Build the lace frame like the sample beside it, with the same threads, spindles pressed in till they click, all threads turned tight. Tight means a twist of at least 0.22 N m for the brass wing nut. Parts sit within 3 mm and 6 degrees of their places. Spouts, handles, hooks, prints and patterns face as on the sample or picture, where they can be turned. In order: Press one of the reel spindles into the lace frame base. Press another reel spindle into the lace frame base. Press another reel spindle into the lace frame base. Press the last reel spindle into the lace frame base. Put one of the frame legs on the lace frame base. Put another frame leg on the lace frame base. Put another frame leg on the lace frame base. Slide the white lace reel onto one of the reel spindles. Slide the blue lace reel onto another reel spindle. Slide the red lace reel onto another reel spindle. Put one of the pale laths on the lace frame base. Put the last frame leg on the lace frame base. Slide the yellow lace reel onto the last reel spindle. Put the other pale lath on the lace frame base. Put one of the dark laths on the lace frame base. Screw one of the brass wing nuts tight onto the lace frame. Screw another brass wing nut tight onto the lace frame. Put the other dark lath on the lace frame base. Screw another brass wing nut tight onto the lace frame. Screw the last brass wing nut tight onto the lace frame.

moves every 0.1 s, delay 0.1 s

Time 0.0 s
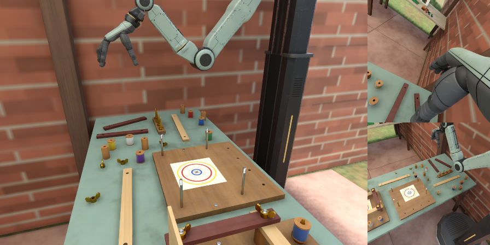C522 R432525488500600500401500485115t519487648i527625649m505626650r484626645e522526517

hold
Rm500498500
Ri497500500m500477498r500488501
Ri495500500m501448482r500451492
Ri493500499m502436455r502430465
Rm502455450r503442438
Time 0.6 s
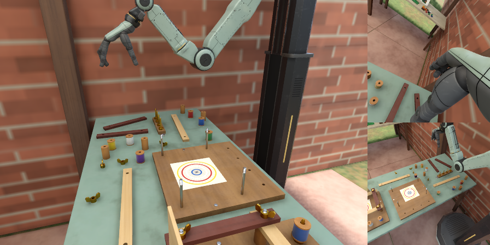C522 R432525488500600500401500485105t519487648i524625649m505598646r484606646e522526517

Rm502481465r503474446
Rm501496487r501495471
Rm500499492
hold
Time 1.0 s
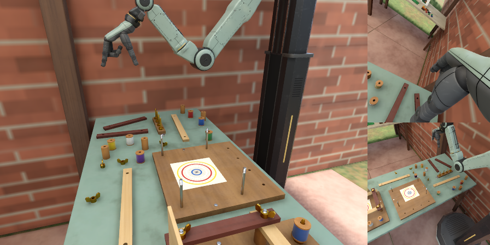C522 R432525488500600500401500485081t520487647i520621650m508553595r486548581e522526517

Rm500500496r500500499 B497500504
B490500516
B481499531
R504498498 B473499543
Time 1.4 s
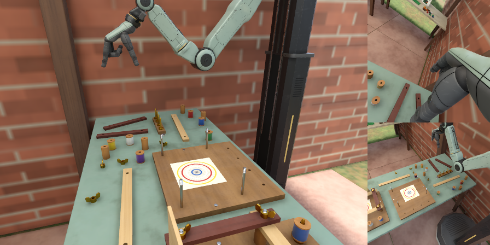C522 R436526484500600500402500482081t520487647i520621650m508553590r487548580e527526514

B467499548
B466499551
B468499549
B474499541
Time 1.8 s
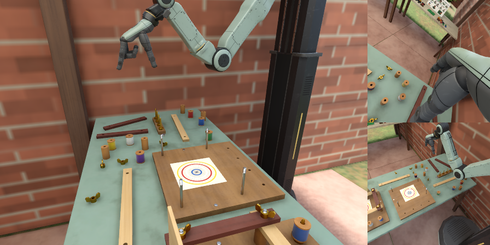C522 R458525464500600500405500469081t520487647i520621650m508553590r487548580e542526508

B481499529
B491500514
R497501501
hold
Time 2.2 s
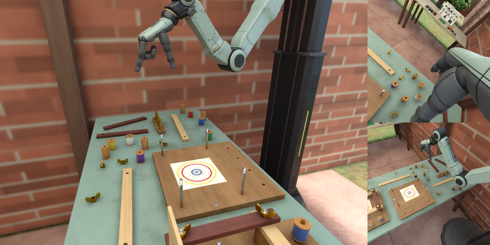C522 R475525453499600500408499460081t520487647i520621650m508553590r487548580e553526504

hold
hold
hold
R501497506500498500500t500502500i500498500
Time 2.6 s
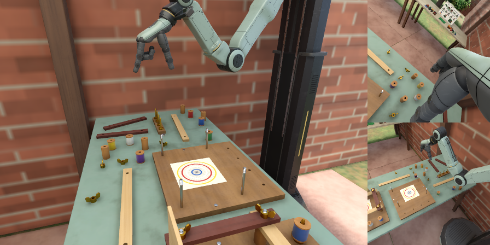C522 R473525454500600500408500460081t520487647i520621650m508553590r487548580e553526504

R499496514500496500500t500506501i500495500
R498500521500494500500t500508501i500493500
R499505524500493500500t500510501i500495499
R501511525500493500500t500510500
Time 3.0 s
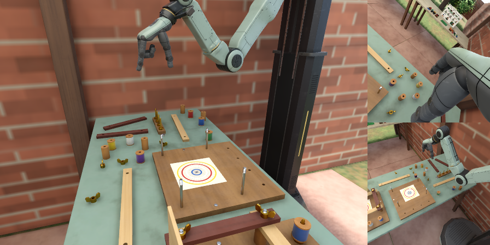C522 R473525459500600500411500455071t520493648i520613652m508553590r487548580e552527507

R501517525500493500500t500511500i500495499
R500524524500493500500t500510500i500493500
R499529522500494499500t500509498i500491495
R499532519500494499500t500510491i500490489
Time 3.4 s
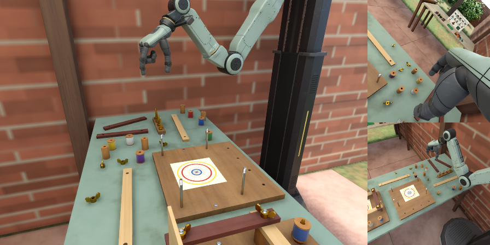C522 R473534471499600500417500445052t520508649i520604650m508553590r487548580e556533518

R500533517500495500500t501511485i501490485
R500533517500495500500t502510482i502491485
R500533517500495500500t502508488i502491491
R500533518500495500500t501508494i502491496
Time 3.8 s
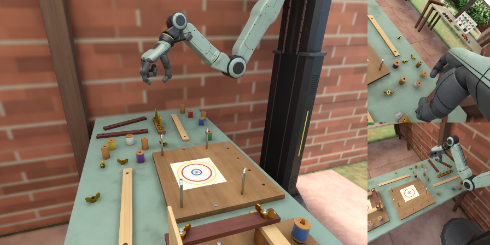C522 R472546478500600500421500439032t521521634i521591634m508553590r487548580e561537523

R500533518500495501500t500509499
R500533517500495501500t500508500i501495500
R500532517500495500500i500495500
R500532517500495500500t500501500
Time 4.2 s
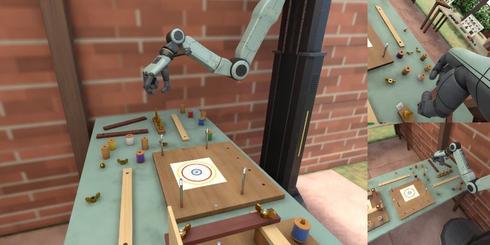C522 R472563487500600500427500432016t522532629i523581630m508553590r487548580e568541530

R499533517500495500500i500498500
R500532515500496500500t500501500
R500530513500497500500t500500499i500497499m500500499
R500528510500497500500t501505498i501493498m500500497r500500497
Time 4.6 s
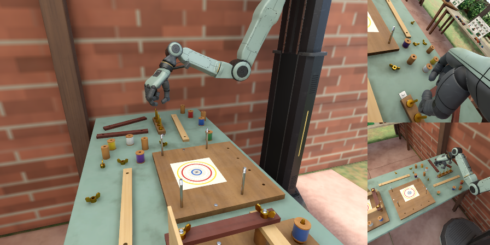C522 R472577494500600500432500427013t522533629i523578630m508553590r487548580e571542533

R500525507500498501500t500501500i500499500m500499500r500501500
R500520504500499501500i500503501m500500501r500500501
R500515502m500500502
R500508500
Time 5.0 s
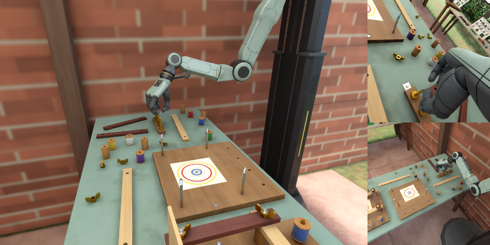C522 R472587496500600500434500425010t522535628i524576630m508552589r487549579e572543534

hold
hold
hold
R499512501t500503500i500497500
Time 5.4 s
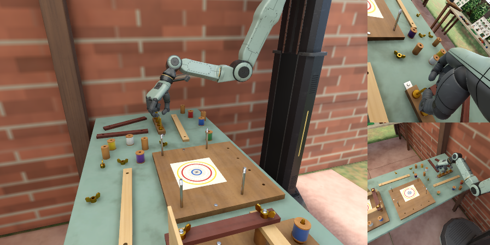C522 R472589496500600500434500425012t522534629i524578631m508552590r487548580e572543534

R498524502t500505500i500495500
R499527501i500495500
R499525500i500495500
R500520500i501495500
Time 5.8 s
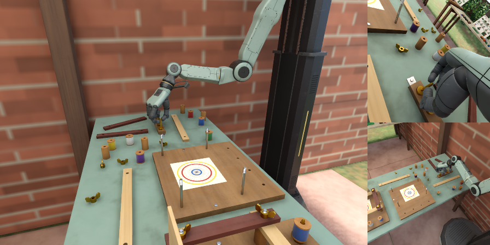C522 R471599497500600500434500425005t522539629i524574631m508552590r487548580e572543534

R501513500t500501500i501495500
R501506500t500502500i501495500
Rt500503500i500495500
Rt500504500i500495500
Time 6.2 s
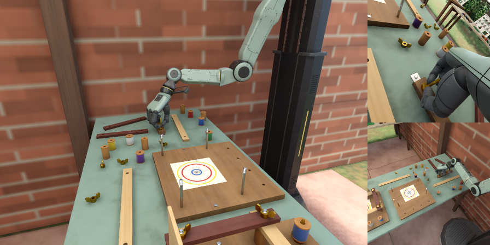C522 R471604497500600500434500425000t522541629i525567631m508552590r487548580e573543534

R500500500t500504500i500496500
Rt500502499i500497498
Rt501508496i502492495m500500497r500500497
Rt502513492i503487491m500499496r500500496
Rt502515492i503486491
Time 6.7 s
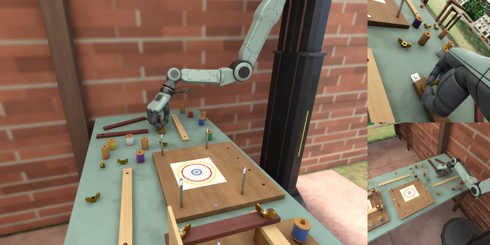C522 R471604497500600500434500425000t522543628i525565631m508552588r487548578e573543534

R500498500t502515492i503485490m500500496r500500496
R501488500i503485491m500500496
R501476499m500500496r500500497
R505465495500499500500m500500496r500501497
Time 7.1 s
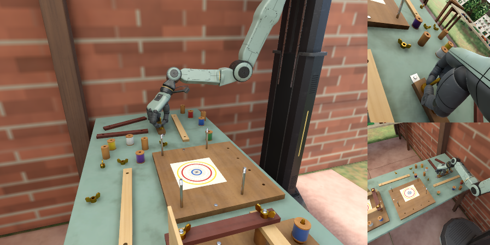C522 R471600497499600500434499425000t522544628i525564631m508552583r487548574e573543534

R509459489500498500500
R515461480500496499500m500500496r500501497
R522467471500494499500
R527476464500494499500m500501497r500501497
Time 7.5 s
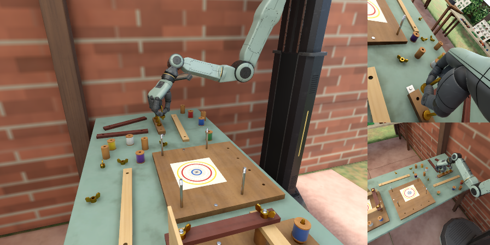C522 R475585492499600500436499423000t522544628i525564631m508552579r487549571e574543533

R530483460500493499500
R531490459500492499500
R532496459500492499500i503484490m500501499r500501499
R531498458500493500500
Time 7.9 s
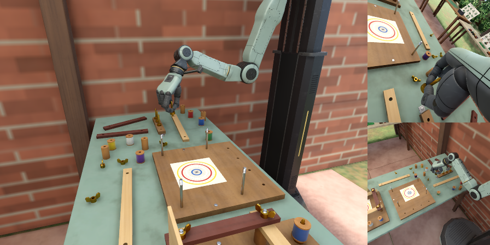C522 R490577473500600501446500416000t522544628i525564631m508553576r487550568e581545528

R531499458499493500500
R532500459499492499500
R532500459499492499500
R531500459499493500500
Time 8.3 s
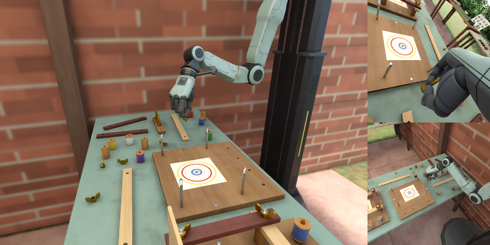C522 R503577457500600501455500411000t522544628i525564631m508554575r486551567e584546526

R531500459499493500500
R532500459500492500500
R532500458500492499500
R531499459499493499500
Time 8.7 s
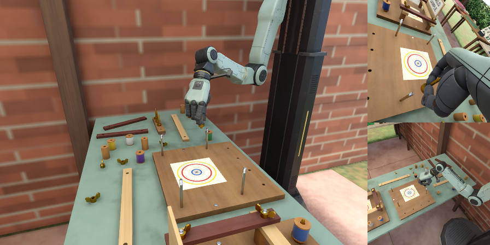C522 R520577437499600501467501406000t522544628i525564631m508554575r486551567e587545520

R531500459499493500500
R532500459499492500500
R532499459499492500500
R531500459499493500500
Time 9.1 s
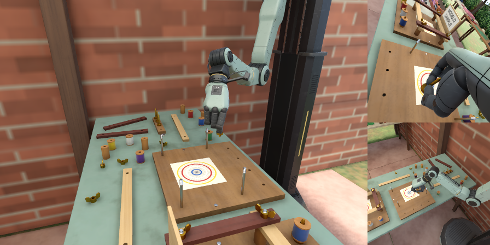C522 R533577421499600501477501403000t522544628i525564631m508554575r486551567e588544515

R531501458499493499500
R531504459499492499500
R530509460499493500500
R528517463499494500500
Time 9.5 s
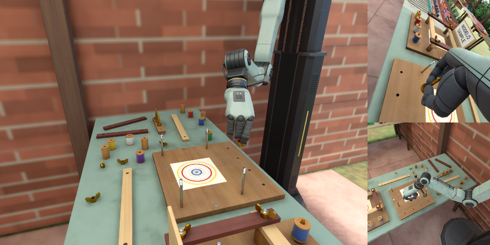C522 R547578403500600501488500401000t522544628i525564631m508554575r486551567e588542505

R525525467499494500500
R519532475499495500500
R512535484499497500500
R505529493
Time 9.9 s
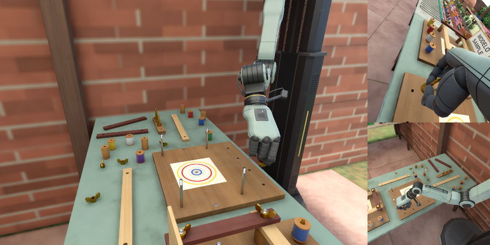C522 R559588389499600501497501400000t522544628i525564631m508554575r486551567e590539497

R501521499
R499511501
Rt503513494i503486491
Rt503511495i503487492r500501500
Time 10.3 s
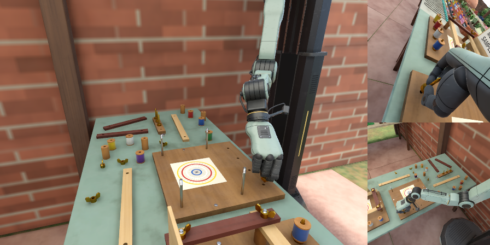C522 R561598387500600500498500400000t522544628i525564631m508554575r486551567e590538496

Rt502507497i502491494m500501499r500501499
R500500500t502506498i502492495m500501500
R499502500
R499505500r500500501
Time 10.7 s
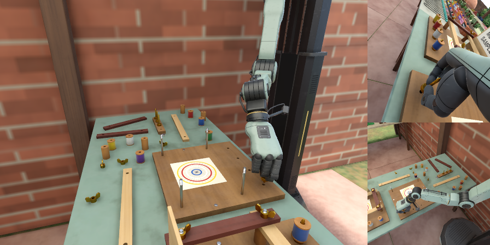C522 R561598387499600500498500400000t522544628i525564631m508554575r486552566e590539497

R499506500
R500506500t501507497i501492495
R500506500t501508496i501491494
R500506500
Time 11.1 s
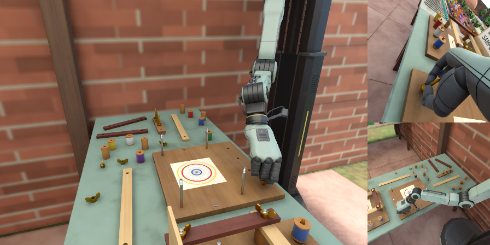C522 R560601387499600500498500400000t523544629i526564631m508555575r486552567e590538496

R500504501
Rt502509496
hold
Ri502490494
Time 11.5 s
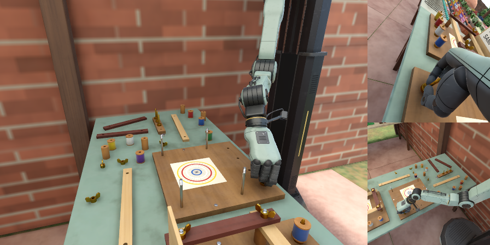C522 R560602387500600500498500400000t522543628i525564631m508555575r486552567e590538496

R500501500t502510496
R500507500t502510495
R500513500t502511495i502489493
R500519501t502512495
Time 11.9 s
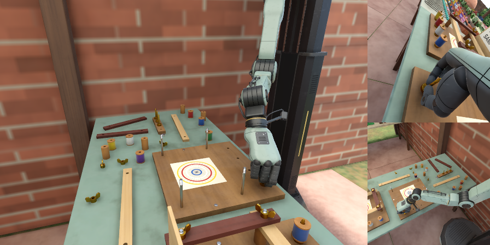C522 R560603387499600499498499400000t523543628i525563630m508555575r486552567e590538496

R500523501t502514494i502488493
R501524501t502516493i502487493
R501525501t501517494
R501525501
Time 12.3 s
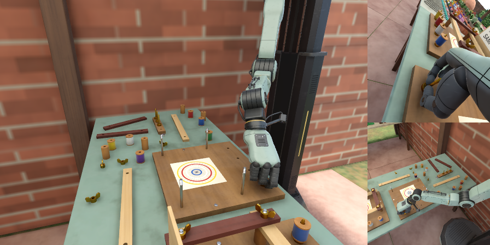C522 R560605387499600498498498400000t522541626i526562628m508555575r486552567e589538495

R501524502
R501517502
R501509502
R501502501
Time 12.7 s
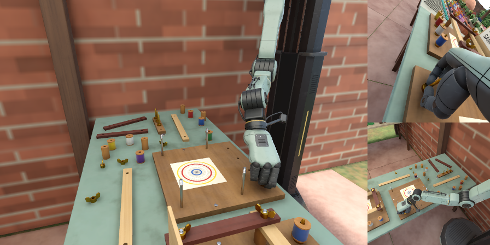C522 R560605387499600498498498400000t522541626i526562628m508555575r486552567e589538496

R501497501
R500497501501500500500
R500498500i503485490
Rt502512494i503488492
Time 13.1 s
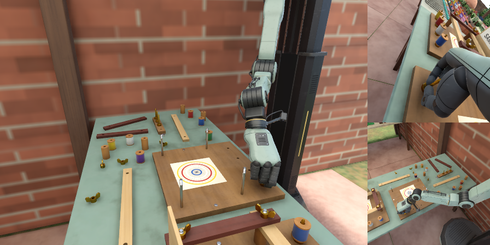C522 R560604387500600500498500400000t522543628i525564631m508555575r486552567e590539496

Ri503487492
Rt501510495i502490494
R500500499t501504498i501496498
Rt500499500i500501500
R500501500
R500501500i500502500
Rt500500499
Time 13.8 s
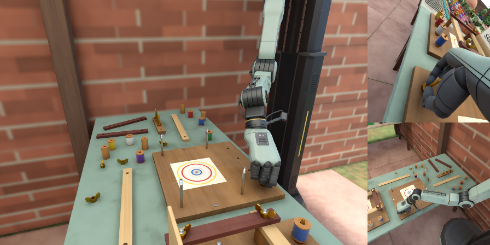C522 R560604387500600500498500400000t522541629i525565631m508555575r486552567e590538496

R500497500t500498500i499503500
R500487500t500493500i499508500m500499504r500498503
R499476501t501489500i499512500m500499507r500497507
R497464504t501493501i499510500m500500507r500497508
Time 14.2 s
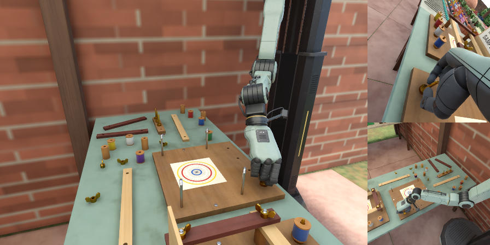C522 R560600387499600500498500400007t522537629i524571631m508554578r487551569e590538496

R494456509500501500500t500498500m500500507r500498507
R488457518500503500500t500502500m500499506r500499505
R481464527501504499500t500503500m500499505
R474477536501506499500t500502500m500499504r500500502
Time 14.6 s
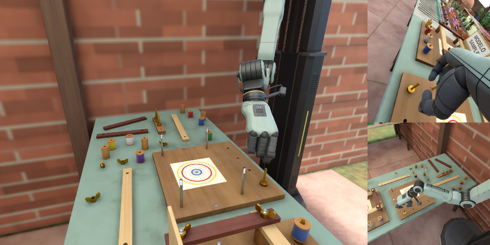C522 R555580394499600499494499400013t522533629i523578631m508553587r487548578e589540501

R470489541501507500500
R469498544501507500500
R469500545501507499500
R468501545501507500500
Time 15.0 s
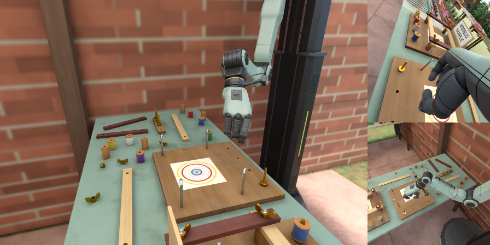C522 R541577413500600499483499401012t522534629i523579631m508552590r487548579e589544511

R468501544501507500500
R468501544501507500500
R469500544501507500500
R469501545501507500500
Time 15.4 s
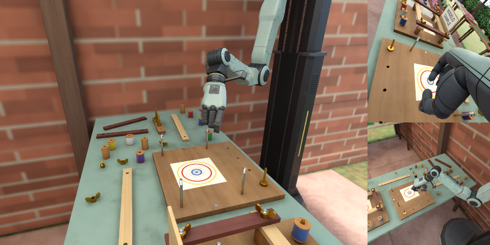C522 R528577430500600500474500403012t522534629i523579631m508552590r487548579e588545518

R468501544500507500500
R468500544500507500500
R469500544501507500500
R469501544501508501500
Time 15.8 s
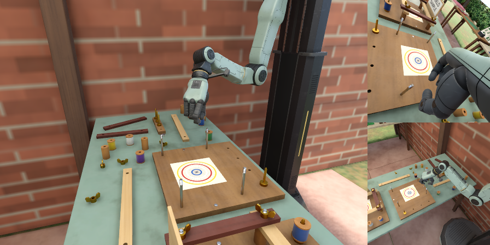C522 R512577451500600499463499407012t522534629i523579631m508552590r487548579e587546525

R469500544501508501500
R469500543501507500500
R468500543501507500500
R468500544501507500500
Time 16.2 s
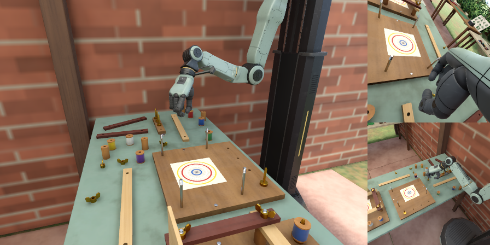C522 R499577468500600499453499412012t522534629i523579631m508552590r487548579e585546528

R469500544501507500500
R469500544501507501500
R469501543501507501500
R469504543501507500500
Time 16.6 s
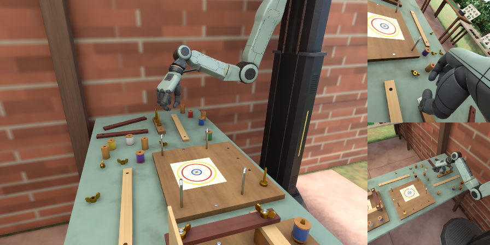C522 R484577487500600500444500417012t522534629i523579631m508552590r487548579e579545532

R469508542501507500500
R472514538500507501500
R478520532500506501500
R486522521
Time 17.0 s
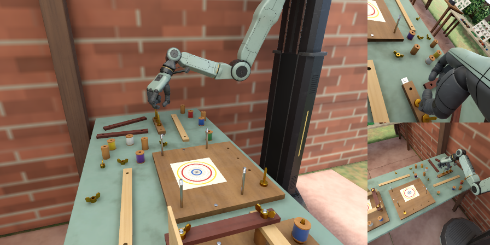C522 R471582505500600499436499423012t522534629i523579631m508552590r487548579e571542536

R493520509501501501500
R498512502
R500504500
hold
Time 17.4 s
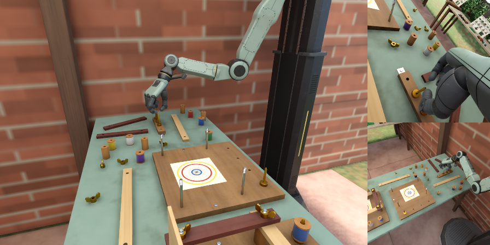C522 R468589509500600500434500425012t522534629i523579631m508552590r487548579e569542538

hold
R500512499t500503500i500496500
R499524499t500504500i500495500
R500528500i501495500
R500526500t500503500i501494500
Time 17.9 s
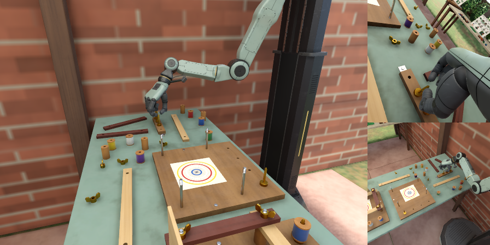C522 R468594509500600500434500425008t522537629i523575631m508552590r487548579e570542537

R500521500i501494500
R500513500t500502500i500494500
R500506500t500502500i501494500
Rt500503500i501494500
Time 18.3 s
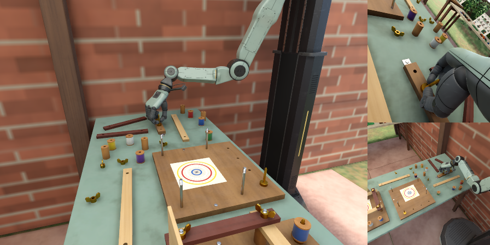C522 R467604509500600500434500425001t522540629i524568631m508552590r487548579e570542537

Rt500504500
Rt500500499i500499499
Rt501506497i501494496m500500498r500500499
Rt501512494i502489493m500499496r500500497
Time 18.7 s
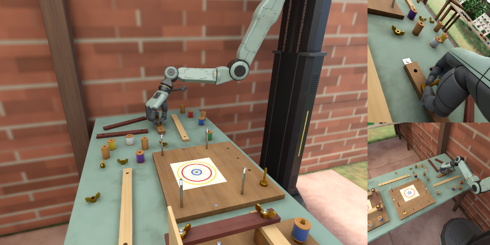C522 R467604509499600500434500425000t522542629i525564632m508552590r487548579e570542537

Rt502516492i503485491r500500496
Rm500500496
R501498500t502515492i503484490m500500496r500500497
R502488499m500500496r500500497
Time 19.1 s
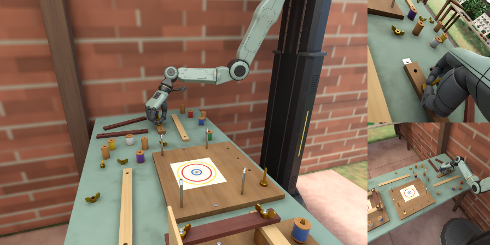C522 R467604509499600500434500425000t522543628i525564631m508552585r487548576e570542537

R504478496m500500496r500500497
R513473485t502513493i503485491m500500496r500501497
R523474473500500499500t502511494i503488492m500500496r500501497
R528478465t502513493i503486491r500501497
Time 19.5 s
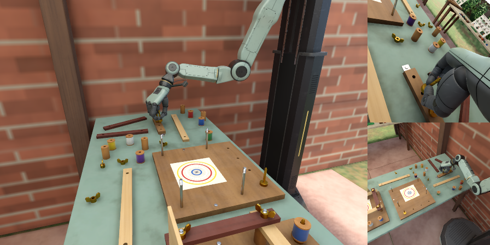C522 R470596506499600500434499425000t522543628i525563631m508552580r487549572e573543537

R530482462t502515493i503485490m500501498r500501497
R531483461t503515492i504484489r500501498
R531482461m500502499r500502499
R531482461i503484489m500501499r500502499
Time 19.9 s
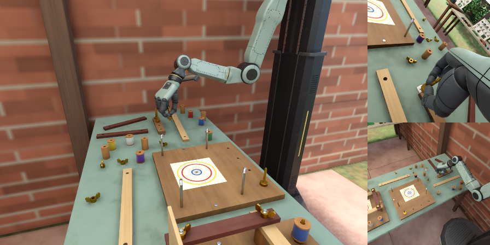C522 R486586488500600500434500425000t522543628i525563631m508553577r487550568e585547533

R531483461m500501499
R531483461
R531482461
R531483461
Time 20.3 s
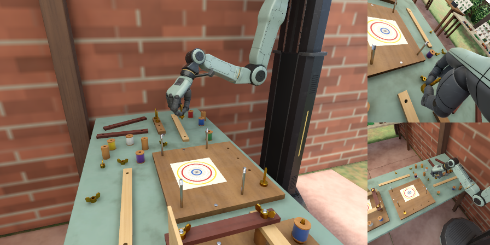C522 R498579473500600500434500425000t522543628i526563631m508554576r486552567e590547531

R531485461
R531487460
R532490460
R532494459
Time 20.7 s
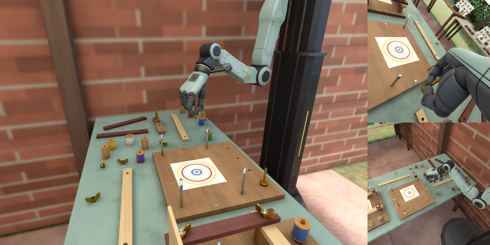C522 R513572455500600500434500425000t522543628i526563631m508554576r486552567e594548528

R533497459
R533499459
R533500459
R533502459500500500500
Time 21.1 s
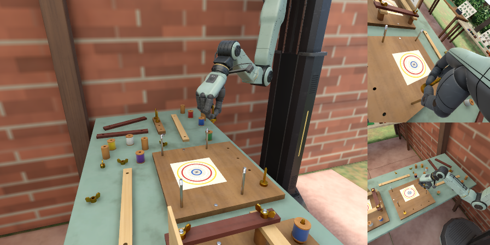C522 R528571437500600500434500425000t522543628i526563631m508554576r486552567e595547524

R532504459
R531509460
R530517462
R526528468
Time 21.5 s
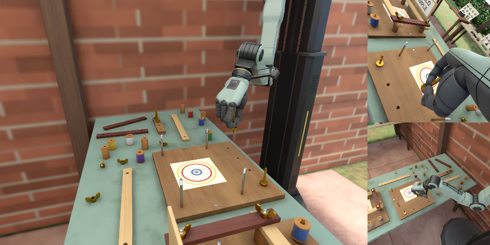C522 R545574417499600501434500425000t522543628i526563631m508554576r486552567e597546515

R522537474
R515540482
R508539490
R503532497
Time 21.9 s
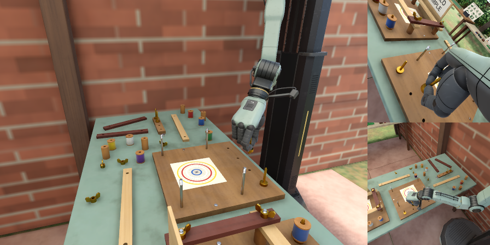C522 R554588408500600501434501425000t522543628i526563631m508554576r486552567e599546513

R500522500
R499511501
Rt503513493i503486490
Rt502512494i502487491
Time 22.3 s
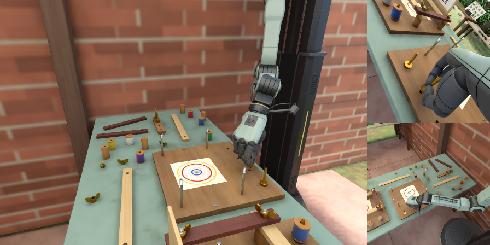C522 R555598407500600500434500425000t522543628i525563631m508554576r486552567e599546513

R500500500t502507497i502491494m500500499r500500499
Rt502506498i502492495
R499502500
R499504500t501507497r500500501
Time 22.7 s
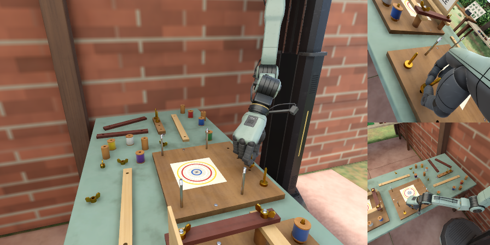C522 R555598407500600500434500425000t523543629i526563631m508554575r487552567e599546514

R499506500
R500506500i501491494m500500501
R500507500t502508497
R501507501
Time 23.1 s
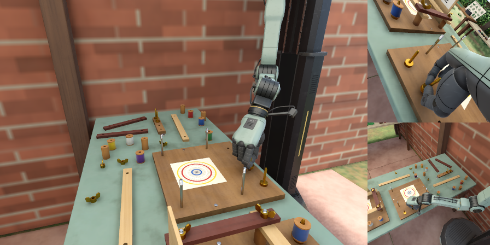C522 R554601406500600500434500425000t522543629i528563631m508554575r486552567e599546513

Ri499490494
Rt502508496i499490493
R500500500t502509496
hold
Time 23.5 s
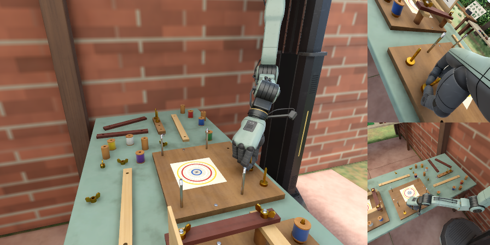C522 R554603407500600500434500425000t523543629i525563631m508554576r486552567e599546514

R500501500t502510495i502489493
R500507501
R501513500t502511495i501488492
R501518500t503513494i498488492
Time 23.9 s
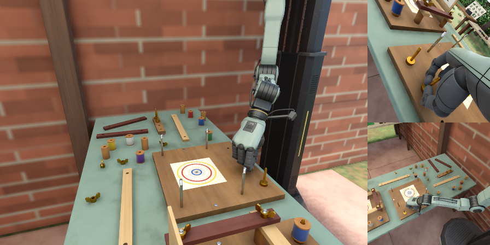C522 R554604407500600500434500425000t523543628i530561630m508554576r486552567e599546514

R500522501t504515494i499487491
R499524503t504517493i502486492
R499526503t505518494
R499526503
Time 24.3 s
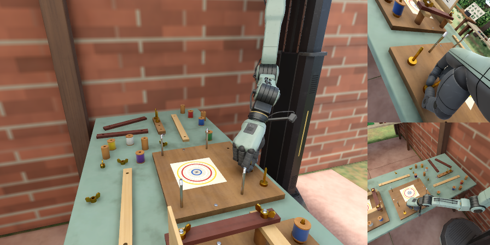C522 R555605406499600497434498425000t520541626i526562628m508554575r486552567e599546513

R500524503
R500517503
R499509503
R499503503
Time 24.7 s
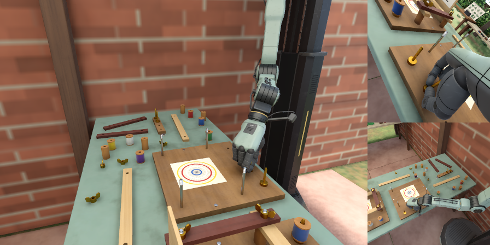C522 R555605406500600498434499425000t520541627i526562629m508554575r486552567e599546514

R499498503
R499497502
hold
hold
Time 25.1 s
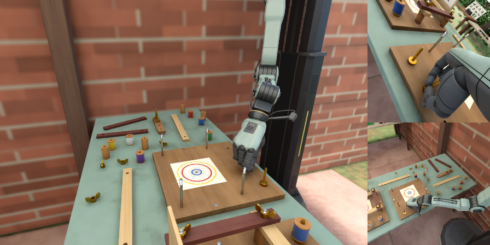C522 R555604406500600499434500425000t520543628i526563631m508554577r486552567e599546514

R498500502t502508496i501492495
Rt500499500i500499500m500500499
R498501502i500501500m500500499
Rt500499500m500500499
R499500501i500502500m500500501
R499497500t500499500m500500501
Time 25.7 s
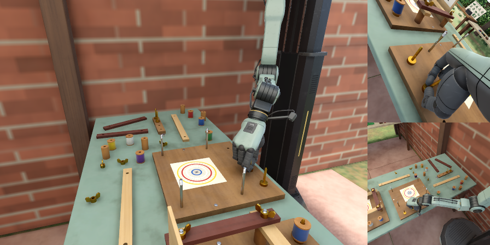C522 R555604407500600500434500425000t520541629i526563631m508554576r486552567e599546514

R499487500t500495499i499506500r500500501
R499475502t501491501i498512500m500499506r500498505
R495465507t502490502i498513500m500498509r500499506
R490459514t501495501i498508500m500499509r500499506
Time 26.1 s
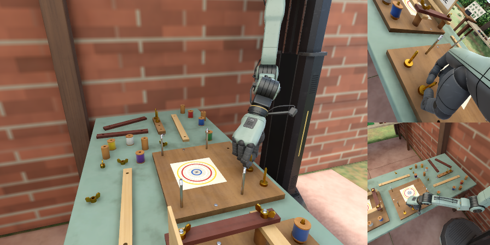C522 R554598407500600500434500425007t520536628i525570631m508553578r487551569e599546514

R483461523t501500499m500500506r500499506
R476468532t500503499m500500504r500498505
R471478539t501503500r500498504
R469486542m500500501
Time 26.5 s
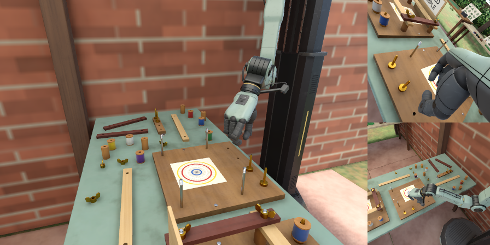C522 R547582417500600500434499425014t522532629i523578631m508552588r487549577e598547518

R468493543
R468497543
R468499544
R468500544t500501499
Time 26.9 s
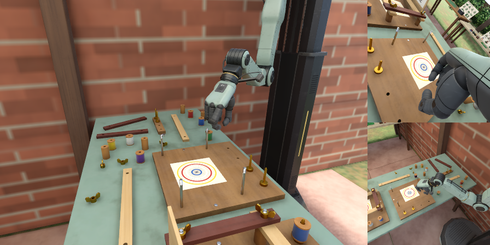C522 R530577437500600500434500425012t522534629i523578631m508552589r487548579e598548527

R467501544
R467500543
R468500543
R468500543
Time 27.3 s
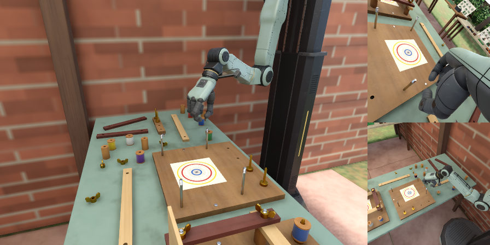C522 R515577457500600500434500425011t522535628i523578631m508552589r487548579e597548531

R468500543
R468500543
R467500543
R468500543
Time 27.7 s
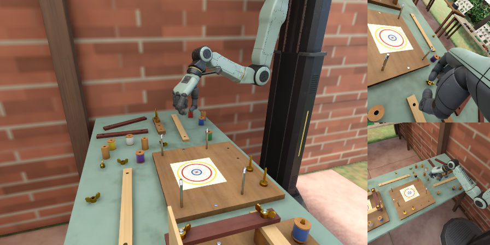C522 R500577476500600500434500425011t522535628i523578631m508552589r487548579e591548532

R468500543
R468500543
R468500543
R468501543
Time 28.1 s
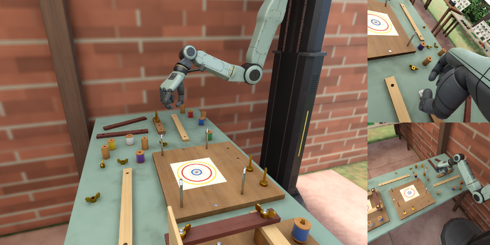C522 R485577494500600500434500425011t522535628i523578631m508552589r487548579e581546535

R468504543
R468508543
R472514538
R476519532
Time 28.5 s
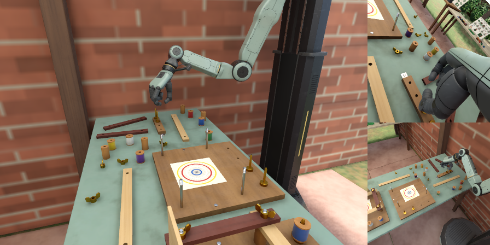C522 R470580513500600500434500425011t522535628i523578631m508552589r487548579e569542539

R485522520
R493520509
R498512503
hold
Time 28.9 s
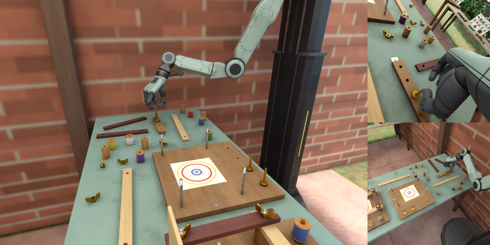C522 R464588521500600500434500425011t522535628i523578631m508552589r487548579e566540541

R501500499
hold
hold
hold
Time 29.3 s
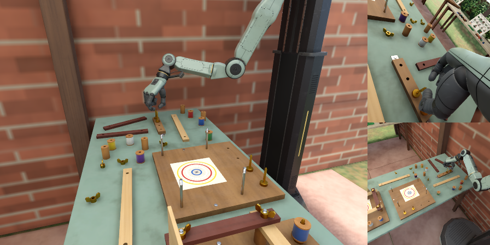C522 R464589521500600500434500425011t522535628i523578631m508552589r487548579e566540541

R499512500t500503501i501496500
R499524500t500504501i501495500
R499528500t500504500i501495500
R500526500i500495500
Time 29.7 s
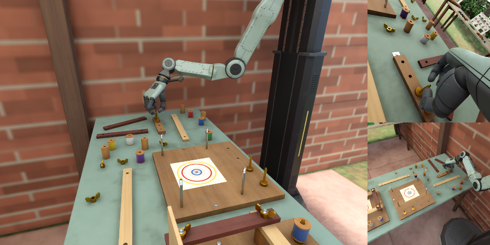C522 R464596521500600500434500425006t523538629i524574631m508552589r487548579e566540541

R500519500i500495500
R501513500t499501500i500495500
R500506500t500502500i501495500
Rt500504500i501495500
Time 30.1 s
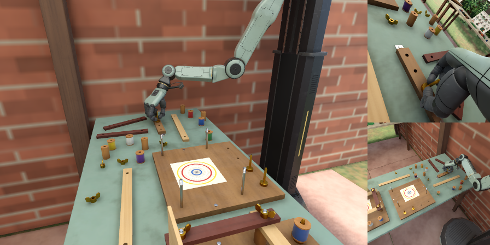C522 R464604521500600500434500425001t522540629i524568631m508552589r487548579e566540541

Rt500504500i500495500
Rt500505500
Rt501505497i501495496m500500499r500500499
Rt502510494i503489493m500500496r500500497
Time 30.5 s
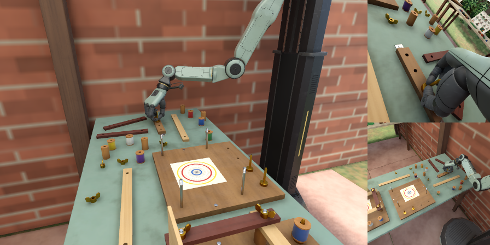C522 R464604521500600500434500425000t522543629i525565632m508552589r487548579e566540541

Rt502515491i503485490r500500496
Rt502514492m500500496
R501498500t502515492i500485490m500500496r500500497
R501489501t503515493m500500496r500500497
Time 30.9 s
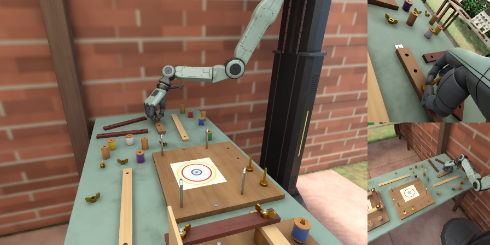C522 R464604521500600500434500425000t522544628i526564631m508552584r487548575e566540541

R501477500m500500496r500500497
R504466496m500500496r500501497
R509460490t503513493i503485490m500500496r500501497
R516461481t503515492i503484489r500501497
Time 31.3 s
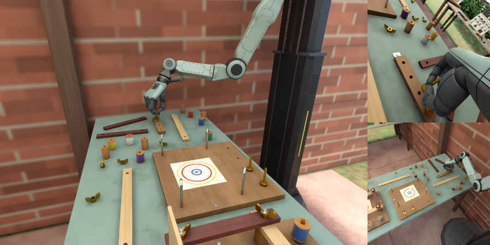C522 R466590519499600500434500425000t522544628i525564631m508552578r487549571e568541540

R523466472m500501498r500501497
R528475466r500501498
R531483463i502484489m500502499r500502499
R533491462
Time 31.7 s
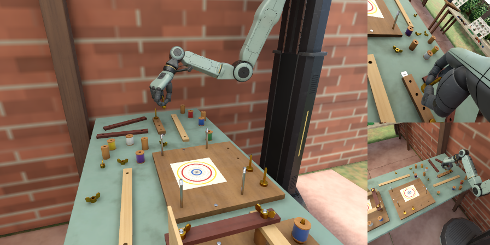C522 R476579507499600501434500425000t522544628i526564631m508553576r487550568e575544538

R533495461499500499500
R533498460
R533500460
R533500461
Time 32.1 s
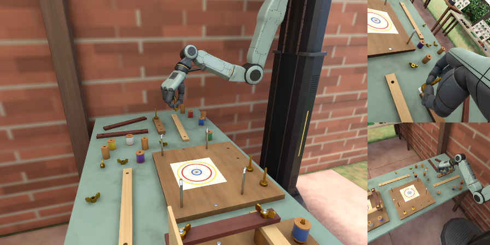C522 R493577488499600500434500425000t522544628i526564631m508555576r487551568e589547534

R533500461
R532500461
R533500461
R533500461
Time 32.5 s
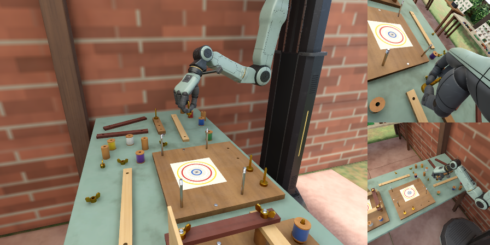C522 R507577473499600500434500425000t522544628i526564631m508555576r487551568e596548533

R533500461
R532500461
R533501461
R533500461
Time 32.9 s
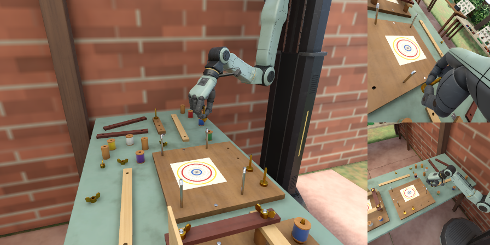C522 R524577454500600501434500425000t522544628i526564631m508555576r487551568e601549533

R532501461
R532505461
R532510462
R530517465
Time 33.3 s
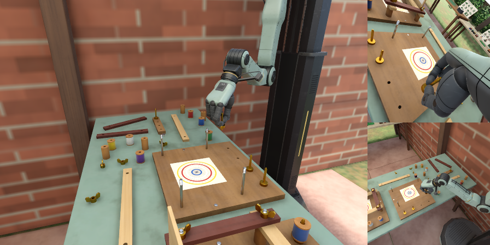C522 R537579439500600500434500425000t522544628i526564631m508555576r487551568e602549531

R526525469
R519532477
R512534486
R505529494
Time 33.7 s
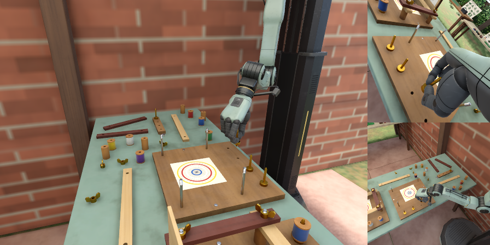C522 R549593426500600501434500425000t522544628i526564631m508555576r487551568e603549528

R501521499t504515493r500500499
R500510500
Rt504513494i503485490
Rt503511494i502487491m500500499
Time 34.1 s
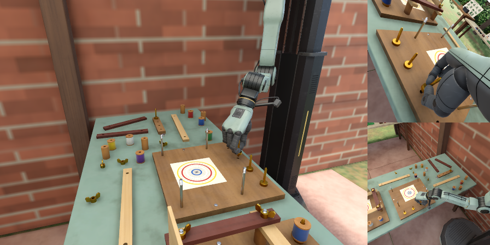C522 R549598426500600500434500425000t522544628i525564631m508555576r487551567e603549529

R499500501t503508496i502490493
Rt502506498i502492495
hold
R500501500
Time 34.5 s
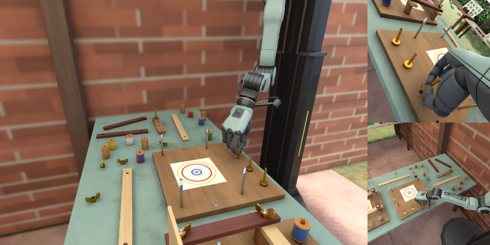C522 R549598426500600500434500425000t523544629i526564631m508554575r487551567e603549529

R499503501t502507497
R499505501i501491495
R499506500i501491494
R500507500t502508496
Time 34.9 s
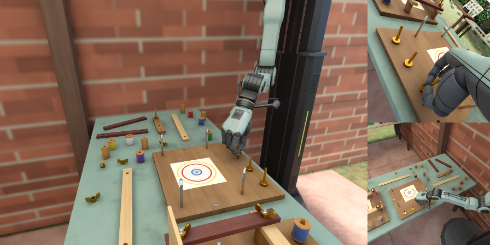C522 R549600426500600500434500425000t523544629i526564631m508554575r487551567e603549529

R500507500
R501505501i501490494
R500502500t502509496m500500501
Ri501490493
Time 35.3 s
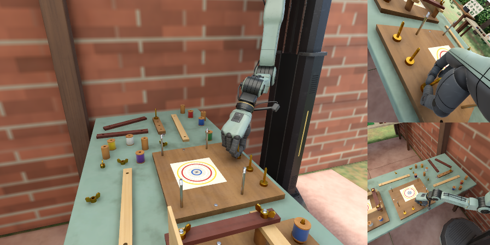C522 R549603426500600500434500425000t523544628i527564631m508554575r487551567e603549529

Rt501510496i500489493
hold
R501504500t502510495i498489492
R501510500t504511495i496489492
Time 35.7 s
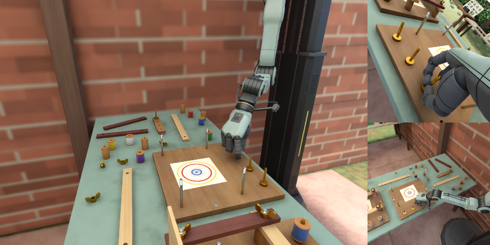C522 R549603426500600500434500425000t521544628i531561630m508555576r487551567e603549529

R500515501t505510496i496491494
R499521502t506513495i500489493
R499524503t503516494i502488494
R499525502t503518494i501487494
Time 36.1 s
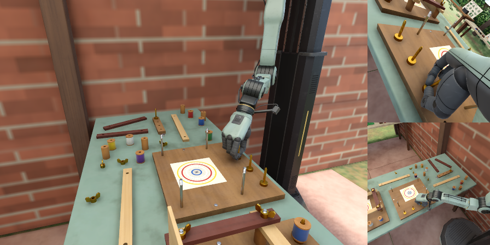C522 R549605425499600498434498425000t521541627i526562629m508554576r487551567e603549529

R499526503t504519493i503486493
hold
R499522503
R499514503
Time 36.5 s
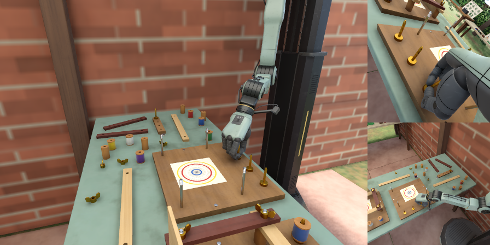C522 R549605425500600498434498425000t521540626i526562628m508554576r487551567e603549529

R499506503
R499500503
R499497503
hold
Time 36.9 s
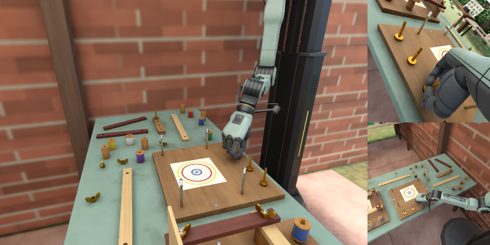C522 R549604425500600499434500425000t521542628i525562630m508555576r487551567e603549529

Ri503484490
Ri504484489
hold
Rt501509496i501492495
R498501502t500501500i501500500
Rt500499500i500501500
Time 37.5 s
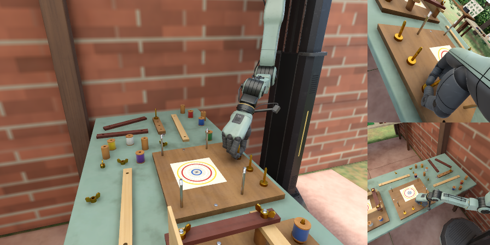C522 R549604426500600499434499425000t522542629i525563631m508554576r487551567e603549529

hold
Rt500499499i500501500
R499500500i500502500
R499494501t500495499i499506500m500500501r500500501
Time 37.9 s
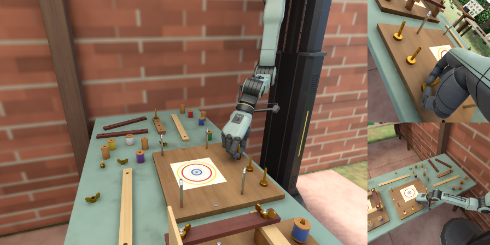C522 R549604426500600500434500425000t522540629i525564631m508554576r487551567e603549529

R500483501t500492500i498514500m500499506r500498506
R498471503t500490501i498513500m500500507r500497508
R494462508t500495501i499508500m500500507r500497508
R487460516t501500500m500499506r500499506
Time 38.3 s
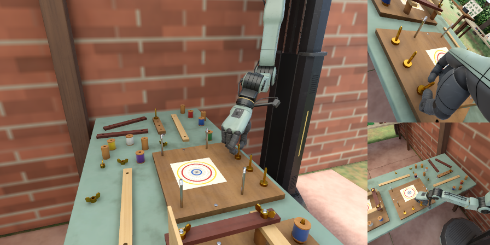C522 R548597427500600500434500425013t522533629i524576631m508554581r487549572e603549529

R480464525t500503500m500499505r500500504
R475473533501501500500t500503500m500499504
R471481538r500500502
R469488540
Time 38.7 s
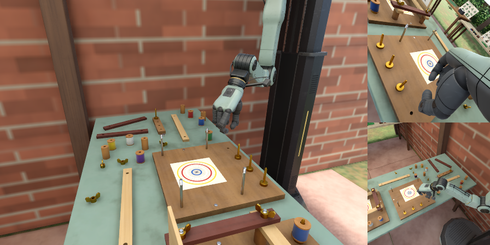C522 R538580439500600500433499425013t522534629i523579631m508553589r487548579e603549532

R468494541500501500500
R468498541
R469499541501502500500
R469500541
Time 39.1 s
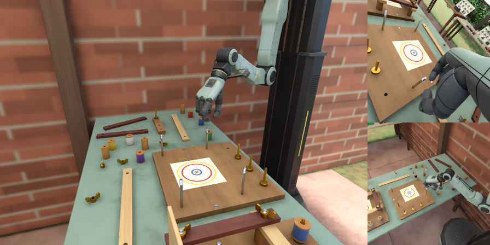C522 R523577457500600499433499426012t522534629i523579631m508552589r487548580e603549535

R468501541
R468501541501501500500
R468500541
R468499541500501501500
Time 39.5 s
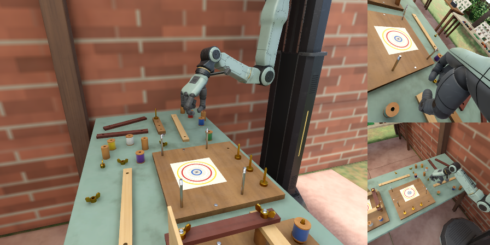C522 R511578473500600500432500427012t522534629i523579631m508552589r487548580e600549535

R468500541500502501500
R468500540501502500500
R468500540
R468500541
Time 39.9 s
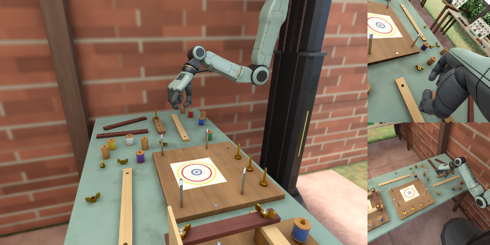C522 R496578491500600499430500428012t522534629i523579631m508552589r487548580e592548535

R469500541501501500500
R468500541
R468500541501502501500
R469503541
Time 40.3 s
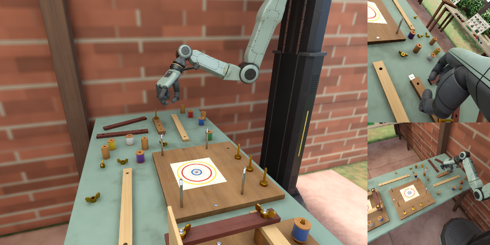C522 R481578509501600500430500429012t522534629i523579631m508552589r487548580e580545537

R469506540
R471511537500501500500
R474517533
R481521524
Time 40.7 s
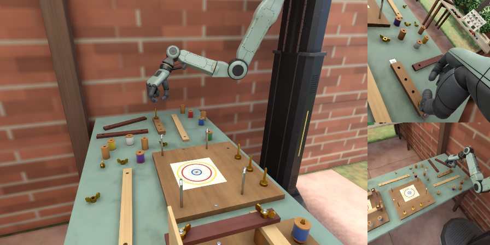C522 R465582528501600499428500430012t522534629i523579631m508552589r487548580e566540544

R490521513501501501500
R497516505
R500507501
hold
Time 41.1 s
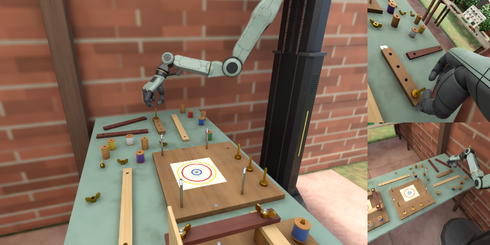C522 R461589533501600500428500431012t522534629i523579631m508552589r487548580e564539545

hold
R500512499t500503500i500496500
R499524499t500504500i500494500
R500528500i501494500
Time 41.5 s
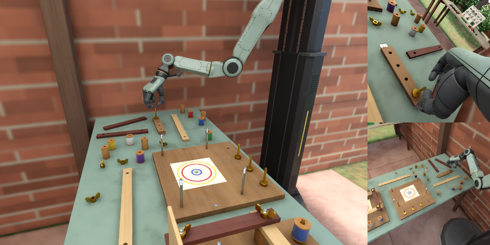C522 R461593533500600500428500431010t522536629i523577631m508552589r487548580e564539545

R500525500t500503500i501494500
R500520500i501494500
R500513500t500502500i500494500
R500506500t500502500i500494500
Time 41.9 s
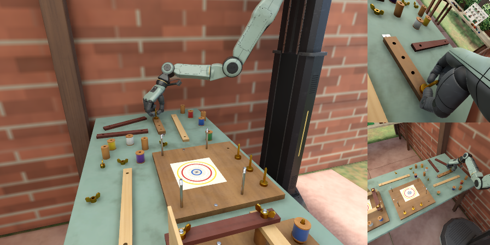C522 R461603533500600500428500431002t522539629i525569631m508552589r487548580e564539545

Rt500504500i501494500
Rt500505499
Rt500500499i500499499
Rt501506497i501494496m500500499r500500498
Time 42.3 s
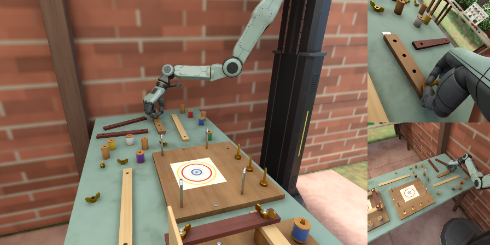C522 R461604533500600500428500431000t522542629i525564632m508552589r487548580e564539545

Rt501512494i502488492m500500496r500500496
Rt502516491i503485490
Rt502515492m500500496r500500496
Rt503515493i499484490m500500496r500500497
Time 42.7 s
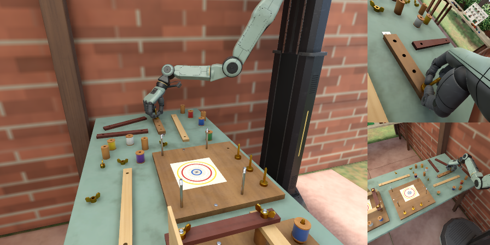C522 R460604533500600500428500431000t521544628i528563631m508553585r487548576e564539545

Ri502483489m500500496r500500497
R501498501m500500496r500501497
R500489501m500500496r500501497
R500477501
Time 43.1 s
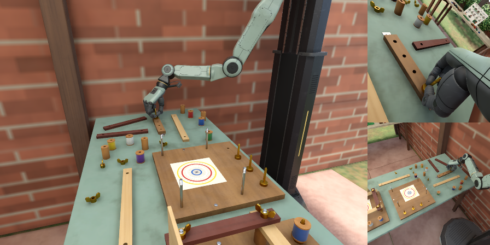C522 R461604533500600500428500431000t521544628i525564632m508553581r487549572e564539545

R502464500m500501497r500501497
R505458496t504513493i504485490m500501497
R516470482t504515492i504483488m500501498r500501498
R528487467r500502498
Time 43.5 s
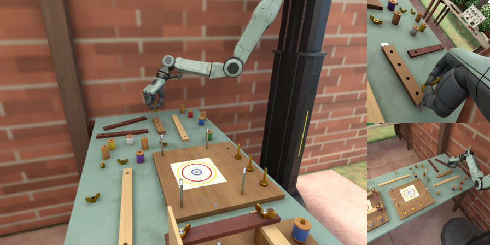C522 R462590532499600500428500431000t521544628i525564632m508554577r487550569e565540545

R534497460
R535500460
R535500461
R535500461
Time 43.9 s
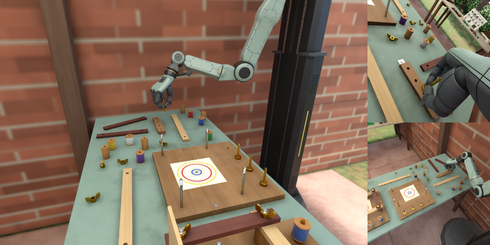C522 R478586515499600501428500431000t522544628i525564632m508554576r487552567e583546538

R534501461
R534501460
R535500460
R535500461
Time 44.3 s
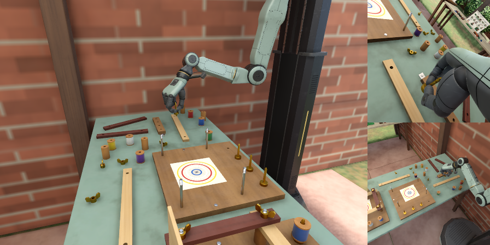C522 R494586498500600501428500431000t522544628i525564632m508554576r487552567e597549536

R534500462
R534500462
R535500461
R534500461
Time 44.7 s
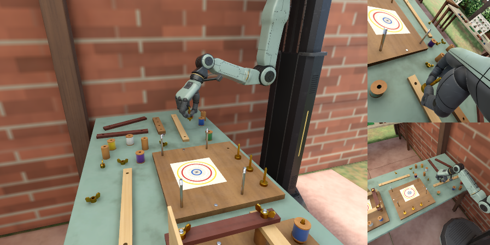C522 R508586483500600501428500431000t522544628i525564632m508554576r487552567e604549537

R534500461
R534500461
R534500461
R535500461
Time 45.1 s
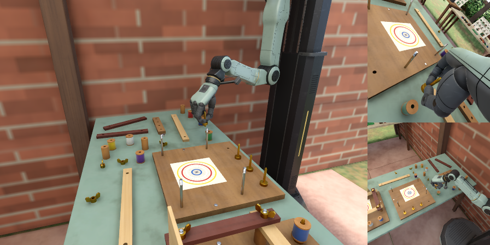C522 R524586466500600501428500431000t522544628i525564632m508554576r487552567e610549540

R535500461
R533502464
R524515473
R513528484
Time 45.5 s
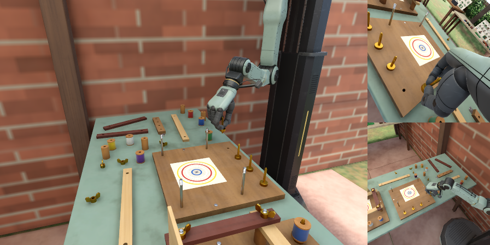C522 R541588448499600500428500431000t522544628i525564632m508554576r487552567e609549540

R505527494
R501520499
R499511501
Rt503510495i503486491
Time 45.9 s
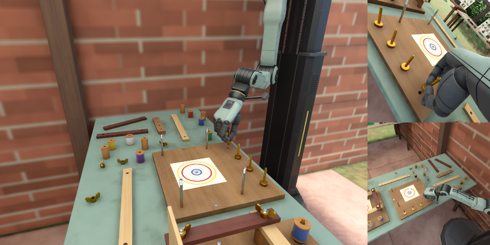C522 R543598445500600500428500431000t522544628i525564632m508554576r487552567e609549541

Rt503509496i503488492m500500499
R500500500t502506498i502491494
hold
R500502500
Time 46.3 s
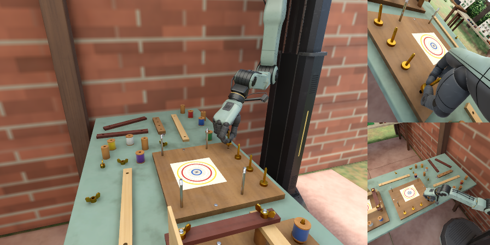C522 R543599445500600500428500431000t523543629i525563631m508554575r487552567e609549541

R500504500
R500506500
R500506500i502490494m500500501
R500506501t502508497
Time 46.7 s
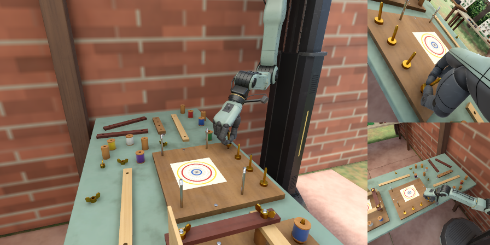C522 R543600445500600500428500431000t523543629i525563631m508554575r487552567e609549541

R500507501
Rt502508496i501490493
Rt501509496
Ri499489492
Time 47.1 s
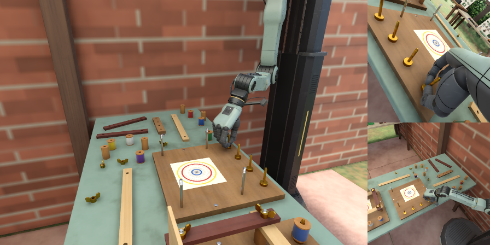C522 R543603445500600500428500431000t523543629i530562631m508554576r487552567e610549541

Rt503510496i497489492
R500501500
R500507501i500488492
R500513501i502489492
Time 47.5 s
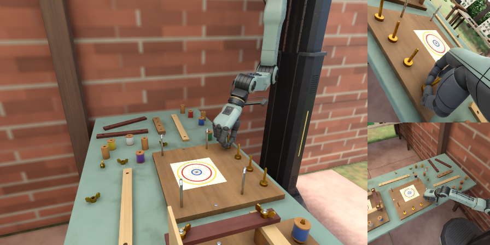C522 R543603445500600500428500431000t523543629i525563631m508554576r487552567e610549541

R501518501t502512495i503488493
R501522500t500515493i501488493
R501524500t500517494i501487493
R501527501t501519493i503486492
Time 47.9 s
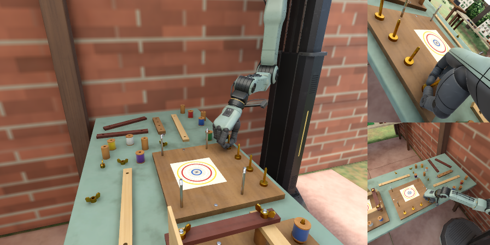C522 R543605445499600498428498431000t523540627i526562629m508554576r487552567e610549541

R501527501
R501525501i502486493
R501518501
R501510501
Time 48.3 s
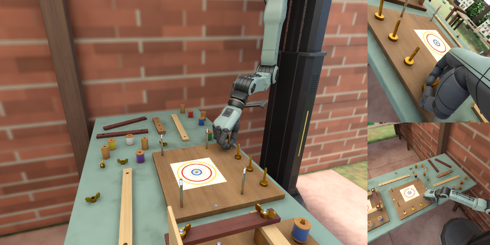C522 R543605445500600498428498431000t523540626i526562628m508554576r487552567e610549541

R501503501
R501498501
R500498501i503485491
hold
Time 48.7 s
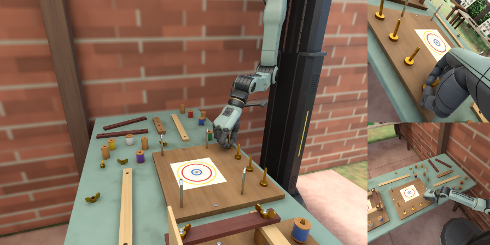C522 R544604445500600500428500431000t523542629i525563631m508554576r487552567e610549541

Ri504484489
hold
Rt502513494i503487492
R499501501t500505498i501496498
Rt500499500i500501500
hold
R499502500t500499500i500501500
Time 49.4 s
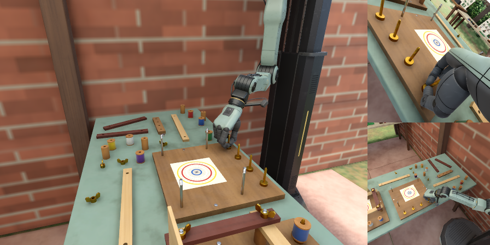C522 R544604445500600500428499431000t523541629i525563631m508554576r487552567e610549542

R499501500i500502500
R500498500t500497500i499504501
R500488500t500493499i499510500m500499504r500498504
R499477501t499490500i498513500m500499507r500497507
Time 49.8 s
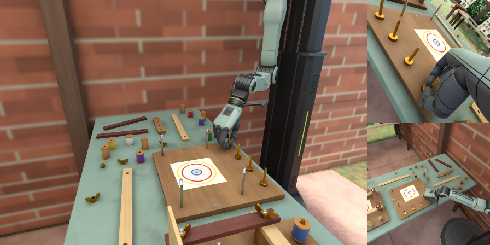C522 R543603445500600500428500431002t523539629i525566631m508554576r487552567e610549541

R497465502t500490501i499513499m500500507r500497509
R494458506t500490502i499511500m500500507r500499507
R486460515t499491502i499510500m500500506r500500505
R478467524t499494501i499507500m500499505r500500503
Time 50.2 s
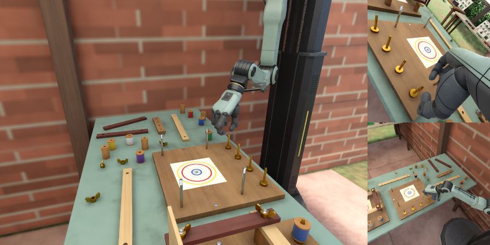C522 R540585449500600500428500431025t522524630i523584631m508553586r487549578e609549540

R473480533t500498498
R472492541t500501498r500500501
R475499545t500502499
R478500547
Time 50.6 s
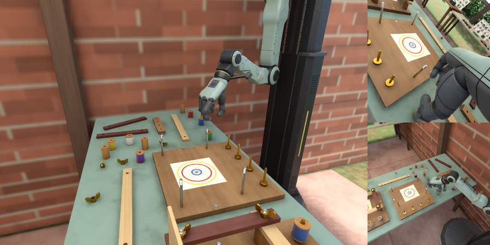C522 R529580463500600499428500431028t522523629i522588631m508552589r487548579e610549540

R482500548t500501500
R485500549
R489501550
R493501551
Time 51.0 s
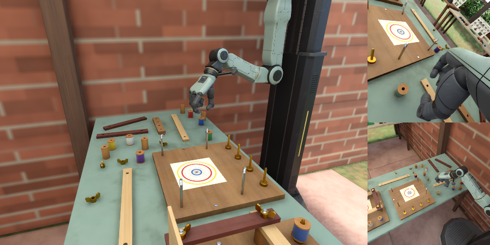C522 R521580484500600499428499431026t522525629i522588631m508552589r487549579e614549541

R496500552
R499501552
R503503550
R507504549
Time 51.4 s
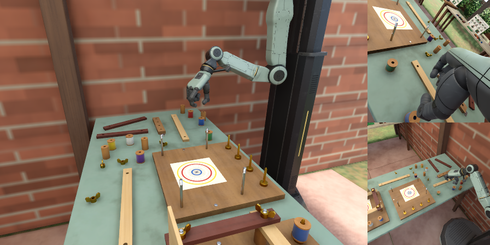C522 R519580510500600499428499431026t522525629i522588631m508552589r487549579e620549539

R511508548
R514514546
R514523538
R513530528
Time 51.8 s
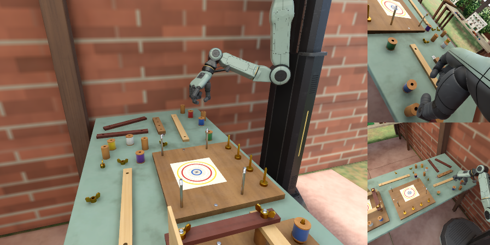C522 R523584528499600499428499431026t522525629i522588631m508552589r487549579e623548535

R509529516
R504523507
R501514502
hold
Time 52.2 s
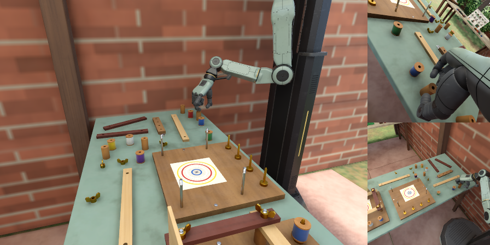C522 R526596535500600500428500431026t522525629i522588631m508552589r487549580e625548532

hold
hold
R497497507
R493494515
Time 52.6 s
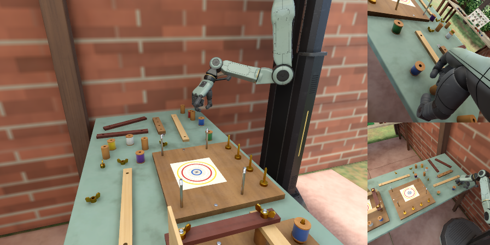C522 R526596535500600500428500431026t522525629i522588631m508552589r487549580e626547532

R489495522
R487499526
R488503523
R492505516
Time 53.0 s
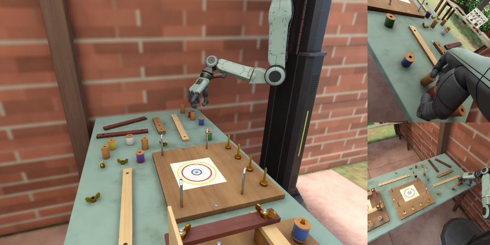C522 R520595546500600500428500431026t522525629i522588631m508552589r487549580e616549535

R496504507
R499501502
hold
hold
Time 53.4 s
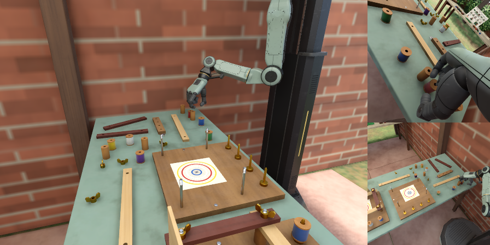C522 R519596548500600500428500431026t522525629i522588631m508552589r487549580e614549535

R496497494500501500500
R491494488500503500500
R486495483500504500500
R484499480500505500500
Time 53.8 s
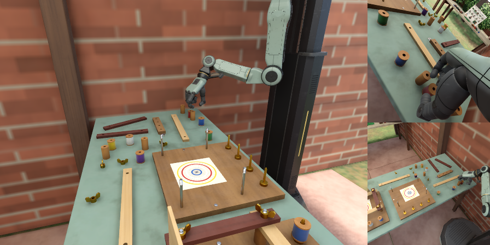C522 R516594543500600500425500434026t522525629i522588631m508552589r487549580e614549536

R487503482500504500500
R491506487500503501500
R495504493
hold
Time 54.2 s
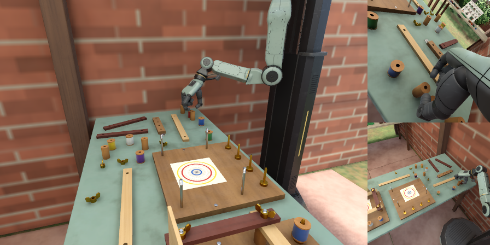C522 R512596537500600500422500437026t522525629i522588631m508552589r487549580e614549537

hold
hold
R500509501t500504500i500496500
R500518501t500505500i500495500
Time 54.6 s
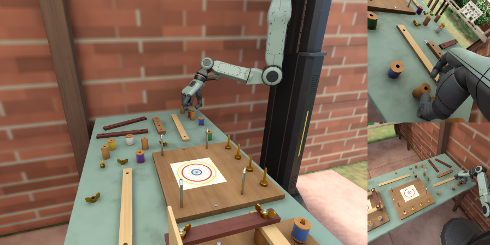C522 R511598537500600500422500437025t522525629i522587631m508552589r487549580e614549537

R500517501t500505500i500495500
R500511500i500495500
R500505500t500502500i500495500
Rt500502500i500495500
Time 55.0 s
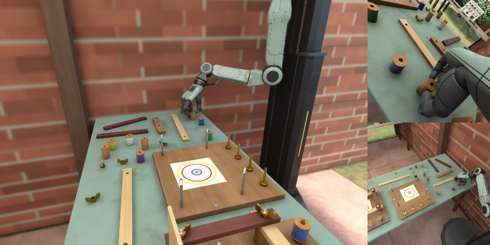C522 R511603537500600500422500437017t522530629i523581631m508552589r487549580e614549537

R500500500t500503500i500495500
Rt500503500i500495500
Rt500503500i501495500
Rt500500499i500498499
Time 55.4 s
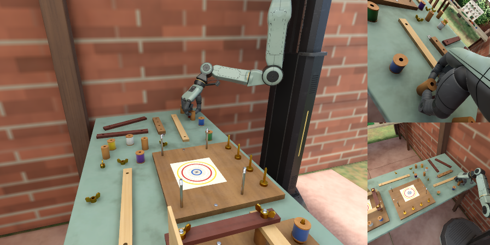C522 R511603538500600500422500437012t522533629i523575631m508552589r487549580e615549537

Rt501503498i501496498m500500498r500500498
Rt501507497i501493496m500500496r500500496
Rt501508497
Rt500509497i502490496m500500496r500500496
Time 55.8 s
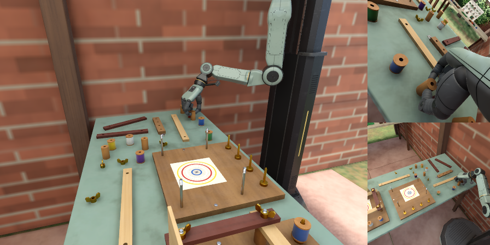C522 R511603538500600500422500437010t523534628i524575631m508552586r487549577e615549536

R500498499m500500496r500500497
R500490497m500500496r500500497
R501480492m500500496r500501497
R501472483
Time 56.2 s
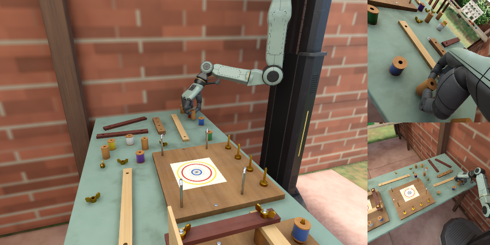C522 R511600536500600500422500437009t523535628i524575631m508552581r487549573e615549537

R502469473m500500496r500501497
R503467466
R503467463m500501498r500501497
R503468462
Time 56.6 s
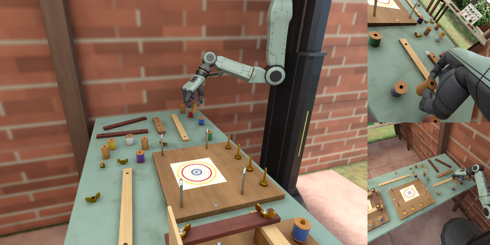C522 R513586524499600501422500437009t523535629i524575631m508552577r487550569e617549537

R503470461t500507497m500502499r500502498
R504475458
R504480455
R504488453
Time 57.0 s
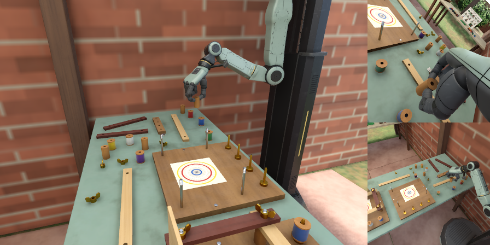C522 R515574506500600501422500437010t523535629i524575631m508554576r487552567e615549539

R504495451
R504499450
R504500450
R504500450
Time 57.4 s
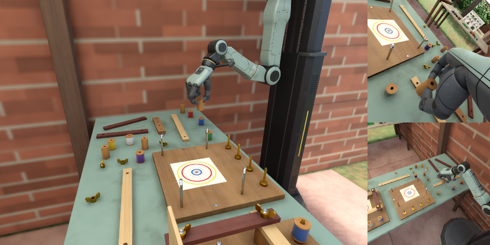C522 R518571484500600501422500437010t523535629i524575631m508554576r487552567e610549539

R503500450
R504501450
R504502451
R504503456
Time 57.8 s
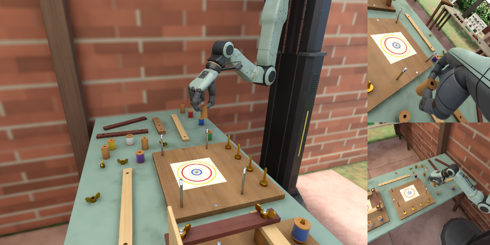C522 R520571461500600501422500437010t523535628i524575631m508554576r487552567e603549534

R503504462
R502505472
R501506482
R501504492
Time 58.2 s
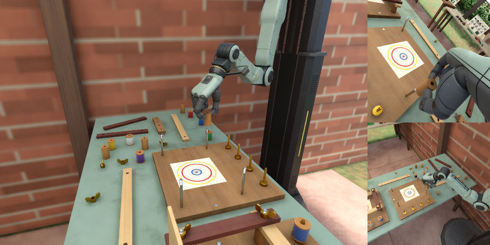C522 R522574446500600501422500437010t523535628i524575631m508554576r487552567e597548527

hold
R500500501i501489494
hold
R499501500
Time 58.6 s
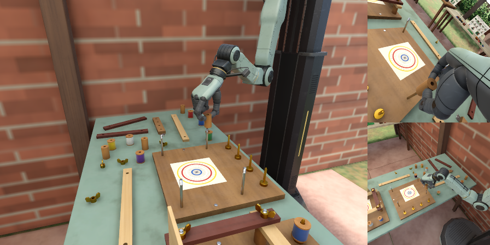C522 R522574445500600500422500437010t523535629i524575631m508554576r487552567e597548527

R498503500
R497506501
R498508501
R500508501
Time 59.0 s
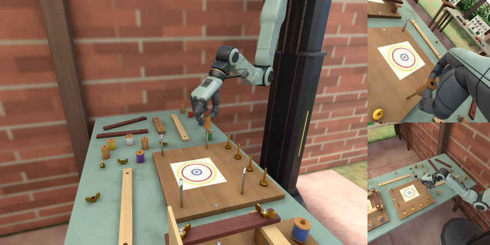C522 R521576445500600500422500437010t523535629i524575631m508554576r487552567e597548527

R501504500
hold
hold
R500500500
R500502500
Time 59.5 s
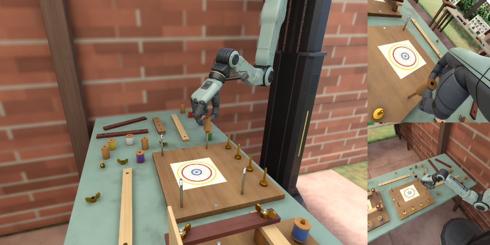C522 R522578445500600500422500437010t523535629i524575631m508554576r487552567e598548527

R500509500
R501517500
R501525500
R500530501
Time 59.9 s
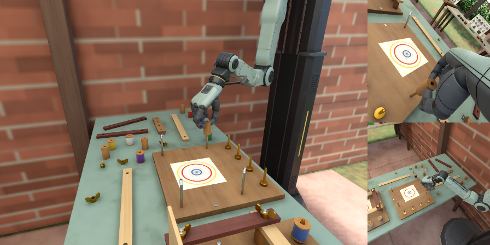C522 R522585445500600500422500437010t523535629i524575631m508554576r487552567e599548529

R500530501
R500528500
R500521500
R500513500
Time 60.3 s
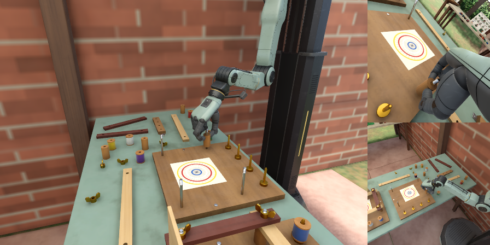C522 R522597445500600500422500437010t523535629i524575631m508554576r487552567e600549530

R500506500
R500502500
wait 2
R500501500t500503499i501494497
Rt500501500i500499500
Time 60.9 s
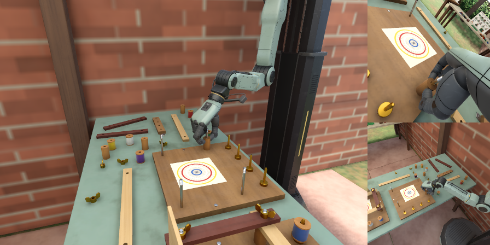C522 R522598445500600500422500437010t523535629i524575631m508554576r487552567e601549531

Rt500499500i500501500
hold
Rt500498500i500501500
R500497500i500501500
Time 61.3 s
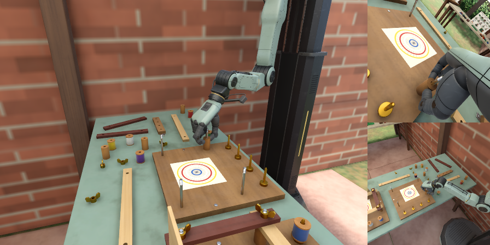C522 R522599445500600500422500437012t523534629i523576631m508554576r487552567e601549531

R500487500t500494501i499505499m500500501r500500501
R499479503t500491501i499510499m500499506r500498505
R497481516500501500500t499491500i499510499m500500507r500498506
R495488532500502499500t499496499m500500507r500499506
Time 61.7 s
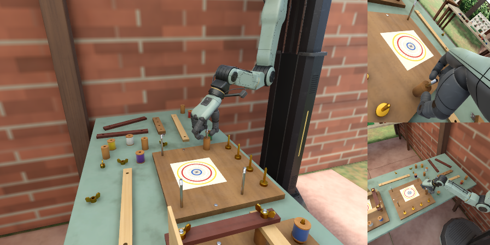C522 R521592448499600500422499438026t523525630i522586630m508554581r487550571e601549532

R493494543500503499500m500500506r500499506
R492497548500503500500m500499505r500499506
R492499550501503500500t500501500m499499504r500498505
R491500550501503500500
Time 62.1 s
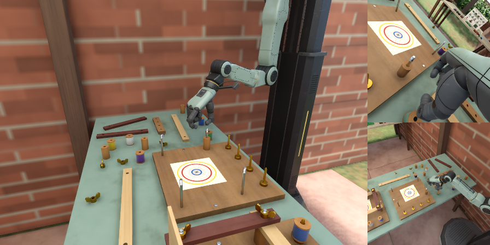C522 R518590466500600499419500441028t522524629i522588630m508553587r487549578e606549537

R491501550501503500500m500500502
R491501551501503500500m500500501
R492500551501503500500
R492500550501504500500
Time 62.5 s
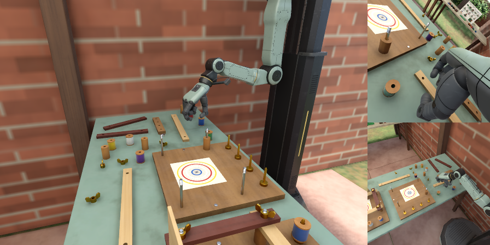C522 R513590491500600499417500445027t522525629i522588630m508553589r487548580e614549541

R492501550501504500500
R491500550501503500500
R491500550501503500500
R490500550501503500500
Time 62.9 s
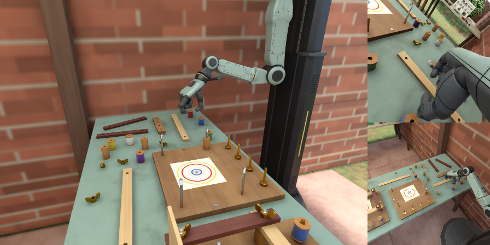C522 R508590513500600499414500449027t522525629i522588630m508553589r487548580e616549539

R490500550501503500500
R491500550501504500500
R491501551501504500500
R491501550501503500500
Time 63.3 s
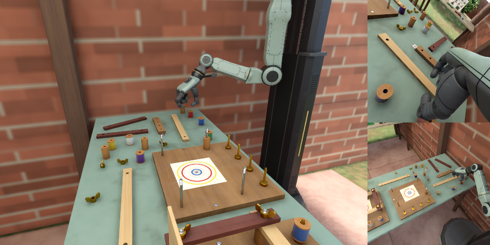C522 R504590533500600499412499453027t522525629i522588630m508553589r487548580e613549538

R491501550501503500500
R491503550501503499500
R492506546501503499500
R493509540501503500500
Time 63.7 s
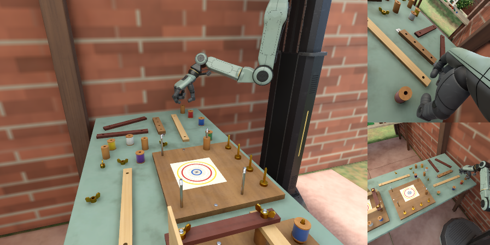C522 R499591557500600499409500458027t522525629i522588630m508553589r487548580e602549541

R495512529
R497512518501501500500
R498508507
hold
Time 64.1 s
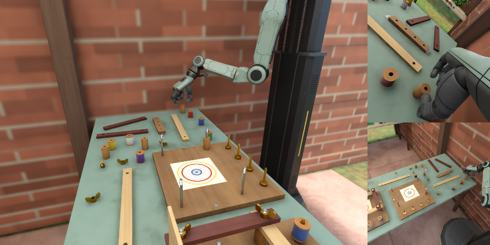C522 R498596566500600499409500459027t522525629i522588630m508553589r487548580e599549543

R500499500
hold
R500500500
hold
R500505500t500504500i500497500
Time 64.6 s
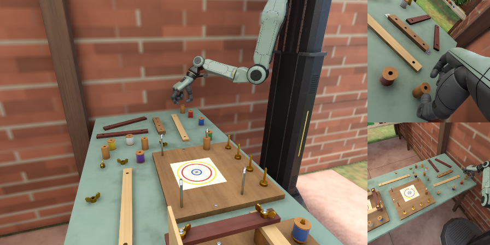C522 R497596566500600500409500459027t522525629i522588630m508553589r487548580e599549543

R500514500t500505500i500495500
R500517500
R500514500t500503500i500495501
R500509500i500495500
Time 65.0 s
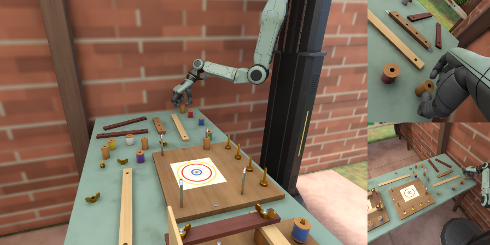C522 R497601566500600500409500459020t522529629i523584630m508553589r487548580e599549543

Rt500502500i500495500
Rt501502500i501495500
Rt501503500i501495500
Rt500503500i501495500
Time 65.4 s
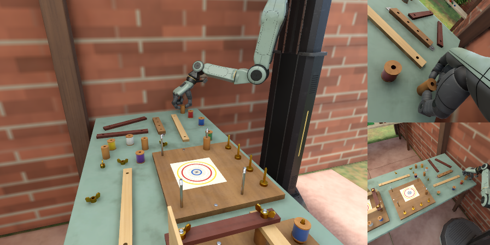C522 R497603566500600500409500459015t522532629i523578631m508553589r487548580e599549543

Rt500503500i501495500
Rt500501499i500498499
Rt500504498i500496497m500500497r500501497
Rt501508497i501493496m500500496r500500496
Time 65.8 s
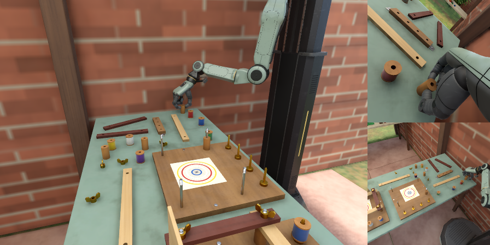C522 R497603566500600500409500459012t522533629i524575631m508553589r487548580e599549543

Ri501492496
Rt501508497i502490496m500500496r500500497
R500494500t500508497m500500496r500500497
R500483499m500500496r500500497
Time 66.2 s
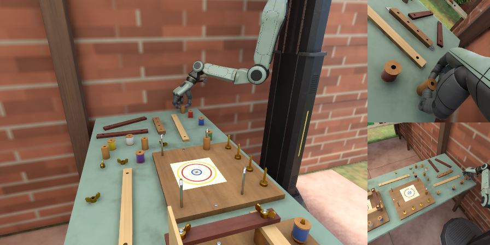C522 R497603566500600500409500459010t523535628i524575631m508553584r487548575e599549543

R500471497m500500496r500501497
R501461492m500500496r500501497
R503457485
R505458476m501501497r500501497
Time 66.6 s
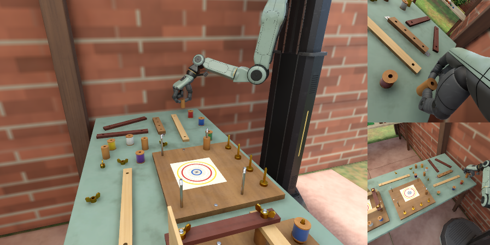C522 R498591565500600500409500460010t523535628i524575631m508553579r487549571e599549543

R507464467
R508472459
R509480454m500500499r500502499
R510487451
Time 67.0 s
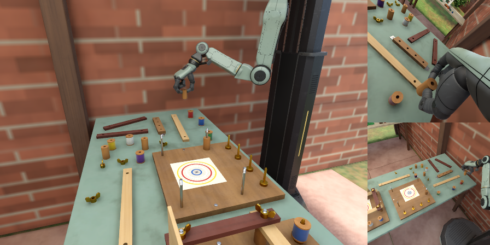C522 R501574548500600500408500460010t523535628i524575631m509554576r487550568e604549540

R510493450
R510497450
R510500450
R510501450
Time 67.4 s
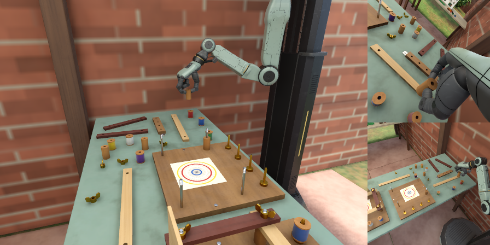C522 R506571529500600501409500460010t523535628i524575631m509554576r487552568e610549538

R510500450
R510500450
R510500450
R510500450
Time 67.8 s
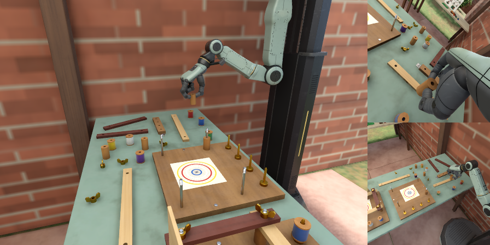C522 R511571507500600501409500460010t523535628i524575631m509554576r487552568e614549540

R510500450
R510500449
R509500449
R510500450
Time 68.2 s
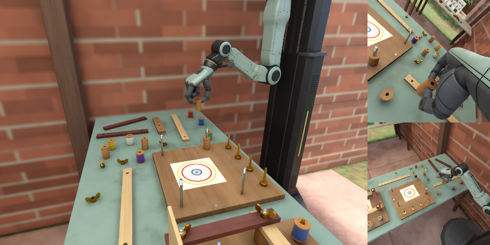C522 R517571484500600501409500460010t523535628i524575631m509554576r487552568e610549540

R510500450
R510500450
R510499450
R510499450
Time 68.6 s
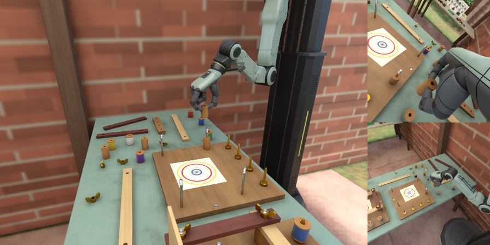C522 R522571459500600500409500460010t523535628i524575631m509554576r487552568e601549531

R510500450
R510500449
R510499450
R510499450500500500500
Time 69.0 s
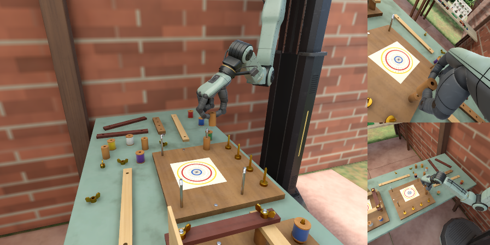C522 R527571439500600500409500460010t523535628i524575631m509554576r487552568e597547522

R510500450
R510500450
R510499450t500507498i502489495r500500499
R510499450
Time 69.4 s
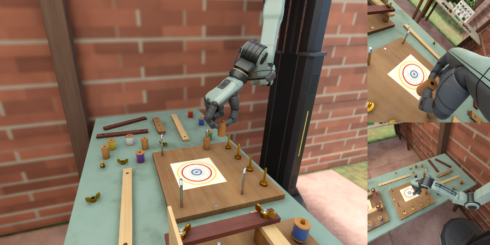C522 R533571414500600501408500460010t523535628i524575631m509554576r487552568e592541502

R510500450
R510501449
R509502453
R508502457
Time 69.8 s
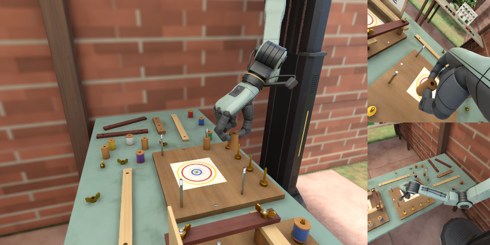C522 R538572392500600501408500460010t523535629i524575631m509554576r487552567e591532485

R507504466
R504506477
R502505487
hold
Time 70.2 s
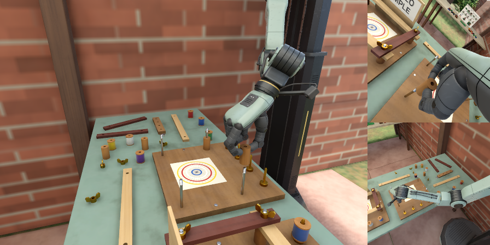C522 R541574378500600501409501460010t523535629i524575631m509554576r487552567e590526476

R500500500
hold
hold
R499503500
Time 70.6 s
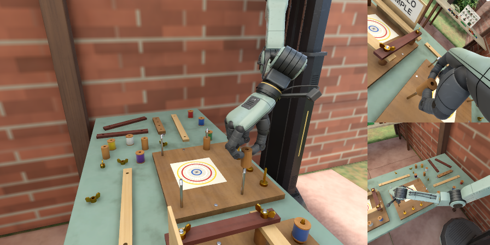C522 R541574378500600500409500460010t523535629i524575631m509554576r487552567e590526476

R498507500
R498508501
R499507501
R500505500
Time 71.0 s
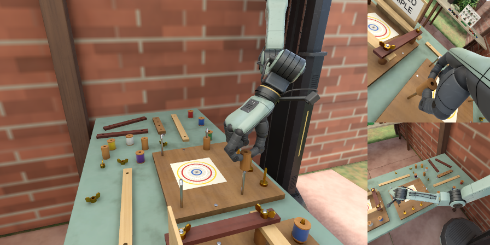C522 R541577378500600500409500460010t523535629i524575631m509554576r487552567e590526476

hold
hold
hold
R501508501
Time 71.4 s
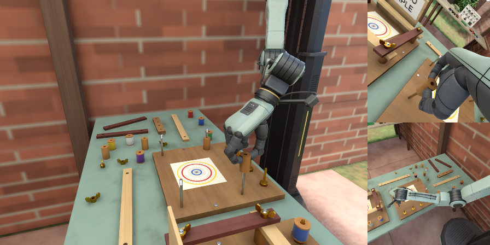C522 R541578378500600500409500460010t523535629i524575631m509554576r487552567e590526476

R501517501
R500526500
R500530500
R500531501
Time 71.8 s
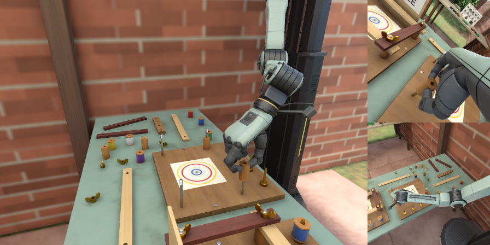C522 R541587378500600501409500460010t523535629i524575631m509554576r487552567e590527477

R500527500
R500520500
R500513500
R500507501
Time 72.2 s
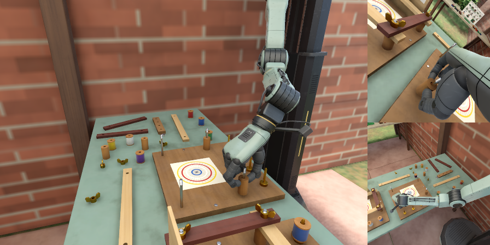C522 R541598378500600500409500460010t523535629i524575631m509554576r487552567e590526475

hold
hold
R500501500t500504499i500494497
R500502500t500499500i500499500
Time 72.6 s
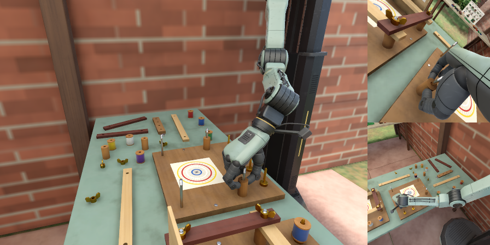C522 R541598378500600500409500460010t523535629i524575631m509554576r487552567e590526476

Ri500501500
Rt500499500
R499500500t500499500i500501500
R499497500t500499500i500501500
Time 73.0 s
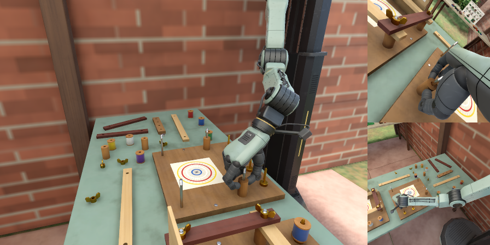C522 R541599378500600500409500459012t523533629i524576631m509554576r487552567e590526475

R500487500t500495500i500505500m500500501r500500501
R499477501t500491499i499509499m500499506r500498506
R494468506t499490501i498510499m500498509
R487465513t499495500m500498509r500499506
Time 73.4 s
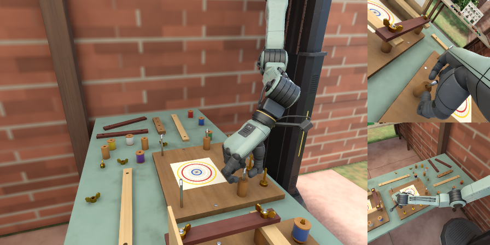C522 R540590379500600500409500460025t523524629i523585631m509552581r487550572e590527478

R477471523t499500500m499500507r500499506
R469481531r500499506
R464488535m500501503r500499504
R464493536r500499502
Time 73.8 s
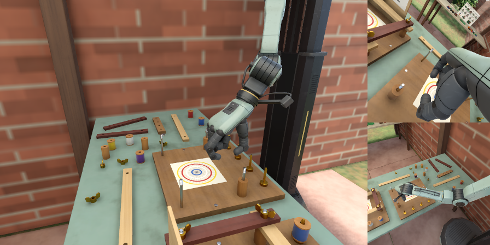C522 R529580389500600500409500459027t522524629i522588630m508552588r487549578e587531484

R464497536m500500501
R463499536
R463500536
R464500536
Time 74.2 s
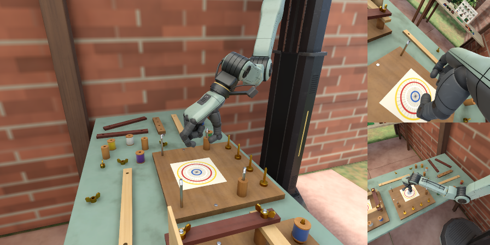C522 R510579406500600500409500459027t522524629i522588630m508552589r487548579e581536495

R464500537
R463500536
R464500536
R464500536
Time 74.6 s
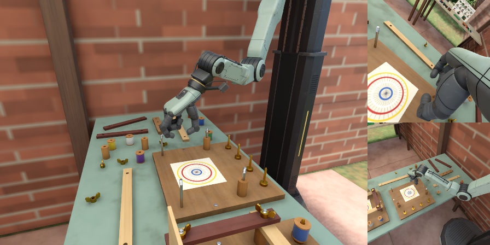C522 R495579420500600500409500459027t522524629i522588630m508552589r487548579e577537500

R464500536
R464500536
R464502536
R464504536
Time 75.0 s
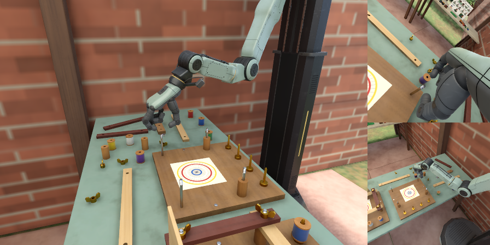C522 R477579438500600500409500459027t522524629i522588630m508552589r487548579e569536507

R464509535
R466516533
R473525527
R480530520
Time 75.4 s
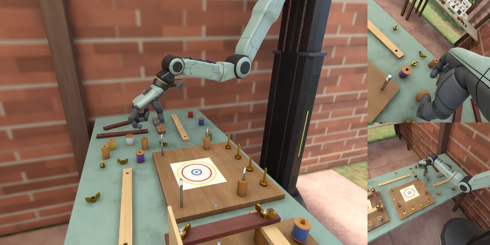C522 R463585451501600500409501459027t522524629i522588630m508552589r487548579e563534511

R489527511
R496522504
R500513501
hold
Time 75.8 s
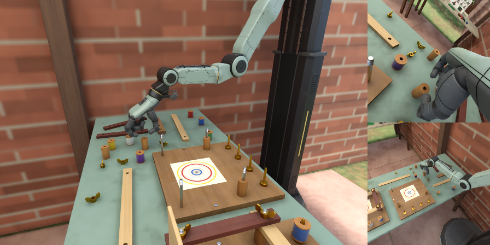C522 R458596455500600500409501460027t522524629i522588630m508552589r487548579e559533512

hold
hold
R500509499t500504500i500496500
R500517499t500505500i500495500
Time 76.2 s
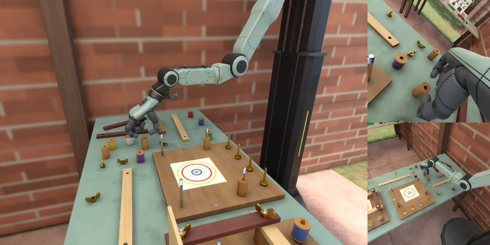C522 R458598455500600500409500460025t522525629i522587630m508552589r487548579e559533512

R500516500t500505500i500495500
R500511500i500495500
R500505500t500502500i500495500
Rt500502500i500495500
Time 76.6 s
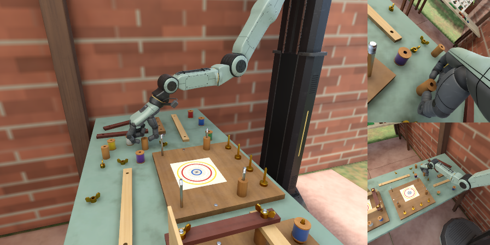C522 R458603455500600500409500460017t522530629i523580631m508552589r487548579e559533512

Rt500503500i500495500
Rt500503500i500495500
Rt500500499i500498500
Rt501502498i501497498m500500499
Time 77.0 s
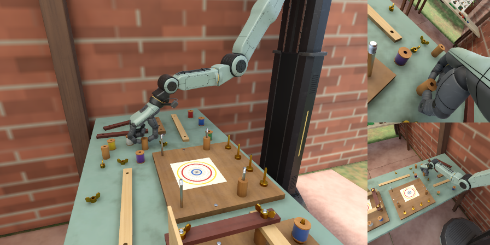C522 R458603455500600500409500460013t522532629i523576631m508552589r487548579e559533512

Rt501505498i501494497m500500496r500500497
Rt501508497i502492496r500500496
Rm500500496
Rt500508497i501491496m500500496r500500497
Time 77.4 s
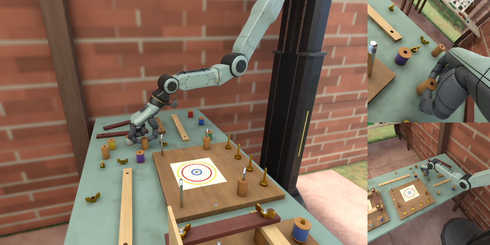C522 R458603455500600500409500460011t523534628i524576630m508552585r487548576e559533512

R500498500m500500496r500500497
R500488500t500507498m500500496r500500497
R501476500i502490496m500500496r500501497
R502463498m500500496r500501497
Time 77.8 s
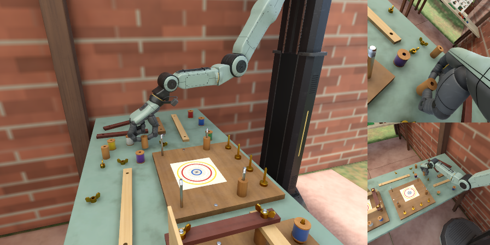C522 R458597455500600500408500460010t523535629i524576630m508552580r487549572e560533512

R504455495
R508452490m500501498r500501497
R514454484
R522464475
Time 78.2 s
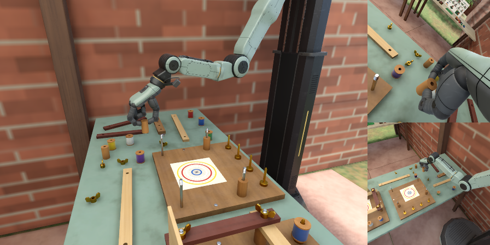C522 R461580452499600500409499460011t523535629i524576631m508553577r487550569e561534512

R528478467m500501499r500502499
R530491465
R528500468
R521506476
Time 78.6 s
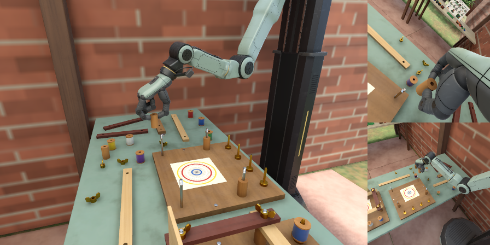C522 R476572437500600500408500460011t523535629i524576631m508554576r487552568e567535505

R512508485
R506506494
hold
R500500500
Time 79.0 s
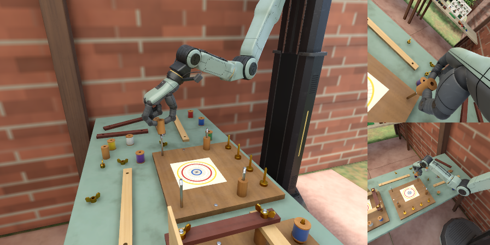C522 R479574433500600500408500460011t523535629i524576631m508554576r487552568e569535504

hold
hold
R499503501
R499506501
R500508501
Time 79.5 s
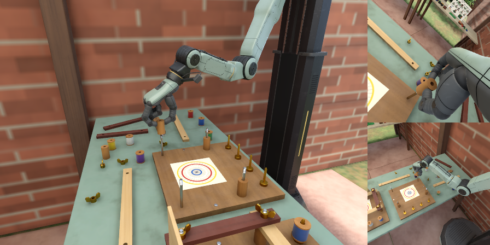C522 R479575433500600500409500460011t523535629i524576631m508554576r487552568e568535504

R500508500
R500505500
hold
hold
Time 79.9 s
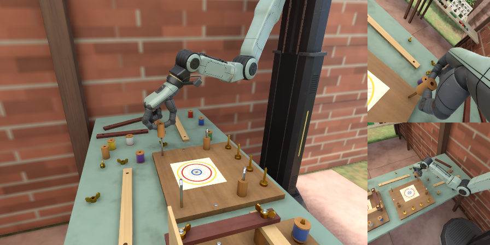C522 R479578433500600500409500460011t523535629i524576631m508554576r487552568e569535505

R500508500
R500518500
R500526500
R500530500
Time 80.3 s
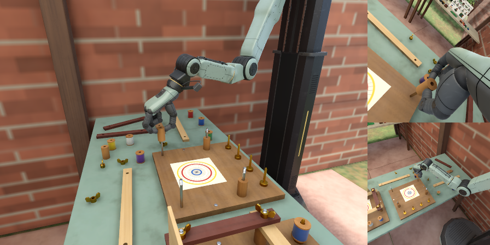C522 R479585433500600500409500460011t523535629i524576631m508554576r487552568e569536505

R501531500
R500527500
R500520500
R500513500
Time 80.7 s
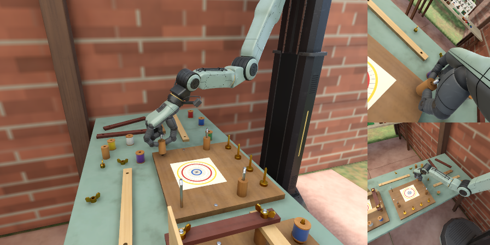C522 R479596433500600501409500460011t523535629i524576631m508554576r487552568e570536505

R500506500
hold
hold
R500501500t500505498i501492497
R500502500t500502499i500497499
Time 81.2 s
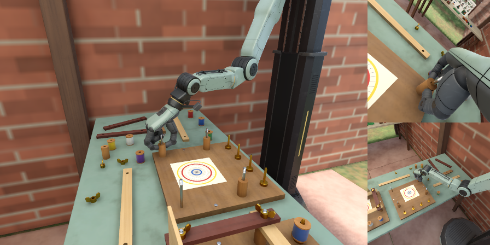C522 R479598433500600500409500460011t523535629i524576631m508554576r487552568e570536505

Rt500499500i500501500
hold
R500500500t500499500
R500497500t500499500i500501500
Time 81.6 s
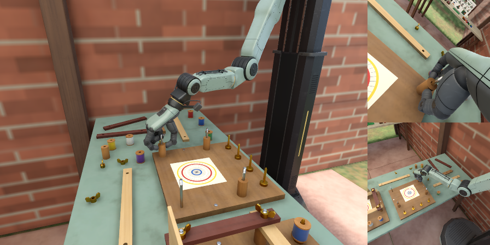C522 R479599433500600500409500460013t523533629i524578631m508554576r487552568e570536505

R500488500t500496500i500503500
R498480502t500492501i499508499m500499504r500499503
R489481511500504500500t499490501i498510499m500498508r500499506
R478487521500508500500t499493500i499509500m500498509r500499506
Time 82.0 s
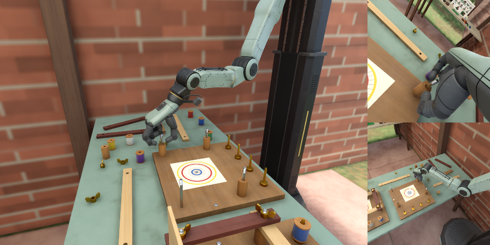C522 R478593434500600500408500460022t523527629i523583630m508553578r487551569e570536506

R469493528500510500500t499498499i499504500m500500507r500499506
R465497531500511499500m500500505r500498505
R464499533500512500500m500500504r500498505
R464500534500513501500
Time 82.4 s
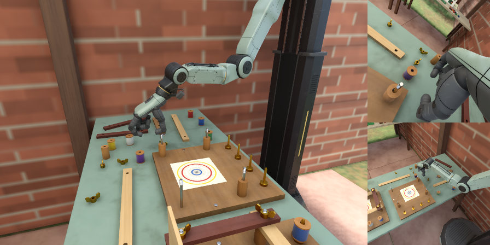C522 R461590448500600500402500478028t522523629i522589630m508552588r487549578e561533507

R465503534500512500500
R465504532500512500500
R468509529501511501500
R473514525501509501500
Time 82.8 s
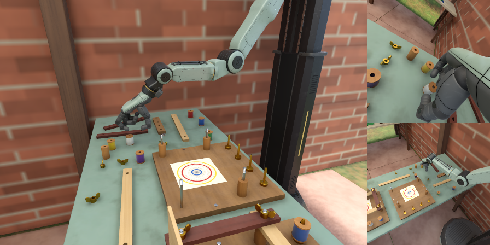C522 R448591460501600499400501494028t522523629i522589630m508552589r487548579e554528508

R482516517500506501500
R491515509500503501500
R498510503
R500503500
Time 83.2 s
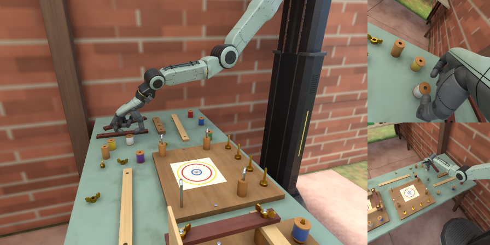C522 R440598467500600500400500502028t522523629i522589630m508552589r487548579e546523508

hold
hold
R500509500t500501500i500498500
R499518500t500504500i500495500
R499517500t500504500
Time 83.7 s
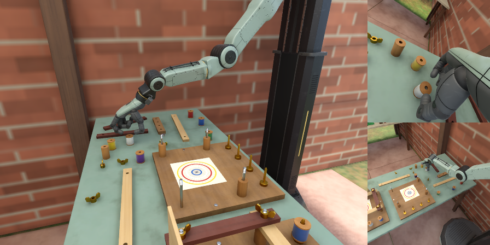C522 R440600466500600500400500502028t522524629i522589630m508552589r487548579e546522508

R500511500500501500500t500505500i500495500
R501505500i500495500
R501501500t500503500i500495500
Rt500502500i500495500
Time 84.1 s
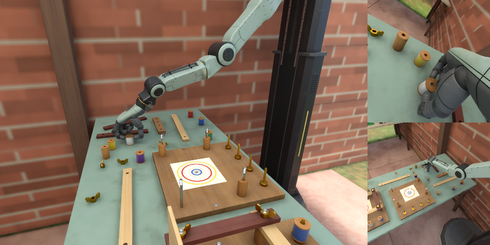C522 R440605466500600500400500502019t522529629i523582630m508552589r487548579e543520507

Rt500503500i500495500
Rt500500499i500499499
Rt501503498i501496498m500500497r500500498
Rt501507497i501493496m500500496r500500496
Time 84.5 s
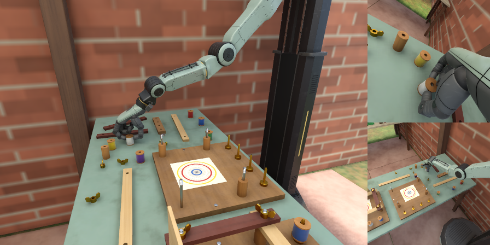C522 R440605466500600500400500502016t522530629i523579631m508552589r487548579e544520507

Ri501493497
Rt501508498i502491497m500500496r500500496
Rm500500496r500500497
R500498500m500500496r500500497
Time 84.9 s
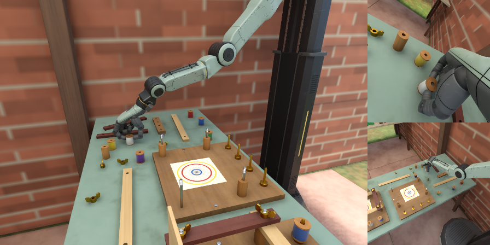C522 R440605466500600500400500502014t522532628i523578630m508552585r487548575e544520507

R500488500i501491497m500500496r500501497
R501477499500499500500
R505468498500498500500m500500496r500501497
R510465497500497500500
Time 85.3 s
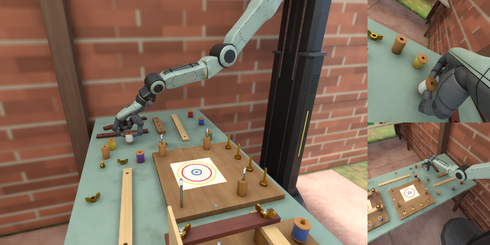C522 R440600466500600500400500502014t522533629i524579630m508552580r487549571e546522508

R515465494500496500500m500501498r500501498
R522467490500494499500
R529470487500492499500m500502499r500502498
R537475485501490499500
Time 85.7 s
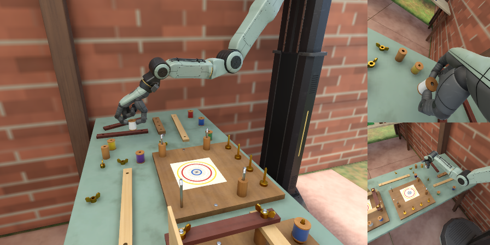C522 R449583463499600499400499494014t522533629i524579630m508553577r487550568e556531511

R544482482501488499500
R548489481500486499500
R549494480500486499500
R550498480500486499500
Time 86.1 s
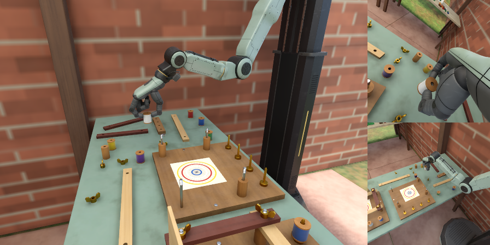C522 R466576457499600500402499478015t522533629i524579630m508554576r487552567e566537513

R550500480500486499500
R550501479500486499500
R549501479500486499500
R549502480500486499500
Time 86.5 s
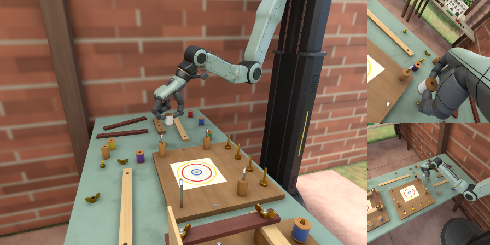C522 R491575448499600500410499456015t522533629i524579630m508554576r487552567e582544517

R549502480500486499500
R550501479500486499500
R550501479500486499500
R549501480500486499500
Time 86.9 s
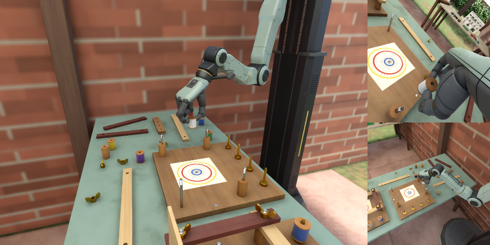C522 R510575441499600500420499440015t522533629i524579630m508554576r487552567e590546520

R549502480500486498500
R550504480500486498500
R548506480499486499500
R543511482499487499500
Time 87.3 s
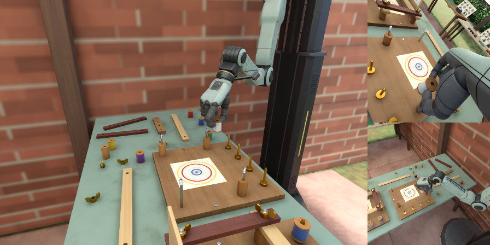C522 R533576433499600501435500424015t522533629i524579630m508554576r487552567e597548524

R536514485500490499500
R523517490500493499500
R511516494
R504510498
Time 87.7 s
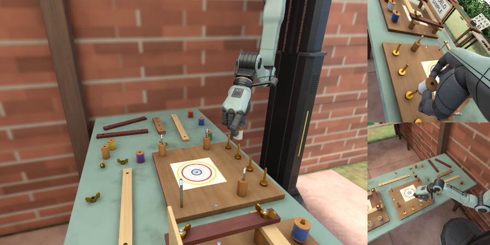C522 R549583426500600501448500415015t522533629i524579630m508554576r487552567e601548527

hold
hold
hold
R500503501
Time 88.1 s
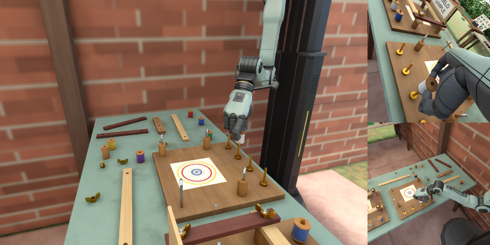C522 R549584426500600500448500415015t522533629i524579630m508554576r487552567e602548527

R499505502
R499507501
R500508500
R501511500
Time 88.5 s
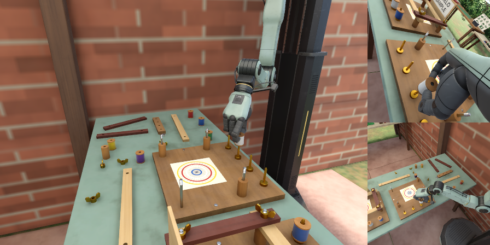C522 R549587427500600500448500415015t522533629i524579630m508554576r487552567e602548528

R500515500
R500519500
R500521500
R500518500
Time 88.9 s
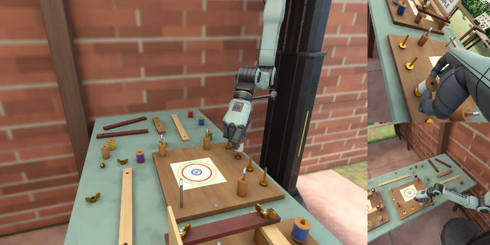C522 R549595426500600500448500415015t522533629i524579630m508554576r487552567e603549529

R500512500
R500505501
hold
R500500500
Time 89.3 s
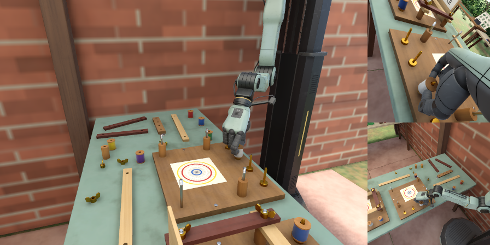C522 R549599427500600500448500415015t522533629i524579630m508554576r487552567e603549529

hold
Rt500505498i501493497
Rt500502499i500497499
R500501500t500499500i500501500
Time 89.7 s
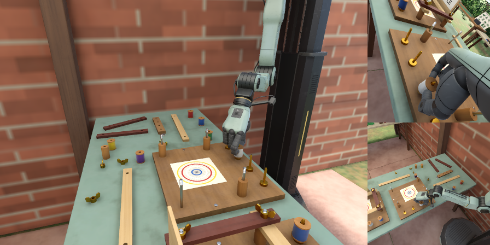C522 R549599427500600500448500415015t522533629i523579630m508554576r487552567e603549530

hold
Rt500498500
Ri500501500
R500498500t500497500i500503500
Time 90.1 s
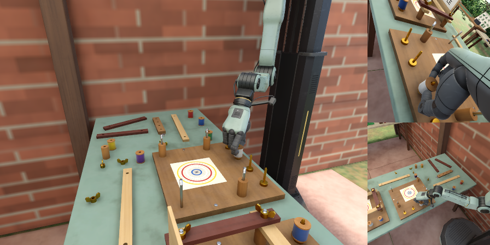C522 R549599427500600500448500415018t522531629i523580631m508554576r487552567e603549530

R500488500t500493500i499508499m500499504r500498504
R499476501t500492501i499508500m500498508r500497507
R495467509t500495500m500498509r500497508
R490463518m500499508r500499507
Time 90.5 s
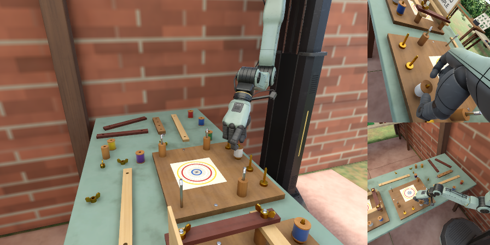C522 R549592427500600500448500415028t522523629i522588630m508553582r487549572e603549529

R483471531m500500505r500500505
R478482542m500501504
R476491547r500500502
R477495549m500500501
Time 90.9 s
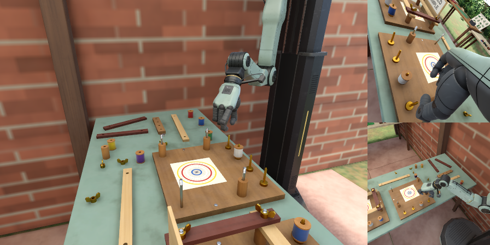C522 R540580442500600499448499415029t522523629i522589631m508553589r487549578e604549533

R479498550
R481500551
R483502552
R485504552
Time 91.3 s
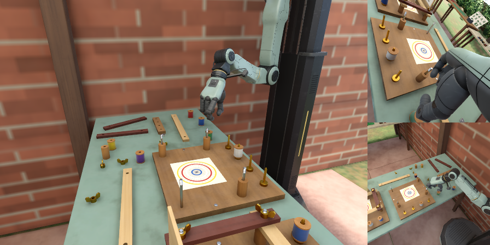C522 R531579464500600499448499415029t522523629i522589631m508552589r487549579e608549539

R487506553
R489509553501500500500
R491511552
R493514552
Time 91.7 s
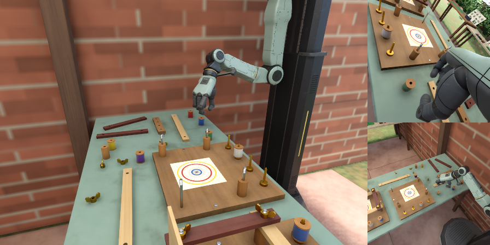C522 R525582487500600499448499415029t522523629i522589631m508552589r487549579e614549541

R495515553
R497516552
R499519547
R501523539
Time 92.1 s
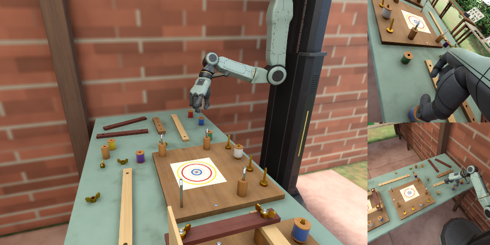C522 R522590511500600499448499415029t522523629i522589631m508552589r487549579e618549538

R501524524
R500522510
R500514503
hold
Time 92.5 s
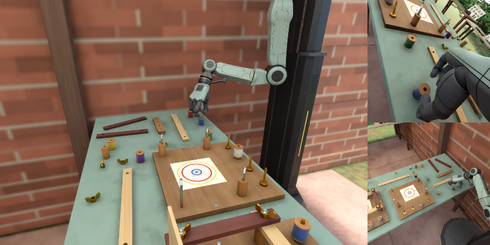C522 R522598518500600499448500415029t522523629i522589631m508552589r487549579e618549537

hold
hold
R499509500t500503500i500496500
R499518500t500505500i500495500
R499517500t500504500i500495500
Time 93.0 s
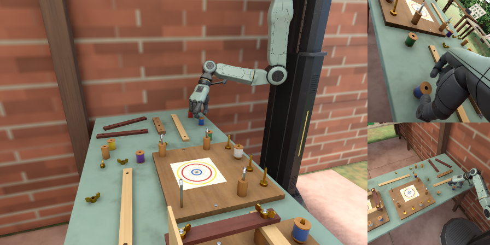C522 R522600518500600500448500415028t522523629i522588631m508552589r487549579e619549537

R500511500t500504500i501495500
R500505500t500503500i501495500
Rt500503500i501495500
Rt500503500i500495500
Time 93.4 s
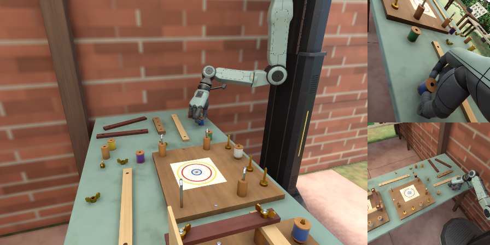C522 R522606518500600500448500415018t522529629i523581631m508552589r487549579e619549537

Rt500503500i500498500
Rt500501499i500498499
Rt500504498i501495497m500500496r500500497
Rt501507497i502492496r500500496
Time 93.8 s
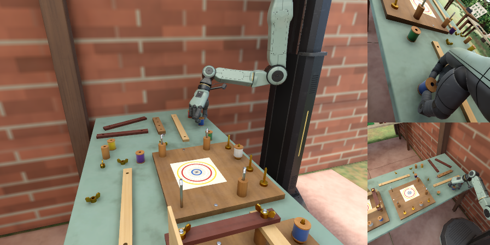C522 R522605518500600500448500415016t522530629i523579631m508552589r487549579e619549537

Ri501492497m500500496
Rt500508498i501491497m500500496r500500497
Rm500500496r500500497
R500498500t500504499i501494499m500500496r500500497
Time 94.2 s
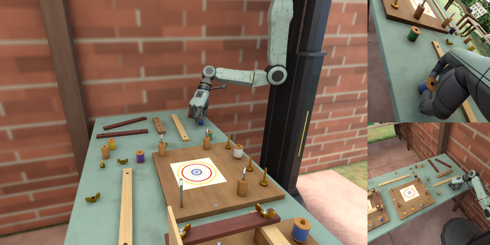C522 R522606518500600500448500415014t522532629i523578630m508552583r487549575e619549537

R500491496t501502499i501495499m500500496r500501497
R499483489m500500496r500501497
R498480475m500501497r500501497
R498481463500501500500r500501498
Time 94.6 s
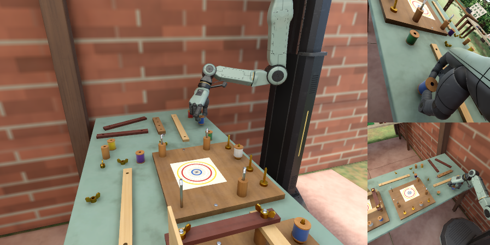C522 R522602516500600500448500415014t522532629i523578631m508553579r487549571e619549538

R500483456
R502485452499502500500t500503498i501494498r499501499
R505486451t500504498i501493497m500501499r499501499
R507486451499501500500t500505498i501492497r500501499
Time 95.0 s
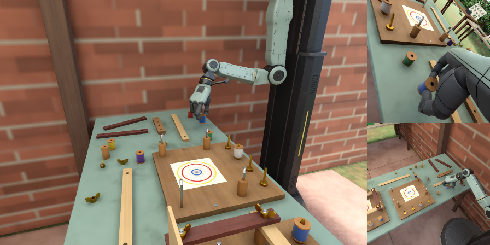C522 R523593495500600501446501416015t522532629i524578631m508554577r486551569e617549541

R510487452499501500500t500506497i501491496r500501499
R512487453499502501500t501507497
R515486453i502490496
R518486454499501500500
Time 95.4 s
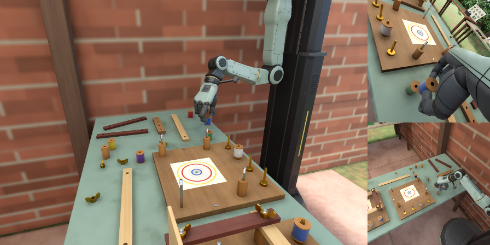C522 R528587474500600501444501417015t522533629i523578630m508554576r486552568e613549542

R520487456499502499500
R522489457
R522493461499501500500
R521498467499501500500
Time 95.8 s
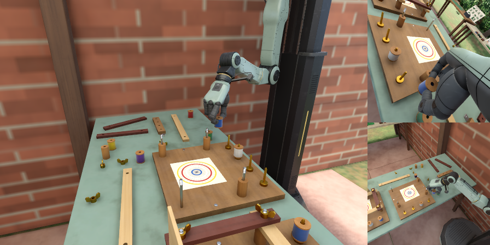C522 R536582456500600501442501419015t522533629i524578630m508554576r486552568e610549540

R515504478499501500500
R509508488
R504507495t501506497i501492497
Rt500503498i500495498m500500499
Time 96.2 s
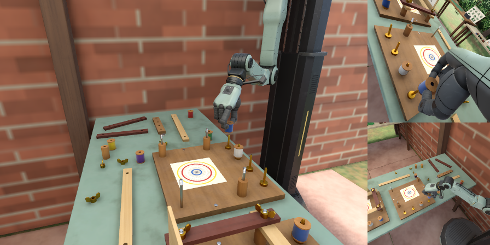C522 R544583446500600500441500419015t522533629i524578630m508554576r486552568e608549539

Rt500502499
Rm500499500
hold
R500502501m500500501
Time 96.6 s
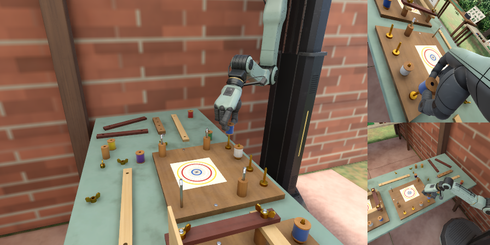C522 R544584445500600500441500419015t522533629i523578631m508554575r486552568e608549539

R500505501
R500507501
R500508500
R500512500
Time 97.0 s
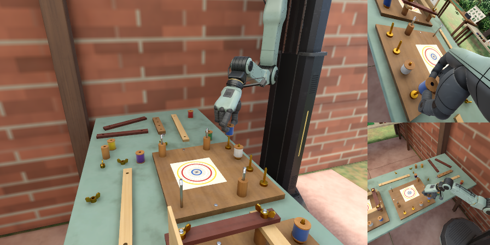C522 R544586446500600500441500419015t522532629i523578631m508554576r486552568e609549540

R500516500
R500519500
R500521500
R500517501
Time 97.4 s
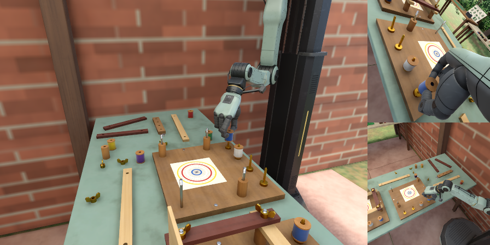C522 R544594446500600500441500419015t522532629i523578631m508554576r486552568e610549541

R500512501
R500506500
hold
hold
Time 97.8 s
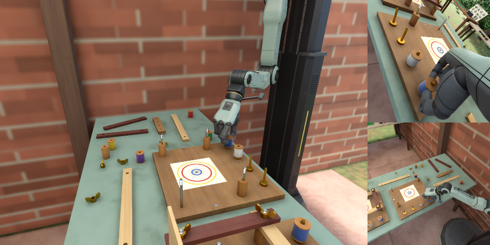C522 R544599446500600500441500419015t522532629i523578631m508554576r486552568e610549541

R500501500t500502499i501496499
Rt500501500i500499500
Rt500499500i500501500
hold
Rt500499500
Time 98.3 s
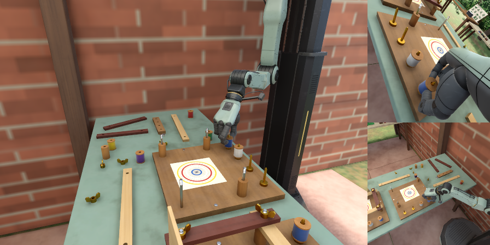C522 R544599446500600500441500419016t522532629i523580631m508554576r486552568e610549541

R500498500t500498500i500501500
R500488500t500496500i499503500
R499477502t500493499i499508499m500499504r500498503
R493470511500502500500t500493500i499509499m500498508r500497507
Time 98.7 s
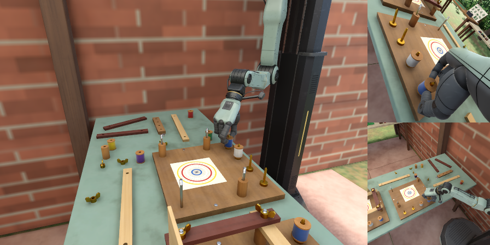C522 R544595446500600500441500419021t522528629i523582631m508554577r486552568e610549541

R486470522500503500500i499506500m500498509r501497508
R480478534500505499500t500499500m500500507r500499507
R476488542500506499500m500500505r500500505
R475494546501506500500
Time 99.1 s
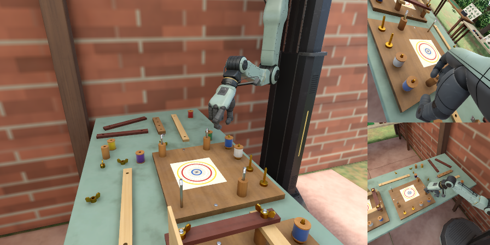C522 R537584457500600499436500423029t522523629i522590631m508552587r486549577e612549542

R476497548501506500500m500500502r500500502
R478499549501506500500
R479500549501506501500
R481500550501506501500
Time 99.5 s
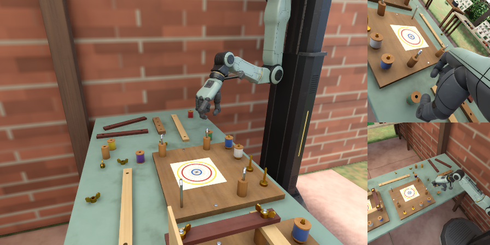C522 R526583478500600499430500429029t522523629i522590631m508552589r486549579e617549543

R483501550501506500500
R484501551501506500500
R484501551501506500500
R486501551501506500500
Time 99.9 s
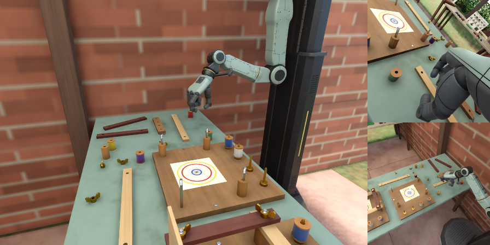C522 R518583501500600499423499436029t522523629i522590631m508552589r486549580e619549540

R488501552501506500500
R490501553501506500500
R491503553501506500500
R493507552502507500500
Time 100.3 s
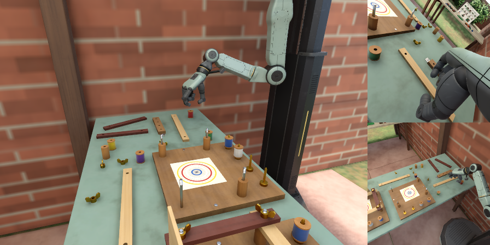C522 R512583521500600499419499442029t522523629i522590631m508552589r486549580e617549538

R494513550502507500500
R496521543501505500500
R497529533501504500500
R498529519501503500500
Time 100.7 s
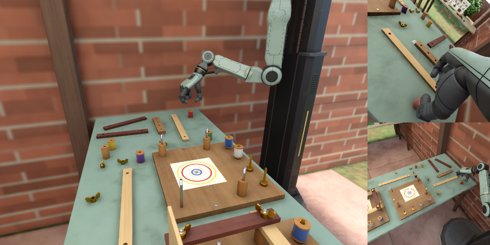C522 R509589542500600499414499449029t522523629i522590631m508552589r486549580e613549537

R499523508
R500513502
hold
hold
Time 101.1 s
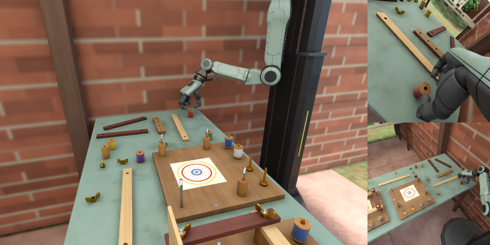C522 R509598547500600499412500452029t522523629i522590631m508552589r486549580e613549536

hold
R500509501t500503500i501497500
R499518501t500504500i501496500
R499517500t500504500i501496500
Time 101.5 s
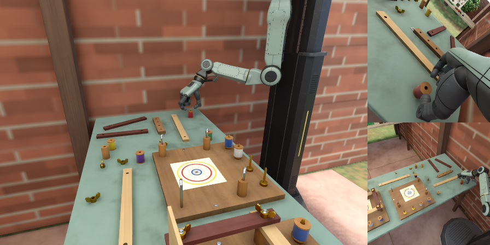C522 R509601548500600500412500452027t522525629i522588631m508552589r486549580e613549536

R500511500t500504500i500495500
R500506500t500503500i500495500
Rt500503500i501495500
Ri501495500
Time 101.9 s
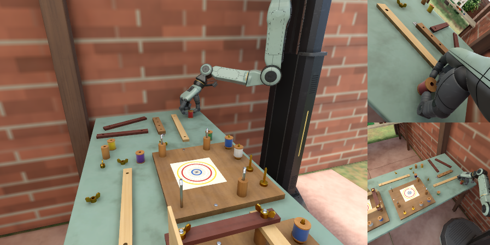C522 R509606548500600500412500452019t522529629i523582631m508552589r486549580e613549536

Rt500503500i501495500
Rt500503500i500495500
Rt500500499i500498499
Rt500503498i500496497m500500497r500500498
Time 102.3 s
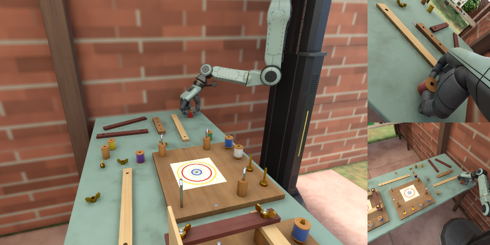C522 R508606548500600500412500452015t522531629i523578631m508552589r486549580e613549536

Rt500507497i501493496m500500496r500500496
Ri501493497
Rt501508497i502491497m500500496r500500497
Rm500500496r500500497
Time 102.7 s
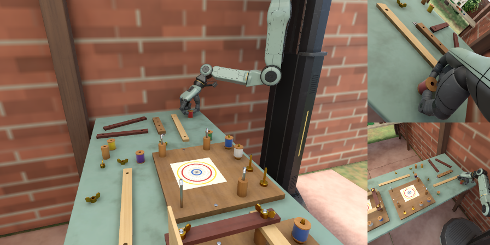C522 R509606548500600500412500452013t522533628i523577630m508552586r486549576e613549536

Rm500500496r500500497
R500498500m500500496r500501497
R500488499m500500496r500501497
R500476498
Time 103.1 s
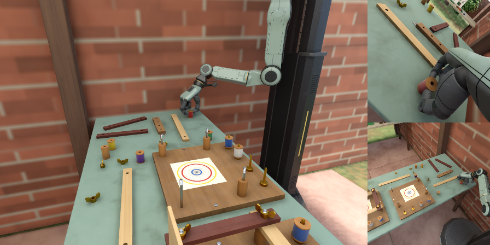C522 R509605548500600500412500452013t523533629i524578630m508552581r486549572e613549536

R501465494m500501497r500501497
R501458488
R502458478
R504462469m500501499r500501498
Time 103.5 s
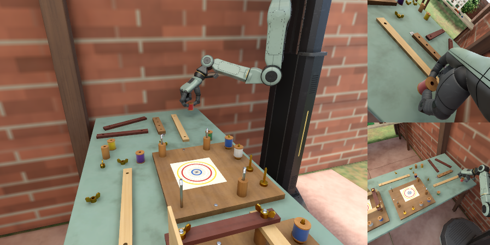C522 R509588544499600500412499452013t523533629i524578630m508553577r486551569e614549537

R505471460
R506479454
R507487452
R507493452
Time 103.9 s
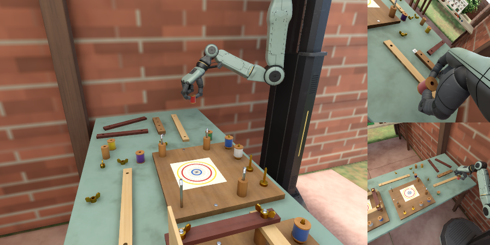C522 R512577528500600501412500452014t523533629i524578630m508554576r486551567e616549537

R508498451
R509500451
R510500451499500500500
R510500451
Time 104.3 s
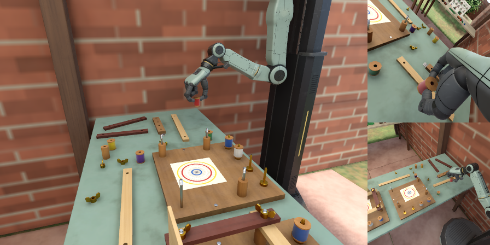C522 R516575506500600501412500452014t523533629i524578630m508554576r486551567e619549541

R511500452
R512500452
R513501451
R514501451
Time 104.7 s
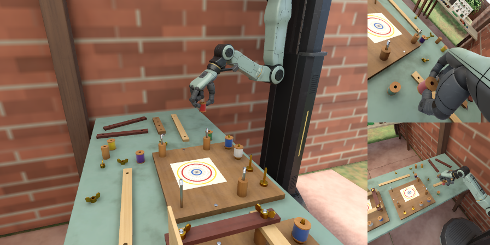C522 R523575482500600501412500452014t523533629i524578630m508554576r486551567e614549543

R515500450
R517500450
R517499451
R518499452
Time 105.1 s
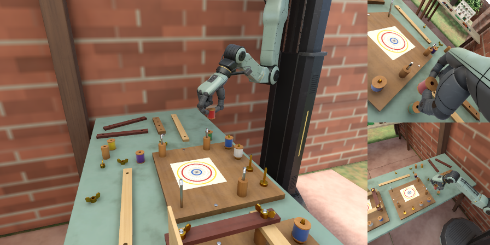C522 R530576460500600500412500452014t523533629i524578630m508554576r486551567e607549537

R519500452
R520500452
R520500452
R520500452
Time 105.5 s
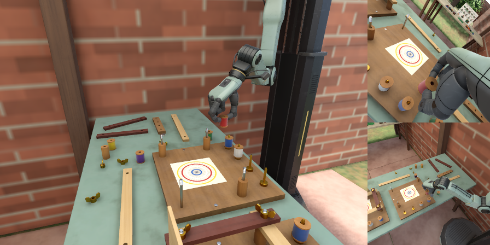C522 R538576441500600500412500452014t523533629i524578630m508554576r486551567e603549530

R521501453
R522503453
R520507456
R518512462
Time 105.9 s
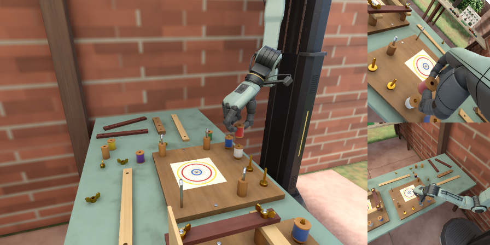C522 R549576420500600500412500452014t523533629i524578630m508554576r486551567e600546516

R512515473
R506516486
R502512495
R501505499
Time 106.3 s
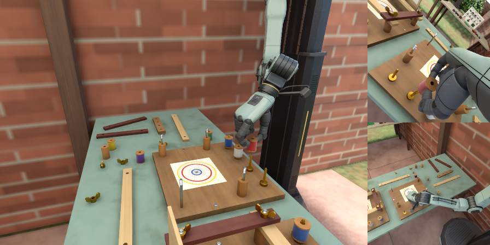C522 R555583407500600500412500452014t523533629i524578630m508554576r486551567e600544507

hold
R500500501
hold
hold
R500503501
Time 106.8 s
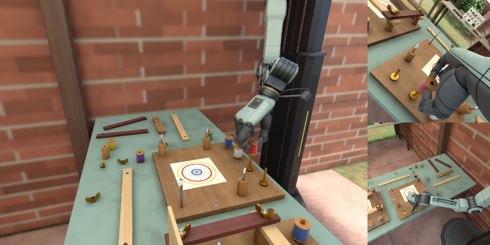C522 R555584407500600500412500452014t523533629i524578630m508554576r486551567e600544508

R500506502
R500507501
R500507500
R500511500
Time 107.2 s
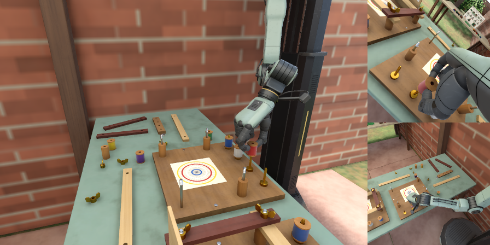C522 R555586408500600500412500452014t523533629i524578630m508554576r486551567e600544509

R500516500
R500519500
R500521501
R500518500
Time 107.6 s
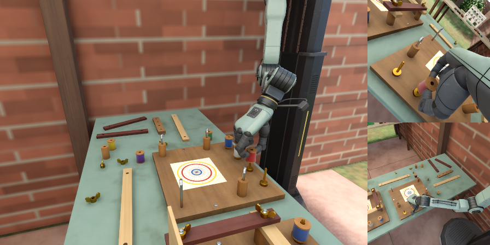C522 R555594408500600500412500452014t523533629i524578630m508554576r486551567e601545510

R500512500
R500506500
hold
hold
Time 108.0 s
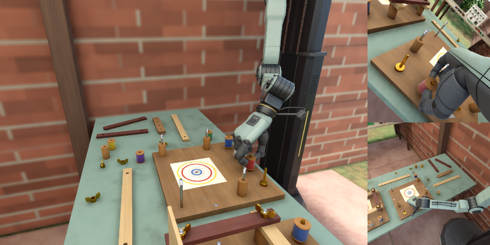C522 R555599408500600500412500452014t523533629i524578630m508554576r486551567e601545510

hold
Rt500504499i500495499
R500501500t499500500i500499500
Rt500499500i500501500
hold
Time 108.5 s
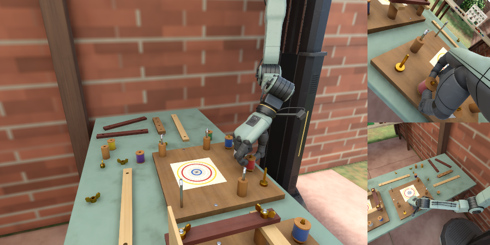C522 R555599408500600500412500452014t522533629i524578631m508554576r486551567e601545510

Rt500499499i500501499
R500498500t500498500
R500488500t501494501i500505499m500500501r500500501
R499477502t500491501i499509500m500499506r500498506
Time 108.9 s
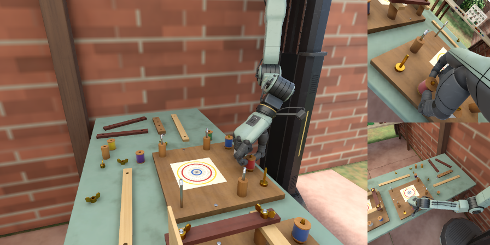C522 R555598408500600500412500452018t522531629i524580630m508554576r486551567e601545510

R495468508t500494499i499507500m500500507r500497508
R491465517500501500500t499498499m500500507r500497508
R484471529501503500500i499500500m500500507r500499506
R478481540501504500500i499500500m500499506r500500504
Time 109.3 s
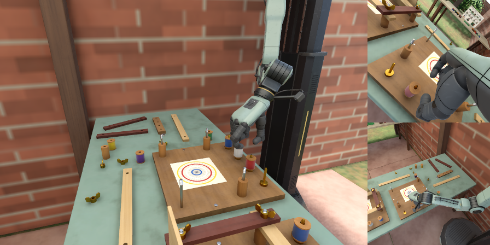C522 R551583415500600500411500453028t522524628i523588630m508554585r486548577e600546513

R475489545500504500500m500499504
R474494546500503500500r500500502
R474497546501504500500m500500501
R475499546501504500500
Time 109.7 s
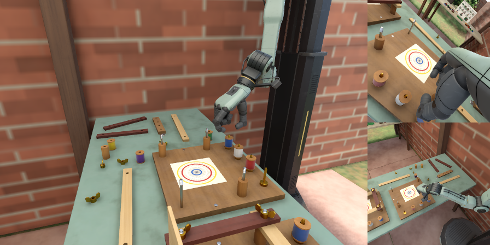C522 R540579432500600499409500458027t522524628i522588630m508553589r486548579e601548523

R475501546501504500500
R475501546501504500500
R474500546500504500500
R474500545500504501500
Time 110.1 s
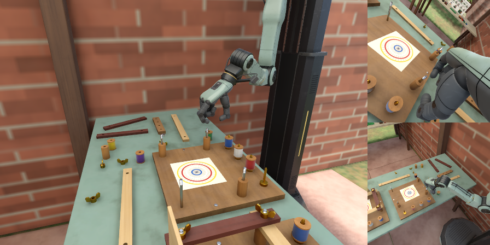C522 R528579453501600500407501463027t522524628i522588630m508553589r486548580e603549532

R475500545501504501500
R475500545501504501500
R475500545501504500500
R475500546501504500500
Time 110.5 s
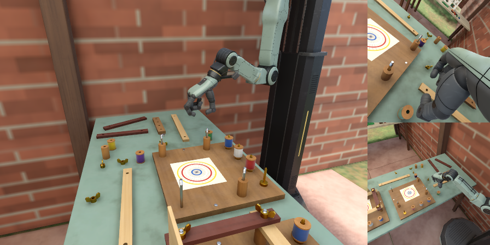C522 R516579473500600499405500468027t522524628i522588630m508553589r486548580e607549538

R475501546501504501500
R475503545501504501500
R475508544501504500500
R476514543501503500500
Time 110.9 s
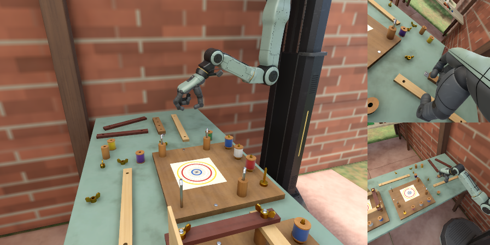C522 R504580493500600500403500474027t522524628i522588630m508553589r486548580e607549538

R478523538500503501500
R481532533500503501500
R487538524501502501500
R492540514
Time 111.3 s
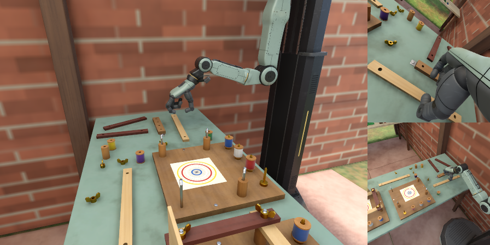C522 R494594510501600499402500478027t522524628i522588630m508553589r486548580e606549538

R496534506501501501500
R499525501
R500513499
hold
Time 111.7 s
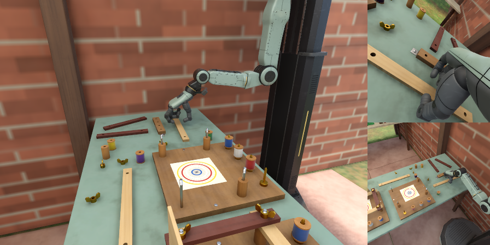C522 R493605511500600500402500479027t522524628i522588630m508553589r486548580e606549538

hold
R500507500t500502500i500498500
R500514500t500505500i500495500
R500513500
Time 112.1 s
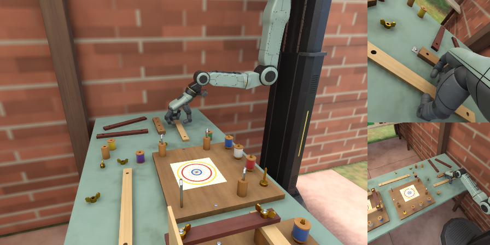C522 R493608511500600500402500479024t522526628i522586630m508553589r486548580e606549538

R500509500t500504500i500495500
Ri500495500
R500501500t500502500i500495500
Rt500502500i500495500
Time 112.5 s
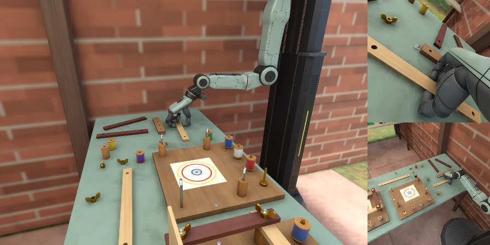C522 R493611511500600500402500479017t522530629i523580630m508553589r486548580e606549538

Rt500503500i500495500
Rt500502500i500501500
Rt501504498i501496498m500500499r500500498
Rt501509496i502491495m500500496r500500496
Rt501513495i502486494
Rm500500496r500500496
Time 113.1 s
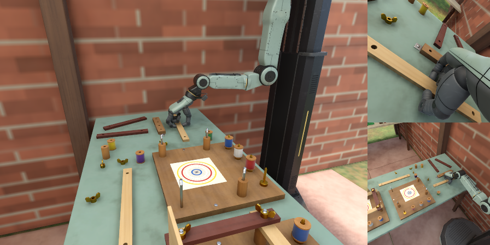C522 R493611511500600500402500479013t523533628i524578630m508553587r486548577e606549538

Rt501513495i503485494m500500496r500500497
R500498500m500500496r500500497
R500488500m500500496r500501497
R500475498
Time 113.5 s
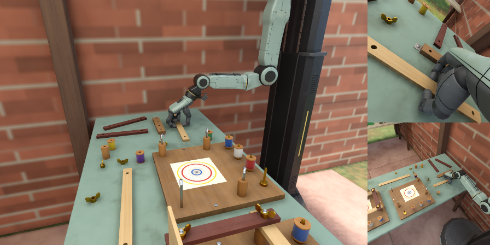C522 R493611511500600500402500479012t522534628i524577631m508553582r486548574e606549538

R502463494m500500496r500501497
R504455489
R507454480m500501497r500501497
R510458470500499499500
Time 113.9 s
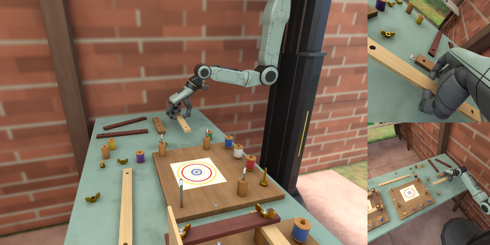C522 R495593508499600500402499479012t523534628i524577631m508553578r486550570e606549538

R513466462
R515474456m500500499r500502499
R517484452500499500500
R518491449
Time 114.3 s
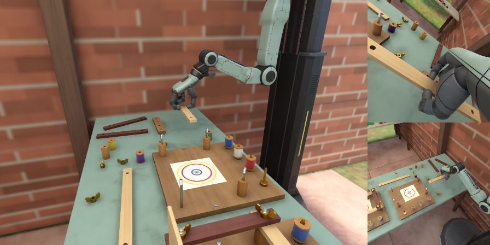C522 R501579490499600500402500478013t523534628i524577631m508554576r486551568e604549536

R518496449499499499500
R517499449499498499500
R517500449
R518500449
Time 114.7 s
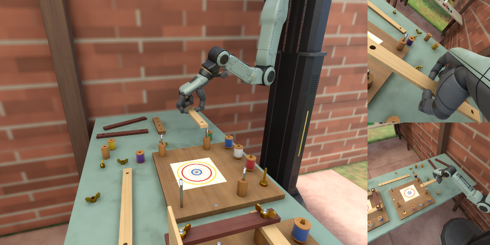C522 R509578471500600500403500477013t523534628i524577631m508554576r486552567e601549533

R518500449
R518499449499499500500
R518499449499498500500
R518500449
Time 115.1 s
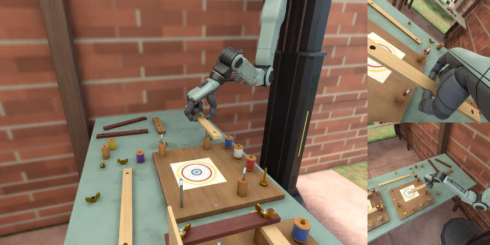C522 R518578448499600500403499476013t523534628i524577631m508554576r486552567e597548524

R518500449500499499500
R517501450500499499500
R516502453
R515503459499499500500
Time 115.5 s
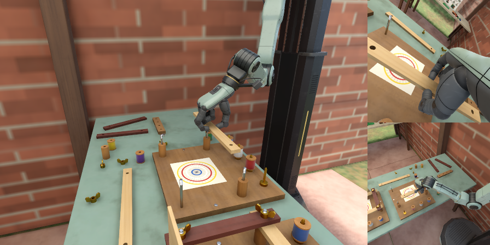C522 R526578426500600501403500474013t523534628i524577631m508554576r486552567e593544510

R511505470
R507506481499499500500
R503504492
hold
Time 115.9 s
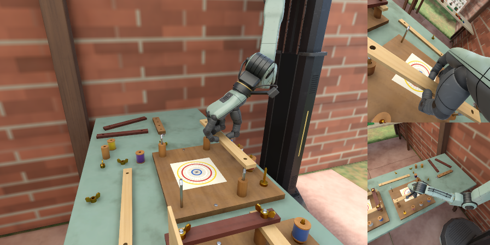C522 R532581411500600501404500473013t523534628i524577631m508554576r486552567e592541501

hold
R500499500
R500500500
R500502501500501500500
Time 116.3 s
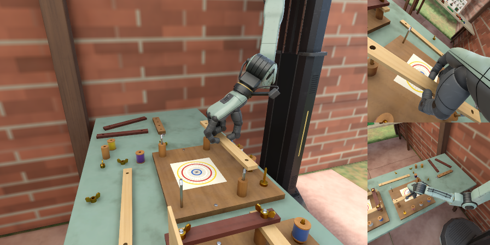C522 R532581411500600500404500473013t523534628i524577631m508554576r486552567e592541501

R500505502500503500500
R500506501
R500506500
R500507500
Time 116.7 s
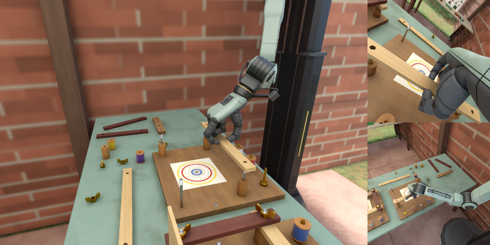C522 R532583411500600500403500475013t523534628i524577631m508554576r486552567e593541501

R500507500
R500504500
hold
Rt502513495i502484492
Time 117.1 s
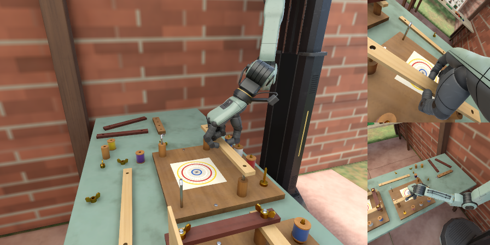C522 R532585411500600500403500475013t523534628i524577631m508554576r486552567e593541502

hold
R500501500
R500509500
R500517501
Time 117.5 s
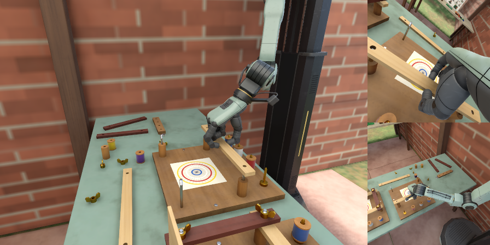C522 R532586411500600500403500475013t522534629i524577631m508554576r486552567e593541502

R500518501
R500514500
R500507500
hold
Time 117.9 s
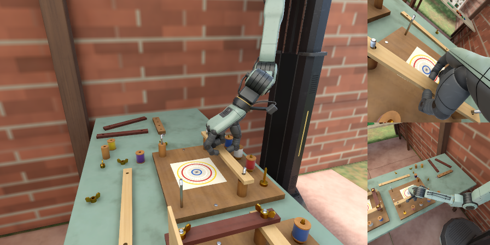C522 R532593411500600500403500475013t523534629i524577631m508554576r486552567e593542503

hold
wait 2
R500501500t501507498i501492497
Rt500501500i500499500
R500501500t500499500i500501500
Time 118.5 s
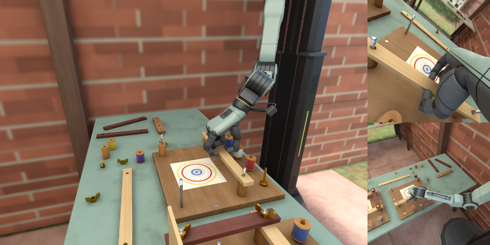C522 R532594411500600500403500475013t523534629i524577631m508554576r486552567e593542503

hold
R500499500t500499500i500501500
R500497500t500498500
R500489500t500494501i499505499m500500501r500500501
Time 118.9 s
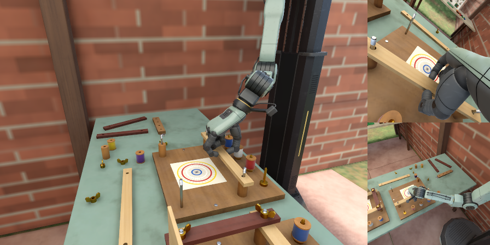C522 R532594411500600500403500475015t522532629i524579631m508554576r486552567e593542503

R500480500t500490501i499510499m500499506r500498505
R500472500t500493500i499508499m500498509r500499506
R500468500t500498499i499504500m500498509r500499506
R500474500m500500507r500499506
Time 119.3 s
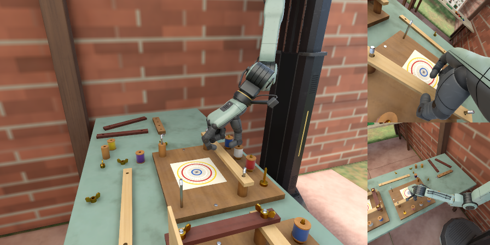C522 R532585411500600500403500475028t522523630i523588630m508552581r486551572e593541502

R500484500r500498505
R500492500m500501503r500498504
hold
hold
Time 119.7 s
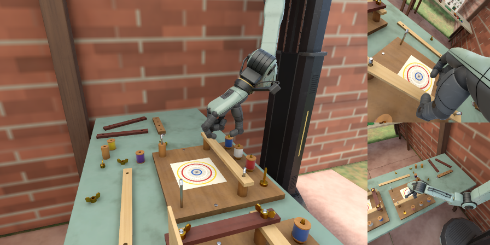C522 R532577411500600500403500475027t522524629i522588630m508552589r486548579e592541501

hold
B500500503
B500500510
B500500521
B500500532
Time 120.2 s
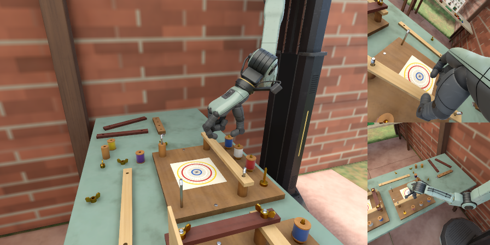C522 R534577410500600500403500474027t522524629i522588630m508553589r486548579e593541500

R501500499 B500500541
B500500549
R501500500 B500500555
R501500500 B500500559
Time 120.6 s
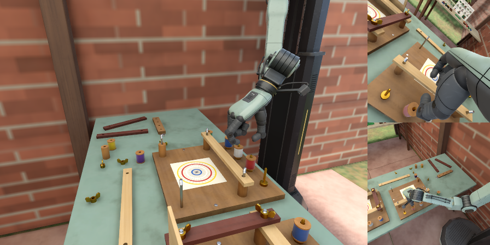C522 R554577398500600500408500461027t522524629i522588630m508553589r486548579e601541495

B500500561
B500500561
B500500559
B500500555
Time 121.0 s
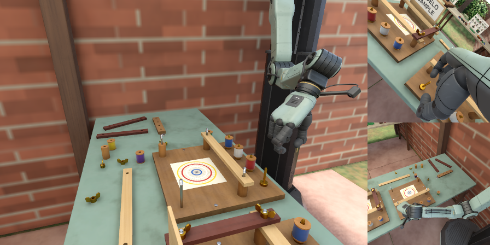C522 R583577387500600500417500444027t522524629i522588630m508553589r486548579e611541491

B500500549
B500500542
B499500533
R499500500 B499500523
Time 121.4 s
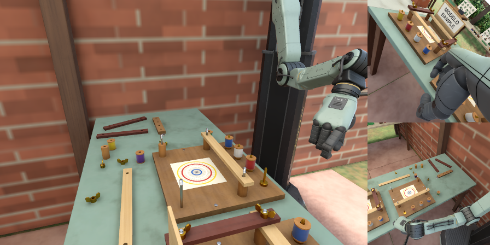C522 R607577383500600500426500433027t522524629i522588630m508553589r486548579e618541490

B500500512
R498500501 B503500505
R498500500 B509500505
B518500511
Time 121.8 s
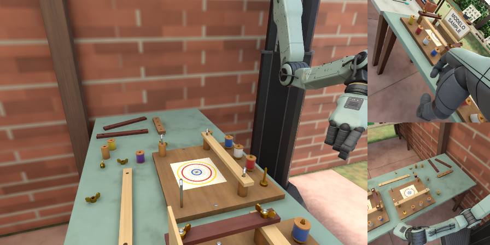C522 R612577382500600500428500430027t522524629i522588630m508553589r486548579e619541488

B528500517
B537501522
B545501527
R500501499 B551501530
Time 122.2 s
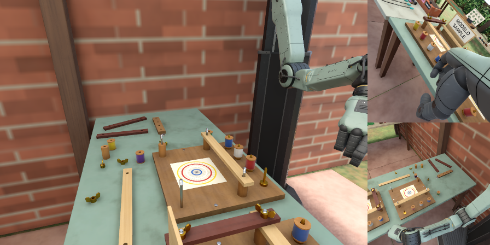C522 R614577372500600500432500427027t522524629i522588630m508553589r486548579e616541480

B555502534
B557502537
R501500500 B558502536
B558502536
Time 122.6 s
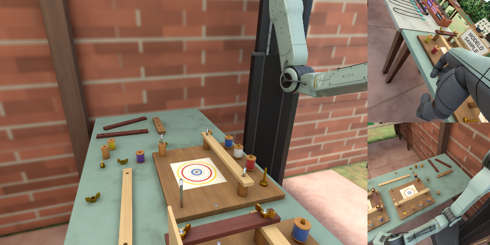C522 R619577352500600500440500420027t522524629i522588630m508553589r486548579e610541459

B556502535
B551502532
B546501529
B539501524
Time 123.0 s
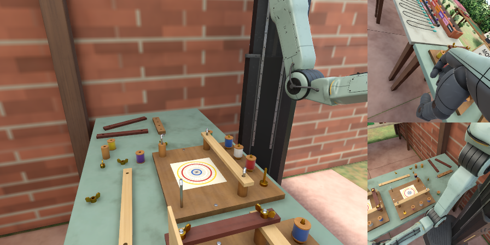C522 R627577331500600500449500414027t522524629i522588630m508553589r486548579e605541437

R500499501 B531501520
B522501514
B513500507
hold
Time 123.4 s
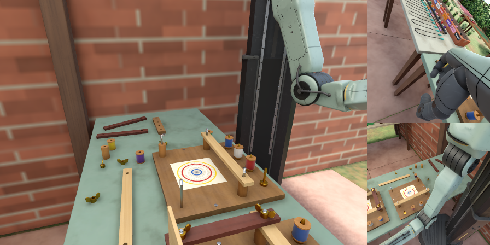C522 R632578319500600500455500411027t522524629i522588630m508553589r486548579e604541423

hold
hold
hold
hold
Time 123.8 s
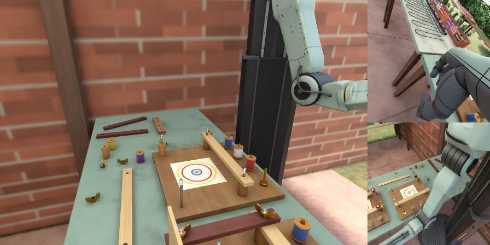C522 R632577320500600500455500411027t522524629i522588630m508553589r486548579e604541423

hold
hold
hold
R492497505
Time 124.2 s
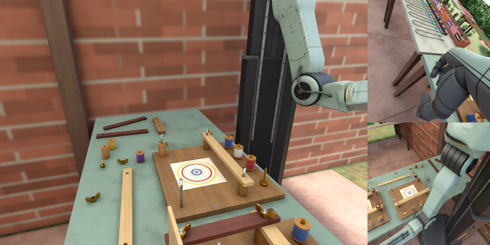C522 R632577319500600500455500411027t522524629i522588630m508553589r486548579e604541423

R482495511
R470496518500501500500
R462498523
R458499526500501500500
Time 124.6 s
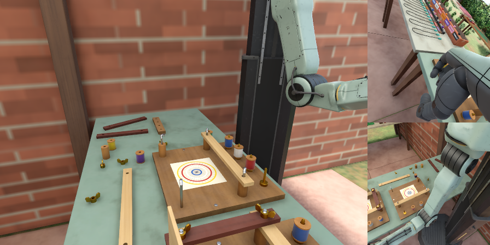C522 R622576325500600500455500411027t522524629i522588630m508553589r486548579e598544431

R456499526
R456500526501501500500
R456501527501502501500
R455500527
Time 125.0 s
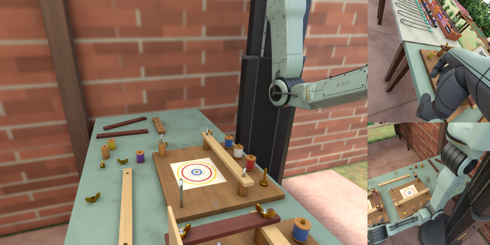C522 R605575335501600500454500411027t522524629i522588630m508553589r486548579e591547441

R455500527500501501500
R456500527500501500500
R456501527500502500500
R456501526
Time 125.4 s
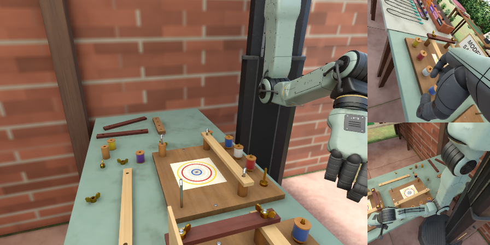C522 R582575348501600499452500412027t522524629i522588630m508553589r486548579e586549458

R456500526
R456500527501501501500
R456500527501502501500
R456500527
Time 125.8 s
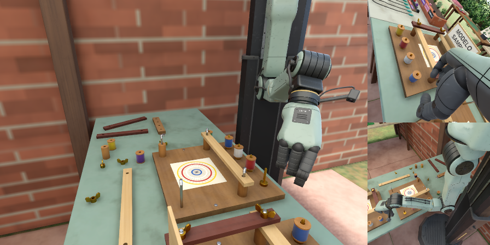C522 R564575358501600500451500413027t522524629i522588630m508553589r486548579e586549466

R456501527500501501500
R456500526
R457500525500502501500
R458500525
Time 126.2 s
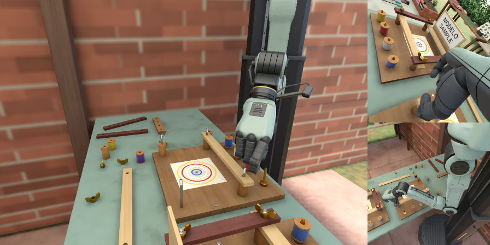C522 R544575369501600499450500414027t522524629i522588630m508553589r486548579e590549470

R458500525
R457500526501501501500
R456500526
R456500526501502500500
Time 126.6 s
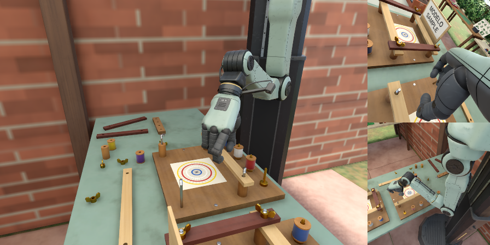C522 R522575381500600499448500415027t522524629i522588630m508553589r486548579e591549465

R456500527
R456500527
R456500526500501501500
R455500526500502501500
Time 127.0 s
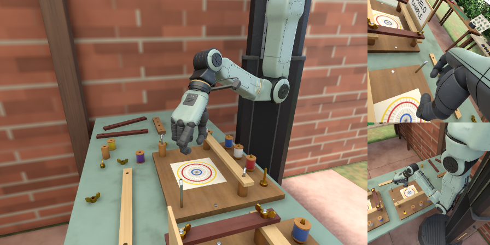C522 R505575391501600500447500415027t522524629i522588630m508553589r486548579e586549460

R456500527
R456500527
R455500526501501501500
R455499526501502501500
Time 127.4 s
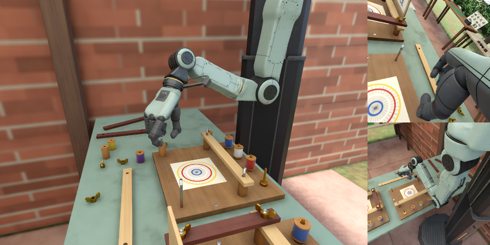C522 R482576404500600499445499416027t522524629i522588630m508553589r486548579e569548455

R456499527
R456500527501501500500
R456500527
R456499527500502501500
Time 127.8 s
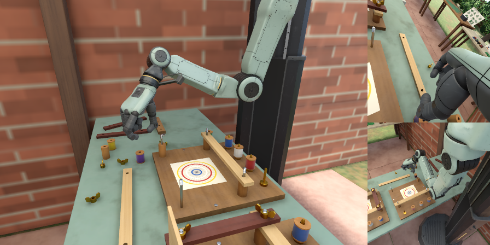C522 R464575414501600500444500417027t522524629i522588630m508553589r486548579e557545455

R456499527
R456502527
R457506526501501501500
R459512524501502501500
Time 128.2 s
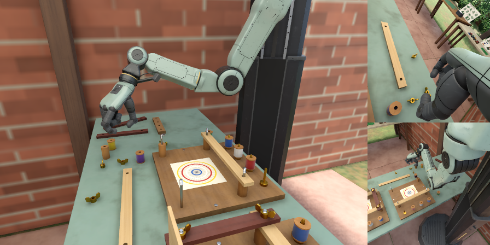C522 R444576426501600499443500418027t522524629i522588630m508553589r486548579e540539458

R462518523
R469527519500501501500
R477534513
R487532507
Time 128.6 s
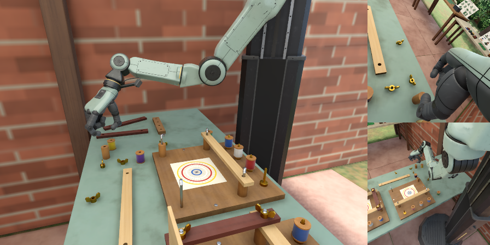C522 R427584435501600500441500419027t522524629i522588630m508553589r486548579e526530461

R495526503
R500517500
hold
hold
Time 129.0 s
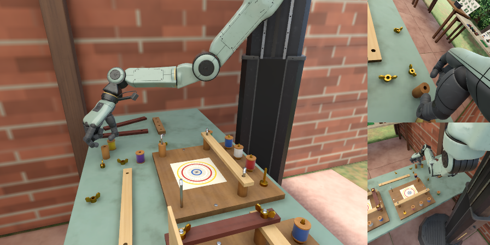C522 R423596437500600500441500419027t522524629i522588630m508553589r486548579e522527462

hold
R499510499t500501500i500499500
R499519499t500505500i500496500
R499517500i500495500
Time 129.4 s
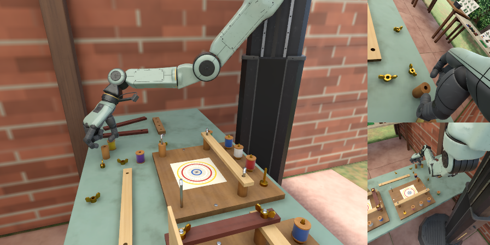C522 R423599437500600500441500419026t522525629i522588630m508553589r486548579e521526462

R500511500t500505500i501495500
R501506500i501495500
Ri501495500
Rt500502500i500495500
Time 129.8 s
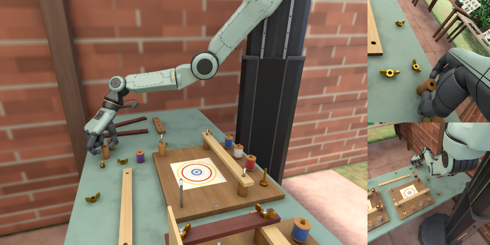C522 R423603437500600500441500419017t522531629i523581630m508553589r486548579e520526462

R500500500t500502500i500495500
Rt500503500i500495500
Rt500503500i501495500
Rt500501499i500499499
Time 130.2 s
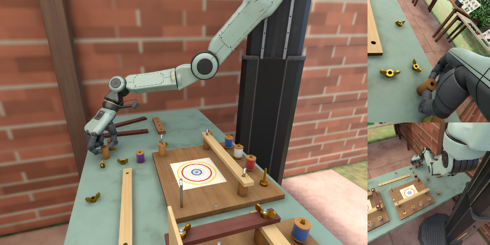C522 R423603437500600500441500419012t522533629i523576631m508553589r486548579e520526462

Rt500504498i501496498m500500497r500501498
Rt501507496i501493496m500500496r500500496
Rt501508497
R500498500t501508497i502490496m500500496r500500497
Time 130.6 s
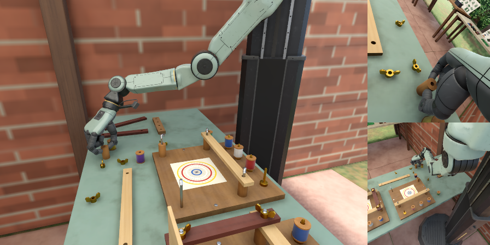C522 R423603437500600500441500419010t523535628i524575630m508553586r486549576e520526462

R501488500m500500496r500500497
R501476499t500507498m500500496r500500497
R504465496m500500496r500501497
R508458491m500500496r500501497
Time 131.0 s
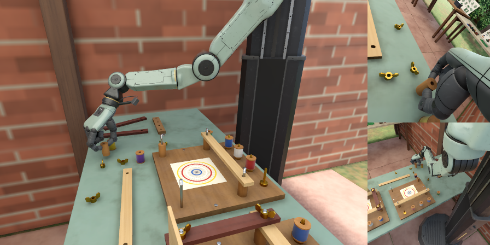C522 R423598437500600500441500419010t523535628i524575631m508553582r486548573e522527462

R515457485
R520460479m500501497r500501497
R526468473
R531476468
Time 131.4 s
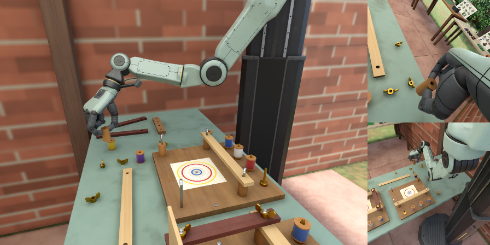C522 R430577430499600500441499419010t523535629i524575631m508553577r486550569e531534458

R535484464m500501499r500502499
R536491462
R537496462
R537499463500500499500
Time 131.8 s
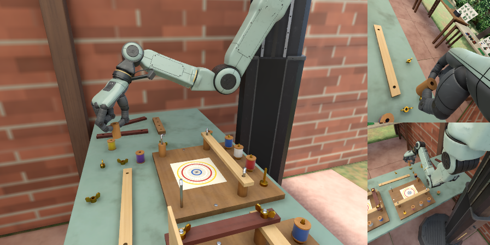C522 R444571416499600500441499419011t523535629i524575631m508554576r486552568e540539454

R537500462
R537500462
R537501462
R537501463
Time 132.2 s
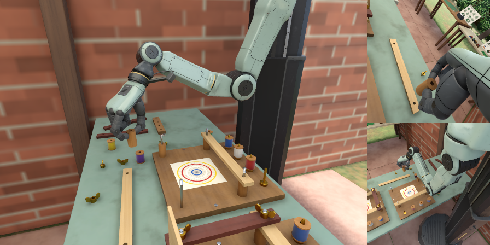C522 R461571400499600500441500419011t523535629i524575631m508555576r486552568e553543450

R537500463
R536500463
R536501462
R536501463
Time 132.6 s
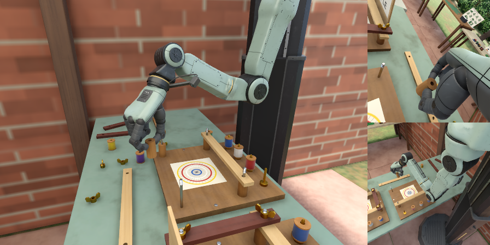C522 R478571384500600500441500419011t523535629i524575631m508555576r486552568e563546448

R534502466
R530504470
R522505477
R514506485
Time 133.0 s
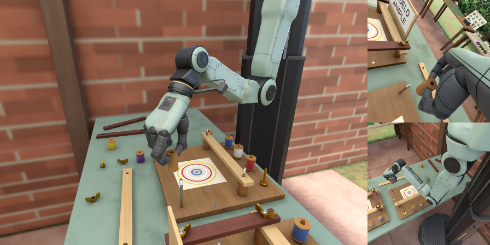C522 R495573368500600500441500419011t523535629i524575631m508555576r486552568e570547446

R507505493
hold
hold
hold
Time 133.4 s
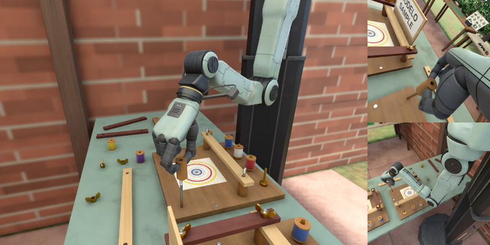C522 R498574365500600500441500419011t523535629i524575631m508555576r486552568e571547447

hold
R499503500
R498506501
R499508501
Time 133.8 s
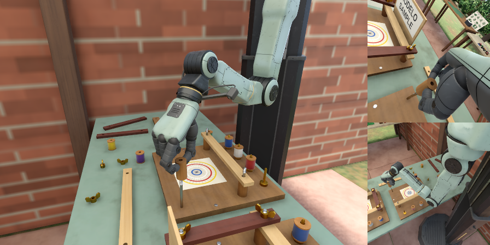C522 R498575365500600500441500419011t523535629i524575631m508555576r486552568e571547447

R500508501
R501505500
hold
hold
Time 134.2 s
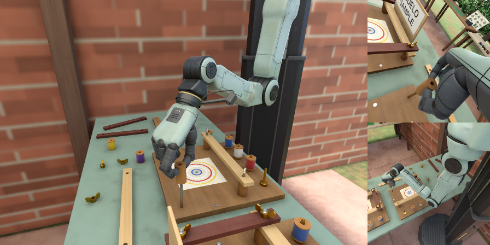C522 R497578365500600500441500419011t523535629i524575631m508555576r486552568e572548447

hold
R500508500
R500518500
R501526500
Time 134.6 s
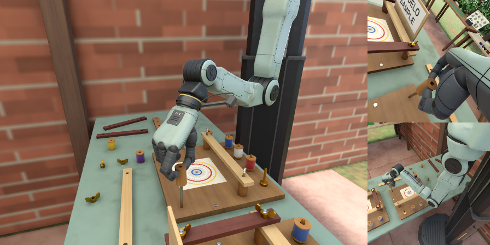C522 R497582365500600500441500419011t523535629i524575631m508555576r486552568e573548448

R501530500
R500531501
R500528501
R500521500
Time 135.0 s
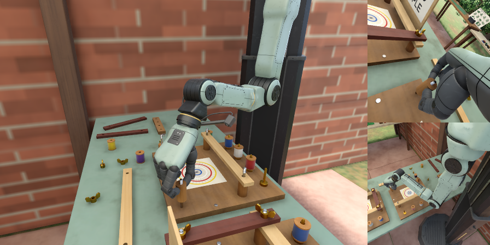C522 R497593365500600500441500419011t523535629i524575631m508555576r486552568e574548450

R501513500
R501506500
R500502500
hold
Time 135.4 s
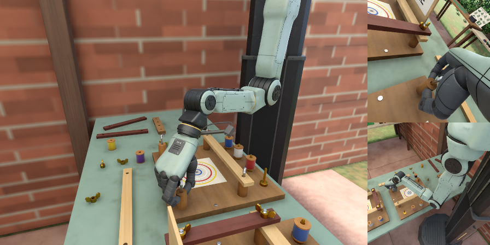C522 R498598365500600500441500419011t523535629i524575631m508555576r486552568e575548450

hold
Rt500505498i501492496
R500501500t500502500i500497499
Rt500499500i500501500
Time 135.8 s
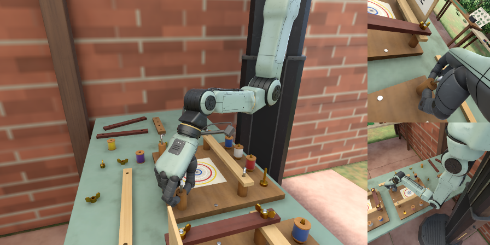C522 R497599365500600500441500419011t523535629i524575631m508555576r486552568e575548450

hold
R500500500t500499500i500501500
R500497500t500499500i500501500
R500487500t500496500i500503500
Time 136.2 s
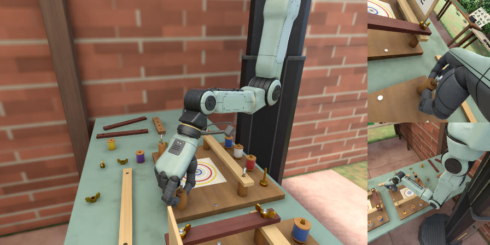C522 R498598365500600500441500419014t523533629i524577631m508555576r486552568e575548450

R498478502t500492501i499508499m500499504r500498503
R488480514t499490501i498510499m500498508r500497507
R478487528i498509499m500498509r500497508
R471494537t499497499i499505500m500499508r500499507
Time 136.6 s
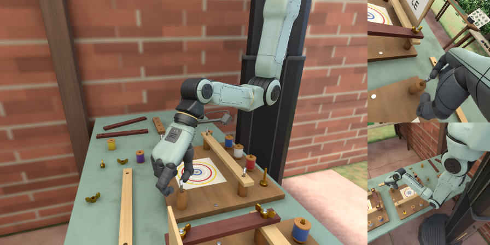C522 R494591370500600500441500419026t523524630i522586630m508553582r486549573e574548450

R468498541m500500505r500500505
R467500543m500500504r500500503
R468500542
R468500541
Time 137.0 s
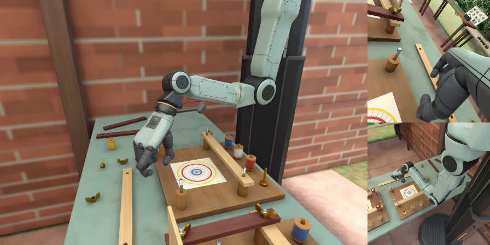C522 R477590390500600499441500419029t522523629i522589630m508552589r486549579e568548452

R467500541r500500501
R467500542
R467500542
R468500542
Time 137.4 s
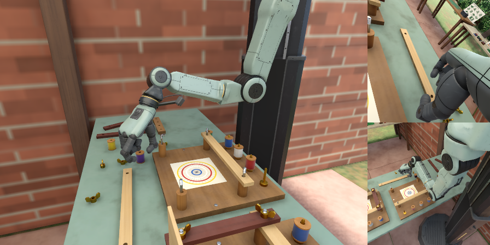C522 R462590408500600499441500419029t522523629i522589630m508552590r486549580e559546454

R468500542
R468499541
R468499541
R468500542
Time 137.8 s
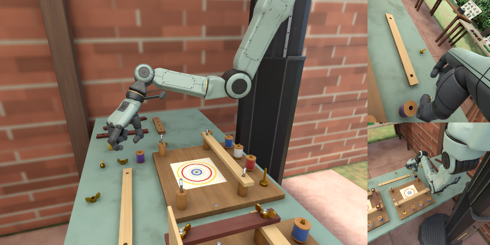C522 R447590426500600500441500419029t522523629i522589630m508552590r486549580e546541458

R467501542
R467502542
R468504541
R471508538
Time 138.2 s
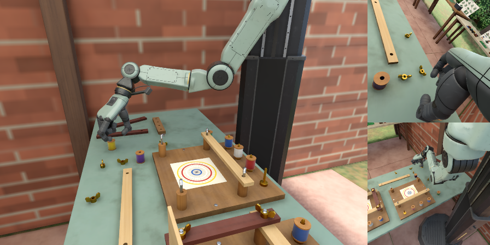C522 R434591442500600500441500419029t522523629i522589630m508552590r486549580e535536463

R474512533
R482516523
R491516513
R497510504
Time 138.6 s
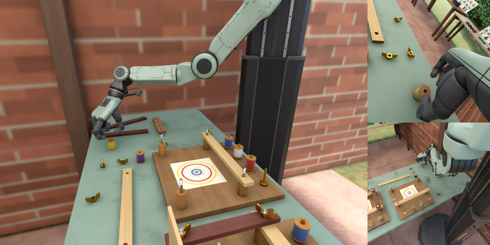C522 R423598455501600500441500419029t522523629i522589630m508552590r486549580e520525470

hold
hold
hold
R500510500t500501500i500498500
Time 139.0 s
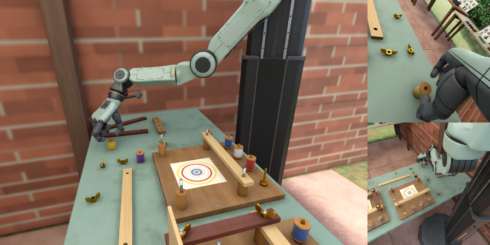C522 R423598455500600500441500419029t522523629i522589630m508552590r486549580e520525470

R499518500t500505500i501495500
R499516500
R500511500i501495500
R501506500t500503500i500495500
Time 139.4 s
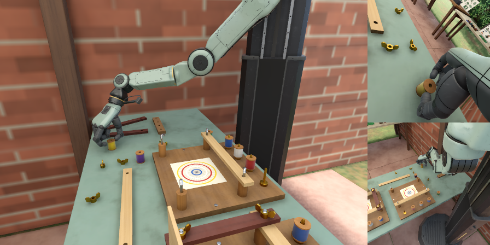C522 R423605455500600500441500419022t522527629i523585630m508552590r486549580e518523470

Rt500503500i500495500
Rt500503499i500495500
Rt500503499i500495500
Rt500503500i500495500
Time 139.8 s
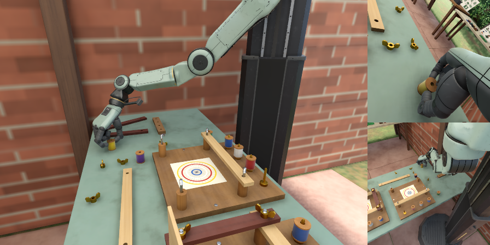C522 R423606455500600500441500419015t522531628i523578630m508552590r486549580e518523470

Rt501500500i500499500
Rt501503499i501497498m500500497r500500497
Rt501507497i501494496m500499496r500500496
Rt500507497i501493496
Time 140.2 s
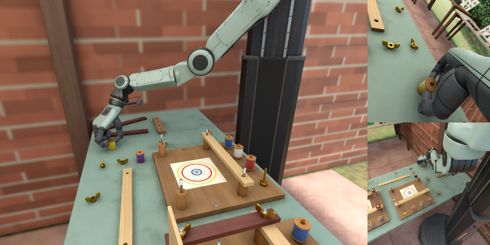C522 R423606455500600500441500419014t523532629i524577630m508552588r486549578e518523470

Rt500508498i502490497m500500496r500500497
R500498500m500500496r500500497
R501488500m500500496r500500497
R502477498500499500500i501490495m500500496r500501497
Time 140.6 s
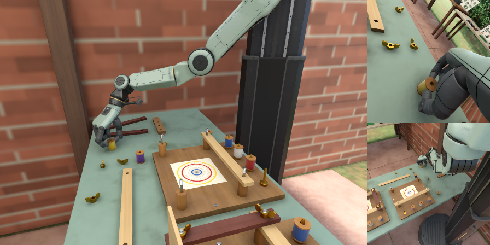C522 R423603455500600500441500419012t523533629i524577631m508551582r486549573e519524470

R506467493500498500500t500507497i501490495m500500496r500501497
R511462488500496500500
R519463481500493499500m500501497r500501497
R525467473500491499500
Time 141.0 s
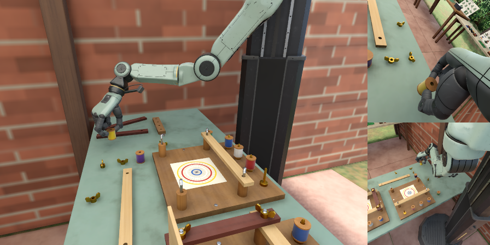C522 R427590452499600500445500417012t523533629i523577631m508552578r486550571e524528469

R531475468500489499500
R536483465499488499500m500502499r500501498
R539490465499488499500
R541494465500487499500
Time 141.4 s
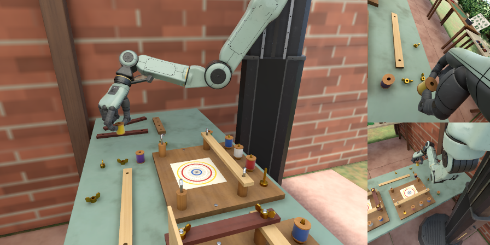C522 R441579438499600500459500409013t523533629i523577631m508554576r486551568e533535463

R542498465500486499500
R542500466499486499500
R543501468499487499500
R544501470500487499500
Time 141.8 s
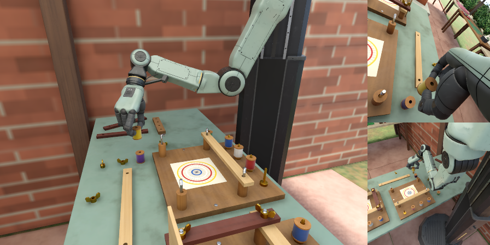C522 R463578422499600500480500402014t523533629i523577631m508554576r486551567e548542458

R546501470500486499500
R546500471499486498500
R547500473499487498500
R547501474499487499500
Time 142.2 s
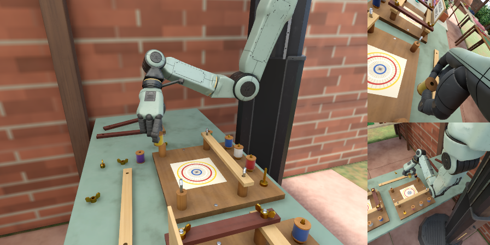C522 R481578411499600500498500400014t523533629i523577631m508554576r486551567e556545455

R548501475499486499500
R549500477500486499500
R549501478500486499500
R549501479499486499500
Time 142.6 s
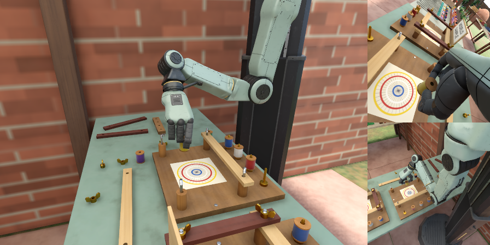C522 R503578401499600501519501402014t523533629i523577631m508554576r486551567e568548455

R550500481499486499500
R551500482499485499500
R552501483500485499500
R552501485500485499500
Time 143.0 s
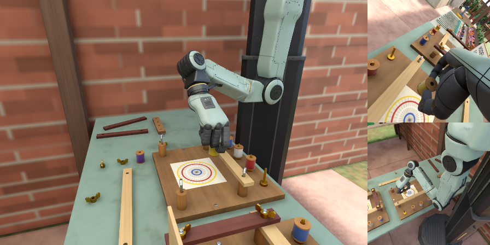C522 R528578393499600501542501409014t523533629i523577631m508554576r486551567e582549458

R551502486499485499500
R552503488499485499500t499507497
R549505490499486499500
R543507492499487499500
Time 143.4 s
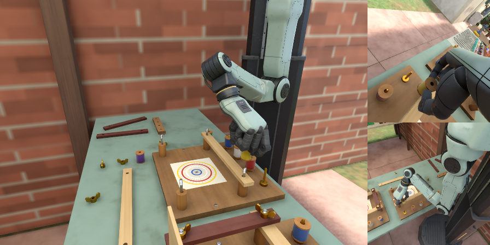C522 R548579389499600500560501420014t523533629i523577631m508554576r486551567e588549462

R532511494500491498500
R520513497500494498500
R509509498
hold
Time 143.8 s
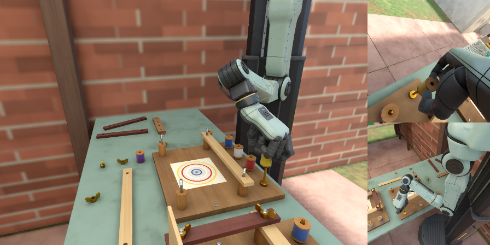C522 R561584387500600501569501428014t523533629i523577631m508554576r486551567e592549466

R500501500
hold
hold
R500502500
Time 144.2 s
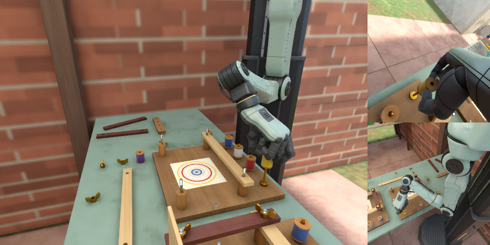C522 R561584387500600500569500428014t523533629i523577631m508554576r486551567e592549467

R499505499
R499507499
R500507500
R500510501
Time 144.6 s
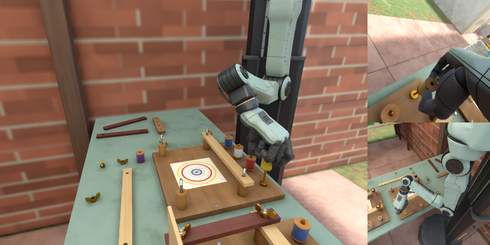C522 R561586387500600500569500428014t523533629i523577631m508554576r486551567e592549467

R500515501
R500519500
R500521500
R500518500
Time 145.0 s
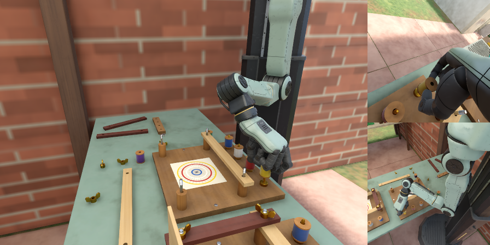C522 R561595387500600500569500428014t523533629i523577631m508554576r486551567e593549468

R500513500
R500507500
hold
R500500500
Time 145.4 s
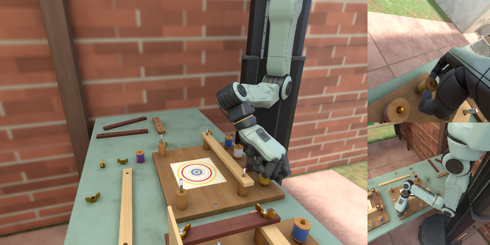C522 R561599387500600500569500428014t523533629i523577631m508554576r486551567e593549468

hold
Rt499505498i502491495
R500501500t500502499i501496498
Rt500499500i500500501
R500501500i500501500
Rt500499500
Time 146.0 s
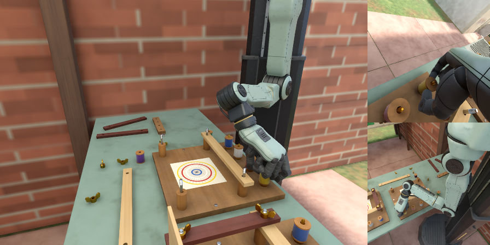C522 R561599387500600500569500428014t523533629i523578631m508554576r486551567e594549469

Rt500499500i500501500
R500499500t500497500i499502500
R500490500t500493502i499507500m500499503r500499502
R500478500t500491501i499509499m500498508r500499506
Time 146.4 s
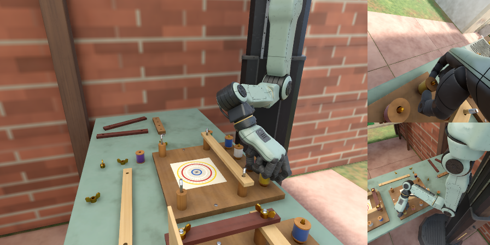C522 R561598387500600500569500428018t523530629i523581631m508554576r486551567e593549468

R494468499500503500500t499495499m500498509r500499506
R486463498500508500500t500499498i500503499m500499508r500499507
R478469497500513500500m500500506r500499506
R472481497500516500500t500501500i500499500r500499505
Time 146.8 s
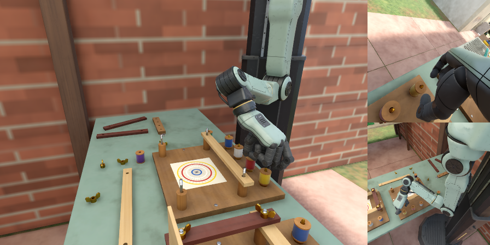C522 R558586387500600500565500424028t522523629i522589630m508552585r486550574e592549467

R470490497500518500500r500499503
R469494496500519500500
R470497496500518500500
R469499497500518500500r500500501
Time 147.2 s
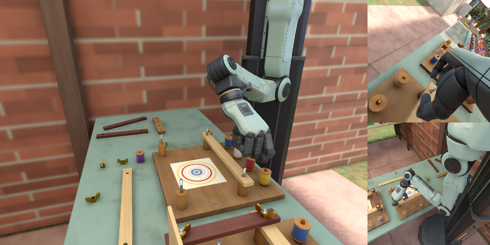C522 R545580385500600500542499409027t522524629i522588630m508552589r486548579e589549463

R469500497501519501500
R470501496501519501500
R470500496500518501500
R469500497500518501500
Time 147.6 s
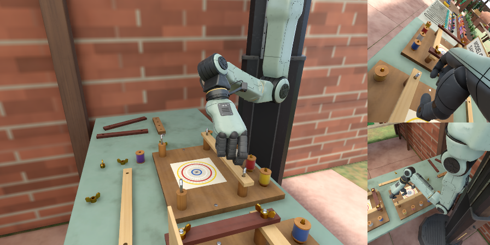C522 R531580383501600500515500401027t522524629i522588630m508552589r486548580e587549461

R469500497500518501500
R470500496500518501500
R470500496500519501500
R470500496500519501500
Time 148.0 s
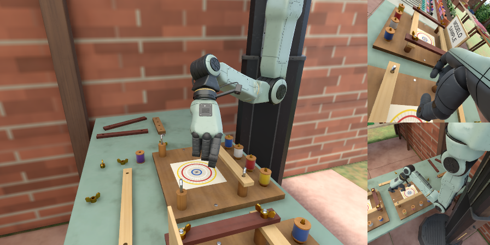C522 R516579381501600500483500401027t522524629i522588630m508552589r486548580e582549457

R470500496500518501500
R470500496500518501500
R470501497500518501500
R470500497500518501500
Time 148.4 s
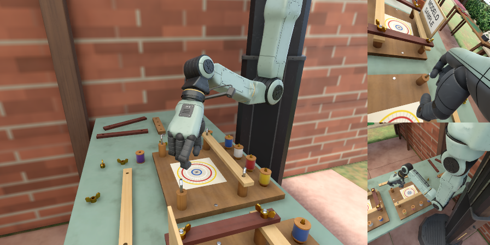C522 R502579379501600500456500410027t522524629i522588630m508552589r486548580e577549454

R470500496500519501500
R470500496500519501500
R470501496501518501500
R469500496501518501500
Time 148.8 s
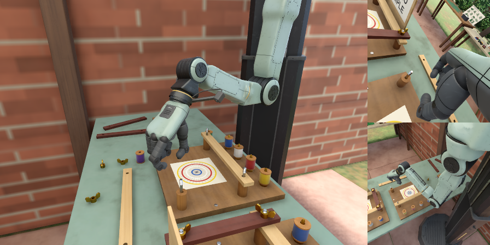C522 R488579377501600500432500426027t522524629i522588630m508552589r486548580e571548449

R469500496500518501500
R470501496500518501500
R471504496500519501500
R470508496500519501500
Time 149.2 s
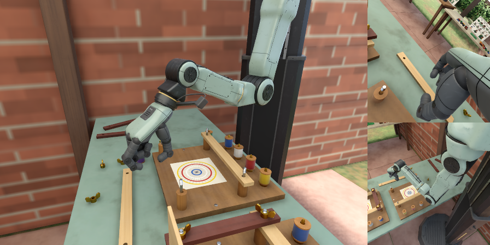C522 R474580375500600500414500448027t522524629i522588630m508552589r486548580e563545443

R471519496500518500500
R472531496501517500500
R479540498501512501500
R488544499500507501500
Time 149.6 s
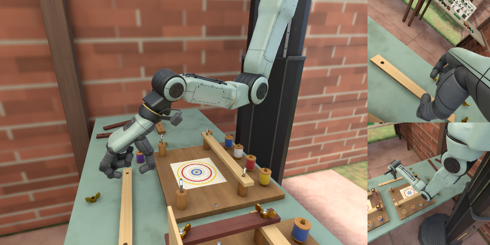C522 R462590373501600500404501473027t522524629i522588630m508552589r486548580e556542437

R495538499500504501500
R499528500
R501517500
hold
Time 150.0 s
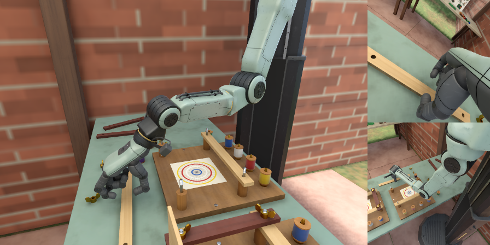C522 R459605373501600500403501478027t522524629i522588630m508552589r486548580e555542436

hold
hold
R500507500t500501500i500499500
R499513500t500505500i500496500
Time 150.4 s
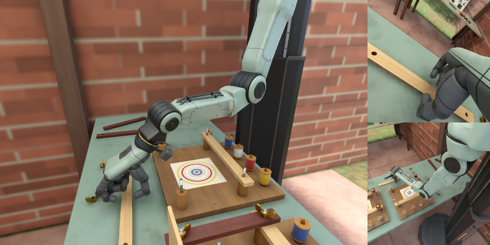C522 R459605373500600500403500478027t522524629i522588630m508552589r486548580e556542437

R499513501500501500500t500505500i500495500
R500508500t500504500i500495500
R501504500t500503500i501495500
Ri501495500
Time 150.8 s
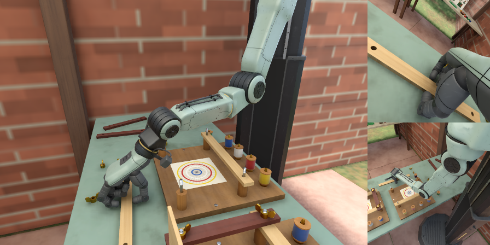C522 R459611373500600500402500478019t522529629i523582630m508552589r486548580e555542436

Rt500502500i501495500
Rt500503500i500495500
Rt500499500i500499500
Rt501504498i501496498m500500499r500500498
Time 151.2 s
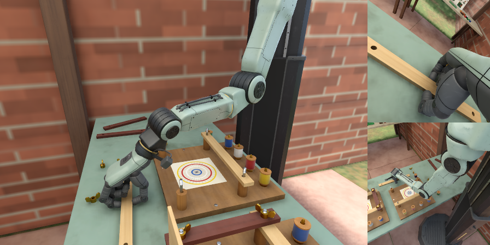C522 R459611373500600500402500478015t522531629i523577631m508552589r486548580e555542436

Rt501510496i502491495m500500496r500500496
Rt501514495i502487494
Rm500500496r500500496
R500500500t501514495i502485494m500500496r500500497
R500499500m500500496r500500497
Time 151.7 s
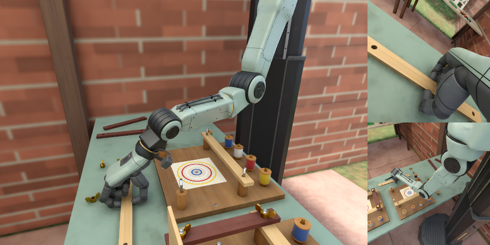C522 R459611373500600500402500478012t522533628i523577630m508552585r486549576e555542436

R502491502i503485493m500500496r500501497
R505481504m500500496r500501497
R511474509500499500500
R517469514m500501497r500501497
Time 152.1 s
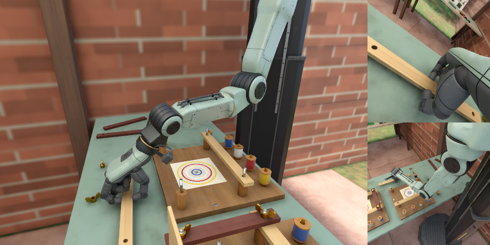C522 R461605374500600500402500478012t522534629i524577631m508552579r486550571e558543439

R521467518500499500500
R523467520500498500500
R525467521m500501499r500501498
R526467522501499499500
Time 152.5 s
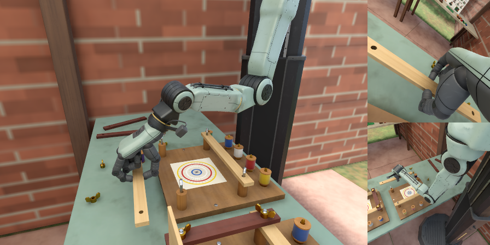C522 R469592381499600499403499476013t523534629i524577631m508553577r486550569e566546445

R527471523501499499500
R528476524500498499500
R528486524
R526496521501499499500
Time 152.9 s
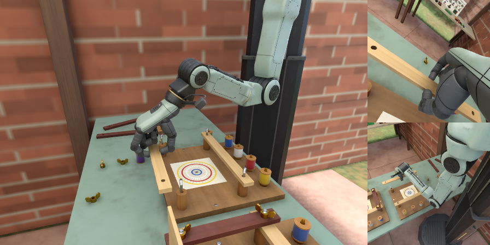C522 R480579391499600499403499474013t523534629i524577631m508554576r486551567e575548452

R518505515501499499500
R510509509
R504507504
hold
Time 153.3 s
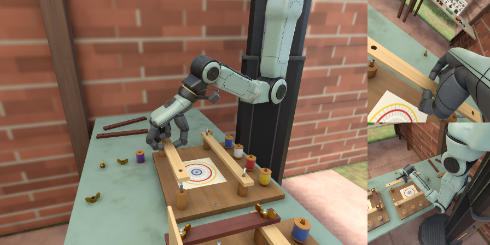C522 R489581399500600500404500473013t523534629i524577631m508554576r486551567e584549459

hold
hold
R500502500
R499505500
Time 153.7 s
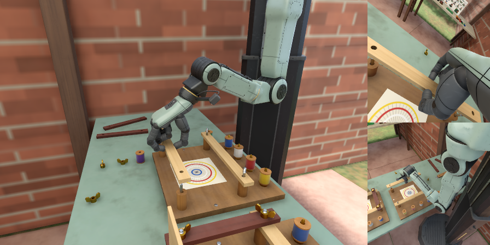C522 R489581399500600500404500473013t523534629i524577631m508554576r486551567e584549459

R499506500
R500506500
R500506500
R500506500
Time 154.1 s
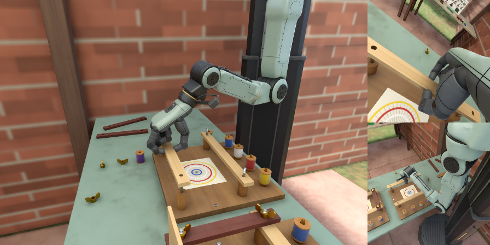C522 R489584399500600500404500473013t523534629i524577631m508554576r486551567e584549459

hold
R500501500
hold
hold
R501509500
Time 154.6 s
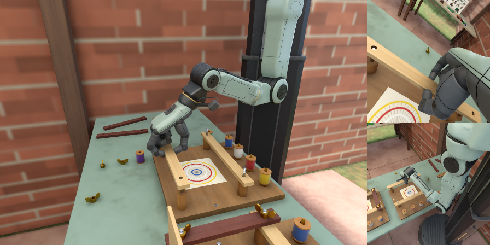C522 R489585399500600500404500473013t523534629i524577631m508554576r486551567e585549459

R501518500
R500519500
R500515500
R500508501
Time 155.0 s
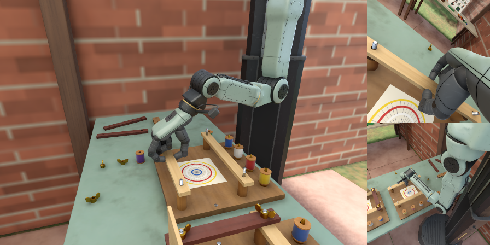C522 R489592399500600500404500473013t523534629i524577631m508554576r486551567e586549460

hold
hold
hold
R500501499t500507497i501492496
Rt499500500i500499500
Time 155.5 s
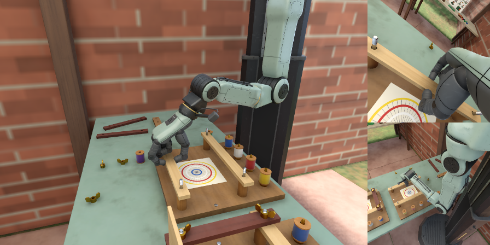C522 R489593399500600500404500473013t523534629i524577631m508554576r486551567e586549460

R500501500t500499500i500501500
hold
R500500500t500499500i500501500
R500497500t500498500i500501500
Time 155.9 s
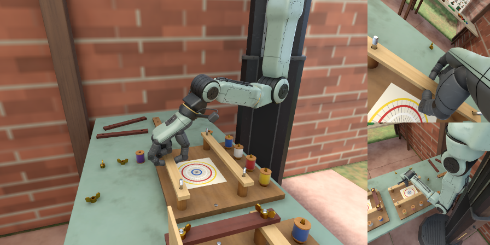C522 R489594399500600500404500473015t522532629i524579631m508554576r486551567e586549460

R500487500t500494501i499505500m500500501r500500501
R499478502500501500500t500490501i499510499m500499506r500498506
R493474512500506500500t500493500i499508499m500498509
R486475522500511500500t500498499m500498509r500499506
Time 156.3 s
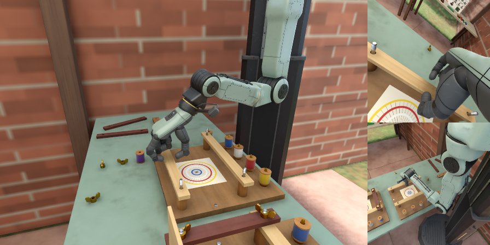C522 R488588399500600500404500473024t522526630i523584631m508554578r486551569e586549460

R481481529500515500500m500500507r500499507
R478489534500517500500
R477495536501517500500i500499500r500499504
R477498536501518500500m500500501
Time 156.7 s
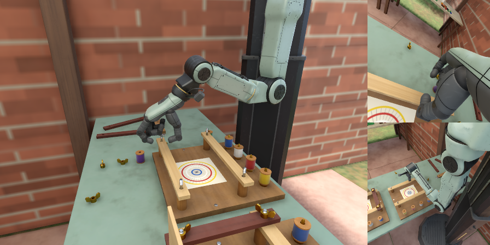C522 R479580413500600499400500498027t522524629i522589630m508553588r486548578e581549457

R477498535501518500500r500500501
R478500535501518500500
R477500535501518500500m500500501
R477500536501517500500
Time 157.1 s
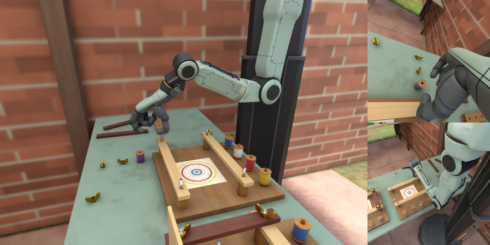C522 R470579427500600499402500522027t522524629i522588630m508552589r486548580e576549456

R477500536501517500500
R478501535501518501500
R478500535501518501500
R477500535501518500500
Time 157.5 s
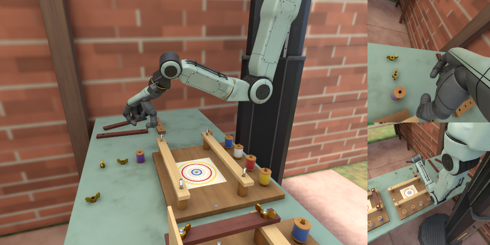C522 R459579442500600499412500547027t522524629i522588630m508553590r486548580e567547455

R477500535501517500500
R477500535501517500500
R478500535501517500500
R478500535501518501500
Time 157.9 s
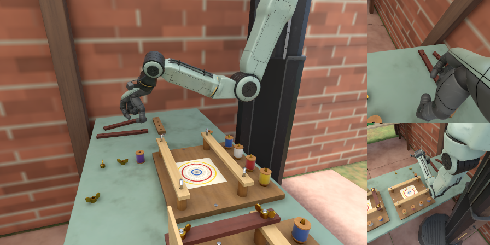C522 R447579460501600499430501571027t522524629i522588630m508553590r486548580e552544455

R478500535500518501500
R477502535500517500500
R477507535501517500500
R478513534501517500500
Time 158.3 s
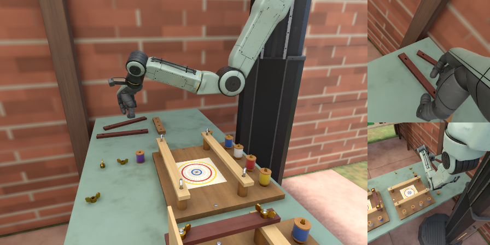C522 R438580473500600499449501586027t522524629i522588630m508553590r486548580e541539456

R482522529501515500500
R485528525501512501500
R488534519501509501500
R492538512500506501500
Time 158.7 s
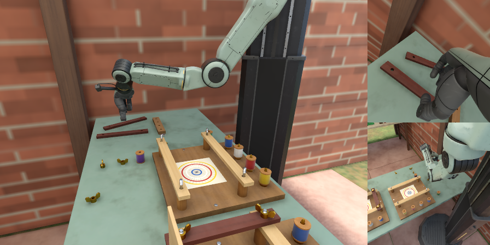C522 R428591488500600500472501596027t522524629i522588630m508553590r486548580e526530460

R496535506500503501500
R498528502
R500517499
R501507499500500500500
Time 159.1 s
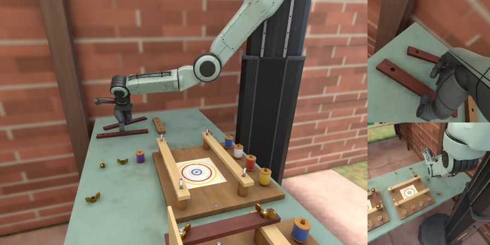C522 R426605490500600499476501597027t522524629i522588630m508553590r486548580e522527461

hold
hold
R500501500t500501500
R500507500t500504500i500496500
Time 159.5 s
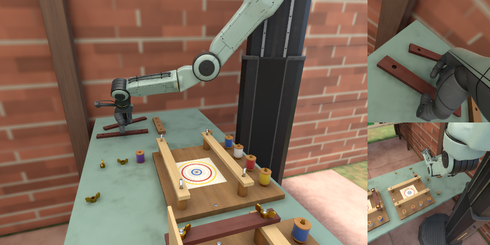C522 R427606490500600499476501597027t522524629i522588630m508553590r486548580e521527461

R500512500t500505500i500495500
R500512500t500505500i500495500
R500509500i501495500
Rt500502500i501495500
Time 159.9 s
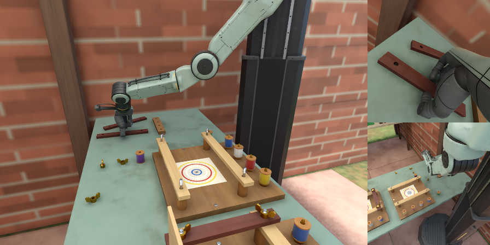C522 R426610490500600500476501597019t522529629i523582630m508553590r486548580e519525461

Rt500502500i501495500
Rt500503500i500495501
R500500500t500502500i500501500
Rt500504498i500496498m500500498r500500499
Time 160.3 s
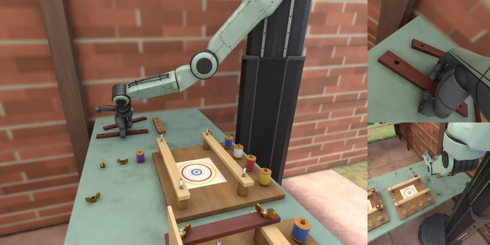C522 R426611490500600500476500597014t522531629i523578631m508553590r486548580e519525461

Rt501509496i502491495m500499496r500500496
Rt501513494i502486493
Rt501512495i502487494m500500496r500500496
Rt501514495i503485494m500500496r500500497
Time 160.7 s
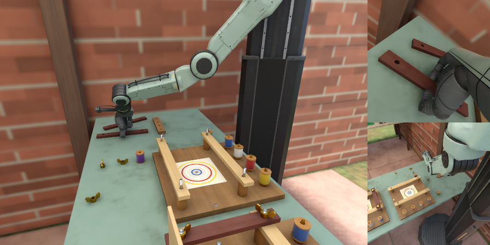C522 R426611490500600499476501597012t522533628i523577630m508552586r486548576e519525461

Rm500500496r500500497
R500498500t501513495m500500496r500501497
R500489500m500500496r500501497
R501477499
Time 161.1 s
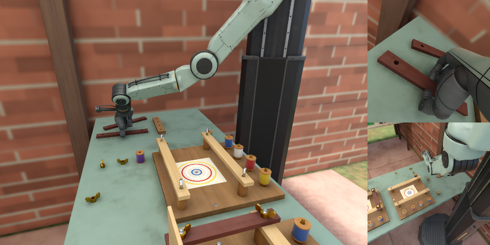C522 R426609490500600499476501597012t523533629i524577631m508552580r486549572e520526461

R502467498501498500500m500500497r500501497
R504462496501497500500
R506461493500495500500m500501498r500501498
R508463489500492500500
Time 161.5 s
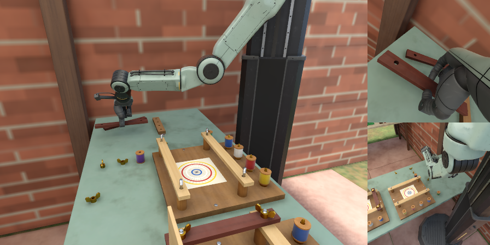C522 R428593489499600500471500596012t523534629i524577631m508552577r486550569e527531460

R510465486500489499500m500502499r500501499
R514471481500486499500
R517477477500483499500
R518486475500482499500
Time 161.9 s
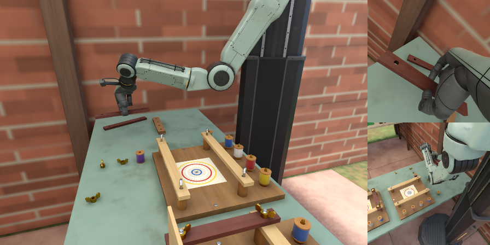C522 R434580481500600500452499588013t523534629i524577631m508554576r486551568e537537458

R518493475499481500500
R518498475499481500500
R518500475500482500500
R518501475500482500500
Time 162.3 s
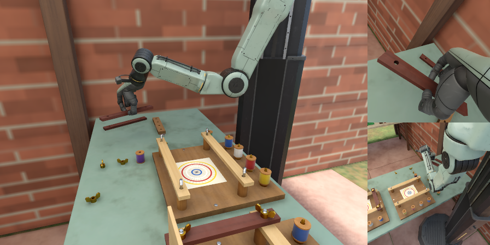C522 R442578470499600500429499571013t523534629i524577631m508554576r486551568e550543457

R519501475499481499500
R518500475499481499500
R518500476500482500500
R518500476500482500500
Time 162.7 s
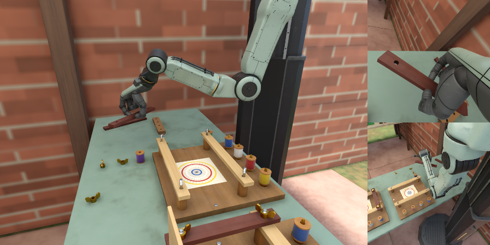C522 R451578459500600501412500548013t523534629i524577631m508554576r486551568e562546457

R518500475499482500500
R518500475499482500500
R518500476499481500500
R518500476499481499500
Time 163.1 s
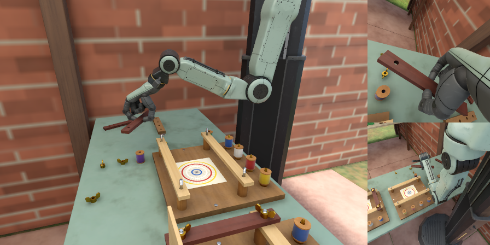C522 R459578448499600500402499520013t523534629i524577631m508554576r486551568e571548458

R518500476500482499500
R518500475500482500500
R518500475499482500500
R518500476499482500500
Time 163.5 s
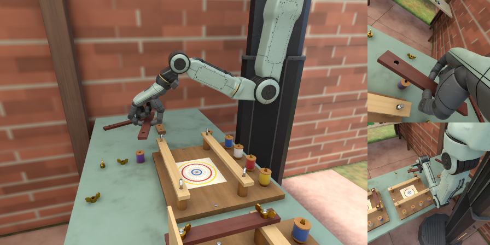C522 R467578439499600501400500496013t523534629i524577631m508554576r486551568e576549458

R518500476499482499500
R518500475499482499500
R518500475499481500500
R518500476499481500500
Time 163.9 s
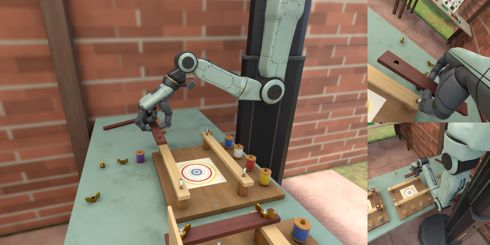C522 R475578428500600500405500468013t523534629i524577631m508554576r486551568e581549459

R518500476500482499500
R518500476500482499500
R518500476499482499500
R518500475499482500500
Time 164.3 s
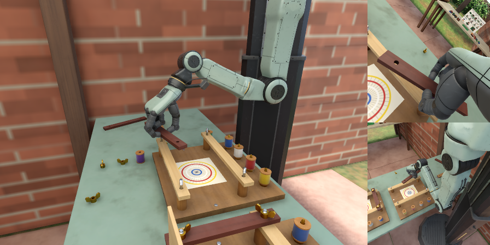C522 R485578416500600501420500440013t523534629i524577631m508554576r486551568e584549459

R518500475499482500500
R518500475499481499500
R518500476500481499500
R517499476500482499500
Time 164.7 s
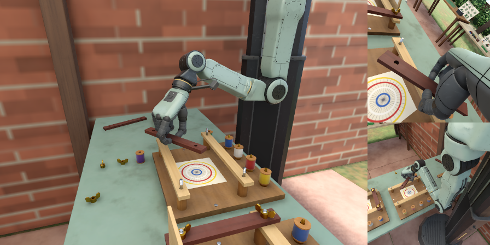C522 R493578405500600501441500419013t523534629i524577631m508554576r486551568e584549459

R517499476499482499500
R518500475499482500500
R518500475500482500500
R518500476500482499500
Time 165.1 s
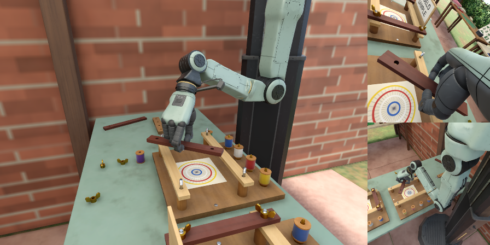C522 R501578396499600500462500407013t523534629i524577631m508554576r486551568e582549458

R518500476499482499500
R518500475499481499500
R518500475500481499500t502513495i502485492
R518500475500482500500
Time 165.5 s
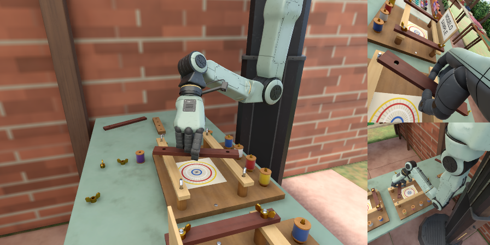C522 R509578385500600500491500400013t523534629i524577631m508554576r486551568e578549456

R518501476499482500500
R516502478499483499500
R514503480500485499500
R511505484500489499500
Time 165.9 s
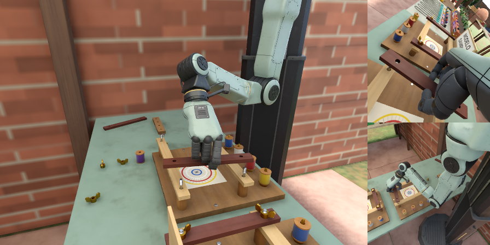C522 R518579374500600500520501402013t524533629i523577631m508554576r486551568e573548450

R508506490499493499500
R504505495499496500500
hold
hold
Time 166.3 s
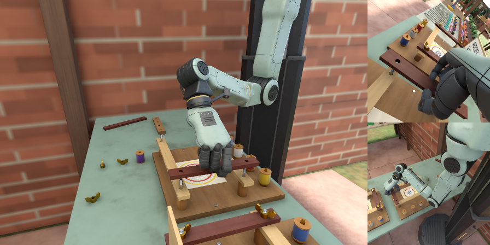C522 R520581371500600500527500404013t524533629i523577631m508554576r486551568e572548449

hold
hold
R500502500500498500500
R500505501500496500500
R499506501500497500500
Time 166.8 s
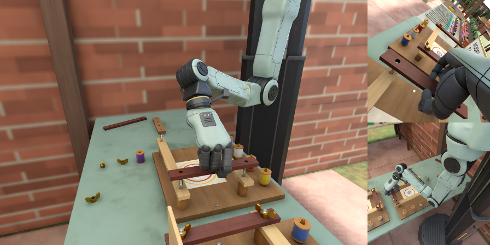C522 R520582371500600500530500405013t524533629i523577631m508554576r486551568e572548449

R499506500
R500507500
R500507500t500513495
R500504500
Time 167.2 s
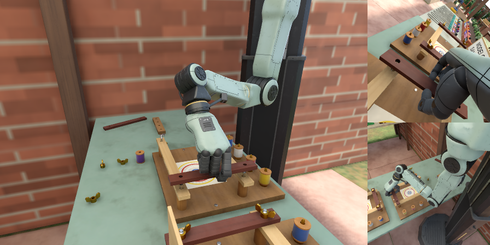C522 R520585371500600500531500405013t523533629i523577631m508554576r486551568e572548449

hold
hold
R500506500
R500512500
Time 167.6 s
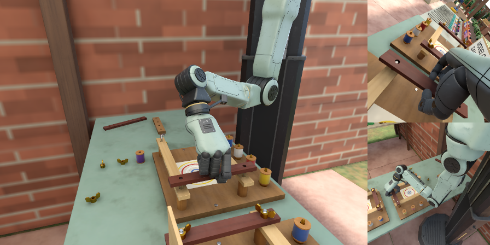C522 R520586371500600500531500405013t523533629i523577631m508554576r486551568e572548449

R500512500
R500508500
R501504500
hold
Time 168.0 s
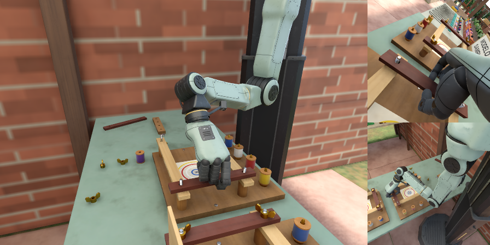C522 R520590371500600500531500405013t523533629i523577631m508554576r486551568e572548450

R500500500
hold
Rt500510496i502488494
R500500500t500503499i501496498
R500501500t500499500i500501500
hold
Rt500499500
R500500500t500499500i500501500
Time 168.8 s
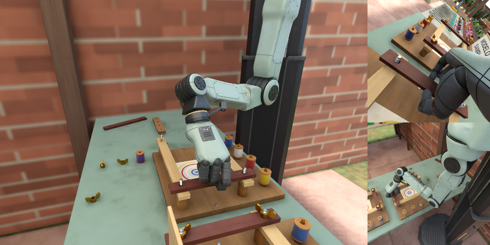C522 R520591371500600500531500405015t523532629i523579631m508554576r486551568e573548450

R500497500t500496500i500503500
R500487500t500492500i499508500m500499504r500499503
R497478502500501500500t499493500m500500507r500498507
R482481510500505500500t499498500m500500507r500497508
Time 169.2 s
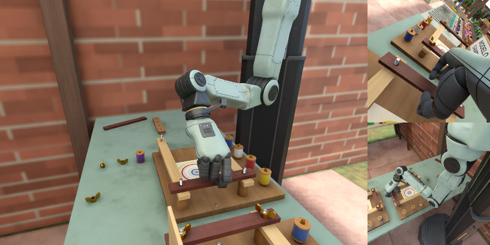C522 R520587371500600500531500405024t523526629i523584631m508554578r486551569e572548450

R466488519500510499500m500500507r500499507
R458494524500512499500m500499506r500500505
R455497525501513500500m500499505r500500503
R454499525501514501500
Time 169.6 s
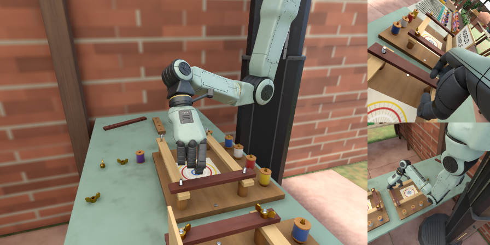C522 R502582380501600500513499401025t522526629i522587631m508553588r486549579e566547449

R455499525501514501500r500500501
R454500526500514500500
R454500526500513500500
R454500525501513501500
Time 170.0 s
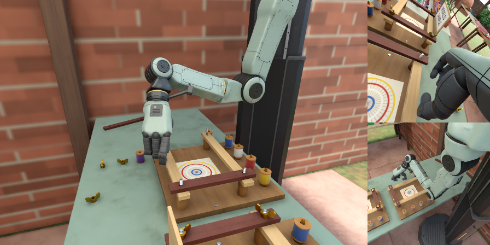C522 R484582390501600499495499400025t522526629i522587631m508553589r486549580e559545450

R455500525501514501500
R455500525501514501500
R455500526501514501500
R455500526500513501500
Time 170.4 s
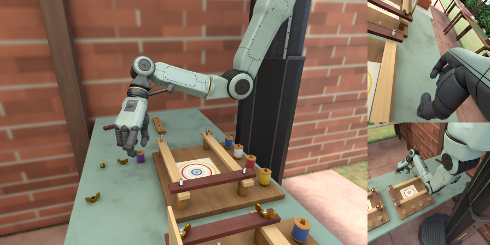C522 R460582402501600500471500404025t522526629i522587631m508553589r486549580e546541451

R454500525500513501500
R454503525501514501500
R456508524501514501500
R458515523500513501500
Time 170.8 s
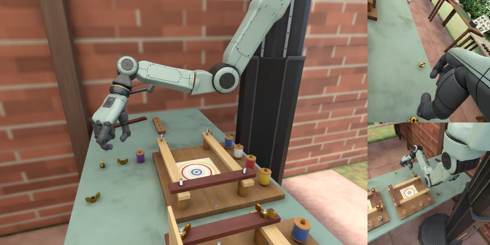C522 R442583411501600500454500411025t522526629i522587631m508553589r486549580e537537453

R461523521500512502500
R470532516501509502500
R481536510501506501500
R490532505
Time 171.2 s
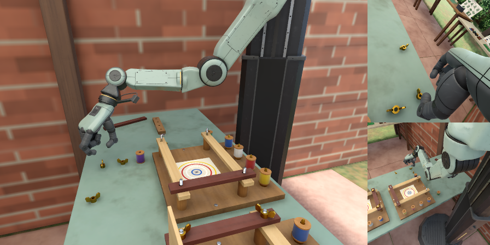C522 R426597420501600500440501420025t522526629i522587631m508553589r486549580e524529455

R496524502
R500513500
R501504499500501501500
hold
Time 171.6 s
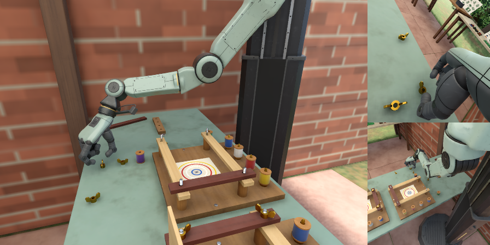C522 R425603421501600500440500420025t522526629i522587631m508553589r486549580e522527455

hold
R500511500t500502500i500498500
R500520501t500505500i500494500
R500519501i501494500
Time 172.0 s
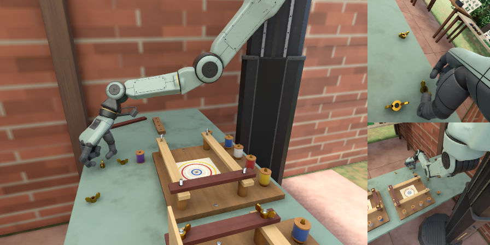C522 R425607420501600500439500421023t522527629i522586631m508553589r486549580e522527455

R499512500i501494500
R500506500t500502500i501494500
Ri500495500
Rt500502499i500495500
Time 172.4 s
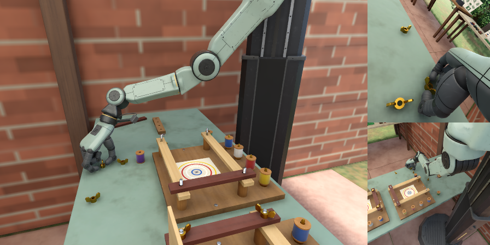C522 R425611421500600500439500421015t522531629i524578630m508553589r486549580e520525454

R501501500t500503499i500495500
Rt500504499i500495500
Rt500504500i500495500
Rt500504500i500496500
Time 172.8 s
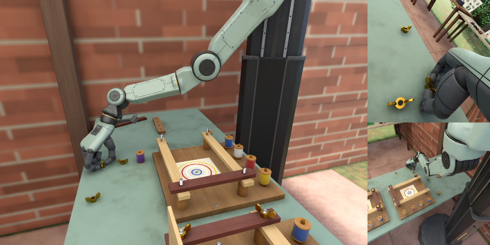C522 R425611421500600500439500421008t522535628i524572630m508553589r486549580e520525455

Rt500504500i500496500
Rt500500499i500499500
Rt501502499i501497499m500500498r500500498
Rt501505497i501495497m500500496r500500496
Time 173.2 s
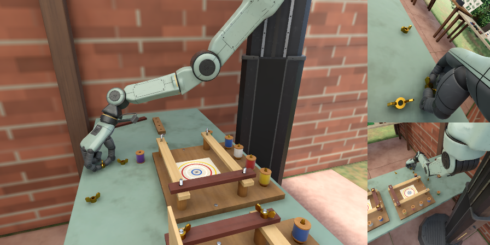C522 R425611421500600500439500421005t522537628i524569630m508553589r486549579e520525454

hold
Rt501507498i501494498m500500496r500500497
Ri501494498m500500496r500500497
R500498500m500500496r500500497
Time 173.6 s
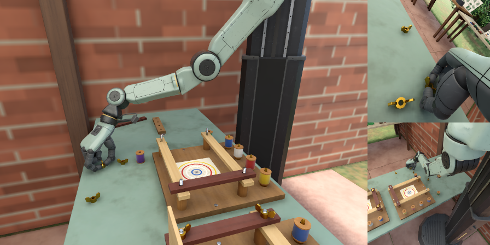C522 R425611421500600500439500421003t522538628i525568630m508553583r486549575e520525454

R500489500m500500496r500501497
R501477499m500500496r500501497
R504467496
R507462494500501500500m500501497r500501497
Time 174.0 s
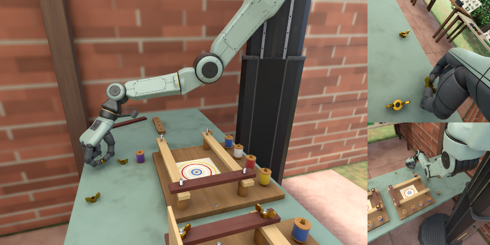C522 R425604420500600500439500421003t522538628i525568630m508553579r486550571e523527455

R512463490500503500500
R518465485500504500500
R524468480500504499500m500500499r500501498
R530473475500506499500
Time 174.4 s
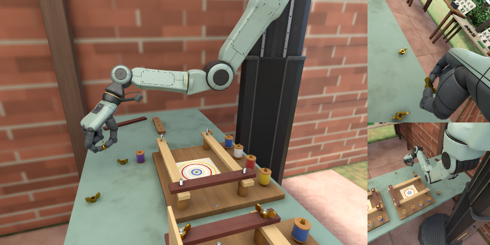C522 R432588415499600500435499424004t522538628i525568630m508554576r486551569e532534453

R536480470500507500500
R539487468500508500500
R540493467500508499500
R540497466500508499500
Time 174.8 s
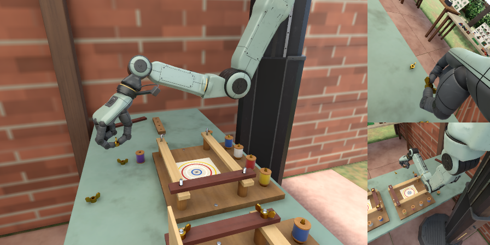C522 R450580401499600500426500433004t522538628i525568630m508554576r486551567e550542449

R541500467500508499500
R541501467500508499500
R540500467500508500500
R540500467500508500500
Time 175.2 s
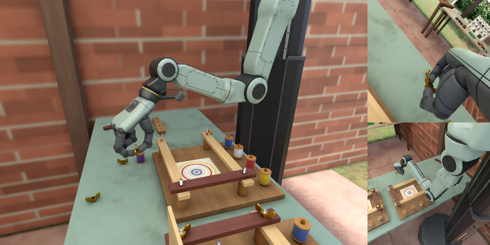C522 R467580389500600500419500442004t522538628i525568630m508554576r486551567e561546448

R540501467499508499500
R540501467499508499500
R539502469500507500500
R536503471500507500500
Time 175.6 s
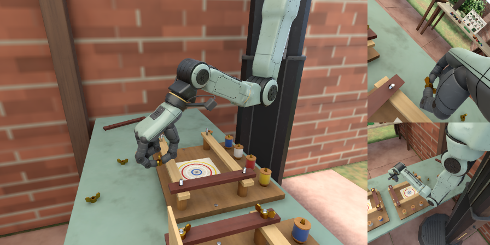C522 R485580375500600500412500452004t522538628i525568630m508554576r486551567e571547448

R530504476500506499500
R521506483500504499500
R512507490
R505504496
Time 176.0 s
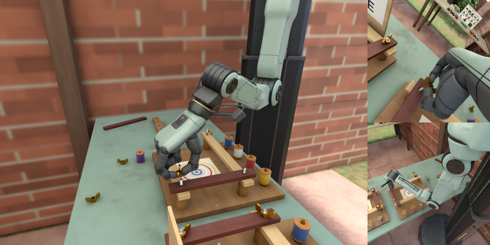C522 R497582366500600500409500459004t522538628i525568630m508554576r486551567e575548447

hold
hold
hold
R499501500
R499504500
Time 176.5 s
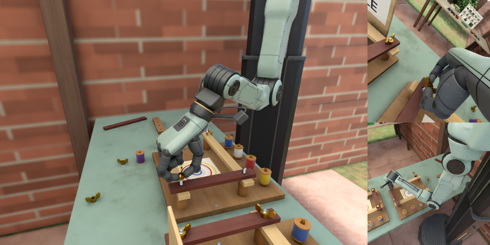C522 R498583365500600500409500459004t522538628i525568630m508554576r486551567e575548447

R499505500
R500506501
R500505500
R500505500
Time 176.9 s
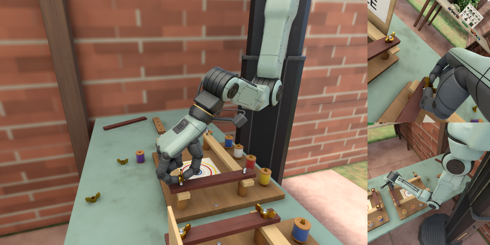C522 R497585365500600500409500459004t522538628i525568630m508554576r486551567e575548447

R500505500
R500506500
R500505500
R500500500
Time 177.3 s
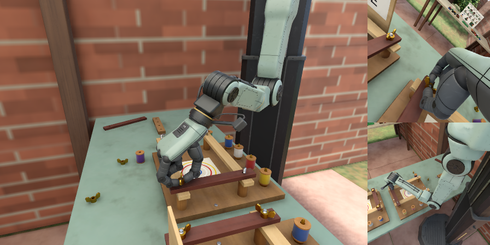C522 R497587365500600500409500459004t522538628i525568630m508554576r486551567e576548448

hold
hold
hold
hold
hold
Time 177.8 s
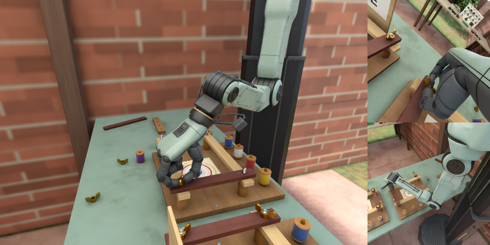C522 R498587365500600500409500459004t522538628i525568630m508554576r486551567e576548447

Rt501506498
R500501500t500503499i500497499
R500502500t500499500i500500501
Ri500501500
Rt500499500
R500500501t500499500i500501499
R500498502t500498500i500502500
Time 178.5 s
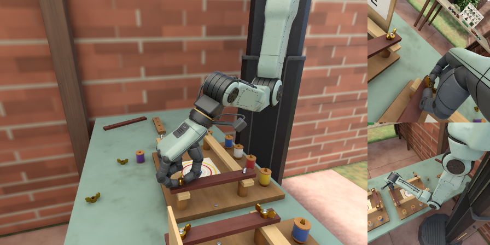C522 R498587365500600500409500459006t522536628i524569630m508554576r486551567e576548448

R500497508t500494500i499506500m500500501r500499501
R502496516t500492501i498512500m500499506r500498506
R513496520t500491501i498513500m500498509r500499507
R524497519t499491501i498512500m500498509r500500508
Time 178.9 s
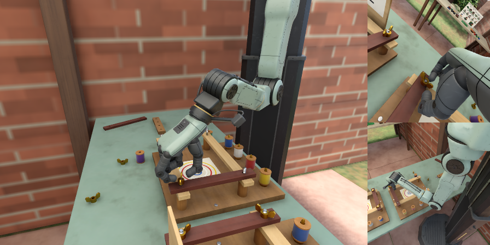C522 R498586370500600500409500459018t522529629i523579630m508553580r486550571e577548450

R531495507t497491507i499510503m499500507r500499506
R533493493t496490512i498510508r500498505
R523492480t498490516i497510514m500501503r500499503
R509492473t500490512i499508516
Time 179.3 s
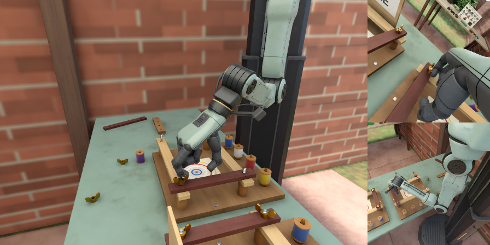C522 R511583372500600500409500460038t519517639i520596637m508552588r486548579e584549457

R491494477t502493507i500506512
R478498488t502497502i502503506
R475500506500498499500t500501501
R481500522499497500500
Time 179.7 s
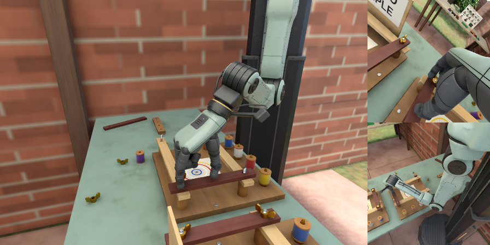C522 R507581365500600500409500459048t521509649i520600652m508552590r486549580e579549450

R497499529499497501500i499503500
R513499527500497500500i499503499
R523500513501497500500i498500499
R526501496501497500500i499497499
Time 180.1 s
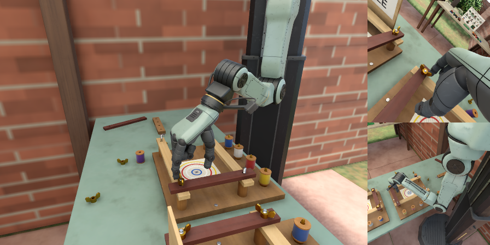C522 R509581375500600500411500454050t519510649i520607651m508552590r486549580e584549458

R517501482500497500500i499495499
R504501474500497500500i501495499
R488501476500496499500
R475500486500496499500
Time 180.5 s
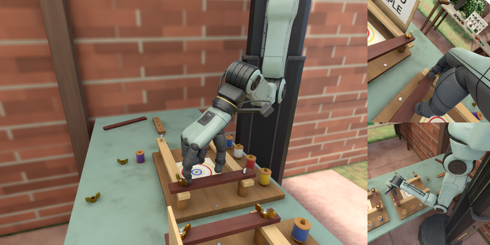C522 R512581367500600500414500450046t520510649i519599650m508552590r486549580e582549454

R472500504500497500500i501503500
R478500520499497500500i501504500
R495500528499497500500i500504500
R511499528500497501500i499503500
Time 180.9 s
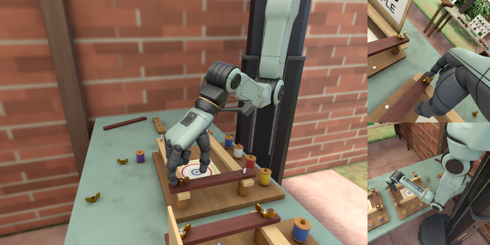C522 R503582371501600500416500446048t520510649i521602650m508552590r486549580e579549453

R523500515500497501500
R527501499500497500500
R518501483501497500500i500496500
R506501474501497499500i501495500
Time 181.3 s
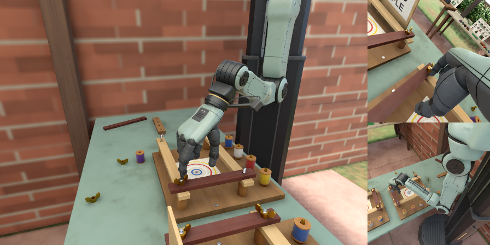C522 R512582375499600500418499442050t520510649i518606650m508552590r486549580e586549461

R490500475500496499500i502496500
R476500484500496500500
R472500502500496500500i501503500
R477500518500497500500
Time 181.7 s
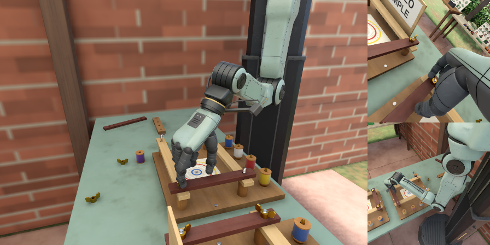C522 R506582367500600500422500438046t520510649i520599650m508552590r486549580e581549454

R492500527499497500500i499504500
R508500528500497500500i499503500
R521500517500497500500i499500500
R527500501500497500500i499498501
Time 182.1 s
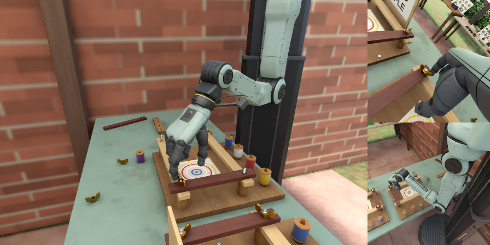C522 R506582378500600500426500433051t519510649i520607649m508552590r486549580e585549459

R521501485500497500500i499495501
R509501474500497500500
R492501474i502496500
R478500481
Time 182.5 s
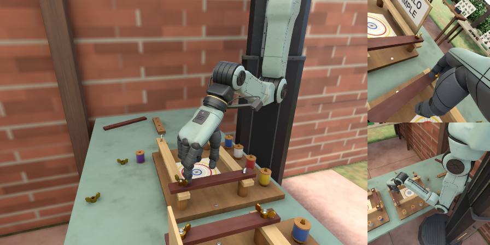C522 R511582371499600500428499431047t520510649i518600650m508552590r486549580e585549459

R473500498500499499500
R476500515i501504500
R490499527i500505500
R506500529500502500500i499504500
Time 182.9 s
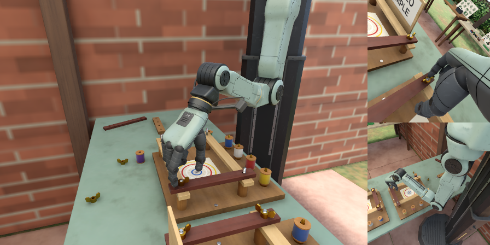C522 R501582372500600500429500430048t520510649i521602650m508552590r486549580e579549453

R517501517500508501500
R522502502501515500500
R521502491501518500500i500496500
R518501487501518500500i500495500
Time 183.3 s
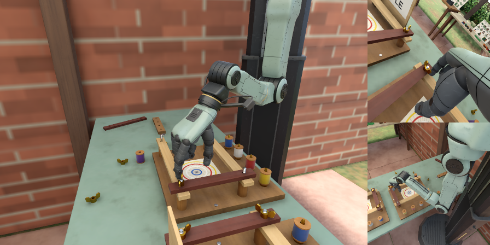C522 R508582377500600500418500442051t520510649i519607650m508552590r486549580e585549460

R515501484500518500500i501494500
R512501482500518499500i502492500
R510500480500517499500i503491501
R509500478500516500500i504491501
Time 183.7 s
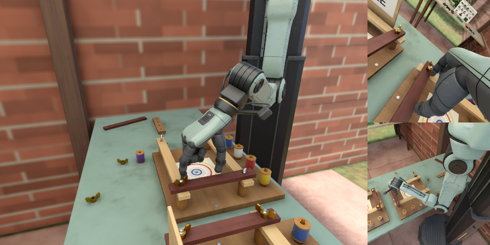C522 R513582372500600500405500469051t520510649i517607649m508552590r486549580e584549457

R507500476500515500500i504490501
R505500476500513499500i505489501
R504499480499506499500i505488501
Ri506487501
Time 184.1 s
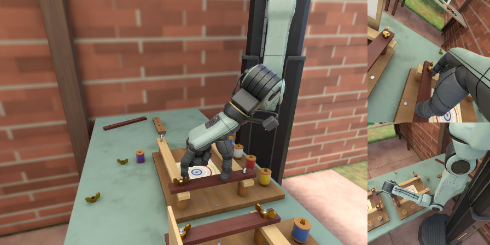C522 R515582367500600501400500498051t520510649i517607649m508552590r486549580e580548447

Ri506486501
Ri506485501
R503499488i505490501
R500498499t500502497i503491498
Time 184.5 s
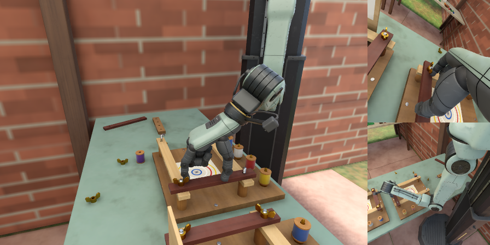C522 R515582367500600500400500498051t520510649i517607649m508552590r486549580e580548447

R496495510t500507490i503489492
R496487510t501510483i503487487
R493480505500498500500t502509483i503490484
R478481504500502500500t502507489i502491489
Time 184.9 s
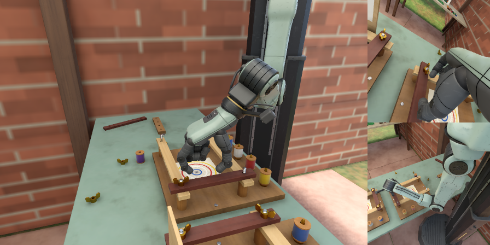C522 R513577370500600499400500494032t521521633i521591635m508552590r486549580e580549449

R462486505501505500500t501508496i502491495
R453493505501506500500i500497499
R451497505500506500500t500501500i500496500
R451498506500507501500
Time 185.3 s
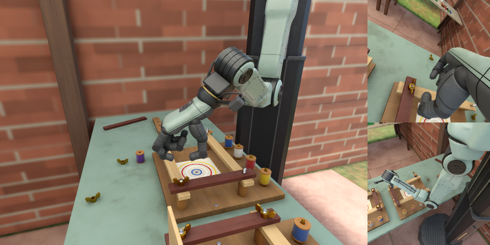C522 R493573372501600500400501503021t522528629i522584630m508552590r486549580e571546441

R451499505500507501500t500501500i500497500
R450500505500507501500t501500500i500499500
R450500505500507501500t501506498i501495498m500500498r500500499
R449500505500507501500t500501500i500499500m499500500r500500501
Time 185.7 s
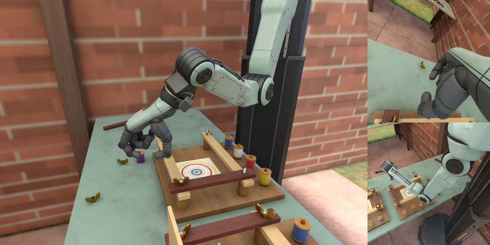C522 R471573374501600500401501513019t523529628i523581630m508552589r486549579e559542433

R449500506500507501500t500501500i500499500r500500501
R450500506500507501500t500500501i500502501m500500501
R451501506500507501500t500501500
R454510505500506501500
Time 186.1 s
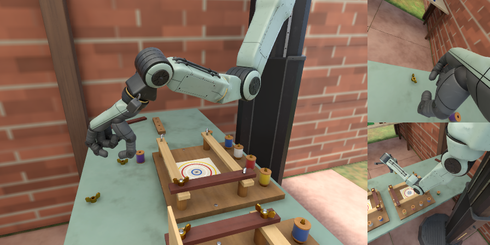C522 R452573376501600500403501522017t523530629i523580630m508552589r486549580e548536428

R460521504500505501500
R471534503500504502500
R482544502500503502500
R491546501
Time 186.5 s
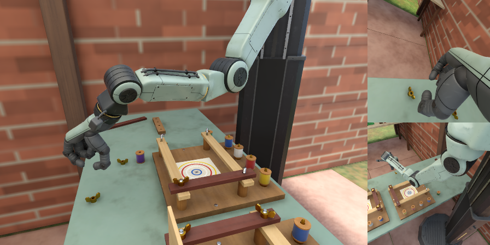C522 R436585377501600500404501529017t523531628i523581630m508552589r486549580e536529423

R496542500499501501500
R499534499
R500524499
R501513499500500501500
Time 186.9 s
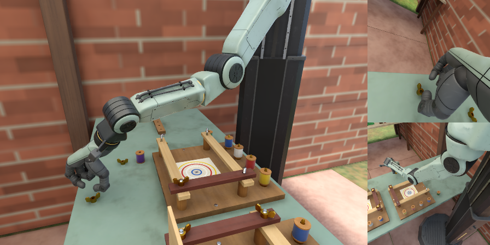C522 R434601377501600500405501531017t523531628i523581630m508552589r486549580e532525421

hold
R501500500
hold
R500502500t500501500i500498500
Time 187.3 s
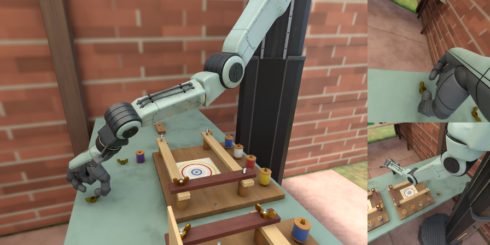C522 R434603377500600500405500531017t523531628i523581630m508552589r486549580e532525421

R500510500t500505500i500495500
R500518501
R500518501i501495500
R500513500t500502500i501495500
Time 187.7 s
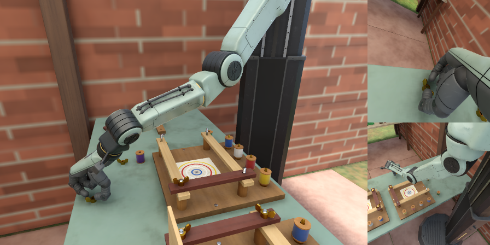C522 R434610378500600500405500531010t523536629i524576630m508552589r486549580e530523420

Ri501495500
R500501500t499502500i500495500
Rt500503500i500495500
Rt500504500i500499500
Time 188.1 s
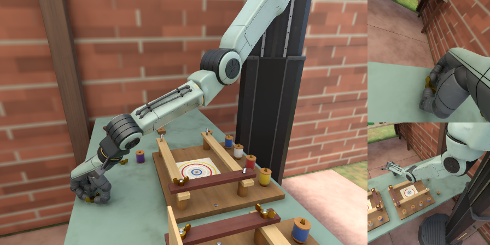C522 R434611377500600500405500531005t522537629i524571630m508552589r486549580e529522419

Rt500501499i500499499r500500499
Rt501503498i501497498m500500497r500500496
Rt501505497i501495497m500500496
Ri501495498r500500496
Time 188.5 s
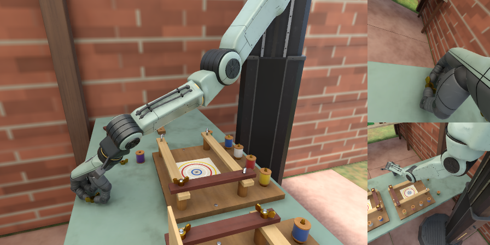C522 R434611377500600500405500531004t522538628i525570630m508553588r486549578e529522419

Rt501506498i501494498m500500496r500500497
Rm500500496r500500497
R500498500m500500496r500500497
R501489500t500506498m500500496r500501497
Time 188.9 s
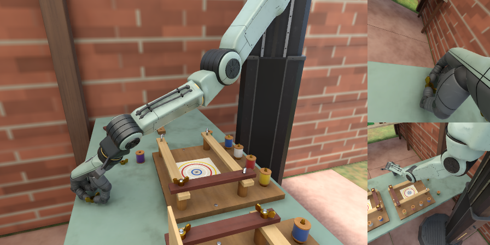C522 R434611377500600500405500531003t523539628i525569630m508553583r486549574e529522419

R501478500
R502469499m500500496r500501497
R505464500
R509461500500499500500m500501497r500501497
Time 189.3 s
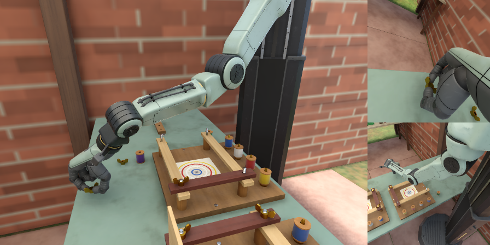C522 R435598378500600500405500531003t522539628i525569630m508553577r486550570e534527423

R514461499
R521463499501498499500
R532470499501497499500
R541479499500497500500
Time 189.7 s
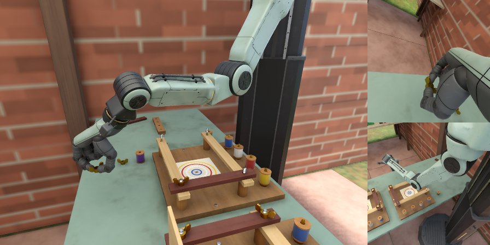C522 R444582378500600500404500528003t522539628i525569630m508554576r486551568e543534426

R547490498500497500500
R550497498501496499500
R551501498501496499500
R551501498500496499500
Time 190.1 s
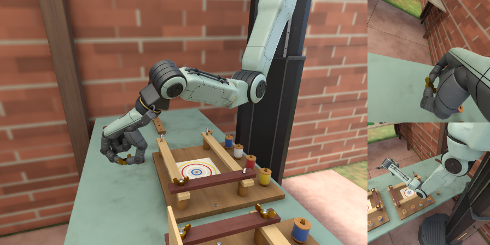C522 R466580378499600500403499522003t522539628i525569630m508554576r486551568e558542433

R552501498500496499500
R552501498500496499500
R551501499500496499500
R551501499501496499500
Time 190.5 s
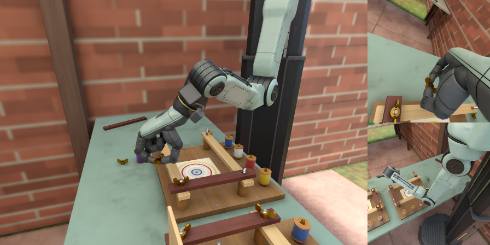C522 R489579378499600499401499516003t522539628i525569630m508554576r486551568e571547442

R551501498501496499500
R551501498500496499500
R551501498500496499500t502506498r500501499
R552501498500496499500
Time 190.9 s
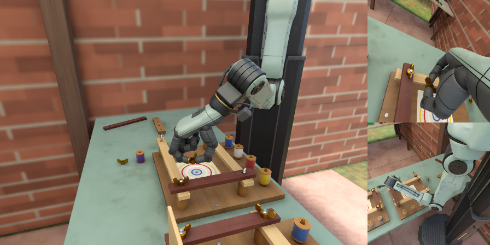C522 R509580378499600500401499511003t522539628i525569630m508554576r486551568e579548449

R552501498500496499500
R550501498500496499500
R545503498500496499500
R538505498500497498500
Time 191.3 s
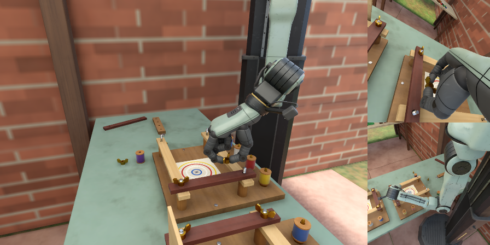C522 R533580378498600500400498504003t522539628i525569630m508554576r486552567e586549460

R527508499500498498500
R515508499
R506506499
hold
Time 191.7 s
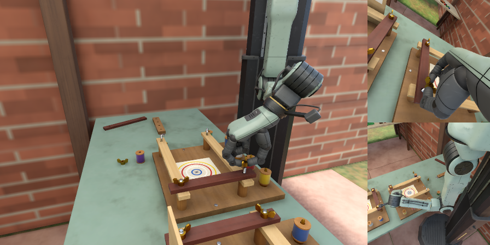C522 R541582378500600500400500503003t522539628i525569630m508554576r486552567e586549463

hold
hold
R500501500
R500504500
R500505501
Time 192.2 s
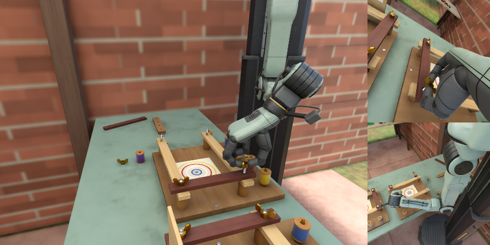C522 R541583378500600500400500503003t522539628i525569630m508554576r486552567e586549463

R500505501
R500505500
R500506500
R500506500
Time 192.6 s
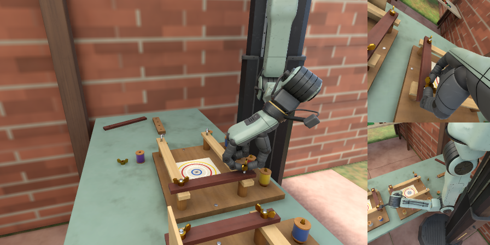C522 R541585378500600500400500503003t522539628i525569630m508554576r486552567e586549464

R500505500
R500504500
R500504500
R500500500
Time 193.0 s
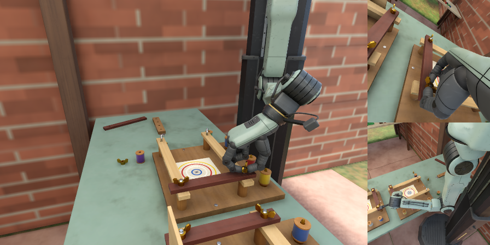C522 R541587378500600499400500503003t523539628i525569630m508554576r486552567e586549464

hold
hold
hold
hold
hold
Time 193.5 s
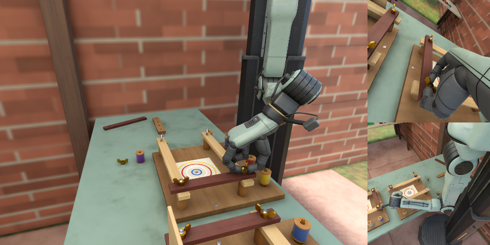C522 R541587378500600500400500503003t523539628i525569630m508554576r486552567e586549464

Rt501504499i500496499
R499502500t500501500i500499500
Rt500499500i500501500
R500501500
R500500500t500499500i500501500
R500498501i500501500
R503496508t500496500i499504500
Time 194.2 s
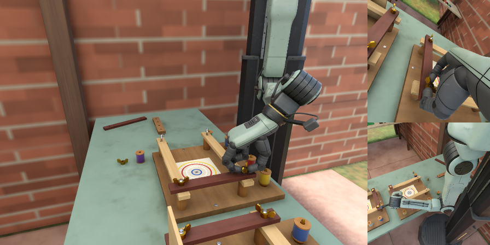C522 R541587378500600500400500503006t522537628i525571630m508554576r486552567e586549464

R509495514t500492502i499510500m500499505r500498505
R520496513t500490502i498512500m500498508r500497507
R530497507t500490501i499512500m500498509r500498509
R531496493t498491503i498511502m500500507r500499507
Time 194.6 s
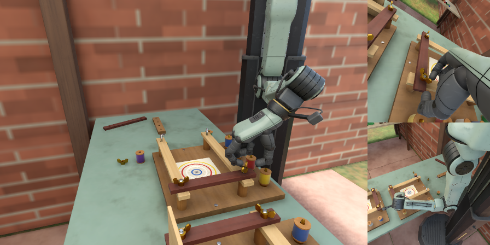C522 R547585383500600499400500503020t522528630i523582630m508552582r486549573e587549469

R526494479t496490509i498510507m500501505r500500505
R512492471t496490514i497510513m500501504
R497491471t499491514i498513517
R484493483t501493509i500507513r500500501
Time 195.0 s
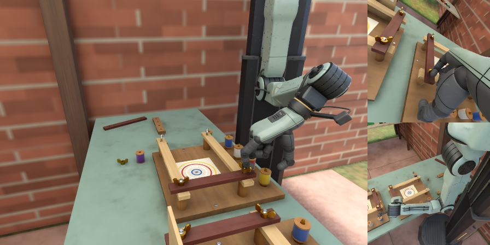C522 R556582375500600500400500504042t518515642i519598642m508552589r486549579e585549463

R476498499t503497504i502503507
R480500516t501500501i502499502
R492500527t499500500
R510500526t499499500i499502499
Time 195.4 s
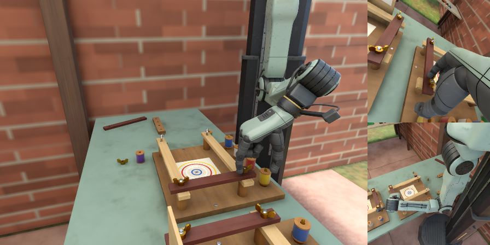C522 R548581376501600500400501502046t521511649i521599652m508552590r486549580e586549461

R523500517i498503499
R526500499i498500499
R522501483501500500500
R507501474i500496499
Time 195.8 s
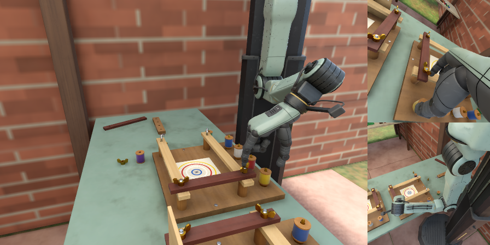C522 R557581381500600499400500503051t520510649i519607651m508552590r486549580e585549468

R492500472i501495499
R479500483i502497499
R472500498
R477500515
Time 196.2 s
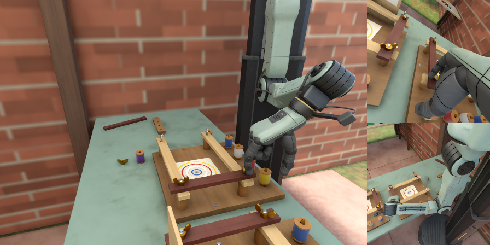C522 R551581372500600500400500502047t520509649i520598650m508552590r486549580e585549458

R490500527i500504500
R507500527i499505500
R521500519i498505500
R526500501
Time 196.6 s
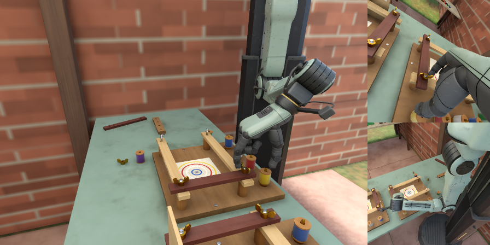C522 R551581381500600500400500502050t520509649i520604650m508552590r486549580e586549466

R523501485
R510501474i500496500
R494500472i501494501
R480500480
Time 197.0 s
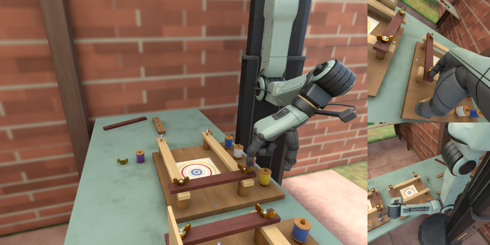C522 R558581375499600500400499503049t520509649i517604649m508552590r486549580e585549462

R472501496i502499501
R476501513i502502500
R488500526i501504500
R506499527
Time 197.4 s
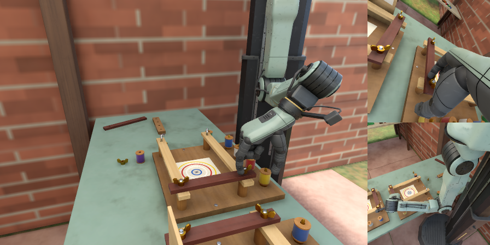C522 R548582375500600500400500502047t520509649i521599650m508552590r486549580e585549460

R520500520i499504499
R526501504
R524501488i499498500
R511500476i499496500
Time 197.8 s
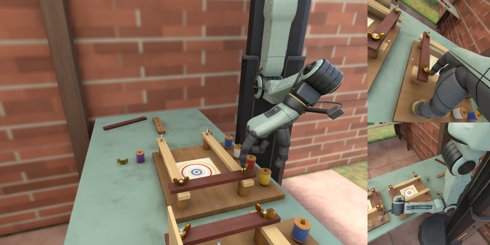C522 R556582381499600500400499502051t520509649i520608649m508552590r486549580e585549468

R496500471i500494501
R482500478
R472500493
R475500511
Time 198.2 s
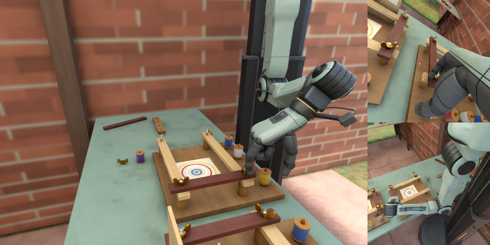C522 R552582372500600501400500503047t520509649i519599650m508552590r486549580e585549458

R486500525i501504500
R503500528
R517500524i499504499
R521501510
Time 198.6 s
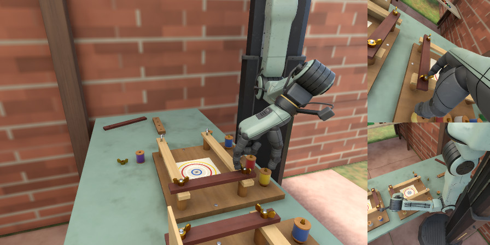C522 R551582382500600500400500502050t520509649i521605650m508552590r486549580e586549468

R519502497
R514502490
R510501488i500495501
R506500487i501493501
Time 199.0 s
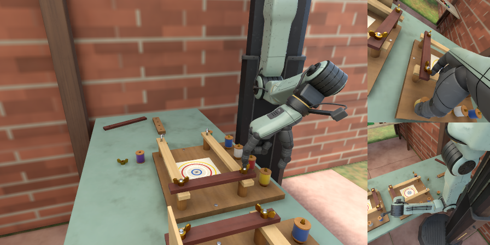C522 R557582380499600500400499503052t520509649i518608649m508552590r486549580e585549467

R503500486i502491501
R500500485i504489501
R498500484i504488501
R497500482i505488501
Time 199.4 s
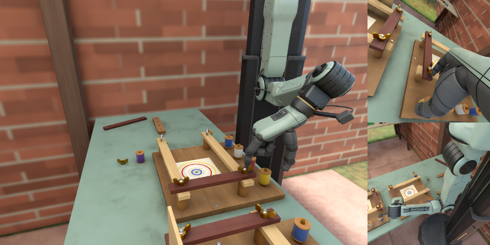C522 R558582378499600501400499507051t520509649i517607649m508552590r486549580e585549461

R497500481i505488501
R497500481i505488501
hold
Ri506489501
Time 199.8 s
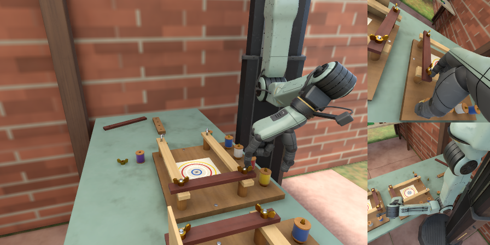C522 R557582378499600502400499510050t520509649i517604650m508552590r486549580e585549459

hold
R500501484
R500501498497488499500i507489501
R501501511498485499500
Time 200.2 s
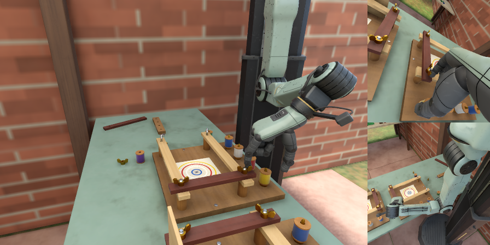C522 R557582378499600502400499509049t520509649i517603650m508552590r486549580e585549459

R502501514499482499500i507490501
R504500509499482499500
R504499503499486499500i502498500
R503500497500492500500i500501499
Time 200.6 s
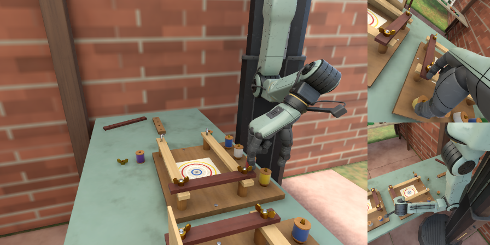C522 R558582383500600500401500487044t520509649i524593651m508552590r486549580e585548473

R501501490500500500500i499504499
R500500484500506500500i499507500
R499500484500509500500i500510500
R498501486500511499500i499512500
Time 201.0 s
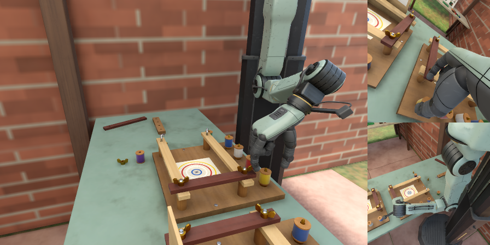C522 R559582378499600500401499489044t520510649i523593650m508552590r486549580e585549470

R496501488500512499500i499510500
R496499490500511500500i497504500
R498499494i497500500
R500500498500502500500i498498500
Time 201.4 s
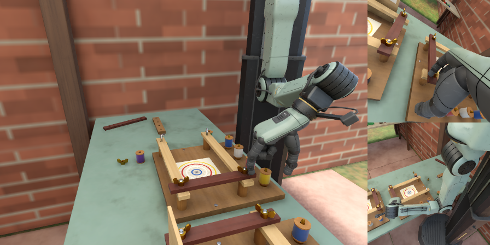C522 R557582373500600500400500505050t520510649i520604650m508552590r486549580e585549459

hold
hold
R494500498500496500500
R489500496500492500500
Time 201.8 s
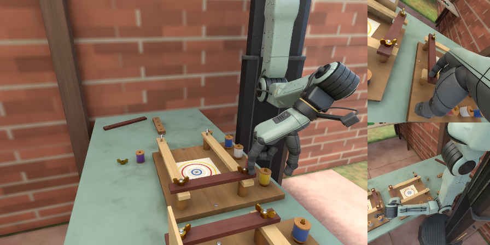C522 R557582373500600500400500505049t520510649i520603650m508552590r486549580e585549458

R486500500500491500500
R486500505500491500500
R488500508500494500500
R492499508500497501500
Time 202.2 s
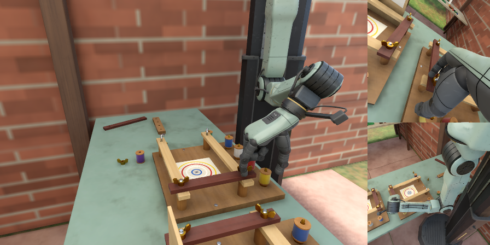C522 R551582374501600500400501492049t520510649i520603650m508552590r486549580e586549462

R496500509500501501500
R499500508499504500500
R501500507500505500500
R501501508501507500500
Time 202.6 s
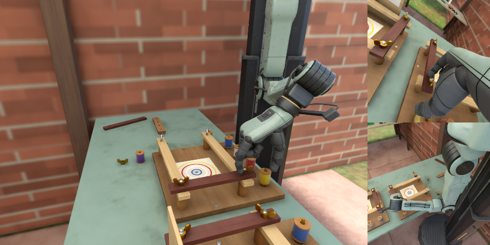C522 R550582376500600499400500494049t520510649i522603650m508552590r486549580e586549465

R501501509501507500500
R501501509501506500500
R501501509501505500500
Ri494498499
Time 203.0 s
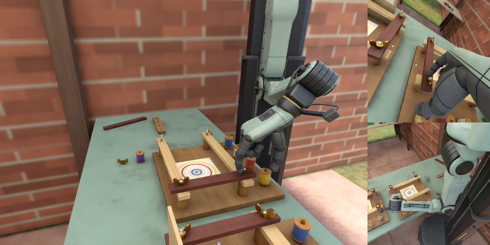C522 R550582377500600499400500499050t520510649i525604651m508552590r486549580e586549465

Ri493498499
R500501508i492498499
R500501508501504500500i492497499
R500501509501508500500i491497499
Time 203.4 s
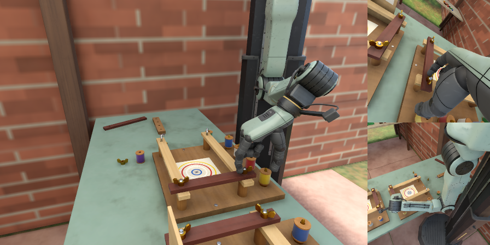C522 R550582377500600499400500499050t520510649i524604650m508552590r486549580e586549465

R500501510501511500500
R500501510502513500500i491496499
R501500510502513500500i490496499
R502501511502512500500i489497499
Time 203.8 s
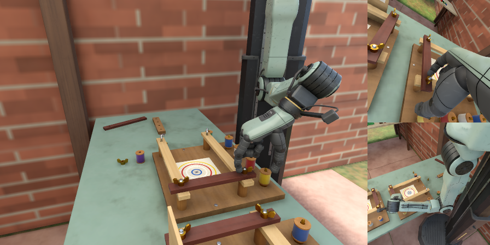C522 R550582376500600499400500509049t520510649i524603650m508552590r486549580e586549462

R502501512502510499500
Ri488496499
R502501513502506500500
Ri488495498
Ri487495498
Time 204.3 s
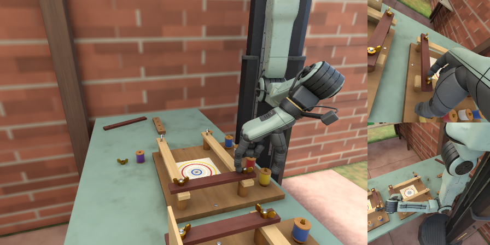C522 R550582376500600498401500515049t520510649i523603651m508552590r486549580e585549460

R502501512t500501499i491498498
R498499504502502500500t500505494i496496497
R494496496502499500500t501509486i498494491
R494488497501500500500t502511482i500492487
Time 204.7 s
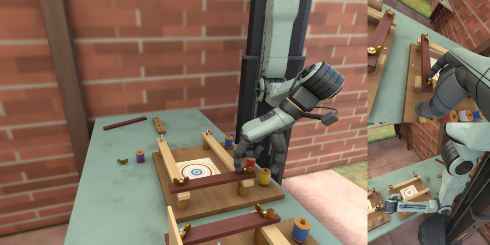C522 R549582375500600500401500512043t520514645i520600648m508552590r486549580e585549458

R493481503500502500500t501505490i503491484
R484486518500504500500t501504494i502496492
R474493532500506500500t500503497i501497494
R469497540500507500500t500506497i499499502m500500499
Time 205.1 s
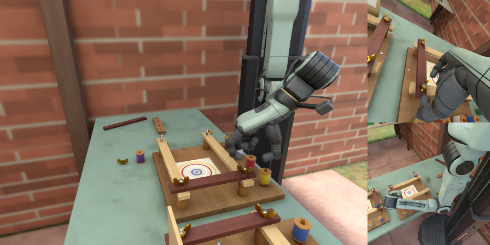C522 R544576378500600500401500514030t522522631i522590632m508552590r486549580e585549458

R468499542501506500500t501512496i501491500m500500497r500500497
R468501542501506501500t500499500i500499499m500500501r500499500
R467501541500506501500t500502499i501495495m500500499r500500499
R467500541500506501500t500496501i500501498m500500502r500500502
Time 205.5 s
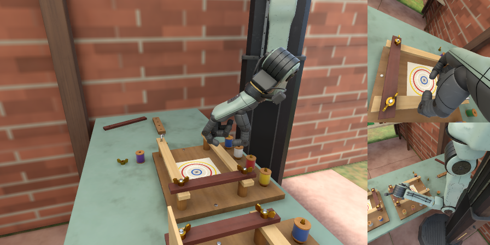C522 R528576398501600500403501524021t522529628i522586631m508552589r486548579e590549470

R467500542501506501500t500496501i500503500
R468500541501506502500m500500501
R469500540501506502500
R469500540501506501500
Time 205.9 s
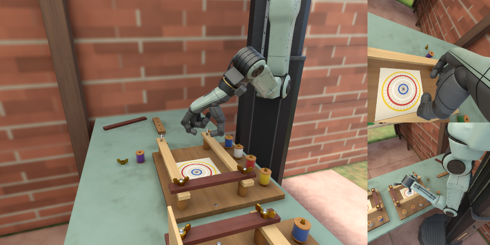C522 R513575416501600499406501533026t522525629i522588630m508552590r486548580e596548471

R468501540501506501500
R467501540501506501500
R467500541501506501500
R467500541501506501500
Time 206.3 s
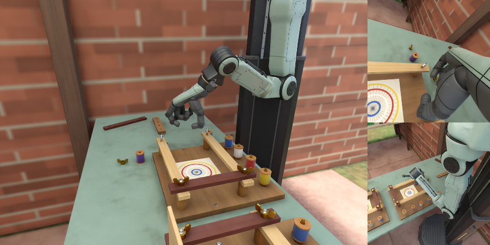C522 R500576431501600500408501540027t522524629i522588630m508552590r486548580e597548467

R466500541501507501500
R466500542501507501500
R466500542501506502500
R467500542501506501500
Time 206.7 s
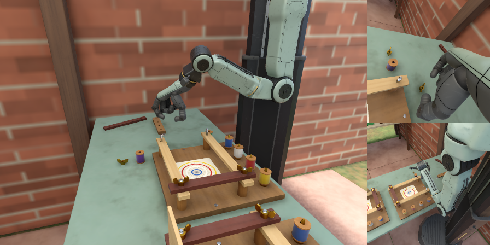C522 R483576451501600499413501550027t522524629i522588630m508552590r486548580e587549460

R467500542501506501500
R466500541501506501500
R466500541501506501500
R466499542501506501500
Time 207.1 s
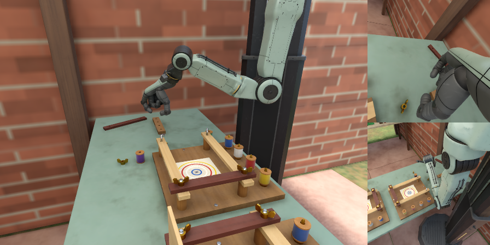C522 R470576467501600499418501557027t522524629i522588630m508552590r486548580e577549459

R466499542501506501500
R466500542501506501500
R466500541501506500500
R466499541500506500500
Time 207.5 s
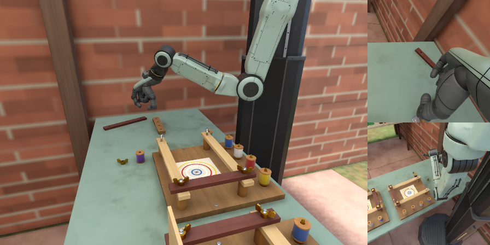C522 R453576488501600500424501565027t522524629i522588630m508552590r486548580e557545463

R466499541500506501500
R466501542501507501500
R467502542501507501500
R467508540501506501500
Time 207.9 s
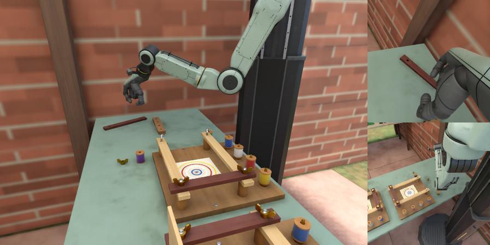C522 R439576504501600499430501571027t522524629i522588630m508552590r486548580e545540468

R468516538501505501500
R474525531501504501500
R481533523501504501500
R487539515
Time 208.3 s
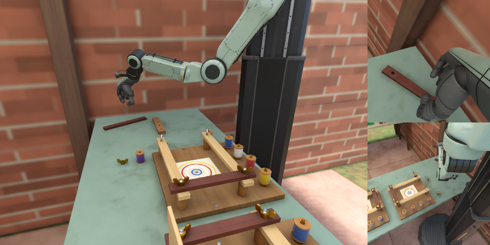C522 R425585521501600499436501577027t522524629i522588630m508552590r486548580e528530477

R492543508501501502500
R497540503
R499531500
R499519499
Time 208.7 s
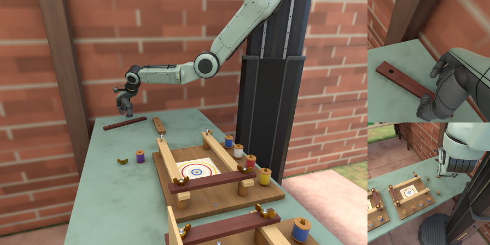C522 R422602525501600500437501578027t522524629i522588630m508552590r486548580e524527479

R500508499
hold
hold
hold
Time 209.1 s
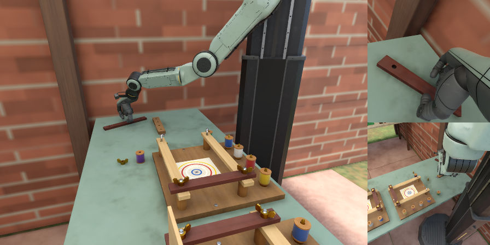C522 R422606524500600500437500578027t522524629i522588630m508552590r486548580e524527479

R499506500t500504500i500497500
R499513500t500505500i500495500
R500512500t500505500i500495500
R500508500i500495500
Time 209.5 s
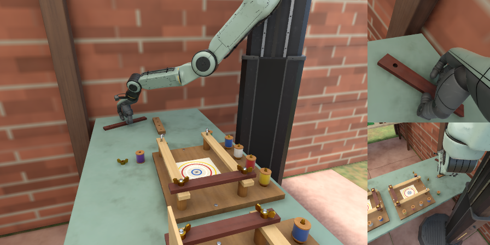C522 R422609524500600500437500578021t522528629i522585630m508552590r486548580e522525479

Rt500502500i500495500
R500501500t500502500i500495500
Rt500502500i500495500
Rt500503500i500495500
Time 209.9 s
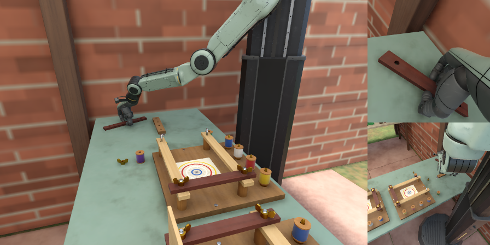C522 R421611524500600500437500578016t522531629i523579630m508552590r486548580e522524480

Rt500501499i500498499
Rt501506497i501494497m500500497r500500497
Rt501512495i502489494m500499496r500500496
Rt501513495i502487494m500500496
Rt502514495i503485494m500500496r500500497
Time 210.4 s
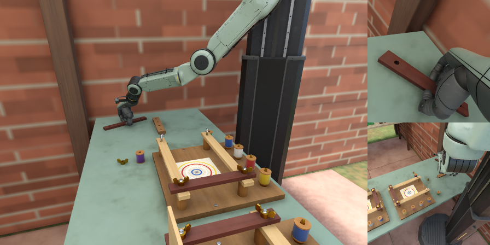C522 R422611524500600500437500578013t522533628i523577630m508552587r486549577e522524480

Rm500500496r500500497
R501498500m500500496r500500497
R503490497500498500500t501514494i502485493m500500496r500501497
R505481494500495500500m500500496r500501497
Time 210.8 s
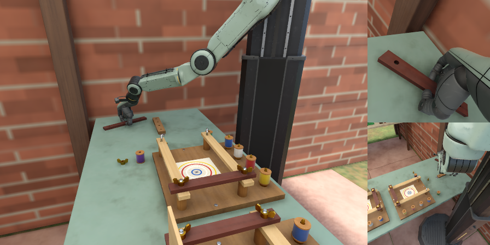C522 R422611524500600500437500578012t523533629i524577631m508552582r486549574e522525479

R510480488500489500500
R515483484500485500500m500501497r500501497
R517486481500483499500
R517487480500482499500
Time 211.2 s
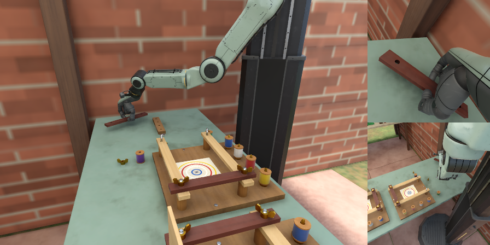C522 R426603520500600500426499568012t523533629i523577631m508553578r486550570e533533477

R518488479499482500500m500501499r500501498
R518488479499481500500
R518488480499481500500
R518488480499481500500
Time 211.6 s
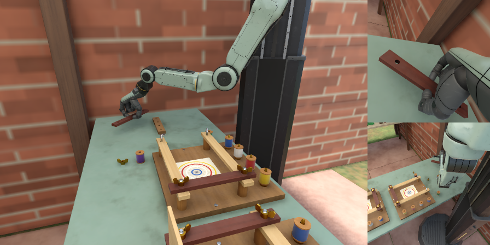C522 R435596510500600501409499541013t523533629i523577631m508554576r486551567e547541473

R518488479499481499500
R518487479499482499500
R518488480499482500500
R518488480499481500500
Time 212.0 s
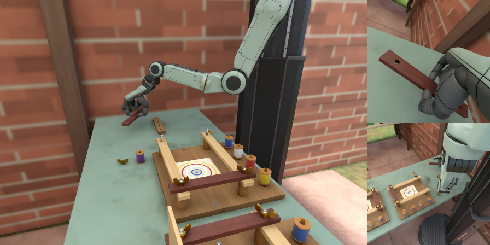C522 R444590501500600500401500514013t523533629i523577631m508554576r486551567e555544471

R518488480500481499500
R518488479500482499500
R518488479499482499500
R518489479499481499500
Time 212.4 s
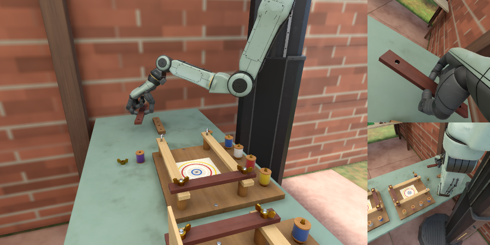C522 R451586493499600501401500490013t523533629i523577631m508554576r486551567e559545470

R517492480499481500500
R516495482499483499500
R513503485499487499500
R509510489499491499500
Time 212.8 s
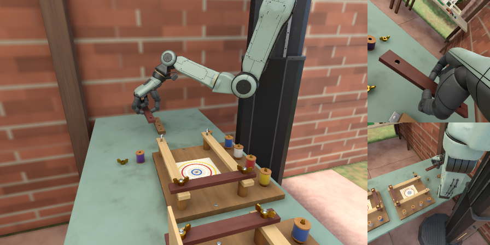C522 R460582484499600501408500460013t523533629i523577631m508554576r486551567e563546469

R505508495499495499500
R501503499
hold
R500500500
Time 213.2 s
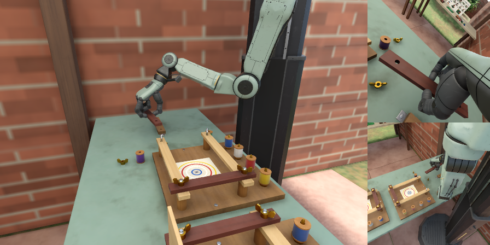C522 R461585481500600500411500454013t523533629i523577631m508554576r486551567e564547468

hold
R500496500e500496500
R500489500e500489500
R500481500t500514494i503485492e500482500
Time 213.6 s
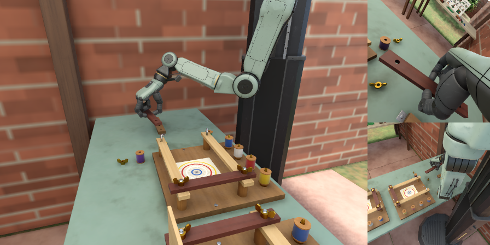C522 R461582481500600500411500455013t523533629i523577631m508554576r486551567e564544469

R500476500e500479500
R500474500e499479500
R500476500e499480500
R500480500e500480500
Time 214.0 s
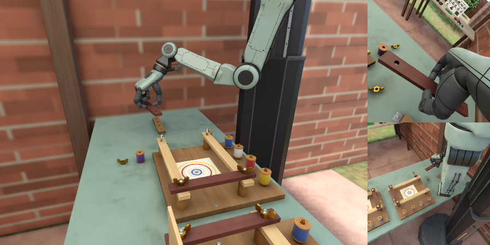C522 R461573481500600500411500455013t522533629i523577631m508554576r486551567e564537469

R500480500e500480500
R500480500e500480500
R500481500e500480500
R500485500e501480499
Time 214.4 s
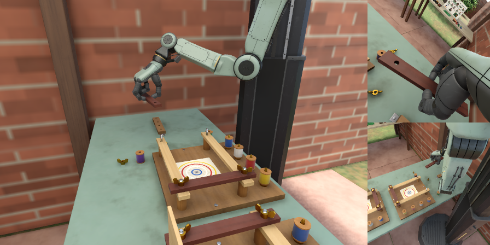C522 R461564481500600500411500455013t522533629i523577631m508554576r486551567e563528469

R500492500e502486499
hold
hold
hold
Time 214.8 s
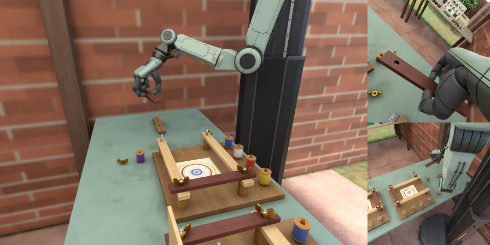C522 R461561481500600500411500455013t522533629i523577631m508554576r486551567e564523469

hold
R494494498500496500500
R486490495500493500500
R478491492500489500500
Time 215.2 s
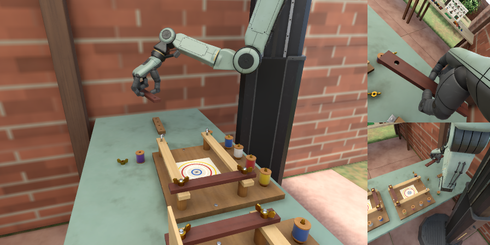C522 R459559481500600500413500451013t522533629i523577631m508554576r486551567e562522469

R474495488500485500500
R475496484500483500500
R480497482500482500500
R486498480500482501500
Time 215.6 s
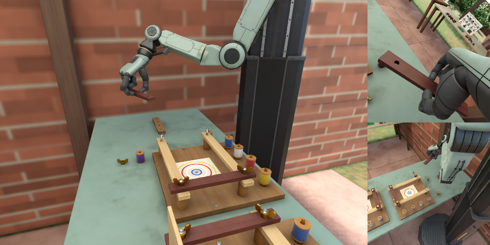C522 R448557473501600500429501430013t522533629i523577631m508554576r486551567e546517472

R492499478500482501500
R498499477499483500500
R503499477499483500500
R509499476500482500500
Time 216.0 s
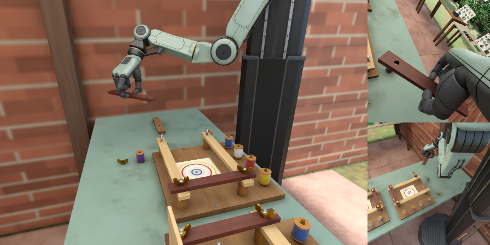C522 R447557463500600500451500413013t522533629i523577631m508554576r486551567e540514471

R515500476500482500500
R522499475499482500500
R528499475499482500500
R534500477500483500500
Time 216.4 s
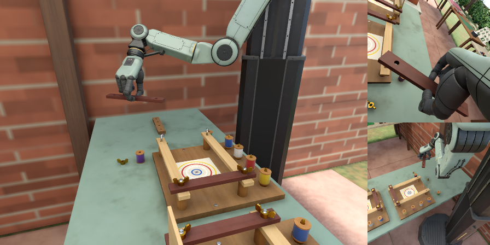C522 R455557454499600500474500404013t522533629i523577631m508554576r486551567e540514469

R539500478500483499500
R544502479500483499500
R547505481500483499500
R548509483500484499500
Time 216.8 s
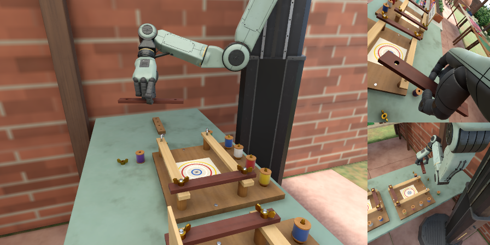C522 R473558445499600501500501400013t522533629i523577631m508554576r486551567e550519465

R548514486499486499500
R545522489499488499500
R541529491500489499500
R531533494500492499500
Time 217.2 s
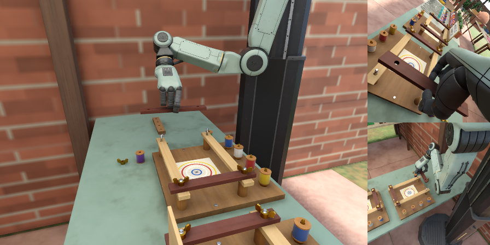C522 R495567439499600500523500403013t522533629i523577631m508554576r486551567e568524461

R520535497500495499500
R510529498
R504520499
R501510500
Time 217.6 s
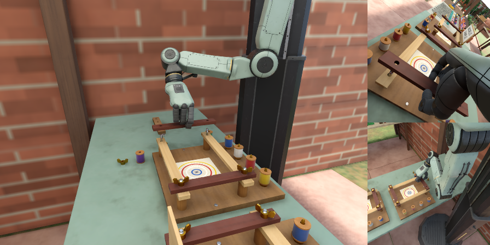C522 R501580438500600500527500404013t522533629i523577631m508554576r486551567e574525461

hold
hold
hold
hold
R500502501
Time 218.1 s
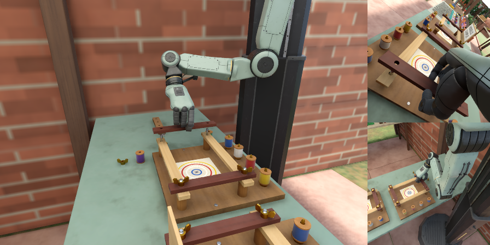C522 R501581438500600500527500404013t522533629i523577631m508554576r486551567e574525461

R500505501
R499506501
R499506500
R500507500
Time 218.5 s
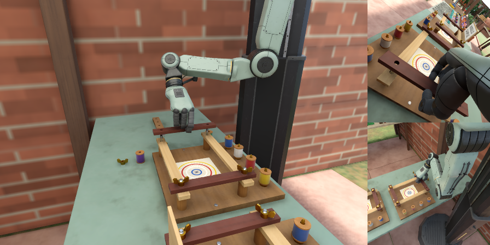C522 R501583438500600500527500404013t522533629i523577631m508554576r486551567e573525461

R501507500
hold
R500501500
hold
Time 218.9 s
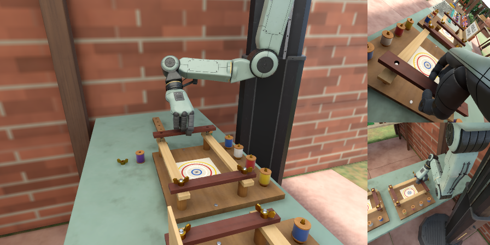C522 R501585438500600500527500404013t522533629i523577631m508554576r486551567e574525461

Rt500513495i503484491
R500500500
R500506500
R500511500
R500511500
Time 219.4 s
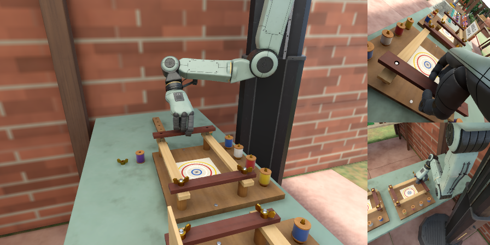C522 R501587438500600500527500404013t522533629i523577631m508554576r486551567e573525461

R500509500
R500505500
hold
hold
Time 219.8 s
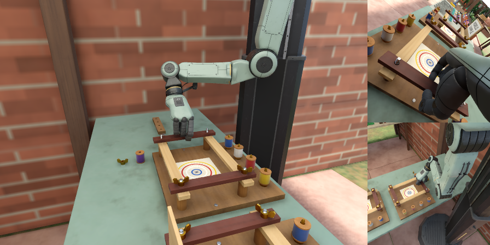C522 R501591438500600500527500404013t522533629i523577631m508554576r486551567e573525461

hold
hold
Rt501511496i503486493
R500501500t500505498i501494497
Rt500499500i499500500
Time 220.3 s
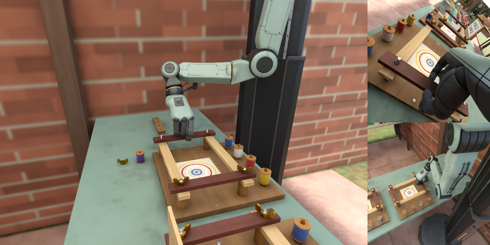C522 R501591438500600500527500404013t522533629i524577631m508554576r486551567e573525461

Ri500501500
R500499500t500499500i500501500
R500497500t500499500i500501500
R501488500t500497500i500502500
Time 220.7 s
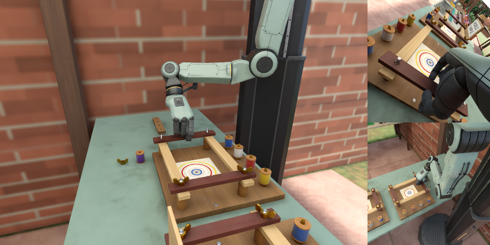C522 R501590438500600500527500404016t522532629i523579631m508554576r486551567e573525461

R498480500500501500500t500493500i499507499m500499503r500499502
R484481497500507500500i499508499m500499507r500499506
R468487494500512500500t500497499i499505499m500500507r500497508
R460493492500515500500m500500507r500498508
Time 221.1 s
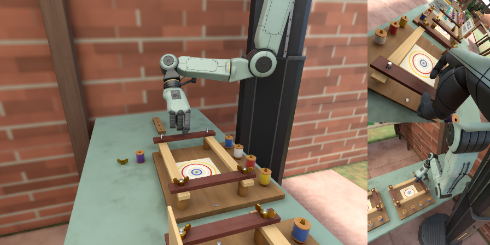C522 R496583437499600500520500402025t522525629i522586630m508553581r486550571e572524461

R457497492500517500500m500500506r500499506
R457499492500518500500m500499505r500500504
R458499492500518501500m500499503
R458499492500517501500m500500502
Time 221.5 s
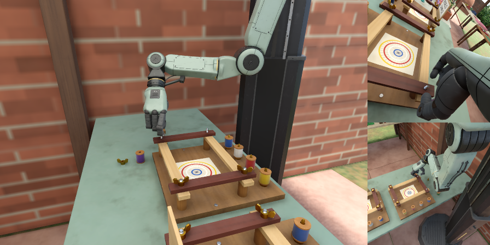C522 R478582433501600501494501400025t522526628i522587630m508553588r486548579e561522461

R457500492499517501500
R456504492499517501500
R457509492500517501500
R459516492500517501500
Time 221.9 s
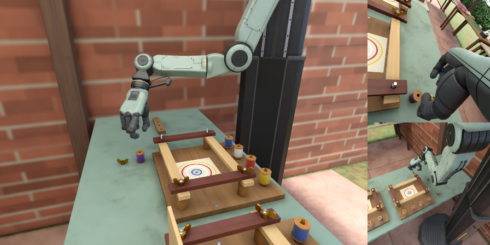C522 R458583429501600500469500405025t522526628i522587630m508553589r486548579e549519460

R462524493500516502500
R472531495501512502500
R482534497501508502500
R491530498500504502500
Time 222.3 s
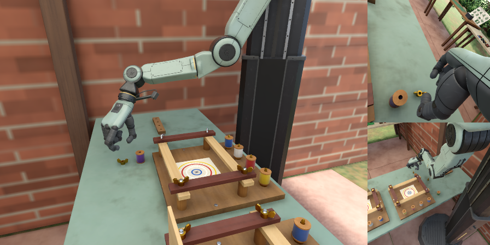C522 R444594426501600500450501413025t522526628i522587630m508553590r486548579e538513458

R497524499500502501500
R500514500
R501505500
hold
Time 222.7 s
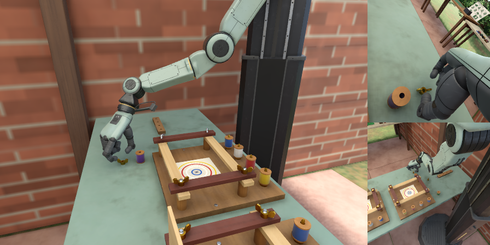C522 R442603426501600500447500415025t522526628i522587630m508553590r486548579e532510457

hold
R499508500t500503500i500498500
R499515501t500505500i500495500
R499516501
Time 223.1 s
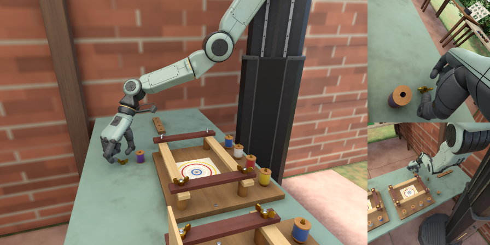C522 R442605426500600500447500415023t522527628i522586630m508553590r486548579e531509457

R500514500t500503500i500495500
R500509500t500502500i500496500
R500505500i500496500
Rt500502500i500495500
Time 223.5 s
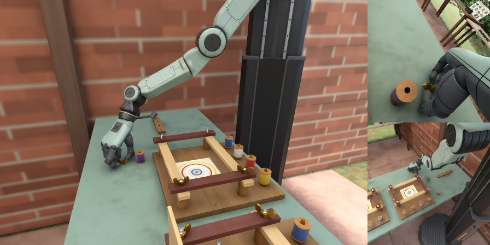C522 R442611426500600500447500415016t522531629i523579630m508553589r486548579e525505457

Rt500503500
Rt500504500i500495500
Rt500504500i500495500
Rt500503500
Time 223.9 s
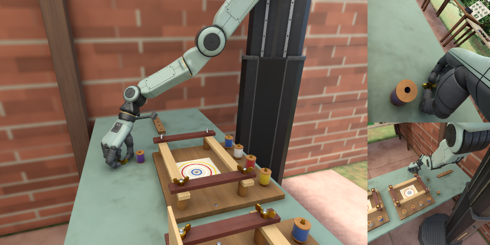C522 R442611426500600500447500415009t522535629i524574630m508553589r486548579e524505457

Rt500503500i500495500
Rt500498500i500495500
Ri501495500
Rt500501499i500500499
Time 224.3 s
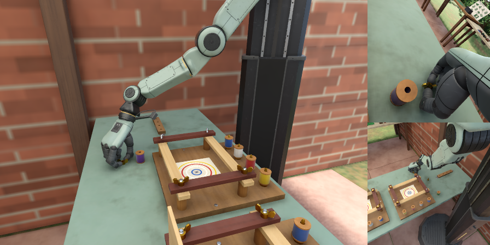C522 R442611426500600500447500415006t522536629i524569631m508553589r486548579e524505457

Rt500505499i500498499m500500499r500500499
Rt501507498i501496498m500500496r500500496
Rt501506498i501495497
Rt501507498i501493497m500500496r500500496
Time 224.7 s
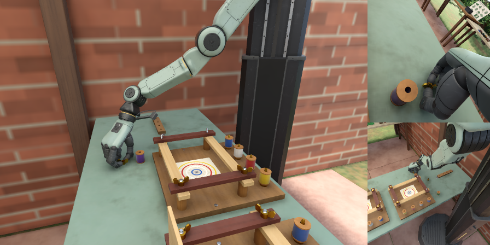C522 R442611426500600500447500415004t522538628i525568630m508553586r486548577e524505457

Rm500500496r500500497
R500498500m500500496r500500497
R500490500m500500496r500501497
R500481500
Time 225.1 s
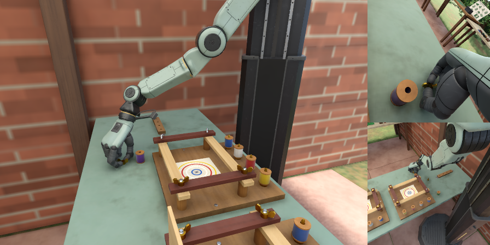C522 R442609426500600500447500415003t523538629i524568631m508553581r486549572e527507457

R503474500m500500497r500501497
R505471500m500500497r500501497
R505470501
R508468501m500501498r500501498
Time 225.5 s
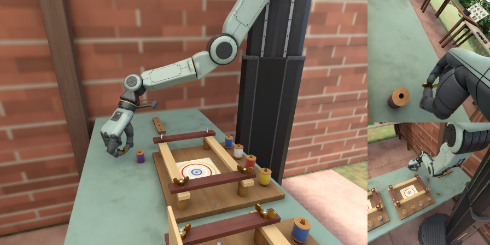C522 R443598426500600500447500415003t523538629i524568631m508553578r486550569e535512458

R513466502
R519468503
R529473504
R537479504
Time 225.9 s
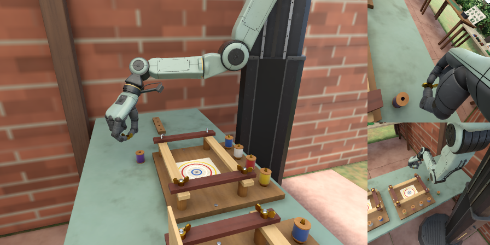C522 R452583428499600500447500415004t523538629i524568631m508554576r486551567e550519459

R543489505500499499500
R546498506
R543503506
R536505505
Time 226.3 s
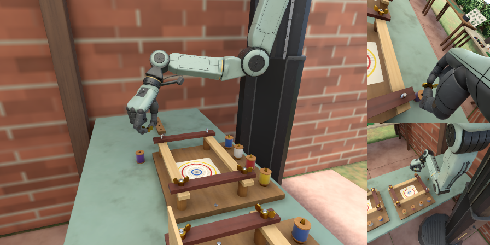C522 R471580431499600500448500415004t523538629i524568631m508554576r486551567e569524460

R525507504
R515508502
R506505501
hold
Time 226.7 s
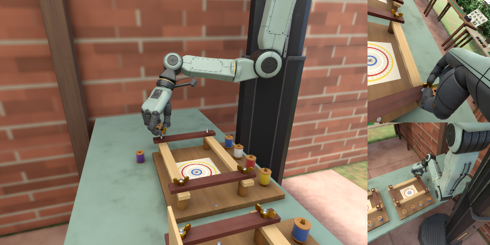C522 R479582432500600500448500415004t523538629i524568631m508554576r486551567e576525460

hold
hold
R500501500
R499503500
R498504500
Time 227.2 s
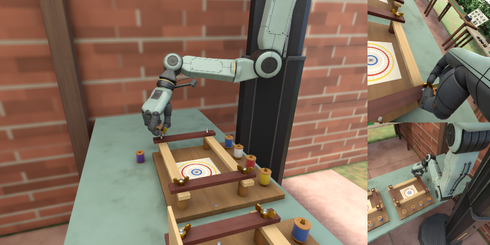C522 R479583432500600500448500415004t523538629i524568631m508554576r486551567e576525460

R499505501
R500505501
R500505500
R500505500
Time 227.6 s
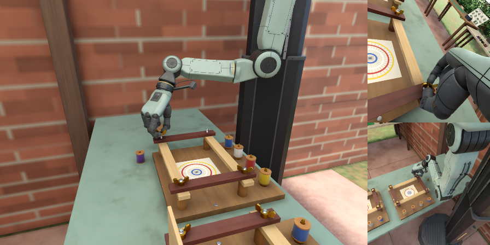C522 R478585432500600500448500415004t523538629i524568631m508554576r486551567e575525460

R500506500
R500506500
R501505500
R500500500
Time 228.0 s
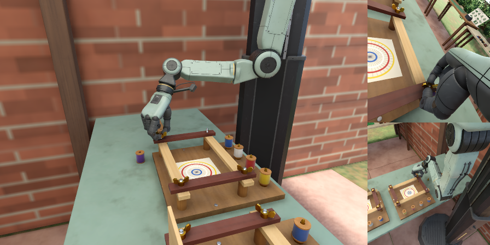C522 R478587432500600500448500415004t523537629i525568630m508554576r486551567e575525460

hold
hold
hold
hold
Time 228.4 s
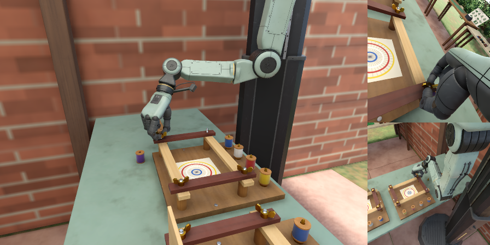C522 R478587432500600500448500415004t523537629i525568630m508554576r486551567e575525460

hold
R501501500t499506498i501495498r500501500
R501502500t500502499i501498499
Rt500499500i500501500r500499500
R500501500r500499500
R500500500t500499500
R500499500t500498500i499501500
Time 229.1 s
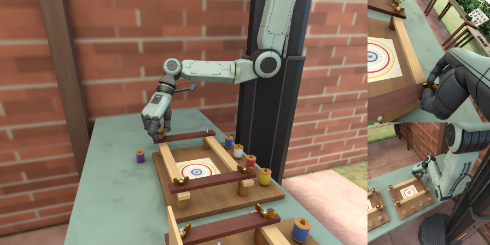C522 R478587432500600500448500415006t522537629i525569631m508554576r486551567e575525460

R499497502t500497500i499503500
R498496505t500494500i499509500m500499503r500499503
R497496512t500492500i498514499m500499508r500499506
R499497519t500491501i499513499m500498509r500498507
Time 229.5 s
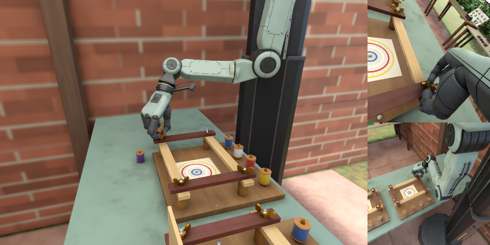C522 R478586433500600500448500415012t522533629i524573631m508554577r486550568e575525460

R506495525t499491503i499511500m500500507r500499507
R513493529t496491509i498510504m500500505r500499506
R524492521t496490513i497511510m500500504r500500504
R533492508t498492514i497510514
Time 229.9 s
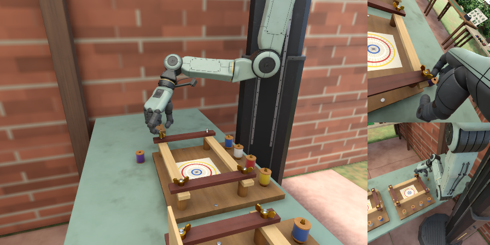C522 R481583445500600500448500415035t520519635i521594634m508552588r486548578e579525461

R527494491500499500500t502490511i499511516r500500501
R515498477i501502511
R498501474500498499500t502497502i503497505
R480502480500497499500
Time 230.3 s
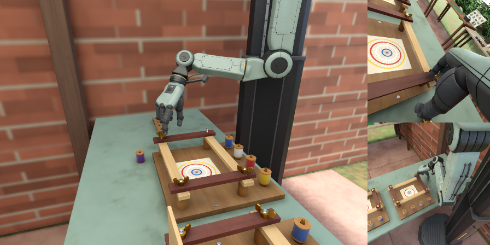C522 R490581441499600500448500414050t521508649i519602652m508552589r486548579e586525460

R471501497500496500500t500501500
R473500513500496500500t498501500i499503500
R487499525500497500500i499504499
R503499528500497500500i498502499
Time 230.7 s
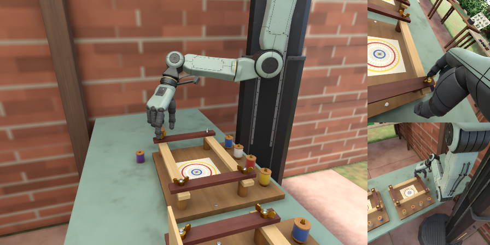C522 R480581441500600500453500412049t520509649i521603652m508552589r486548579e575525461

R518500519500497500500i499499498
R526500506500497500500i499497499
R523500489500497500500i500495499
R514501476500497500500
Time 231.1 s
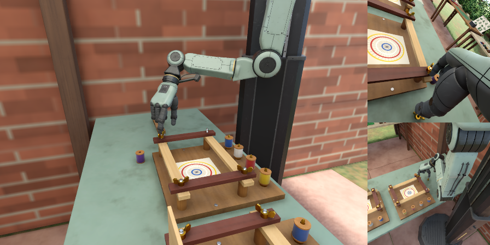C522 R486581448500600500457500410050t519510649i518605650m508552589r486548579e579525461

R497501473500496500500i502498500
R481501479500496500500
R472500495500497499500i501503500
R472500511500497499500
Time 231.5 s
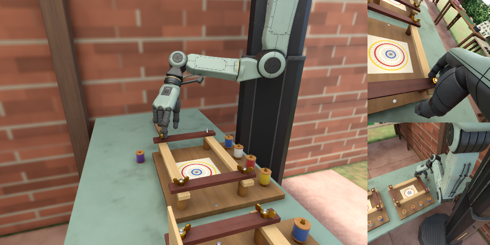C522 R486581438499600500461500408047t519510649i520599650m508552589r486548579e578525460

R484500523500497500500i499505499
R500500529500497501500
R517500521500497501500i498499500
R526500508500497500500
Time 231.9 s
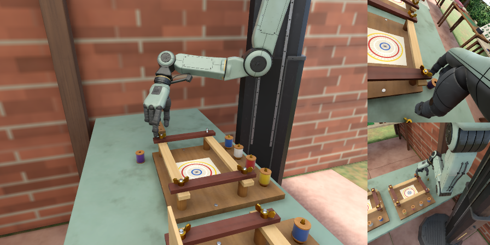C522 R480582447500600500467500406051t519510649i520607649m508552589r486548579e571524463

R524500491500497500500i500495501
R516501477501496499500i502495501
R499501473501496499500
R482501477500496500500i502501500
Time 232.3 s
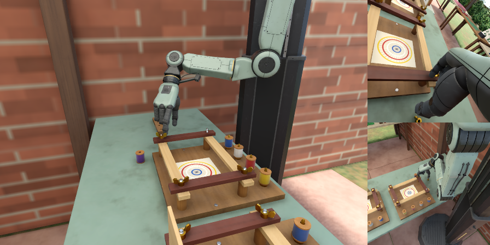C522 R488582443500600500471500404047t519510649i519599650m508552589r486548579e576525461

R472500493500497500500i501503500
R472500509500497500500i500504500
R483499522499497500500i499505500
R497499529499497500500
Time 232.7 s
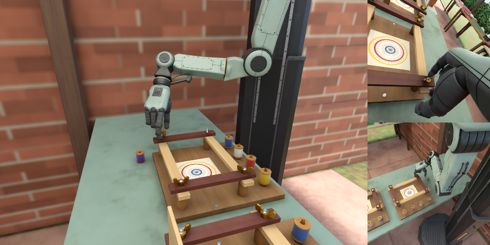C522 R479582440500600501476501403048t519510649i521602650m508552589r486548579e567524462

R514499523500497500500
R525500510501498500500i499496500
R526501492i500495500
R520501478500499500500i501495500
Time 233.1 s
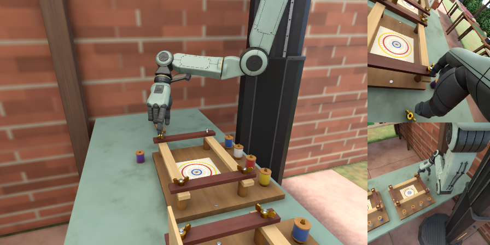C522 R483582449500600500480500402050t519510649i518605650m508552589r486548579e571524463

R503501473i502498500
R485501475
R474501490i501503500
R471500505500501500500i500504500
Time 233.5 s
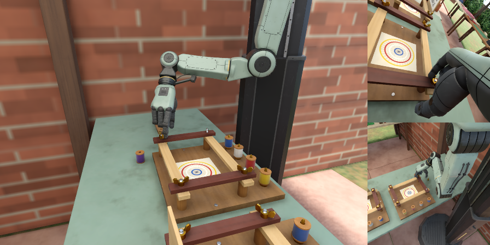C522 R484582439500600500480500402047t519510649i520598650m508552589r486548579e571524461

R484500514500508500500i499505500
R500500517500515500500
R511500515500518501500
R515500511500518501500i499497500
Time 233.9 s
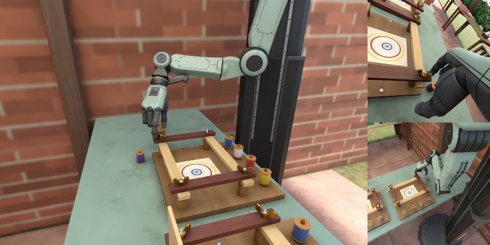C522 R477582443501600500470500405051t519510649i520606650m508552589r486548579e567524462

R517500507500518500500i499494500
R518501505500518500500i500490501
R519501502500518500500i501487501
R520500500501518500500i502483501
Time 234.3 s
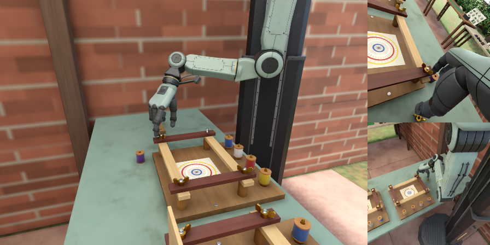C522 R483582446500600500444500417054t519510649i518614649m508552589r486548579e581525460

R521500498501518500500i503480501
R520500496500516500500i504476502
R515500498500509500500i505472502
Ri506468502
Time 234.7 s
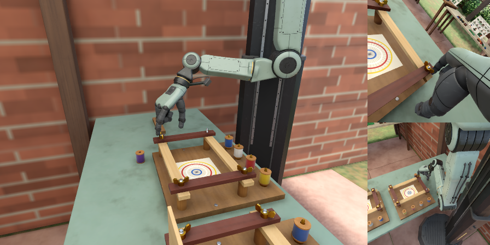C522 R489582445499600500423500436056t519510649i516618647m508552589r486548579e595525459

R509500500i506467501
Ri506464501
Ri506463500
R510501501499498499500i506461499
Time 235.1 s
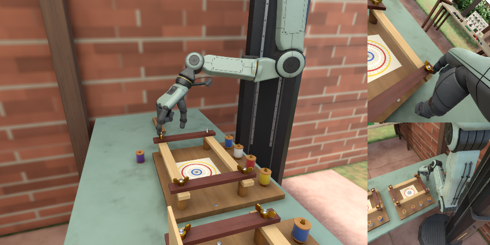C522 R489582445499600501421500439054t519510649i517614649m508552589r486548579e597525459

R511501501i506460498
Ri506459497
Ri507457497
Ri507456496
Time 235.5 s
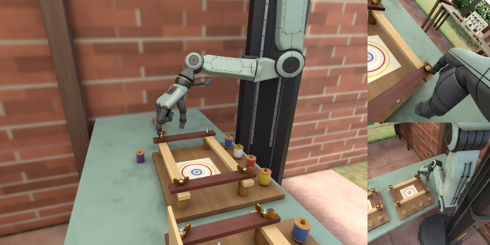C522 R489582445499600500421499439054t519510649i518612649m508552589r486548579e596525459

Ri507456496
hold
hold
hold
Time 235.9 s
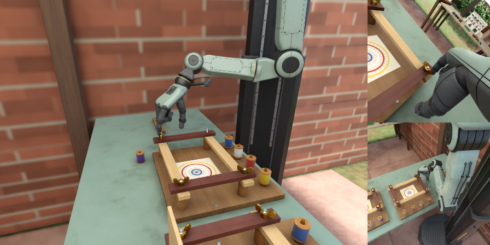C522 R488582445499600500421499439053t519510649i519611649m508552589r486548579e596525459

hold
hold
hold
hold
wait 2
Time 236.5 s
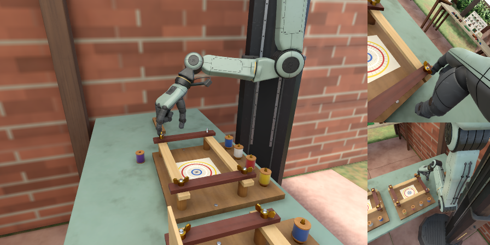C522 R488582445499600500421499439052t519510649i519610649m508552589r486548579e596525459

Ri505460495
R512501501t500499499i503474499
R502500500t501501499i501492501
R490498499500497499500t500505495i500496501
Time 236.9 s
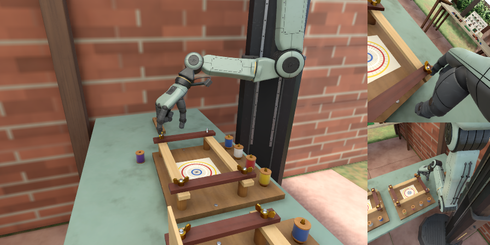C522 R488582445499600500421499439051t519509649i519608650m508552589r486548579e596525459

R488493502500496500500t501509487i500499500
R490489506500495500500t502511482
R491491513500493500500t502508486i500502500
R489495520500489500500t502507493
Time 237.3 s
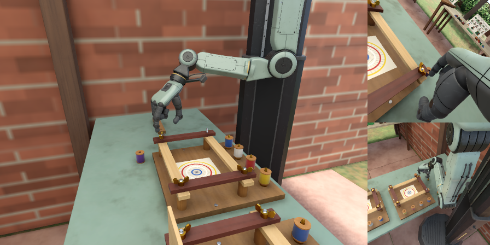C522 R484579447500600500424500435038t521521633i520605650m508552589r486548579e590525459

R490505524500488499500t501507498
R490516524500488500500i500501500
R491527521500490500500t500502499i500498500
R492534516500492500500t500508497i501484500m500500498r500501498
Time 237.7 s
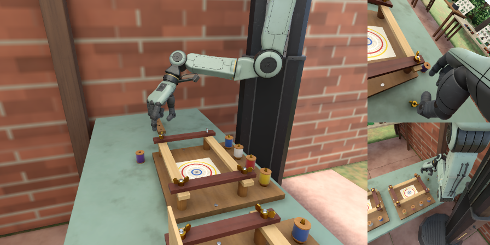C522 R479585458500600500438500421031t523529629i520606650m508552589r486548579e576525462

R495535510500495500500t499494500i500499500m500501500r500500501
R498534505501498500500t500496500i500500499m500500501r500500501
R500529502501499500500t500498501i499501493
R500522501t500504500i500493488
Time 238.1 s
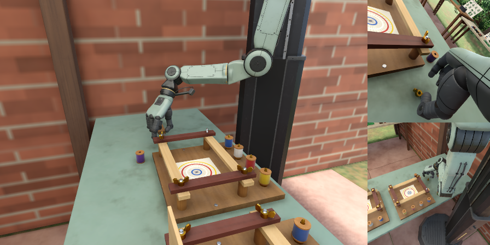C522 R477600461500600500443500418030t522527628i520599648m508552590r486548580e570524464

R500512500i502492484
R500504500i503492487
R500500500i502492492
Rt500500501i501494499
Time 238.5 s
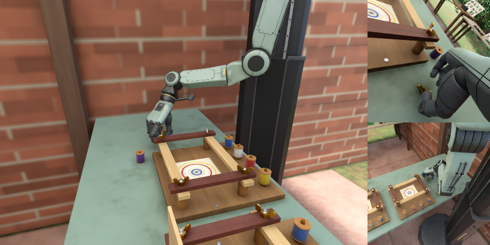C522 R477603461500600500443500418021t522531628i522589632m508552590r486548580e569524465

Rt501505498i502488496m500500498r500500498
Rt502517494i503480492m500499496r500500496
Rt500497500i500499500m499500500r500500501
R500505500t499495502i499504504m500501502r500500502
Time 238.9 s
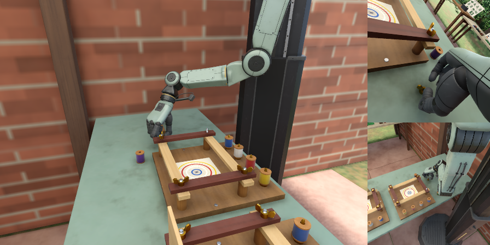C522 R477603461500600500443500418003t523540626i525572626m508551587r486548578e570524465

R499515501t499494503i499503504
R499519501t500501501i500496501
R500515500t500504500
R500509500t500504500i501495500
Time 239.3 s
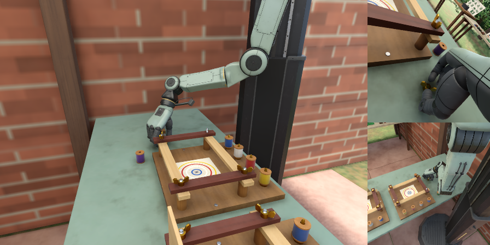C522 R477610461500600500443500418011t522534629i524575630m508553590r486548580e567524465

Rt500504500i501495500
Rt500499500i501495500
Rt500499500i500499500
Rt500503498i500498498m500500498r500500498
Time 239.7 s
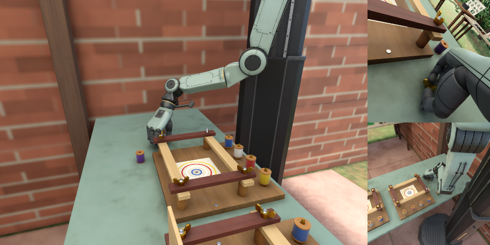C522 R477611461500600500443500418006t522536629i525570631m508553590r486548580e567523466

Rt501507497i501496497m500499496r500500496
hold
Rt501506498i501494498m500500496r500500496
Rm500500496r500500497
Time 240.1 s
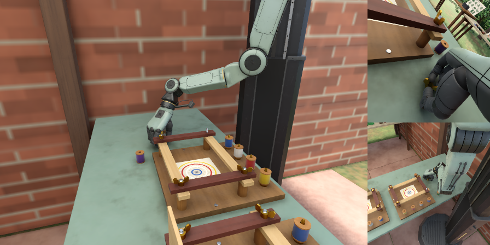C522 R477611461500600500443500418003t523539627i525570630m508552585r486548575e567523465

Rm500500496r500500497
Rm500500496r500501497
Rm500500496r500501497
hold
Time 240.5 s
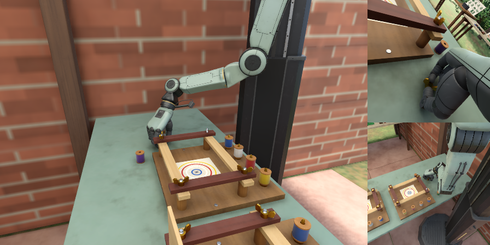C522 R477611461500600500443500418003t523539628i525569630m508552580r486549571e567523465

Rm500500497r500501497
hold
Rm500501498r500501498
hold
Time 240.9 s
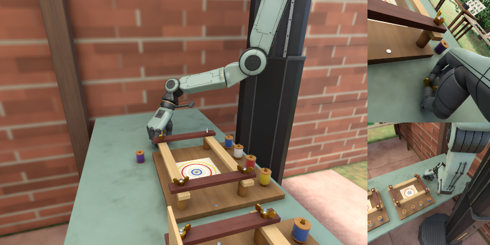C522 R477611461500600500443500418004t523539628i525569630m508553576r486551568e567523465

Rm500501499r500501499
hold
R500495500
R501485500
R502473499
R505464498
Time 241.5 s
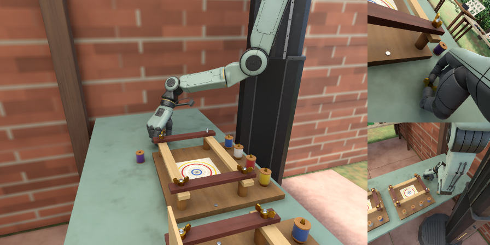C522 R477608461500600500443500418004t523539628i525569630m508554576r486551568e568524465

R510459496500499500500
R516458493500498500500
R523461490500497499500
R531468487500497499500
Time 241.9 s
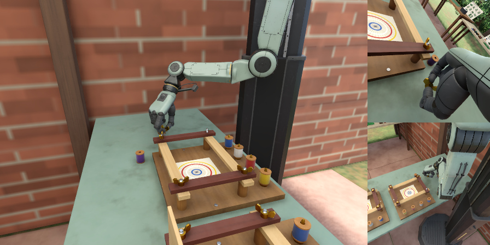C522 R481590459499600500444500417004t523539628i525569630m508554576r486551568e576525463

R538478485499496499500
R543489483499496499500
R545496482500496499500
R546500482500495500500
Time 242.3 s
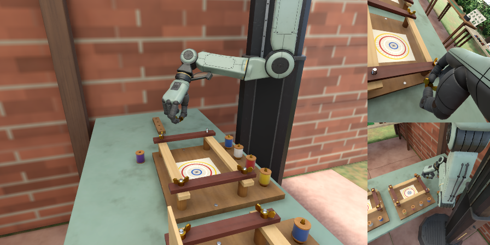C522 R500580453499600500449500414004t523539628i525569630m508554576r486551568e596525457

R543502483499495500500
R538504484499496499500
R530505487500497499500
R520507492500498499500
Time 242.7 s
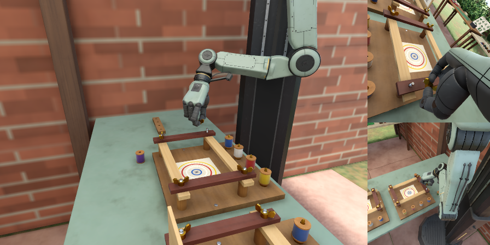C522 R518581446499600500455500411004t523539628i525569630m508554576r486551568e612522453

R511506496
hold
hold
hold
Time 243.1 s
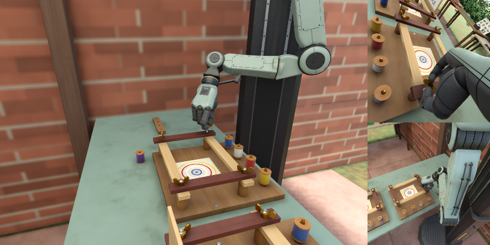C522 R522583444500600500456500410004t523539628i525569630m508554576r486551568e614521452

hold
R500501500
R499504501
R498505501
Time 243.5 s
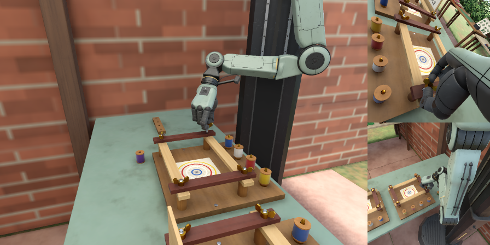C522 R522583444500600500456500410004t523539628i525569630m508554576r486551568e614521452

R499505501
R500505500
R500506500
R500506500t500505499i501493497
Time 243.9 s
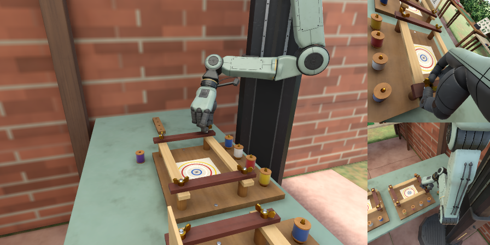C522 R522586445500600500456500410004t523539628i525569630m508554576r486551568e613521452

R501505500
R501505500
R501505501
R500499500
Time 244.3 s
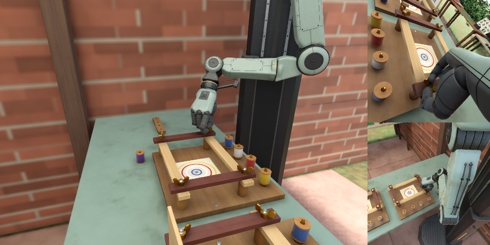C522 R522587445500600500456500410004t523538628i525569630m508554576r486551568e613521452

R500499500
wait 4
R500501501t500504499i501496498
R500502501t500501499i500499499
Rt500499500i500501500
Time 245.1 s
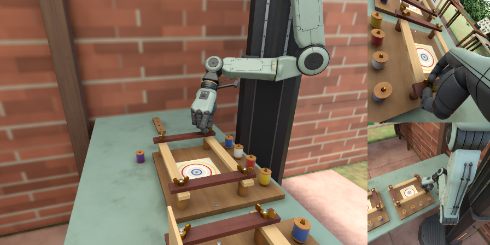C522 R522587445500600500456500410005t522538629i525569630m508554576r486551568e613521452

hold
R500500500t500499500i500501500
R499498501t500498500i500501500
R496496504t500496500i499503500
R493496508t500493500i499510500m500499504r500499504
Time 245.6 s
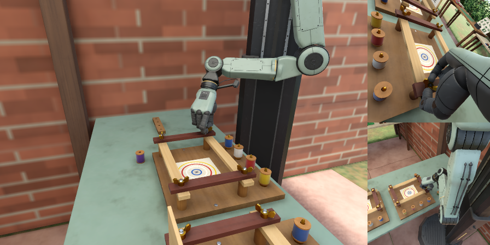C522 R522587445500600500456500410007t522536629i524571630m508554576r486551568e613521452

R495496517t500491502i498514500m500500507r500499506
R500497525t500491501i499513500m500500507r500499506
R511496528t499491503i499510500m500500507r500499506
R523493524t496491509i498508506m500499506r500499506
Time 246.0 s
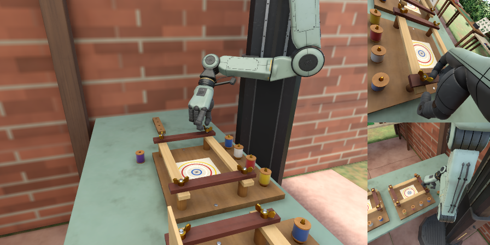C522 R520585453500600500456499410027t522525630i522588631m508553583r486550574e609522449

R530491511t496490514i497509513m500499505r500499505
R530492496t498491514i497511517
R519495482t502491510i499508514
R504498475t503495505i502500508
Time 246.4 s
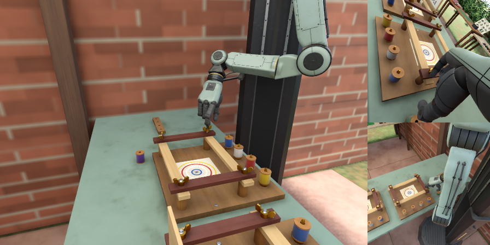C522 R530582458499600500455499411044t518514644i518601645m508552589r487549579e613520443

R486500480500497499500t502499502i502501503
R472500492500496500500t500501500i502500500
R472500509500497500500t499500500i500502500
R480500523500497500500t498500500i499505499
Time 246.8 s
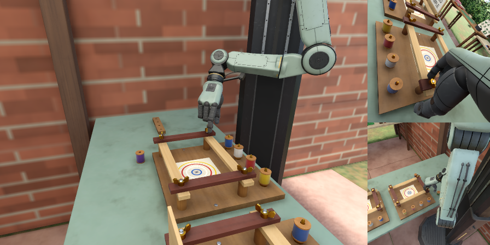C522 R526581451500600500459500409046t521510649i521598652m508552589r487549580e611521449

R497500528500497501500i498503499
R513500524500497501500i498500498
R524500509500497500500i499497499
R526500494500497499500i500495499
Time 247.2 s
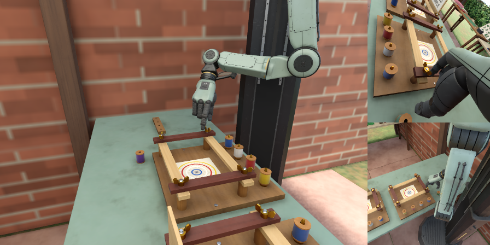C522 R526581461499600500463499407051t519510649i519607650m508552589r487549580e607522446

R517501480500496499500i502495500
R502501472501496500500
R486501477501496500500i502501500
R474500489500496500500i501503499
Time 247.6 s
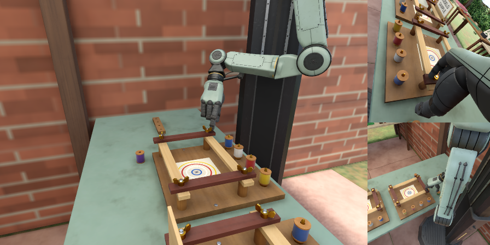C522 R531581452500600500468500405046t519510649i520598650m508552589r487549580e613521448

R472500507499496500500i500504499
R478500521499497500500i499505500
R494500527500497500500i498503500
R512500525500497500500
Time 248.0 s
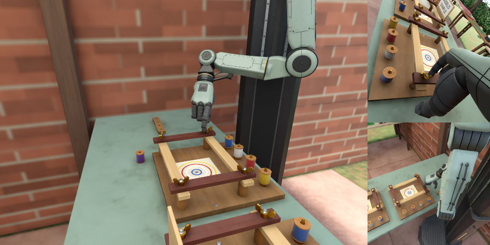C522 R521582455500600500473500404049t519510649i521604649m508552589r487549580e603523452

R523500512500497500500
R526500496501497500500i500495501
R518500481501497500500i502495501
R505501472500496499500
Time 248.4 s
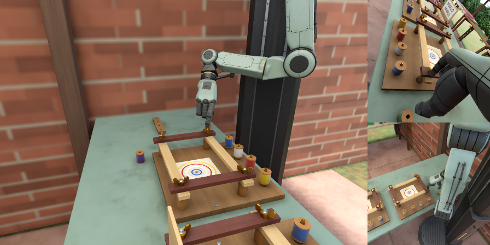C522 R529581459499600500478500403048t519510649i518602650m508552589r487549580e607522448

R488501476500496499500
R475501487500496500500i501503500
R472500504499496500500
R477500519499497500500i499504500
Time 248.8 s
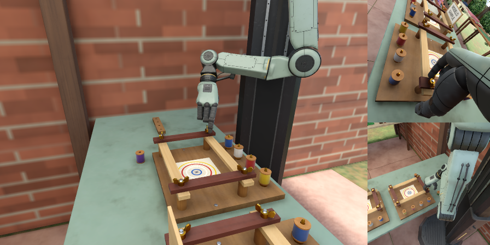C522 R525582451500600501483501401047t519510649i521599650m508552589r487549580e605523452

R492500527500497501500
R509499526500497501500
R522500513500497500500i499497500
R527500498501497500500i500495500
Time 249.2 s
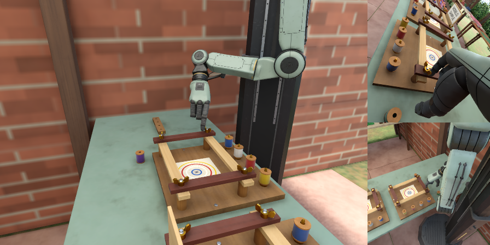C522 R521582460499600499488499401051t519510649i519607650m508552589r487549580e597524454

R520500482i501495500
R508501472
R491501474500499499500i501501500
R477500484i501503500
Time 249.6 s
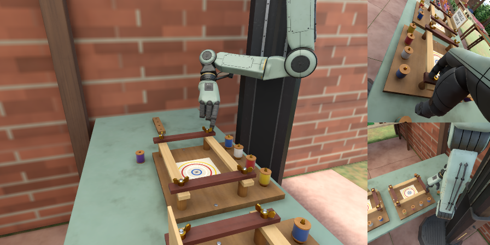C522 R529582455499600500491500400046t519510649i519599650m508552589r487549580e605523451

R472500502i500504500
R476500517499501500500i499505500
R491501521499506501500
R506501518500511501500
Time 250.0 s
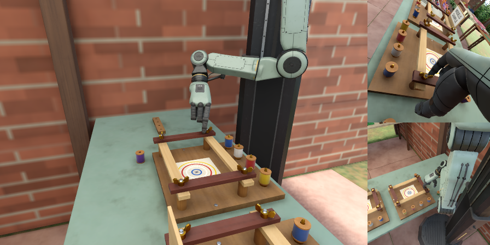C522 R519582454500600500491500400049t519510649i520604650m508552589r487549580e597525456

R515500513501513500500i500498500
R518500509501513500500i500496500
R518500505501512500500
R518500501500512500500i502492500
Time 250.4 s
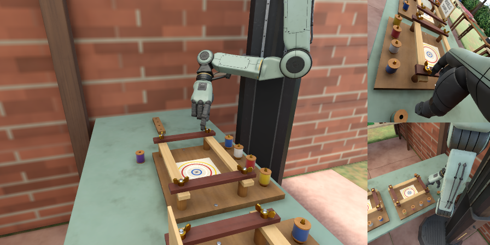C522 R524582461499600500470500404052t519510649i517610649m508552589r487549580e604523449

R518500498500512499500i504490501
R520500496500511499500i504487501
R521500494500511500500i505485501
R520500492500509499500i505483501
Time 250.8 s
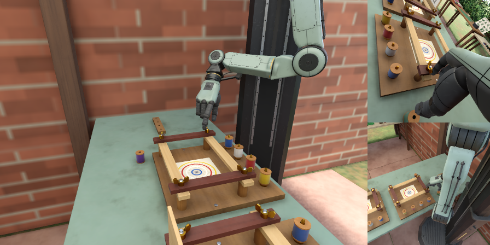C522 R528582461499600500453500412053t519510649i516612648m508552589r487549580e611521443

R516500493499504499500i506481502
Ri506479502
Ri507477501
Ri507475501
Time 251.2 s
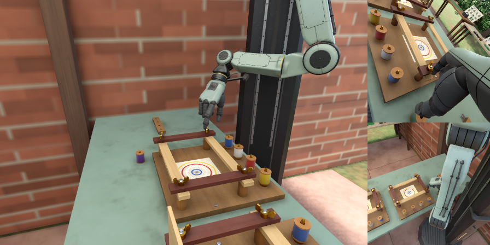C522 R531582460499600500441500419053t519510649i516612649m508552589r487549580e616518438

Ri508473501
R512500496i508472501
Ri508471500
Ri508470500
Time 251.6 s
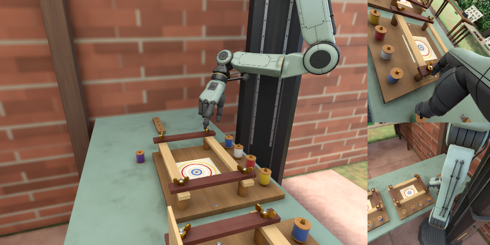C522 R530582460499600500441500419052t519510649i517610649m508552589r487549580e616518438

R507500497i509469499
R495499499i509468499
R489494501i508469498
R494486502
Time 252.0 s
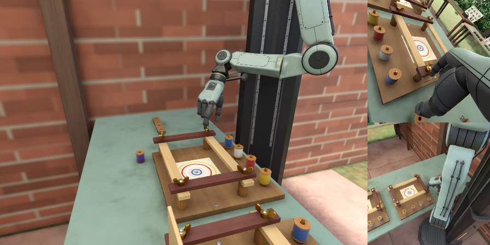C522 R528582459499600500442500418047t519510649i521600650m508552589r487549580e615519441

R497476501i499506501
R499466500500498500500i495521503
R499461500i495522502
R500460501i496514500
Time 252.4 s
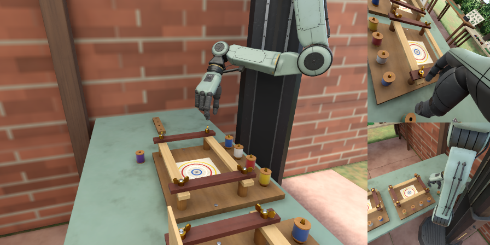C522 R527572460500600500445500417041t519510649i523589650m508552589r487549580e612520443

R501466504
R500481507
R500493508
hold
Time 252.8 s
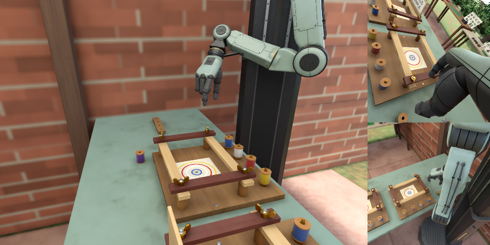C522 R527558462499600500445500416048t519510649i519602650m508552589r487549580e609521444

R500500501
R500500500
hold
hold
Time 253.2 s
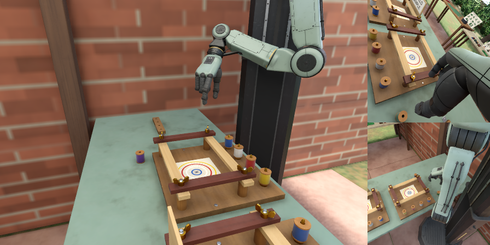C522 R527557463500600500445500416048t519510649i519602650m508552589r487549580e608522444

hold
hold
hold
hold
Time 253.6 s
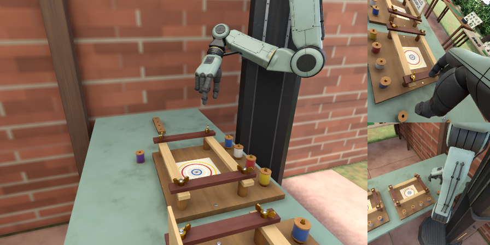C522 R527557463500600500445500416048t519510649i519602650m508552589r487549580e608522444

hold
hold
hold
hold
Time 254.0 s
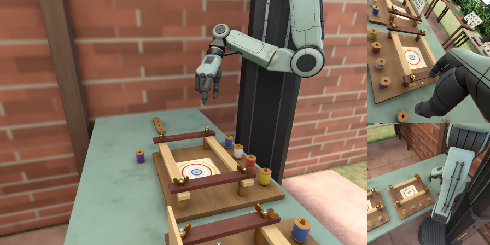C522 R527557463500600500445500416048t519510649i519602650m508552589r487549580e608522444

hold
hold
hold
hold
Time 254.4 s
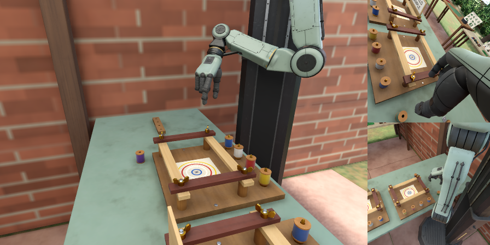C522 R527557463500600500445500416048t519510649i519602650m508552589r487549580e608522444

done
